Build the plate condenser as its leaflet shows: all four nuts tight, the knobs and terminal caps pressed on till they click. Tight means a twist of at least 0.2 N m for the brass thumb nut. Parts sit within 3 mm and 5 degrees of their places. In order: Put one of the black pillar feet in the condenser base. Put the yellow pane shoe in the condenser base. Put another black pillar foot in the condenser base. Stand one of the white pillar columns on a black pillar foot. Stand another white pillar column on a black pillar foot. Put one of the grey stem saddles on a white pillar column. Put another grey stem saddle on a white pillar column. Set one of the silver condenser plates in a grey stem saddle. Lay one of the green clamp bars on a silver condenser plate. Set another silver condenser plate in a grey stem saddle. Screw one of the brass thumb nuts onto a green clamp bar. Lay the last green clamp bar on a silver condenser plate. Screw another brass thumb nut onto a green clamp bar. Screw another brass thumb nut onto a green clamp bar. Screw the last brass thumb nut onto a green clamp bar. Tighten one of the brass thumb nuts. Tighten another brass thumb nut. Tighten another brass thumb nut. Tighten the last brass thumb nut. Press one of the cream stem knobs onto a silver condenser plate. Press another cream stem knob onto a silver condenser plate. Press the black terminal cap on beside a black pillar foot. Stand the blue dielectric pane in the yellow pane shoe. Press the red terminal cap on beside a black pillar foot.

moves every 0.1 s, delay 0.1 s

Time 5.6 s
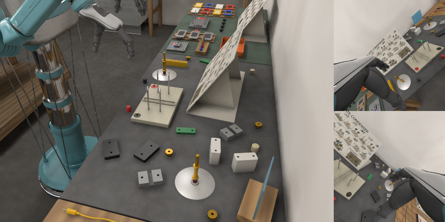C538 R458584431500600500596500470096t515488623i521606624m504606625e375576433 L458586535500600500404500530096t515512623i521394624m504394625e445549614

hold
R500502500 L500502500e499505500
R500507500e500507499 L500507500e496519498
R500515500e500514499 L500515500e494532497
R500521500e500520499 L500521500e493539497
R500526500e499524499 L500526500e492541497
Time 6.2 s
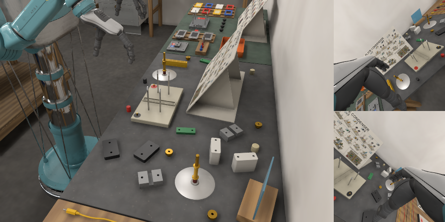C538 R458588431500600500596500470096t515488623i521606624m504606625e375579433 L458591535500600500404500530096t515512623i521394624m504394625e443556614

R500527500e499524499 L500527500e493540497
R500526500e499524499 L500526500e494536497
R500523500e501522499 L500523500e496533497
R500521499e502522499 L500521500e497531497
R500520499e502522499 L500520500e498530496
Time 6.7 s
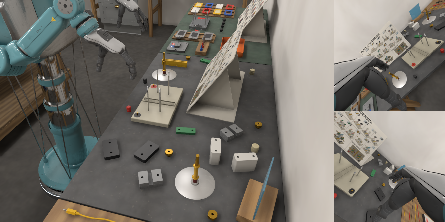C538 R458602431500600500596500470096t515488623i521606624m504606625e374592432 L458604535500600500404500530096t515512623i521394624m504394625e440576612

R501521500e502522499 L500521500e497531496
R500521501e502522498 L500521500e497532496
R500522501e501522498 L500522499e496534495
R500521500e501522498 L500522500e495534494
R500518500e503521497 L500518500e496533493
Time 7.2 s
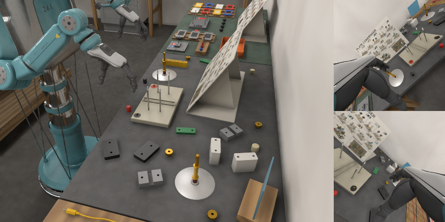C538 R458613431500600500596500470096t515488623i521606624m504606625e375604431 L458616535500600500404500530096t515512623i521394624m504394625e438593610

R500511500e504517497 L500511500e497529491
Le496519493
hold
R499500500
hold
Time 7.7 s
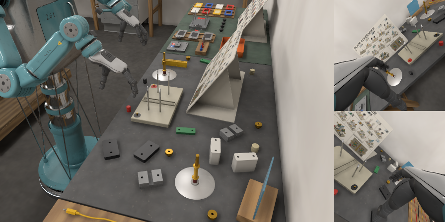C538 R458616431500600500596500470096t515488623i521606624m504606625e376611430 L458619535500600500405500530096t515512623i521394624m504394625e437605607

hold
hold
Ri499500500m500491500
Ri497500500m500470494
Ri495500500m501447474
Ri495500500m502448453
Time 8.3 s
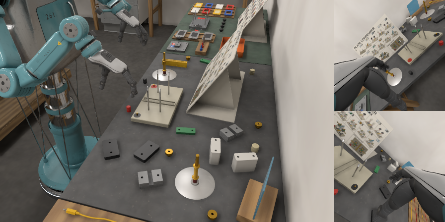C538 R458617431500600500596500470096t515488623i520606624m504595625e376611430 L458619535500600500404500530096t515512623i521394624m504394625e436605607

Rm502468456
Rm501489473
hold
hold
hold
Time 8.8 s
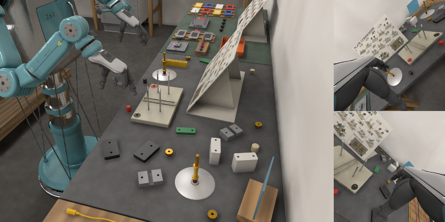C538 R458617431500600500596500470072t515488623i515605624m506543575e376611430 L458619535500600500404500530096t515512623i521394624m504394625e436605607

hold
Li501500500
Li502500500m501500500
Lm502500500
Li502500500
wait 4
B502498500
B509492501
B519484502
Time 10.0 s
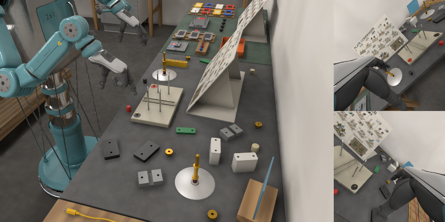C538 R458617430500600500596500470072t515488623i515605624m506543575e376611430 L458619534500600500404500530096t515512623i524395624m506394625e437605607

B529476502
B536469503
B542463504
B546460504
B547459504
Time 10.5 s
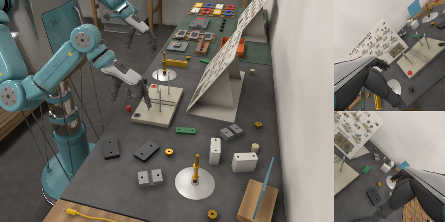C538 R472617411500600500596500472072t515488623i515605624m506543575e389611412 L471619515500600500404500528096t515512623i524395624m506394625e447605590

B546460504
B544463504
B539467503
B532473502
B523480502
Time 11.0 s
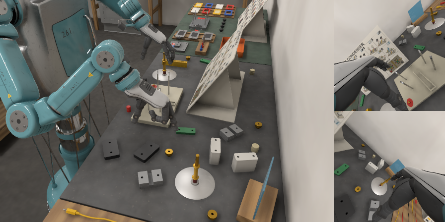C538 R491617386500600500596500473072t515488623i515605624m506543575e408611386 L488620490500600500404500527096t515512623i524395624m506394625e464605564

B513488501
hold
hold
hold
hold
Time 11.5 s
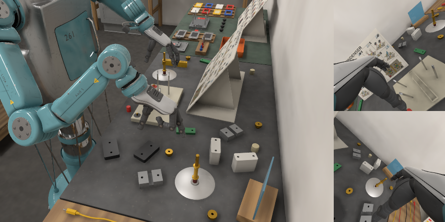C538 R494617381500600500596500473072t515488623i515605624m506543575e413611378 L491619485500600500404500527096t515512623i524395624m506394625e468605556

hold
hold
hold
hold
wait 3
R498504503502496500500t500501501i500495502 L503501508500505500500t500499500i500504501m500502500
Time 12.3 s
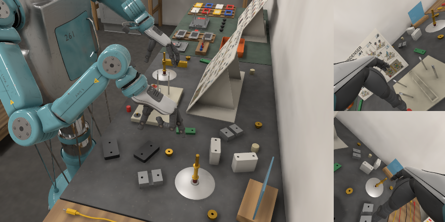C538 R494617381500600500596500473072t515488623i515605624m506543575e413611378 L492619485500600500404500527096t515512623i524395624m506394625e468605557

R496509507503491499500t500504501 L507502518500510501500t500493501i500510501m500507500
R494514511505486499500 L510503528500515501500t500488501i500514501m500512500
R492517513506483499500i500496501 L511504533500518501500t500485501i500512500m500512500
R492519513507482499500t500509502i500490502m500500498 L512504536500519500500t500487500i500511500m500512500
R492519513507482500500t500504501i500498500m500500499 L511503537500519500500t500488500i500511500m500512500
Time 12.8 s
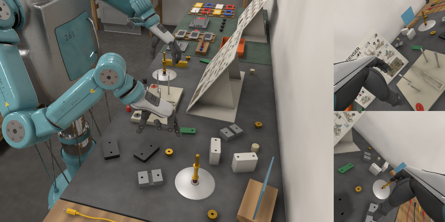C538 R492622385500600507600500491065t515491624i515600626m506543575e407613378 L495621495499600501411499546079t515501624i524408626m506405625e464599574

R493519513507481500500t500501500i500504499 L510504538500520501500t500487500i500511500m500512500
R493519514507481501500t500497499m500500501 L510504538500520501500t500487500i500511500m500512500
R493519514507482501500i500504499 L510505538500519500500t500489500i500512500m500512500
R492519514507482502500 L509506538500519500500t500490500i500506500m500512500
R492519513506482503500 L508508538500520500500t500493500i500506500m500505500
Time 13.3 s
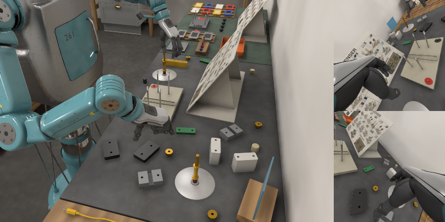C538 R488632393495598518597500525063t515494625i515601625m506543574e402615378 L501623515499600502433498574044t515482624i524425626m506423625e452580597

R493518513506482503500t500499500 L508509539499520500500t500498500m500505500
R494519514506481503500 L507513539499520500500t500501500i500501500m500501500
R494519514506481503500 L507515539500520500500t500494499i499504499m500505499
R495519513506482504500 L506518539500520500500t500498500i500501500m500501500
R495519512505482504500 L505519538500520500500t500495499i500503499m500503499
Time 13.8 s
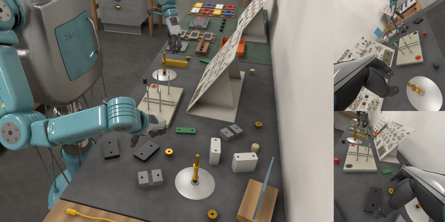C538 R483642400483595526583500556065t515492624i515601625m506543574e405614379 L505629536499600501463499593031t515477624i524431625m506431625e446566604

R497518509505482505500 L504521537500520500500t500501500i500499500m500499500
R498518506504483505500 L503521535500520500500i500499500
R499515503503488503500 L503523532500520500500
R499512502501493502500 L502523528500520500500
R500507500500497501500 L501523521500520500500
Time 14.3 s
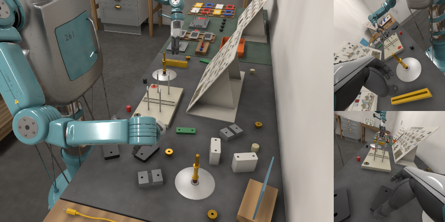C538 R481652405468591526562500578064t515493624i515601625m506543574e414612381 L507640555500600500498500600028t515474624i524432625m506431625e446572602

L501522514500518500500
L501519506501513500500
L500514501501508500500
L500508500
hold
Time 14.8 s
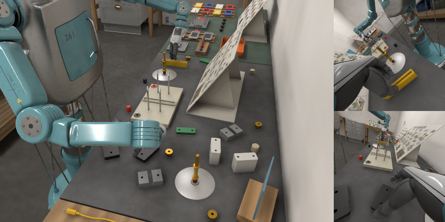C538 R481653405466591525560500580064t515493624i515601625m506543574e416611382 L507650561499600500525501597028t515475624i524431625m506431625e451582596

L500500500
hold
hold
R500507500
R500514500t500503500i500496500
R499517500t500505500i500494500
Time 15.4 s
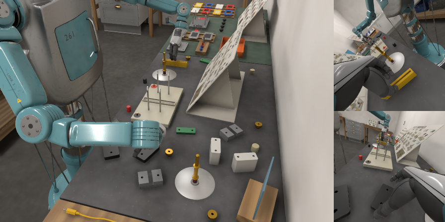C538 R481654405466591525560500580064t515493624i515601625m506543574e416612382 L507651561500600500526500597028t515475624i524431625m506431625e451583596

R499515499t500505500i500494500
R500510499t500504500i500494500
Rt500504500i500494500
Rt500505500i500498500
Rt500503501i500497501
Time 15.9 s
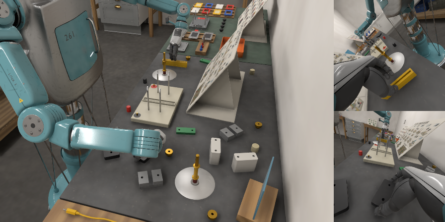C538 R481660404466591525560500580055t516498624i515593625m506543574e416612383 L507651561500600500526500597028t515475624i524431625m506431625e451583596

Rt500508501i500492501m500500498
Rt499512501i500486501m500500497
Rt500512501
Rt500512501m500500497
Rm500500497
Rm500500497
Rm500500497 L500501500
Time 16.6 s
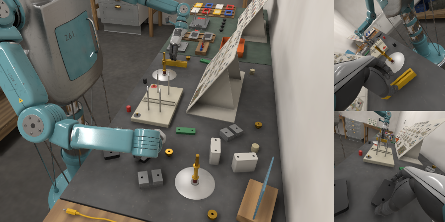C538 R481660404466591525560500580053t516500625i515592625m506543569e416612383 L507651561500600500526500597028t515475624i524431625m506431625e451583596

L500507500
Rm500500497 L500514500t500498500i500502500m500502500
L501517500t500496500i500504500m500504500
Rm500500497 L501515500500501499500i500504500
L500509500t500497500i500505500m500504500
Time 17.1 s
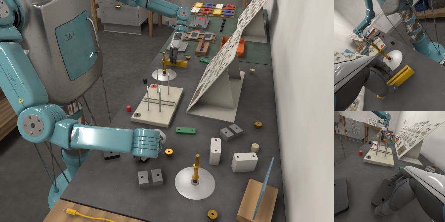C538 R481660404466591525560500580053t516500625i515592625m506543566e416612383 L508656561500600500526500597024t515472624i524434625m506434625e452585594

Lt500497500i500505500m500504500
Rm500501499 Lt500497500i500505500m500504500
Li500505500m500504500
Lt500502500i500499500m500504500
Lt500501500i500501500m500499500
Lt500493498i499504499m500501499
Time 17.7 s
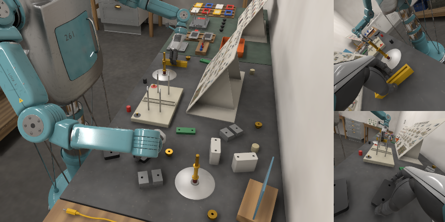C538 R481660404466591525560500580053t516500625i515592625m506544563e416612383 L508658561500600500527500596017t515471624i524439626m506440625e452587593

Lt501486496i499507498m500504498
Lt501482495i499509497m500507497
Lt501484496m500507497
R500498500 L500498500
R500488500 L500488500i498509497
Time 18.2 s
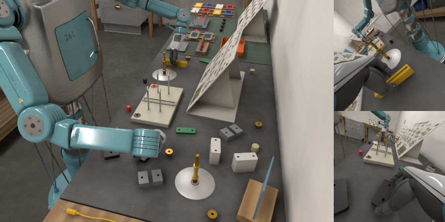C538 R481660404466591525560500580053t516500625i515592625m506544563e416612383 L508658562500600500527500596013t515468624i524440625m506439625e452587593

R499475499500500499500 L500475499t502485495m499507497
R496463495497504496500 L499463495e499480511
R493456490494508492500 L498456488500500501500e499477511
R489453483492509491500 L496455478
R486453478491510491500e474497483 L495458469
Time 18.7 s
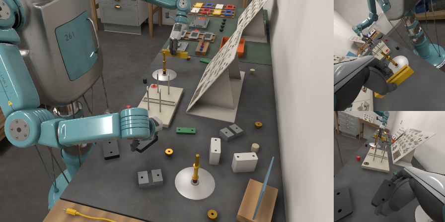C538 R479644401476595521566500575053t515500625i515592625m506544563e410612378 L507641558500600500527500596013t515468624i524440625m506440625e451579598

R485453476491510491500 L494463462
R485453476491510491500 L493468457
R485453475491509492500 L491474454
R486455476491509493500 L491478452
R488464481492507494500t499512501i501487501m500501499 L490483450
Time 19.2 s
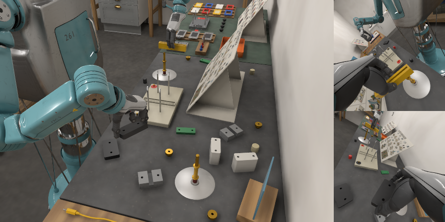C538 R472619388494600507579500562053t515500625i515592625m506544563e398608368 L503624536500600501527499596013t515468624i524440625m506440625e454576597

R492474486494505496500 L489486448
R496486492497503498500 L489490448
L489493448
L488497447
L488500447
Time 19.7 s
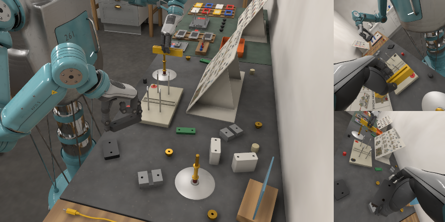C538 R470610383500600500583500556054t514499625i515591626m506545562e395604363 L497618509499600501527499596013t515468624i524440625m506440625e463584586

L488506448
L489511449
L489518451
L490524455
L492530464499499499500
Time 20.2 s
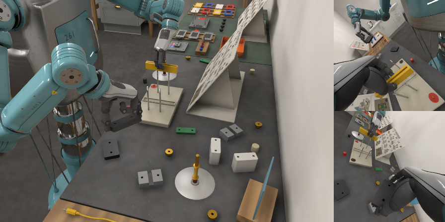C538 R470610383500600500583500556054t514499625i515591626m506545562e395604363 L491624482499600501527500596013t515468624i524440625m506440625e472593568

Rt501513501i500488500 L494534474
L496540486
L499543495
L500538499
L500529500
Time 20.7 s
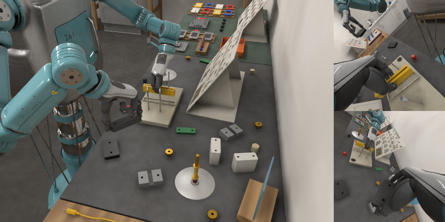C538 R470610383500600500583500556054t515499625i515591625m506545562e395604363 L489644472500600500526500597013t515468624i524440625m506440625e469602559

L500516500
hold
L500500500
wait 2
L500499499503499497500
L500499499506498495500
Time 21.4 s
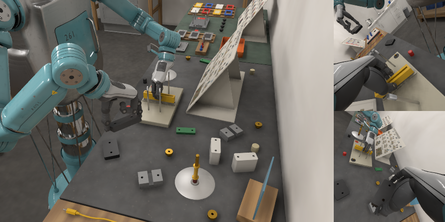C538 R470610383500600500583500556054t515499625i515591625m506545562e395604363 L489650472500600500526500597013t515468624i524440625m506440625e467605558

L500499498507498493500
L499500498507498494500
L499502498505499496500
L500504499
L499503499
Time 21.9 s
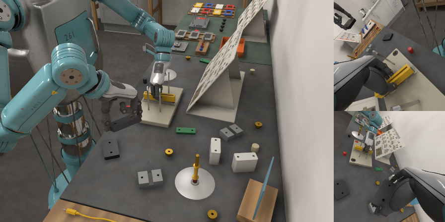C538 R470610383500600500583500556054t515499625i515591625m506545562e395604363 L490650472509599511522487597013t515468624i524440625m506440625e469604556

L497501499
L496500498
L496500498499500500500
L498501500496500501500
L499502502493501502500e496499511
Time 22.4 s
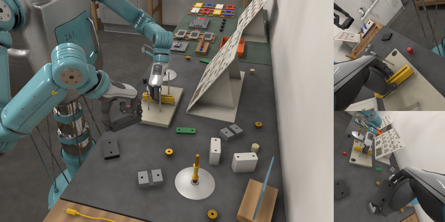C538 R470610383500600500583500556054t515499625i515591625m506545562e395604363 L488651471510599511522487597013t515468624i524441625m506440625e468605555

L500502503491501503500
L500502503491501503500
L501503502495500503500
Rt502513501 L501504501499500504500t504484495
L501503500501500504500
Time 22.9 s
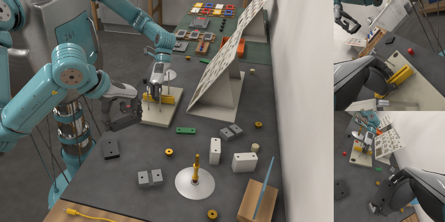C538 R470610383500600500583500556054t515499625i515591625m506545562e395604363 L489652472505600498523501597013t515468624i524441625m506440625e466605560

L501502500501500503500
hold
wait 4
Lt502492498i499504499m500503499
Rt499513501 L501500501t500501500i500501500m500501500
Li500499500m500499500
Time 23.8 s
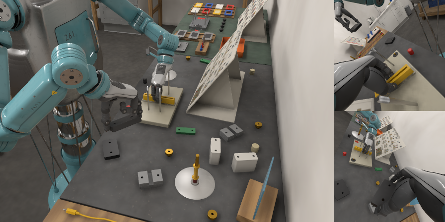C538 R470610383500600500583500556054t516499625i515591625m506545562e395604363 L489653472501600499523501597014t515469624i523440626m506440625e467605559

Lt500502500i500498500m500498500
Lt500502500i500498500m500497500
Lt500502500i500497500m500497500
Lt500505500i500493500m500494500
Lt500504500
hold
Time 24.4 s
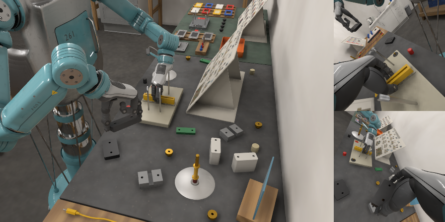C538 R470610383500600500583500556054t515499625i515591625m506545562e395604363 L489653472501600499523500597022t515473624i524436626m506435625e467605559

hold
L500488500
L500474500
L499461499500499501500
L498454497500497503500
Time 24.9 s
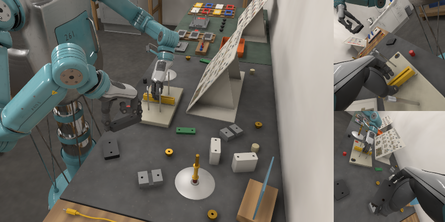C538 R470610383500600500583500556054t515499625i515591625m506545562e395604363 L489648472501600499523501597029t515475624i524431626m506432625e468603560

L493453493500495504500
L487457487501495505500
L481467481501495505500
L477478477501494505500
L475491474501494505500
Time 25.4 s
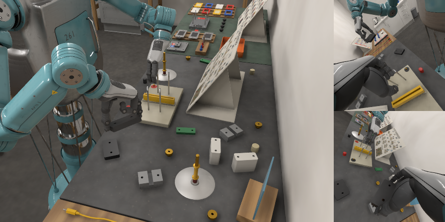C538 R470610383500600500583500556054t515499625i515591625m506545562e395604363 L484625467495600500516501599029t515475624i524431626m506432625e474598556

L475501471500494505500
L477514468500494505500
L480525467501494505500
L487534468501495505500
L494538470500495505500
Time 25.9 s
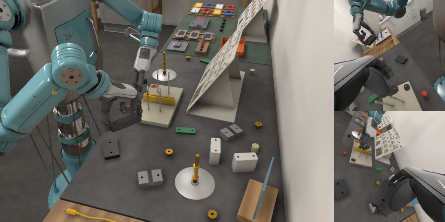C538 R470610383500600500583500556054t515499625i515591625m506545562e395604363 L471628451485599501504500600029t515475624i524431626m506432625e473603542

L498534476499496504500
L501525483499497503500
L501513491
L501505497500499500500
hold
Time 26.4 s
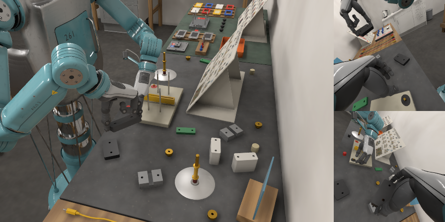C538 R470610383500600500583500556054t515499625i515591625m506545562e395604363 L470643440478598500498500600029t515475624i524431626m506432625e468609534

hold
hold
Lt500504501i500494501m500503498
Lt500515502i498482502m499516486
Lt500527501i495472500m499524469
Lt501530499i495472498m500520458
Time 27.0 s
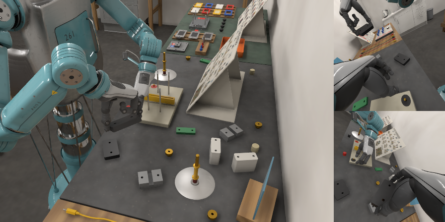C538 R470610383500600500583500556054t515499625i515591625m506545562e395604363 L470643440479598499498500600034t515480625i523425627m506437621e468609534

Lt501524497i494479496m501508468
Lm501501480
Li497496498m501500492
Lm500501495
L499500499t499496501i499502501
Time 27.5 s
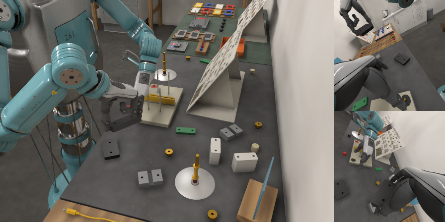C538 R470610383500600500583500556054t515499625i515591625m506545562e395604363 L470643440479598499498500600072t515512623i516395624m506456576e468609534

L495501491500498502500t500495501i500505501
L490502482500497504500i500505502
L484504471500495505500i500503501
L480505463500494506500
L478506460500493508500
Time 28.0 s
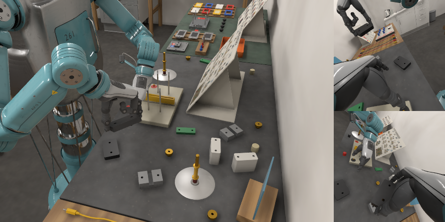C538 R470610383500600500583500556054t515499625i515591625m506545562e395604363 L466644433474597499493500600064t515507624i515398625m506457574e466610527

L477506460500493508500
L477506462500492507500e492497470
L478508466499492506500e498492476
L484510476498493505500e500494486
L489511486498493503500e500498495
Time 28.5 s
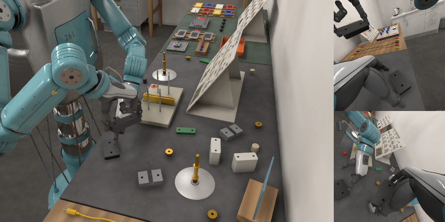C538 R470610383500600500583500556054t515499625i515591625m506545562e395604363 L453648412462592495481498598063t516507624i515402626m506457574e461609510

L495513494498494501500e500501501
L498513498498496500500e500502503
L500509500
L500503500
hold
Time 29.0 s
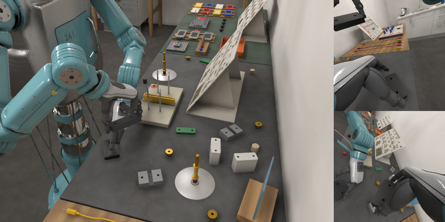C538 R470610383500600500583500556054t515499625i515591625m506545562e395604363 L450653408460591489472500596063t516507624i515402626m506457574e461609509

hold
hold
L500507500e503498500
L500514500t500496500i500498499e505495500
L501517500t500494500i500500499e506494499
L501515500t500494500i500500499e505494498
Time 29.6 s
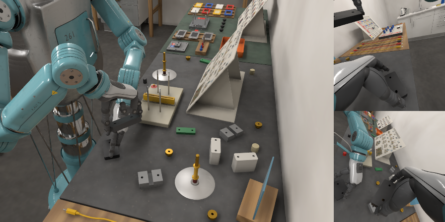C538 R470610383500600500583500556054t515499625i515591625m506545562e395604363 L450656408460591489473500596062t516506624i515403626m506457574e462608509

L501509500t500494500e503496499
L500503500t500498500i500494498
Lt499493501i499499500m500500499
Lt499489501i500504501m500500497
Lt499487501i500508501
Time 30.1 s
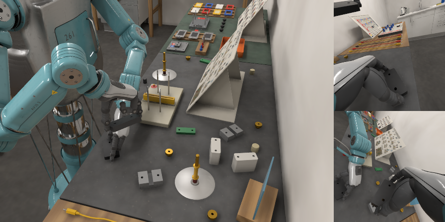C538 R470610383500600500583500556054t515499625i515591625m506545562e395604363 L450660408460591489473500596056t516501624i516404627m506457574e464607509

Lt499490501i500509502m500500497
Lt500490501i500510502m501500497
Lt500489500m501500497
Lm500500497
Lm500500497
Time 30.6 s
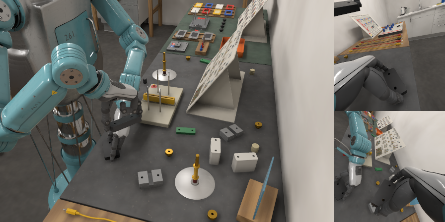C538 R470610383500600500583500556054t515499625i515591625m506545562e395604363 L450660408460591489472500596053t516499624i515405627m507457568e464607509

L500499501
L500490501m500500497e508493501
L500480500e514487502
L501478500499497501500e512490504
L502481504500493501500m500499498
L507481512500488500500
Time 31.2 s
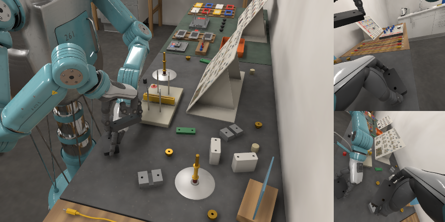C538 R470610383500600500583500556054t515499625i515591625m506545562e395604363 L451654408460591488471500596053t515499624i515405627m506456565e468603510

L513478520500484500500
L520476528500482500500
L524475534500481500500
L526475538500481500500
L527475540500481500500
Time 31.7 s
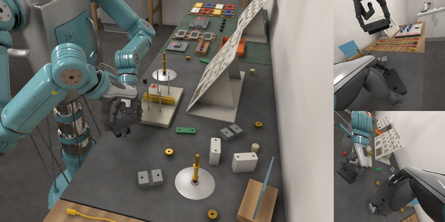C538 R470610383500600500583500556054t515499625i515591625m506545562e395604363 L459642419465591476445500583054t515499624i515405627m506455563e470606524

L528476541501481501500
L528477541501481501500
L528477541501481500500
L527479541501481500500
L526483539500482500500
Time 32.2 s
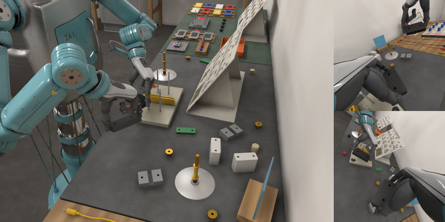C538 R470610383500600500583500556054t515499625i515591625m506545562e395604363 L474629441475591466419500559054t515499624i515405627m506455563e472605543

L523488535500483500500
L517494526501484500500
L511501517501486500500
L506506509501490500500
L502508504500494500500
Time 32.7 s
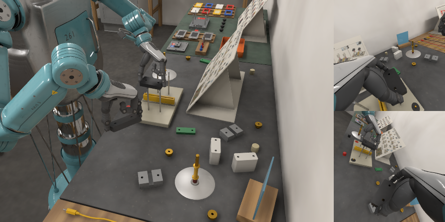C538 R470610383500600500583500556054t515499625i515591625m506545562e395604363 L485624456487590460405500532054t515499624i515405627m506455563e469604554

L500506501500497500500
hold
hold
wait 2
L499501500
L499502499501500499500
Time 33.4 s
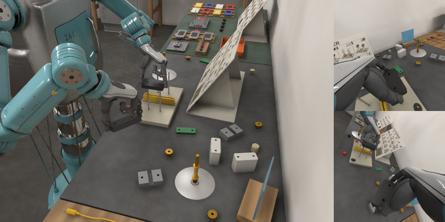C538 R470610383500600500583500556054t515499625i515591625m506545562e395604363 L485626457489591459403500526054t515499624i515405627m506455563e468606554

L499502499
L500502500
L500503500
L500504500
L500503500
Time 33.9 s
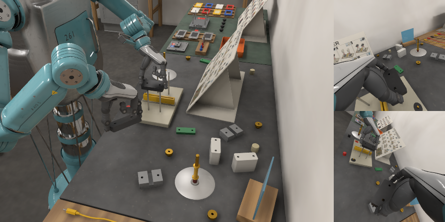C538 R470610383500600500583500556054t515499625i515591625m506545562e395604363 L485628457490591460403501526054t515499624i515405627m506455563e468606553

L500503500
hold
hold
hold
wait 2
L500509500
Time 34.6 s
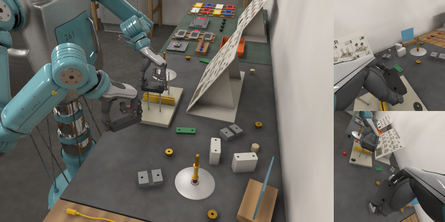C538 R470610383500600500583500556054t515499625i515591625m506545562e395604363 L485629457490591460403501526054t515499624i515405627m506455563e467607554

L500519500
L500530501
L500537501e489508507
L500541500
L500540500
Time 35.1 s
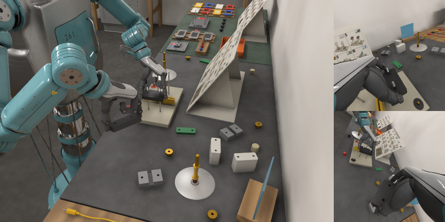C538 R470610383500600500583500556054t515499625i515591625m506545562e395604363 L485641457489591460404500526054t515499624i515405627m506455563e463610556

L499532500
L499523500
L500512500
hold
hold
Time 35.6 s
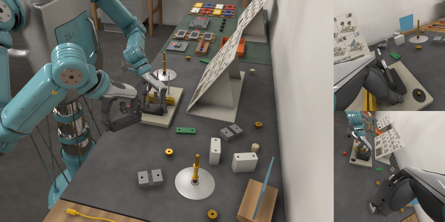C538 R470610383500600500583500556054t515499625i515591625m506545562e395604363 L485655457490591460404501526054t515499624i515405627m506455563e458614556

hold
L500500500t500494501i500505501
Lt499500500i499500500
Lt500501500i500499500
Lt500501500i500498500
Lt500502500i500498500
L500499500t500503500i500498499
Lt500511499i500496499m500501504
Li500493498m500500506
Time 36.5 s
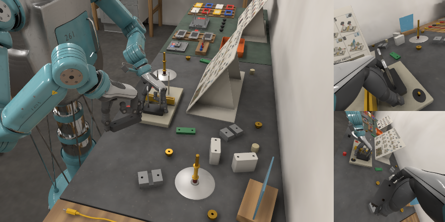C538 R470610383500600500583500556054t515499625i515591625m506545562e395604363 L485655457490591460403501526059t515503624i515403626m506456563e458614556

Li500491497m500500507
Li500494498m500500506
Lm500501505
hold
Lm500500502
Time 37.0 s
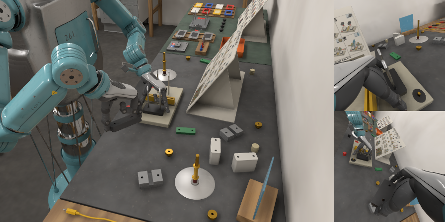C538 R470610383500600500583500556054t515499625i515591625m506545562e395604363 L485655457490591460403501526071t515512623i515396624m506457572e458614556

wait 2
L500489500m500500501
L500477500e510492501
L501470501500501500500e513489501
L503469504501502500500
L509470511502503500500
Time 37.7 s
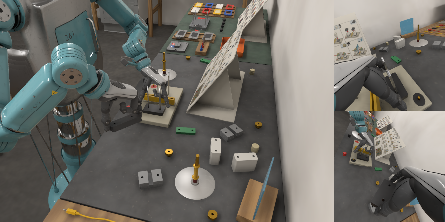C538 R470610383500600500583500556054t515499625i515591625m506545562e395604363 L485647457490591460404501527071t515512623i515396624m506457574e461611557

L515472518503504500500
L521472525504505499500
L525470531504505499500
L527469533504505499500
L526471531504505499500
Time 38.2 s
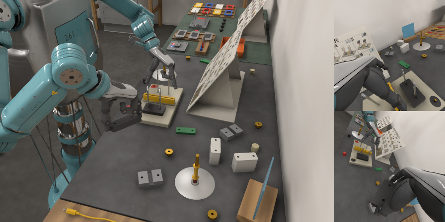C538 R470610383500600500583500556054t515499625i515591625m506545562e395604363 L494632468488593466406500533071t515512623i515396624m506457574e468600565

L521476525503504499500
L515483518502503499500
L508491510e502488508
hold
hold
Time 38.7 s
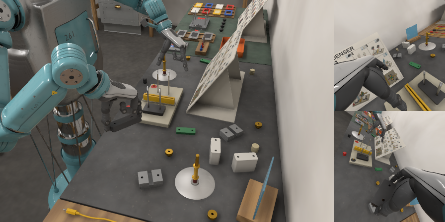C538 R470610383500600500583500556054t515499625i515591625m506545562e395604363 L503621480488595471408500540071t515512623i515396624m506457574e470589575

hold
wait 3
L500501500
hold
hold
hold
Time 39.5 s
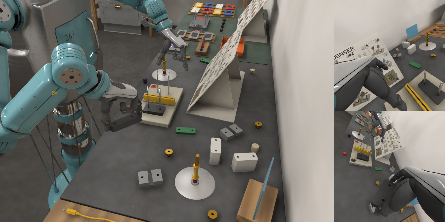C538 R470610383500600500583500556054t515499625i515591625m506545562e395604363 L503621480488595471408500539071t515512623i515396624m506457574e471589575

hold
Li503498500m499499511
Li506498500m498486534
Li507498500m499463547
Li506499500m501442538
Lm502455518
Lm502473502
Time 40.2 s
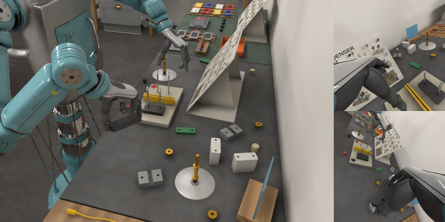C538 R470610383500600500583500556054t515499625i515591625m506545562e395604363 L503621480488595471408500539093t515512623i523394624m505414625e471589575

Lm501487500
Lm500492500
B500499497
B502496489
B504492476
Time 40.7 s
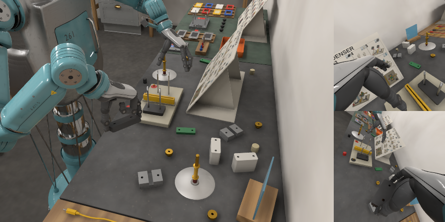C538 R469610382500600500583500556054t515499625i515591625m506545562e395604363 L503621479488595471408500540096t515512623i524394624m507394625e471589574

B506487464
Rt499513501i502488501 B508483453
R499500499 B509480443
B510477435
B511474430
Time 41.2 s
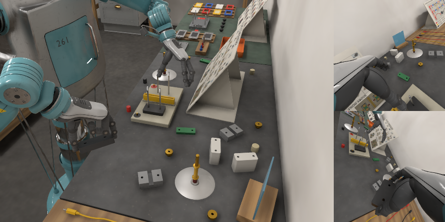C538 R452610361500600500591500541054t514500625i516592626m506545562e378604356 L503621451483595473416500555096t515512623i524394624m506394625e485589553

B511473426
B511473424
Rt502512501i500488500 B511473424
B511474427
B511476432
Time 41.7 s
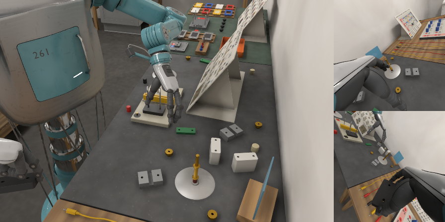C538 R417610332500600500599500514054t514500625i516591626m506545562e345604348 L490621404476595479435500576096t515512623i524394624m506394625e502589508

B510478439
B508481448
B506485458
B505489469
B503493480
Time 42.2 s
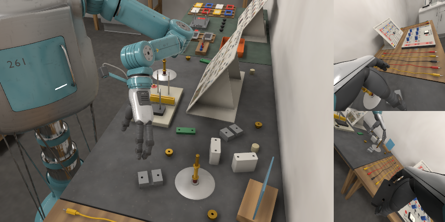C538 R387610318500600500600500494054t515500625i516591625m506545562e318604348 L474621374472595485452500588096t515512623i524394624m506394625e506589471

hold
hold
hold
hold
hold
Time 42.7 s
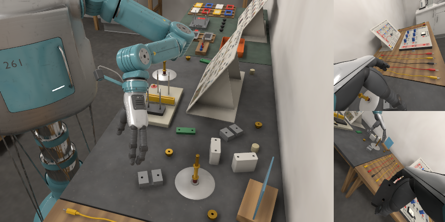C538 R384609317500600500600500491054t515500625i516591625m506545562e314604349 L472621371472595485454500589096t515512623i524394624m506394625e506589465

hold
Rt502513501i499488501
hold
hold
hold
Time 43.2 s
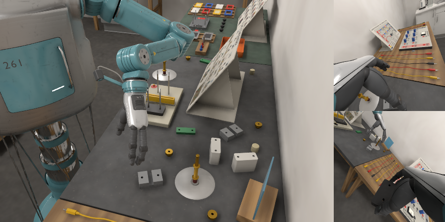C538 R384610317500600500600500491054t516500625i515592626m506545562e314604349 L472621371472595485454500589096t515512623i524394624m506394625e506589465

L502500500i500501500m500501500
L511502501500501499500t500494501i500506501m500506500
L523504502501503498500t500489501i500511501m500512500
L536507503502505497500t500487501i500514501m500512500
L546508504502505496500t500487500i500513500m500512500
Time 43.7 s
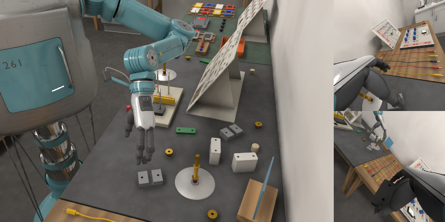C538 R384610317500600500600500491054t516500625i515592626m506545562e314604349 L478622371473596487457500590087t516504624i524403625m506402625e507587467

Rt499512500 L550509505501505496500t500488500i500512500m500512500
L551509505501506496500t499487500i500511500m500512500
L551509506502506495500t500486500i500512500m500512500
L551509506502506495500t500499500i500501500m500501500
L550510507501506495500t500496500i500502500m500502500
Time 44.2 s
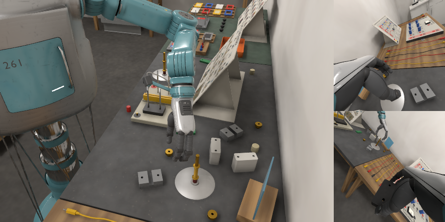C538 R384610317500600500600500491054t515500624i515592626m506545562e314604349 L505627374480598493466500594050t515485624i524421626m506420625e510581473

L549510509501506495500t500501500i500503500m500502500
L549511511501506495500t500496500m500505500
L549511512501506495500t500496500i500504500m500505500
L548512513501506495500t500497500i500501500m500501500
L547513514501506495500t500493499i500504499m500503499
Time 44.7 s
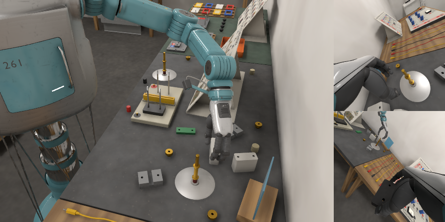C538 R384610317500600500600500491054t515500624i515592626m506545562e314604349 L531633380487599497477500597044t515483624i524425626m506423625e510580473

L547513515501506494500t500499500i500501500m500501500
L546514515501506494500t500496500i500503500m500503500
L539515513501506494500t500502500i500499500m500501500
L530516510501506494500i500499500
L517515506501505495500
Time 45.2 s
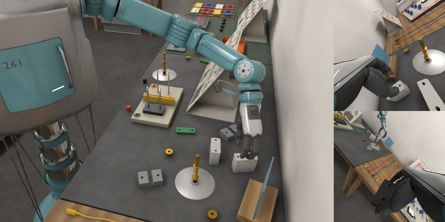C538 R384610317500600500600500491054t515500624i515592626m506545562e314604349 L554640387496600499488501599038t515480624i524427625m506426625e509582465

L507513503501504496500
L502508501
hold
hold
hold
hold
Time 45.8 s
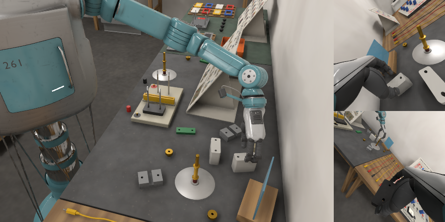C538 R384610317500600500600500491054t515500624i515592626m506545562e314604349 L558645388500600500493500600041t515481624i524426625m506426625e508583461

hold
Rt499512501i502488500
L501499500
hold
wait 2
L500507500
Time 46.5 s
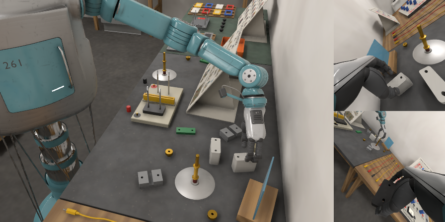C538 R384610317500600500600500491054t514500624i516591625m506545562e314604349 L558645388500600500492500600041t515481624i524426625m506426625e509583461

L500514500t500498500i500503500m500502500
Rt501513501 L501517500t500495500i500505500m500504500
L501516500
L500510500t500496500i500505500m500504500
Lt500497500i500505500m500504500
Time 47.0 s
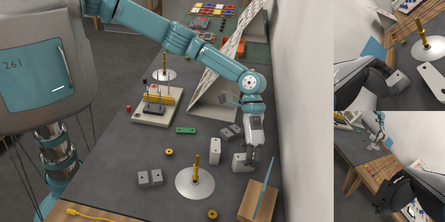C538 R384610317500600500600500491054t514500624i516591625m506545562e314604349 L558651388500600500492500600034t515478624i524430625m506429625e507585457

Lt500497500i500505500m500504500
Rt502513501i499488500 Lt500497500i500505500m500504500
Lt500501500i500499500m500504500
Lt500497500i500502500m500501500
Lt501490498i499505499m500502499
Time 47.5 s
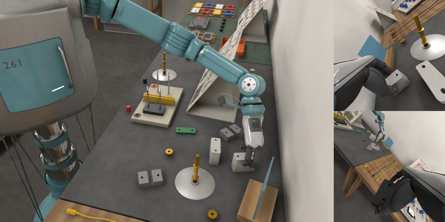C538 R384610317500600500600500491054t515500624i515592625m506545562e314604349 L558652388500600500492500600028t515476624i524434626m506433625e507586457

Lt501483496i499509498m500505498
Lt501482495i499509497m500507497
Lt501482495i499510497m500508497
R501499500 L500498500
R506496503502504500500 L500489500
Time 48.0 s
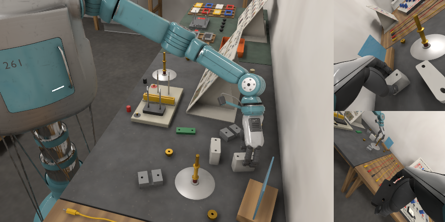C538 R384610317500600500600500491054t516500625i515592625m506545562e314604349 L558652388500600500492500600025t515474624i524435626m507434625e507586457

R513492506504508499500 L500478501500501500500e507489510
R521487510505512498500 L497472502500505500500e508486513
R525484512507515497500e515498491 L491470504500509500500
R527483513508517496500e512494489 L479470509500512501500
R527483513507517495500e516496491 L468469514500513501500
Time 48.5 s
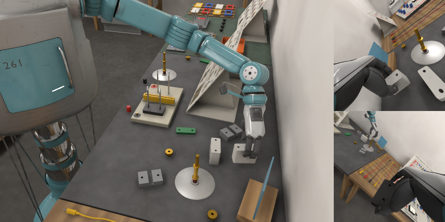C538 R392605321503600507597499475054t516500625i515592625m506545562e319604346 L556641389500600500499500600025t515474624i524435625m507434625e510581463

R527482514507516495500t499513501i501488501e519497492 L460473518500513501500
R527481516507516495500e517493490 L457476519500513501500
R527479519505516497500e519488486 L455479520500514501500
R525478521503515499500e521482482 L453481521500514501500t503483495
R521480521502512501500e521478481 L453482521500513501500
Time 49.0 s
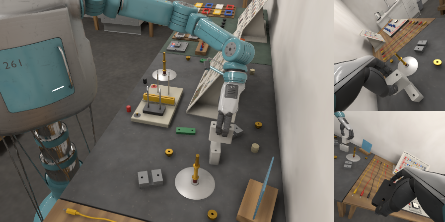C538 R407595329514598517585497447053t515500625i515592625m506545562e329600340 L536628398500600500523500597025t515474624i524435626m507434625e511574483

R516484518501509502500e519478484 L453482521501513501500
R509491510501505501500e512486491 L453483521501513501500
L453483522500513501500
R499500500 L455483524500513501500
L458482524499512501500
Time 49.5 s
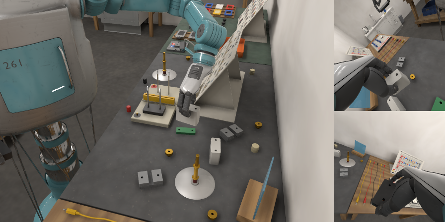C538 R414588336514598517577500436053t515500625i515592625m506545562e336592334 L511619410500600501545499589025t516474624i524435626m507434625e508564498

L467485520499509501500
L477488516499506501500
L488494508
L496498503500501500500
Rt501512501
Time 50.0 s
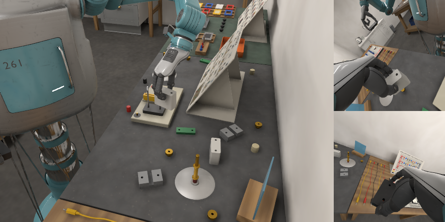C538 R414588336515598517577500436053t515500625i515592625m506545562e336592334 L496612419500600499557500582025t516474624i524435626m507434625e504554507

hold
hold
B499501505
B499504514
B498506524
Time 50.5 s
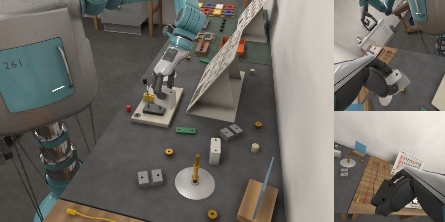C538 R415588337514597517577500437053t515500625i515592625m506545562e337592334 L496612420500600500557500582025t516474624i524435626m507434625e504554508

B497509533
B495511541
B494513550
B494514557
B493516564
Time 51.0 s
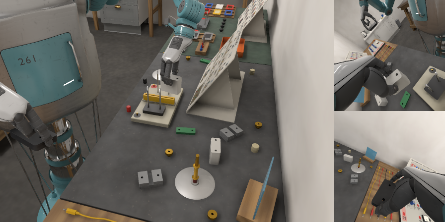C538 R434588348512598519586500449053t515500625i515592625m506545562e355592333 L502612443500600500543500590025t516474624i524435626m507434625e497554528

B492518569
R500499501 B492519574
R500499501499500500500 B492519577
B491520579
B491521580
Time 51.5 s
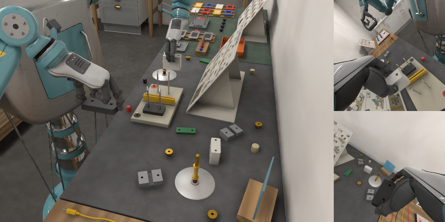C538 R463588375506598521597500475053t515500625i515592625m506545562e390592339 L502612485500600500517500599025t516474624i524435626m507434625e475554565

B491520580
B491520579
B491519576
B492518572
B493517567
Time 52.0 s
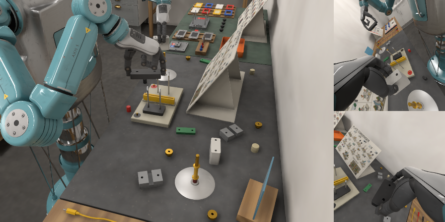C538 R485588412499598521600500504053t515500625i515592625m506545562e426592356 L490612529500600500487500599025t516474624i524435626m507434625e440554597

B493516561
B494514554
B495512546
L500499499 B496509538
R500500499 B497507529
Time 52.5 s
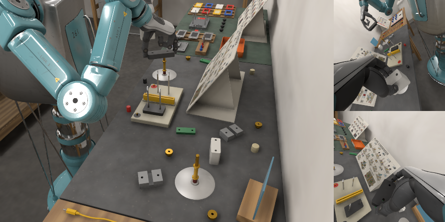C538 R493588441495598521597500525053t515500625i515592625m506545562e448592376 L473612557500600500467500594025t516474624i524435626m507434625e409554614

B498505520
B499503510
hold
hold
hold
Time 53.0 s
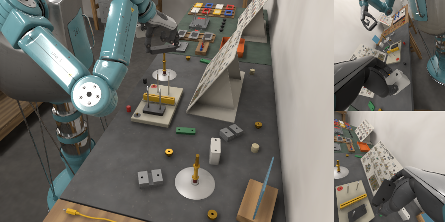C538 R494588449494598520595499530053t515500625i515592625m506545562e454592382 L469612562500600500462500593025t516474624i524435626m507434625e399554617

hold
hold
R500508510501504500500e500498498 L503500494500504500500
R500517520503508501500e501503503 L506500486500508500500
R499527530505511501500 L510501479500513500500
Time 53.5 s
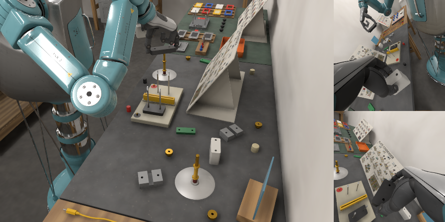C538 R494590451495597522597499526053t515500625i515592625m506545562e454591382 L470612561500600500466500594025t516474624i524435626m507434625e401555617

R499533538506514501500 L512502474500516500500
R499535542506515501500 L513501472500517500500
R499535542506516501500 L512502471500517500500
R498536541506516500500 L512502471500518500500
R498536540506516499500 L512501471500518500500
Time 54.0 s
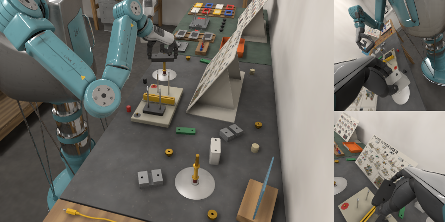C538 R494608472500595533600500500053t515500625i515592625m506545562e454602395 L476613547500600500495500600025t516474624i524435626m507434625e418571612

R498535535506515499500 L513501471500517500500
R498532529506514499500 L512502472500516500500
R499528518505511499500 L510501477500513500500
R499521508503508499500e489509505 L506500484500510500500
R499512502e495503500 L503500492
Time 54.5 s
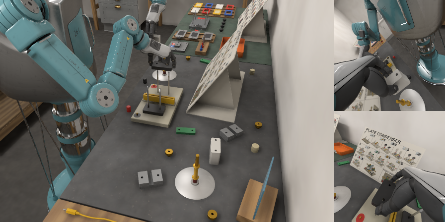C538 R493625487510591540597500476053t515500625i515592625m506545562e447614410 L482614533500600500523500597025t516474624i524435626m507434625e436580600

hold
L500500500
hold
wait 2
R501501500 L500499500500501500500
R502502499500501500500
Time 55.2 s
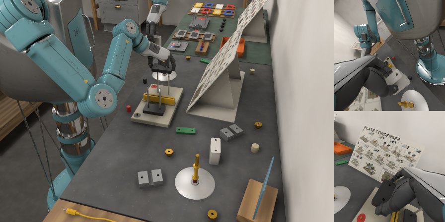C538 R493626487511591541597500474053t515500625i515592625m506545562e445615410 L482614532500600500526500597025t516474624i524435626m507434625e439580598

R502502499
R501502500
R500503500
R500503500
R500503500
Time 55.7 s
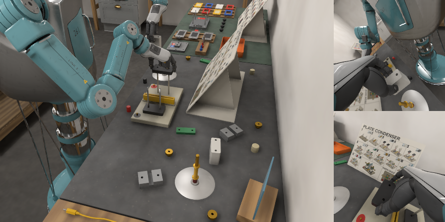C538 R494628487511591540596500473053t515500625i515592625m506545562e445615410 L482614532500600500526500596025t516474624i524435626m507434625e439580598

R500503500
R500503500
hold
hold
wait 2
R500508500
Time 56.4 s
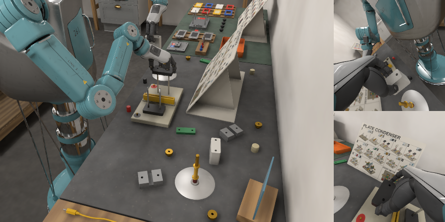C538 R494629487511591540596500473054t515500625i515592625m506545562e444615410 L482614532500600500526500596025t516474624i524435626m507434625e439580598

R500519500
R500530499
R500537499
R500541500e488506493
R499540500
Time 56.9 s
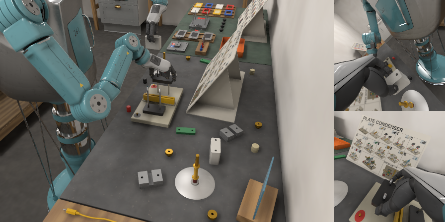C538 R494641487511591540596500473054t515500625i515592625m506545562e440618408 L482614532500600500526500596025t516474624i524435626m507434625e439580598

R500532500
R499523500
R500511500
hold
hold
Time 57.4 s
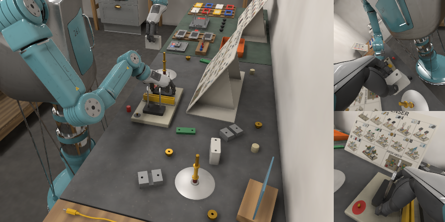C538 R494655487511591540596500474054t515500625i515592625m506545562e436620407 L482614532500600500526500596025t516474624i524435626m507434625e439580598

Rt501509501i500491501
Rt500503500i500497500
R500499500t500499500i500501500
Rt500499500i500501500
Rt500498500i500502500
Rt500498500i500502500
Rt500494500i500506500m500499502
Rt500491499i500511499m500499505
Rm500499506
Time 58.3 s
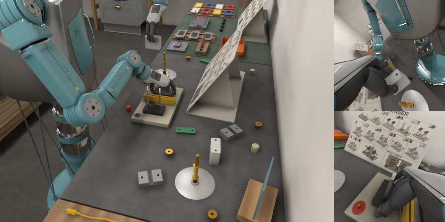C538 R494655487511591540596500473063t515494625i515598625m506545563e436620407 L482614532500600500526500596025t516474624i524435626m507434625e439580598

Ri501505499m500500506
Rm500500506
Rm500500505
Rm500499504
R500496500
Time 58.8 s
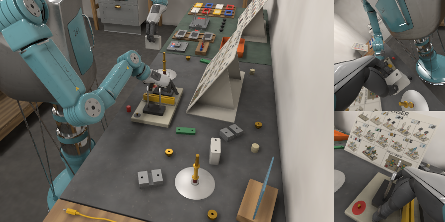C538 R494655487511591540596500473071t515488623i515605624m506544573e436620407 L482614532500600500526500596025t516474624i524435626m507434625e439580598

R500485500
R500475499
R501471498499499500500e512493499
R502475494498499501500
R506484486497499501500
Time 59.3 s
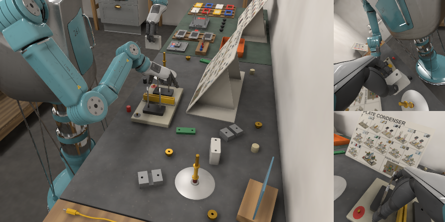C538 R494645486511591540597500474071t515488623i516605624m506543574e438619407 L482614532500600500526500596025t516474624i524435626m507434625e439580598

R511492476497499501500
R518497464496499501500
R522498459495499501500 L500500500
R519498465495498501500e506486475
R514499475496499501500e505488482
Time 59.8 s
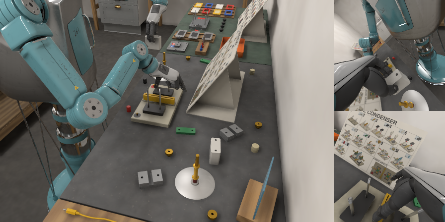C538 R502642470509594533597500476071t515488623i516605624m506543574e441614397 L482614532500600500526500596025t516474624i524435626m507434625e439580598

R507500487
R502500496
hold
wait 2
R500500500i502500500m500500507
Ri504500500m499507526
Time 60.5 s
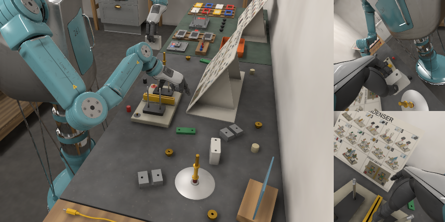C538 R504641465508595531597500476071t515488623i516605624m506543574e442611392 L482614532500600500526500596025t516474624i524435626m507434625e439580598

Ri507501500m499533546
Ri506503500m500556543
Rm501552525
Rm502535506
Ri501501500m501516500
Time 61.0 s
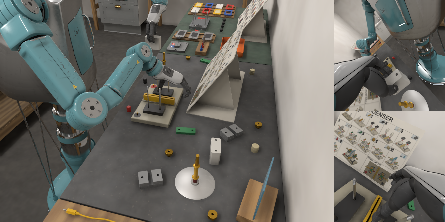C538 R505641465508595531597500476096t515488623i523605624m506596626e442611392 L482614532500600500526500596025t516474624i524435626m507434625e439580598

hold
hold
R503493495499500500500t500510501i500490501m500494499
R507485489498501500500t500516501i500488501m500488499
R511478481497502500500t500515501i500488501
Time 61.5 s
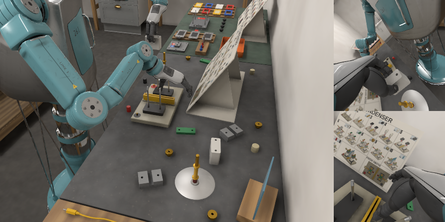C538 R505639464508595530597499476093t515493624i524600626m506603625e443610392 L482614532500600500526500596025t516474624i524435626m507434625e439580598

R514475473496502500500t500512500i500489500m500488500
R517479466496501500500t500513500i500488500m500487500
R518484463496501501500t500514500i500490500m500488501
R519490461495500501500t500511500i500489500m500488500
R519495460495499501500t500503500i500495500m500490500e500483478
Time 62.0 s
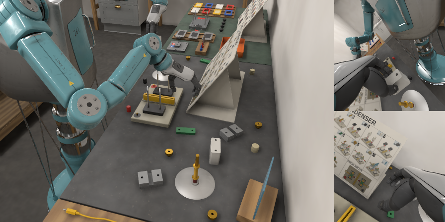C538 R514629448508597523596498474054t515515624i524583626m506584625e446603385 L482614532500600500526500596025t516474624i524435626m507434625e439580598

R519502459495499501500t500502500i500495500m500495500e498484479
R520506459495499502500t500499500i500499500m500499500
R520509460495498502500t500504500i500497500m500499500
R520511461496497501500t500501500m500498500
R520512461495497501500t500502500
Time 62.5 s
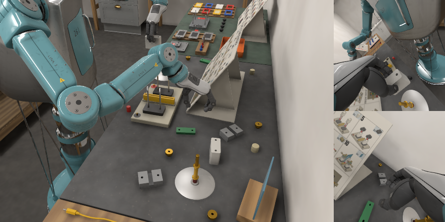C538 R524632426504599514597499477043t515518624i524576626m506577625e445596375 L482614532500600500526500596025t516474624i524435626m507434625e439581598

R520512461495497501500
R519513462495497501500
R518514463495497501500
R516514469494497501500
R512515477494497501500
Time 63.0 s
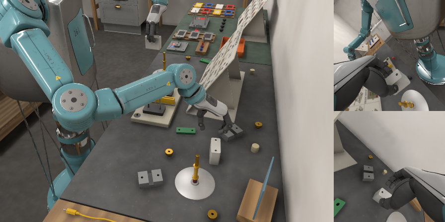C538 R534639406501600506599500483041t515519624i524575626m506575625e444592372 L482614532500600500526500596025t516474624i524435626m507434625e439581598

R506515488496498501500
R502513495497499500500
R500508499
R500503500
hold
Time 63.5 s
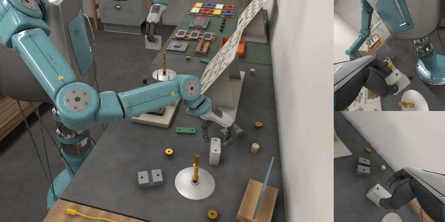C538 R536645400500600500599500486041t515519624i524575626m506575625e446593374 L482614532500600500526500596025t516474624i524435626m507434625e439581598

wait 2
R500507500
R500514500t500502500i500496500m500497500
R500517500t500504500i500494500m500495500
R500515500t500504500i500494500m500495500
R500510499t500505500i500494500m500495500
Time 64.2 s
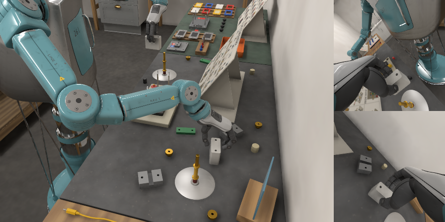C538 R537649401500600500599500485037t515521624i524572626m506572625e445595375 L482614532500600500526500596025t516474624i524435626m507434625e439581598

Rt500504500i500494500m500495500
Rt500504500i500494500m500495500
Rt499500500i500500499m500495500
Rt500504499i500497499m500499499
Rt501512497i499494498m500497498
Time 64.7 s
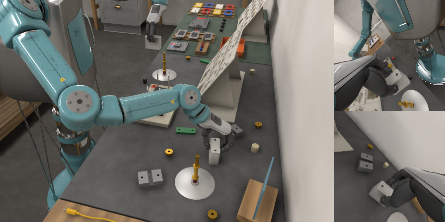C538 R537652400500600500599500485028t515523625i524566626m506566626e445596376 L482614532500600500526500596025t516474624i524435626m507434625e439581598

Rt502518495i499491498m500494497
Rt502518495i499491498m500493497
hold
hold
R500489500m499492498
R500480501500499500500e502489493
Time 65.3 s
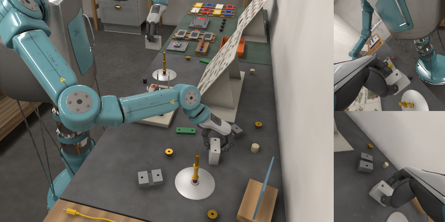C538 R537652400500600500599500485025t515526624i524566626m507566625e445596375 L482614532500600500526500596025t516474624i524435626m507434625e439581598

R500479501500496500500e501488492
R498484501500493500500
R494485506500488500500
R490483511500484500500
R484482518500482500500
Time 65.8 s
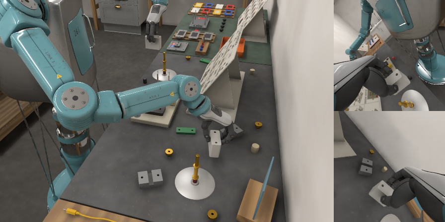C538 R535643402500600500600500496025t515526624i524566626m506566625e445591372 L482614532500600500526500596025t516474624i524435626m507434625e439580598

R478482523500481501500
R474483527500481501500
R473483529501482500500
R471483530501482500500
R470483531500481501500
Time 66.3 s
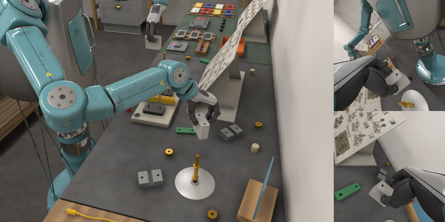C538 R524634414501600500596500529025t515526624i524566626m506566625e441587366 L482614532500600500526500596025t516474624i524435626m507434625e439580598

R470483532500481501500
R470483532500481501500
R470483533501481501500
R470483533501481501500
R471484533500482500500
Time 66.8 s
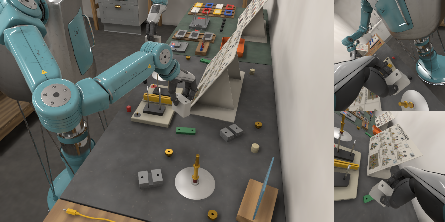C538 R508625431500600500580500560025t515526624i524566626m506566625e440584364 L482614532500600500526500596025t516474624i524435626m507434625e439580598

R471485533500482500500 Lt502483496m499508497
R471485533500481501500
R472486532500481501500
R475489530501481500500
R478493526501482500500
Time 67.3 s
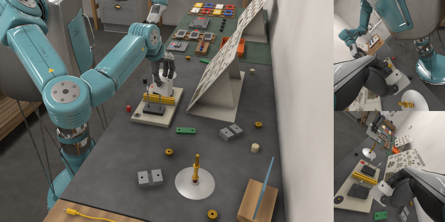C538 R493617448500600499555501583025t515526624i524566626m506566625e444585367 L482614532500600500526500596025t516474624i524435626m506434625e439580598

R484497519500482501500
R490501512500484501500
R495505506500488500500
R498507502500493500500e501499500
R500505500
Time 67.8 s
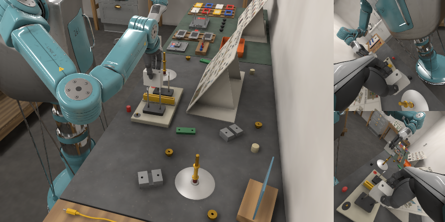C538 R485616457500600500528500596025t515526624i524566626m506566625e449586372 L482614532500600500526500596025t516474624i524435626m506434625e439580598

hold
R500500500
Ri498490497m500492496
hold
hold
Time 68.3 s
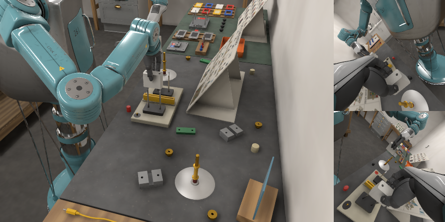C538 R485618457500600500526500597025t516526624i524566626m506566625e449586371 L482614532500600500526500596025t516474624i524435626m506434625e439580598

R500501499502500500500
R500502499504500499500
R500503499
R500503500
R501503500
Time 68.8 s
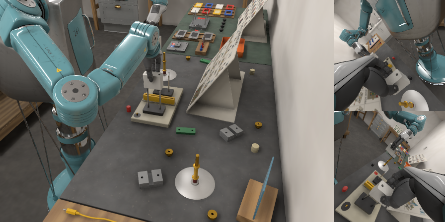C538 R485619457501600503526497596025t516526624i523565625m506566625e447586370 L482614532500600500526500596025t516474624i524435626m506434625e439580598

R500503500
R500503500
R500503500
hold
hold
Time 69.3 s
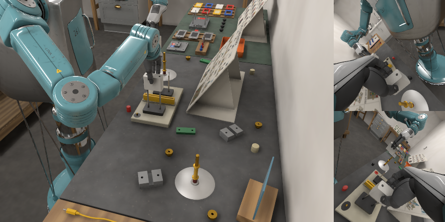C538 R485621457501600503526497596025t516526624i523565625m506566625e446587370 L482614532500600500526500596025t516474624i524435626m506434625e439580598

hold
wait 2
R500512500
R500525500
R499538500
R499545500
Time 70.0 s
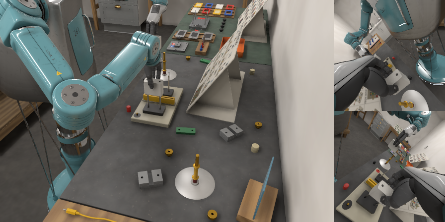C538 R485628457501600503526497596025t516526624i523565625m506566625e445589370 L482614532500600500526500596025t516474624i524435626m506434625e439580598

R500541500
R500530500
R500516499
hold
hold
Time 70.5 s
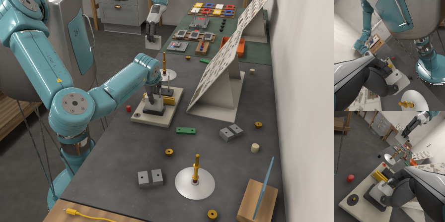C538 R485643457501600503526497596025t516526624i523565625m506566625e441595372 L482614532500600500526500596025t516474624i524435626m506434625e439580598

Rt500512497i499493498m500495498
R500499500t500504499i500497499m500498499
Rt500499500i500501500m500501500
Rt500499500i500501500m500501500
Rt500498500i500502500m500502500
Rt500498500i500502500m500502500
Rt500494500i500507500m500506500
Rt500495500m500506500
Rt500497500
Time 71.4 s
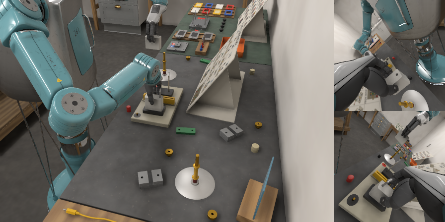C538 R485643457501600503526497596033t515522624i524570626m507570625e441595372 L482614532500600500526500596025t516474624i524435626m506434625e439580598

hold
R500496500 L501499496
R500484500500501500500 L503499486
R499472498500503500500t500496500i500504499m500504500 L507499473
R498465494500508500500t500490500i500510499m500510500 L510499461e524503476
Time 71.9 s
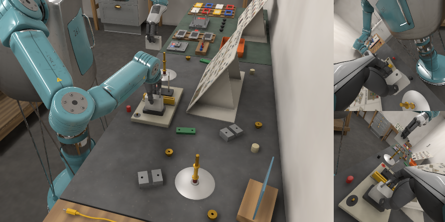C538 R485640457501600503527497596041t515519624i524575626m507574625e442594372 L483614530500600500526500596025t516474624i524435626m506434625e441581597

R497465488500512500500t500485500i500515500m500515500 L512498453e528503470
R494471480499514500500t500483500i500516500m500517500 L512498449e528503466
R493481473499514500500i500511500 L512499449
R494491466499514500500 L512499450
R496502459498515501500 L511500454
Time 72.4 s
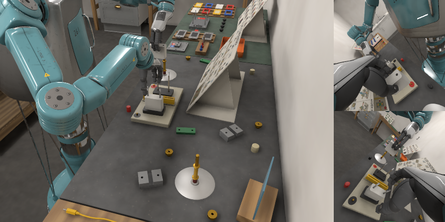C538 R483625449502600502546497589077t515501624i524593625m507593625e438587363 L489614506499600500526500596025t516474624i524435626m506434625e455583580

R501512455497516502500 L509502462
R505519453497516502500 L507505473t501483496
R507523453497515502500 L504510485
R509525453497514501500 L502511494
R509526453497514502500 L500507498
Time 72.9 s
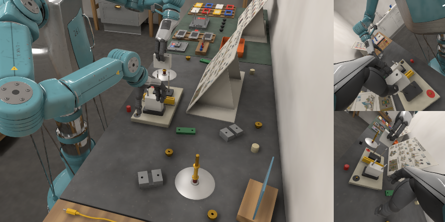C538 R484631425499600497569502572081t515499624i524594625m507595625e423576352 L493616488499600500526500596025t516474624i524435625m506434625e462584565

R508525453498515502500 L500502500
R506523452498516502500
R504520450497516502500
R500515448498515501500
R497510449499515500500
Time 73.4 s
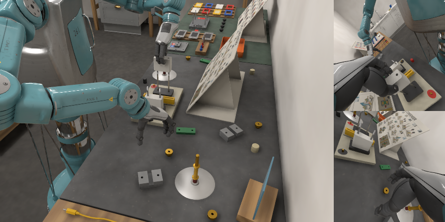C538 R488644399494600494586508550081t515499624i524594625m507595625e416569349 L493618488500600500526500596025t516474624i524435625m506434625e461585565

R495508454500516500500
R494507461501515498500
R495508472502514496500
R497509483503512495500
R498510492503508496500
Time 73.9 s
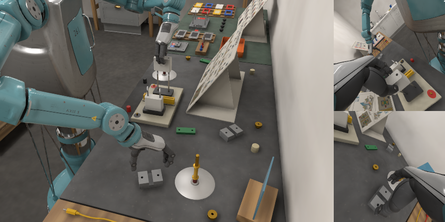C538 R485648377495600497597505525081t515499624i524594625m507595625e410559346 L493618488500600500526500596025t516474624i524435625m506434625e461585565

R499508498502504497500
R500505500
hold
R500500500
hold
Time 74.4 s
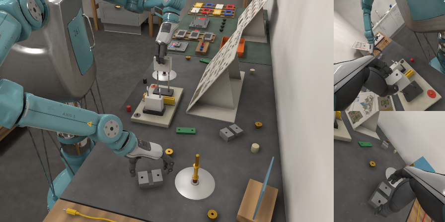C538 R485652375500600500598500518081t515499624i524594625m507595625e410560346 L493618488500600500526500596025t516474624i524435625m506434625e461585565

hold
L501500499500499500500
hold
L501501499501499500500
L501501498501499500500
L501501499
L500502500
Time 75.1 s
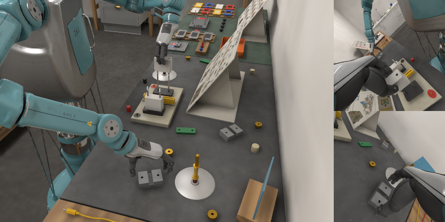C538 R485652375500600500598500518081t515499624i524594625m507595625e410560346 L494618487500600501525499597025t516474624i524435625m506434625e462585565

L500503500
L500503500
L500503500
L500503500
L500502500
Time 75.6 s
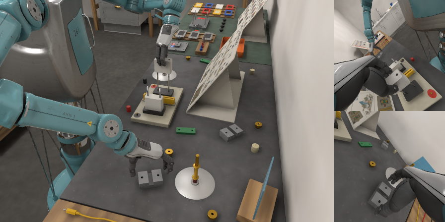C538 R485652375500600500598500518081t515499624i524594625m507595625e410559346 L494620487500600501525499597025t516474624i524435625m506434625e461585565

hold
hold
hold
hold
L500511500
L500525500
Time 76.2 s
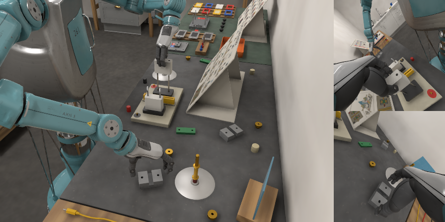C538 R485652375500600500598500518081t515499624i524594625m507595625e410560346 L494621487500600501525499597025t516474624i524435625m506434625e461586564

L499539500
L500545500
L500541500
L500530500e495509498
L500516500
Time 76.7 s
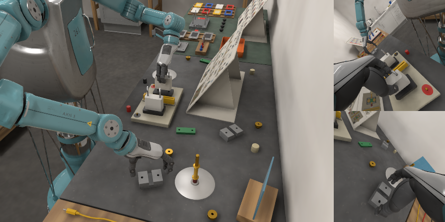C538 R485652375500600500598500518081t515499624i524594625m507595625e410560346 L494641487499600501525499597025t515474624i524435625m506434625e457594563

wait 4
Lt501487496i499507498m499505498
L500499500t500495499i500502499m500502499
Lt500501500i500499500m500499500
Lt500501500i500499500
Lt500502500i500498500m500498500
Lt500502500i500498500m500498500
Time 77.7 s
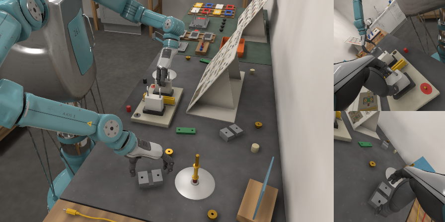C538 R485652375500600500598500518081t515499624i524594625m507595625e410560346 L494643487500600501525499597029t515477625i524433626m506432625e457594563

Lt500505500i500493500m500494500
Lt500505500i500493500m500494500
Lt500503500
Li499498500
R500505500
R500512500t500502500i500498500m500499500
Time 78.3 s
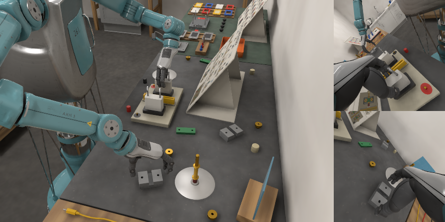C538 R485652375500600500598500518081t515499624i524594625m507595625e410560346 L494643487500600501525499597041t515481625i524426626m506426625e457594563

R500516500t500506500i500494500m500495500
R500516500i500494500
R500511499t500506500i500494500m500495500
R500505500t500506500i500494500m500495500
Rt500506500i500494500m500495500
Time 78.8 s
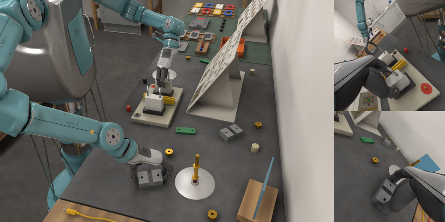C538 R485658375500600500598500518070t515504624i524589625m507590625e410565347 L494643487500600501525499597041t515481625i524425626m506426625e457594563

Rt500501500i500499500m500495500
Rt500503500i500498500m500499500
Rt500510500i500495500m500497499
Rt501518499i499492500m500494499
Rt501520499i499490500m500492499
Rt501520499i499489500m499491499
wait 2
R500493500 L500493500
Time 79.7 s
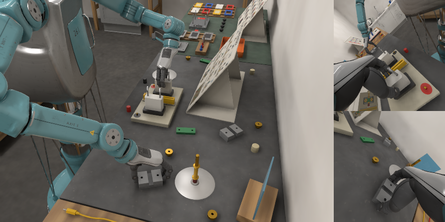C538 R485659375500600500598500518065t515507624i524586625m506587625e410565347 L494643487500600501525499597041t515481625i524425626m506426625e457594563

R500482500 L500483500
R500478502499501499500 L500477501500497502500
R500481505498503499500 L500477501501492505500
R500489514498504500500 L500477504501488507500
R500495523498505500500 L499476507500486509500
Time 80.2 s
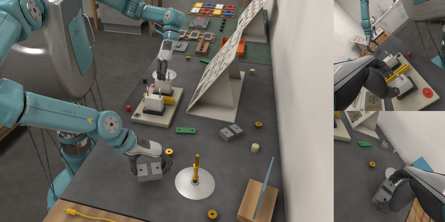C538 R485651377500600498599500515065t515507624i524586625m506587625e409559346 L494633487495600501517499599041t515481625i524425626m506426625e458591564

R501496534499505499500 L497478511500484510500
R502491542500504499500 L496481515500483511500
R502487546501503500500 L495485519499484511500
R502484546502502501500e514522507 L495488522499484510500
R502485539502502501500 L495491524499484510500
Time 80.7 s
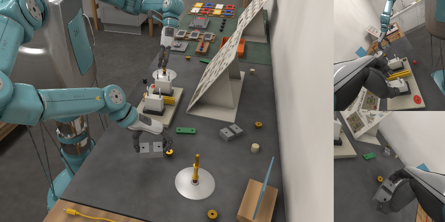C538 R486646397501600498600499508065t515507624i524586625m506587625e412568348 L491623495477597497488501599041t515481625i524425626m506426625e456589572

R502488530 L496492525498483510500
R501494518 L497495526497483510500
R500497507501500500500 L498496527496484510500
L500498529496484509500
L501499530496484509500e479496525
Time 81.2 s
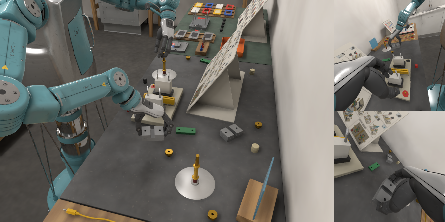C538 R486642408500600500600500506065t515507624i524586625m506587625e417575350 L489620508463591483459501591041t515481625i524425626m506426625e448589585

L501500530495483509500
L502501530494483509500
L501502530494484508500
L501501530494484507500
L501501530493483507500
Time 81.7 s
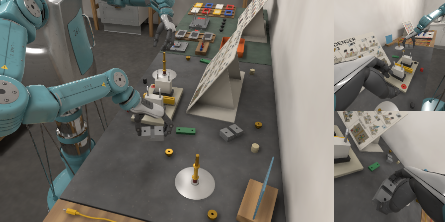C538 R486642407500600500600500506065t515507624i524586625m506587625e417575350 L490620523458582462433500574041t515481625i524425626m506426625e436587597

L501502531493483507500
L501503531493484507500
L501503530492484506500
L501502530491483505500
L501502530491483504500
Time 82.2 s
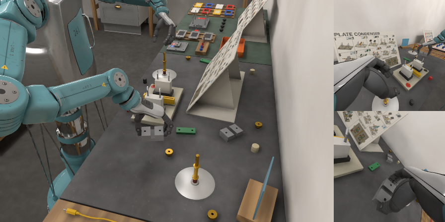C538 R486642407500600500600500506065t515507624i524586625m506587625e417575350 L490620538464571439414500550041t515481625i524425626m506426625e422585606

L500503530491484504500
L500503530491484504500
L500503530491483503500e478487510
L500503529491483502500
L500503529491484502500
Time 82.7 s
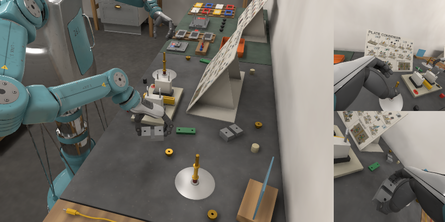C538 R486642407500600500600500506065t515507624i524586625m506587625e417575350 L491621554483557420402500521041t515481625i524426626m506426625e409580611

L500503528490484502500e480499503
L500503524492486501500e481505500
L499502518494489500500e483508498
L499501511496493500500
hold
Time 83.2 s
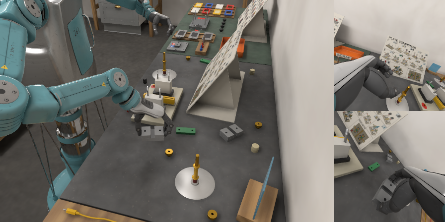C538 R486642407500600500600500506065t515507624i524586625m506587625e417575350 L492621566503545411400500497041t515481625i524425626m506426625e399580613

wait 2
L500500500
hold
B500498500
B502488503
B505473508
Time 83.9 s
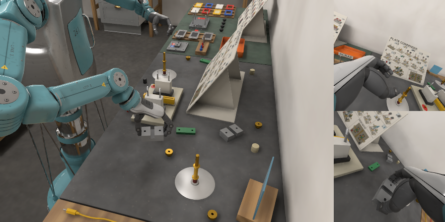C538 R486642407500600500600500506065t515507624i524586625m506587625e417575350 L492621566504544410400500496041t515481625i524425626m506426625e398580612

B507460512
B508456512
B507463510
R500499502 B504478507
hold
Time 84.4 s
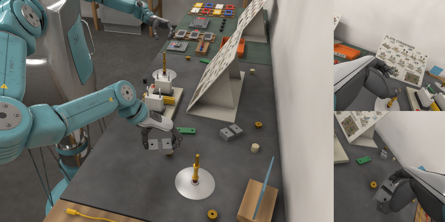C538 R493642391500600500600500510065t515507624i524586625m506587625e426575333 L493621550507544411400500492041t515481625i524425626m506426625e397580594

hold
hold
hold
hold
hold
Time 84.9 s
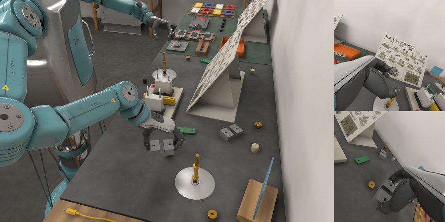C538 R494642391500600500599500510065t515507624i524586625m506587625e427575331 L493621550508544410400500491041t515481625i524426626m506426625e397580593

hold
hold
Rt500519499m501492500
hold
R500499501
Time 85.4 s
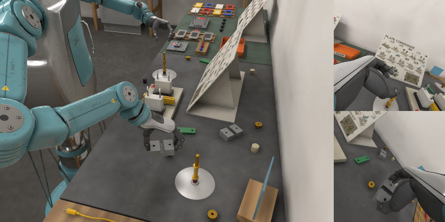C538 R494642391500600500599500510065t515507624i524586625m506587625e427575331 L493621550508544410400500491041t515481625i524426626m506426625e397580592

R501495510 L500500500
R503491522501500501500 L500500499
R504486535502501501500 L501500499
R505481544502501501500t502519499
R506479549502501501500 L500500500e498505498
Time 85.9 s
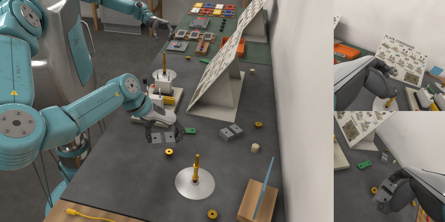C538 R495639400499600502600501510065t514507624i524586625m507587626e432581335 L493621550508544410400500491041t515481625i524426626m506426625e397580592

R506479550503501502500 Le498505498
R505480550503501502500
R505481550503501502500
R506482550503501501500e535514544
R505483550504501501500t503519499m499491499e533510545
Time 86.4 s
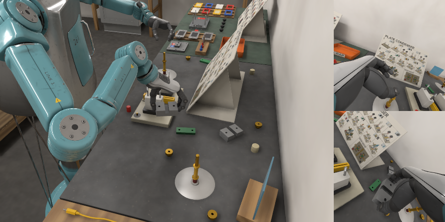C538 R498628426496600507600503508065t514507624i524586625m507587626e450596354 L493621550508544410400500491041t515481625i524426626m506426625e397582592

R504486551504501501500e529508547
R503489552504501502500
R502493553504502501500
R500497553504502501500
R497498553504503501500
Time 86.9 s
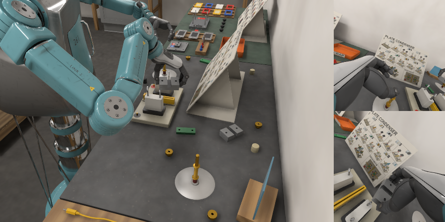C538 R500622454494599513600506505065t516507624i524586625m507587626e464600379 L493621550508544410400500491041t515481625i524426626m506426625e397582592

R493498553503505500500e512497549
R490498549501506499500e515487544
R489500542499507499500e514481541
R490502533496509499500e511480539
R492503524493511498500e508481537
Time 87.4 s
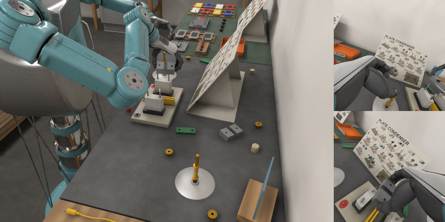C538 R496621480495599516600506496065t516507624i524586625m507587626e471597404 L493621550508544410400500491041t515481625i524426626m506426625e397582592

R495504516491512498500e505482534
R497505510490512498500t500520499e503483531
R499506505492509499500e502487521
R500506501495505499500e501492511
Re500496504
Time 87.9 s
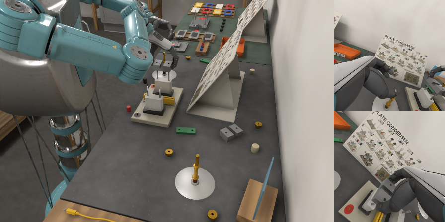C538 R493624488500600502597501476065t516507625i524586625m507587626e473588421 L493621550508544410400500491041t515481625i524426626m506426625e397582592

R499501500
hold
hold
hold
hold
R501501500499501501500e502497502
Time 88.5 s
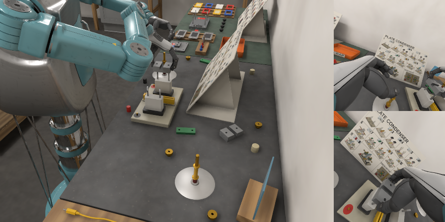C538 R493625488500600500597500475065t515507625i524586625m507587626e473587422 L493621550508544410400500491041t515481625i524426626m506426625e397582592

R502503500499502502500e503494503
R501503501e503493502
R501502500e502494500
R500503500e502495500
R500503500e503495499
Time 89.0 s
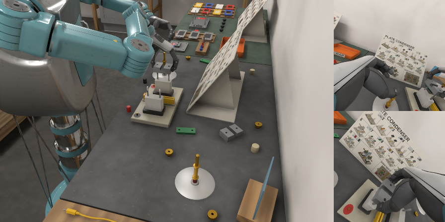C538 R494626488499600499596501473065t515507625i524586625m507587626e474585422 L493621550508544410400500491041t515481625i524425626m506426625e397582592

R500503500e503495500
R500503500e502495500
hold
hold
hold
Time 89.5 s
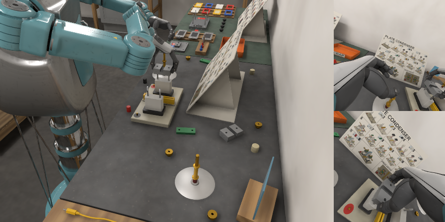C538 R494628488499600499596501473065t515507625i524586625m507587626e475582422 L493621550508544410400500491041t515481625i524426626m506426625e397582592

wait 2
R500509500e501499500
R500518500e499502500
R500522500e497506500
R500519500
R500512500
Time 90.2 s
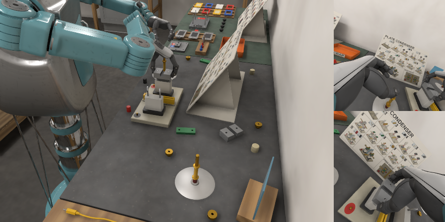C538 R494634488499600499596501473065t515507625i524586625m507587626e475583422 L493621550508544410400500491041t515481625i524425626m506426625e397582592

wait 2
Rt501515499i499492500m500494499
R500500500t500505500i500497500m500498500
Rt500499500i500501500m500501500
Rt500499500i500501500m500501500
Rt500499500i500502500m500502500
Rt500498500i500503500m500503500
Rt500495500i500506500m500506500
Rt500494500i500506500m500506500
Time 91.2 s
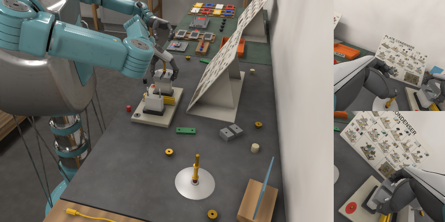C538 R494636488499600499596501473070t515504624i524589625m507589626e474585422 L493621550508544410400500491041t515481625i524426626m506426625e397582592

Rt500496500
Li500499500
Lt500505501i499493501m499506497
Lt500515501i497483501m499518485
Lt500524500i494475500m499529466
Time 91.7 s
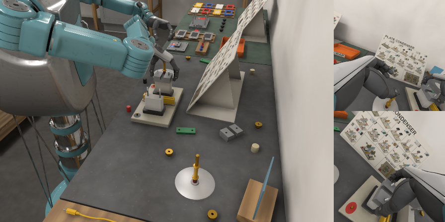C538 R494636488499600499596501473081t515499624i524595625m507595626e474585422 L493621550508544410400500491043t515484625i523422626m506429623e397582592

Lt500526498i494477498m500524459
Li494485496m501512466
Li497494498m501503485
Lm501501494
Lm500500497
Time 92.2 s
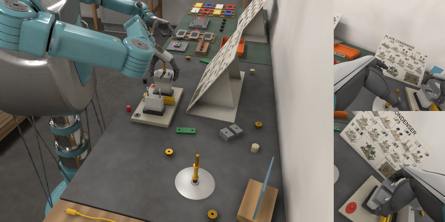C538 R494636488499600499596501473081t515499624i524595625m507595626e474585422 L493621550508544410400500491071t515511623i515394624m506457578e397582592

hold
R500496500 L500501500t500491501i500505501
R500486500 L500504500t500485501i500510501
R501481498500498500500 L500508501t500485501i500512501
R502483495500495500500 L500511502t500487500i500513500e500513495
R505487488500493500500 L500513502t500487500i500514500e499516493
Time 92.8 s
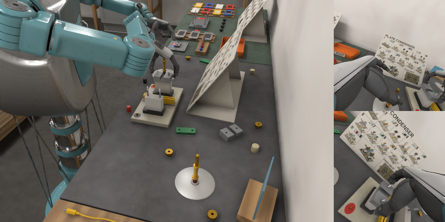C538 R494632488499600499597501474081t515499624i524595625m507595626e475583421 L493623550508544410400500491054t515499624i516404625m506456575e397583591

R510489476500491500500 L500516502t500486500i500514500e501514493
R515491465500490500500 L500517502t500486500i500513500
R518493456500490500500 L500520503t500489500i500513500
R520496452500490500500e504490442 L499521503t500491500i500511500
R522498451500490499500e499489440 L499521503t500500499i500503500m500500499
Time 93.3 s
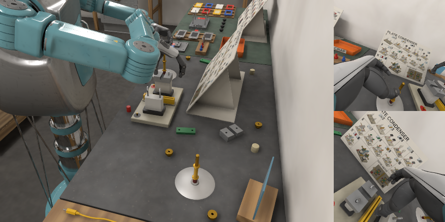C538 R500626473499600499599501490081t515499624i524595625m507595626e480579403 L493632551508544410400500491025t515480624i516424625m506457575e397591588

R523500451500491499500e493490442 L500521503t500502500
R524503452501491500500e488491445 L500520503t500498500i499502500
R528506455501490500500 L500520502t500494499i500506499
R532510459500490500500 L500521502t500499500i500501500
R537513464500490500500 L500519503t500499500i500501500
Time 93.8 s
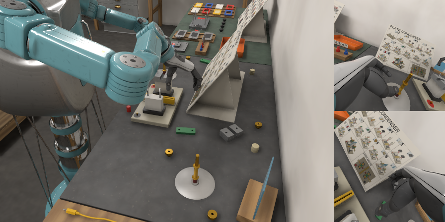C538 R513627448500600500600500508081t515499624i524595625m507595626e476574373 L493643553508544410400500491018t515476624i515430625m506457574e400598583

R541516469500490500500 L500517502t501494499i501506499m500500499
R544518474500489500500 L500515501t500501500i499500500m500500501
R545520479500489500500e501499501 L500512500t500494499i500506499m500500499
R546521483501489500500e505500509 L500510499t499502501i499497501m500500501
R547522486500489500500e508503518 L500508497t500496500i500503500m500499500
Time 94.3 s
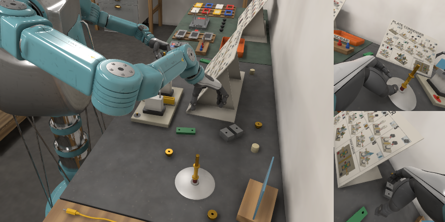C538 R534636432500600500596500527081t515499624i524595625m507595626e472573365 L493651554508544410400500491013t515473624i515433625m506457574e402603579

R543524489500489500500e510507525 L500507496t500503501i500497501m500500501
R535525493500488499500 L501505494
R524524496500489499500 L501503493
R512521499500492499500 L500502493
R504516500500495499500 L500502496
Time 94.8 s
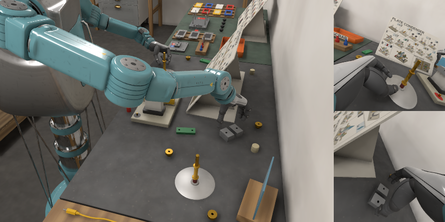C538 R554648427500600500588500547081t515499624i524595625m507595626e476577377 L493654551507544410400500492015t515474624i516432626m506457574e403605578

R500508500500498500500 L500501498
hold
hold
hold
hold
R500507500
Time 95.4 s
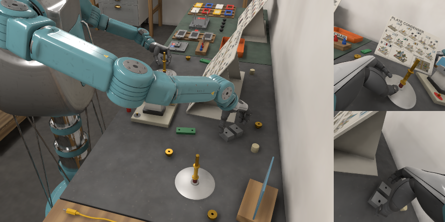C538 R555652427500600500586500550081t515499624i524595625m507595626e476580380 L493655550508544410400500491015t515474624i516432626m506457574e403605577

R500514500t501502500i500497500m500498500
R499518500t501505500i500494500m500495500
R500516500
R500509500t500504500i500494500m500495500
R500503500t500504500i500494500m500495500
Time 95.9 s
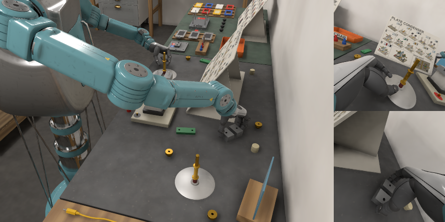C538 R555658427500600500586500550073t515503624i524590625m507591626e476583383 L493655550508544410400500491015t515474624i516432626m506457574e403605577

Rt500504500m500495500
Rt500499500i500499500m500495500
Rt500501500i500499500m500499500
Rt500508500i500496500m500497499
Rt500516500i500493500m500495499
Rt501520499i499491500m500493499
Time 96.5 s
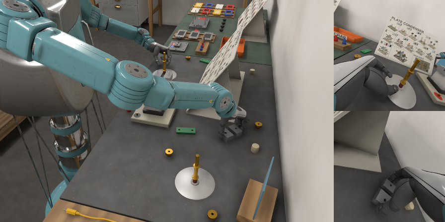C538 R555659427500600500586500550067t515504624i524586625m506586625e476584383 L493655550508544410400500491015t515474624i516432626m506457574e403605577

Rm500492499
Rt501519499i499490500m500491499
Rt501518499i499489500 L500501498
L501503491
L502507481
L502509474
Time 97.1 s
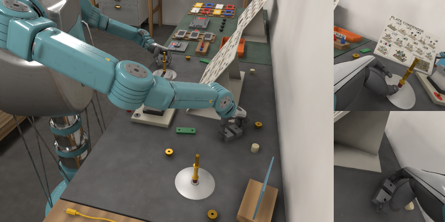C538 R555659427500600500586500550065t515506624i524586626m507586625e476584383 L493656547508544410400500491015t515474624i516432626m506457574e403606577

L502510472t500496500i500503500e501506493
L502509474t500494500i500505500e501506494
L502507479i500506500
L501504487t500495500i500506500
Lt500496500i500506500
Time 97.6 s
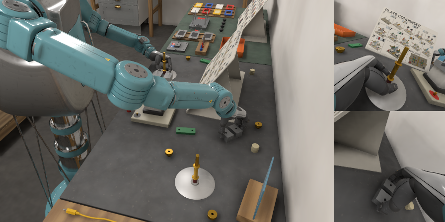C538 R555659427500600500586500550065t515506624i524585626m507586625e476584383 L495660534507544410400500492008t515469624i516437626m506457574e403609573

Lt500496500i500506500
Lt500496500i501506500
L500500500t500495500i501506500
Lt500495500i501506500
Lt500495500i500504500
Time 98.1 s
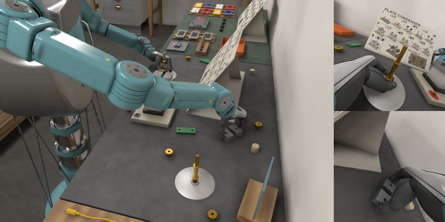C538 R555659427500600500586500550065t515506624i524585626m507586625e476584383 L495660534508544410400500491000t515463625i516445626m506457574e403610573

Lt500496499i501506498
Lt501487495i502515494m500500498
Lt502479491i504522490m500500497
R500498500 L500498500t503477489i504522489m500500497
R500489500 L500489500t503478490m500500497
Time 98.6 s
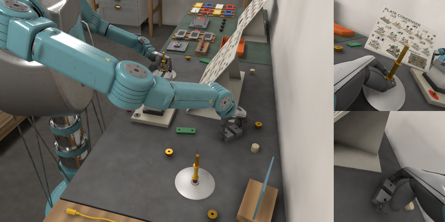C538 R555659427500600500586500550065t515506624i524585626m507586625e476584383 L495660534508544410400500491000t515460624i517450625m506457572e403610573

R499479500500501500500 L500480500501501500500t503478490m500500497
R496475501500504500500 L500479500503503500500m500500497
R491476503500507501500e501482483 L501481501506505500500t504478490i504521489m500500497
R480475507501510501500 L501480501510508500500m500500497
R467474510501512502500 L500479501514511500500i504521489m500500497
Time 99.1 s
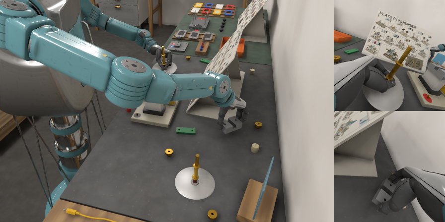C538 R552648428499600500590501544065t515506624i524585626m507586625e476578377 L495652534503549413400500497000t515459623i517450624m506457568e402604578

R457474513501513502500 L499477501515512499500m500500497
R453475515501512502500 L498476502515512498500m500500497
R452476517501512502500 L498477503515512498500m500499498
R452477518501511503500e497494492 L498477503515512498500
R452479519501511503500e501495500 L498477502515512497500m500499499
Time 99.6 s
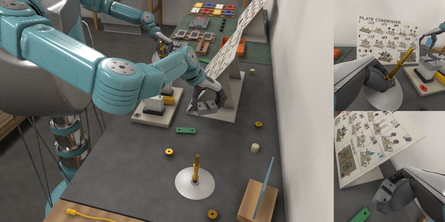C538 R529635435497600502597502523065t515506624i524585626m507586625e472573365 L493641536487571431402500518000t515459623i517450624m506456564e407591587

R452480520501511503500e503497505 L497476502514512496500t505477490
R452481523501511503500e506500510 L497477502514512496500
R452482524501511503500e509501517 L497477502514512495500
R452485525501511503500e511503524 L496478502514512494500i504521490
R453488525501511503500e512505531 L496477502514512493500
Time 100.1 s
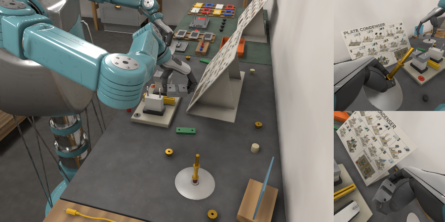C538 R504625446495600506600505503065t515506624i524585626m507586625e474572368 L491629538481588456408500539000t515459623i517450624m506455563e411581591

R458492523500511501500 L496477502513512493500
R466496519498512500500 L497478502513512493500
R476502514496512499500e509504539 L496478502512512492500i504522489
R484505510494512498500e509496536 L496478502512512492500
R491507505495509497500e506495527 L495478502512511491500
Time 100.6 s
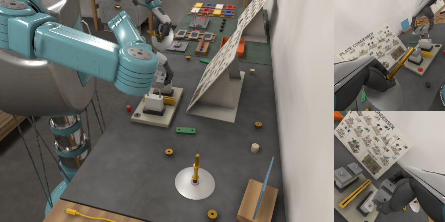C538 R487622456497600504598504482065t515506624i524585626m507586625e479575385 L489618540488598482419500558000t515459623i517450625m506455563e412574593

R496507502496506498500e504496516 L495479501511511491500
Re502497508 L496483501508509493500
R500501500 L497487501506507495500
L499493501503504497500
hold
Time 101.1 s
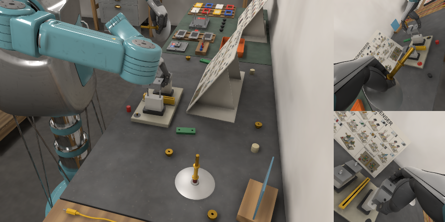C538 R485625457500600500597500474065t515506624i524585626m507586625e481573394 L488610541499600500429500571000t515459623i517450625m506455563e411570594

R500500500 L500500500500500500500
Lt505477490
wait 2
R500502500502501499500e500498499
R501503499503502498500e501495497
R501503499
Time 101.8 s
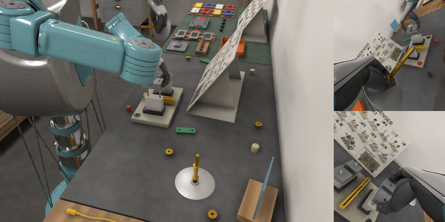C538 R485625457500600501596500474065t515506624i524585626m507586625e481573393 L488610541500600500430500571000t516459623i517450625m506455563e411569595

R501503500e502494500 Lt505477489
R500503500e502492502
R500503500e502492502
R500503500e502492501
R500503500e501494503
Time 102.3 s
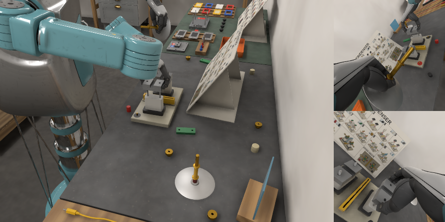C538 R486627457501600503596499472065t515506624i524585626m507586625e482569394 L488610541500600500430500571000t516459623i517450625m506455563e411569595

Re501496501
hold
hold
hold
hold
R500509500e501498502
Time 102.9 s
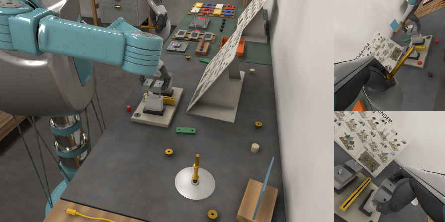C538 R486628457501600503596499472065t515506624i524585626m507586625e482568394 L488610541500600500430500571000t516459623i517450625m506455563e411569595

R500518500e501497505
R500522500e500502504
R500519500e499507502
R499512499e499506501
hold
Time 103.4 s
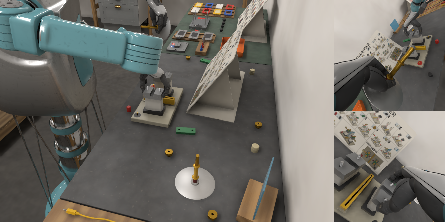C538 R486636457501600502596499472065t515506624i524585626m507586625e482569396 L488610541500600500430500571000t516459623i517450625m506455563e411569595

hold
R500501500
Rt501514500i500493500m499494500
R500500500t500505500i500498500m500498500
Rt500499500i500501500m500501500
R500500500t500499500i500501500
Rt500498500i500502500m500502500
Rt500498500i500502500m500502500
Rt500495500i500506500m500507500
Rt500495500i500507500
Rt500497500
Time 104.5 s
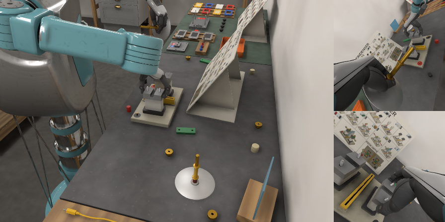C538 R486637457501600503596499472073t515502624i524589626m507590626e482569396 L488610541500600500430500571000t516459623i517450625m506455563e411569595

R500498500
R500490500
R500482499
R501479497502500499500
R504481494505501499500
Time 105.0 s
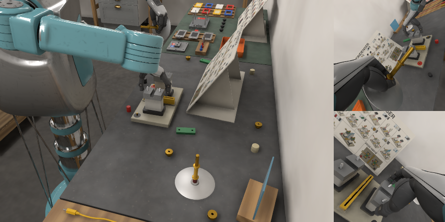C538 R486633457501600503596499472081t515499624i524595626m507594625e483567395 L488610541500600500430500571000t516459623i517450625m506455563e411569595

R510486488507502498500
R515492481509503498500e494493466
R522496473511504497500e489494455
R526498469512504496500e484496449
R523499473511504496500e483499457
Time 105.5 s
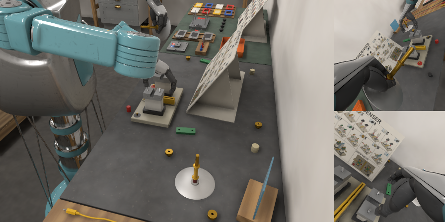C538 R492626449506599516595500468081t515499624i524595626m507594625e480563380 L488610541500600500430500571000t516459623i517450625m506455563e411569595

R517499481508503497500e486500470
R509500490504501498500e492500485 Lt505477490
hold
hold
hold
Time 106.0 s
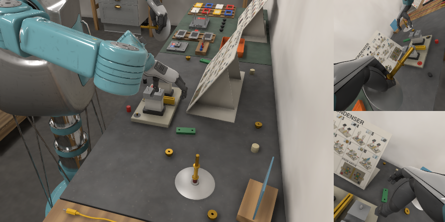C538 R500626441511596528594500465081t515499624i524595626m507594625e474563366 L488610541500600500430500571000t516459623i517450625m506455563e411569595

B500501499
B499504491
B498509475
B496516458
B495522445
B495525437
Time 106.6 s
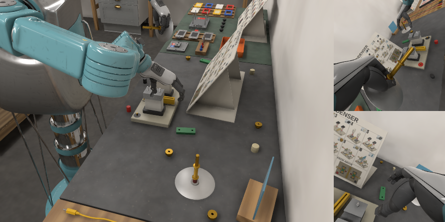C538 R497626437513596527591500458081t515499624i524595626m507594625e467563364 L492610538500600500435500576000t516459623i517450625m506455563e419569597

B495526435
B495525438
B495522445
Lt506476489 B496516458
B498510474
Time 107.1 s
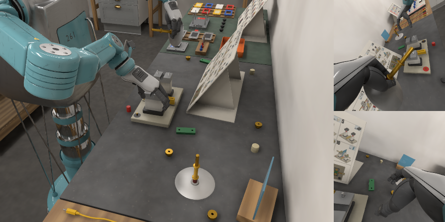C538 R486626427519596523579499439081t515499624i524595626m507594625e439563363 L504610527500600500454500589000t516459623i517450625m506455563e447569600

hold
hold
hold
hold
hold
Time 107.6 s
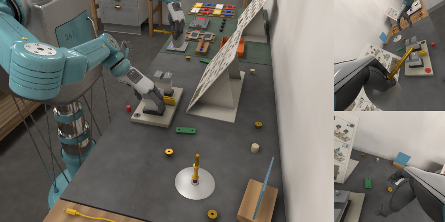C538 R484626425520596522576500435081t515499624i524595626m507594625e434563364 L507610524500600500458500591000t516459623i517450625m506455563e452569600

hold
R505499488503501497500 L496500488500497499500
R510497475507503494500 L492501475501493499500
R515495461511505491500 L488502461501489498500
R519494453513506489500 L486502453501487498500
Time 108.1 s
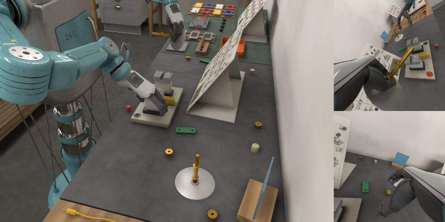C538 R487625419525593528574500433081t515499624i524595626m507594625e429563359 L505610517501600501452499588000t516459623i517450625m506455563e454572598

R521493449513506488500e453498475 L484503449501486497500
R521494449513506487500e457499481 L484504448501485497500
R521494448513507486500e462501486 L485507449500485498500
R520495448513507486500e469503491 L486511450500485498500
R520496450512506486500 L485516451500484498500
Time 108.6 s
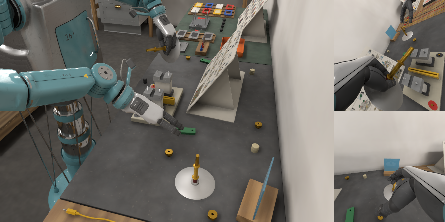C538 R499621393549576544566501425081t515499624i524595626m507594625e406563348 L497613491504600503431501572000t517459623i517450625m506455563e468588578

R518498452512506486500 L484519454501484498500
R514501457511506485500 L484519461502485498500
R510504464510505485500 L486517469503486497500
R506506473508504487500e488525503 L489515477505486497500
R503506482506503490500e489525504 L492513484507486497500
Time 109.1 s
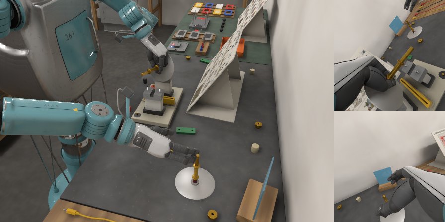C538 R507620371569551551559501419081t515499624i524595626m507594625e396569346 L489623470507599509414502550000t517459623i517450625m506455563e473601548

R501504491e493516503 L495510489508487497500t505476489e501501467
R500500497501501498500 L496507491508489498500e521472475
L499507497506491498500e528460484
L502507501505493499500e518473491
L501505501e505491496
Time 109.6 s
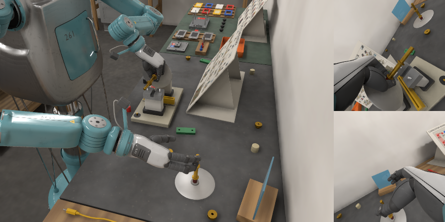C538 R508621367574544551557500418081t515499624i524595626m507594625e393575347 L487628466509597523405501531000t517459623i517450625m506455563e479595532

R500500500 Le501498499
hold
hold
hold
hold
L501505499500497500500
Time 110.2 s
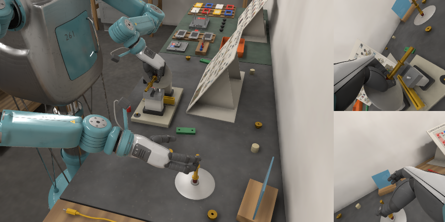C538 R508621367574544551557500418081t515499624i524595626m507594625e393575347 L487629466508597525405500530000t517459623i517450625m506455563e481592531

L502511498500495500500
L501515498500496500500
L500514499
L500509500
hold
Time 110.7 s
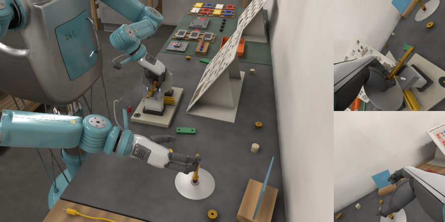C538 R508621367574544551557500418081t515499624i524595626m507594625e393575347 L488635466506596526403500525000t517459623i517450625m506455563e479595530

hold
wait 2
L500503500
L500508500500501500500
L500509500
L500508500
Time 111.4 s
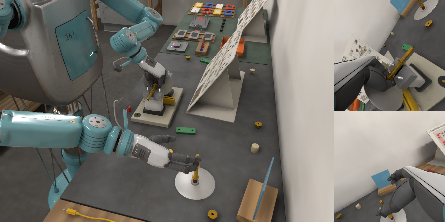C538 R508621367574544551557500418081t515499624i524595626m507594625e393575347 L488638466507596526403500526000t517459623i517450625m506455563e478596531

L500507500
L500506500t504476489
L500504500
hold
hold
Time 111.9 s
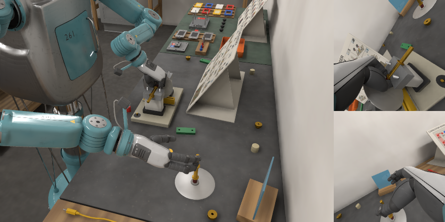C538 R508621367574544551557500418081t515499624i524595626m507594625e393575347 L488640466507597525403500526000t516459623i517450625m506455563e477597531

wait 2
L499500500
Lt504482492i503517492
Lt501494498i501506498
Lt500501500i500499500
Lt500501500i500499500
Lt500502500i500499500
Lt500502500i500498500
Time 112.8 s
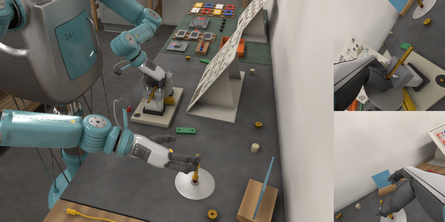C538 R508621367574544551557500418081t515499624i524595626m507594625e393575347 L488640466507597525403500526000t516461624i517448625m506455563e477597531

Lt500506500i499493500m500500502
Lt500513500i499485499m500500503
Li498482499m500501509
Lt499510501i498484499m500501507
L501500500t500506501i499490500m500502509
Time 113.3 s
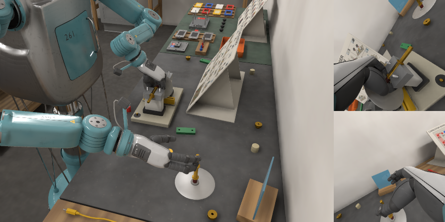C538 R508621367574544551557500418081t515499624i524595626m507594625e393575347 L488640466507597525403500526010t516471624i516436624m506456566e477597531

Lt500501501i500496501m500500507
Lt500498500i500501501m500499504
Lt500497500m500499500
Li500504501
Li500504500
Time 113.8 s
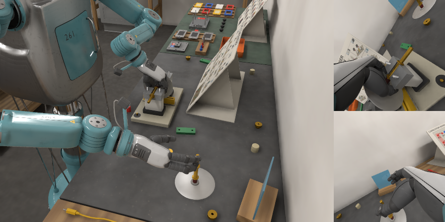C538 R508621367574544551557500418081t515499624i524595626m507594625e393575347 L488640466507596525403500526017t515474625i515427625m506457575e477597531

Lt500499500i500505500
Lt501493499i501507499
Lt501484495i502515496m500500497
Lt502476492i503523493
Lt501485495i502516495m500500497
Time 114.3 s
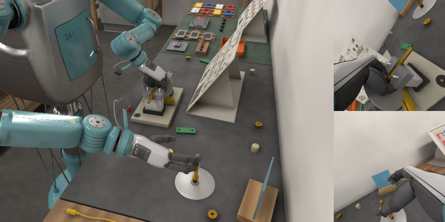C538 R508621367574544551557500418081t515499624i524595626m507594625e393575347 L488640466507596525403500526007t516468623i516435625m506457573e477597531

Lt501495499i501504499m500500497
Lt500503502i499495502m500500497
Lt500504502i499493503m500500497
Lt499504502m500500497
Li499496501
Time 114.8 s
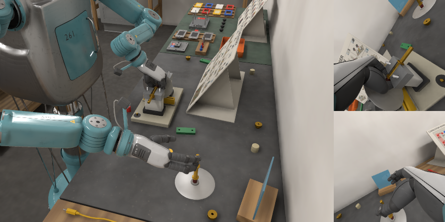C538 R508621367574544551557500418081t515499624i524595626m507594625e393575347 L488640466507596525403500526000t516461622i516443623m506457569e477597531

Lt499504501i499496501m501500500
Lt500508501i499493501m500500502
Lt500511501i500492501
Li500493501m500502505
Li500495501m500501505
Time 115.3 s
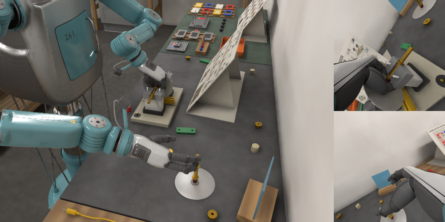C538 R508621367574544551557500418081t515499624i524595626m507594625e393575347 L488640466507596525403500526008t515469624i515435625m506457569e477597531

Lm500500505
Li499497500m499499504
Lt500501500m499498504
Li500499500m500498503
Li500501500m500498502
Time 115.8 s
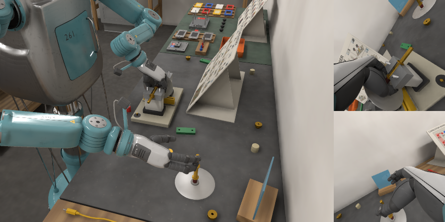C538 R508621367574544551557500418081t515499624i524595626m507594625e393575347 L488640466507596525403500526016t515474624i515430626m506457575e477597531

Li500502500
hold
Li500502500m500499500
hold
L500498499i500502499
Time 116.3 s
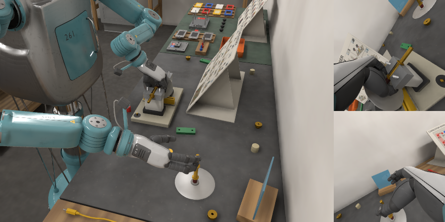C538 R508621367574544551557500418081t515499624i524595626m507594625e393575347 L488640466507596525403500526016t515474624i515431626m506456576e477597531

L499487497m500500499
L498474493t500503500i500499499e507488489
R500500500 L498462492t500509500i500491500m500501499e516471486
L499457494499500501500t500514500i500486501e523456489
L501461503498500502500t500517500i500482501e520458500
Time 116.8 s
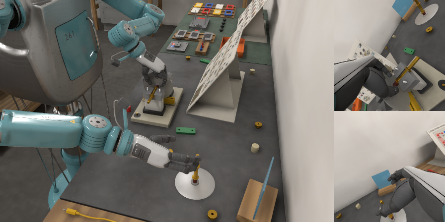C538 R508621367574544551557500418081t515499624i524595626m507594625e393575347 L487628463507597525403500526023t515479624i515427625m506456575e481592528

L504469515498500503500t500518500i500482500e514468515
L509477530498500503500t500514500i500486500e512469534
L512485542498500502500e509471550
L515493550497501501500e500482561
L516498554497501501500e491490568
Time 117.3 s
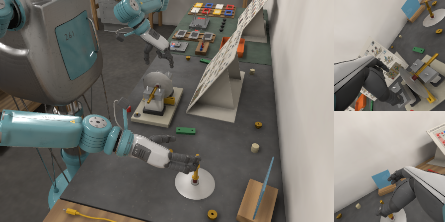C538 R508621367574544551557500418081t515499624i524595626m507594625e393575348 L491615477504598520404498527055t515500624i515405626m506456575e489573540

L518502555498501501500e483493569
L519505554498501501500e475492568
L520508554498501501500
L520510553498501501500
L521513553498501500500
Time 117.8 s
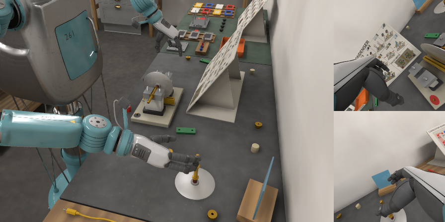C538 R508621367574544551557500418081t515499624i524595626m507594625e393575348 L501618505502599516404498529055t515501624i515405626m506456575e478568575

L521514552498501500500
L522515552498501500500
L522515552497501500500
L522515551497501500500
L522515551497501500500
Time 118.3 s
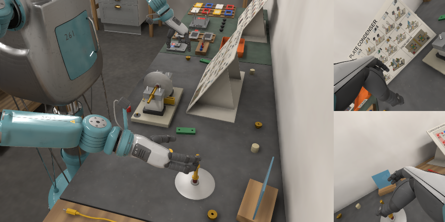C538 R508621367574544551557500418081t515499624i524595626m507594625e393575348 L512625533502599512405498531055t515501624i515405626m506456575e457563598

L523516550498501500500
L524517550498501500500
L527518547497502500500
L530520545497503500500
L535522537497503500500
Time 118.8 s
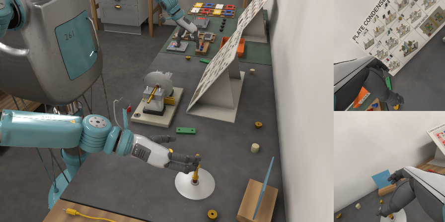C538 R508621367574544551557500418081t515499624i524595626m507594625e393575348 L525634558502600507406499534055t515501624i515405626m506456575e447560604

L539523529497504500500
L542524518497506500500e531516480
L542524511498509501500
L534522505499511501500
L522520502499512501500
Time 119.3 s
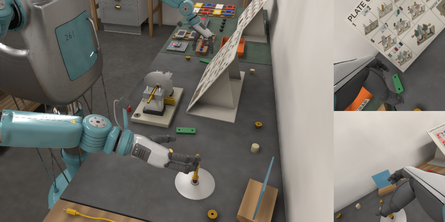C538 R508621367574544551557500418081t515499624i524595626m507594625e393576347 L546647570500600501410500544055t515501624i515405626m506456575e459567596

L511517501499510500500
L504513500500507499500
L501508500
hold
L500500500500500500500
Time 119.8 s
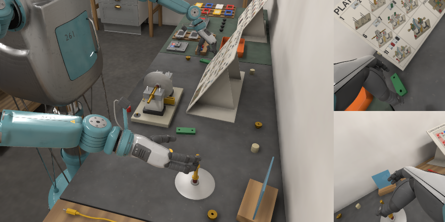C538 R508621367574544551557500418081t515499624i524595626m507594625e393576347 L550654570500600500417500555055t515501624i515405626m506456575e467576587

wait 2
L500507500
L500514500t500497500i500502500
L500517499t500495500i500504500
L500515500t500495500
L500510500t500495500i500504500
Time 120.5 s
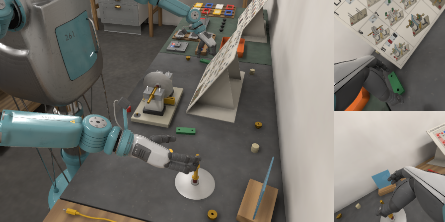C538 R508621367574544551557500418081t515499624i524595626m507594625e393576347 L550658570500600500417500555052t515499624i515407626m506456575e467579585

Lt500495500i500504500
Lt500495500i500504500
Lt500495500i500504500
Lt501500500i500499500
Lt500496500i500504500m500500499
Lt501491500i501509500m500500497
Lt501487500i501513500
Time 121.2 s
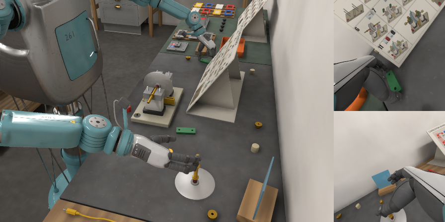C538 R508621367574544551557500418081t515499624i524595626m507594625e393576347 L550660570500600500417500555045t515494624i515410625m506456575e468581583

Lm500500497
Lt500487500i500513500m500500497
R500502500 L500499500m500500497
R499513499499500501500 L500490500m500500497
R497527498498500502500e499518506 L500480500
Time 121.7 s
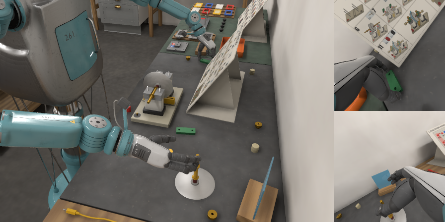C538 R508622367574544551557500418081t515499624i524595626m507594625e393576347 L550660570500600500417500555043t515492625i515412625m506456570e468580584

R495540497498500504500e497530511 L496477501500502501500t501487499i501513500m500500497
R494549497497500504500e497536515 L491480501499505501500
R495544497497500504500e498532515 L481483501499507501500m500500497
R496533498 L472484499499508501500
R497517499499501501500 L468482493500509500500m500500497
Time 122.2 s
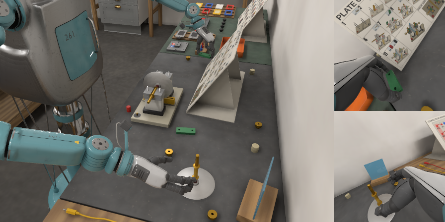C538 R506642365571550550557500418081t515499624i524595626m507594625e392590353 L546650570499600500420500560043t515492624i515412625m506456566e464574591

L469478484500509500500
L471474474500509501500
L473472467499510501500t500487499m500499499
L475471464499510500500
L476471464500510500500
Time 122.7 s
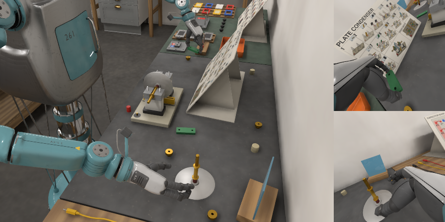C538 R505646365571551549557500418081t515499624i524595626m507594625e392593355 L530638560499600500431499573043t515492624i515412625m506456563e453564601

L476471463500510500500
L476471463499509500500
L476471463499509500500
L476471463500509501500
L477471463500510501500
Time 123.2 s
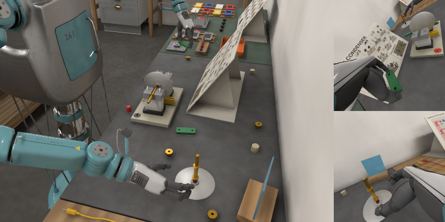C538 R505646365571551549557500418081t515499624i524595626m507594625e392593355 L517623541500600500445500583043t514492624i515412625m506455562e449560603

L478473464500509500500
L482478471500507500500e508496496
L487484480499505500500
L494492489499503501500
L497498496
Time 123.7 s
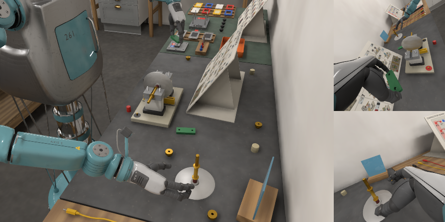C538 R505646365571551549557500418081t515499624i524595626m507594625e392593355 L507610525501600500457500590043t514492624i515412625m506455562e452558602

hold
hold
hold
Rt500499500i499502500m499495499
Rt500495500i496505500m498477492
Rt500492499i493509499m499455472
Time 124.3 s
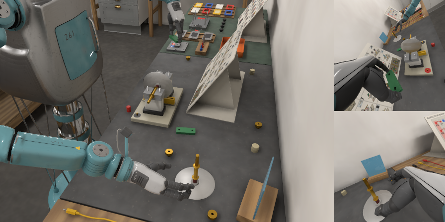C538 R505646365571551549557500418081t515499624i524595626m506594625e392593355 L506610524500600500458500591043t514492624i515412625m506455562e453558601

Rt500491499i493508498m500457457
Rt500493499m503473459
hold
Rm500498491
Rm500500496
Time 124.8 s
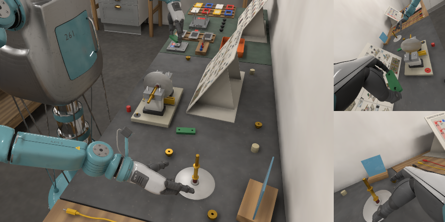C538 R505646365571551549557500418070t515488623i516602625m506544578e392593355 L507610524500600500458500591043t514492624i515412625m506455562e453558601

Rt500502501i499498500m500500498
R501501500t500508501i499492500
R501502500t500513501i499490500
R501503500t500513501i500493499e499505503
R500503500t500509500i500492499e498506503
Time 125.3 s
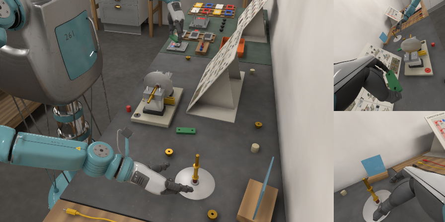C538 R505646365571551549557500418059t515494625i515593626m506543574e392593355 L507610524500600500458500591043t514492624i515412625m506455562e453558601

R500504501t500507499i500489500e499506503
R501504501t500509499i500488500e500506504
R502504501t500510500i500488500e500507505
R501505500t500511500i500488500e500507505
R501506501t500511500i500495500e500507505
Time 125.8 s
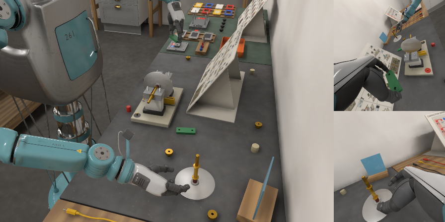C538 R506648365571551549557500418036t515510624i515578625m506543574e392596357 L507609524500600500458500591043t514492624i515412625m506455562e453558601

R501506501t500509500i500495500e500507505
R501506501t500509500i500496500e500507505
R501506501t500500499i500495500e501507505
R501505501t501506499i501489498m500500498e501506505
R501505500t500503500i500499500m499500500e500506505
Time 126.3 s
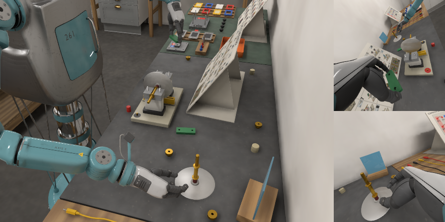C538 R506651366571551549557500418019t515522624i515569626m506543574e392600360 L506610524500600500458500591043t514492624i515412625m506455562e453558601

R501504501t500505500i500496499e500506505
R501504501t500499501i500505501m500500501e500505504
R501503500t499500500i500503500e501504503
R501503500e501503502
R501503501t500501500e501502502
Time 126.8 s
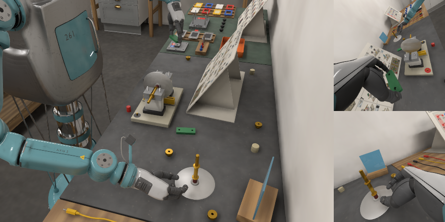C538 R507654366571551549557500418015t515525624i516567625m506543574e392603362 L506610524500600500458500591043t514492624i515412625m506455562e453558601

R502502501e502501502
R502501502e502501501
R502500502e502501501
R502500501e501501501
R502500500
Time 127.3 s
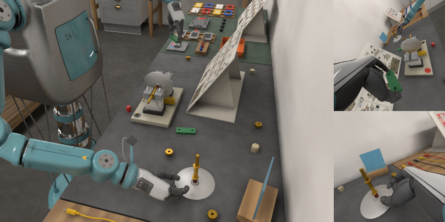C538 R507655367571551549557500418015t515526624i516568625m506543574e393604363 L506610524500600500458500591043t514492624i515412625m506455562e453558601

hold
hold
hold
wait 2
R508504506
R516507511
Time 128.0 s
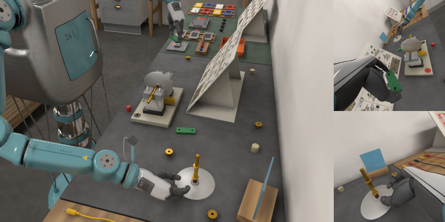C538 R508655367571551549557500418015t515526624i516568625m506543574e394604363 L506610524500600500458500591043t514492624i515412625m506455562e453558601

R522509515
R523509515t500503500i499499500
R521509515t500505500i499497500
R517508512t500505500
R510505507t500505500i500496500
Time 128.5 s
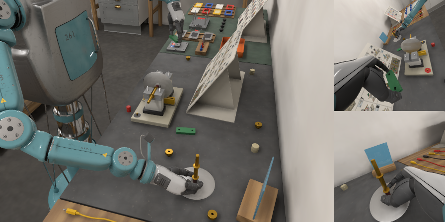C538 R519660375571551549557500418011t515529624i515567625m506543574e404609371 L507610524500600500458500591043t514492624i515412625m506455562e453558601

R504501503t500504500i501496500
R500500500t500504500i501496500
Rt500504500i501496500
Rt500504500i500496500
Rt500504500i500496500
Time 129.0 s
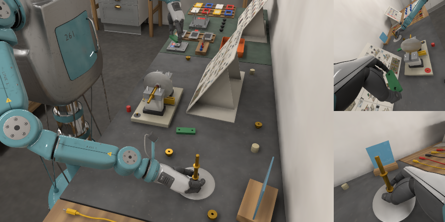C538 R521660376571551549557500418002t515535624i516561625m506543574e406610373 L506610524500600500458500591043t514492624i515412625m506455562e453558601

Rt500505500i500496500
Ri500496500
Ri500496500
Rt500499500i501496500
Rt499501500i500497500
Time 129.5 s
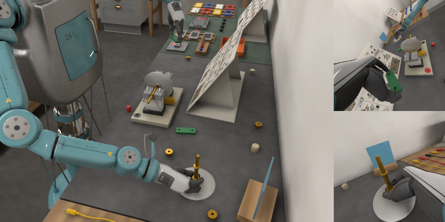C538 R521660376571551549557500418000t516539625i516556626m506543574e406610373 L507610524500600500458500591043t514492624i515412625m506455562e453558601

Rt501511496i502491496m500500499
Rt502521492i503483492m500500497
Rt503528487i505477488
Rt503524489m500500497
Rt502517493i503486494m500500497
Rt501509497i501492497m500500497
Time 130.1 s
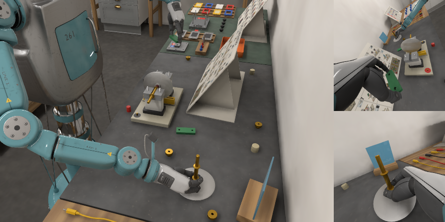C538 R521660376571551549557500418000t516543623i517552624m506543571e406610373 L507610524500600500458500591043t514492624i515412625m506455562e453558601

Rm500500497
Rm500500497
R500498500m500500497
R500489500
R501478500m500500497
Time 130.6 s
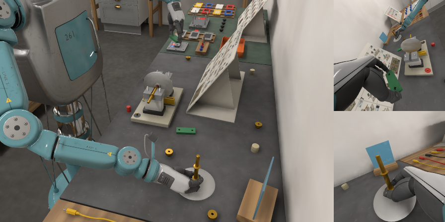C538 R521660376571551549557500418000t515542624i516553624m506544566e406610373 L507610524500600500458500591043t514492624i515412625m506455562e453558601

R501473502498497503500
R500473506495495507500t502511496i502490496m500501498
R499470514493493510500t502514495i502488495e513455470
R497467526491492512500t503516494i503485494m500501499e515453475
R494466537490491512500t503519492i503483492e516460483
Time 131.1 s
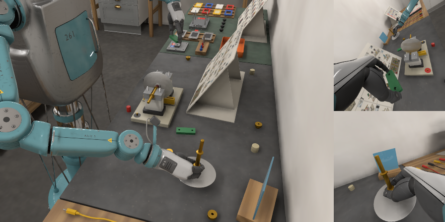C538 R521647379563560549562500421000t515543624i517553624m507544563e409595361 L507610524500600500458500591043t514492624i515412625m506455562e453558601

R492468545490491512500t503520491i503481491e517470492
R492470549491491511500t503522490i502478489e520477499
R493470551491492510500e523481504
R493471552491492509500t505521490e527484509
R493472553491492508500e530486513
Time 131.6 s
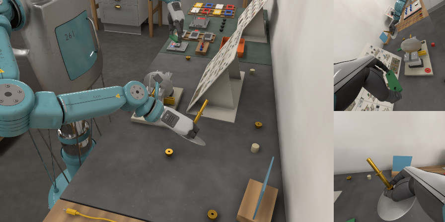C538 R516632401543579545572500431000t515544623i518553624m507545563e418580357 L507610524500600500458500591043t514492624i515412625m506455562e453558601

R493472553490492508500e534486518
R493473553490492508500e536486522
R492474553490492508500e537484527
R491475553490493508500e537483532
R491475553490493507500e536482537
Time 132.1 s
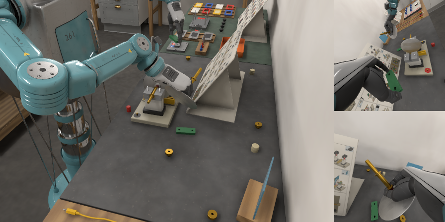C538 R511619428525591534581500441000t515544623i517553624m507545563e436573367 L507610524500600500458500591043t514492624i515412625m506455562e453559601

R491477553490492507500e535482543
R489481554489492507500e532482547
R486485554487491507500t506521490e529483552
R482493552486491507500e524485554
R478503549485491507500
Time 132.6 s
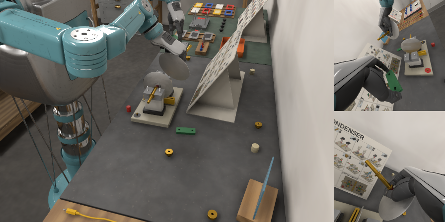C538 R505608456509598517589500454000t515544623i517553624m507545563e453563391 L507610524500600500458500591043t514492624i515412625m506455562e453558601

R476514542485490507500
R477523535485490506500
R481532526484490505500
R487537519485491504500e498523535
R493534511488493503500e495529525
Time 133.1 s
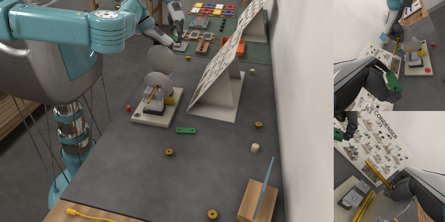C538 R493617476496599488595500470000t516544623i517553624m507545563e459563416 L507610524500600500458500591043t514492624i515412625m506455562e453558601

R497527506492495502500e494525515
R499515502496497501500e496515506
Re499505502
Rt506521490
R500499500
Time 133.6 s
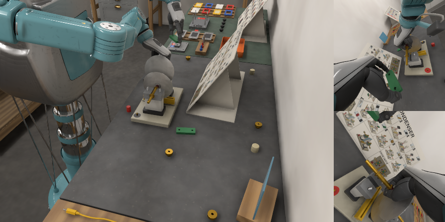C538 R491629478494596474597500478000t516544623i517553624m507545563e457573424 L507610524500600500458500591043t514492624i515412625m506455562e453558601

hold
hold
R500502500503500499500
R500504500506499498500e498510490
R500505500508498498500e496514486
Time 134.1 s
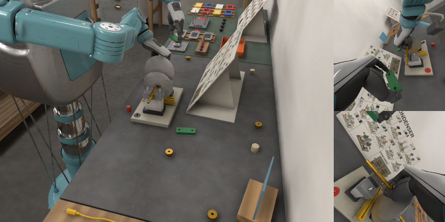C538 R491630478495597477598500478000t516544623i517553624m507545563e457574423 L507610524500600500458500591043t514492624i515412625m506455562e453558601

R500505500508498498500e496514486
R501505501508498498500
R500506501508497498500
R500509500506498498500e494513490
R499513500e492519496
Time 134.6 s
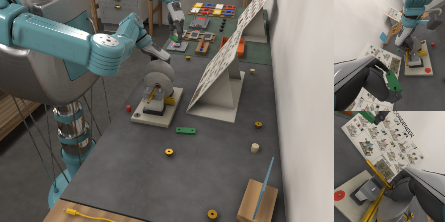C538 R491633479499600491598499482000t516544623i517553624m507545563e455580416 L507610524500600500458500591043t514492624i515412625m506455562e453559601

R500509501e494514499 L500500500
R500503501501500500500e498505500
R500500500t506521490
hold
hold
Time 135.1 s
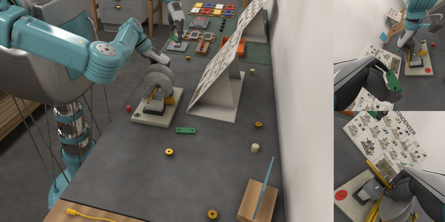C538 R491636479500600493598499482000t516544623i517553624m507545563e453585415 L507609524500600500458500591043t514492624i515412625m506455562e453558601

hold
R500503500500499500500
R500506500
R500508499500499500500
R501508500e496509500
R500508500e494512501
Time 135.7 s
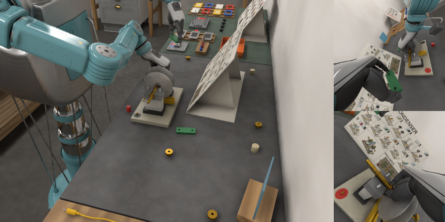C538 R491639479500600493599499484000t516544623i517553624m507545563e452586415 L507610524500600500458500591043t514492624i515412625m506455562e453558601

R499507500e494511501
R500505501
hold
R500501501
hold
hold
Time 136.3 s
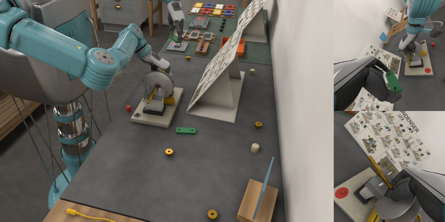C538 R491641479500600493599499483000t517544623i517553624m507545563e450590415 L507610524500600500458500591043t514492624i515412625m506455562e453558601

R500496501
R500490501
R500486501
R500486501
R500492500
R500497500
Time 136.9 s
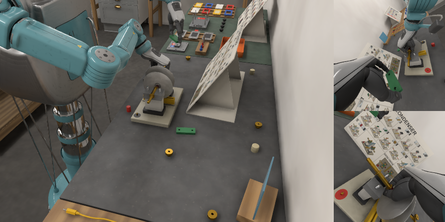C538 R491636479500600493599499484000t517544623i517553624m507545563e451588415 L507610524500600500458500591043t514492624i515412625m506455562e453558601

hold
hold
hold
R500499500498500500500
R500499500496500501500
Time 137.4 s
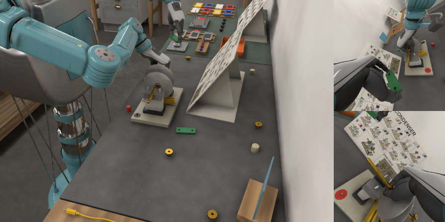C538 R491636479500600493599499484000t517544623i517553624m507545563e451588415 L507610524500600500458500591043t514492624i515412625m506455562e453558601

R500499499495500501500
R500499500496500501500
hold
R500499499499500500500
hold
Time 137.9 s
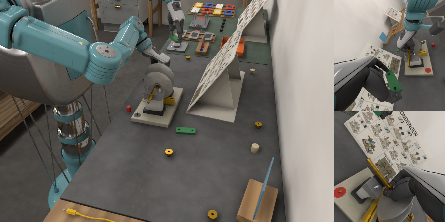C538 R491636479498599486599500484000t517544623i517553624m507545563e452587418 L507610524500600500458500591043t514492624i515412625m506455562e453558601

hold
hold
R500504500
R500509500
R500510500
R499508501
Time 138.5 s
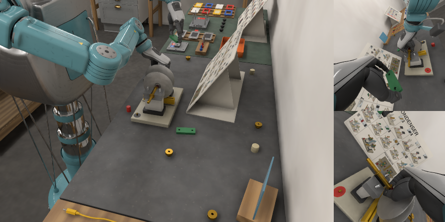C538 R491637479498599486599499484000t517544623i517553624m507545563e452588418 L507610524500600500458500591043t514492624i515412625m506455562e453558601

R499507501
R500507500
hold
hold
hold
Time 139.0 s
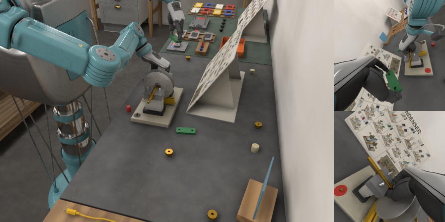C538 R491641479499599486599499484000t517544623i517553624m507545563e451589418 L506609524500600500458500591043t514492624i515412625m506455562e453558601

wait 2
R500496500
R500490500
R500487501
R500487501
R500491500 Lt499488499
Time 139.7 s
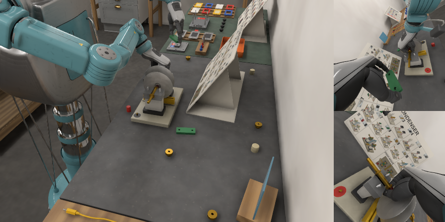C538 R491637479498599486599499484000t517544623i517553624m506545563e451588418 L507610524500600500458500591043t514492624i515412625m506455562e453558601

hold
hold
R500500500
L500500500
Lt502487500
hold
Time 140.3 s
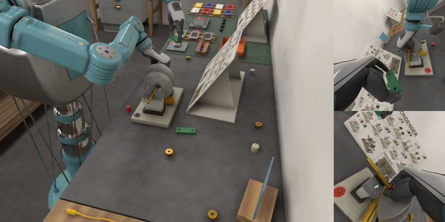C538 R491636479498599486599499484000t517544623i517553624m506545563e452587418 L507610524500600500458500591043t513492624i515412625m506455562e453558601

hold
R500503500e501498500
R500507501500499500500
R500508500
R500507500
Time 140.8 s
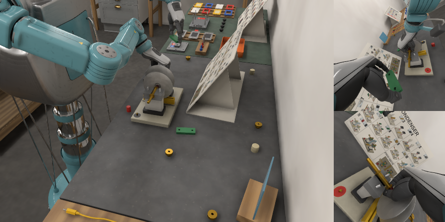C538 R491638479498599485599499484000t517544623i517553624m506545563e452587418 L507610524500600500458500591043t514492624i515412625m506455562e453558601

R500507500
R500506500
R500504501
hold
hold
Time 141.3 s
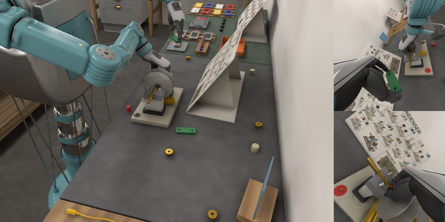C538 R491640479499599486599499484000t517544623i517553624m506545563e451589418 L507610524500600500458500591043t514492624i515412625m506455562e453558601

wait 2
R500501500
Rt504517493i502484493
Rt501506498i500494498
Rt500499500i499500500
Rt500499500i499501500
Rt500498500i500502500
Rt501498500i501502500
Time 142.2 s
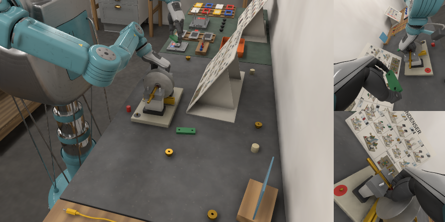C538 R491641479499599486599499484000t516541624i517554625m506545563e451589418 L507610524500600500458500591043t514492624i515412625m506455562e453558601

Rt500493500i499507500m500500502
Rt500489500i499514500m500500503
Rt499489500i498517500m500499509
Ri498515500m500499507
Ri499511501m500500511
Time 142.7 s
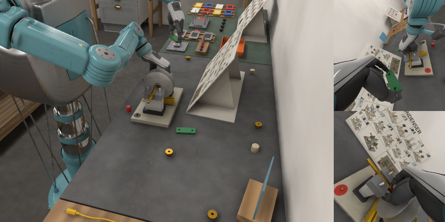C538 R491641479499599486599499485007t516532624i516564624m506544566e451589418 L507610524500600500458500591043t514492624i515412625m506455562e453558601

Rt499498501m500500509
Ri500504501m499501508
Ri500501500m499502506
Ri501499501m499502505
Ri501498501
Ri501497501
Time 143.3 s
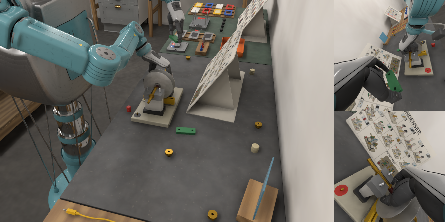C538 R491640479499599486599499484016t515527625i514574626m506543576e451589418 L506610524500600500458500591043t514492624i515412625m506455562e453558601

Ri501496500
Ri501495499m500502503
Ri501495499
Ri501495499
Ri501495500m500501502
Ri501495500
R499500500m500501501
R499490501
R500477503t500497500i501500500m500501500
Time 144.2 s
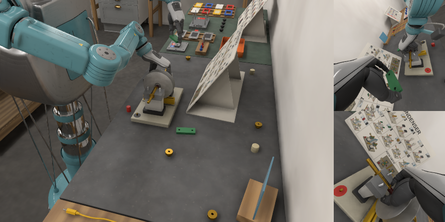C538 R491640479498599486599499484013t515527625i515567625m506544577e451589418 L507610524500600500458500591043t514492624i515412625m506455562e453558601

R501462505t500494500i500506500
R502454504501500501500m500500498e512472502 L499500498
R503457498e514463495 L497500490500496501500
R504466491502501501500m500499498e512462487 L495499479499491502500
R504478480e507467477 L492499467498486503500
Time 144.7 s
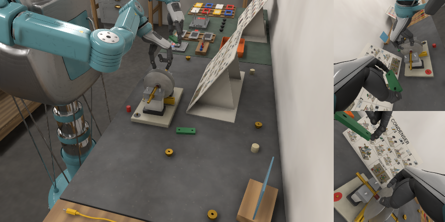C538 R492620480498599487599500484022t515522625i516572625m506544575e456577418 L506610521499600500454500589043t514492624i515412625m506455562e453559601

R505487471502500500500e502477468 L490500460497482504500
R506498461503499500500e495491458 L488500457497481505500
R506507453503500500500 L488500456496481505500
R505513449502500500500 L488501456495482504500
R504517449502499500500 L487503456495483504500
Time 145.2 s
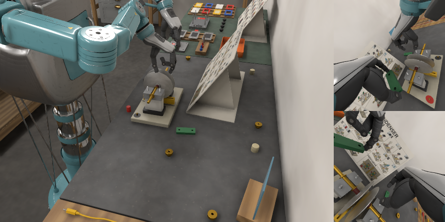C538 R495617461498600492599501484021t515522625i516572625m506544574e455568399 L500609499492599493429499570043t514492624i515412625m506455562e465563592

R504520450 L485504454496484503500e531513462
R504522451501500500500 L483506451497486502500
R504522451502500499500 L481509449498488501500
R503522452 L480511448500489500500
R503523452501499500500 L482514453502488499500
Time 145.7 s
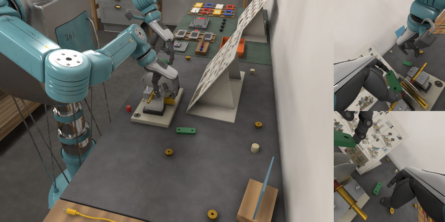C538 R497628435499600495599500485021t515522625i516572625m506544574e443573376 L491613474491598485413499550043t514492624i515412625m506455562e481571570

R504524452502499500500 L485517459505488498500e513515435
R504525452 L488521470508488496500e507511441
R503526454502500499500 L492523479510488495500
R503528460502500499500 L495522489508491496500
R502530467502499499500 L498517496506494498500
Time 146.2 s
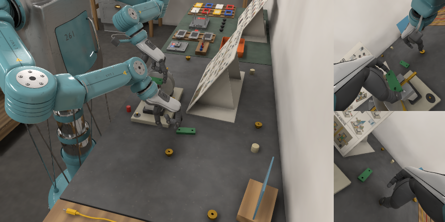C538 R499641410499600498599501486021t515522625i516572625m506544574e428576362 L485623457498600496405500530043t514492624i515412625m506455562e487579538

R501527480 L500509500503497499500
R501522491501500499500
R501513497
R500505499 Lt502487499
L500500500
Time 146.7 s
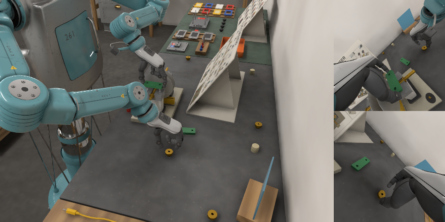C538 R499652402500600500599500487021t515522625i516572625m506544574e422580360 L485627457500600500403500526043t514492624i515412625m506455562e486581532

hold
hold
L500501500
L500502500
L500503500
L500503500
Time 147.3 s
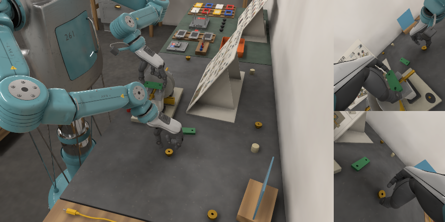C538 R499652402500600500599500487021t515522625i516572625m506544574e422581360 L485627457500600500403500526043t515492624i515412625m506455562e486582533

L500503500
L500503500
L500503500
L500503500
L499503500
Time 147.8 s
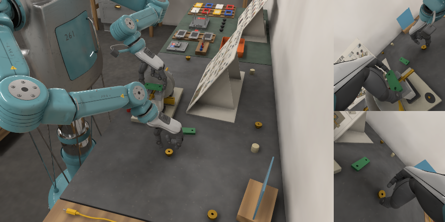C538 R499652402500600500599500487021t515522625i516572625m506544574e422581360 L485629457500600500404500526043t515492624i515412625m506455562e486582533

hold
L500500500t499488500
hold
hold
hold
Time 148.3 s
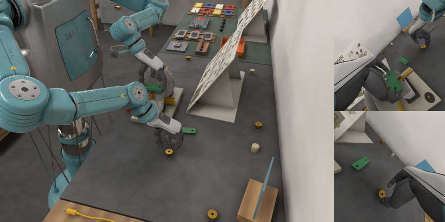C538 R499652402500600500599500487021t515522625i516572625m506544574e422581360 L485629457500600500404500526044t514492624i515412625m506455562e485583533

hold
L500506500
L500511500
L500509500
hold
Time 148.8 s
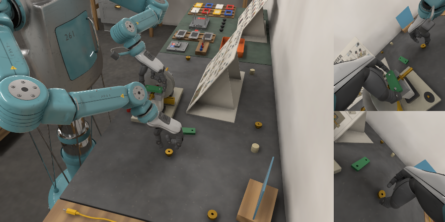C538 R499652402500600500599500487021t515522625i516572625m506544574e422581360 L485632457500600500404500526044t514492624i515413625m506455562e485584533

Lt501487499
hold
Lt501490500i501509500
L500500500t500497500i500503500
L500499500t500501500i500499500
Lt500501500i500499500
Lt500502500i500498500
Lt500502500i500498500
Lt500506500i500494500m500500502
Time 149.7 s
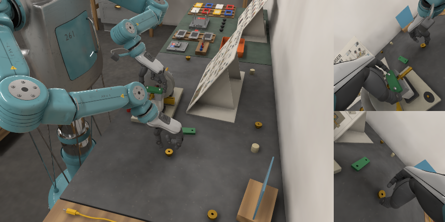C538 R499652402500600500599500487021t515522625i516572625m506544574e422581360 L485632457500600500403500526047t514495624i515410625m506455562e485584533

Lt501506500i500495500m500501506
Li500497500m500502507
R500501500 Lm500501508
R500507500e502500501 Lm500500506
R500514500t500505500i499497500
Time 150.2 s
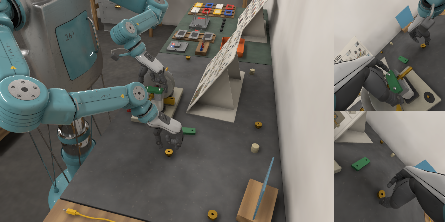C538 R499653402500600500599500487021t515522625i516572625m506544574e422581360 L485632457500600500403500526054t515500624i515405625m506457571e485584533

R500516500t500507500i499495500 Lt500501500m500500502
R500515500t500507500i500495500
R500510500t500506500i500494500 Lm500500501
Rt500506500i500494500
Rt500501500i500494500
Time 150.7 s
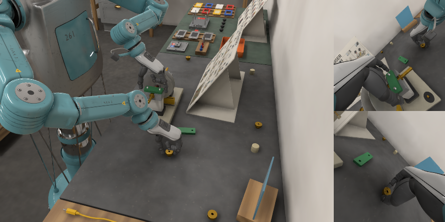C538 R499659402500600500599500487012t515529625i515567626m506543574e423583361 L485632457500600500404500526055t515501624i515405625m506457574e485584533

Rt500505499i500496499
Rt501510497i502491497m500500498
Rt501516494i502487495m500500497
Rt501516495i502486496m500500497
Rt502516495i502485496m500500497
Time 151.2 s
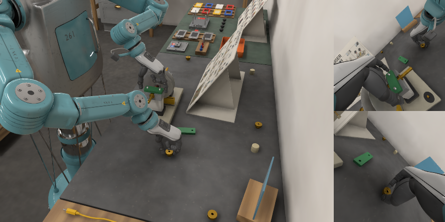C538 R499659402500600500599500487009t515531624i515565625m506544572e423583361 L485632457500600500404500526055t515501624i515405625m506457574e485584533

Rm500500497
Rm500500497
R500498500m500500497 L500498500
R500489500 L500490500
R499479500500499500500m500500497 L500481499e504489497
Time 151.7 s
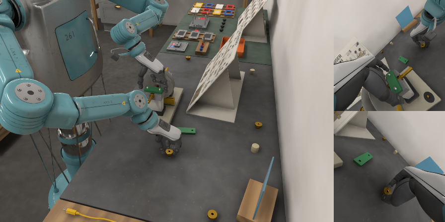C538 R499659402500600500599500487009t515531624i515565626m506544568e423583361 L485631457500600500403500526056t515501624i515405625m506457574e485584533

R497472499500496500500 L503481496500498500500e504488494
R492470496500492501500m500500497 L509488491500497500500
R483469491500489501500 L518498480500495501500
R474468487500487500500 L527507471500495501500
R469467484501487500500m500501498 L533516467500495500500
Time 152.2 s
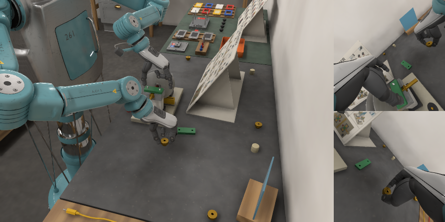C538 R494644400500600499600500500009t515531624i515565626m507544564e418575355 L491626451499600500402499521056t515501624i515405625m506457574e486580528

R467466483501487501500 L535523467500495499500e493503471
R466466483500487501500 L535530470500495499500e491505470
R465467482500487501500 L534535474499495499500e488509471
R465468482500487501500 L530539479499495499500e485512473
R465468482500488501500 L526538483499495499500e484511473
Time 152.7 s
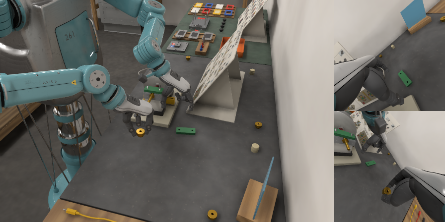C538 R476626391500600500597500523009t515531624i515565626m507545562e397562345 L508640435499600501401499512056t515501624i515405625m506457574e482583513

R465469483500488501500 L517534490499496499500
R465471483501489500500 L508527495
R471477486501491500500 L503516499
R479484490500494500500 L500506500500500499500
R489492495
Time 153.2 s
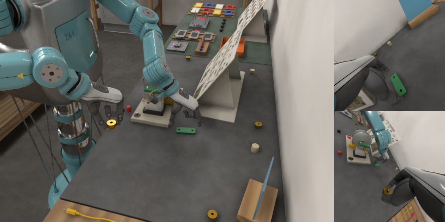C538 R459612382501600500591500541009t515531624i515565626m507545562e373555345 L515653431499600500400499507056t515501624i515405625m506457574e475588503

hold
hold
hold
hold
L501507500
L501514500t500497500i500503500
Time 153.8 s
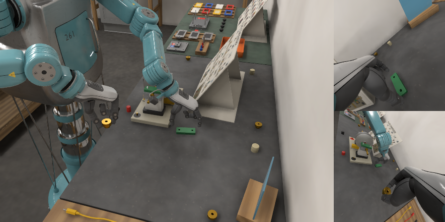C538 R458610382500600500591500542009t515531624i515565626m507545562e370555345 L515654431500600500400500507056t515501624i515405625m506457574e475588503

L500517499t500495500i500505500
L500515499t500495500i500505500
L500509500t500495500i500505500
Lt500495500i500505500
L500501500t500495500i500505500
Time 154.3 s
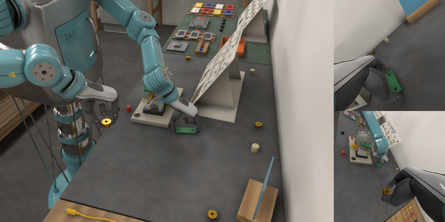C538 R458610382500600500591500542009t515531624i515565626m507545562e370555345 L515660431500600500400500507048t515496624i515410625m506457574e472591501

Rt504515496 L500501500t500499500i500501500
Lt500496500i500505500
Lt501491500i501510500m500500497
Lt501487500i501513500
Lm500500497
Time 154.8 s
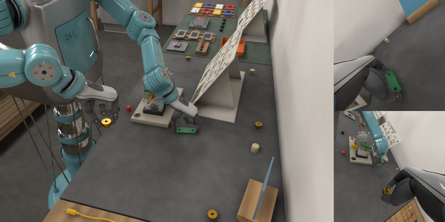C538 R458610382500600500591500542009t516531624i515565626m507545562e370555345 L515660431500600500400500507044t515494624i515412625m506457574e472591501

Lt500487500i501514500m500500497
Rt501515495 Lm500500497
L500499500m500500497
L500488500m500500497
L500475501500501500500
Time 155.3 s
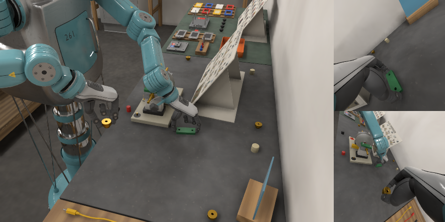C538 R458610382500600500591500542009t516531624i515565626m507545562e370555345 L515660431500600500400500507043t515493624i515413625m506456568e472591501

L499464506500505500500m500500497e519485520
L496459513500509500500e523482530
L494455522500511500500m500500497e524480539
L491454527500512501500e522480544
L490454531500513501500e519479545
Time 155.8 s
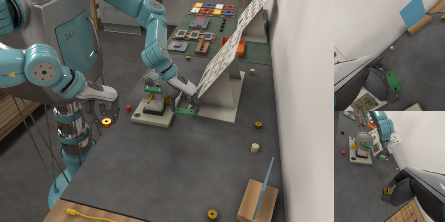C538 R458610382500600500591500542009t516531624i515565626m507545562e370555345 L513639438501600500402501520043t515493624i515413625m506456564e482583514

Rt500514496i502485495 L489455532501513501500m500499499e515478544
L487456532501512501500e511478542
L485459531500512501500e507479539
L487466526500510500500
L490475520501507500500
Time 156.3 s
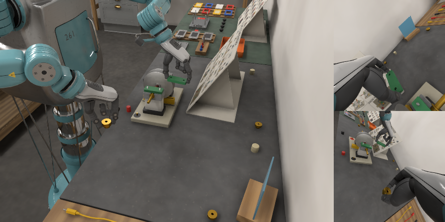C538 R458610382500600500591500542009t515530624i515564625m507545562e370555345 L506617454501600499409501541044t515493624i515413625m506456563e489572537

L495487511501504501500
L499495503
hold
hold
B500499501
B499496510
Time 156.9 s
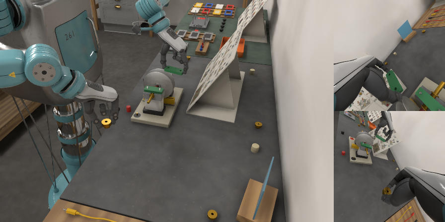C538 R458610382500600500591500542009t515530624i515564625m507545562e370555345 L504612458500600500411500546044t515493624i515413625m506456563e489569543

B498491525
B498484542
Rt503515496 B497479554
B497476562
B497475565
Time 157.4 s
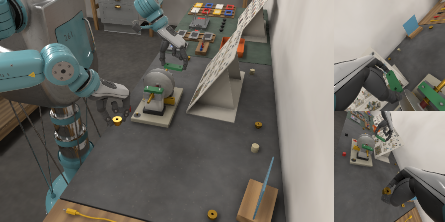C538 R466610384500600500585500552009t515530624i515564625m507545562e383555338 L504612466500600500406500535044t515493624i515413625m506456563e479569548

B497476562
B497480554
B497485541
B498491524
hold
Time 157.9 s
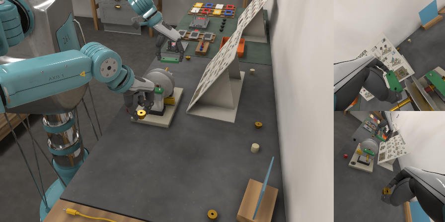C538 R481610392500600500572500569009t516530625i515564625m507545562e409555329 L500612479500600500401500515044t515493624i515413625m506456563e458569555

hold
hold
hold
hold
R502502510500496500500 L495510506500503500500
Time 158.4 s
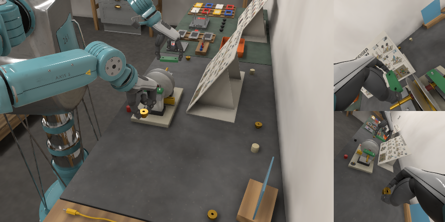C538 R482610392500600500571500570009t516530625i515564625m507545562e411555328 L500612480500600500401500513044t515493624i515413625m506456563e457569555

R505505522500491500500 L490520513500506500500
R508508534500486500500 L486524518500507500500t502487500
R509509541500482500500 L487523517500507500500
R510510544500481500500 L490523511500506500500
R510510545500481500500 L495520505500504500500
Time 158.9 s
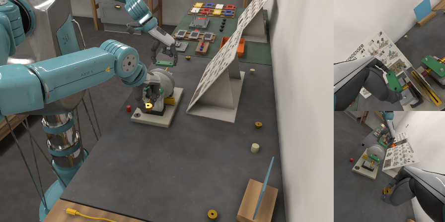C538 R484613405500600500557500582009t516530625i515564625m507545562e424556332 L495621486500600500403500522044t516493625i515413625m506455563e451573563

R510511545500481500500 L498512502
R510510545501481500500e543506528 L500504501
R510510544501482500500e541505531
R509509542500482500500t501516496
R507508535500485500500 L500500500t500487499
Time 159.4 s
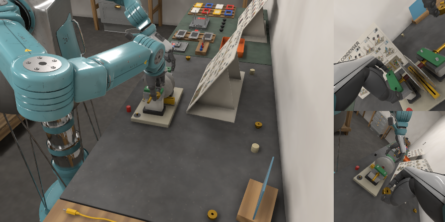C538 R490619429500600500525500597009t516530625i515564625m507545562e448560346 L493627487500600500403500526044t516493625i515413625m506455563e449576565

R505506525501489499500
R503503513
R501500504500499500500
R500499500500500500500
R500500500
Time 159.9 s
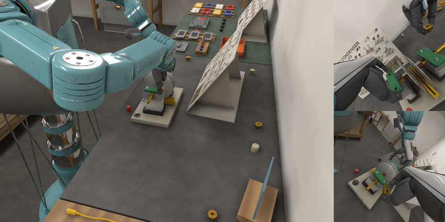C538 R492622440500600500509500600009t515530625i515564625m507545562e457563355 L493627487500600500403500526044t516493624i515413625m506455563e449576565

hold
hold
L501501501500501500500
L501502501500502500500
L501503501500502500500
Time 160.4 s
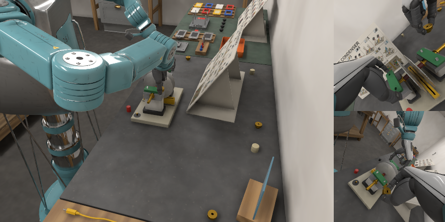C538 R492622440500600500509500600009t515530625i515564625m507545562e457563355 L494627488500600500404500526044t516493624i515413625m506455563e449576565

L500503500
L500503500
L500503500
L500503500
L500503500t499487500
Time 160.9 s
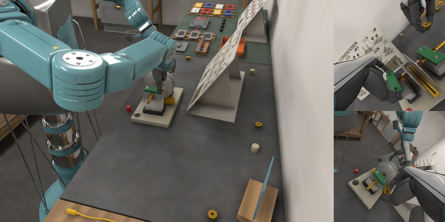C538 R492622440500600500509500600009t515530625i515564625m507545562e457563355 L494628488500600500404500528044t516493624i515413625m506455563e448577565

hold
hold
hold
hold
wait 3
L500506500
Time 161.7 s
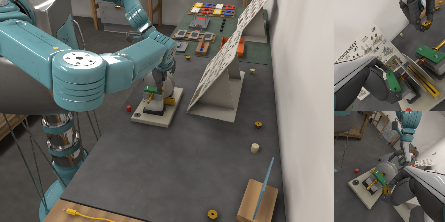C538 R492622440500600500509500600009t515530625i515564625m507545562e457563355 L494629488500600500404500528044t515493625i515413625m506455563e448577565

L500511500e499502499
L500509500
L500503500
hold
hold
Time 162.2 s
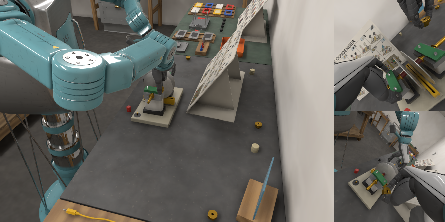C538 R492622440500600500509500600009t515530625i515564625m507545562e457563355 L494632488500600500404500528044t515493625i515413625m506455563e448578565

Lt500493500i500507500
L500499500t501500500i500501500
Lt500501500i500499500
Lt500502500i500498500
Lt500502500i500498500
Lt500503500i500497500
Lt500506500i500494500m500501504
Lt500505500m500501507
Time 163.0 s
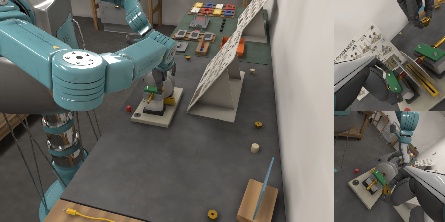C538 R492622440500600500509500600009t515530625i515564625m507545562e457563355 L494632488500600500404500528049t515497625i515410625m506456563e448578565

Lm500502507
R500500503 L500496501t500495500i500506500m500500508
R499499511 L500487501t500489500i500512500
R498499521 L501481503t500489500i500512500
R498499529 L503484509500499500500t500489500i500512500
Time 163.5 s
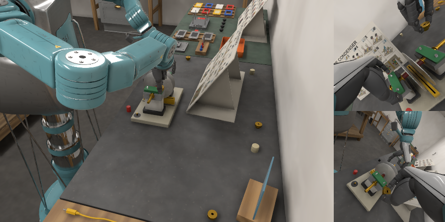C538 R492621443500600500509500600009t515530625i515564625m507545562e458563356 L494628488500600500404500528044t515494625i515414625m506457574e448577565

R498500529 L508492521500498500500t500490500i500512500
R498501523 L513501535500497500500t500490500i500505500
R498505515 L516508546500497500500t500492500i500505500
R499510507 L517512550500498500500t501500500i501504500e478494525
R500511502e502502503 L519513551500498500500t500501500i500501500e479493523
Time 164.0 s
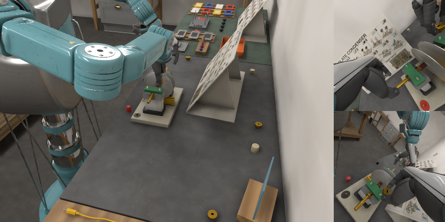C538 R491623455500600500509500600009t515530625i515564625m507545562e464564365 L499627504500600500403500524025t515481625i515425625m506457574e442574574

R500507501 L519513552500498500500t501500500i500501500e480494519
L519514552500498500500t500494499i500505499m500500499
R500500500 L518514552500498500500t500497500i500501500m500500501
L518514552500498500500m500500501
L519513552500498500500m500500501
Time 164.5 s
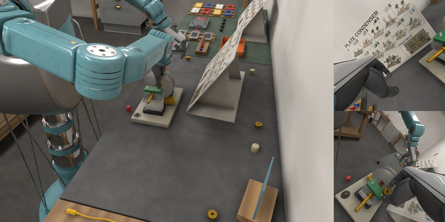C538 R491625455500600500509500600009t515530625i515564625m507545562e464565366 L509635532500600500402500521021t515478624i515429625m506457574e432571583

L519514552500498500500
L518514551500497499500
L518515551
L519515552500498500500e506501496
L519515550500498500500
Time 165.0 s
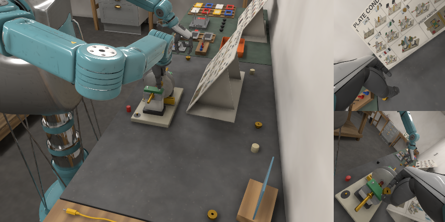C538 R491625455500600500509500600009t515530625i515564625m507545562e464565366 L519642559500600499401500517022t515479625i515428625m506457575e430572585

R500500500 L517516545501497500500
L512518536
L507518521501498499500
L503515509
L501508503
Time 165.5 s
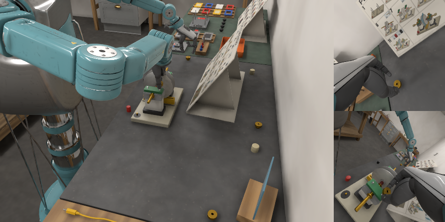C538 R491625455500600500509500600009t515530625i515564625m507545562e464565366 L526651577500600500401500513022t515479625i515428625m506457575e435576580

hold
hold
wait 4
R500501499
R500502499t503516495i502487496
R501503499
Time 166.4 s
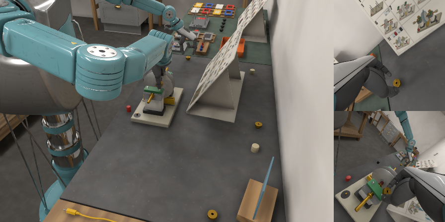C538 R491626455500600500509500600009t515530625i515564625m507545562e464565366 L526652578500600500401500513022t515479625i515428625m506457575e435578579

R501503500
R500503500
hold
R500502500
R500502500
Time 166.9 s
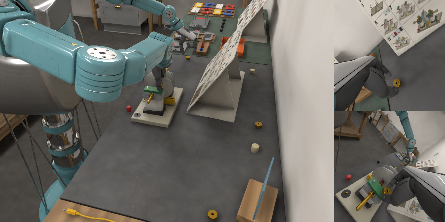C538 R491627455500600500509500600009t516531625i515565625m507545562e464566366 L526652578500600500401500513022t515479625i515428625m506457575e435578579

hold
hold
hold
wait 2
R499500500499516500500e496504495
R499501500499533500500e491516491
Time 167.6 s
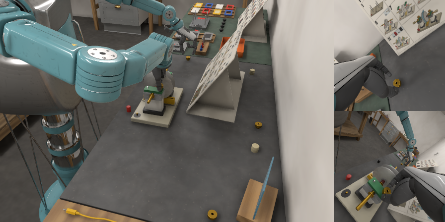C538 R491628455500600500511500599009t516531625i515565625m507545562e464566366 L526652578500600500401500513022t515479625i515428625m506457575e435578579

R499501500500542500500t501510497i502490497e488532495
R499501499500549500500t501502500i500498500e490539503
R500500500501548500500t501499500i500501500
R501500500501530499500t502498500
R501500500500511499500t501497500i500501500
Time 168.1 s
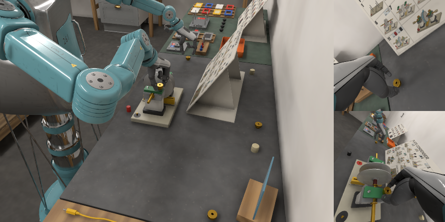C538 R491628455499600500577500564011t515530625i515567626m507545562e460580366 L526652578500600500401500513022t515479625i515428625m506457575e435578579

R500500499t501497500i500502500
R499500497t500492500i500507500m500499503
R498500489t500491500i500508500m500499507
R496501482i500505500m500498507
R493501482m500499507
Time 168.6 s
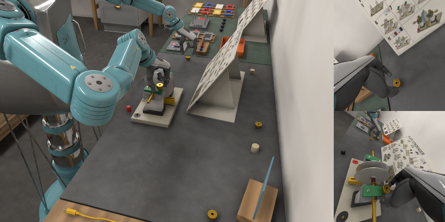C538 R490628452500600500580500560022t515521625i515574626m507544567e459581365 L526652578500600500401500513022t515479625i515428625m506457575e435578579

R490500487m500500505
R487500492m500501504
R485500498
R485501503i501497500 L500500500
R486501508
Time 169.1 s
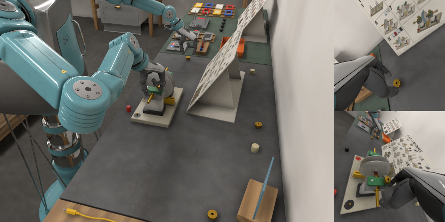C538 R485628446500600500580500560026t515519625i513576625m507544573e455580359 L526652577500600500401500513022t515479625i515428625m506457575e435578579

R489501514i503497500
R494501517
R502501516i502504500
R508501512i500506501
R512501507i499507501m500500501
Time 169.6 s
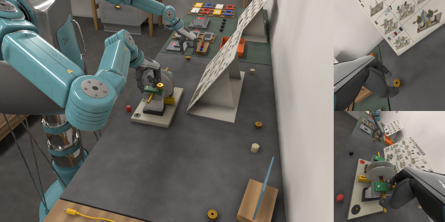C538 R482628453500600500580500561022t515519625i517568625m507544574e457583363 L526652578500600500401500513022t515479625i515428625m506457575e436578579

R514500502i499508501
R514500497i498508501
R515500492i498509500
R514501487i498509500
R510501484i497504500
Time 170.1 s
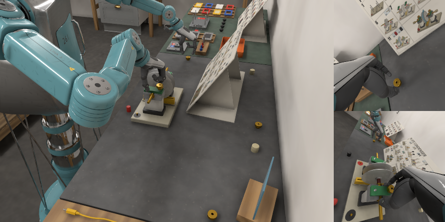C538 R487628453500600500579500561028t515519625i517580626m507544574e458582365 L526652578500600500401500513022t515479625i515428625m506457575e435578579

R501501485i497497500
R495500488i497494500
R491500492i499492499
R488500496i500491499e497497495
R486500501i502490499
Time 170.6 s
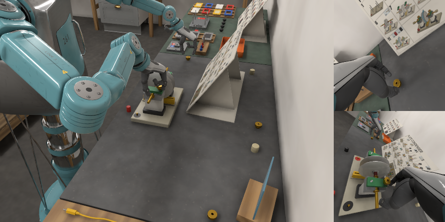C538 R486628447500600500580500560028t515519625i513581625m507544574e455581360 L526652578500600500401500513022t515479625i515428625m506457575e436578579

R486500508i502491500
R488500514i502493500
R494501517i501498500
R502501515i501502501
R508501512i500504501
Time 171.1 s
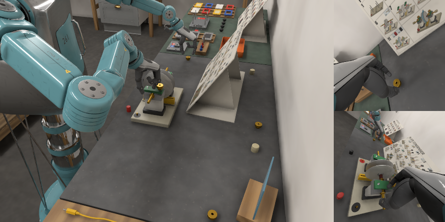C538 R481628451500600500580500560021t515519625i515567624m507544574e456582362 L526652578500600500401500513022t515479625i515428625m506457575e436578579

R512501508i500507501
R514501503i499509501
R515501497i498511501
R515500492i498512501
R514500487i497513501
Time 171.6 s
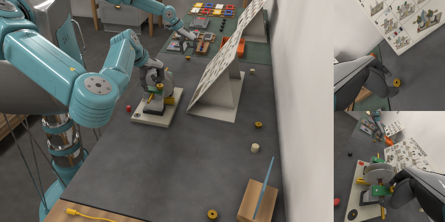C538 R485628454499600501579500562021t515519625i517568625m507544574e458582365 L525652578500600500401500513022t515479625i515428625m506457575e435578579

R514501483i497513501
R509502480
R499501486i497496500
R496499494i498495500
Ri499493500
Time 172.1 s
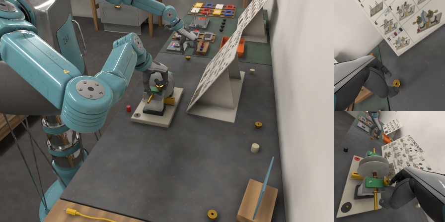C538 R488628447500600500580500561029t515519625i514582626m507544574e456581360 L526652577500600500401500513022t515479625i515428625m506457575e436578579

Ri500493499
R500500500i501492499
Ri501493499
hold
Ri501495500
Ri501496500
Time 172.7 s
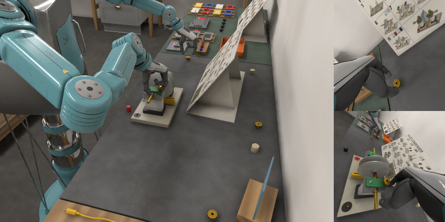C538 R488628447500600500580500560025t515519625i514574625m507544574e455581360 L526652578500600500401500513022t515479625i515428625m506457575e436578579

R498500500
R493499499i502498500
R489499500
R487500503i502499500
R487500508
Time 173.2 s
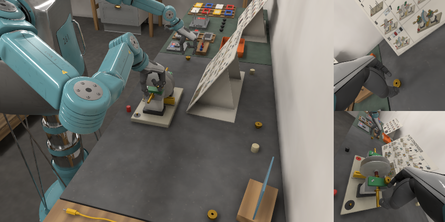C538 R485628447500600500580500560024t515519625i515572625m507544574e455581359 L526652577500600500401500513022t515479625i515428625m506457575e436578579

R490500513i501501501
R495501515i501504501
R502501514i500505501
R508501511i500506501e509498512
R512500506i499506500
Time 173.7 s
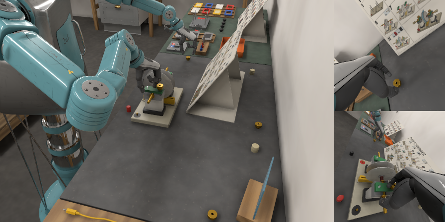C538 R482628453500600500579500561023t515519625i517571625m507544574e457583364 L526652578500600500401500513022t515479625i515428625m506457575e436578579

R513500501
R514500497i498507500
R513500492
R512500487i497505500
R506501486i497499500
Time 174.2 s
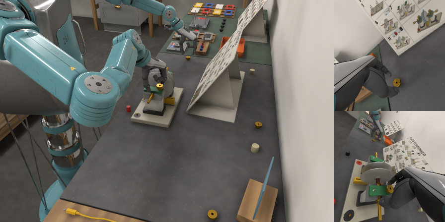C538 R487628453500600500579500561028t515519625i516580626m507544574e459582365 L526652578500600500401500513022t515479625i515428625m506457575e435578579

R500501486i498496500
R495500488i500494500
R491500492i501493500
R487500496i502491499
R485500501i502490499
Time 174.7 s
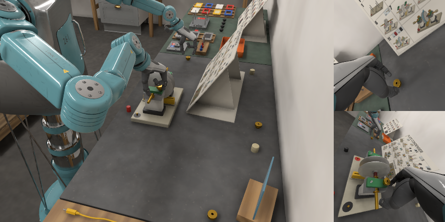C538 R487628447500600500580500560029t515519625i513581626m507544574e455581360 L526652578500600500401500513022t515479625i515428625m506457575e436578579

R485500508i503489499
R487501515i503490499
R493501517
R501502515i501502501
R507501511i500504501
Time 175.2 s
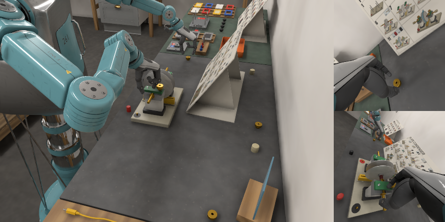C538 R482628452500600500580500560022t515519625i516568624m507544574e456583362 L526652578500600500401500513022t515479625i515428625m506457575e435578579

R511500506i499506501
R513500502i498509501
R514500497i498509501
R513500491i498510501
R512500484i497510501
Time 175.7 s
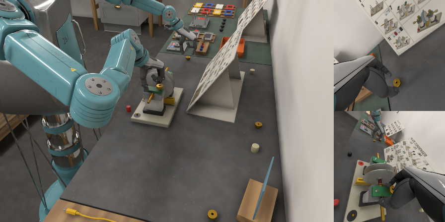C538 R485628455499600501579500562024t515519625i517572625m507544574e458583366 L526652578500600500401500513022t515479625i515428625m506457575e435578579

R508501479
R498501479i498497500e491492484
R490500482i499493500
R486499490i500493500
R485500498i501493500
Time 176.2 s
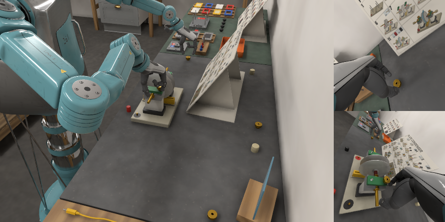C538 R486628446500600500580500561027t515519625i513579626m507544574e455580359 L526652577500600500401500513022t515479625i515428625m506457575e436578579

R492500508
R497501516
R499501518i501500500
R500501519i501506500
R506501519i501509501
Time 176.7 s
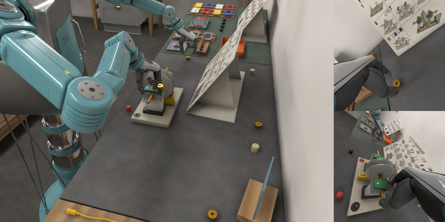C538 R482628451500600500580500560021t515519625i515567625m507544574e456582362 L526652577500600500401500513022t515479625i515428625m506457575e436578579

R512501517i500510501
R516500511i500509501
R515500502i500503500
R509500492i500499500
R503500486i499497500
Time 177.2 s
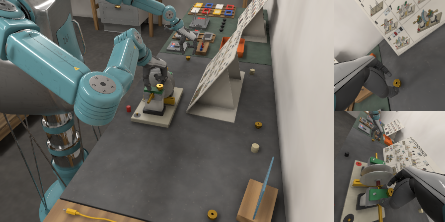C538 R488629456500600500580500561026t515519625i516577626m507544574e460583368 L526652578500600500401500513022t515479625i515428625m506457575e436578579

R500500490
hold
Ri500495499
Ri500494499
Ri500493499
Ri500492499
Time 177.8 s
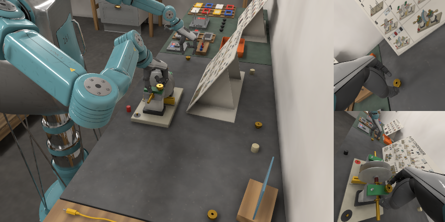C538 R488628453500600500579500561027t515519625i515578626m507544574e458582365 L526652578500600500401500513022t515479625i515428625m506457575e436578579

hold
Ri500491499
R500500497i500491499
R500500491i500490499
R499500485
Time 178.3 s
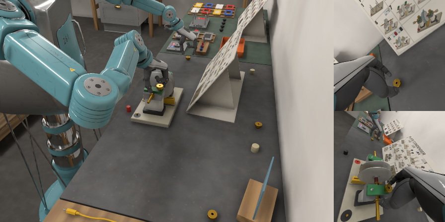C538 R488628453500600500579500561027t515519625i515578626m507544574e458582365 L526653578500600500401500513022t515479625i515428625m506457575e436578579

R494500481i501488498
R488500482
R483500489i502490498
R485500498i501499500e497499496
R492501508i500505502e505501507
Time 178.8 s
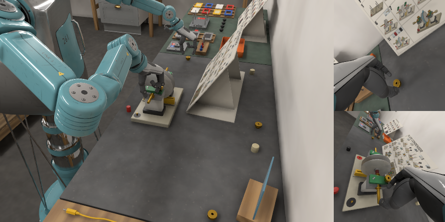C538 R484628445500600500580500561021t515519625i516567624m507544574e453581358 L526652577500600500401500513022t515479625i515428625m506457575e436578579

R497500516i499507502e510503514
R499500517i499506501
R500500518
R506501519i500510501
R512501518i499511501
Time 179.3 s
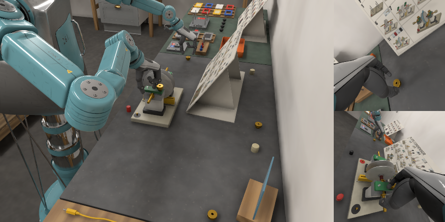C538 R482628453500600500580500561022t515519625i516568625m507544574e457583363 L526652577500600500401500513022t515479625i515428625m506457575e436578579

R516500511i499511501
R515500502i500503500
R509500491i500498500
R503500484i500496500
R500500483
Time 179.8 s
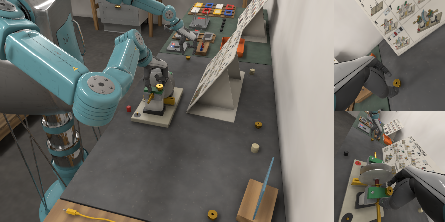C538 R488629454500600500580500560026t515519625i515577626m507544575e459583367 L526652578500600500401500513022t515479625i515428625m506457575e436578579

R500500483
R495500481i500493499
R489500482i501491499
R484501488i501489499
R485500498i501493499
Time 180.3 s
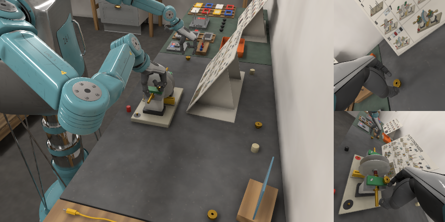C538 R486628445500600500580500560025t515519625i515574625m507544575e454581359 L526652577500600500401500513022t515479625i515428625m506457575e436578579

R491500509i500499500
R497500516i500502501
R499501517i500504501e511502516
R501500517
R505501520i500510501
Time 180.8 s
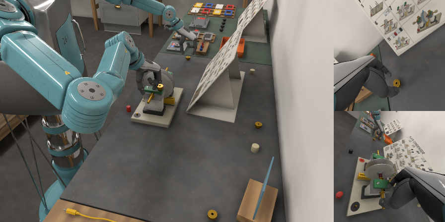C538 R482628450500600500580500560021t515519625i516566625m507544574e456583362 L526652577500600500401500513022t515479625i515428625m506457575e436578579

R509501519i499512501
R507501510i499510500
R502500502i499502500
Ri500498500
Ri500496500
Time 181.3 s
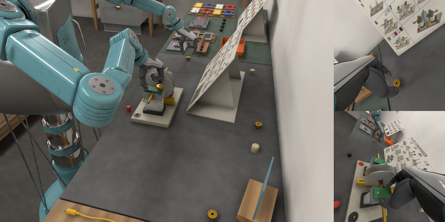C538 R484629456500600500580500561026t515519625i515578625m507544575e459584368 L526652578500600500401500513022t515479625i515428625m506457575e436578579

L500503500
L501509499
L501514499t500495500i500504500
R500500500 L501516499t500494500i500505500
L501514500t500494500i500505500
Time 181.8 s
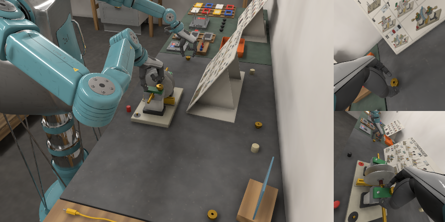C538 R484629456500600500580500561025t515519625i515574625m507544575e459584368 L526656577500600500401500513019t515477625i515429626m506457575e437580577

L500508500t500495500i500505500
Lt500495500i500505500
L500500500t500495500i500506500
Lt500498499i500502499
Lt500494498i501507498m500500498
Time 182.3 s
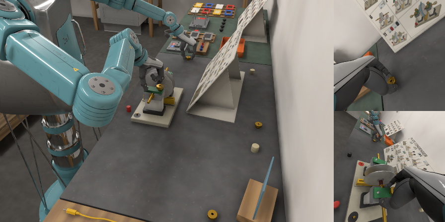C538 R484629456500600500580500561025t515519625i515574625m507544575e459584368 L526659577500600500401500513011t515472625i515434626m506457575e437582575

Lt501489496i502511496m500500497
Lt501486496i502513496
Lm500500497
Lt501488497m500500497
Lt500493498i500507498m500500497
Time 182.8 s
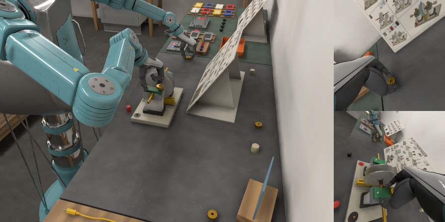C538 R484629456500600500580500561025t515519625i515574625m507544575e459584368 L526659577500600500401500513009t515470624i516436625m506457571e437582575

Lt500494499i500505499m500500497
Lm500500497
Lt501494499m500500497
Lm500500497
hold
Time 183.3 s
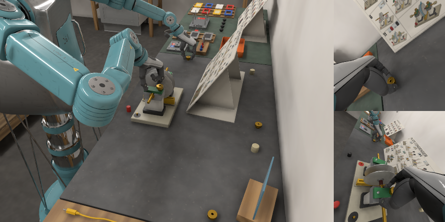C538 R484629456500600500580500561025t515519625i515574625m507544575e459584368 L526659577500600500401500513010t515471624i515435625m506456566e437582575

hold
R500489500t500502500i500499500 L500488500
R501480499t500506499i500494499m500500499 L500477499
R503481493500502500500t500502500i500498500m499500500 L498474494500498500500
R506490485500505500500t500505499i501495499m500500499 L495478485500497501500
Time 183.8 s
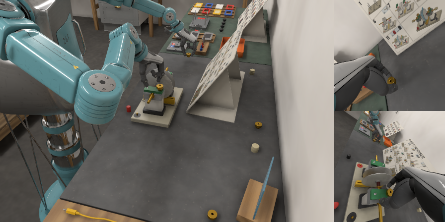C538 R485623456500600500580500560021t516522624i515571625m507544574e460582368 L526653577500600500401500513010t515471624i515435625m506456565e436579577

R511498470500506500500t500499500i500502500m500500501 L491479471500497501500t500493498i501507498m500499499e492480513
R516505458500506500500 L488479458499497500500t500492498i501509498
R519509450500506500500 L485480449499497500500t500490497i501510497
R519511448500505500500 L484482447500497500500t501489497i502511497m500499499
R520512448500504500500t500499500 L485483447500497500500t501488496i502512496
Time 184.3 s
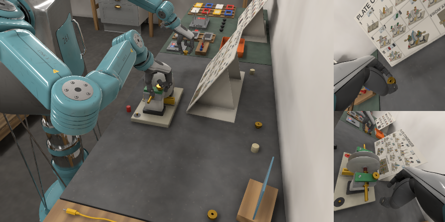C538 R492624436500600500586500552021t515522624i515573625m506544575e452578355 L520643557500600500400500507010t515471624i515436625m506455564e432571584

R520512449500504500500m500500499e475487474 L485483448499497500500t501486496i502514496
R520512449500505500500e477486478 L484484447499497501500e510498494
R521512448500505500500 L485483447500497501500i502513496e514498490
R520513448500505500500 L485484447500497500500e517500486
R520513448500504500500 L485484447500498500500
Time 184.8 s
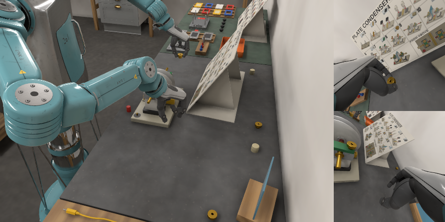C538 R503631409500600500590500544022t515521624i515573625m506544574e439572341 L512634530500600500400500501010t515470624i515436625m507455563e435570581

R520513449499504500500 L484484447500498501500
R520513449499505500500 L484484447500497501500
R520513449500505500500 L484485447500497500500
R520513448500504499500 L485486447500497500500e526500468
R520513449500504499500 L486489451500497500500e525499466
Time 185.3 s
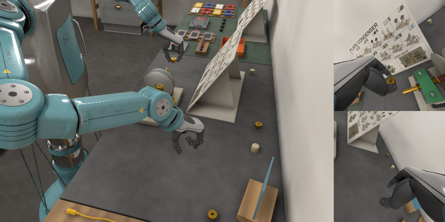C538 R514638382499600500593501537022t515521624i515573625m506544574e432569337 L504625502500600500400500496010t515470624i516436625m506455563e447572569

R520513449500505500500 L488493458500497500500
R520513449500505500500 L492502472500498501500
R519514450499505500500 L496508486500498501500t502488497i501512497m500500499
R517516454499505500500 L498507496t502490497i501510497
R515518461499506499500 Lt501494499i500506499
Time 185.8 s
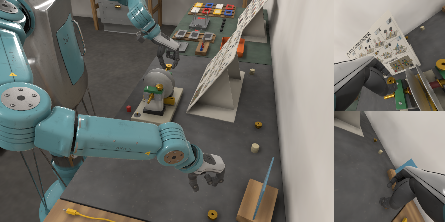C538 R524645355499600500596501529022t515521624i515573625m506544574e434571338 L499625486500600500400500492010t515470624i515436625m507455563e456574555

R510518475499505499500 Lt501495499m500500501
R505517488499504500500
R502510496 Li501506498
hold
L500500500
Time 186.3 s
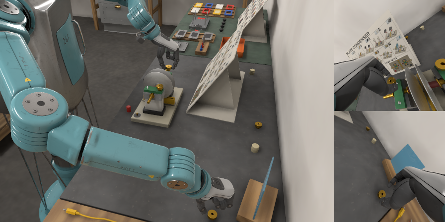C538 R528653346499600500597501522022t515521624i515573625m506544574e439577343 L499625486500600500400500492011t516471624i515435625m507455563e456574555

hold
hold
L501502500
L501504499
L501504499
L501503500
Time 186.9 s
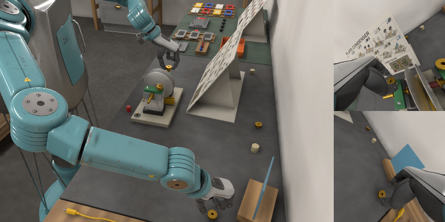C538 R528652346500600500597501522022t515521624i515573625m506544574e439577343 L499626486500600500400500492011t516471624i515435625m507455563e456575555

L500503500
L500503500
L500503500
hold
Lt499493498i501507498
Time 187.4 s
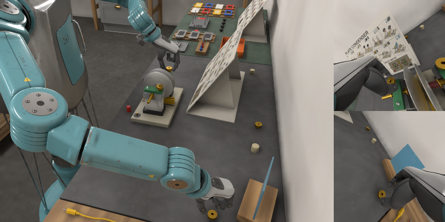C538 R528652346500600500597500522022t515521624i515573625m506544574e439577343 L500627486500600500400500492011t516471624i515436625m507455563e455575555

L499502500t499491498i501509498
Lt500490497i502510497
Lt501489497i502511497
L500502500t501488497i502513497m500500499
Lt502487497i502514496
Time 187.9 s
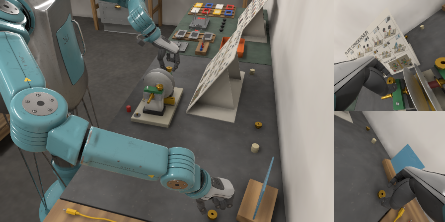C538 R528652346500600500597500522022t515521624i515573625m506544574e439577343 L500627486500600500400500492010t515470624i516436625m507455563e455575555

hold
Li502513496
hold
hold
L499500500
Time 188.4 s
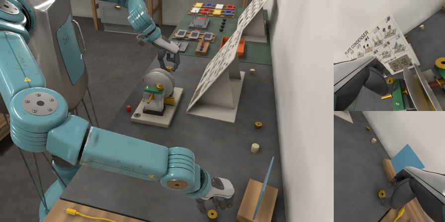C538 R527652346500600500597500522022t515521624i515573625m506544574e439577343 L500627486500600500400500492009t515470624i516436625m507455562e455575555

L499498500
L500496500
L501494501
L500496500t500491498i501508498
Lt500495499i500505499
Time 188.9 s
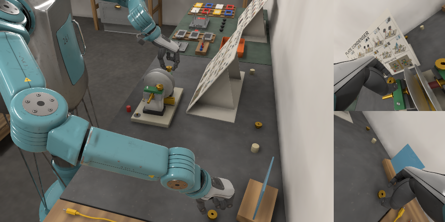C538 R528652346500600500597501522022t515521624i515573625m506544574e439577343 L500626486500600500400500492009t516470624i516436625m507455562e456575555

Lm500500501
hold
hold
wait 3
L500501500
L500503500
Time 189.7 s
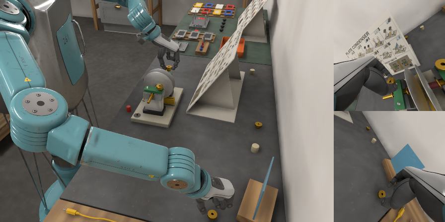C538 R528652346500600500597501522022t515521624i515573625m506544574e439577343 L500626486500600500400500492010t515471625i515436625m507455563e456575555

L500503500
L500503500
L500503500
hold
L500502501t499493498i501506498m500501501
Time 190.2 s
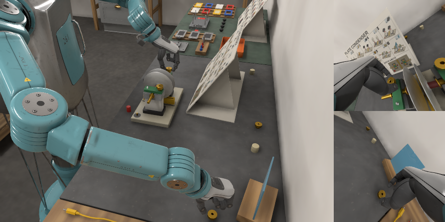C538 R528652346500600500597500522022t515521624i515573625m506544574e439577343 L500627485500600500400500492011t516471625i515436625m507455563e455576554

Lt499494498
hold
Lt499492498i501507498
Lt499491497i501508498m500499499
Lt499489497i501509498
Lt499488497i501511497
Lt500487496i502512496
Lt500486496i502513496
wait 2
L500500501500523500500e493491519
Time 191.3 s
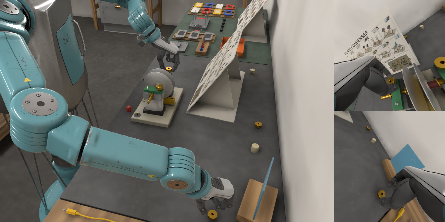C538 R528652346500600500597501522022t515521624i515573625m506544574e439577343 L500628485500600500400500492010t516470624i516437625m507455563e455576554

L499500501500546500500
L498500502499555500500
L498501502499555501500t499489497i501510497e490475525
L499500502500549500500t500496499i501504499e498469513
L500500503499541500500t500501500i500501500
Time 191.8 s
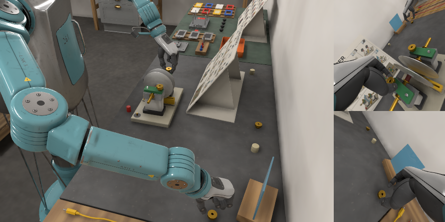C538 R528652346500600500597500522022t515521624i515573625m506544574e439577343 L499628485499600501425499566009t516469624i516436625m507455563e451568566

L500500503499537500500t500502500i500499500
L501500501499525500500t500503500
L501500500499511500500t499503500i500499499
L500500500t499506500i500496500m500500501
L500499502t499508500i500491500m500501505
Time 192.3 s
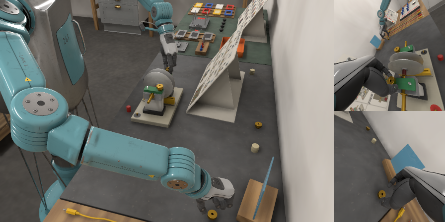C538 R528653346500600500597501522022t515521624i515573625m506544574e439577343 L499628486500600500461500592014t516473624i516434625m507455563e451563566

L494499504i500493500m500500506
L486499507i500496500m500500506
L484500510m500500506
L487500513
L493501515500500500500m500501504e491497511
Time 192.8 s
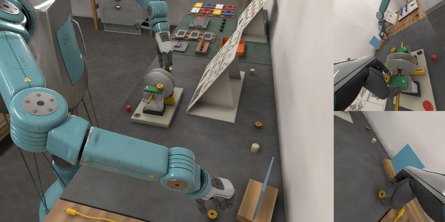C538 R528652346500600500597500522022t515521624i515573625m506544574e439577343 L494628489500600500461501592026t515480624i516424625m507456571e449563570

L499501516e492495510
L505500514i499504500e495498506
L510500513i498504500
L515500509i498503500
L517501504i498499500
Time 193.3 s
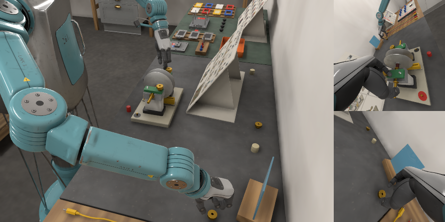C538 R527652346500600500597500522022t515521624i515573625m506544574e439577343 L494628496500600499461501592023t515481624i516430625m507456574e445562574

L515501497i498496500
L512501491i498494500
L507501487i498493501
L502501485i499491501
L496500486i499491501
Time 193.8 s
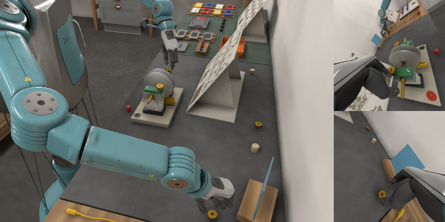C538 R528652346500600500597501522022t515521624i515573625m506544574e439577343 L500628494500600500460501592022t515481624i514430625m507456574e448563571

L490500487i500492500
L486500490
L486501495
L487501501i502504500
L488500505i502507500
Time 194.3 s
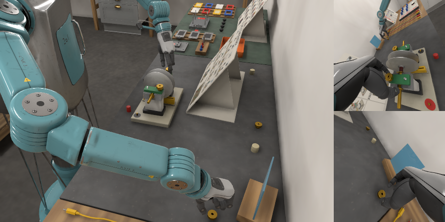C538 R528652346500600500597500522022t515521624i515573625m506544574e439577343 L496628490501600500460501592029t515480624i513417625m507456574e449563570

L492500510i502510500e493496509
L497501514i502512500e493496509
L503501515i501513500
L509500514i500511499
L515500509i499507499
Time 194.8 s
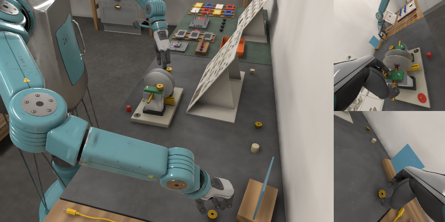C538 R527652346500600500597500522022t515521624i515573625m506544574e439577343 L493628495500600500461500592024t515481624i517428626m507456574e445562574

L516500503
L513500496i498499500
L511500492i498495500
L506501488i498492501
L501501486i498491501
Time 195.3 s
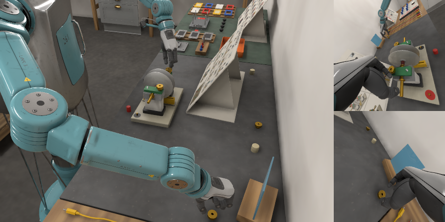C538 R528652346500600500597501522022t515521624i515573625m506544574e439577343 L500628495500600500460500592020t515481624i516435624m507456574e447563572

L495501486i499489502
L491501487i499489501
L489500490i500490501
hold
L497500499i502502500
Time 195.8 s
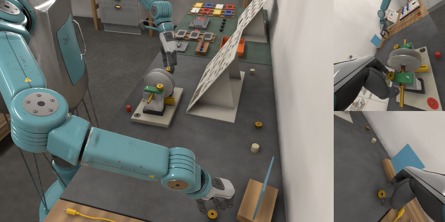C538 R528653346500600500597501522022t515521624i515573625m506544574e439577343 L498628490500600500460500592028t515481624i513419626m507456574e449563569

Li502504500
Li502506500
Li502507500
Li502508499
Li501509499
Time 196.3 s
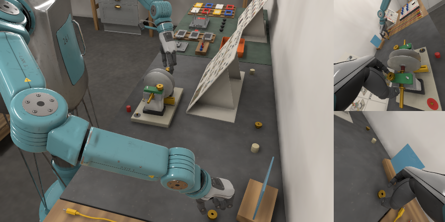C538 R528653346500600500597501522022t515521624i515573625m506544574e439577343 L498628490501600500460501592028t515481624i515420626m507456574e449563569

Li501510499
Li501510499
Li501511499
Li502512499
L497500501
L493500501i502513499
L489500501
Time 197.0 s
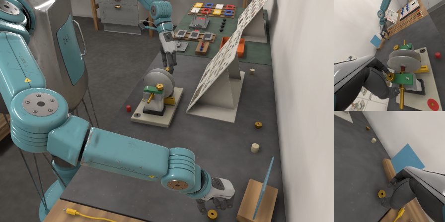C538 R528653346499600500597501522022t515521624i515573625m506544574e439577343 L498628489500600499460501592027t515481624i515422626m507456574e450563569

L487501504i501514498
L488501509i501515498
L493501513e492495510
L499500516
L504500514i499504499
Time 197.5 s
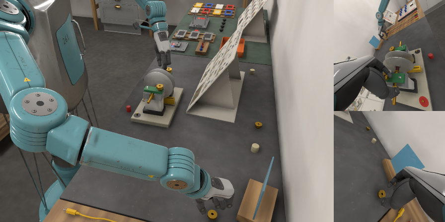C538 R527652346500600500597500522022t515521624i515573625m506544574e439577343 L493628492500600500461501592020t515481624i517435624m507456574e447562572

L508500510i499495501
L511500505i499491501
L513500501i499490501
L512500496i499491501
L511501491i499490501
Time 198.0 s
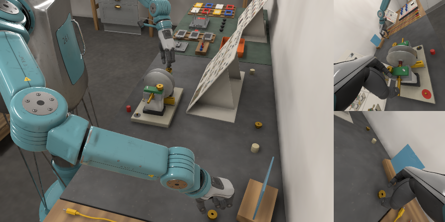C538 R527652346500600500597500522022t515521624i515573625m506544574e439577343 L498628496500600500461501592021t515481624i516433624m507456574e446562573

L506501487i499489501
L499501485i499488501
L493501486i500490501
L489500489i500494501
L488500493
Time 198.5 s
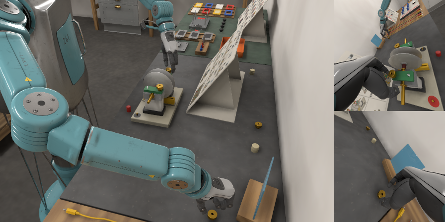C538 R528653346499600500597501522022t515521624i515573625m506544574e439577343 L499628491500600500460501592028t515481624i514419625m507456574e449563569

L488501497i501502500
L488501503i502505500
L489500507i502506500
L493500510i501509500
L498501514i500510499e494495508
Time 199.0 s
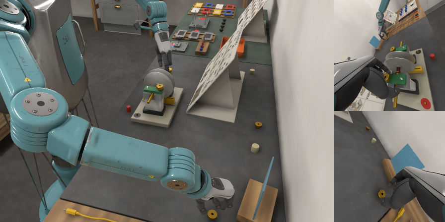C538 R528653346500600500597500522022t515521624i515573625m506544574e439577343 L493628491500600499461501592029t515481624i516418626m507456574e448562571

L504501515i500511499e495496506
L510500514i499510498
L516500510i499508499
L518501503i498501500
L515500495i498498501
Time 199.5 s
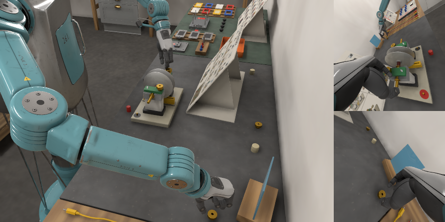C538 R527652346500600500597500522022t515521624i515573625m506544574e439577343 L496628496500600499461501592021t515481624i517433624m507456574e445561574

L511500491i497494501
L505500488i497491501
L500501486i498489501
L495501485i499488501
L489500485500501500500i499488501
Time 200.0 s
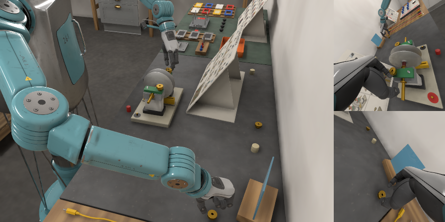C538 R528652346499600500597501522022t515521624i515573625m506544574e439577343 L501628493501600500460500592022t515481624i515432624m507456574e449562570

L483500489i500491501
L481501498
L483501507i502502500
L486501513i501505500
L492501517i501508500
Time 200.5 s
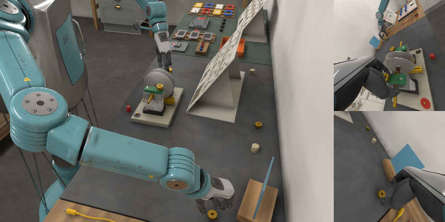C538 R527652346500600500597500522022t515521624i515573625m506544574e439577343 L493628491501600500461501592030t515481624i514416626m507456574e448562571

L499500517i501510500
L509499510i500508499e500497501
L515500501i500503500
L518500496
L517500496
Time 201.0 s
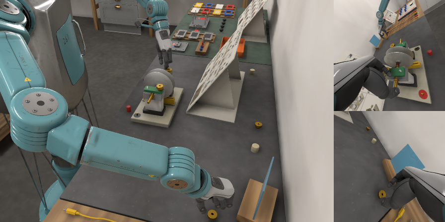C538 R528652346500600500597500522022t515521624i515573625m506544574e439577343 L495628496500600500461500592022t515481624i516432625m507456574e445561574

L511501497i498491501
Li498488501
Li498487501
Li499487501
Li499487501
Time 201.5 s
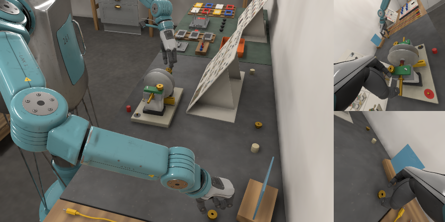C538 R528652346500600500597500522022t515521624i515573625m506544574e439577343 L499628496501600500461501592022t515481624i515430625m507456574e447562572

hold
Li500490500
hold
Li501494500
hold
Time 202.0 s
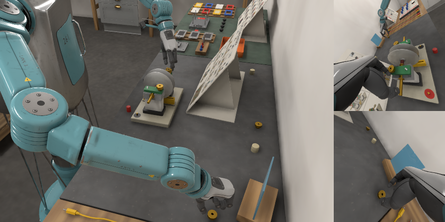C538 R528652346500600500597501522022t515521624i515573625m506544574e439577343 L499629496501600500460500592026t515481624i514422625m507456574e447562572

Li502497500
L501500494
L507500489i502498500
L509500484i502499501
L505500481
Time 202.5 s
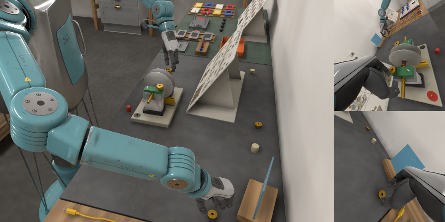C538 R528652346500600500597501522022t515521624i515573625m506544574e439577343 L501629493500600500460500592027t515481624i515421625m507456574e449562570

L497500486i500504500
L489500496i499505499
L484500502
L483500504
L483500506e493495509
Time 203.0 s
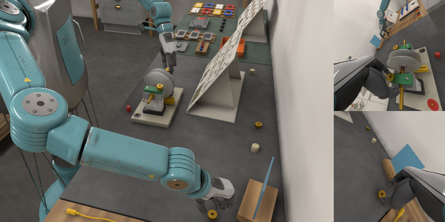C538 R528652346500600500597500522022t515521624i515573625m506544574e439577343 L498628489501600500461501592027t515481624i514421625m507456574e450562569

L483501511i501508500
L486501516i501511500
L494501519i501512500
L504500515
L512500504i500499500
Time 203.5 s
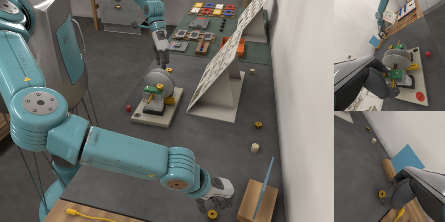C538 R527652346500600500597500522022t515521624i515573625m506544574e439577343 L492629496501600500461501592023t515481624i516429625m507456574e445561575

L516500498
L516500496i499496500
L518501495
L519501489i498489501
L514501483i498487501
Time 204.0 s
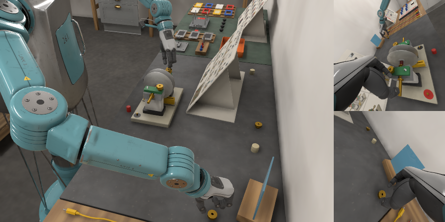C538 R527652346500600500597500522022t515521624i515573625m506544574e439577343 L499628495500600499461501592020t515481624i516435624m507456574e447562572

L505501480i498485501
L497500487i500498500e506495493
L489500497i501503500
L484500502
L483500503
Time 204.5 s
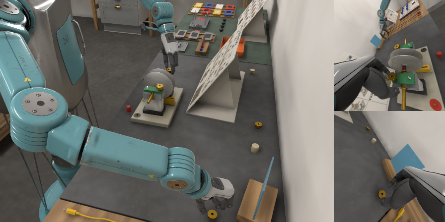C538 R528652346500600500597501522022t515521624i515573625m506544574e439577343 L499629489501600500461501592026t515481624i515423625m507456574e451561567

L483500505i501505500
L482501511i501508500
L486501513i501511499
L493501509i500511499
Li500503500
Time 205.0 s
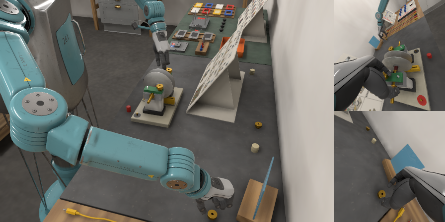C538 R527652346500600500597500522022t515521624i515573625m506544574e439577343 L491629493501600500461501592024t515481624i516427625m507456574e446560573

Li500498500
hold
R500503500
R500510500
R500515500t500504500i500497500
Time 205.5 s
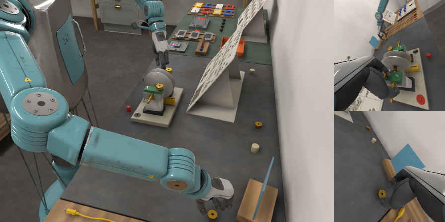C538 R528653346500600500597501522022t515521624i515573625m506544574e439577343 L491629493501600500461500592024t515481624i516426625m507456574e446560574

R500516500
R500513500t500504500i500497500
R500507500t500504500i500496500
hold
Rt500503500i500497500
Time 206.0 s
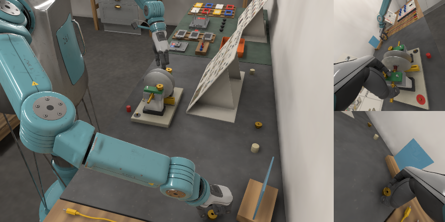C538 R528659346500600500597501522015t516526624i515569625m506544574e440581346 L491629493500600500461500592024t515481624i516426625m507456574e446560574

Rt500503500i500497500
Rt500503500i500497500
Rt500499500i500496500
Rt500502500i500498500
Rt500508498i501493498m500500498
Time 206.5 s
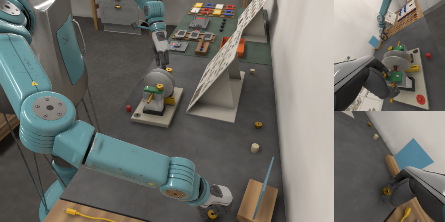C538 R528659346500600500597500522012t516528624i515566625m506544574e440581346 L491629493501600500461500592024t515481624i516426625m507456574e446560574

Rt501514496i502489496m500500497
Rt501514496i502488496m500500497
R500495500t501514496i502488496m500500497 L500495500i500499500
R500485500m500500497e497488493 L500486501t500495500i500503500m500500499
R499477502500499500500m500500497e495483490 L500480503500498499500t500499500i500500501m499500500
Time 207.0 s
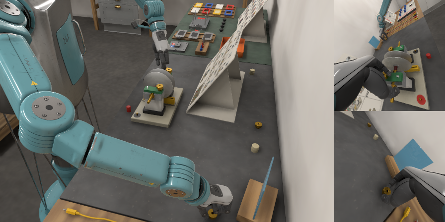C538 R528658346499600500597501522009t516530624i516565625m507544570e440581345 L491627493500600500461500592024t515481624i516426625m507456574e446560574

R497476507500496500500i501488497m500500497 L500482506501495498500t500498500i500502500
R492478517500494500500 L500486516502493496500t500492499i500507499m500500498
R486479530501493500500m500500497 L500490531503492495500t500499500i500502500m501500500
R481480541501493500500 L500491545503491495500t500494499i500506499m500500499
R479482546500493500500m500500497 L499493553503490495500t499504501i499497501m500500501e465492527
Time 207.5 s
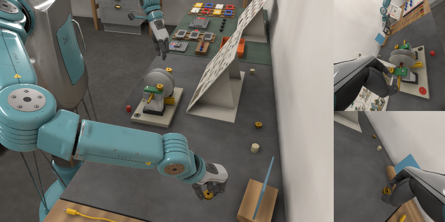C538 R523646355500600500595500531009t516531624i516565625m507544566e435573339 L492619503507600503451500587016t516475624i516431625m507456573e440555580

R478484548500494500500 L500494556503490495500
R477485548501494500500 L501495556504491496500m500500501
R478485548501494500500i502487496m500501499 L501495556504491497500t500502500i500499500
R478485549501494501500 L500496556504491496500
R478486548500494501500 L500496556504491496500
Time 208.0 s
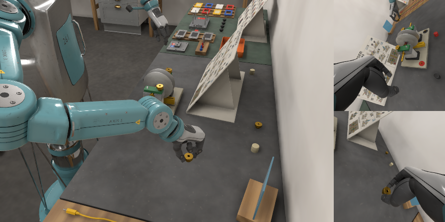C538 R512638380501600500591499541009t516531624i516565625m507544563e430568335 L492616532513599511437500577021t515478625i515428626m506457574e421554592

R478485548500494500500e505498502 L500496556504491496500
R478485548501494500500e508499504 L500495556504491497500
R478485549501495501500e511502506 L500495556504492497500
R478486549500495501500 L499496556505492496500
R478486548500494500500 L497496556505491496500
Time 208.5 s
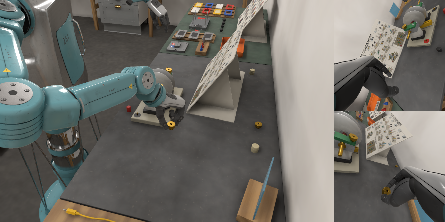C538 R500630406500600500587500550009t516531624i516565625m507545563e433568337 L492614563518596520425500567021t515478624i515429626m506457574e403554598

R478487548500494500500 L496496551504492497500
R479488549500494500500 L496497540503494497500
R481490550500494500500 L497499526502496498500
R481492551501494501500e530511528 L498500512
R481494551501495501500e531511533
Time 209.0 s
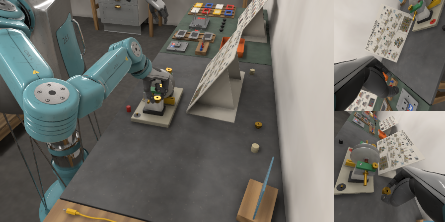C538 R489624432500600500581500559009t516531624i516565625m507545563e444574346 L490612584520594527419501558021t515478624i515429626m506457574e393555599

R482495551500494500500e531511538
R484498548500493500500e527511538
R487501540500493500500
R490505528500494500500
R494508515500495500500
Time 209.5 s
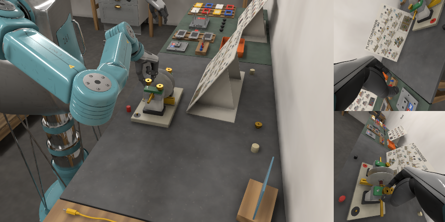C538 R480623456500600500573500568009t516531624i516565625m507545563e459580364 L490612584520594527418500558021t515478624i515429626m506457574e392555599

R498508505500497500500
R500505501
hold
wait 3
R500501499
R501502498
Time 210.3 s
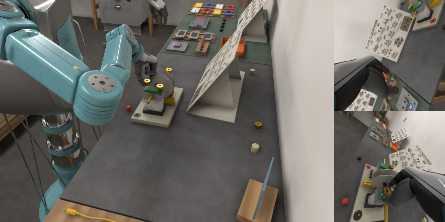C538 R479626458500600500571500570009t516531624i516565625m507545563e460582368 L490612584520594527418500558021t515478624i515429626m506457574e392555599

R501503499
R500503500
R500503500
R500502500
R500502500
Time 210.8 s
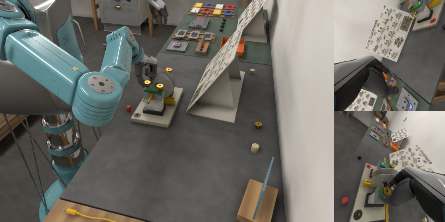C538 R479627458500600500571500570009t516531624i516565625m507545563e459582367 L490612584520594527418500558021t515478624i515429626m506457574e392555599

R500502500
hold
hold
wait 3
R500500500500523500500
R499501499500546500500t501509497i501490497
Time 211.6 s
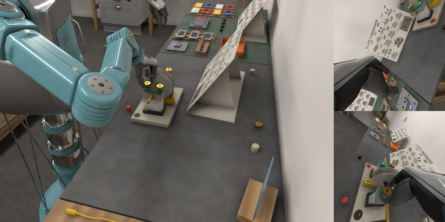C538 R479628458500600500571500570009t516531624i516565625m507545563e459583367 L490612584520594527418500558021t515478624i515429626m506457574e392555599

R499500499500556500500t500503499i500497499e507525547 L500500501
R499500499500554500500t500499500i500501500
R499500500499535500500t500499500i500501500
R499500500499514500500t500498500i500502500
Rt500498500i500502500
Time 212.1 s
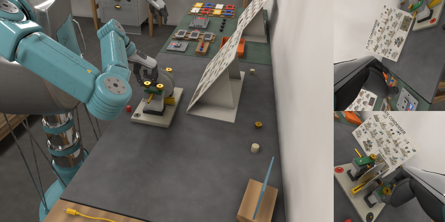C538 R479628458500600501600500497012t516529624i516567625m507545563e461594386 L490612584520594527418500558021t515478624i515429626m506457574e392555599

R499501499t500493500i500505500m500500502
R494500494t500492500i500508500m500499506
R487500489i500506500
R484500490i499502500m500500506
R484500495m500500506e499501499
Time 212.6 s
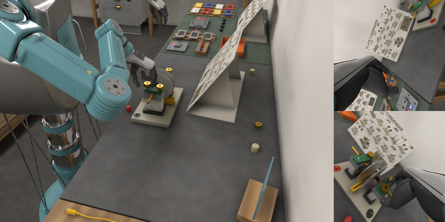C538 R476628455500600500600500495023t516521624i516575625m507544568e460595385 L490612584520594527418500558021t515478624i515429626m506457574e392555599

R484500502e506493505
R486500507t500499500e512486510
R490500511e512485514
R494500515i501497500e511488516
R499500517e509490516
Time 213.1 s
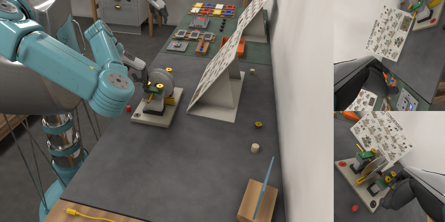C538 R469628455500600500600500494025t516520624i514575625m507544573e463591388 L490612584520594527418500558021t515478624i515429626m506457574e392555599

R506501517i502501501m499500501e507491513
R511501512i502504501e506490507
R514501505i501506501e506489501
R514501498i500507501
R514501493i499508501
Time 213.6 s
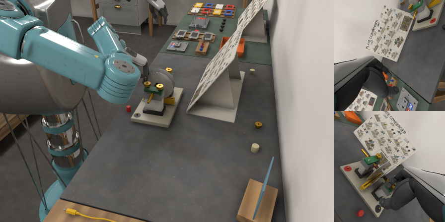C538 R471628462500600500600500495022t515519624i517569625m506544574e467586393 L490612584520594527418500558021t515478624i515429626m506457574e392555599

R511501489i498509501
R507501486i498510500
R503501482i496511500
R498501482
R492501488i497498500
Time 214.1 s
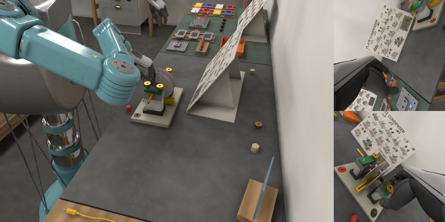C538 R475628458500600500600500496028t515519624i517581626m506544574e467584388 L490612584520594527418501558021t515478624i515429626m506457574e392555599

R490500494i499496500
R489500500i500494500e501498503
R488500504i501492500e504495509
R490500509i502491499e505495514
R493500514i502490499e506496517
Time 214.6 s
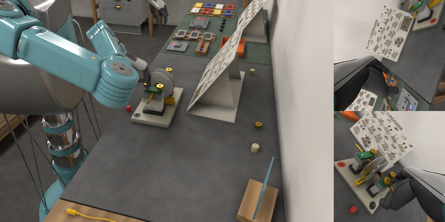C538 R470628455500600500600500494028t515519624i513581626m506544574e467584387 L490612584520594527418500558021t515478624i515429626m506457574e392555599

R498500518i503490499e506494517
R504500520i502493500e506492515
R511501514i502500501e505489509
R514501506500499500500i501503501e504489502
R514500498i500506501e502491495
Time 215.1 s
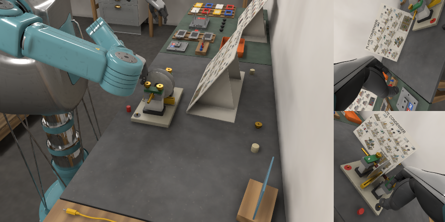C538 R470628462500600500600500495021t515519624i516567624m506543574e469581394 L490612584520594527418501558021t515478624i515429626m506457574e392555599

R512500493i499507501
R511500490i498510501
R508500486i498511501
R504501482i497513501
R502501479i496514501
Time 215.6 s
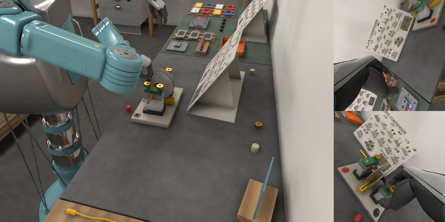C538 R474628461499600501600501497020t516519624i519566625m506544574e470578391 L490612585520594527418501558021t515478624i515429626m506457574e392555599

R499501478i494515501
R497502477i492513500
R499502479i490511500
Ri489507499
Ri488504499
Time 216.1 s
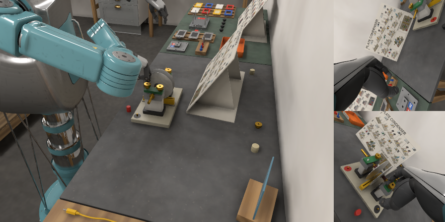C538 R471628459500600502600500500027t516519624i522579626m506544574e469579387 L490613585520594527418501558021t515478624i515429626m506457574e392555599

Ri487502499
Ri486501499
Ri486500498
Ri486499498
Ri487498498
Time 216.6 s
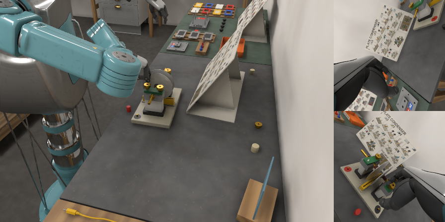C538 R471628459500600502600500501027t515519624i520578626m506544574e469578387 L490613585520594527418501558021t515478624i515429626m506457574e392555599

hold
Ri488498498
Ri488498498
Ri488498497
Ri488498497
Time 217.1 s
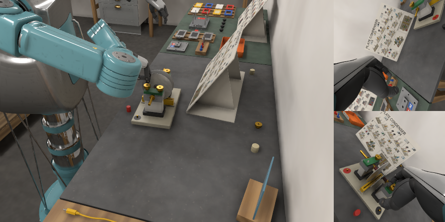C538 R472628459500600503600500500025t515519624i516576626m506544574e469578387 L490613585520594527418501558021t515478624i515429626m506457574e392555599

Ri489498498
hold
hold
hold
R502495484e504488499
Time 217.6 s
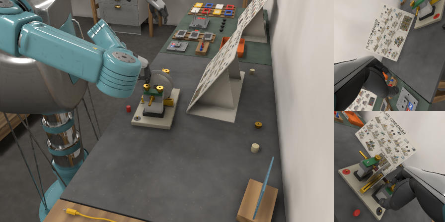C538 R472628459500600503600500500024t515519624i514573625m506543574e469578387 L490613585520594527418501558021t515478624i515429626m506457574e392555599

R503488484i491501499e507479499
R510486485497503499500e505479495
R517489486498501499500
R521496487498500499500i491505499
R521501488498500498500i491510499
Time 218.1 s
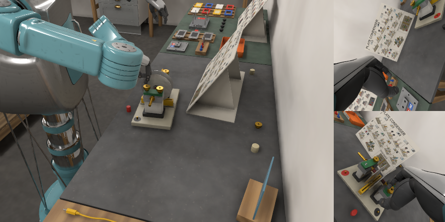C538 R473625457498600502600502502021t515519624i515566625m506543574e470572385 L490612585520594527418501558021t515478624i515429626m506457574e392555599

R511508496499499499500i496504499
R502512501i500499500
R494508501i501497500
R488503498i502497500
R487500493
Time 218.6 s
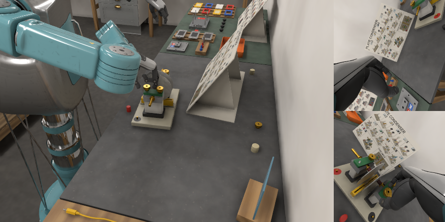C538 R478628454499600499600501503025t516519624i514576625m506544574e469572382 L490612584520594527418501558021t515478624i515429626m506457574e393555599

R489500490
R486501488
R481501490i500492500e499500495
R479500498i501488499
R483500507i502487499
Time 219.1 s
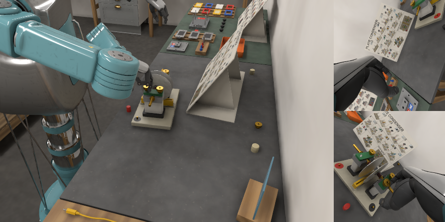C538 R472628449500600500600500502029t516519624i514582626m506544574e468573380 L490612584520594527418500558021t515478624i515429626m506457574e393555599

R494500514i502490499
R505500515i500497500
R509500514i500503501
R510501513i499507501
R515500512i499509501
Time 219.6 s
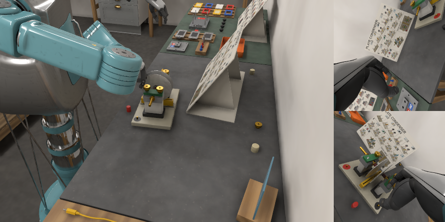C538 R469628455500600499600500503021t516519624i516567624m506544574e470575386 L490612584520594527418500558021t515478624i515429626m506457574e392555599

R519500509i499509501
R518500502
R514500494i499500500
R505500489i500498500
R495500486e498496485
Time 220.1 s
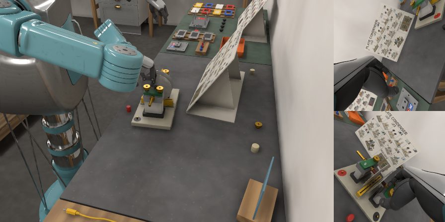C538 R477628458499600499600501503026t516519624i515577626m506544574e470574386 L490612584520594527418500558021t515478624i515429626m506457574e392555599

R490500486
R490500486
R486501487i500495499
R481501489i500491499
R479501498i501489499
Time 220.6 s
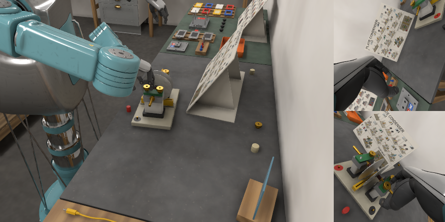C538 R474628451500600500600500502029t516519624i515582626m506544574e469573380 L490612584520594527418500558021t515478624i515429626m506457574e392555599

R482500507i502488499
R493500514i502491499
R505501516i501495499
R509501514i500502500
R510501513i499507501e504496510
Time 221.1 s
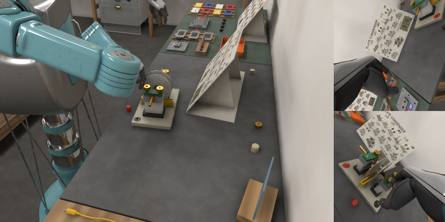C538 R468628454500600499600500502021t515519624i516567624m506544574e469576385 L490612584520594527418500558021t515478624i515429626m506457574e392555599

R514501513i499510502
R518501510i499510502
R519500502i499507501
R515499494i500501500
R504500488i500498500
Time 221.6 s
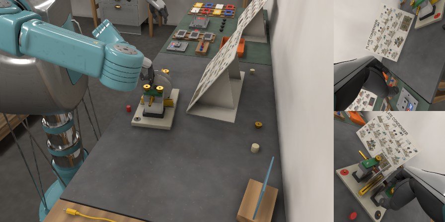C538 R476628459499600499600501503025t516519624i515576626m506544574e470574388 L490612584520594527418500558021t515478624i515429626m506457574e392555599

R495500486
R491500486
R492500487
R493501491i499495499
Ri500492499
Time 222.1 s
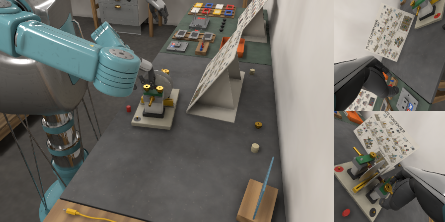C538 R475628452500600500600500503028t516519624i515580626m506544574e469574381 L490612584520594527418500558021t515478624i515429626m506457574e392555599

Ri500491499
Ri501490499
Ri501489499
Ri501488498
Ri501488498
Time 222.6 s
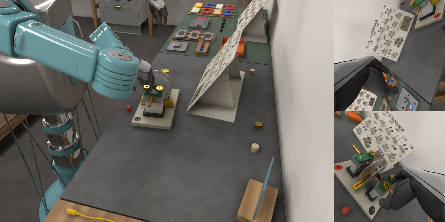C538 R475628451500600500600500502027t516519624i514579626m506544574e468574380 L490612584520594527418500558021t515478624i515429626m506457574e392555599

Ri502487498
hold
Ri502487498
R495500500
R493499497500498500500i502486498
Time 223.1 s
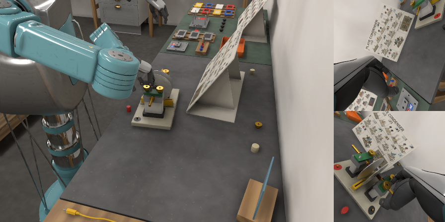C538 R475628451500600499600500502026t516519624i514577625m506544574e468574380 L490612584520594527418500558021t515478624i515429626m506457574e392555599

R489499497500497500500
R486499501i503487499e501499502
R486499507
R490500512
R495501514i500500501
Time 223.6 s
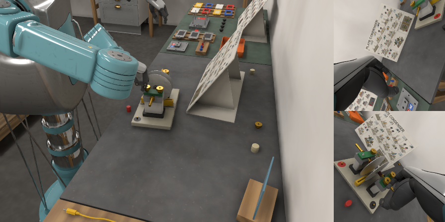C538 R470628450500600499600500504020t515519624i516565624m506543574e468574380 L490612584520594527418500558021t515478624i515429626m506457574e392555599

R500501513i499507501
R504500511i498510501
R509500509i498510501
R513500504i498509501
R514500498i498510501
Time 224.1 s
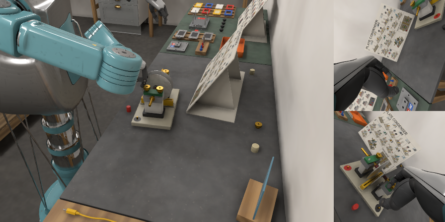C538 R470628456500600499600500505021t516519624i516568625m506544574e470575387 L490612584520594527418500558021t515478624i515429626m506457574e392555599

R512500492i498510501
R509501488i498510500
R506501485i497509500
R501501484e498495487
R496500487i499499500
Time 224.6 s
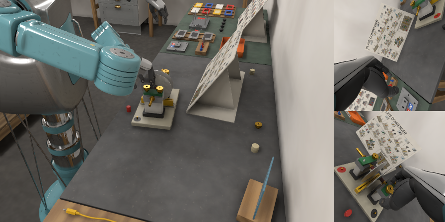C538 R475628454500600499600500505028t516519624i515581626m506544574e469574382 L490612584520594527418501558021t515478624i515429626m506457574e392555599

R492500491i500496500
R489500495i501494500
R488500499i502492500
R488500505i502491500
R489500511i502490500
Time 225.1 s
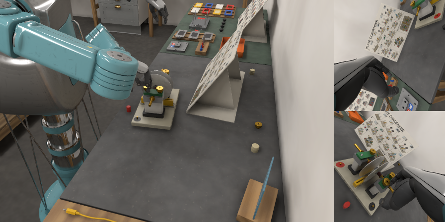C538 R472628449500600499600500504028t516519624i514581626m506544574e468574379 L490612584520594527418500558021t515478624i515429626m506457574e392555599

R492500516i503489499
R497500520i504488499
R503501523i503491499
R511502514
R517501505i500503501
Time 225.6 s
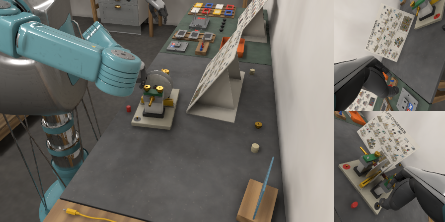C538 R469628456500600499600500504021t516519624i517567624m506543574e470576386 L490612584520594527418501558021t515478624i515429626m506457574e392555599

R522500499i499505501e501491493
R519500494i498509501
R507500489i498509501
R495500485i498507500
R491500485i499501500
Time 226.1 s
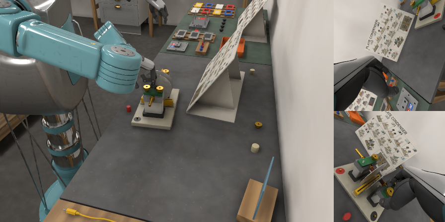C538 R477629455500600499600500504024t516519624i515574625m506544574e470573383 L490612584520594527418501558021t515478624i515429626m506457574e392555599

R489500486
R485500488i500494500
R481501493i501492500
R481501501i501492500
R488500508i501495500
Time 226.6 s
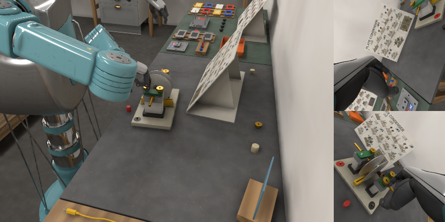C538 R471628448500600500600500504026t516519624i515577626m506544574e468574378 L490612584520594527418500558021t515478624i515429626m506457574e392555599

R499500513i500499500e505499515
R507500515i500501500
R510500515
R513500514i500508500
R518501512i499511501
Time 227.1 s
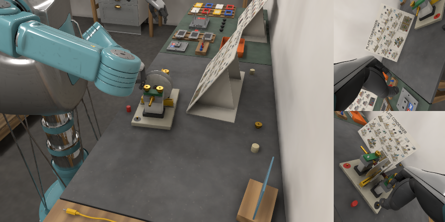C538 R469628454500600499600500504021t516519624i516566625m506544574e469575385 L490612584520594527418501558021t515478624i515429626m506457574e392555599

R520501506i499512501
R519500498i499510501
R513500495i500502500
R507500496i500497500
hold
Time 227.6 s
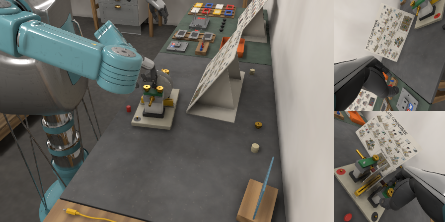C538 R477629456500600499600500504027t516519624i515579626m506544574e470574385 L490612584520594527418500558021t515478624i515429626m506457574e392555599

hold
hold
Ri500499500
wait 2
R495500494
R491499488
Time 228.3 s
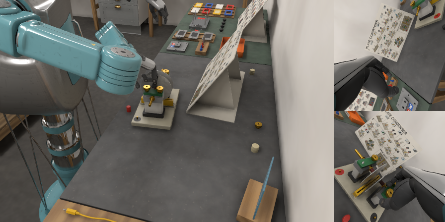C538 R478629456500600499600500504025t516519624i515575626m506544574e470574384 L490612584520594527418500558021t515478624i515429626m506457574e392555599

R490500485
R490501486e497498487
R486501487i500495499e498497490
R482500490i500492499e498501494
R480500498i500491499
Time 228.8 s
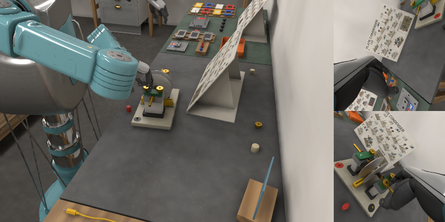C538 R472628449500600500600500504027t516519624i515580626m506544574e468573378 L490612584520594527418500558021t515478624i515429626m506457574e392555599

R483500506i500492499
R495500512i500499500
R505500514i500501501
R509500514i500502501
R510501515501499500500i500505501
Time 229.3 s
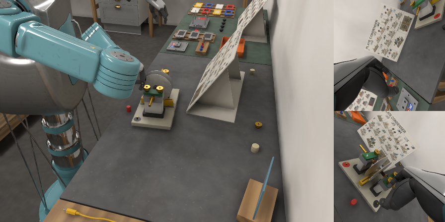C538 R468628453500600499600500504022t516519624i515569625m506543574e469576383 L490612584520594527418500558021t515478624i515429626m506457574e392555599

R515501515i500508501
R520501511i500511501
R521501502i499511501
R516500494i500505500e500492490
R505499489i500499500
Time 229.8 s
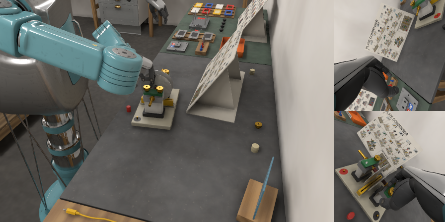C538 R476629457500600500600500505026t516519624i515577626m506544574e470575386 L490612584520594527418500558021t515478624i515429626m506457574e392555599

R495500486i500497500
R491500485
R490500485i500497500
R486500487i500494499
R483501490i500491499
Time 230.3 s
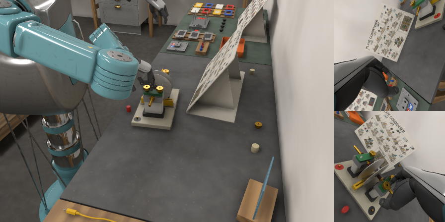C538 R474628450500600500600500505028t516519624i515581626m506544574e468574379 L490612584520594527418500558021t515478624i515429626m506457574e392555599

R487500495i500491499
Ri501493499
Ri500499500
Ri500502500
R500499500t500501501i500501501
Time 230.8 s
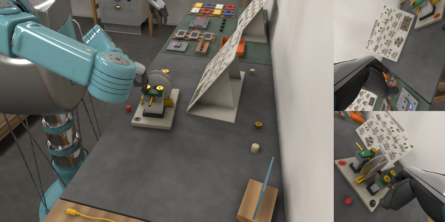C538 R470628448500600500600500505024t516519624i515572625m506544574e467575377 L490612584520594527418500558021t515478624i515429626m506457574e392555599

R500490500t500502500i500498500
R500481500t500507499i500492499m500500498e504487501
R502481496500501500500t500502500i500498500m501500500
R506488490t499500500i500502500
R512498478499502501500m500500501
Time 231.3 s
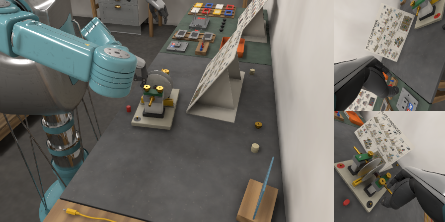C538 R471622447500600500600500504018t516523624i516569625m506543573e468571377 L490612584520594527418500558021t515478624i515429626m506457574e392555599

R517506467499502501500
R520511458500503500500t500499500
R520513454e468493451
R520514452500502500500e465491455
R520514452500502500500e463492459
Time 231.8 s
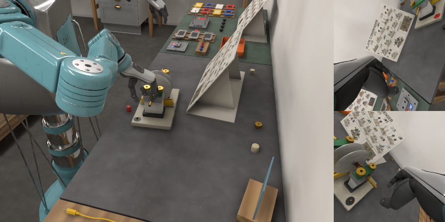C538 R480626427499600499600501501022t515521624i516573625m506543574e457568357 L490612584520594527418501558021t515478624i515429626m506457574e392555599

R520514452500503499500e463493464
R519513453
R516511462500502500500
R511508472
R506504486
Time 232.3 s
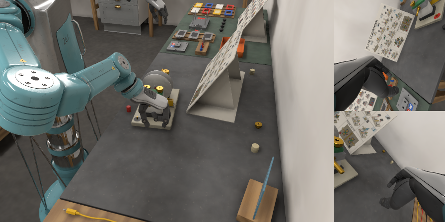C538 R489633404499600499600501497022t515521624i516573625m506543574e440564340 L490612584520594527418501558021t515478624i515429626m506457574e392555599

R502501495
hold
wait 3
R500500501
hold
R500500501
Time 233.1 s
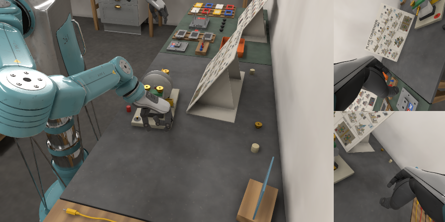C538 R490633402500600499600500497022t515521624i516573625m506543574e437564338 L490612584520594527418500558021t515478624i515429626m506457574e392555599

hold
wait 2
B501501504
B505505516
B510509533
B515514549
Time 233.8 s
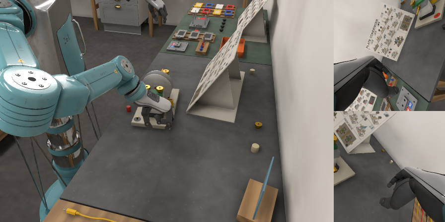C538 R492633405500600500600500498022t515521624i516573625m506543574e441564340 L488612586519594528417500556021t515478624i515429626m506457574e391555600

B518517560
B519519565
R500500500 B518519565
B517517560
B514514550
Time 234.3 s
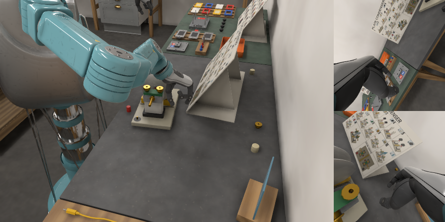C538 R510633441500600499598501520022t515521624i516573625m506543574e474564366 L467612617513594531407500537021t515478624i515429626m506457574e368555608

B510510535
B505505518
hold
hold
hold
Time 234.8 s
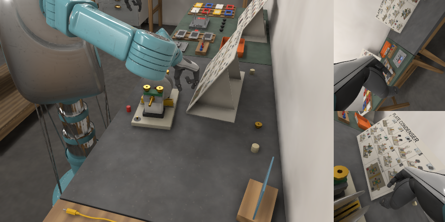C538 R516633460500600499595501531022t515521624i516573625m506543574e488564382 L452612631509594532403501526021t515478624i515429626m506457574e356555610

hold
hold
hold
hold
R501499488
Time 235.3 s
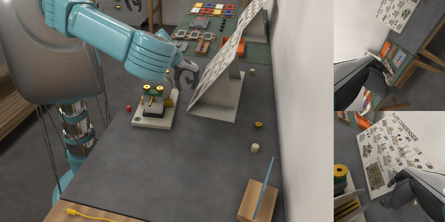C538 R516633460500600499595500531022t515521624i516573625m506543574e488564382 L453612630509594532404500526021t515478624i515429626m506457574e356555610

R502498475501500500500
R508499463502501499500
R516502458
R526506460502501500500
R535509465
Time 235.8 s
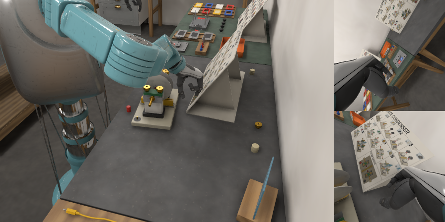C538 R519633446501600501595499530022t515521624i516573625m506543574e478561371 L453612630509594532404501526021t515478624i515429626m506457574e356555610

R543512473501501501500
R547513480501501501500
R550514486
R551515490501500501500
R551516493e526505525
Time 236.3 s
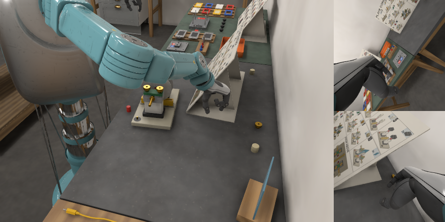C538 R542640433499600503596500529022t515521624i516573625m506543574e478561371 L453612630509594532403500526021t515478624i515429626m506457574e356555610

R551515495501501501500
R552514497
R551513500
R545509507500501500500
R538504514499502499500
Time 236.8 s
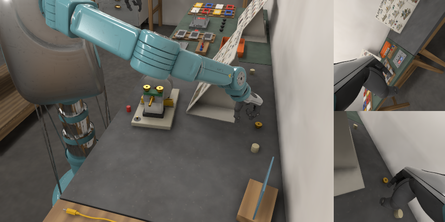C538 R569647430496600505596502529022t515521624i516573625m506543574e492566388 L453612630509594532403500526021t515478624i515429626m506457574e356555610

R528503517497503498500
R520505517496504498500
R511509512497504498500
R504512506497503498500
R501509501
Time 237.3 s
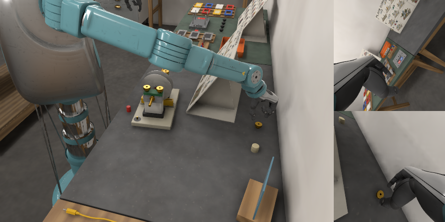C538 R583650438499600502597501523022t515521624i516573625m506543574e500571405 L453612630509594532403500526021t515478624i515429626m506457574e356555610

hold
hold
hold
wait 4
R500500499
hold
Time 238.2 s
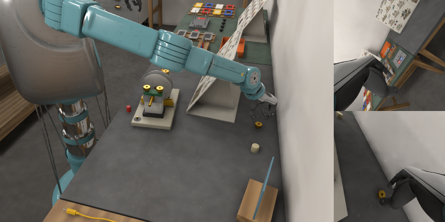C538 R583652438500600500598500522022t515521624i516573625m506543574e500572406 L453612630509594532403500526021t515478624i515429626m506457574e356555610

hold
hold
R500507499
R500514499t500502500i499499500
R500517499t500504500i499496500
R500515500t500504500i500496500
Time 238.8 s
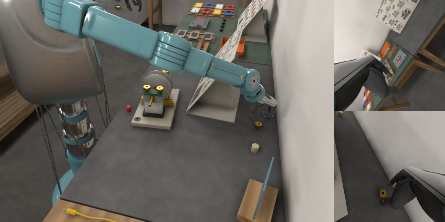C538 R583655437500600500598500522022t515521624i515573625m506543574e500574408 L453612630509594532403500526021t515478624i515429626m506457574e356555610

R499509500t500504500i500496500
R500503500t500503500i500496500
Rt500503500i500496500
Rt500503500i500496500
Rt500503500i500496500
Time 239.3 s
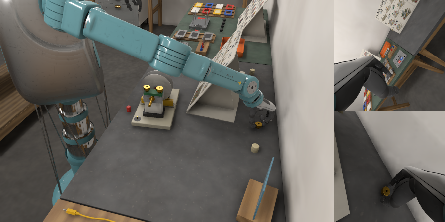C538 R583659437500600500598500522013t515527624i515567625m506543574e499577410 L453612630509594532403500526021t515478624i515429626m506457574e356555610

Rt500503500i500496500
Rt500501500i500501500
Rt500504499i501495499
Rt501509498i502490497m500500497
Rt501513496i502485495
R500498500m500500497 L500500498
R500489500t501514496i501487496m500500497e502488494 L501499489498501501500
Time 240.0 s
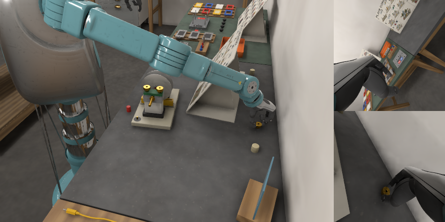C538 R583659437500600500598500522009t515529624i516564625m506544572e499577410 L453612630509594532403500526021t515478624i515429626m506457574e356555610

R500480500m500500497e502482489 L503498478495503502500
R499480499501496500500m500500497e500485487 L505497465492505502500
R496485499501491500500m500500497e497492486 L506497456490505503500
R489485497502486500500 L507497451489506504500
R480483494502483500500m500500497 L507496450489506505500
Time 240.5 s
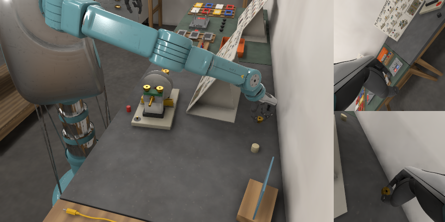C538 R582652437500600500596500528009t515530624i515563625m506544568e500571405 L454611616508597522405500532021t515478624i515429626m506457574e358555611

R468481490502481500500 L507497450488506505500
R459479489502481500500m500500497 L506497453489506504500
R452478489502482501500 L505498462491505503500
R448478491501482501500 L503498473494504503500
R447478495501482501500m500501499 L502499486
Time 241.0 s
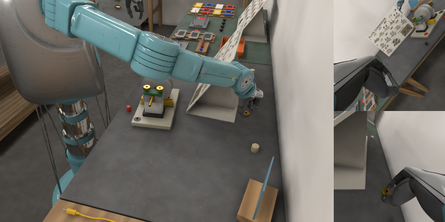C538 R565642432500600503582498557009t515530624i515564625m506544564e489565383 L458610591501600503409500541021t515478624i515429626m506457574e366554613

R447478500501482501500
R448478506500481501500 L500500500
R449478512500481501500
R451479519500482501500
R453479526500482501500
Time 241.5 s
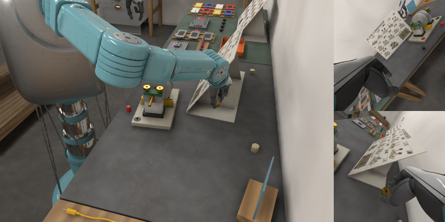C538 R538630433499600503559498581009t515530624i515564625m506545563e474559368 L458609587500600501410500543021t515478624i515429626m506457574e368554613

R457481533499482501500
R461482538499482501500
R466485543500482501500
R469487546500483500500e522500516
R470489548500484500500e527499522
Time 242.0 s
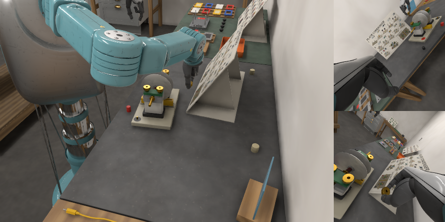C538 R516620451498600502530499595009t515530624i515564625m506545563e474558367 L458609587500600501410500543021t515478624i515429626m506457574e368554613

R470491548500484500500
R468494547500484500500 L500500500499500500500
R467497546500483500500
R467499546500483499500
R466502545500483499500e528503542
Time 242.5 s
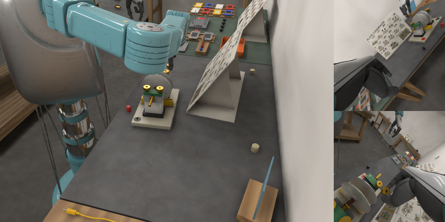C538 R500616476499600500500500600009t515530624i515564625m506545563e489559382 L458609587500600500410500543021t515478624i515429626m506457574e368554613

R465504545500484500500
R465505544500484500500
R464506543501483500500
R465507540501484499500
R471507533501487499500e510504542
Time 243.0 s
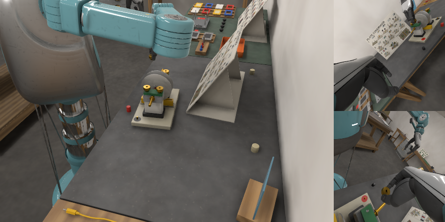C538 R481619499499600499470500595009t515530624i515564625m506545563e502562407 L458609587500600500410500543021t515478624i515429626m506457574e368554613

R478505524500490500500
R488502512
R496501504
R500500500501500500500
hold
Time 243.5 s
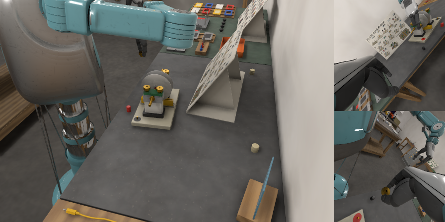C538 R471621510500600499456501590009t515530624i515564625m506545563e505563421 L458609587500600500410500543021t515478624i515429626m506457574e368554613

hold
R500500500 B500501496
B500503489
B500506481
B500508474
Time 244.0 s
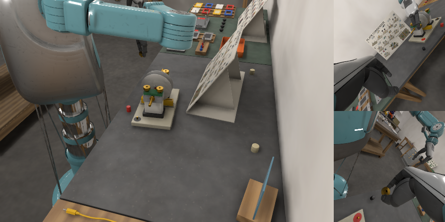C538 R472621509500600500458500591009t515530624i515564625m506545563e504563420 L459609587500600500410500544021t515478624i515429626m506457574e369554614

B500511467
B500513460
B501515453
B501517447
B501518441
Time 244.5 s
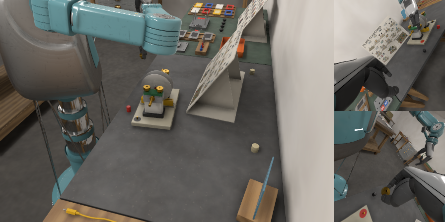C538 R473621504500600500470500595009t515530624i515564625m506545563e492563412 L471609583500600500417500556021t515478624i515429626m506457574e385554622

B501520436
B501522432
B501523428
B501524424
B502524421
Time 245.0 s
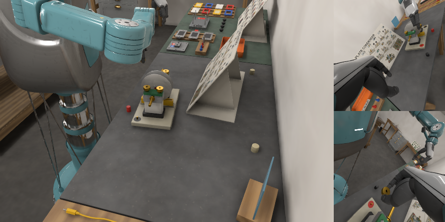C538 R473621495500600500495500600009t515530624i515564625m506545563e469563400 L491609572500600500433500575021t515478624i515429626m506457574e417554631

B502525419
B502526417
B502526417
B502526417
B501526418
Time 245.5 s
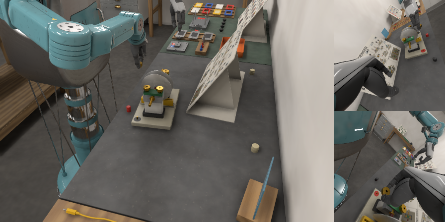C538 R470621484500600500525500597009t515530624i515564625m506545563e438563395 L511609551500600500460500591021t515478624i515429626m506457574e459554630

B501525419
B502525421
B502524424
B501523428
B501521432
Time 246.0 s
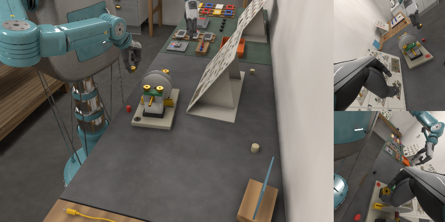C538 R465621474500600500553500585009t515530624i515564625m506545563e407563399 L523609526500600500489500599021t515478624i515429626m506457574e498554617

B501520437
B501518442
B501516448
B501514454
B500513460
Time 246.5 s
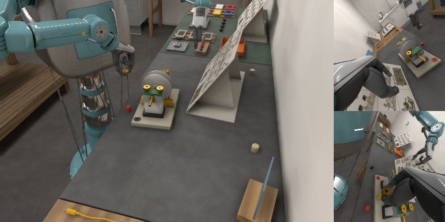C538 R458621468500600500572500570009t515530624i515564625m506545563e384563409 L527610505500600500512500599021t515478624i515429626m506457574e523554599

B500510467
B500508475
B500506483
B500503490
hold
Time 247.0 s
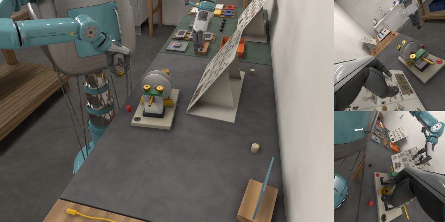C538 R455621466500600500579500561009t515530624i515564625m506545563e375563415 L528609495500600500524500597021t515478624i515429626m506457574e534554589

hold
hold
hold
R508500506500496500500
R517500511500492500500
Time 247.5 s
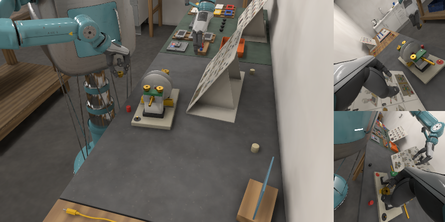C538 R454621466500600500579500561009t515530624i515564625m506545563e374563415 L527609494500600500524500597021t515478624i515429626m506457574e535554588

R527499517500487500500
R534499521500484500500
R536500523500482500500
R536500523500482500500
R535500523500483500500
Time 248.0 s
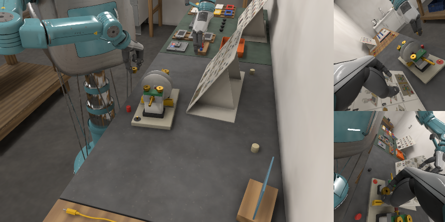C538 R469621475500600500563500578009t515530624i515564625m506545563e393566420 L527609494500600500524500597021t515478624i515429626m506457574e535554588

R533501522500484499500e542504524
R526503517500486499500
R518506511500488499500
R509509506500491500500
R504511502500494500500
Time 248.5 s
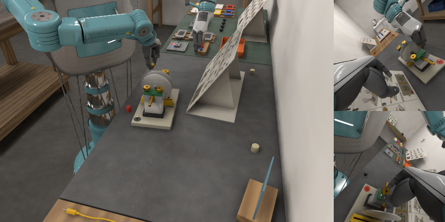C538 R484622485500600500539500592009t515530624i515564625m506545563e413569432 L527610494500600500524500597021t515478624i515429626m506457574e535554588

R501508500
hold
hold
hold
hold
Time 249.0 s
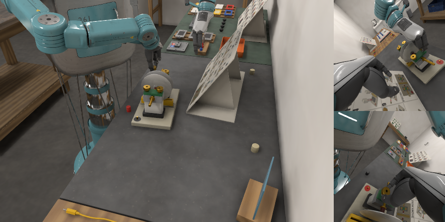C538 R484626485500600500534500594009t515530624i515564625m506545563e414571434 L527609494500600500524500597021t515478624i515429626m506457574e535554588

hold
R501500499
R502500498t500514496
R502501499
R501501499
R501502499
R500502499
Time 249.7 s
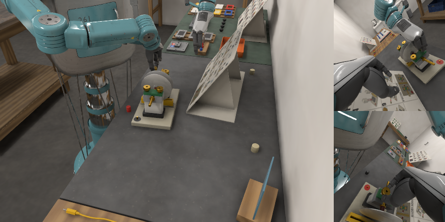C538 R485626484500600500534500594009t515530624i515564625m506545563e415572434 L527609494500600500524500597021t515478624i515429626m506457574e535554588

R500502500
R500502500
R500503500
hold
hold
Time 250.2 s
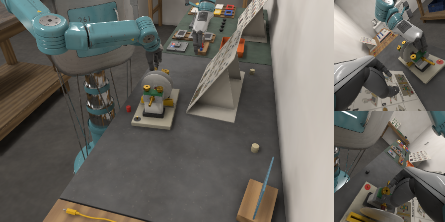C538 R485627485500600500534500594009t514530624i515564625m506545563e415572434 L527609494500600500524500597021t515478624i515429626m506457574e535554588

hold
hold
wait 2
R500500499499517500500
R500500498499534500500
R499500498500541500500
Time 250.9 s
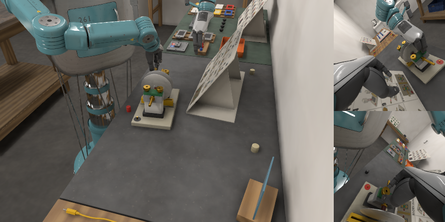C538 R485628485499600500542501591009t515530624i515564625m506545563e413572433 L527609494500600500524500597021t515478624i515429626m506457574e535554588

R499501498500541500500e486493489
R499501499500541500500e488514496
R498501499500545500500t501506498i501493498e489539505
R499500499500551499500t501500500i500500501e496544513
R500500498500544499500t500499500i500501500
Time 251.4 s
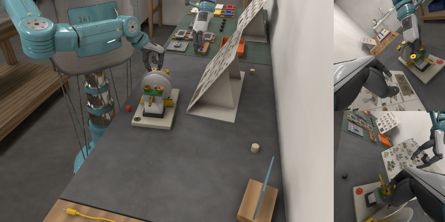C538 R485628484499600500593501537009t514531624i515565625m506545563e406576429 L527610494500600500524500597021t515478624i515429626m506457574e535554588

R500500499500524499500t500498500i500501500
R500500501t500498500i500502499
R500500502t500498500i500503500
R496501499t500491500i500508500m500499504
R490501493t500492500m500498507
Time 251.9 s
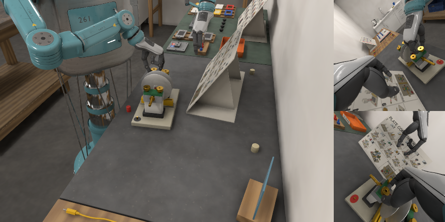C538 R485627484500600500600500497013t515528624i515567625m506545563e407583433 L527609494500600500524500597021t515478624i515429626m506457574e535554588

R485501490m500498508
R483500492m500500506
R481500498m500501505
R477500503
R482501508
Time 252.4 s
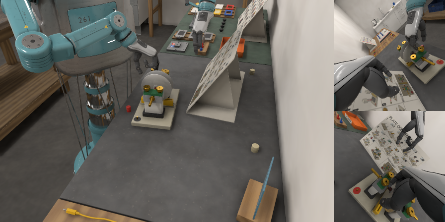C538 R477628481500600500600500498024t514520624i515575625m506543572e400584429 L527609494500600500524500597021t515478624i515429626m506457574e535554588

R496500513i501497500
R508500515
R511500516500499500500
R514501515i500507501
R519501511i500511502e518497510
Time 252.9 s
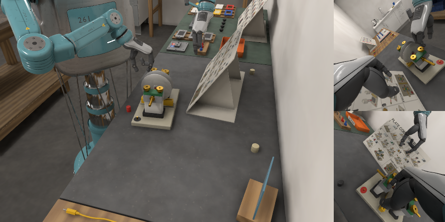C538 R474628486500600500600500498020t514520624i516565624m506543574e402586431 L527609494500600500524500597021t515478624i515429626m506457574e535554588

R521501504i499513502
R519501495i499512501
R510500490i499503500
R498499487i500498499
R491500487i500496499
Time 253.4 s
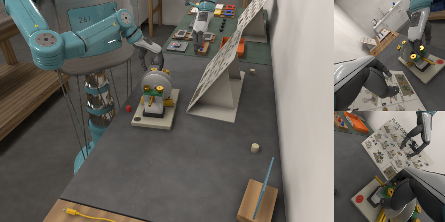C538 R483628487500600500600500498026t514520624i515579626m506544574e408585434 L527610494500600500524500597021t515478624i515429626m506457574e535554588

R490500487i500497500
R488501487i500495500
R484501489i500493500
R481501495i501491499
R482500503i501492499
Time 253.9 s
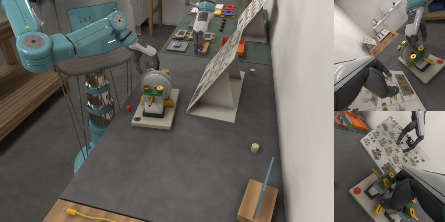C538 R477628481500600500600500498026t514520624i515578626m506544574e400584429 L528610494500600500524500597021t515478624i515429626m506457574e535554588

R490500509i500499500
R502500513i500502500
R509500514
R510500515e516499509
R514501514i500509502
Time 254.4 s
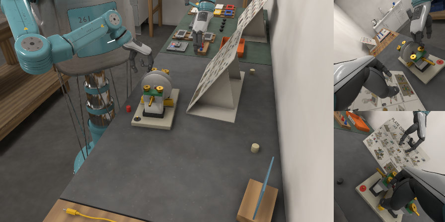C538 R474628485500600500600500498021t514520624i516567624m506544574e400586430 L527609494500600500524500597021t515478624i515429626m506457574e535554588

R519501511i499512502
R521502504i499514502
R519501495i498511501
R510500490i499502500
R498499488i500497500
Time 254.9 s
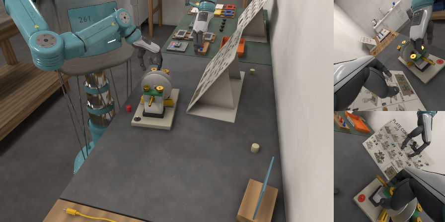C538 R482628488500600500600500498026t515520624i515578626m506544574e408585435 L528610494500600500524500597021t515478624i515429626m506457574e535554588

R491500486i501495499
R490500486
R492501489
Ri500494500
R498500499i500493500
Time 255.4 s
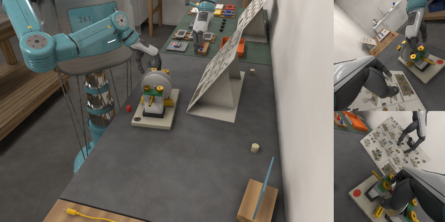C538 R480628482500600500600500498027t514520624i515579625m506544574e402585431 L528610494500600500524500597021t515478624i515429626m506457574e535554588

Ri500492500
Ri500492499
Ri501492499
Ri501492499
hold
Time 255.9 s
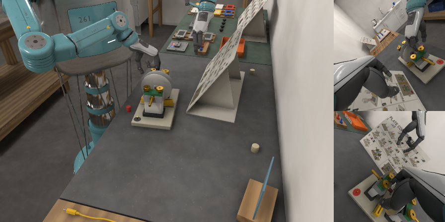C538 R480628481500600500600500498025t514520624i514576625m506544574e402585431 L527610494500600500524500597021t515478624i515429626m506457574e535554588

hold
Ri501493499
Ri501493499
R493500499
R485500497
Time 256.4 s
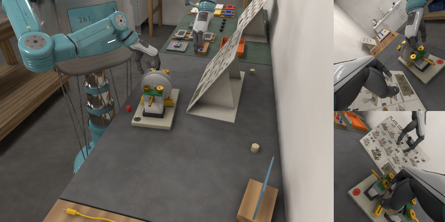C538 R480628481500600500600500498025t514520624i515575625m506544574e402585431 L527610494500600500524500597021t515478624i515429626m506457574e535554588

R481500500
R483500506e493499496
R493500510i500502500
R504500513i500505501
R509501514
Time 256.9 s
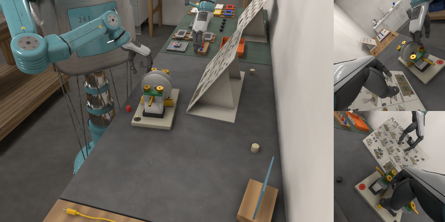C538 R473628483500600500600500498022t514520624i516569625m506544574e398585429 L527609494500600500524500597021t515478624i515429626m506457574e535554588

R510501515i500506501
R514501513i500510501
R519501510i499512501
R520501502i499513501
R518501495i499509501
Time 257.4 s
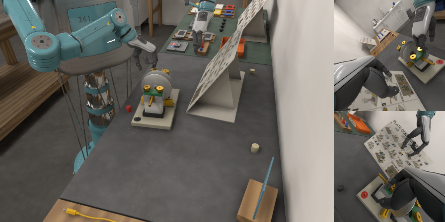C538 R479628490500600500600500498023t515520624i516572625m506544574e406586434 L527609494500600500524500597021t515478624i515429626m506457574e535554588

R508500490i499500500
R496500487i500496500
R490500486i500495500
R490500486
R488500487i500495500
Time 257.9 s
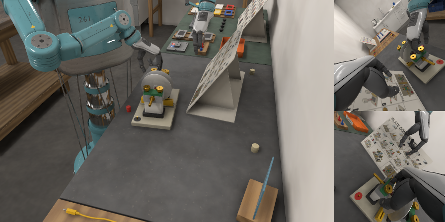C538 R481628485500600500600500498026t514520624i515578626m506544574e405585433 L527609494500600500524500597021t515478624i515429626m506457574e535554588

R483500490i500493499e485497489
R480501497i501492499
R482501505i501492499
R492500510
R504500513i500499500
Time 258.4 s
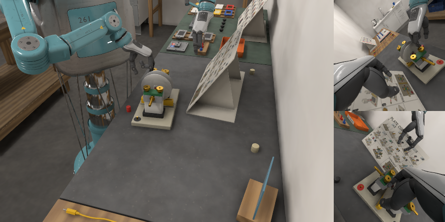C538 R473628482500600500600500498024t514520624i515573625m506544574e398585428 L527609494500600500524500597021t515478624i515429626m506457574e535554588

R510501514i500502500
R510501515i500506501
R514501513i500511502
R519501510i499513502
R520501502i499513501
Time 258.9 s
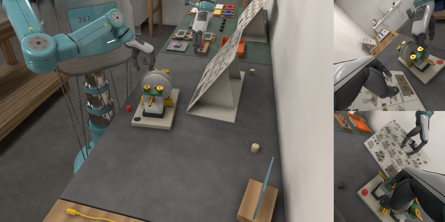C538 R476628489500600500600500498020t515520624i516567624m506544574e404586433 L527609494500600500524500597021t515478624i515429626m506457574e535554588

R517501495i499509500
R507500490i500499500
R497500487i500496500
R491500486i500495500
R490500486e487495490
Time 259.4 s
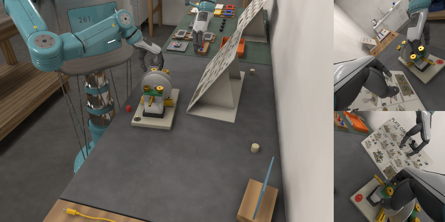C538 R482628486500600500600500498026t515520624i515577626m506544574e406586434 L527609494500600500524500597021t515478624i515429626m506457574e535554588

R487501487
R482501490i500493499
R480501497
R482500505i501492499
R493500510
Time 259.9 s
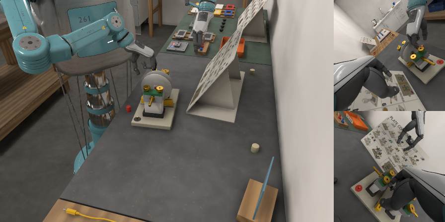C538 R475628481500600500600500498025t514520624i515575625m506544574e398585429 L527609494500600500524500597021t515478624i515429626m506457574e535554588

R504500513i500501500
R510501514
R511501515i500506501
R514501514i500511502
R519501510i499513502
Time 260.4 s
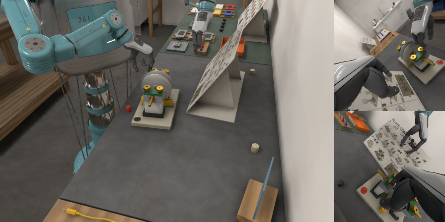C538 R475628487500600500600500498020t515520624i516565623m506544574e402586432 L527609494500600500524500597021t515478624i515429626m506457574e535554588

R520501502i499513502
R518501495i499509501
R511500494i500499500
Ri500496499
Ri500495499
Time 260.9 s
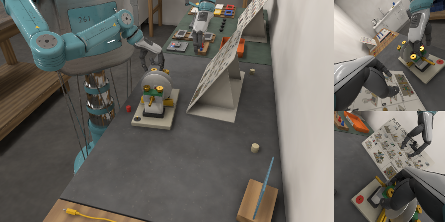C538 R483629488500600500600500498027t515520624i515580626m506544574e408586435 L527609494500600500524500597021t515478624i515429626m506457574e535554588

hold
hold
R495500494i500499500
R491499488e489496490
R490499486e488495489
R490500486
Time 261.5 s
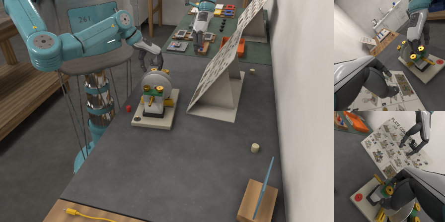C538 R482628486500600500600500498025t514520624i515576625m506544574e406585433 L527609494500600500524500597021t515478624i515429626m506457574e535554588

R486500488i500495500
R481500492
R480501499i501492500
R484501507
R496500511i500498500
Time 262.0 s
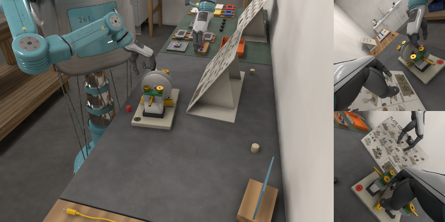C538 R474628481500600500600500498024t515520624i515574626m506544574e398585429 L527609494500600500524500597021t515478624i515429626m506457574e535554588

R507500514i500501500
R510500514i500502500
R511501515i500507500
R516501513i500511501
R520501508i499513501
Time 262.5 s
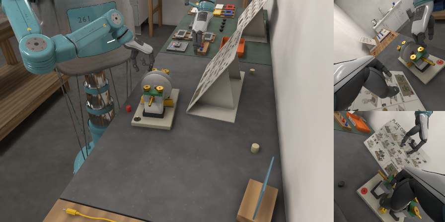C538 R475628487500600500600500498020t515520624i516566624m506544574e403587432 L527609494500600500524500597021t515478624i515429626m506457574e535554588

R520501499i499512501
R515500493i499505500e507494501
R504499489i500498500
R494500487i500496500
R490500486i500496500
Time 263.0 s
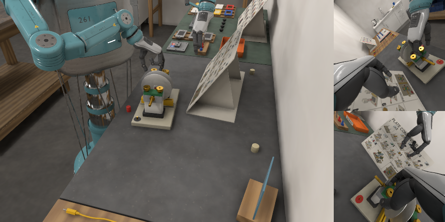C538 R483628487500600500600500498026t515520624i515578625m506544574e407585434 L527610494500600500524500597021t515478624i515429626m506457574e535554588

R490500487
R486501488i500495500
R482501491i500493500
R480501499i501492499
R484500507i501492499
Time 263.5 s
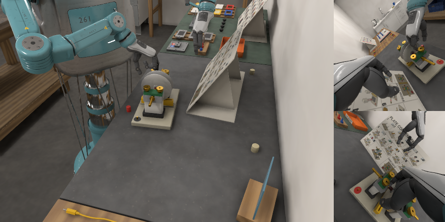C538 R477628480500600500600500498026t515520624i514578626m506544574e399585429 L527610494500600500524500597021t515478624i515429626m506457574e535554588

R496500511i500499500
R506501514i500502500
R510501514
R511501515i500507501
R516501513i500511502e517497510
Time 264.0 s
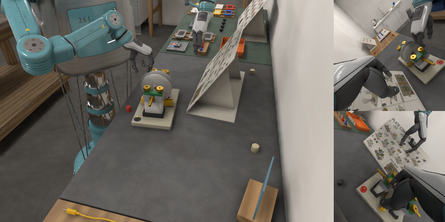C538 R474628486500600500600500498020t515520624i515566624m506544574e401587431 L527609494500600500524500597021t515478624i515429626m506457574e535554588

R520501508i499513502
R520500499i499512501
R515500493i499505500
R504500489i500498500
R494500486i500496500
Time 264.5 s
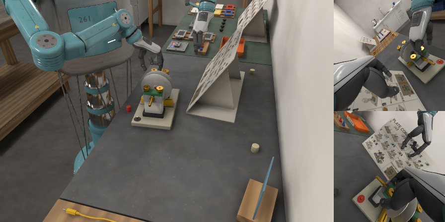C538 R483629488500600500600500498027t515520624i515579626m506544574e408586435 L527610494500600500524500597021t515478624i515429626m506457574e535554588

R491500486i500496500
R490500487
R486500488i500495499
R481500491i500493499
R480500499i501492499
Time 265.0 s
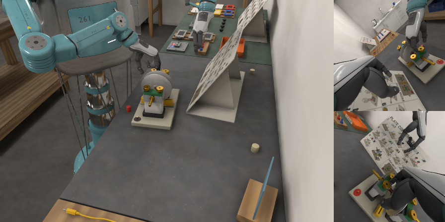C538 R479628481500600500600500498027t515520624i514580626m506544574e401585431 L528610494500600500524500597021t515478624i515429626m506457574e535554588

R484500507i501494499
R496501512i500499500
R507501514i500502501
R510500514
R510500514i500507501
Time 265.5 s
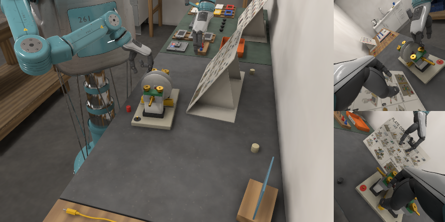C538 R474628484500600500600500498021t515520624i515568624m506544574e400587431 L527609494500600500524500597021t515478624i515429626m506457574e535554588

R508501509i500511501
Ri499512501e505497501
Ri499512501
R502500497i499510501
Ri498510501
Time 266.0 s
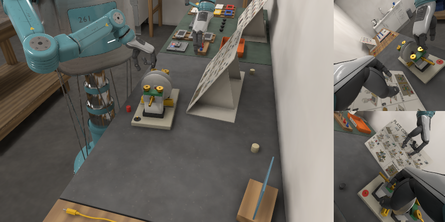C538 R476628489500600500600500499023t515520624i516571625m506544574e404587433 L527609494500600500524500597021t515478624i515429626m506457574e535554588

hold
Ri498508500
hold
R503500497i498506500
R510501500
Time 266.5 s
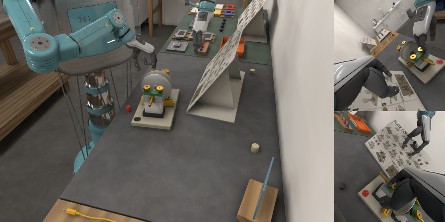C538 R476628489500600500600500499025t515520624i516576626m506544574e404587433 L527609494500600500524500597021t515478624i515429626m506457574e535554588

R517501503i497505500
R519500500i498504500
R515500494i500498499
R504500489i501495500
R494500486i502494500
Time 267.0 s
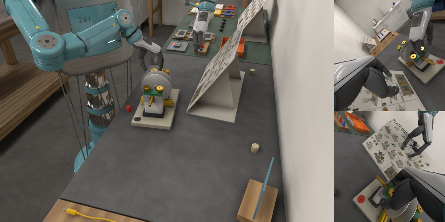C538 R483629489500600500600500498027t515520624i514580626m506544574e408586435 L528610494500600500524500597021t515478624i515429626m506457574e535554588

R490499486i501496500
R490500487
R486501488i500495499
R482501490i500493499
R486501494i500490499
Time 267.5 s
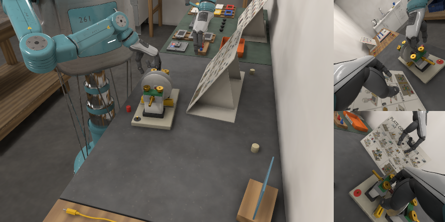C538 R479628482501600500600499498028t515520624i515582626m506544574e401586431 L528610494500600500524500597021t515478624i515429626m506457574e535554588

R494500499i501492500
Ri500498500
Ri500501500
Ri500503500
hold
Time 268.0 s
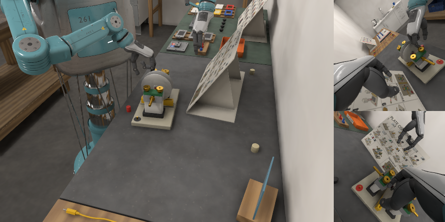C538 R475629480500600500600500498023t515520624i515572625m506544574e398586429 L527610494500600500524500597021t515478624i515429626m506457574e535554588

R500495500 L495500496500498500500
R500486500 L488501490500496500500
R498480498e503486495 L478501481500492500500
R495481494 L469501474500489500500
R487485485500501500500 L463502470500487500500
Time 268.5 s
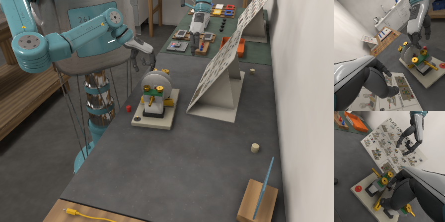C538 R475624480500600500600500498024t515520624i515574625m506544574e399583428 L523610490500600500518500598021t515478624i515429626m506457574e536554584

R477489474 L461502468500486500500
R469491465500501500500 L461502467499486500500
R465493462 L461501467499486500500e502501444
R465494461 L461502468500486500500e498501440
R465494461500501501500 L462502468500486500500e492501437
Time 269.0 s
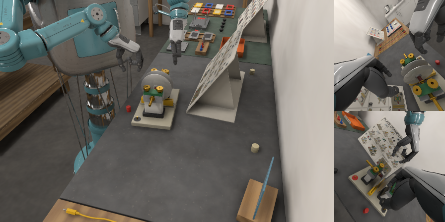C538 R463618466501600500600499497024t515520624i515574625m506544574e382578420 L503611473500600500494500600021t515478624i515429626m506457574e540555560

R465494460 L462502468500486500500
R465494461 L463501469499486500500
R465495461500501500500 L467502473499488500500
R465495461 L474501479499491500500
R465495461 L484501488500495500500
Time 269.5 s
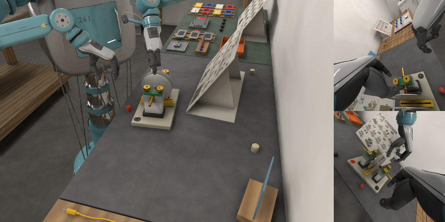C538 R444615445500600500600500495024t515520624i515574625m506544574e352571418 L483612457500600500470500595021t515478624i515429626m506457574e532557528

R465494461 L494500495500498500500
R465494460500501501500 L499500499
R465495460
R465495461500501500500
R466495461
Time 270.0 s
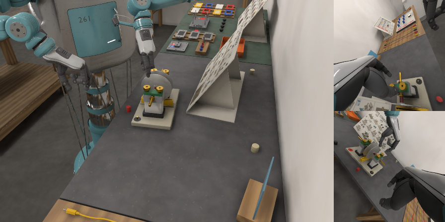C538 R425612424500600500600500494024t515520624i515574625m506544574e329563425 L479612454500600500465500594021t515478624i515429626m506457574e529558522

R470496466
R477496473
R485498483
R493499493500501501500
hold
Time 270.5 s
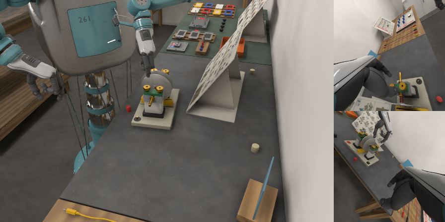C538 R411609408501600500600499494024t515520624i515574625m506544574e319559431 L479612454500600500465500594021t515478624i515429626m506457574e529558522

hold
hold
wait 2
Lt500504501i500495501m500500504
Lt500514502i502484502m499497520
Lt500522501i504476501m498477542
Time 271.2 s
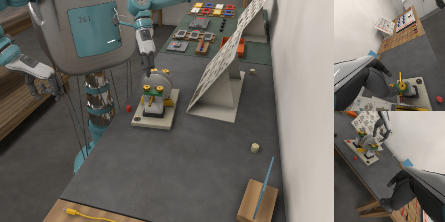C538 R411609408500600500600500493024t515520624i515574625m506544574e319559431 L479612454500600500465500594022t515479624i515428626m506457575e529558522

Lt500529498i505477499m498448546
Li506481497m501442530
Lt500514497i505488497
Lm502480500
hold
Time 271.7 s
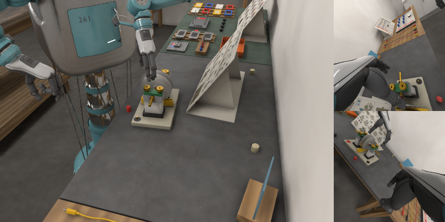C538 R411609408500600500600500493024t515520624i515574625m506544574e319559431 L479612454500600500465500594096t515510624i522396625m506401626e529558522

Lt500498501i501503501m500504500
L500501500t500492501i500509501m500511500
L500503500t500489501i500511501m500512500
L500504500t500487501i500512500m500512500
L500504500t500490501i500511500m500512500
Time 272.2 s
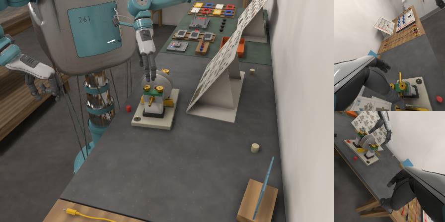C538 R411609408500600500600500493024t515520624i515574625m506544574e319559431 L479612454500600500465500594089t515507624i523403626m506404625e529558522

L500505500i500511500m500512500
L500506500t500497498i500511500m500512500
L500506500t500493499i500511500m500512500
L500506500t500491500i500512500m500511500
L500507500t500489500i500506500m500505500e500502500
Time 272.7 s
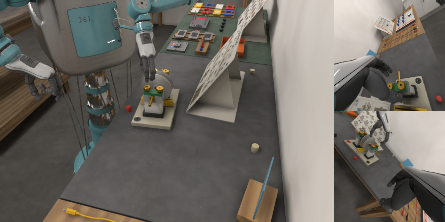C538 R411609408500600500600500493024t515520624i515574625m506544574e319559431 L479615454500600500465500594058t515494625i523420626m506422625e529560522

L500508500t500489500i500506500m500504500e499501499
L500508500t500490500
L500508500t500499500m500503500
L500507500t501495499i500505499m500504499
L500506500t500497500i501500500m500499500
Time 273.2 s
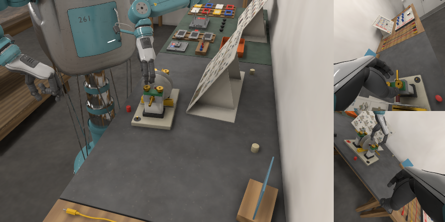C538 R411609408500600500600500493024t515520624i515574625m506544574e319559431 L479619453500600500465500594036t515480625i523429626m506430625e529561522

L500506500t500494499i500502499m500501499
L500505500t500498500i500498500m500498500
L500504500
L500503500
L500503500t500501500
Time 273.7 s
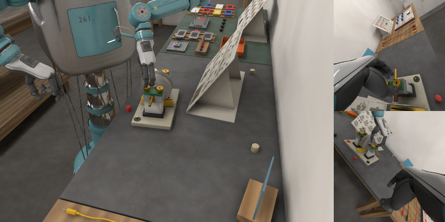C538 R411609408500600500600500493024t515520624i515574625m506544574e319559431 L479622453500600500465500594032t515477624i524430625m506430625e528563522

L500503500
hold
hold
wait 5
L500505501
L501511501t500498500i500502500m500502500
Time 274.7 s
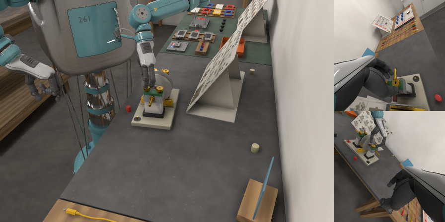C538 R411609408500600500600500493024t515520624i515574625m506544574e319559431 L479623453500600500465500594033t515477624i524429625m506430625e528564522

L501513501t500496500i500504500m500504500
L501511501500501500500t500496500
L500507500t500496500i500504500m500504500
Lt500496500i500504500m500504500
L500500500i500504500m500504500
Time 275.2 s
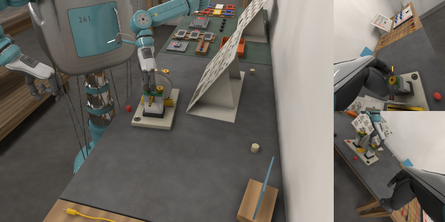C538 R411609408500600500600500493024t515520624i515574625m506544574e319559431 L480628454500600500466500594025t515474624i524433625m506434625e528567523

Lt500497500i500499500m500504500
Lt500501500i500501500m500499500
L500500501500501500500t501487496i499507498m500505498
L500500500500507500500t502476491i498513496m500511495
L500500500500515500500t502478493m500511496e506493508
L500500500500519500500t502476491i498513496m499511495
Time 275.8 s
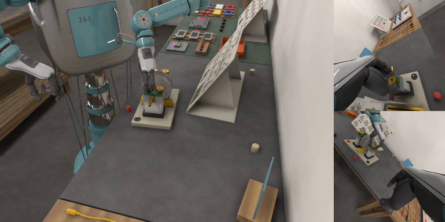C538 R411609408500600500600500493024t515520624i515574625m506544574e319559431 L480628454500600500470500595018t516469624i524436625m506437625e529567523

L500499499500519500500
L499499499500518500500
L499499499499518501500m500508497
L499499500500518501500t501474490i498516495m501509496
L498500500500517500500t501471487i498518493m500510495e503488503
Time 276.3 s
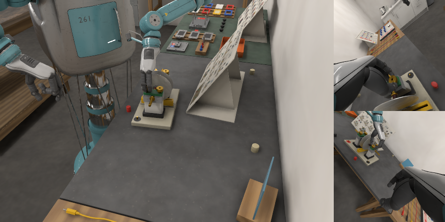C538 R411609408500600500600500493024t515520624i515574625m506544574e319559431 L480628454500600500503500600015t517468623i523435625m505440624e532563528

L498500500500517500500t500468485i498520492m500512494
L498499500500517500500
L497499500500513500500
L497500500500508500500t499469485
L497499500501506501500
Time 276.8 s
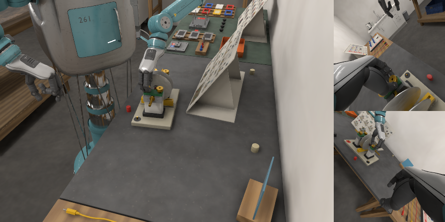C538 R411609408500600500600500493024t515520624i515574625m506544574e319559431 L480628453500600499531500595014t518467623i524435625m506441623e533558530

L497499501501506501500
L497499501500507500500
L497499501500507500500
L496500501500506500500
L497500501500506500500t498469485m500510495
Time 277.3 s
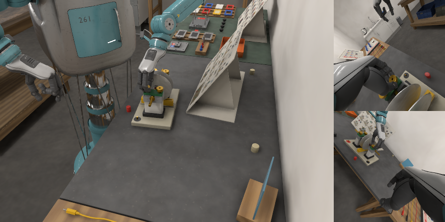C538 R411609408500600500600500493024t515520624i515574625m506544574e319559431 L480628453500600500541500591014t518467623i524435625m506441623e533556529

L497499501500506500500
L497499501501506500500
L496499501501507500500
L496499501500506500500
L497499501500504500500
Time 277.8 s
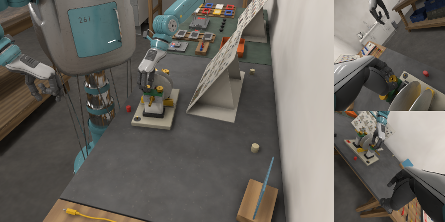C538 R411609408500600500600500493024t515520624i515574625m506544574e319559431 L481628453500600500549500587014t518467623i524435625m506441623e533555529

R499500500 Lt497469485
hold
hold
L499500500500500500500
hold
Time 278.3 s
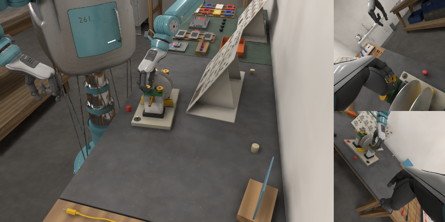C538 R411609408500600500600500493024t515520624i515574625m506544574e319559431 L481628453500600500551500586014t517467623i524435625m506441623e533555529

hold
Lt497469485i497521492m500509496
hold
L498500501500497500500t497484494i498511497m500504498
L495500502501489500500t501500500i499500500m499500500
L494499502501488500500t501501500i500499500m500499500
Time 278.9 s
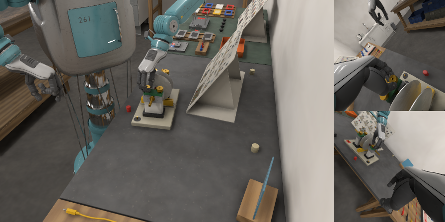C538 R411609408500600500600500493024t515520624i515574625m506544574e319559431 L481628453500600499549501587014t516467623i524435625m507441624e533555529

L495499502500493500500t501501500i500498500m500499500
Lt502501500i501497500m500499500
Lt502501499i500497500m500498499
Lt501508500i500493500m500491500
Lt500509500i500495500m501489500
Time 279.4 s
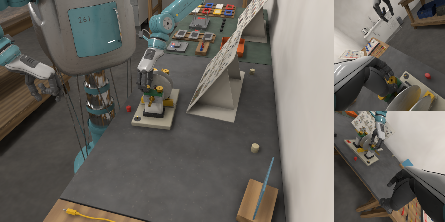C538 R411609408500600500600500493024t515520624i515574625m506544574e319559431 L480628453501600499539501592022t516471624i524432625m506437624e533557529

Lt499508501i500498500m501489501
Lt499503501m500496501
Lm500500501
L500495500t499498500m499500500
L500486500t500492499i500503499m500503499
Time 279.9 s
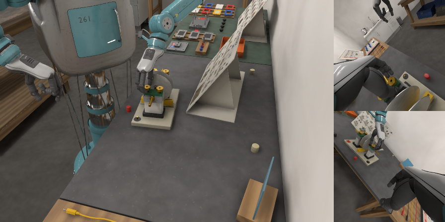C538 R411609408500600500600500493024t515520624i515574625m506544574e319559431 L479628454500600499539500592038t516480624i524428625m506426625e533557529

L500483500500497500500t499498500i500501500m500502500
L501486500500493500500t500494499i500503499m500503499
L502491500500489500500t501489497i499506499m500506498e499496499
L504496499500485500500t500502500i500499500m500501500
L505499499500482500500m500499501
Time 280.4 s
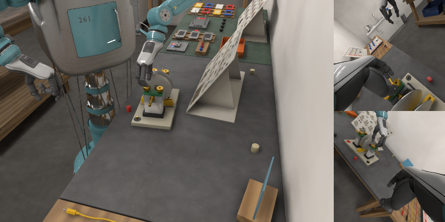C538 R411609408500600500600500493024t515520624i515574625m506544574e319559431 L480622454500600500530500595026t516472623i524432624m506430624e533554530

L507502498500481500500t499508502
L508503498500481500500i500499501
L508502498500482500500
L507501499500482500500
L507500499500481500500e497503494
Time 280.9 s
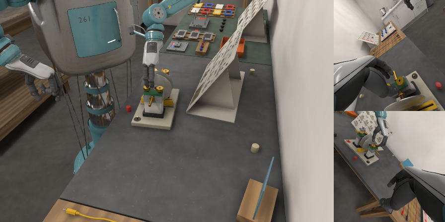C538 R411609408500600500600500493024t515520624i515574625m506544574e319559431 L483622453500600500497500600033t515477624i524429626m506429625e533557529

L507500499500481500500e496501492
L508499498500482500500
L508498498500482500500
L508496498500482499500
L508495499500482499500
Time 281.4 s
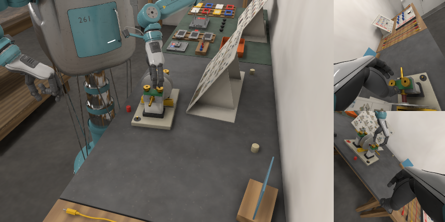C538 R411609408500600500600500493024t515520624i515574625m506544574e319560431 L487622452500600500464500593033t515477624i524429626m506429625e531559525

L507495499500481500500
L507498499500481500500e493500489
L505502499501483500500e492501488
L503506499501486500500e493502489
L500509500500491500500e495507493
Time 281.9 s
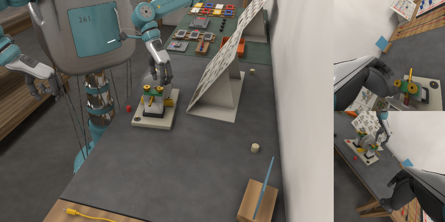C538 R411609408500600500600500493024t515520624i515574625m506544574e319559431 L491620452500600500435500576033t515477624i524429626m506429625e528559520

L500508500e497505496
L500504500500499500500e499502499
hold
hold
hold
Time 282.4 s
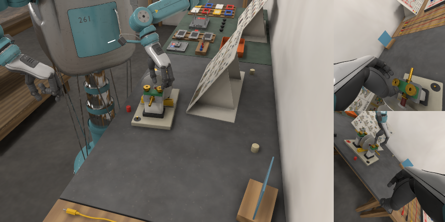C538 R411609408500600500600500493024t515520624i515574625m506544574e319559431 L491623451500600500429500570033t515477624i524429626m506429625e526561518

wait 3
L500505501
L501511501t500496500i500504500m500502500
L501513501t500494500i500506500m500504500
L501512501500501500500i500506500m500504500
L500507500t500495500i500506500m500504500
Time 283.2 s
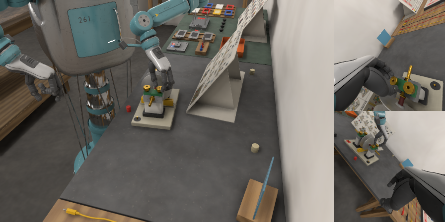C538 R411609408500600500600500493024t515520624i515574625m506544574e319559431 L491627452500600500429500570026t515473624i524434626m506432625e526563519

Lt500496500i500506500m500504500
Lt500501500i500501499m500504500
Li500500499m500504500
Lm500504500
L500501500500501500500t500498500i500501500m500499500
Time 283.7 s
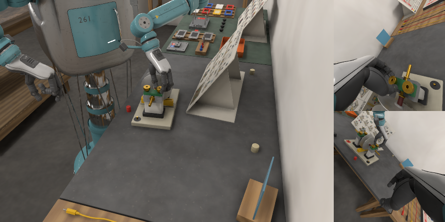C538 R411609408500600500600500493024t515520624i515574625m506544574e319559431 L491628452500600500429500571021t515473625i524435625m506437625e526564519

L500500500500507500500t502484496i499508498m500505498
L500500501500515500500t503473491i498513496m500511495
L500500500500519500500t502477492
L500500499500519500500t502475491i497515495m499511495
L500499499500518500500t501475490e508492512
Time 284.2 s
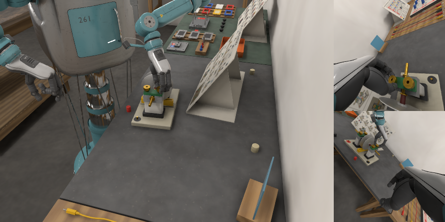C538 R411609408500600500600500493024t515520624i515574625m506544574e319559431 L492629452500600500446500584016t516469624i524436625m507439624e529563522

L499499499500518500500t502471488i497517494m499512494
L500500500500518500500t502468486i498519493m500513494
L500499500499517501500t502466484i498520492m500514493
L499499499500517501500
L499499499500517500500
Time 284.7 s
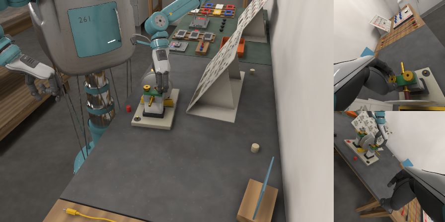C538 R411609408500600500600500493024t515520624i515574625m506544574e319559431 L492629452500600500475500597015t517468624i525436625m506440624e532561529

L498499499500517500500e503491505
L498499500500517500500
L498499500500517500500
L498500500500516501500
L498499500500510501500
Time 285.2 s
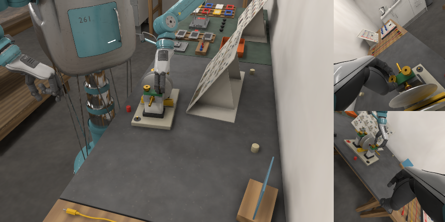C538 R411609408500600500600500493024t515520624i515574625m506544574e319560431 L492629452500600500505500600015t518468624i525436625m507441624e534557532

L498499500500504500500
Lt499466484i496521492m499512494
hold
L497500500500501500500
L497499500500505500500
L498499500500509501500t498466484
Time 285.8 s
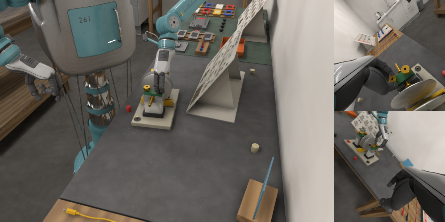C538 R411609408500600500600500493024t515520624i515574625m506544574e319560431 L492629451500600500511500599014t518468624i525436625m506441624e534556532

L498499500500511501500
L498499500500510500500
L497499500500507500500
Lt497466484m499511495
hold
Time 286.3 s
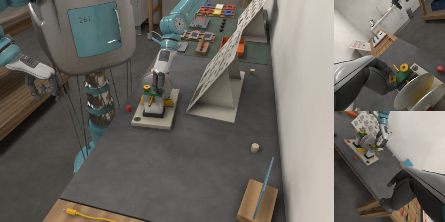C538 R411609408500600500600500493024t515520624i515574625m506544574e319560431 L492629451500600499526501597014t517468624i525436625m506441624e534554532

hold
L498500500501507500500
L498500500501514500500e498489496
L499500500501517500500
L498500500500516500500
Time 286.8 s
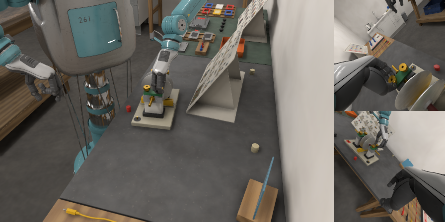C538 R411609408500600500600500493024t515520624i515574625m506544574e319559431 L492629451500600500535500594014t514468624i525436625m505441624e534552532

L498499501500510500500
hold
hold
hold
L499500501501508500500
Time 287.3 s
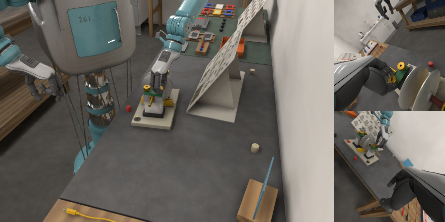C538 R411609408500600500600500493024t515520624i515574625m506544574e319559431 L492629451500600500548500588014t514468624i525436625m505441624e534551531

L498500500501515500500
L498500501500517500500
L498500501500516500500
L498500501500511500500
hold
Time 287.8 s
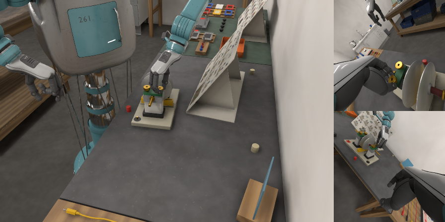C538 R411609408500600500600500493024t515520624i515574625m506544574e319559431 L492629451500600500565500576014t514468624i525436625m505441624e533556531

hold
hold
L498500502501493500500t500482494i498511496m501506497e500490499
L497500502501487500500t500499500i500501500m500501500
L497500502501490500500t500501500i500499500m500499500
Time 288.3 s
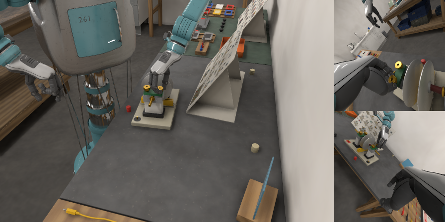C538 R411609408500600500600500493024t515520624i515574625m506544574e319559431 L492629451500600500565501576014t514468624i525436625m505441624e533555530

Lt501501500i500498500m499499500
Lt501501499i500497500m500498499
L499500502500498500500t501499499i500499500m500500499
L499500502501488499500t501505500i500494500m500494500e500492501
L500500501501478499500t502508500i500494500m501490500e502499504
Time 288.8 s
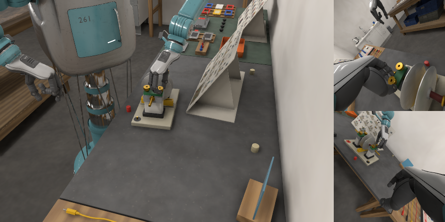C538 R411609408500600500600500493024t515520624i515574625m506544574e319559431 L491629451500600500557500582021t513472624i525434626m505438624e533552530

L499501501500473500500i499495500m501489500e504513508
L500501501500467500500t501504500m501494500e504529510
L501499499500460500500m501499501
L502499499499454500500t500499501
L500499498499452499500
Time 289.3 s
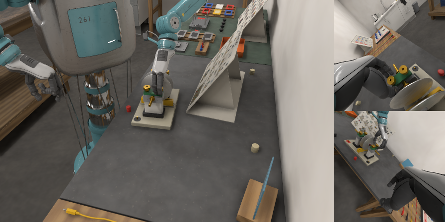C538 R411609408500600500600500493024t515520624i515574625m506544574e319559431 L491629452500600501508499600036t515479624i524428626m506427625e534560533

L500500499499451499500t500499500m500501500e484515472
L500501499500451499500
L500500500500462500500
L499500500500481500500
hold
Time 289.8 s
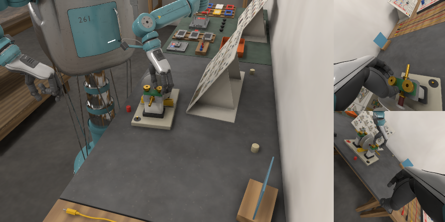C538 R411609408500600500600500493024t515520624i515574625m506544574e319559431 L491628451499600500432500573034t515478624i524428626m506428625e527568521

L500501500501500499500
hold
hold
hold
L500500501
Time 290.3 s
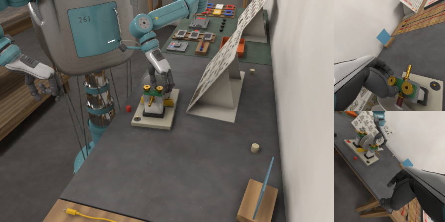C538 R411609408500600500600500493024t515520624i515574625m506544574e319559431 L491629451500600500429500570034t515478624i524428626m506428625e526569519

hold
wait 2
Lt500496500i500505500m500505500
L501500501500501500500
Lt500496500i500506500m500505500
Lt500496500i500506500m500505500
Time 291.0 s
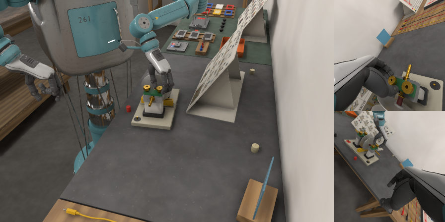C538 R411609408500600500600500493024t515520624i515574625m506544574e319559431 L491629452500600500429500570028t515475624i524432626m506432625e526569520

Li500506500m500505500
Lt500497500i500501500m500505500
Lt500496500m500505499
L499500501500501500500t500501500m500505500
L499500500500508500500t499500500i500503499m500501500
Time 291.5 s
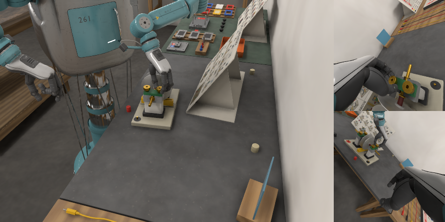C538 R411609408500600500600500493024t515520624i515574625m506544574e319559431 L492629452500600500429500571020t515471624i524435626m506439625e526568520

L500500500500515500500t501487496i499510497m500507497e508493510
L500500500500518500500t503472490i498516495m499513493
L499500500500519500500t503468487i497518494m499514492
L499499500500519501500t502473489i497516494m499511494
L499499500500518501500t501471488i497518494m500512494
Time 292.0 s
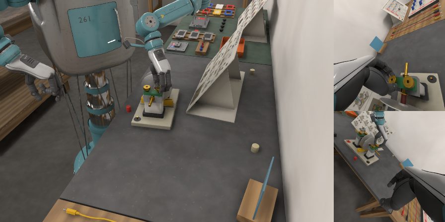C538 R411609408500600500600500493024t515520624i515574625m506544574e319559431 L492629452501600500448500586015t517469624i524436625m505442624e530566525

L499499499500518500500t500468485i497521492m500513493
L499499499500517500500t499467484i497522492m500514493
L499499499499517500500e506492510
L498499499499517500500t497467484m501512494
L498499498500513501500
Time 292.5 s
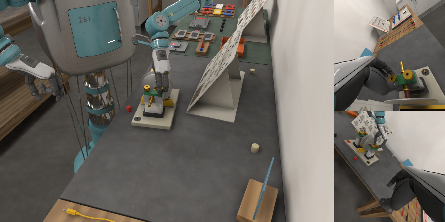C538 R411609408500600500600500493024t515520624i515574625m506544574e319559431 L492629452501600500478500597013t520468624i525435626m505444623e533564531

L497498498500508501500i496523491m500508496
L495498499500506500500
L495498499500507500500
L496499499500507501500
L499500500500499500500
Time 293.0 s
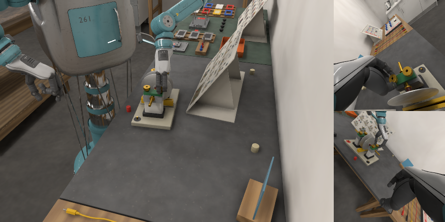C538 R411609408500600500600500493024t515520624i515574625m506544574e319559431 L493629452501600500493500600010t515466623i525435626m505447623e534562533

hold
Lt502469485i495524490m501505497
hold
hold
L499499499501507500500i497525490m500504498
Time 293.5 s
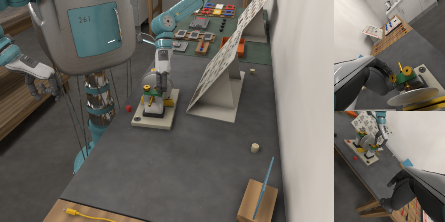C538 R411609408500600500600500493024t515520624i515574625m506544574e319559431 L493629452501600499492501600010t515466623i523435626m506448622e534562533

L499500499501514501500
L498500499501517501500
L498500500500517500500t500469485m500502499
L498500500500517500500
L497500500500516500500
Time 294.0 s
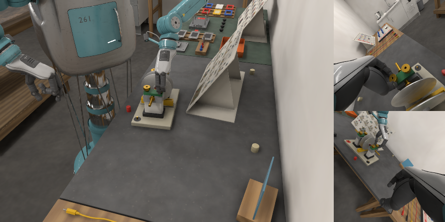C538 R411609408500600500600500493024t515520624i515574625m506544574e319559431 L493629452500600500514500599010t518466623i521434626m506449622e535560534

L497500500501513500500t497469485i499527489m501500500
L496500501501509500500t502470486i499530488m500503500e499492496
L496499501501507500500
L496499501501506500500
L495500502501506501500t506474488i499528489m499509494
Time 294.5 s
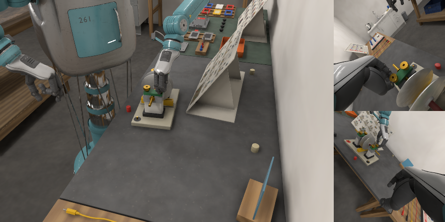C538 R411609408500600500600500493024t515520624i515574625m506544574e319560431 L494629451501600500533500594003t510461621i521434626m506450622e535557534

L495500505501506501500t510477488i498524491m499513492
L496500506501504500500t511478489
hold
Li503523491m500515491
L495501506t510479489i502523491
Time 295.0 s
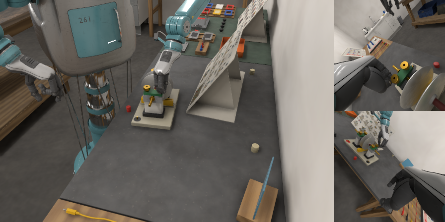C538 R411609408500600500600500493024t515520624i515574625m506544574e319560431 L494629450500600499540501592000t508452619i518439625m505446625e535556533

Lt509482491i501521492
L496501509t506493496i500514494m498511493
L496500509t505514504i503500498m500495498
L496500509t503529506i501488499m500486499
Lt503530507i500487500m500485501
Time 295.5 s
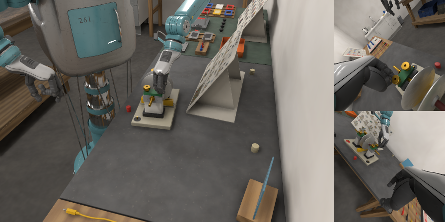C538 R411610408500600500600500493024t515520624i515574625m506544574e319560431 L493628449501600499540501592000t511449618i523440626m506443625e535556533

Lt505533507i501487500m500489501
L498505505t508528504i500494500
L497500499t503509501i500499500
L495498499500498500500t500498500
L496498500t498493500i500502500
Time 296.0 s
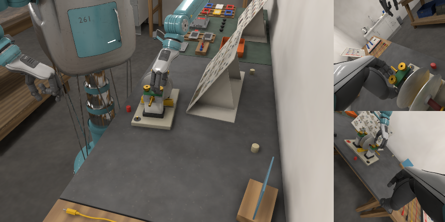C538 R411609408500600500600500493024t515520624i515574625m506544574e319560432 L492628452500600500540500592044t517486625i524426625m507428625e535556533

L499500500500497500500t499494500i500502500
L499501500501484500500t500493499m500503499e500514502
L499501500501469500500t500498500m500501500e499528503
L501500500500459500500
L501499500499452499500
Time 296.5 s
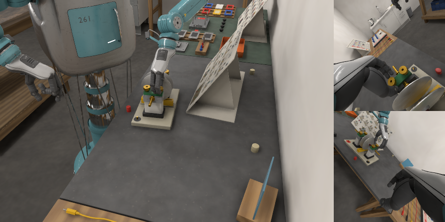C538 R411609408500600500600500493024t515520624i515574625m506544574e319559431 L490628452500600501517499598032t515476624i524428625m507430625e534561534

L500499499499448499500m500499500
L500500499499446500500
L500500500500454499500e479512468
L499500500500474499500
hold
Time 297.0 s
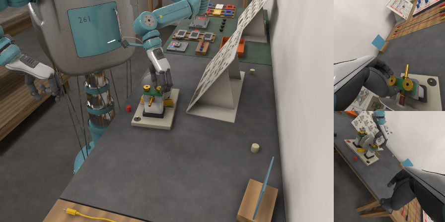C538 R411609408500600500600500493024t515520624i515574625m506544574e319559431 L491628452499600500434500576034t515478625i524429625m507429625e527571522

hold
hold
L500500500501500500500
hold
hold
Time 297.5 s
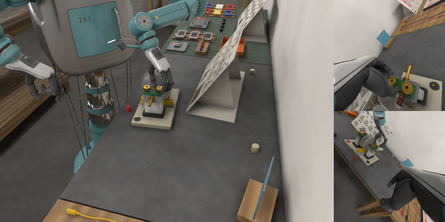C538 R411609408500600500600500493024t515520624i515574625m506544574e319559431 L491627452500600500429500571034t515478625i524429625m507429625e526572520

L501502501t500497499i500501500m500501500
L502504502500501500500t500494499i500504500m500505500
Lt500494500
Li500504500m500505500
Lt500497500i500504500m500505500
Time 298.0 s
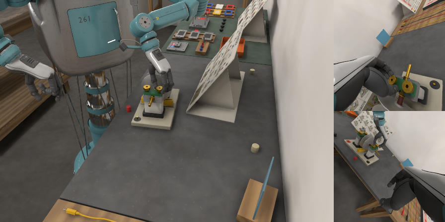C538 R411609408500600500600500493024t515520624i515574625m506544574e319559431 L491628452500600500430500571026t515473624i524432625m507432625e526572521

Lt500496500i500504500m500505500
L501500500t500496500i500502500m500505500
L501500500500501500500t500499500i500499500m500502500
L500500500500508500500t501487496i499507498m499505497
L500500500500515500500t502474489i498514495m499511494
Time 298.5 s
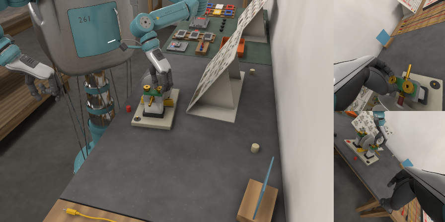C538 R411609408500600500600500493024t515520624i515574625m506544574e319559431 L491628452500600500430500571020t516470625i524434626m507438626e526572521

L500500500500518500500t503472488i498516495m499513494
L500499499500519500500t501476491i498514496m500510496
L500499499500519500500t501473488i498517494m500512495e509493513
L500499499499518500500t500469486i497518494m500513494
L499499499500518500500t499465484i497520493m499513494
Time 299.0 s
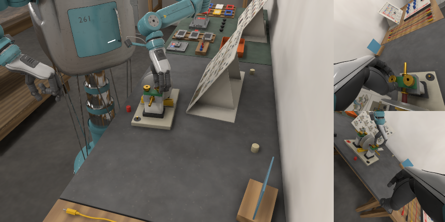C538 R411609408500600500600500493024t515520624i515574625m506544574e319559431 L492629452500600501455500589015t520468624i524435625m506440624e530570527

L499499499500517500500t497466484
L498499499500513501500t496466483
L499499498500508501500t495466483
L499499498500506500500t494467484e502494501
L499499498499506500500
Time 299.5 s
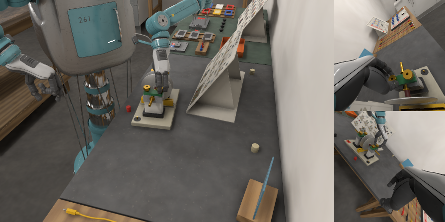C538 R411609408500600500600500493024t515520624i515574625m506544574e319559431 L492629452500600501478499598013t523467623i524435625m505443623e533568532

L498499498499507500500t492467484i497521492m501510495
L498499498500506500500
L498499498500506500500t490467483
L499500500500499500500
hold
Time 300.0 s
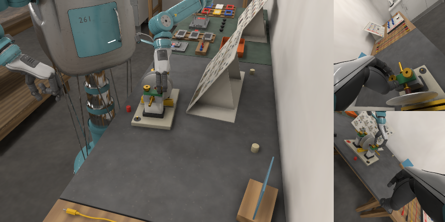C538 R411609408500600500600500493024t515520624i515574625m506544574e319560431 L492629452500600500487500599013t523467624i523435625m505443623e534566533

L499500499500499500500t489467483
hold
hold
L498499498500493500500t494474489i498516495m500508496
L496498497500486500500t496491498i499505499m500503499
L496498497500489500500t501500500i500499500m500499500
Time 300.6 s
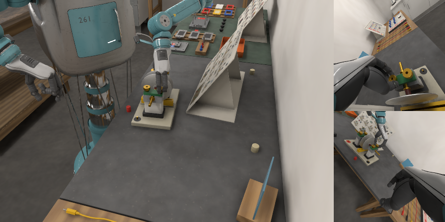C538 R411609408500600500600500493024t515520624i515574625m506544574e319560431 L492629452500600500481500598013t522467624i524435625m505442624e533567532

Lt501501500i500498500
Lt501500499i500497500m500499499
Lt501501499i500497500m500498500
Lt499505499i500494500m500492500
Lt496509500i500493500m501487501
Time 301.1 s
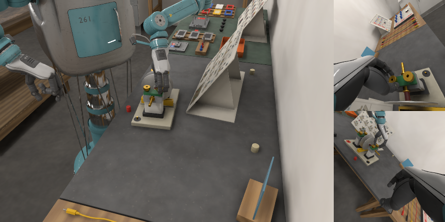C538 R411609408500600500600500493024t515520624i515574625m506544574e319560431 L492628452501600500471500596020t522471624i524432625m505440624e532568530

Lt494509500i500496500m502486500
Lt495505501i500499500m501493501
Lt497501501i500501500m501499501
hold
L500501500t499499500i500501500
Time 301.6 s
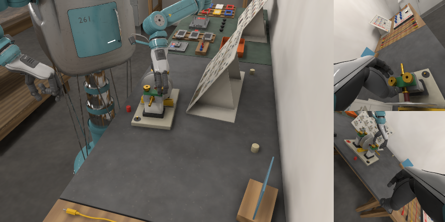C538 R411609408500600500600500493024t515520624i515574625m506544574e319560431 L491628451500600500471500596037t516479625i524427625m506427626e532568530

hold
L500501501
hold
hold
hold
L500490500t500498500i500501500m500502500
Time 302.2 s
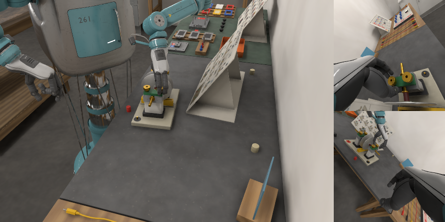C538 R411609408500600500600500493024t515520624i515574625m506544574e319560431 L491628452500600500471500596036t515479624i524428625m507428626e532568530

L500481500500501500500t500493499i500504500m500504499
L500480501500506500500t500497500i500502500m500502500
L499485503500511500500t500501500m500500499
L498486508500515500500t500503500i500499500m500499500e508486514
L497486513500519500500m500499500e508485517
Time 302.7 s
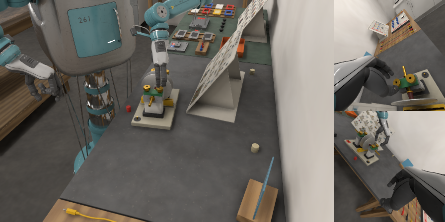C538 R411609408500600500600500493024t515520624i515574625m506544574e319560431 L491621453501600500482500598031t515476624i524430625m506430625e533564532

L496487518500520500500
L495489521500520501500
L495493524501520501500
L496496525501520500500
L495499526500520500500
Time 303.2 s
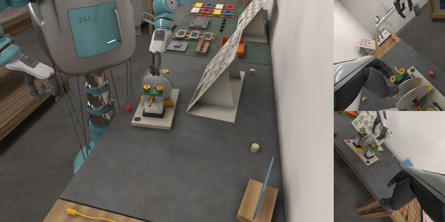C538 R411609408500600500600500493024t515520624i515574625m506544574e319560431 L488615463500600500518500598033t515477624i524430625m507429625e538558543

L495500527500520500500
L496502527500519500500
L496504526501519501500
L496507526501520501500
L496509524500520500500
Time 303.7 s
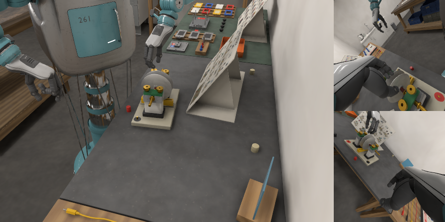C538 R411609408500600500600500493024t515520624i515574625m506544574e319560431 L486616477500600500552500585033t515477624i524430625m507429625e540557555

L497511519500520500500e500500508
L498512513501518500500
L499513507501513500500
L499512503500508500500
L500507501500504500500
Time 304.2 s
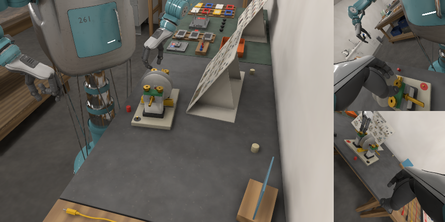C538 R411609408500600500600500493024t515520624i515574625m506544574e319560431 L484622485500600500575500566033t515477624i524430625m507429625e540558559

hold
hold
hold
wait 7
L500505499
L501510499t500498500i500503500m500503500
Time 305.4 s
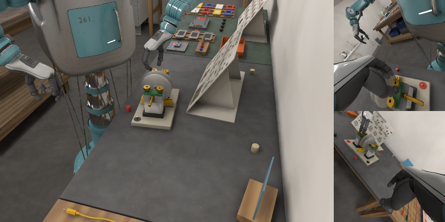C538 R411609408500600500600500493024t515520624i515574625m506544574e319560431 L485623485500600500576500565033t515477624i524430625m507429625e540559559

L501513499t500496500i500505500m500505500
L501512500500501500500i500505500m500505500
L501508500t500496500i500506500m500505500
Lt500497500i500506500m500505500
L500500500t500497500i500506500m500505500
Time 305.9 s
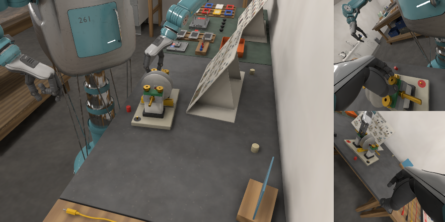C538 R411609408500600500600500493024t515520624i515574625m506544574e319560431 L485628485500600500577500564023t515473624i524435626m506435625e540562558

Lt500497500i500500499m500505500
Lt500494499i499505499m500503499
L501500501500501500500t502480494i498512496m499509496
L501500500500508500500t502474491i497516495m499512494
L500500500500515499500t503474490i497516494m499513493
L500500500500518499500t504472488i497518493m499514493
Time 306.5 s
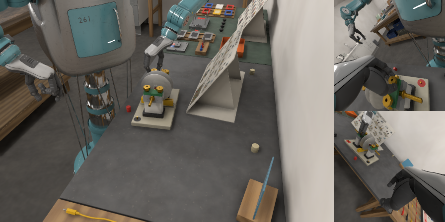C538 R411609408500600500600500493024t515520624i515574625m506544574e319560431 L485628485500600500581500558016t515469624i524437626m506439625e539562557

L500500500500519500500t503473489m499513494
L500499500500519501500t501478491i498516494m500510495
L499499501500518500500t500476490i498517493e498500486
L499500501500517500500t500478492i498516494m501509496
L500499501500517500500t500474490i497518494m500510495
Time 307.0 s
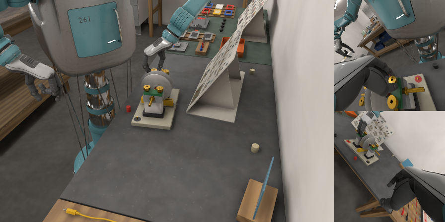C538 R411609408500600500600500493024t515520624i515574625m506544574e319560431 L485628484500600500596500528016t517469623i524437625m506440624e539563551

L500499501500517500500t501470487i497519493m499512494
L500500501500517499500t502467485i497521492m499514493
L500500501500517499500t501467485
L500499501500517500500t501468485
L500499502501517500500
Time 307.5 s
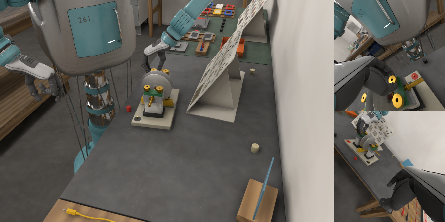C538 R411609408500600500600500493024t515520624i515574625m506544574e319559431 L485628484500600499600500498015t517469623i525437626m506441624e537564544

L500500502501516499500e496497484
L500499502500510499500
hold
hold
L501500502500505499500
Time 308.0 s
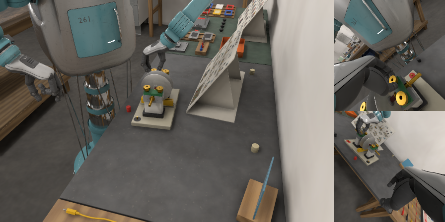C538 R411609408500600500600500493024t515520624i515574625m506544574e319560431 L484628484499600499598500481014t518469623i525437626m506442624e536564539

L501500502501510499500
L501499502501511500500t499468485i495522491m500511494
L501499502500510500500
L501500502500507499500
hold
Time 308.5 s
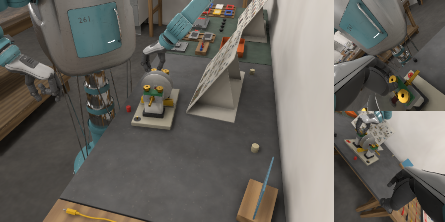C538 R411609408500600500600500493024t515520624i515574625m506544574e319560431 L484628484499600500594501466014t519469623i523436626m506442624e535565535

hold
L501499502500505500500t497468485
L501499503500510500500
L501500502500511499500
L501500502500511499500
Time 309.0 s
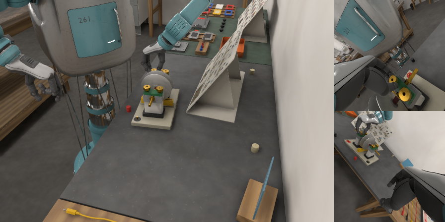C538 R411609408500600500600500493024t515520624i515574625m506544574e319560431 L484628484499600500591501458014t519469623i522436626m506442624e534565533

Lt496468485i498523490m499510495
hold
hold
L502499503500493499500t497483494i499512496m500505498
L502499503500487499500t501500500i500500501m501500500
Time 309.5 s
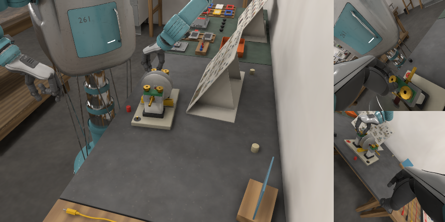C538 R411609408500600500600500493024t515520624i515574625m506544574e319560431 L484628484500600500588500452014t518469623i522436626m505443624e533565531

L502500503500490500500t501501500i500499500m501499500
Lt501501500i500498500m501499499
Lt500501499i500498499m500499499
Lt500502500i499497500m500498500
L501500502t499508500i500493500m500489500
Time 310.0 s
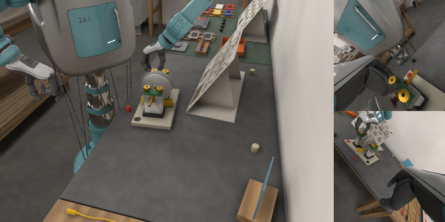C538 R411609408500600500600500493024t515520624i515574625m506544574e319560431 L484628484499600499593501463021t518472623i522433626m506439624e534565535

Lt498508501i501494500m501487500
Lt498506500i502496499m501487500
Lt498502501m500496501
L501499500t498499501i501502500m500502501e500495498
L501491500t499494500i500503500m500503500
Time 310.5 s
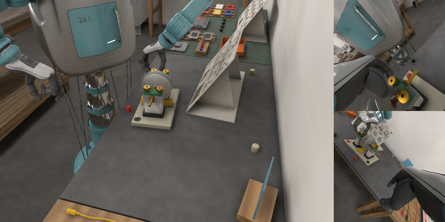C538 R411609408500600500600500493024t515520624i515574625m506544574e319560431 L485628485500600500593500463037t516478624i524427625m506426625e534565535

L500483500t501485497i499508499m500506498
L500480500t500501500i500501500m500501500
L500482500t500504500
L500489500
Li500498500
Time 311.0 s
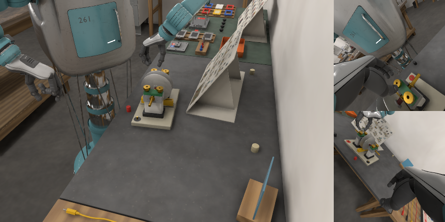C538 R411609408500600500600500493024t515520624i515574625m506544574e319560431 L485620485500600499593500463030t515475624i524430625m506429625e535561535

hold
hold
B498499504
B494496517
B488492534
B482488550
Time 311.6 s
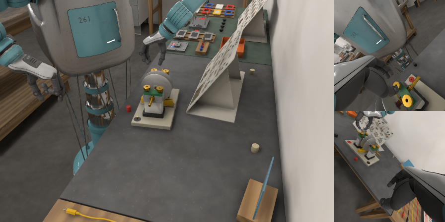C538 R414609409500600500600500496024t515520624i515574625m506544574e320560430 L485620488500600500594500466033t515477624i524429625m506429625e534561538

B477485560
B476484565
B477485563
B480487556
B484489544
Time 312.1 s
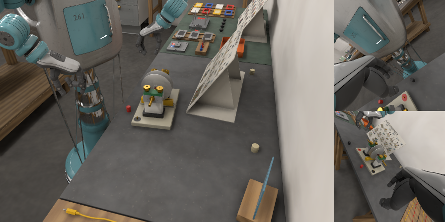C538 R428609418500600500598500519024t515520624i515574625m506544574e332560417 L479620511500600499599500488033t515477624i524429625m506429625e517561570

B490493528
B496498511
hold
hold
hold
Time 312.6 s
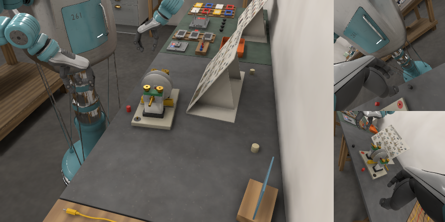C538 R432609421500600500597500526024t515520624i515574625m506544574e338560413 L477620517500600499600500495033t515477624i524429625m506429625e508561582

hold
hold
hold
B500499502
B502492511
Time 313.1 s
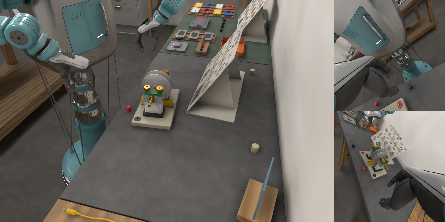C538 R432609421500600500597500526024t515520624i515574625m506544574e338560413 L477620517500600500600500495033t515477624i524429625m506429625e508561581

B504479526
B507466543
B510456556
B512450563
B512449564
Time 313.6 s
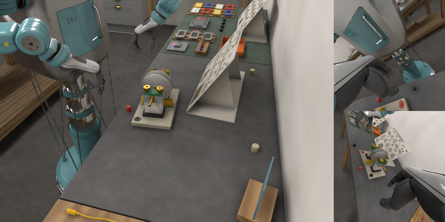C538 R442609413500600500592500539024t515520624i515574625m506544574e348560395 L473620515500600499600500509033t515477624i524429625m506429625e497561583

B511453560
B509462550
B506473536
B503486519
hold
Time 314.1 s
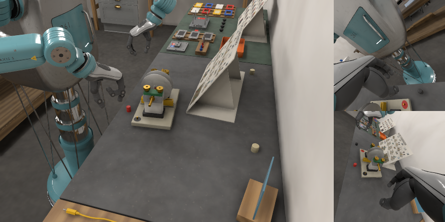C538 R458610404500600500583500556024t515520624i515574625m506544574e371560368 L469620510500600500596500528033t515477624i524429625m506429625e478561581

hold
hold
hold
hold
hold
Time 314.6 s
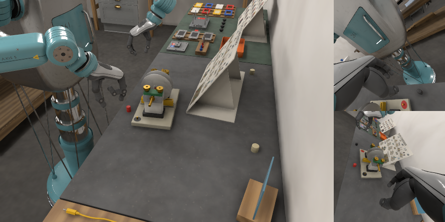C538 R458609405500600500583500556024t515520624i515574625m506544574e372560367 L469620511500600500596500528033t515477624i524429625m506429625e478561581

hold
L502500498500495500500
L504500496500490500500
L505500495500485500500
L506499494500482500500
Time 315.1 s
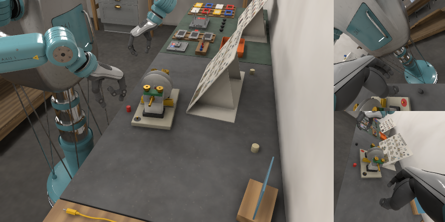C538 R458609405500600500583500556024t515520624i515574625m506544574e372560367 L470620509500600500593500537033t515477624i524429625m506429625e477561582

L507499493500481500500
L507499493500480500500
L507500493500480500500e497496509
L507500493499480500500
L507499493499480500500
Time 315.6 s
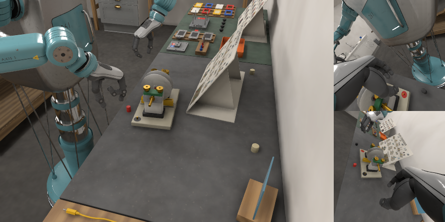C538 R458609405500600500583500556024t515520624i515574625m506544574e372560367 L474620506500600500574500567033t515477624i524429625m506429625e476560586

L507499493500480500500
L507499493500481500500
L507499493500481500500
L507499493500480500500
L507500493500480500500e498493505
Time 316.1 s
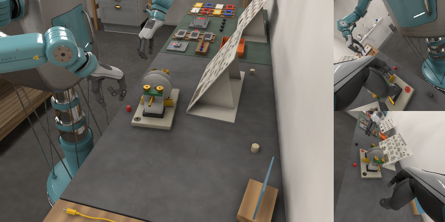C538 R458609405500600500583500556024t515520624i515574625m506544574e372560367 L478619502500600500545500589033t515477624i524429625m506429625e475559590

L506500493499480500500e499491502
L507499493500480499500
L507499493500480500500
L507499493500481500500
L507499493500480500500
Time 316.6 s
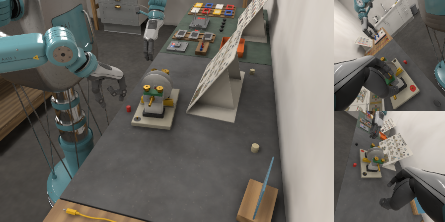C538 R458609405500600500583500556024t515520624i515574625m506544574e372560367 L481619498500600500510500600033t515477624i524429625m506429625e474555591

L506500493500480500500
L506500493499480500500
L507499492499480500500
L507499493500480500500
L507499493500480500500
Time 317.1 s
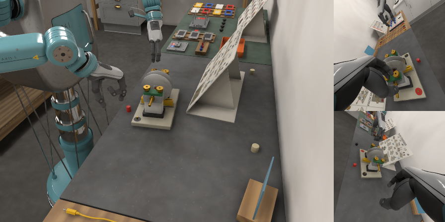C538 R458609405500600500583500556024t515520624i515574625m506544574e372560367 L485619494500600500474500597033t515477624i524429625m506429625e475554589

L507500493500480500500
L507500493500481500500
L504500496500488500500
L501500499
hold
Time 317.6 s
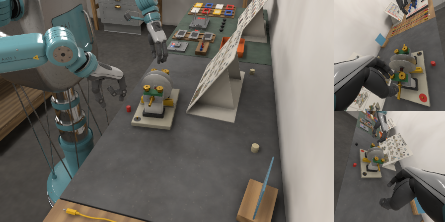C538 R458609405500600500583500556024t515520624i515574625m506544574e372560367 L488619492500600500447500585033t515477624i524429625m506429625e477557585

hold
L503500497500492500500
L505500494500484500500e504502487
L506500492500480500500e506500483
L507500493500480500500e505503482
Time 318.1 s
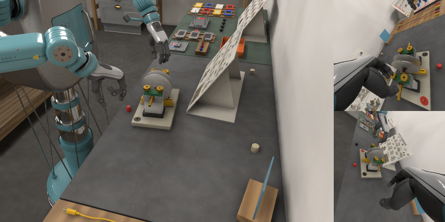C538 R458609405500600500583500556024t515520624i515574625m506544574e372559367 L489618490500600500435500576033t515477624i524429625m506429625e478557582

L507500494500480500500e505504481
L506499494500480500500
L506500493500480499500
L506500493500480499500
L506501494500481500500
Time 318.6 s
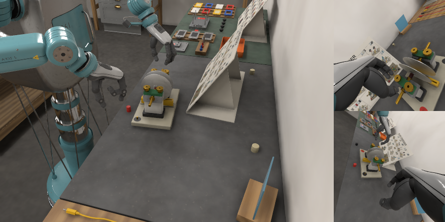C538 R458609405500600500583500556024t515520624i515574625m506544574e372560367 L493618486500600500412500548033t515477624i524429625m506429625e480559572

L506501494500481500500
L505502495501480500500
L504502495501480500500e501502477
L503503496500480500500e500502478
L503504497500481499500e500503481
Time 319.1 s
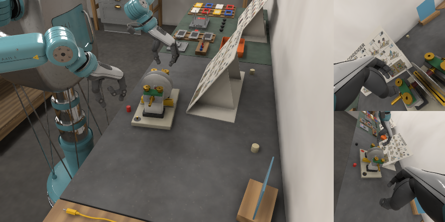C538 R458609405500600500583500556024t515520624i515574625m506544574e372560367 L496619484500600500401500513033t515477624i524429625m506429625e481561561

L502505499500481500500
L501506499500482500500
L500507499500487500500
L500507499500493500500
L500505500500497500500
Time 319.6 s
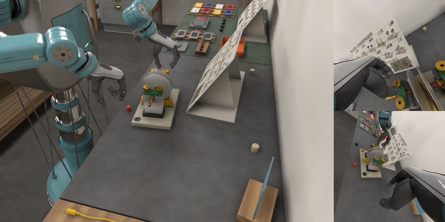C538 R458609405500600500583500556024t515520624i515574625m506544574e372560367 L496622483500600500401500484033t515477624i524429625m506429625e481564552

hold
hold
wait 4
L500505501
L500511501t500498500i500502500m500503500
L500513501t500496500i500504500m500505500
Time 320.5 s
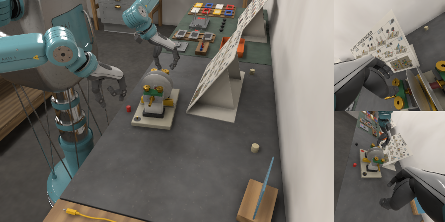C538 R458609405500600500583500556024t515520624i515574625m506544574e372560367 L496624483500600500402500482033t515477624i524429625m506429625e481566551

L500512500i500504500m500505500
L500508500500501500500t500497500i500504500m500505500
Lt500497500i500504500m500505500
Li500504500m500505500
Lt500502500i500504500m500505500
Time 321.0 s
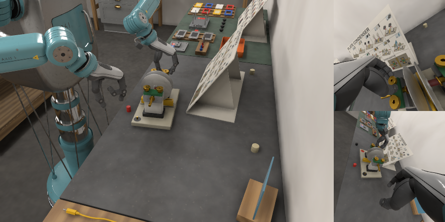C538 R458609405500600500583500556024t515520624i515574625m506544574e372560367 L496629483500600500401500483023t516473624i524434625m506436625e480568551

Lt499501500i501500500m500501499
L500500500500501500500t501487497i499506498m500506497
L499500500500507500500t502472491i498512496m499513494
L500499500500515500500t503471489i498514495m499514493
L501499500500519500500t502475491m499514494e502492515
L501499500500519499500t502475490
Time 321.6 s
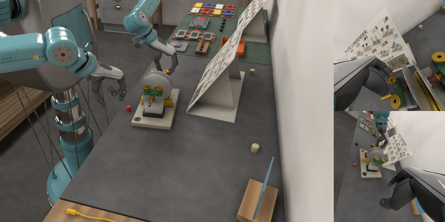C538 R458609405500600500583500556024t515520624i515574625m506544574e372560367 L496629483500600500400500494017t516470624i524437625m506439625e481568554

L500499499500518499500t502472489i497516495m499514494
L500499499500518500500i497515495
L500499499500517501500m500513494
L500499499500517500500t502468486i497518493m501514493
L500499499500517500500t502466484i497519492m500515492e500493513
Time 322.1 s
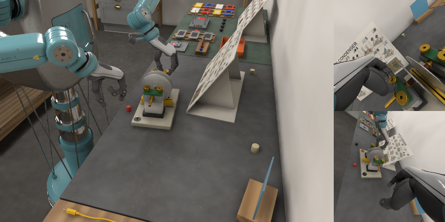C538 R458609405500600500583500556024t515520624i515574625m506544574e372560367 L497629484500600500404500526015t516469624i524437625m505441625e481565562

L500499498500517500500
L499499498500517500500
L499499499499517500500
L500499499499517501500
L500499498500516501500
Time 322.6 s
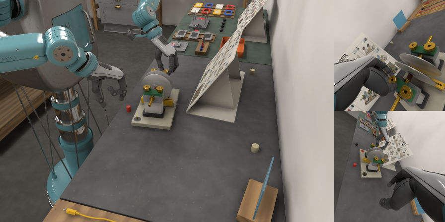C538 R458609405500600500583500556024t515520624i515574625m506544574e372560367 L497629484501600500416501554014t517469624i523437625m504442624e481563569

L499499498500510500500
L499499498t500467484i498520492m501512493
hold
hold
L499499498500507500500
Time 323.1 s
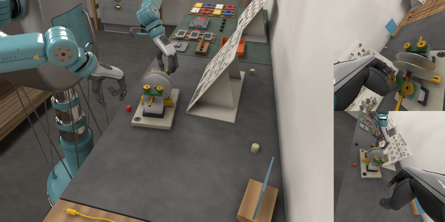C538 R458609405500600500583500556024t515520624i515574625m506544574e372560367 L497629484500600500425500566014t517469624i524437625m505443624e480562571

L499499498500514500500e500492504
L499499498500517500500
L499499498500516500500
L499499499500510501500
Lt499467485m501512494
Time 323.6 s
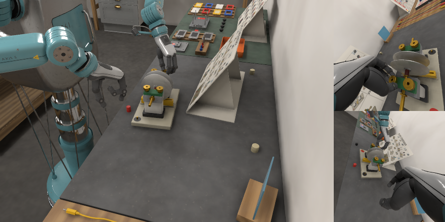C538 R458609405500600500583500556024t515520624i515574625m506544574e372560367 L497629483501600500440500580014t517469623i525437625m505443624e480559573

L498499498500501500500
hold
hold
L497499498500493501500t498474490i496515495m499509496
L496499498500487501500t499491498i499505499m500503499
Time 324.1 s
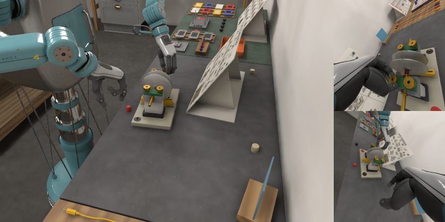C538 R458609405500600500583500556024t515520624i515574625m506544574e372560367 L497629484501600500443500582014t517469624i525437625m507442624e480559574

L497499498500489500500t501501500i500499500m500500499
L497500498t502501500i501499500m500500499
Lt502501499i500498499m500499499
Lt501501500i500497500m500499500
L498500499t501504500i500494500m500493500
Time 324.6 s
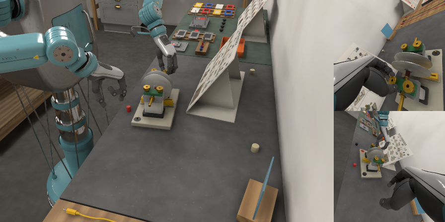C538 R458609405500600500583500556024t515520624i515574625m506544574e372560367 L497628483501600500432501574020t516472624i525436625m506439625e480560572

Lt500508500i500492500m500488500
Li499495500m500486500
Lt499504500i499497500m500493500
Lm500499500
hold
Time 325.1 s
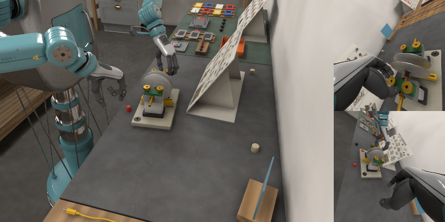C538 R458609405500600500583500556024t515520624i515574625m506544574e372560367 L496628483501600500433500574038t516480624i524428625m507426625e480560572

Lt500499500
L500501501
hold
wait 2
L500490500
L500481501
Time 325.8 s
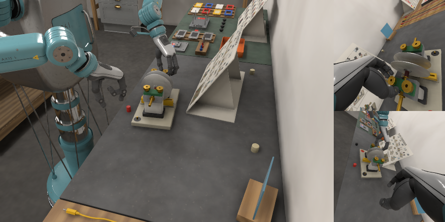C538 R458609405500600500583500556024t515520624i515574625m506544574e372560367 L496629483500600500432500574036t516479624i524428625m507427625e480561572

L501480504
L502487510501501499500e498488510
L505495522e495491520
L506502534502501498500e492495529
L508507544502501498500
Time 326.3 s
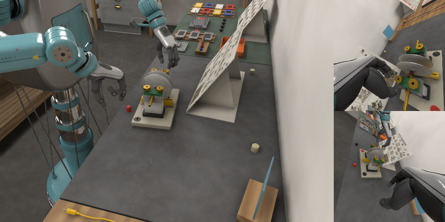C538 R458609404500600500583500556024t515520624i515574625m506544574e372559367 L497621488502600501433500574036t516479624i524428625m507427625e479555577

L509509548502502498500
L510509549502502498500
L509509547502501498500
L507508539502501498500
L505506528e487497520
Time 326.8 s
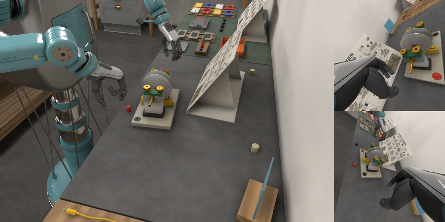C538 R458609405500600500583500556024t515520624i515574625m506544574e372560367 L502626512506600504435501576036t516479624i524428625m507427625e470556598

L502504514
L501501504
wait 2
Lt499501501i499498501m500501500
Lt499508502i498490502m499509496
Lt499519502i496479502m498521480
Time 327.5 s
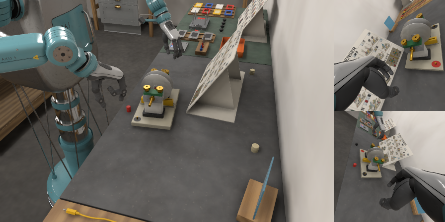C538 R458609405500600500583500556024t515520624i515574625m506544574e372560367 L503627520507600505435500576037t516479624i524427625m507428625e467555603

Lt500527499i495475499m499527461
Lt500526497i494477496m501519456
Li495486496
Lm501502489
Lm500500496
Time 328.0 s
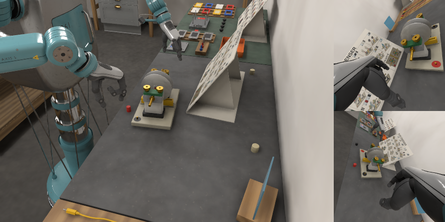C538 R458609405500600500583500556024t515520624i515574625m506544574e372560367 L503627520507600505435500576068t515510624i517397624m506456578e467555603

hold
B500501498
B501504492
B502509480
B503514467
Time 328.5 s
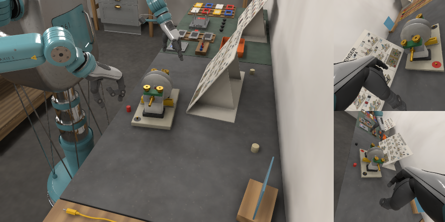C538 R457609404500600500584500554024t515520624i515574625m506544574e371560367 L504627519507600505437500577072t515512623i516394623m506456574e468555603

B504519456
B505524446
B507527437
B508530431
L501500500 B508532427
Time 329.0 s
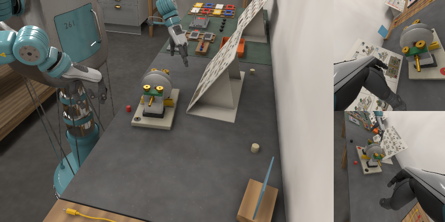C538 R443609402500600500593500537024t515520624i515574625m506544574e353560380 L511627505508600504453500588072t515512623i516394623m506456574e490555595

B508532424
B509532423
B509532426
B508530430
B506527436
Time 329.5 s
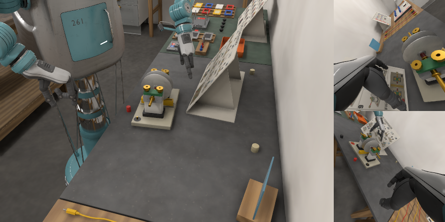C538 R422609402500600500600500509024t515520624i515574625m506544574e330560408 L517627482508600501480500598072t515512623i516394623m506456574e522555575

B505523444
B505520454
B504515465
B502510477
B501504490
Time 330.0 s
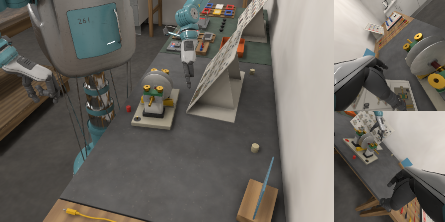C538 R410609406500600500600500491024t515520624i515574625m506544574e319560430 L517627467508600500498500600072t515512623i516394623m506456574e540555556

hold
hold
hold
hold
hold
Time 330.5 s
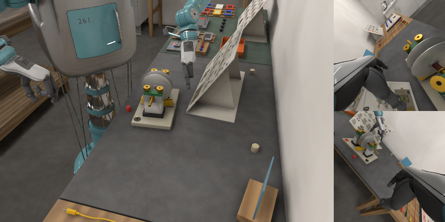C538 R409609406500600500600500490024t515520624i515574625m506544574e318560432 L517627467508600500499500600072t515512623i516394623m506456574e541555554

hold
hold
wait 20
L508492506t501490502i500512502
L516482512500501500500t501484502i500518502
L525473518499502500500t500485501i499517501
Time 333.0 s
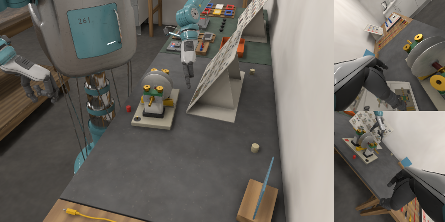C538 R409609406500600500600500490024t515520624i515574625m506544574e318560432 L518626467509600500499500600069t515511623i516397624m506456574e541555555

L530468522499503500500t500489500i500513500
L533465524500503500500t500491499i500512500
L534465524500502499500t500488500i500513500
L535466524500502499500t500488500i500511500
L535467525500503500500t500489500i500505500
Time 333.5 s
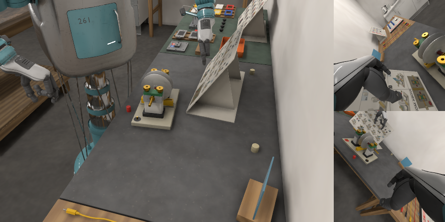C538 R409609406500600500600500490024t515520624i515574625m506544574e318560432 L534609479509600498503502600037t515490624i515421625m506456574e539550574

L536468526500503500500t500499500i500503500
L537470526500503500500t501488498i502515497m500500498
L539473527500503500500t500499500i500502500m501500500
L541477528500503500500t500498500i500501500m500500501
L543483528t499501501i498493502m500500501
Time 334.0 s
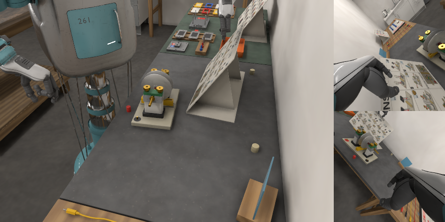C538 R409609406500600500600500490024t515520624i515574625m506544574e318560432 L553593492509600496508503600016t516477624i517435624m506456573e535551587

L545488529501502500500
L545494530501503500500
L544501530500503500500
L543509531500503500500
Re500500499 L541516532500503500500e503497493
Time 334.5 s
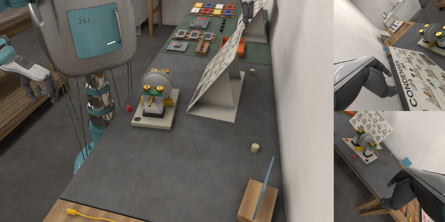C538 R409609406500600500600500490024t515520624i515574625m506544574e318560432 L576588508508600496513503599021t515478625i515428626m506456574e535551588

L538523531500502500500
L534529531500502500500
L530536530
L526539528500501500500
L521543526
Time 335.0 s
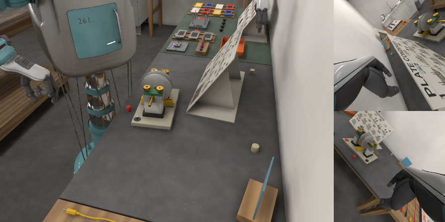C538 R409609406500600500600500490024t515520624i515574625m506544574e318560432 L595601525506600495517504598021t515478625i515428626m506456574e537552583

L516546524501501499500
L510549520501501497500
L504552516501500496500
L500553513501498493500e494521512
L499553511500496489500e492519523
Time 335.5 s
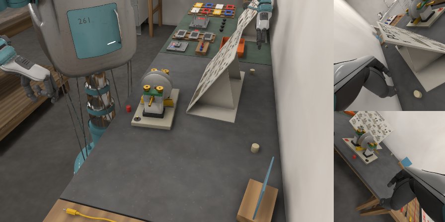C538 R409609406500600500600500490024t515520624i515574625m506544574e318560432 L602626536509600495519503598021t515478625i515428626m506456574e539561574

L499548508499494485500e490512529
L498542504499494484500e491508525
L498531501500495488500e492506516
L499521500500497492500
L500511500
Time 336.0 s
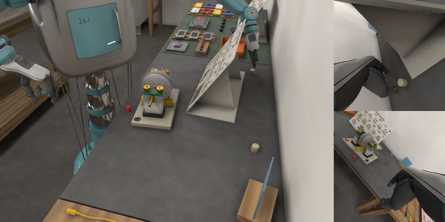C538 R409609406500600500600500490024t515520624i515574625m506544574e318560432 L602650540531595497510500599021t515478625i515428626m506456574e535568585

hold
hold
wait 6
L499499499
hold
hold
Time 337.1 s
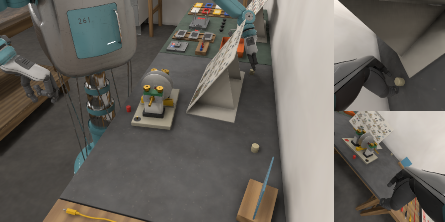C538 R409609406500600500600500490024t515520624i515574625m506544574e318560432 L602652539534594497509500600021t515478625i515428626m506456574e535569586

hold
L500507499
L500514499t500495500i500506500
L499517499t500493500i500508500e498516495
L499516500i500508499
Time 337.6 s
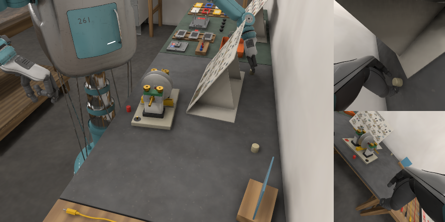C538 R409609406500600500600500490024t515520624i515574625m506544574e318560432 L602656539534594497509500600018t515476625i515430626m506456574e535571584

L499510501t500494499i501508499
L500503500t500495500i501507500
L500501500t501497499i501504499
Lt501492498i501509497m500500498
Lt501486496i502514495m500500497
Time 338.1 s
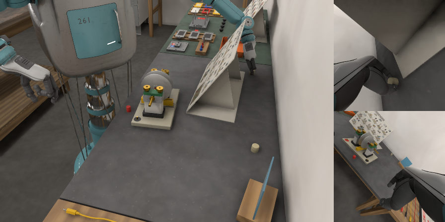C538 R409609406500600500600500490024t515520624i515574625m506544574e318560432 L602659539534594497509500600010t515472625i515437626m506456574e534575583

Lt501485495i502514495
Lt501484495i502514495m500500497
Lt501489497i501510497m500500497
Lt501493499i501506499m500500497
Lm500500497
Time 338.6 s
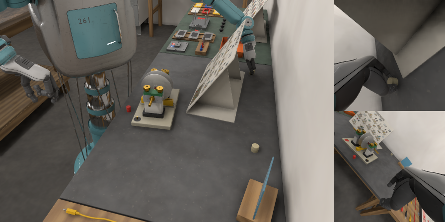C538 R409609406500600500600500490024t515520624i515574625m506544574e318560432 L602659539534594497509500600009t515471624i515438625m506456570e534575583

R500500499t501502500i500498500 L500498500i501507498m500500497
R498503491499503500500t501503500 L500488500m500500497
R495506482497507500500t501507499i501493499m500500498 L501476500499500501500e498487512
R491510472496511501500t500499500i500500501m500500501 L501462500496503505500e499488509
R489513465495513501500t500504500i500495500m500500499 L502454499494506510500
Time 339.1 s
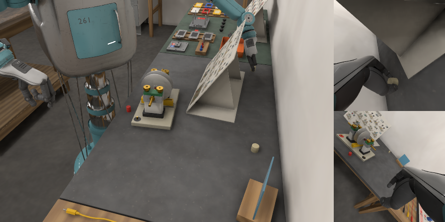C538 R407611401500600497599500484018t515524624i516570625m506544573e318560432 L602652539533594495510501599010t515472625i515438625m506456566e534572586

R489514460494515502500t499498501i499502501m500500501 L503449495493507512500t502491498m500499499
R489514459494515502500t500499501 L503446491493506512500t502490497i501508498m500499498
R489514460494515502500m500500501 L501445489494505511500t502488497i502510497
R489513462494514502500 L499445486495504510500t501487497i502512497m500500498
R491510469495511502500 L495447482496504509500t501486496i502513496
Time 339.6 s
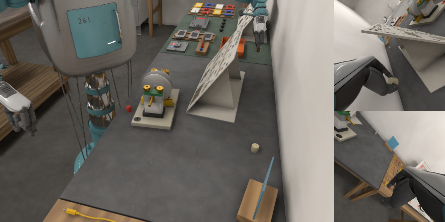C538 R401618380494599489591501458021t515522625i515572626m506543574e320562431 L602624535512598482519516597010t516471624i516437625m507455564e536568581

R494507478496508502500 L491449479497503508500t501485495i502515495
R497504488498505501500 L486451477498503508500t501487496i501512496
L481454476498503507500t501492498i501508498
L476457474497502507500t501493498i501506498
L471462473497502507500t501492498i501507498m500500501
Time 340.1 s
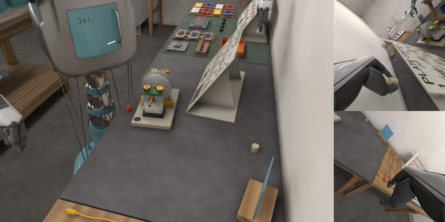C538 R399621372491599486586501449021t515522625i515572626m506543574e322564429 L595598523498597477521523595010t516471624i515437626m507455563e538561578

L465468472498503508500t501491498i501509498
L461473471497503508500t501489497i502511497
L458482471497503509500t501488497i502512497m500500499
L455492471497503509500t501486496i502513496
L454503472497502509500t501485496i502515495
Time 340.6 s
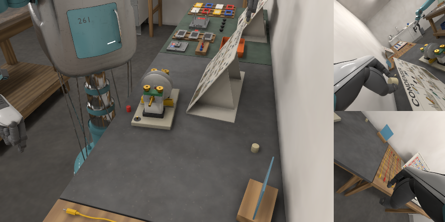C538 R399621372491599485586500449021t515522625i515572626m506543574e322564429 L574584508483595474522530593009t516471624i516438626m507455563e537558584

L455513472497502509500
L457521473497502509500e499500505
L458526473497503508500
L460529474497502508500
L461530476497502508500t501487496i502512496
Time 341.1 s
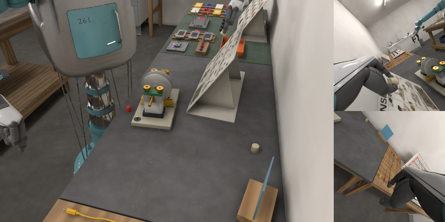C538 R399621372491599486586500449021t515522625i515572626m506543574e322564429 L550593493468590471521537590009t515471624i515438625m507455562e535558588

L468525480498502506500t501486496i502513496
L478518485498501504500t501487496i502512496
L489510492t501488497i501510497
L496504498t501493498i501506498
Lm500500501
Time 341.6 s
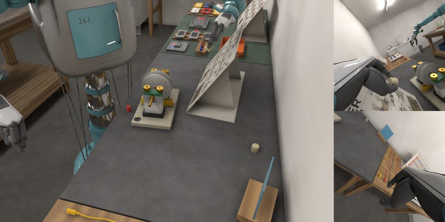C538 R399621372491599486586500449021t515522625i515572626m506543574e322564429 L538602485460586469519541589009t515471624i515438625m507455562e536563585

hold
hold
B500498504
B500496511
B499493518
B499490525
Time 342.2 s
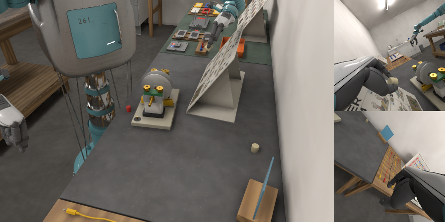C538 R401621371491599485587500450021t515522625i515572626m506543574e323564427 L538602487461586468518541589010t516471624i515437625m507455563e534563586

B499487533
B499484540
B499481546
B499479552
B499477558
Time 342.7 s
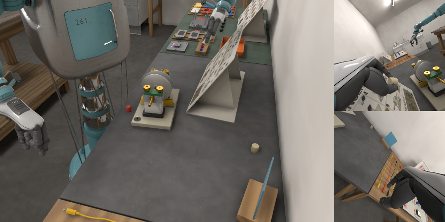C538 R415621367493599484593501462021t515522625i515572626m506543574e331564413 L536602500465586463506542591010t516471624i515437625m507455563e520563598

B499475563
B499473567
B499471571
B499470575
B500469578
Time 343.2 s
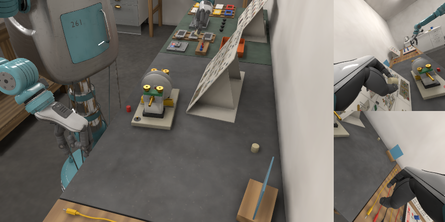C538 R444621365497599483599501486021t515522625i515572626m506543574e351564389 L529602523475586456484542590010t516471624i515437625m507455563e489563615

B500468581
B499467582
B499467583
B499467583
B500467583
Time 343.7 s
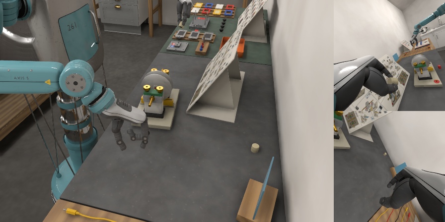C538 R479621373502599483599501517021t515522625i515572626m506543574e384564367 L512602549490586450458542580010t516471624i515437625m507455563e446563624

L501501500500501501500 B500468581
B499468579
L500500500 B499469577
B499471574
B499472570
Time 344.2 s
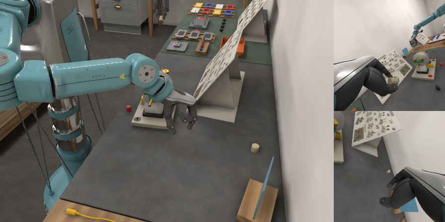C538 R511621390507599485589501546021t515522625i515572626m506543574e421564356 L489602568505586449435541564010t516471624i515437625m507455563e404563620

B499474566
B499476561
B499478555
B499480550
B499483544
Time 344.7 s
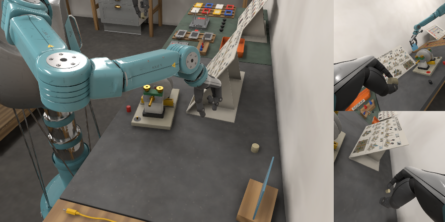C538 R531621411511599487575501566021t515522625i515572626m506543574e453564356 L466602578517586452422541547010t516471624i515437625m507455563e371563608

B499485537
B500488529
B500491522
B499494515
B499497508
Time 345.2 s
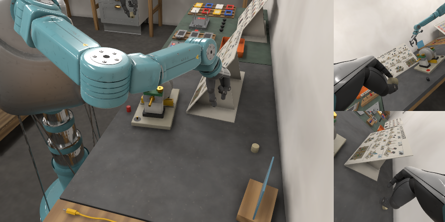C538 R540621423512599488566501575021t515522625i515572626m506543574e469564359 L454602581523586455416541536010t516471624i515437625m507455563e356563598

hold
hold
hold
hold
hold
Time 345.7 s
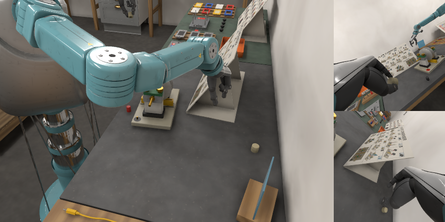C538 R540621425513599489565500576021t515522625i515572626m506543574e471564359 L452602581523586455416541535010t516471624i515437625m507455563e354563597

R508506496499503499500 L505501490497501500500
R517514492498506498500 L512502478494502500500
R526523487498509497500 L519503466491504499500
R532527484497511497500 L523503459489505499500
R535529482496512496500 L524503455488505500500
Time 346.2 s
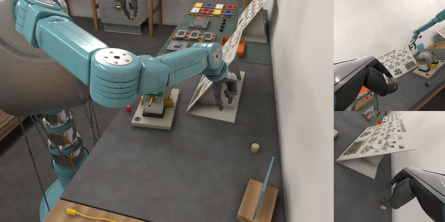C538 R546626422514598486571500571021t515522625i515572626m506543574e473566361 L457603573522582448417544534010t516471624i515437625m507455563e358566597

R536530482496512496500 L524503454488505500500
R536530482496513496500 L525503454488505500500
R535530482496513496500 L525503454488505500500e531531490
R530528485495512496500 L525504454488504500500e531533486
R523526488496511497500 L525504454488504500500e532533482
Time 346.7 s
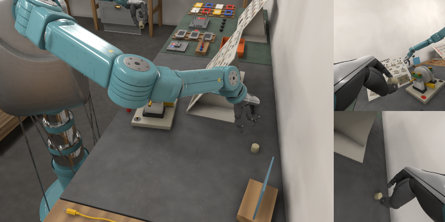C538 R565642412515596476585500553021t515522625i515572626m506543574e480575373 L470604548516569429420551532010t516471624i515437625m507455563e373579594

R514522494497508498500 L525504455488505500500
R506518497498505498500 L525505455488505501500
R502510499 L526505455487504500500e534531470
R501503500499501499500 L526506456486504500500e533533464
L525509461485503499500i501508498m500500501e530534458
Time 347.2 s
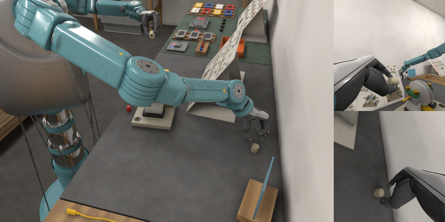C538 R572652408515594470591500542021t515522625i515572626m506543574e483580382 L483606523509551414422557526010t516471624i515437625m507455563e391595582

L524510468484502498500i501507499e525530457
L518509477486500498500e518524462
L512506486490500499500t500491498i501509498e511517470
L506503494t500490498i501510497m500500499
hold
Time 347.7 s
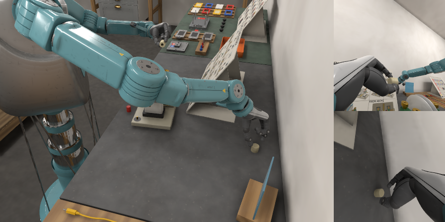C538 R572652408515594469591500542021t515522625i515572626m506543574e483581382 L493609508506527404425564514010t516471624i515437626m507455564e404609562

L500500500500499500500t501490498
hold
Lt501493498i501507498
R500501500
R500507500 Lm500500501
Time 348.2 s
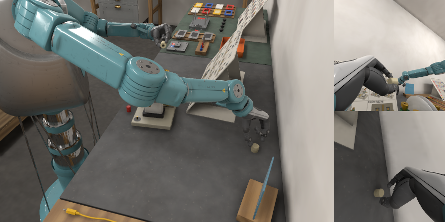C538 R572652408515594469591500542021t515522625i515572626m506543574e483581382 L494609507507526404424564512010t515471625i515438626m507455563e404610561

R500514499t500504500i500495500
R499517499t500507500i500493500
R499515500i500493500
R500509500t500506500i500493500
Rt500505500i501493500
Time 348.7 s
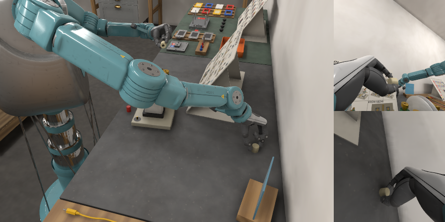C538 R572658408515594469591500542013t515527625i515566626m506543574e483584385 L494609507507526404424564512010t515472624i515438626m507455564e404610561

Rt500500499i500496499
Rt500506498i501492497m500500499
Rt501511497i502488496m500500497
Rt501517495i502486495
Ri502487496m500500497
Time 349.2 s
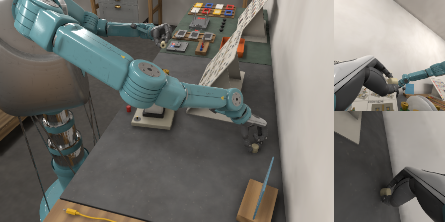C538 R572659408515594469591500542010t515528624i515562625m506544573e483584386 L494609507507526404424564512010t515472624i515438626m507455564e404610561

Rm500500497
Ri502486496m500500497
Rt502514496m500500497
hold
Rm500500497
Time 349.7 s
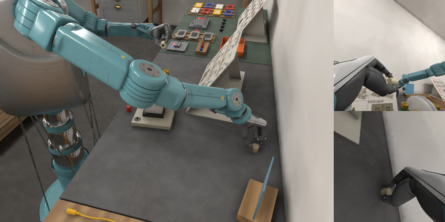C538 R572659408515594469591500542008t515530624i515563626m507544569e483584386 L494609507507526404424564512010t515472624i515438626m507455564e404610561

Re497507501
Re494512501
Rm500500497e494514502
R500500500e494513503
Re494513503
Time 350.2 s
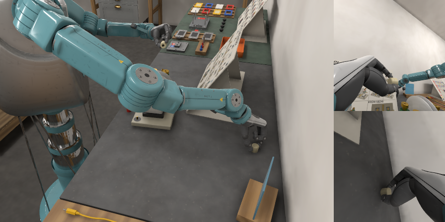C538 R572659408515594469591500542008t516530624i515562626m507544565e481588386 L494609507507526404424564512010t515472624i515438626m507455564e404610561

Rm500501499e495512504
Re495512505
Re495511505
hold
hold
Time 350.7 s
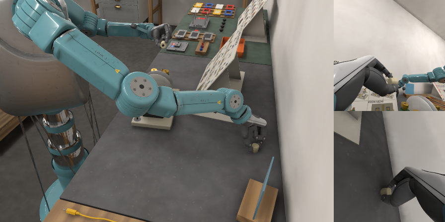C538 R572659408514594469591500542009t516530624i515562626m507545563e478594388 L494609507507526404424564512010t515472624i515438626m507455564e404610561

hold
R500489500 L500503501502500503500
R500479499501500500500 L501507501505499507500
R500480499504501502500 L501511500508499512500
R498487499507503504500 L501515499509499515500
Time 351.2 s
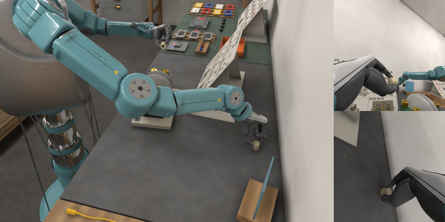C538 R572655408515594469591499542009t516530624i515562626m507545563e478594386 L494611507506530405421560514010t515471624i515438626m507455564e403609563

R494491500512505505500 L501517500509498517500
R488491500515506506500 L501517501508498517500
R480490500517506507500 L501516501507498518500t502492498
R474491502518507507500 L501516501506498518500
R468492503518507506500 L502517501505498518500
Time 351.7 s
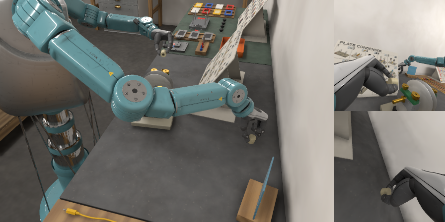C538 R566649409504599490594500534009t516530624i515562626m507545563e475592379 L494620507497544410407531519010t515471624i515438626m507455564e404602570

R462493503518506506500 L502518501503499519500
R459493503518506506500 L502518502502499519500
R458494504519507505500 L502519503501498519500t501491498i501508498m500500499
R457494505519507505500 L502520505500498519500i501509497e513491496
R456494505519506505500 L502520505498499519500
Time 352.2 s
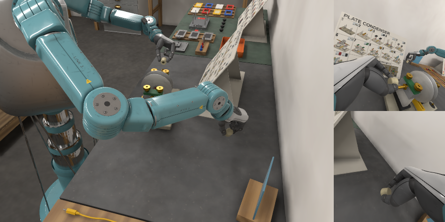C538 R546645412495597522598500522009t516530624i515562626m507545563e462589361 L495629509484545412401497517010t516471624i515438626m507455564e410596571

R455495504519506505500 L502516502497499518500
R455495504518506504500e481459473 L500512498497498516500t501490498
R461496504515505503500e490455480 L500506496498499511500
R468497506512503503500e496466489 L499502495499499505500
R472498506511502503500e488488492 L500501495499500503500
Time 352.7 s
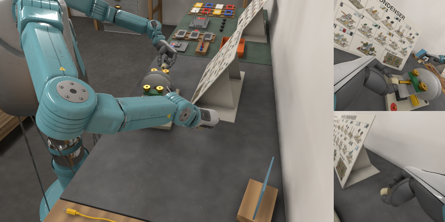C538 R524642415493585552599501511009t516530624i515562626m507545563e450572347 L495636509474534410406469515010t516471624i515438625m507455563e416594566

R470497505512502502500e472509491 L499501495
R460497504515504502500e454522490 L499500497500500501500
R452496506517506502500e438528492
R448496508518507501500e430532500
R449496511518507500500e425535510
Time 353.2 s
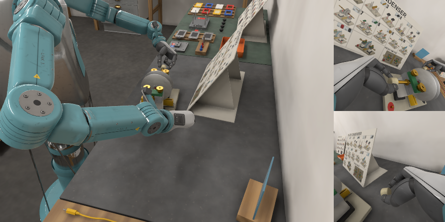C538 R505639419495569572600503505009t516530624i515562626m507545563e431577342 L495637507473532409407466515010t516471625i515438625m507455563e416594566

R453497512518508499500e422538523
R459498514517508499500e424539536
R470499514516509497500e434538546
R482500514514509496500
R492500512510506497500
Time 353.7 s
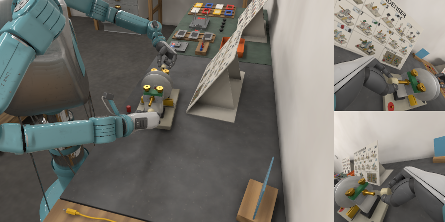C538 R483637425509544589599502490009t516530624i515562626m507545563e392596356 L494637507473533409407466515010t516471625i515438625m507455563e416594566

R498500510506503498500
hold
hold
hold
hold
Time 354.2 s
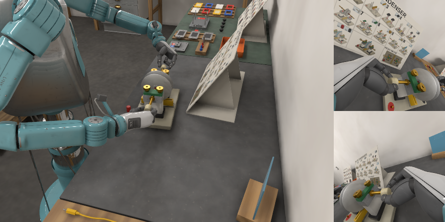C538 R481637429516534593599500483009t516530624i515562626m507545563e384603366 L494637507473533409407466515010t516471625i515438625m507455563e416594566

hold
R501501501 L501500500499501500500t499490498
R502502503 L501499499499502500500
R502501503 L501499498499503500500
R501500503 L501499499499503500500
R501500503 L500500499t502493498i501506499
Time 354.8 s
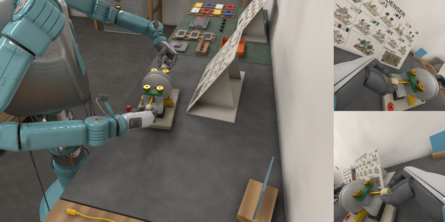C538 R482637430516534593599500483009t516530624i515562626m507545563e385603366 L495636507470531410408466519010t514471625i515438625m507455563e418594565

R501500504 L500500498500501500500m500500501
R500500504 L499500497
R500500503 L499500496t501493498
R500500503t501513497i503485495 L499501497
L500500497
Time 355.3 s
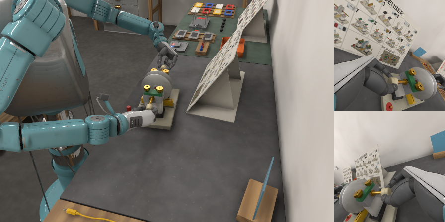C538 R482637431516534593599500483008t515530624i515562626m507545563e386603365 L494636505469531410408466520010t516471624i515437626m507456564e419594564

L500500498
hold
hold
hold
hold
Rt503514496
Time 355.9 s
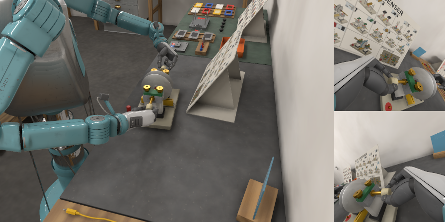C538 R482637431516534593599500483008t514530624i516562626m507545563e386603365 L494636504469531410408466520010t516471624i515437626m507456564e419595563

hold
hold
hold
Rt504513496
hold
hold
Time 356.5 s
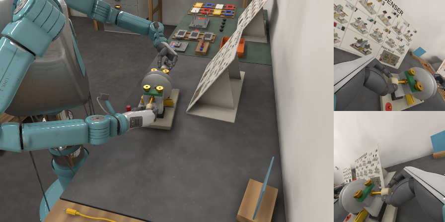C538 R482637431516534593599500483008t514530624i516562626m507545563e386603365 L494636504469531410408466520010t516471624i515437626m507456564e419595563

R499500499
R499499497
R499500495
R499500494
hold
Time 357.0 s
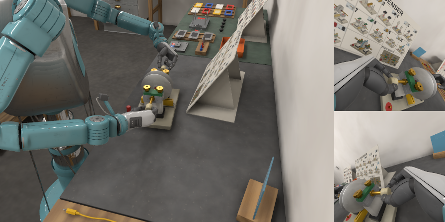C538 R482637430516534593599500484009t516530624i516562626m507545563e385603366 L494636505469531410408466520010t516471624i515437626m507456564e418595564

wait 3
Li501508498
hold
hold
R499500501499502501500
R499500503498503501500
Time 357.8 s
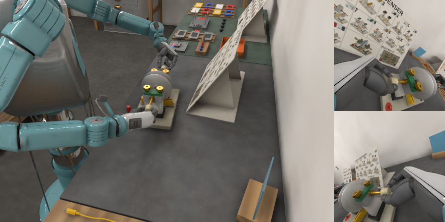C538 R482637429516534593599500483009t516530624i516562626m507545563e385603366 L494636505469531410408466520010t516471624i515437626m507456564e419595563

R499500503
R500499503
R501500503
R501500504
R501500504
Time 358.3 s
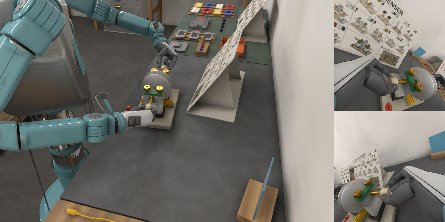C538 R482637431518536592598500481009t516530624i516562626m507545563e386601363 L494636505469531410408466520010t516471624i515437626m507456564e419595563

hold
R500500502
hold
hold
hold
hold
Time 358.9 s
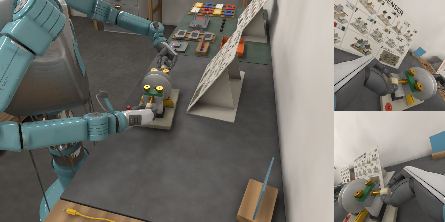C538 R482637432518536592598500481009t516530624i516562626m507545563e388601362 L494636505469531410408466520010t516471624i515437626m507456564e419595563

R501500504t502517495i502482493 L499500495t500492498i501510497m500500501
R502500509t503525491i504474489e511498492 L498500491t501488497i502514496
R502500511t503527490i504473488e509502497 L498500489t501487496i502514495m500500499
R501500510t503528490e502506504 L499500491
R501500510 L498500490t502485496i503515495
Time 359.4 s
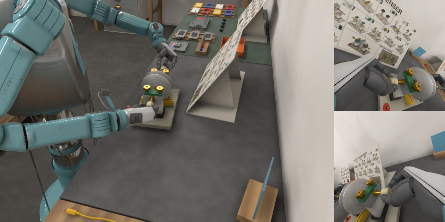C538 R482637435518536591598500480008t516530624i516561625m507545563e391601360 L494636502469531410408466520009t515471624i515438625m507456564e418595563

R501500512 L498500488t503481495i503517495
R501500511t502527489i504473488 Lt503479494i503519494
Lt504476492i504521492m500499500
Lt504473491i504524490
Lt505471489i505526488
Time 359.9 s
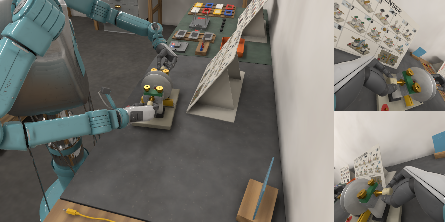C538 R483637436518536591598500480007t514530624i516561625m507545563e389603363 L494636501470532410408466519008t515470624i518439625m507455563e418595564

L497500491
R500501505 L497500493i500526488
R499501501 L498501498t509472489i505525489
R499501499 L499501501
R498501497t504526491i504474489e507491489 L499501503t508473490i504524490
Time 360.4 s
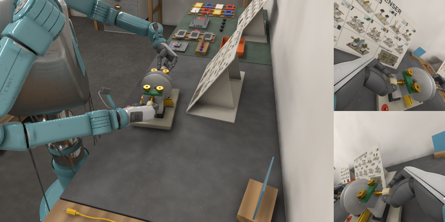C538 R483637436518536592598500481008t514530624i516561625m507545563e390602362 L494636501469531410408466520008t514471624i516440625m507455563e418595563

R498501496t501513497i501487496e505493492 L500500504t501487496i502512496
Rt499500500i499500500 Lt495500500i500501500
Rt499499500i499500500 Lt495501500i500500499
Rt499498499i500501499 Lt496502500i500500499
Rt499498499i500501499 L500500502t497502499i500499499
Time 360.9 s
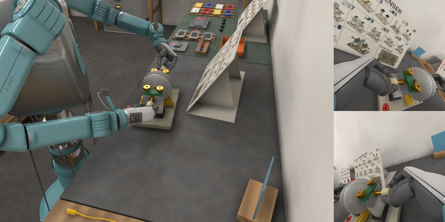C538 R482637435518536592598500481011t514528624i515563626m507545563e392599358 L494636502469531410408466520012t515472625i516437625m507455563e418595563

R500500499t499497499i500502499 Lt498503500i500498500
Rt500493500i500508500m500501503 Lt500507499i500492500m500500503
Rt501495501m500500505 Lt502505500i500491500m500501507
Rm500500506 Lt502503500i500494500m499500506
Rm499500506 Lm499500506
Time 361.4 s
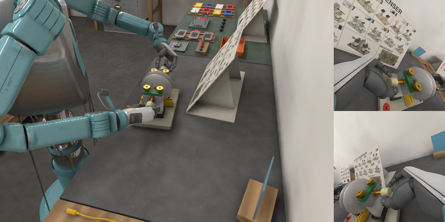C538 R482637435518536592598500481021t514522624i515571625m507545566e392599358 L494636502469531410408466520021t514479624i516429625m507455567e418595563

Rm499499505 Lm499501505
Rm500499504 Lm500501504
Rm500500502 Lm500501503
Rm500500502
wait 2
R498500489e479508519
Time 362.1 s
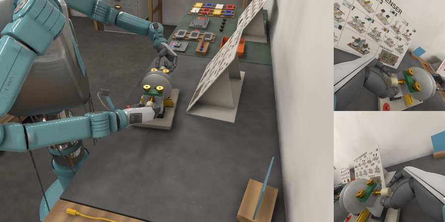C538 R482637435518536592598500481021t515522624i516572625m506544574e392599358 L494636502469531410408466520021t515479624i516428625m506457574e418595563

R497500477499501500500e469508525
R500498469498502500500e480499512
R508497465496502500500
R520495461495503501500
R528493459495504501500
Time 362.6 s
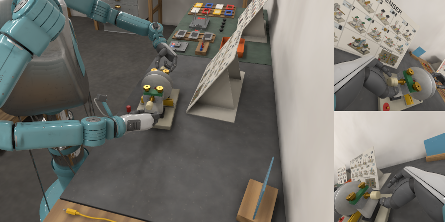C538 R483636423520539590598500479021t515522624i516572625m506544574e384600363 L494636502469531410408466520021t515479624i516428625m506457574e418595563

R532492458495504501500
R533492458495504501500e525488479
R533492458495504502500
R534492457495504502500
R533492458495504501500
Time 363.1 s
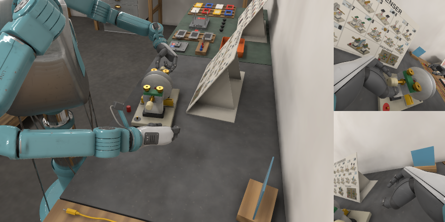C538 R499633400524547585596500473021t515522624i516572625m506544574e396594353 L494636502469531410408466520021t515479624i516428625m506457574e418595563

R532493460495504501500
R526494467496504501500
R519495476497503501500e516491492
R510498488
R503500496
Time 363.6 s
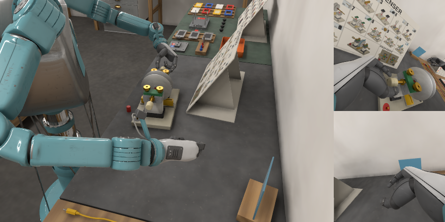C538 R514629382528554580594500467021t515522624i516572625m506544574e407590348 L494636502469531410408466520021t515479624i516428625m506457574e418595563

hold
hold
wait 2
R500501501
hold
hold
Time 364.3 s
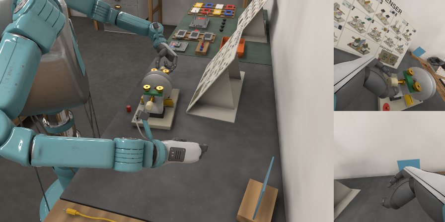C538 R515630381528554579594500467021t515522624i516572625m506544574e408590347 L494636502469531410408466520021t515479624i516428625m506457574e418595563

hold
Rt501499500i500502500m500500501
Rt500492502i501510502m500501510
Rt500480502i503520502m499511533
Rt500472499i505524500m497541547
Rt501474497i506521498m500554540
Ri506515497m502549520
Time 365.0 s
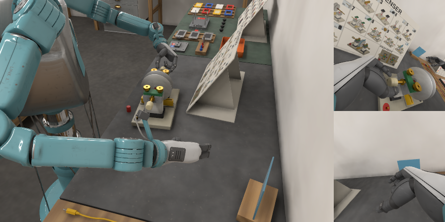C538 R515630381528554579594500467064t515500626i519594627m504565616e408590347 L494636502469531410408466520021t515479624i516428625m506457574e418595563

Rt500492498m502529503
Rm501513499
hold
Rt500506501i500496501m500498500 L500500501t501498500
R501499497t500511501i500489501m500491500 L501500508
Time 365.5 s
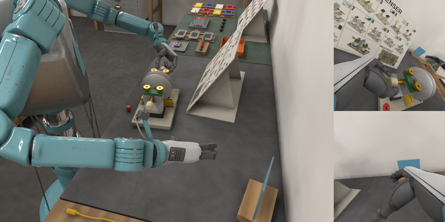C538 R515630381528554579594500467096t515488623i524605624m506606625e408590347 L494636502469531410408466520021t515479624i516428625m506457574e418595563

R503498494499500500500t500516501i500485501m500487500 L503500517t501490498i500508499m500500499
R506497490498501500500t500513500i500488500m500488500 L503500518503502499500t500498500i499502500m500499500
R509496487498501501500t500512500i500489500m500488500 L502500513507504498500t500494499i500505499m500500499
R511495483498502501500t500513500i500488500m500488500 L499500509512506496500t500503501i500498501m500500501
R512494479498502501500t500515500i500488500m500488500 L496500507515508494500t500496499i500505499m500501500
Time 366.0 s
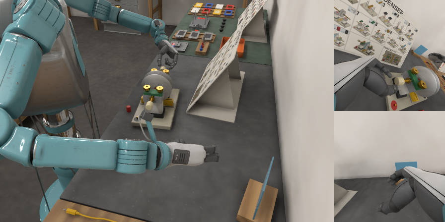C538 R518628376529556578594500465065t515508624i524587626m506588625e410589347 L495637509466538414408467521013t515473624i515432624m506456573e420593564

R513494478498502501500t500513500i500489500m500488500 L492501506516509492500t501488497i502513497m500500497e500484513
R514494479498502501500t500510500i500488500m500488500 L489502505515509492500t500502500i500499500m500500501e498485515
R514494479497502500500t500509500i500488500m500488500 L487504505515509492500
R513494478497502500500t500508500i500494500m500489500 L486504503515509491500t499509502m500500502
R513494478498502501500t500502500i500494500m500495500 L485504502515509491500
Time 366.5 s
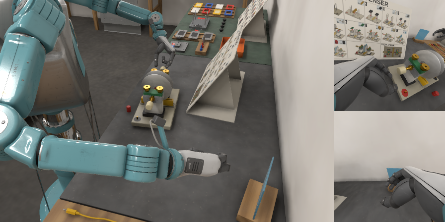C538 R525625364531560574593499462029t515525624i524568626m506570625e416587345 L489639513461565434408473527013t515473624i516433625m506457574e419586570

R514494478498502501500t500503500m500496500e515490496 L485504502515509491500
R515495479497502501500t500504499i500496499m500498499e516489496 L485505503514509490500
R515495479497502501500t500501500i500499500m500499500e516493498 L485505503513509489500
R515495479497502501500t500504499i500498499m500498499 L484505502513509489500
R516496479498503501500t501511497i499494498m500495498 L484505502513509489500
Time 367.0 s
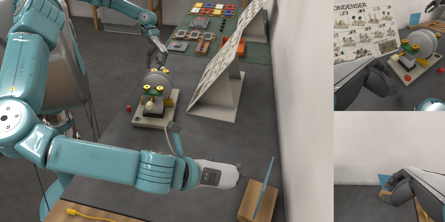C538 R533622353532563571591500459020t515529624i524564625m506565625e425584344 L482642515467586460409482536016t515475624i516431625m506457574e415580577

R516497480498502501500t500501500i500499500m501500500 L485505502513509488500
R517498481497502501500t500505499i499498500m500498500 L485506502512509488500
R518499481497502501500t499494502i500504502m500502502 L485507502512509488500
R518500482498502501500i500503501 L485508501511509488500
R517500484498502501500 L489509500511509487500
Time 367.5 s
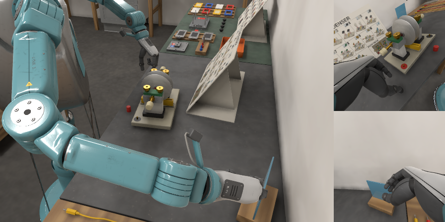C538 R542621342533567567590500456014t515533624i523562625m506563625e436581345 L474646517483598486413492548016t515475624i516431625m506457574e410576582

R516501486498502501500m500501500 L492510500510509487500
R514502490498501501500 L495511500507507490500
R511503493498501501500 L497511500504504494500e498505499
R508504497498502501500 L499507500502502497500
R506505500498502501500
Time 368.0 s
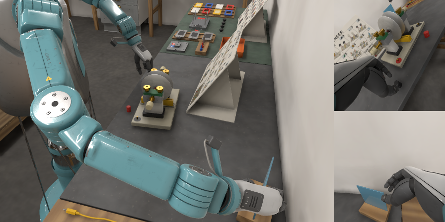C538 R549622337533569564589500454019t515530625i524564626m506564625e448579348 L471651518500600500418500558016t515475624i516431625m506457574e407579584

R504505503
R503505504
R502504504
hold
hold
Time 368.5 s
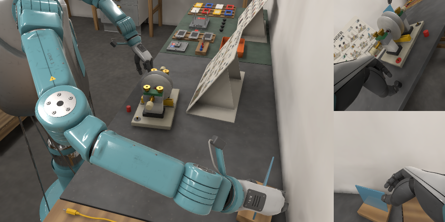C538 R551625338533570563588500453019t515530625i524564626m506564625e449580349 L472651518500600500419500558016t515475624i516431625m506457574e407579583

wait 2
L500508500
L500515500t500497500i499501500
L500517500t500495500i499503500
L501515500t500495500
L500509500t500496500i500504500
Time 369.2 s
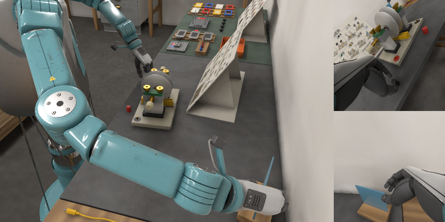C538 R551625338533570563588500453019t515530625i524564626m506564625e449580349 L472656518500600500418500558014t515473624i515432625m506457574e407582582

Lt500496500i500504500
L500500500t500496500i500504500
Li500504500
Lt500496500i501504500
Lt500499500i500501500
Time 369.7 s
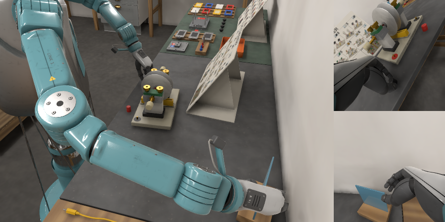C538 R551624338533570563588500453019t515530625i524564626m506564625e449580349 L472659518500600500418500558006t515468624i515437625m506457574e407583582

Lt501494498i501505498m500500499
Lt501489496i501510496m500500497
Lt501486495i502513495
Li502512496m500500497
R501501500 Lm500500497
R503505504 Lt501488496m500500497
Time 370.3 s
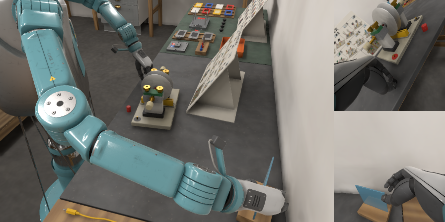C538 R551624338533570563588500453019t515530625i524564626m506564625e449580349 L472659518500600500419500558003t516466624i516439625m506457571e407583582

R505510509t500504500i500496500m500497500 Lm500500497
R505512511t500506500i500494500m500495500
R505510510i500494500m500495500 Lm500500497
R503506506t500505500i500493500m500495500
R501502502499500500500t500505500i500493500m500495500
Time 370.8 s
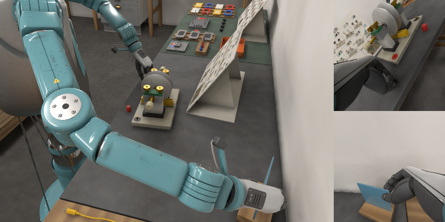C538 R553629342533570563588500453010t515535625i524559626m506560625e451582351 L472659518500600500418500558003t516466624i516438625m506457567e407583582

Rt500505500i500493500m500495500 Lm500499497
R500500499t500505500i500495499m500495500
Rt500502500m500499500
Rt501514495i498492497m500495497
Rt503526488i496487494m499490494
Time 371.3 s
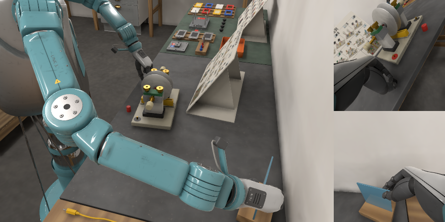C538 R553629342533571562588499453001t515538626i524553626m506554626e451583351 L472659518500600500419500558004t516466624i516438625m507456563e407583582

Rt504533483i495482492m499486492
hold
Ri496481491m498486492
hold
R500500500
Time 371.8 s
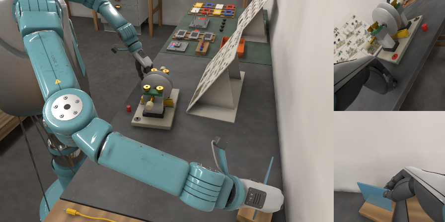C538 R553629342533571562588500453000t515540624i522553626m508553625e451583351 L472659518500600500419500558004t516466624i516438625m507456563e407583582

R500493500 L500494500
R500481499e495484492 L500484500
R500469499 L500476500500502500500
R499463500 L498475499500507500500
R500469502500498500500 L496473497500512500500
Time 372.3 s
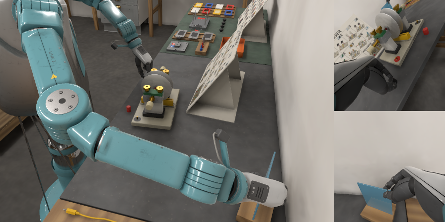C538 R553622342533571562588499453000t514539624i523552626m501552624e449577348 L472653518500600500419500559004t516466624i516438625m507456563e407580583

R500481503500493500500 L493469494500516500500
R498489507501487501500 L491465492500519501500
R496489514501483500500 L490464491500520501500
R493489523501481500500 L490463491500520500500
R488490533500480501500 L490464491500520500500e503478501
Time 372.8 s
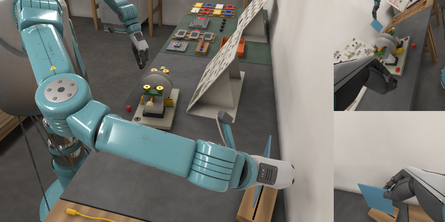C538 R552612346523571567595500468000t514539624i523552626m501552624e452572348 L468636514500600500440500580004t516466624i516438625m507456563e409566586

R484489541500480501500e496494496 L490468492500518501500e504482499
R482489547500480501500t504532484i496482492e493495495 L492475493500514501500
R481489550501481501500e493499496 L495484496500509501500
R481488552501481501500e495500498
R481488552500481501500e498498499 L500499500
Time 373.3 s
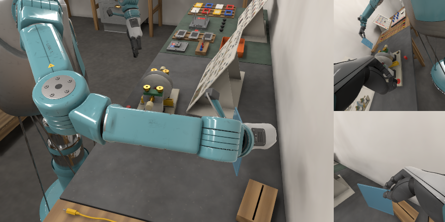C538 R543606367497571570600501503000t514539624i525551626m501552624e451571347 L464621511500600500464500593004t516466624i516438625m507456563e410558586

R481487552500481501500e502495500
R480487552500481501500e504490500
R481487552501482501500
R481487553500482501500 L500500500
R481485553500482501500e517455504
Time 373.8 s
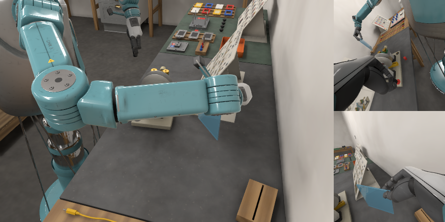C538 R532600395472571564593503537000t514539624i525551626m501552624e453567347 L464621511500600500465500594004t516466624i516438625m507456563e411558586

R481484551500482501500i493482491e521435510
R481485550500483501500e523445516
R481487553500482501500e524468520
R480486554500482501500e523482520
R480487553500482501500e523489521
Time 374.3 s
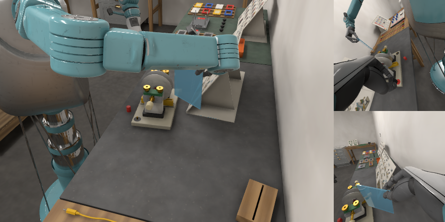C538 R521592421452571551576505565000t513539625i525550626m501552624e463544353 L464621511500600500465500594004t516466624i516438625m507456563e411557586

R479486552500483500500e523492522
R478488552501483500500t504533483i493482491m503486492
R477489552501483500500 L500500500
R478491550501482500500i493481491m502487493
R479493547502482499500m499490495
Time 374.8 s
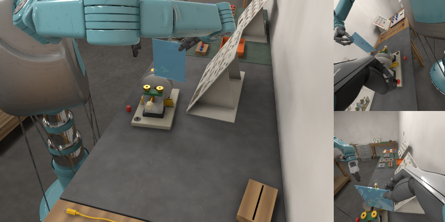C538 R509586448438571532550505586000t514539624i525550625m507553625e475537366 L464621511500600500465500594004t516466624i516438625m507456563e411557586

R483497538503482499500m497491496
R488501527504482500500
R493504516503486501500i494483492m497487494
R498507508502491500500t507531485m498484492
R499506502502495500500
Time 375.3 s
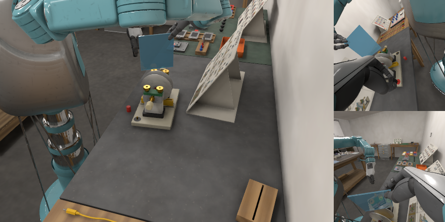C538 R501585466431571514521501598000t511541624i524549625m507556626e486536383 L464621511500600500465500594004t516466624i516438625m507456563e411557586

hold
Rt508532484i494484492m496485492
hold
hold
Rt509532484i495484492m499483491
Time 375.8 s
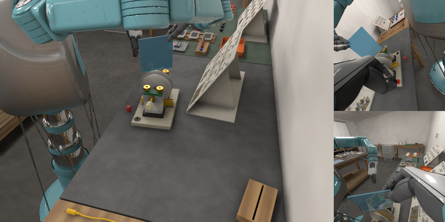C538 R500586466430571512516500599000t512540624i524549625m506556626e487538384 L464621511500600500465500594004t516466624i516438625m507456563e411557586

hold
hold
hold
hold
R501499500
hold
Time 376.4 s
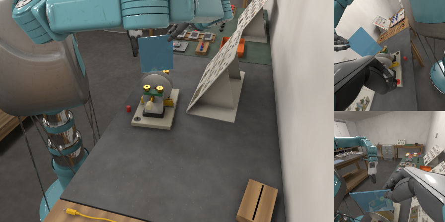C538 R500586466430571512516500599000t512540624i524550625m506555626e487538384 L464621511500600500465500594004t516466624i516438625m507456563e411557586

hold
Rt510532484i494482491
hold
R500500500499501500500
R499500500499504499500
R498500501498507499500 Lt502488496m500499499
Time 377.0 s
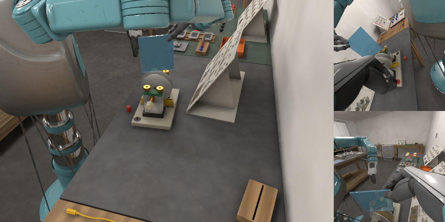C538 R501586466430571512517500599000t513540624i524550625m506555626e487538384 L464621511500600500465500594004t516466624i516438625m507456563e411557586

R497501500498509499500
R498501500497510499500
R498501500497511499500
R498500501497511499500
R497500501498511498500
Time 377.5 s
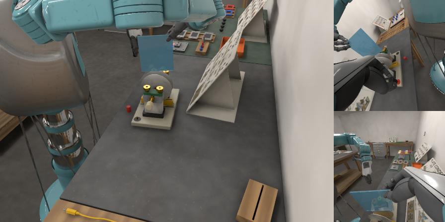C538 R500587467434573520533504594000t513540624i524550625m506555626e483536378 L464621511500600500465500594004t516466624i516438625m507455562e411557586

R497501500498511498500
R497507500497510499500t511533484m499483491
R498516500497508499500
R499528500
R500538500500502500500
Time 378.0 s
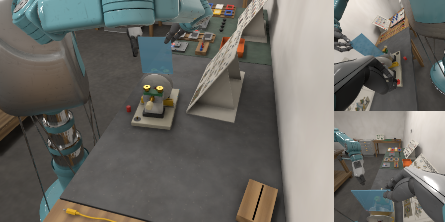C538 R499590467441576528550507587000t514539624i524550626m505554625e480533374 L464621511500600500465500594004t516466624i516438625m507455562e411557586

R501543500
R501542500
R500536500
R500529500e506511507
R500516500500500499500
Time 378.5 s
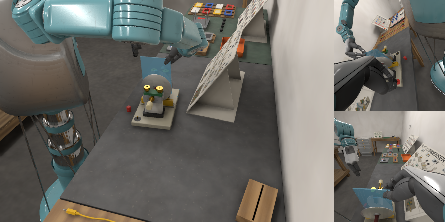C538 R499611467441576528551507586000t514539625i524550626m504553625e484543376 L464621511500600500465500594004t516466624i516438625m507455562e411557586

hold
hold
R500500500
hold
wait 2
R500499500502498500500
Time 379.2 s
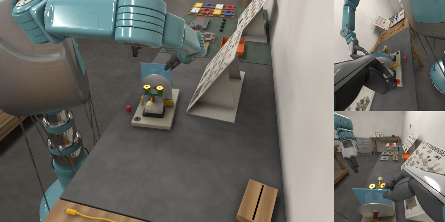C538 R499615467442576528551507586000t514539625i524550626m504553625e485544378 L464621511500600500465500594004t516466624i516438625m507455562e411557586

R500499501503495500500
R500499500503494499500
R500499500t510534483i494480490
R500499500
hold
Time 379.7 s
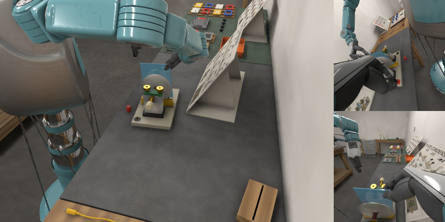C538 R499615467441576527545503589000t514539625i524550626m504553625e485544379 L464621511500600500465500594004t516466624i516438625m507455562e411557586

Ri495481490
hold
hold
R500500499
R500500498e500498501 B501501500
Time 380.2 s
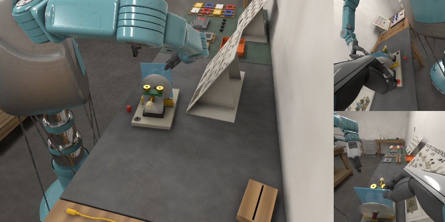C538 R499615467441576527545503589000t514539625i524551626m504553625e485544379 L464621511500600500465500594004t516466624i516438625m507455562e411557586

R499500497e499497499 B502503500
R499499497e498498497 B503503500
R498500496e498501496 B503504500
R498500494e497502494 B504505500
R498499493e496500493 B505505500
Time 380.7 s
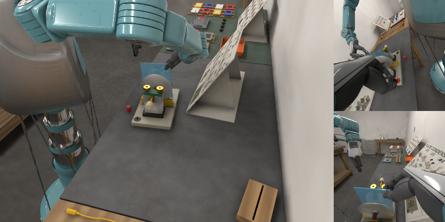C538 R499615467441576527545503589000t514539625i524551626m504553625e485544379 L464621512500600500465500594004t516466624i516438625m507455562e411558587

R498499492e496500493 B505506500
R498500491e496498494 B506507500
R497500490 B507508500
R497500490 B507508500
R497500489 B507509500
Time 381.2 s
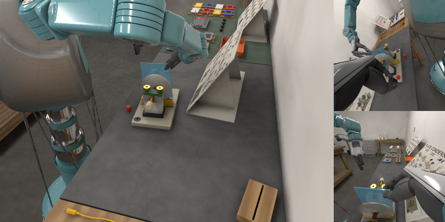C538 R499615467441576527545503589000t514539625i524551626m504553625e484543380 L465621517500600500465500594004t516466624i516438625m507455562e412557592

R496500487 B508509500
R496500486 B509510500
R497500487 B509511500
R497500486 B510511500
R495500485 Lt500488496 B510511500
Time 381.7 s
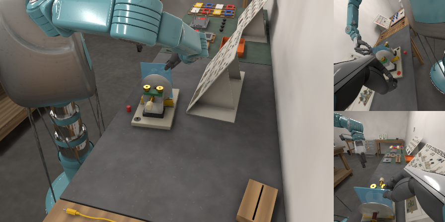C538 R499615467441576527545503589000t514539625i524551626m504553625e482544381 L467621523500600500465500594004t516466624i516438625m507455562e414557599

R496499484 B510512500
R496500484t509534482i494480490 B510513500
R495499485 B511513500
R495500484 B511512500
R496500483 B511512500
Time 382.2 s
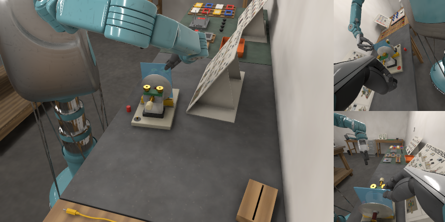C538 R499615467441576527545503589000t514539624i524551626m504553625e479546382 L470621532500600500465500594004t516466624i516438625m507455562e417557607

R496500483 B511513500
R495500484 B511513500
R495500484 B511513500
R495500483 B511513500
R496500483 B511513500
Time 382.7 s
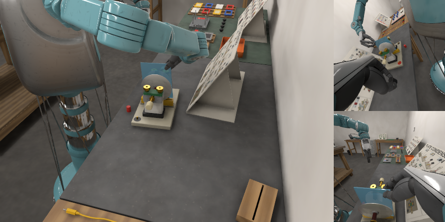C538 R499615467441576527545503589000t514540624i524551626m504553625e474549384 L472621541500600500465500594004t516466624i516438625m507455562e419557616

R496499485 B511512500
R496499485 B511512500
R496500485 B510512500
R496500485 B510512500
R495500486 B510511500
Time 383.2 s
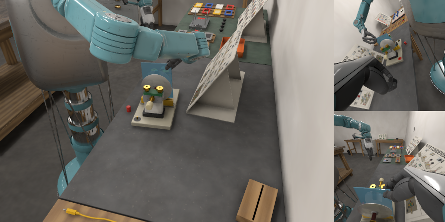C538 R499615467441576527545503589000t514540624i524551626m504553625e468556387 L475621549500600500465500594004t516466624i516438625m507455562e422557624

R496500486 B509510500
R497500487 B508510500
R497500488 B508510500
R496500489 B508509500
R497500489 B507508500
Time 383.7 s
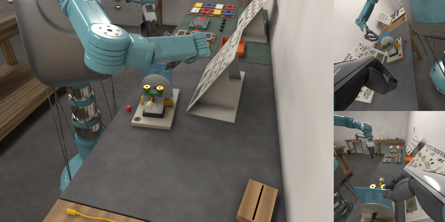C538 R499615467441576527545503589000t514540624i524551626m504553625e463564391 L477621557500600500465500594004t516466624i516438625m507455562e424557632

R498500490 B507507500
R498499491 B506507500
R498499492t508533483m500485491 B505506500
R498500493 B504506500
R498500494m499486492 B504505500
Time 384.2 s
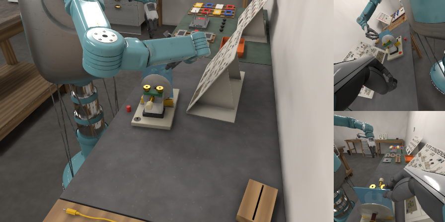C538 R499615467441576527545503589000t515540624i524551626m505553625e459568395 L478621562500600500465500594004t516466624i516438625m507455562e425557637

R498500495i494479489m497491495 B504504500
R499500497 B503502500
R500500498 B502502500
R500500498i495480490m497488493
hold
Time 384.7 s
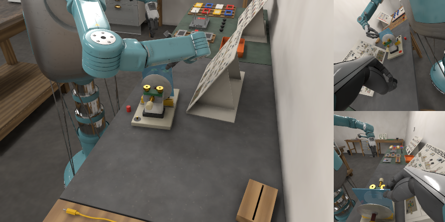C538 R500615468441576527545503589000t514540624i523551626m508554625e458570397 L479621564500600500465500594004t516466624i516438625m507455562e426557639

hold
hold
hold
Rm497487493e497509501
Re496518503
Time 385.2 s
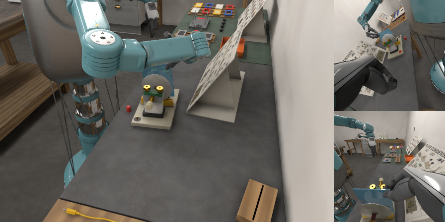C538 R500615467441576527545503589000t514540624i523551626m508554625e458570397 L479621564500600500465500594004t516466624i516438625m507455562e426557639

Rm498485492e495524505
Rm500483490e496524506
Re496525508
Rt509533483m499484491e497524509
Rm497488494
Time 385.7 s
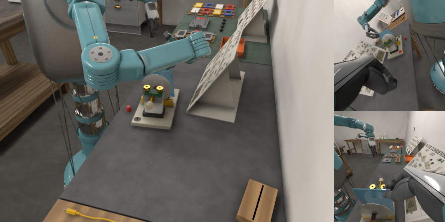C538 R500615467441576527545503589000t514540624i523551626m508554625e456581400 L479621564500600500465500594004t516466624i516438625m507455562e426557639

hold
hold
R500500500501498500500t509533483m498486492
R500500500501497500500
R500500500501496500500
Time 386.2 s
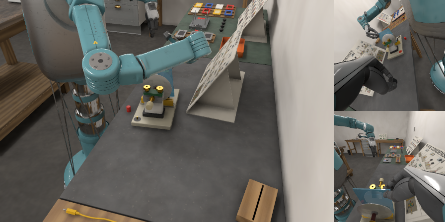C538 R500615467440576527544503590000t514540624i523551626m507554625e456584401 L479621564500600500465500594004t516466624i516438625m507455562e426557639

R499499500501496500500
R499500499501496500500i495481491m496488494
R499500499501496500500
R500500500501496500500m497487493
R500500500501496500500t509532483i494479490m499484491
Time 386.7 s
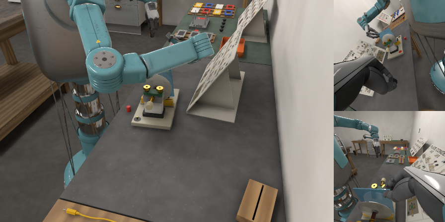C538 R499615467439575524538501593000t515540624i524552626m506555625e458584401 L479621564500600500465500594004t516466624i516438625m507455562e426557639

R500500500501496500500
R499500500501496500500
R499500500501496500500m498486492
R499500500501495500500
R500500500501496500500
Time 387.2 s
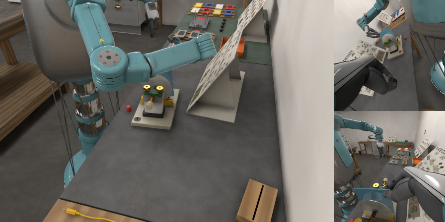C538 R499615467437575521531500595000t515540624i524552626m508554625e461583402 L479621564500600500465500594004t516466624i516438625m507455562e426557639

R500500500501497500500i495480490m496488494
R500500500501498500500
hold
Rm497486492
hold
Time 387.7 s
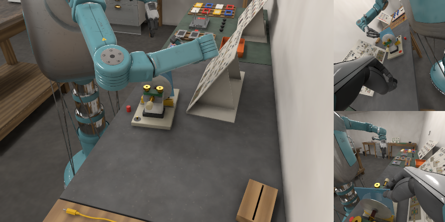C538 R499615467436575519526498597000t515541624i523552626m507554625e462583403 L479621564500600500465500594004t516466624i516438625m507455562e426557639

Ri496480490m499484491
Rm502483489
hold
Rm500486492
Ri495479490m499488494
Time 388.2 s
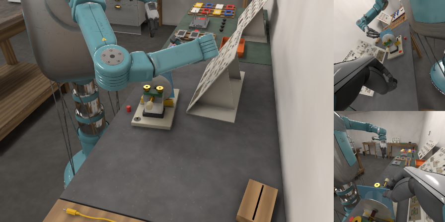C538 R499615467436575519526498597000t516540624i523553626m507552624e462583403 L479621564500600500465500594004t516466624i516438625m507455562e426557639

R500499499501499501500
R500499499503499501500
R500500500504499501500t505532483i494478489m496490494
R500501500504499502500
R500500500504498502500
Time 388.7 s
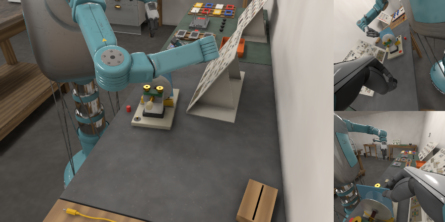C538 R499615467435574520525495597000t517540624i524553626m509553625e462583403 L479621564500600500465500594004t516466624i516438625m507455562e426557639

R501500500504498502500i495479490m498487493
R501500500504499501500
R500500500503499501500m500485492
Rm502484490
hold
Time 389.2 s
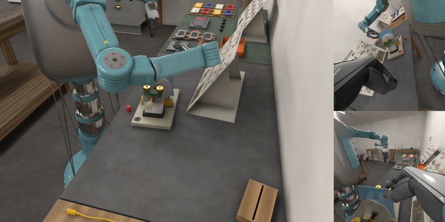C538 R499615467433570524522489597000t515540624i523553626m503553624e463585404 L479621564500600500465500594004t516466624i516438625m507455562e426557639

Ri495478490m499487493
Rm498489495
hold
Ri495479490m499488494
hold
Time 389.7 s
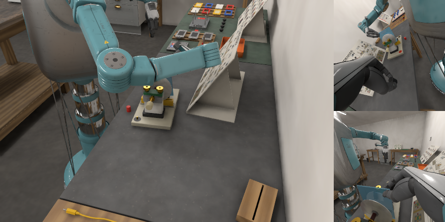C538 R499615467433570524522489597000t516540624i523553626m507553625e463585404 L479621564500600500465500594004t516466624i516438625m507455562e426557639

hold
R501502499500500501500i493479490m497489494
R501504499
R501504500500500501500
R501504500t505532484m497488493
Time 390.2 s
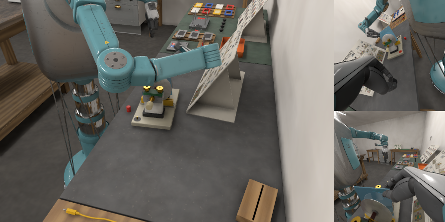C538 R499616467432569523522489597000t516540624i525552626m508554625e464586405 L479621564500600500465500594004t516466624i516438625m507455562e426557639

R501503500 Lt502488496
R502502500
R504501499i494479490m499486492
R506501498
R507500497
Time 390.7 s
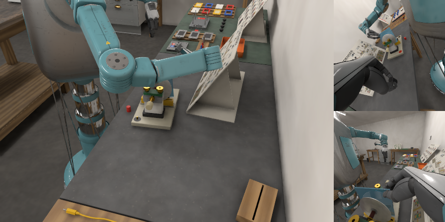C538 R500617467432569523522489597000t515540624i524552626m507554625e464586405 L479621564500600500465500594004t516466624i516438625m507455562e426557639

R506500497m496489494
R506499497
R507500498
R507500498m498486492
R506500498
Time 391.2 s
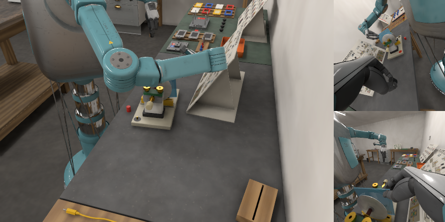C538 R503617465432569524522489597000t515540624i525552626m506554625e467587407 L479621564500600500465500594004t516466624i516438625m507455562e426557639

R502500499m500484491
R498501501t507533483m503483489
R494501503
R492501503m500486492
R490501502
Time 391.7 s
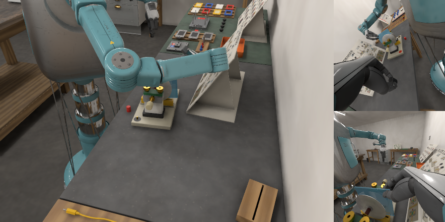C538 R504618465432569523522489597000t515540624i525552626m506553625e467587407 L479621564500600500465500594004t516466624i516438625m507455562e426557639

R490501502
hold
R498500501
hold
hold
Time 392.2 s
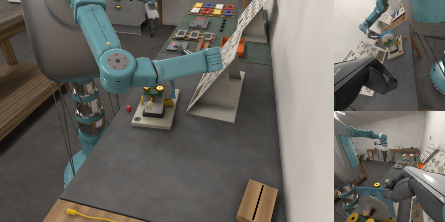C538 R500618466432569523522489597000t516540624i525552626m505553624e464587406 L479621564500600500465500594004t516466624i516438625m507455562e426557639

hold
R498500500500500501500
R496500501499501502500
R495500502498501502500
R495501502499501502500
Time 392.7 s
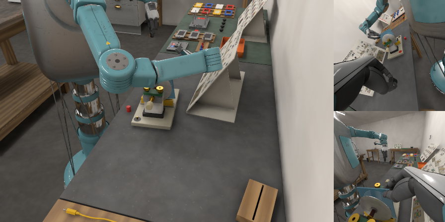C538 R499618466431569523523490597000t516540624i525552626m505553624e464587405 L479621564500600500465500594004t516466624i516438625m507455562e426557639

R496501501500500502500
R498502501501500503500
R499502500501500503500t505533483i493478489m500488493
R501503500501500503500
R503504500501500504500
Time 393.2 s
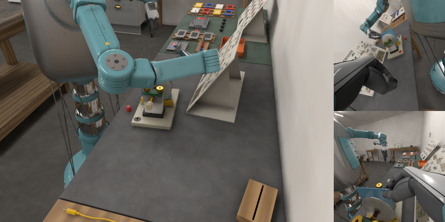C538 R498619467429566523524492597000t516540624i525552626m506553624e463587405 L479621564500600500465500594004t516466624i516438625m507455562e426557639

R504504500m498491496
R504504499500500503500
R504505499500500503500 Lt500488496
R503506500
R502506500501500502500m498489494
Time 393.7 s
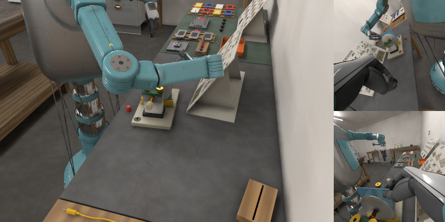C538 R500621466425562524525492597000t516540624i524552626m507553625e466589407 L479621564500600500465500594004t516466624i516438625m507455562e426557639

R502505500501500502500
R502505500
R501506500m500488493
R500506500
R500505500
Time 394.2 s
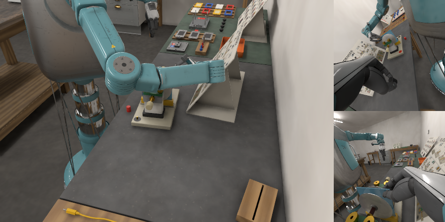C538 R501624466424560525525492597000t516540624i524552626m506553625e467591409 L479621564500600500465500594004t516466624i516438625m507455562e426557639

R500503500t504533483m497493497
hold
hold
Rm498490495
hold
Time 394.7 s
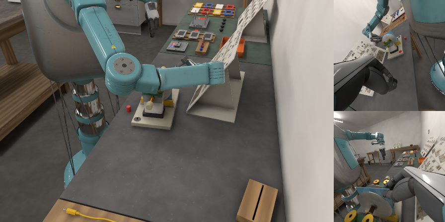C538 R501625466424560525525492597000t516540624i525552626m506553625e467591410 L479621564500600500465500594004t516466624i516438625m507455562e426557639

Rm499489494
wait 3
R500500500t503525488i495483492m499493496
Rt501509497i498494498m499497499
Rt500499500i501500500m500501500
Rt500498500i501501500m500501500
Rt500498500i501501500m500502500
Rt500498500i500502500m500502500
Rt500495500i500508500m500505500
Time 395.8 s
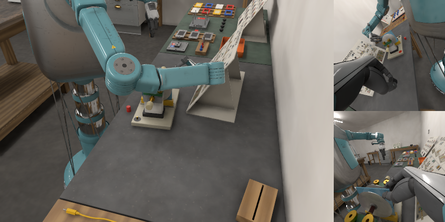C538 R501625466424560525525492597002t516537625i524554627m507555625e467591410 L479621564500600500465500594004t516466624i516438625m507455562e426557639

Rt500492500i500509498m500506500
Rt499491500i500512498m499505500
Rt499491500
Rt499491501i500502501m499502501
Ri500497501
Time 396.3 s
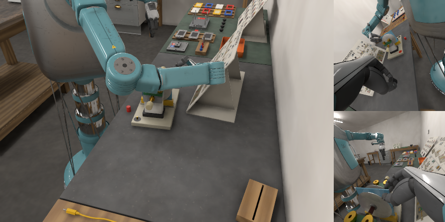C538 R501625467424560525525492597015t516533623i524565624m507561625e467592410 L479621564500600500465500594004t516466624i516438625m507455562e426557639

Rt499492501m500501500
Rt498492502i500497500
Rt498491502
R500500499 L501499498
R506495496 L505496488500498500500
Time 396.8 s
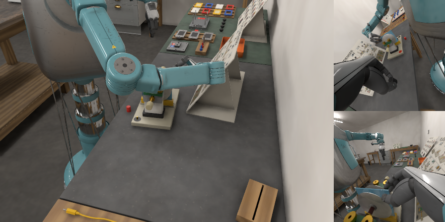C538 R501625467424560525525492596015t515532623i524562626m506562625e467592410 L479621564500600500465500594004t516466624i516438625m507455562e426557639

R513489494 L510491476500495500500
R515488494499500497500t500497501 L516487464500493500500
R513490498498500494500t501506500 L520484456500492500500
R510490505496501489500t501507499e503489495 L520483451500491499500e534484465
R509490512495501485500t501506499e501487493 L521482451500491499500e532482462
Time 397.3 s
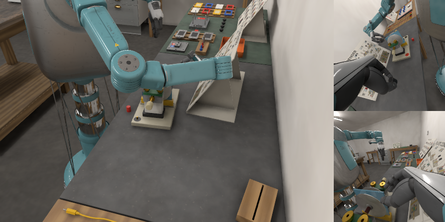C538 R507620465426563524525492597022t514525625i524562626m506562625e471590411 L485616550499600500456500590004t516466624i516438625m507455562e437554631

R508491519495501483500 L521482451500491500500
R508492524495501483500 L521482451500490500500
R508492525494501483500t500501500 L521482452500490499500
R508492524494502482500 L520483454500491499500
R509491523495502482500 L517486461499493499500
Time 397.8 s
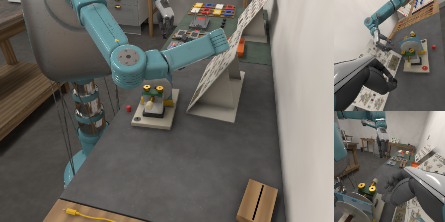C538 R512617475448584517524496597016t515531624i524562626m506562625e472585409 L497607525499600501441499581004t516466624i516438625m507455562e452547609

R509491523495501482500 L512490472499495499500e509505475
R509491524494501483500 L506495486500497499500
R509491524494501483500 L502499496
R509491524494501482500
R508492522495501483500 L500500500
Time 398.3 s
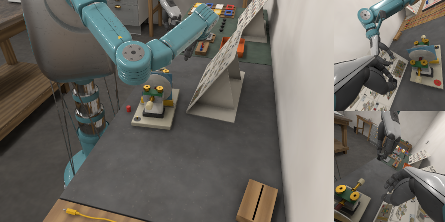C538 R518612486478597507525499597015t515532624i524562626m506562625e476583410 L502602512500600500435499576004t516466624i516438625m507455562e457547596

R507494518496501486500
R506496513497501490500
R503498507
hold
hold
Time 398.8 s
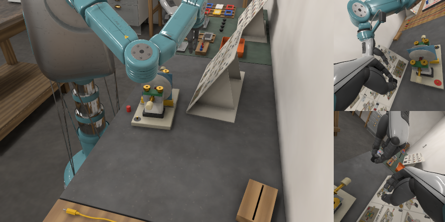C538 R522610495500600500526500596015t515532624i524562626m506562625e480584415 L502602512500600500435500576004t516466624i516438625m507455562e457547596

B499499499
B494495491
B483488475
R499499498500500499500 B471479458
B462472445
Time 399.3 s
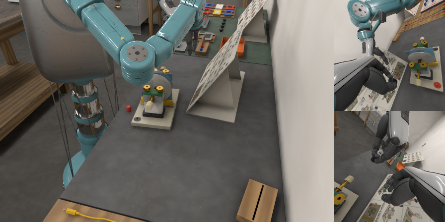C538 R520610488499600500529500596015t515532624i524562626m506562625e475584409 L501602506500600500437500578004t516466624i516438625m507455562e457547591

B456469437
B455468435
B458470438
B464474447
B473481461
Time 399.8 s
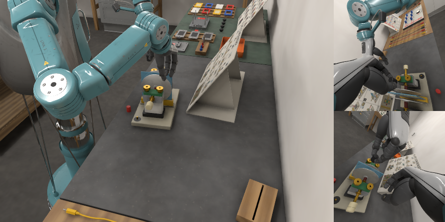C538 R494609437500600500550499586015t515532624i524562626m506562625e433584371 L479602459500600501457500590004t516466624i516438625m507455562e457547552

B485489478
hold
hold
hold
hold
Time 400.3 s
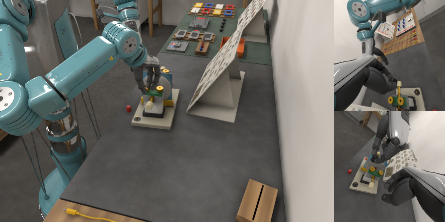C538 R483610422500600500557500582015t515532624i524562626m506562625e417584361 L470602445500600500464500593004t516466624i516438625m507455562e455547540

hold
hold
hold
L498512502e501515504
L496526502e502535503
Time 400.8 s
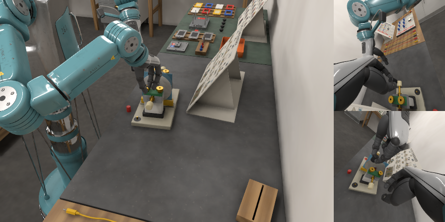C538 R483610422500600500557500582015t515532624i524562626m506562625e417584361 L470602445500600500464500593004t516466624i516438625m507455562e455547540

L497541501e500550502
L499550500e496554500
L500554498500501500500e491554497
L500555496e488549495
L501555496e486546493
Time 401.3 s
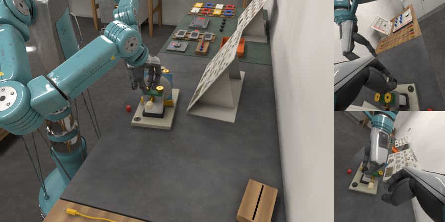C538 R483609422500600500557500582015t515532624i524562626m506562625e417584361 L469623445500600500464499593004t516466624i516438625m507455562e454571540

L502553497e485539493
L501543498e486531494
L500531499e487525496
L499517500
hold
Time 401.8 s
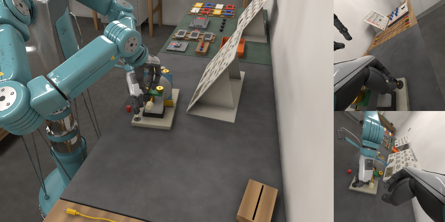C538 R483610422500600500557500582015t515532624i524562626m506562625e417584361 L469648444500600500465499594004t516466624i516438625m507455562e447590537

hold
hold
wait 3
L501501500
L501503500
L500503499
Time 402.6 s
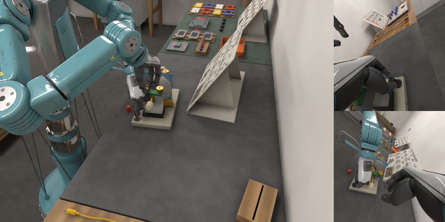C538 R483610422500600500557500582015t515532624i524562626m506562625e417584361 L470650444500600500465500594004t516466624i516438625m507455562e446591537

L500503499
L500503500
L500504500
L500504500
L500503500
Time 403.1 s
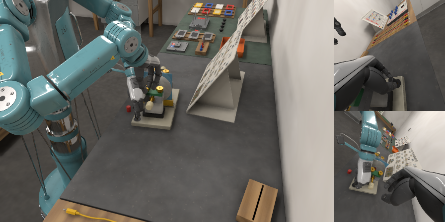C538 R483610422500600500557500582015t515532624i524562626m506562625e417584361 L470651444500600500465500594004t516466624i516439625m507455562e446592536

hold
hold
L500501500
hold
hold
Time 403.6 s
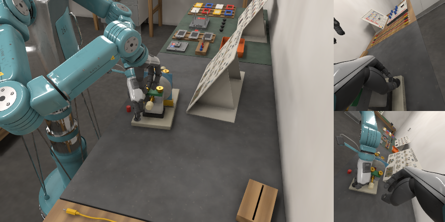C538 R483610422500600500557500582015t515532624i524562626m506562625e417584361 L470652444500600500465500594004t516466624i516438625m507455562e445592536

hold
Lt502488496
hold
hold
L500504500t502480493i503519493m500500501
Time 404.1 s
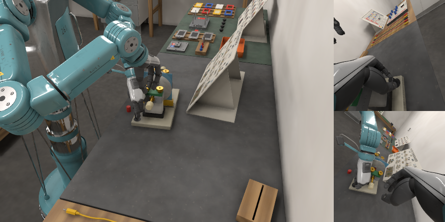C538 R483610422500600500557500582015t515532624i524562626m506562625e417584361 L470652444500600500465500594004t516466624i516439625m507455562e445592536

L500508500t503475490i504524490
L500510500t503474489i504525490
L500508500
L499510500
L499512499t504474489i499524489
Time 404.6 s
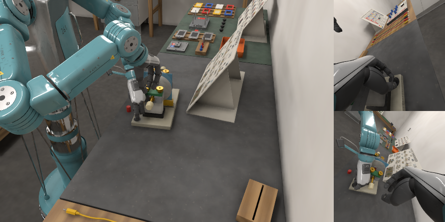C538 R483609422500600500557500582015t515532624i524562626m506562625e417584361 L470654444500600500465500594003t516465624i521440625m507455563e445593536

Lt502474489
hold
hold
L498508501
L498505501
L499503500
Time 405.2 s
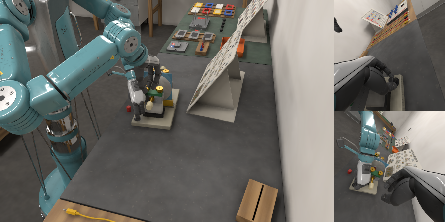C538 R483610422500600500557500582015t515532624i524562626m506562625e417584361 L470654444500600500464500593004t515466624i521441625m507455563e445594536

L499501500t502480493i499519492
L499500500500501500500t501493498i499506498
Lt500501500i501500500
Lt500501500i501499500
Lt500502500i501499500
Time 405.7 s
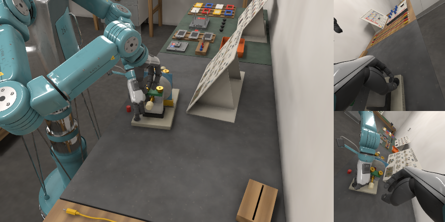C538 R483610422500600500557500582015t515532624i524562626m506562625e417584361 L470654444500600500465500594006t515468624i520439625m507455563e445593536

Lt500502500i500498500
Lt500504500i501496500
L500500500
Lt500505500i499497500m500501503
Li497498500m500502507
Li496498500m500502507
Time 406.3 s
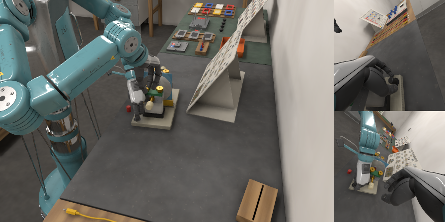C538 R483609422500600500557500582015t515532624i524562626m506562625e417584361 L470654444500600500465500594014t515473624i521434625m507455565e445593536

Li497498500m500501507
Li497498500m500500505
hold
Li498499500
hold
hold
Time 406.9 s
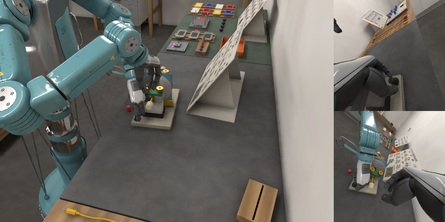C538 R483610422500600500557500582015t515532624i524562626m506562625e417584361 L470654444500600500465500594016t515475624i516432625m507457574e445593536

L500490500
L499480501
L498479503501501497500
L495485506502502494500
L490492513503503492500
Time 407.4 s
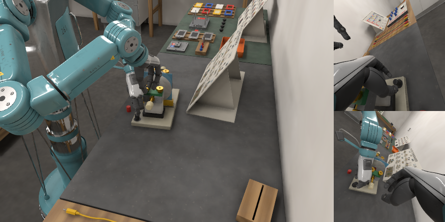C538 R483610422500600500557500582015t515532624i524562626m506562625e417584361 L469647445503600501466500594016t515475624i515431625m507457574e446591538

L485498522504503490500
L480502530504503488500
L478504534504504487500
L481506529504504488500e496504524
L486508520504503491500
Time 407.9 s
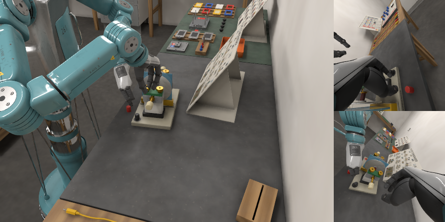C538 R483610422500600500557500582015t515532624i524562626m506562625e417584361 L461647459524597506472501596016t515475624i515431625m507457574e446592550

L493512510503502493500
L497515504502502496500
L499510501501501498500
L499504501
hold
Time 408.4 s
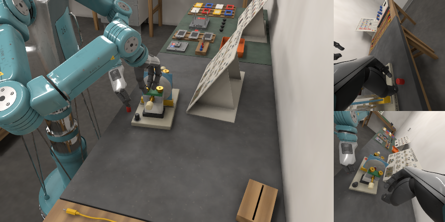C538 R483610422500600500557500582015t515532624i524562626m506562625e417584361 L458652463533594509475500597016t515475624i515431625m507457574e444595554

L500500500
hold
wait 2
L500507500
L501514500t501498500i500501500
L500517500t501496500i500503500
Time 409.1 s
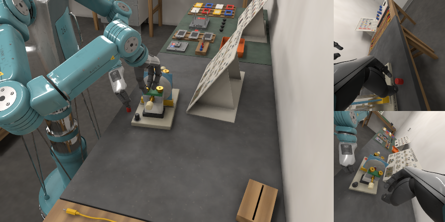C538 R483610422500600500557500582015t515532624i524562626m506562625e417584361 L458654463533594509475500597016t515475624i515431625m507457574e443596554

L500515500
L500509500t500496500i500504500
L500504500i500504500
Lt500497500
L500500500t500497500i500504500
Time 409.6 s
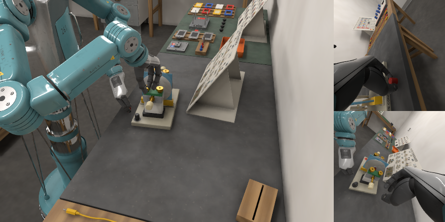C538 R483610422500600500557500582015t515532624i524562626m506562625e417584361 L459659463533594509475500597008t515470624i516436625m507457574e441599554

Li500504500
Lt500497500i500504500
Lt500498499i500502499
Lt500492498i501507498m500500498
Lt501487496i502512496m500500497
Li502512496
L500498500t501486496i502513496m500500497
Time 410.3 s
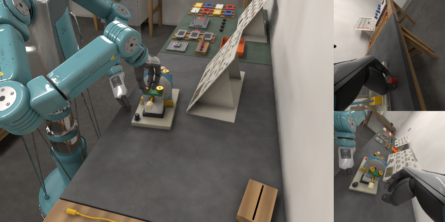C538 R483610422500600500557500582015t515532624i524562626m506562625e417584361 L459659463533594509475500597004t515467624i516439625m507456572e441599553

L500489500m500500497
L500480501m500500497
L501478503500502500500m500500497e509486506
L504482509500504500500e509484511
L508487521500505500500m500500497e506482524
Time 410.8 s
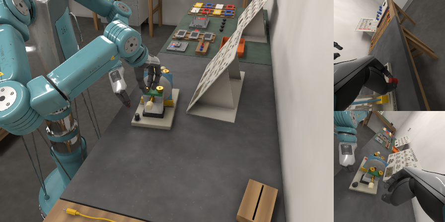C538 R483610422500600500557500582015t515532624i524562626m506562625e417584361 L459652463533594508476500597004t515467624i515439625m507456568e443595555

L512490533500506500500
L517492542500507500500m500500497
L521494546500507500500
L525495545500507500500
L528496542500507500500t502487496m500499498
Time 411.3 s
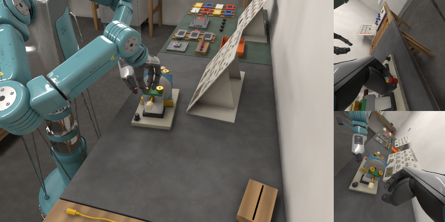C538 R483610422500600500557500582015t515532624i524562626m506562625e417584361 L466647481534594504487500599004t515467624i515439625m507456564e444584573

L527498534500506501500
L521502525500505501500e503473510
L513508515500504500500e503484502
L507511508501503500500e502496499
L502508503e501501498
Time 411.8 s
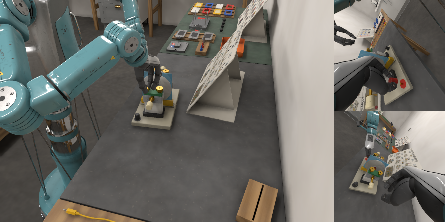C538 R483610422500600500557500582015t515532624i524562626m506562625e417584361 L477647497534594500498501600004t515467624i515439625m507455562e444571583

L500503500
L500500499500500500500
hold
L500500500
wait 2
L500502500
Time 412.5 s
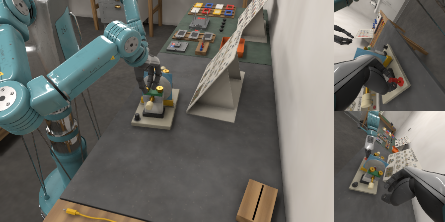C538 R483610422500600500557500582015t515532624i524562626m506562625e417584361 L478649497534594500499500600004t515467624i515439625m507455562e444571582

L501504500
L501504500
L500503500
L499503500
L500503500
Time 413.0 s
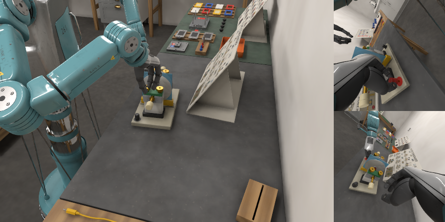C538 R483610422500600500557500582015t515532624i524562626m506562625e417584361 L478651497534594501499500600004t515467624i515439625m507455562e444572582

L500503499
L500504500
hold
hold
L500500500
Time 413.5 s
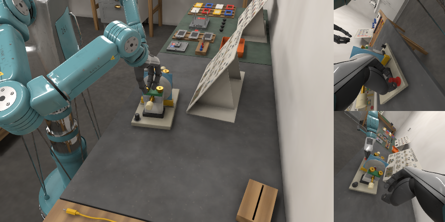C538 R483610422500600500557500582015t515532624i524562626m506562625e417584361 L478652497534594501499500600004t515467624i515439625m507455562e444573582

hold
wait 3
L500504500t502480493i504520492m500500501
L500508500t503475489i505526488
L500510500t503474489
L499509500t504474489i504527488
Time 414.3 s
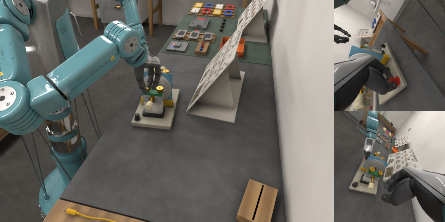C538 R483610422500600500557500582015t515532624i524562626m506562625e417584361 L478654497534594500499500600004t515466624i517440625m507455563e444574581

L500510501
L500511501t505473489
L500512501
hold
hold
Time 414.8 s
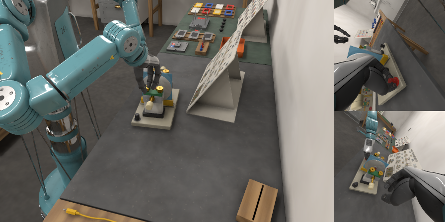C538 R483609422500600500557500582015t515532624i524562626m506562625e417584361 L478654497535594500499501600004t514467624i516441625m507455563e443576581

L500508502
L500505502
L500503501
L500501501t503479492i504520492
L500500501t501493498i501507498
Lt500501500i499500500
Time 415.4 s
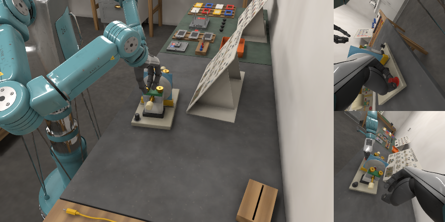C538 R483610422500600500557500582015t515532624i524562626m506562625e417584361 L478654497534594500499500600004t514467624i516441625m507455563e444575581

Lt499501500i498499500
Lt499502500i499499500
Lt500502500i500498500
Lt500506500i500495500m500501502
Lt501506500i500493499m500501505
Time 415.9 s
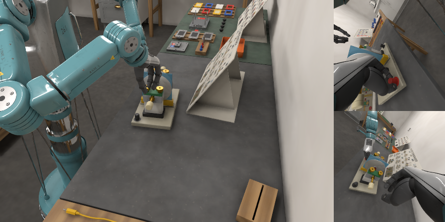C538 R483609422500600500557500582015t515532624i524562626m506562625e417584361 L478654497534594500499500600008t514469624i515438625m507455563e444575581

Lm500501504
Li500497500m500502505
Lm499500506
Lm499500506
Lm499499504
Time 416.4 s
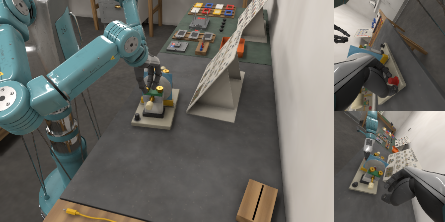C538 R483610422500600500557500582015t515532624i524562626m506562625e417584361 L478654497534594501499500600016t515475624i515431625m507458570e444575581

hold
hold
R499500490t500494500i500506500m500506500 L500489500
R498500478t500488500i500511500m500511500 L500478501t500504500i499496500
R496500465t500484500i500516500m500516500 L499472505t500510500i499491500
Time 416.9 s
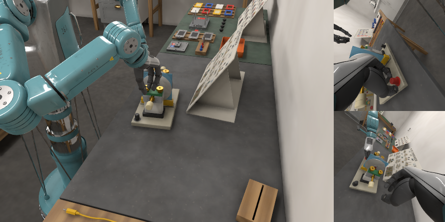C538 R483609419500600500557500582020t515529624i524565626m506565625e416583360 L478651497534594500499500600017t515475624i515431625m506457574e444574582

R495500459t500482500i500518500m500518500 L497470512t501515500i500486500
R496500465t500482500i500517500m500517500 L495468522t500517500i500484500
R498500475 L492467532
R499500487t500493500 L491466537t500507500e478465532
R499500495 L491466538e474464531
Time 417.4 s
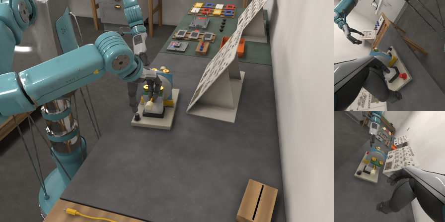C538 R481609403501600500557499582068t515505625i524588626m506588625e406574354 L475634508535594500499500600045t515494624i515412625m506457574e439561592

L491466538i500499500
L490466538
L490467538
L491468536
L493474529
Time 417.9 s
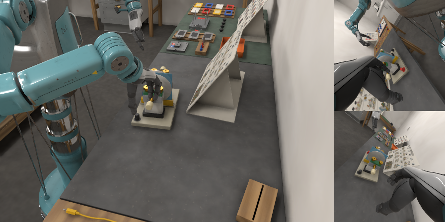C538 R481609402500600500557500582070t515504625i524589626m506589625e405574354 L470616528535594500499500600047t515496624i515411625m506457574e422547608

L495481521
L498491511
L500497504
hold
hold
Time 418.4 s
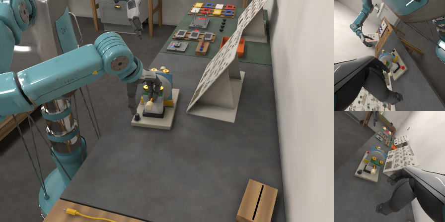C538 R481609402500600500557500582070t515504625i524589626m506589625e405574354 L468610535534594500499500600047t515496624i515411625m506457574e412546614

hold
hold
hold
L501500501
hold
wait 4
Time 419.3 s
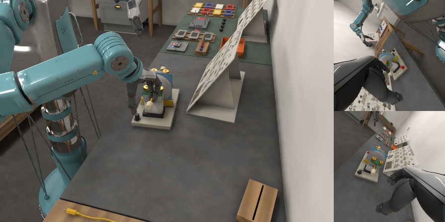C538 R481609402500600500557500582070t515504625i524589626m506589625e405574354 L469610536534594501499500600047t515496624i515411625m506457574e412546614

hold
hold
hold
hold
hold
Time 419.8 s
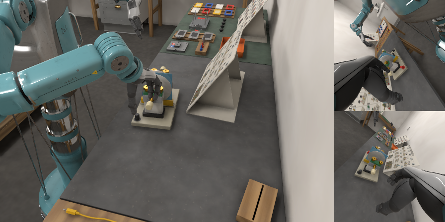C538 R481609402500600500557500582070t515504625i524589626m506589625e405574354 L469610536534594501499500600047t515496624i515411625m506457574e412546614

done
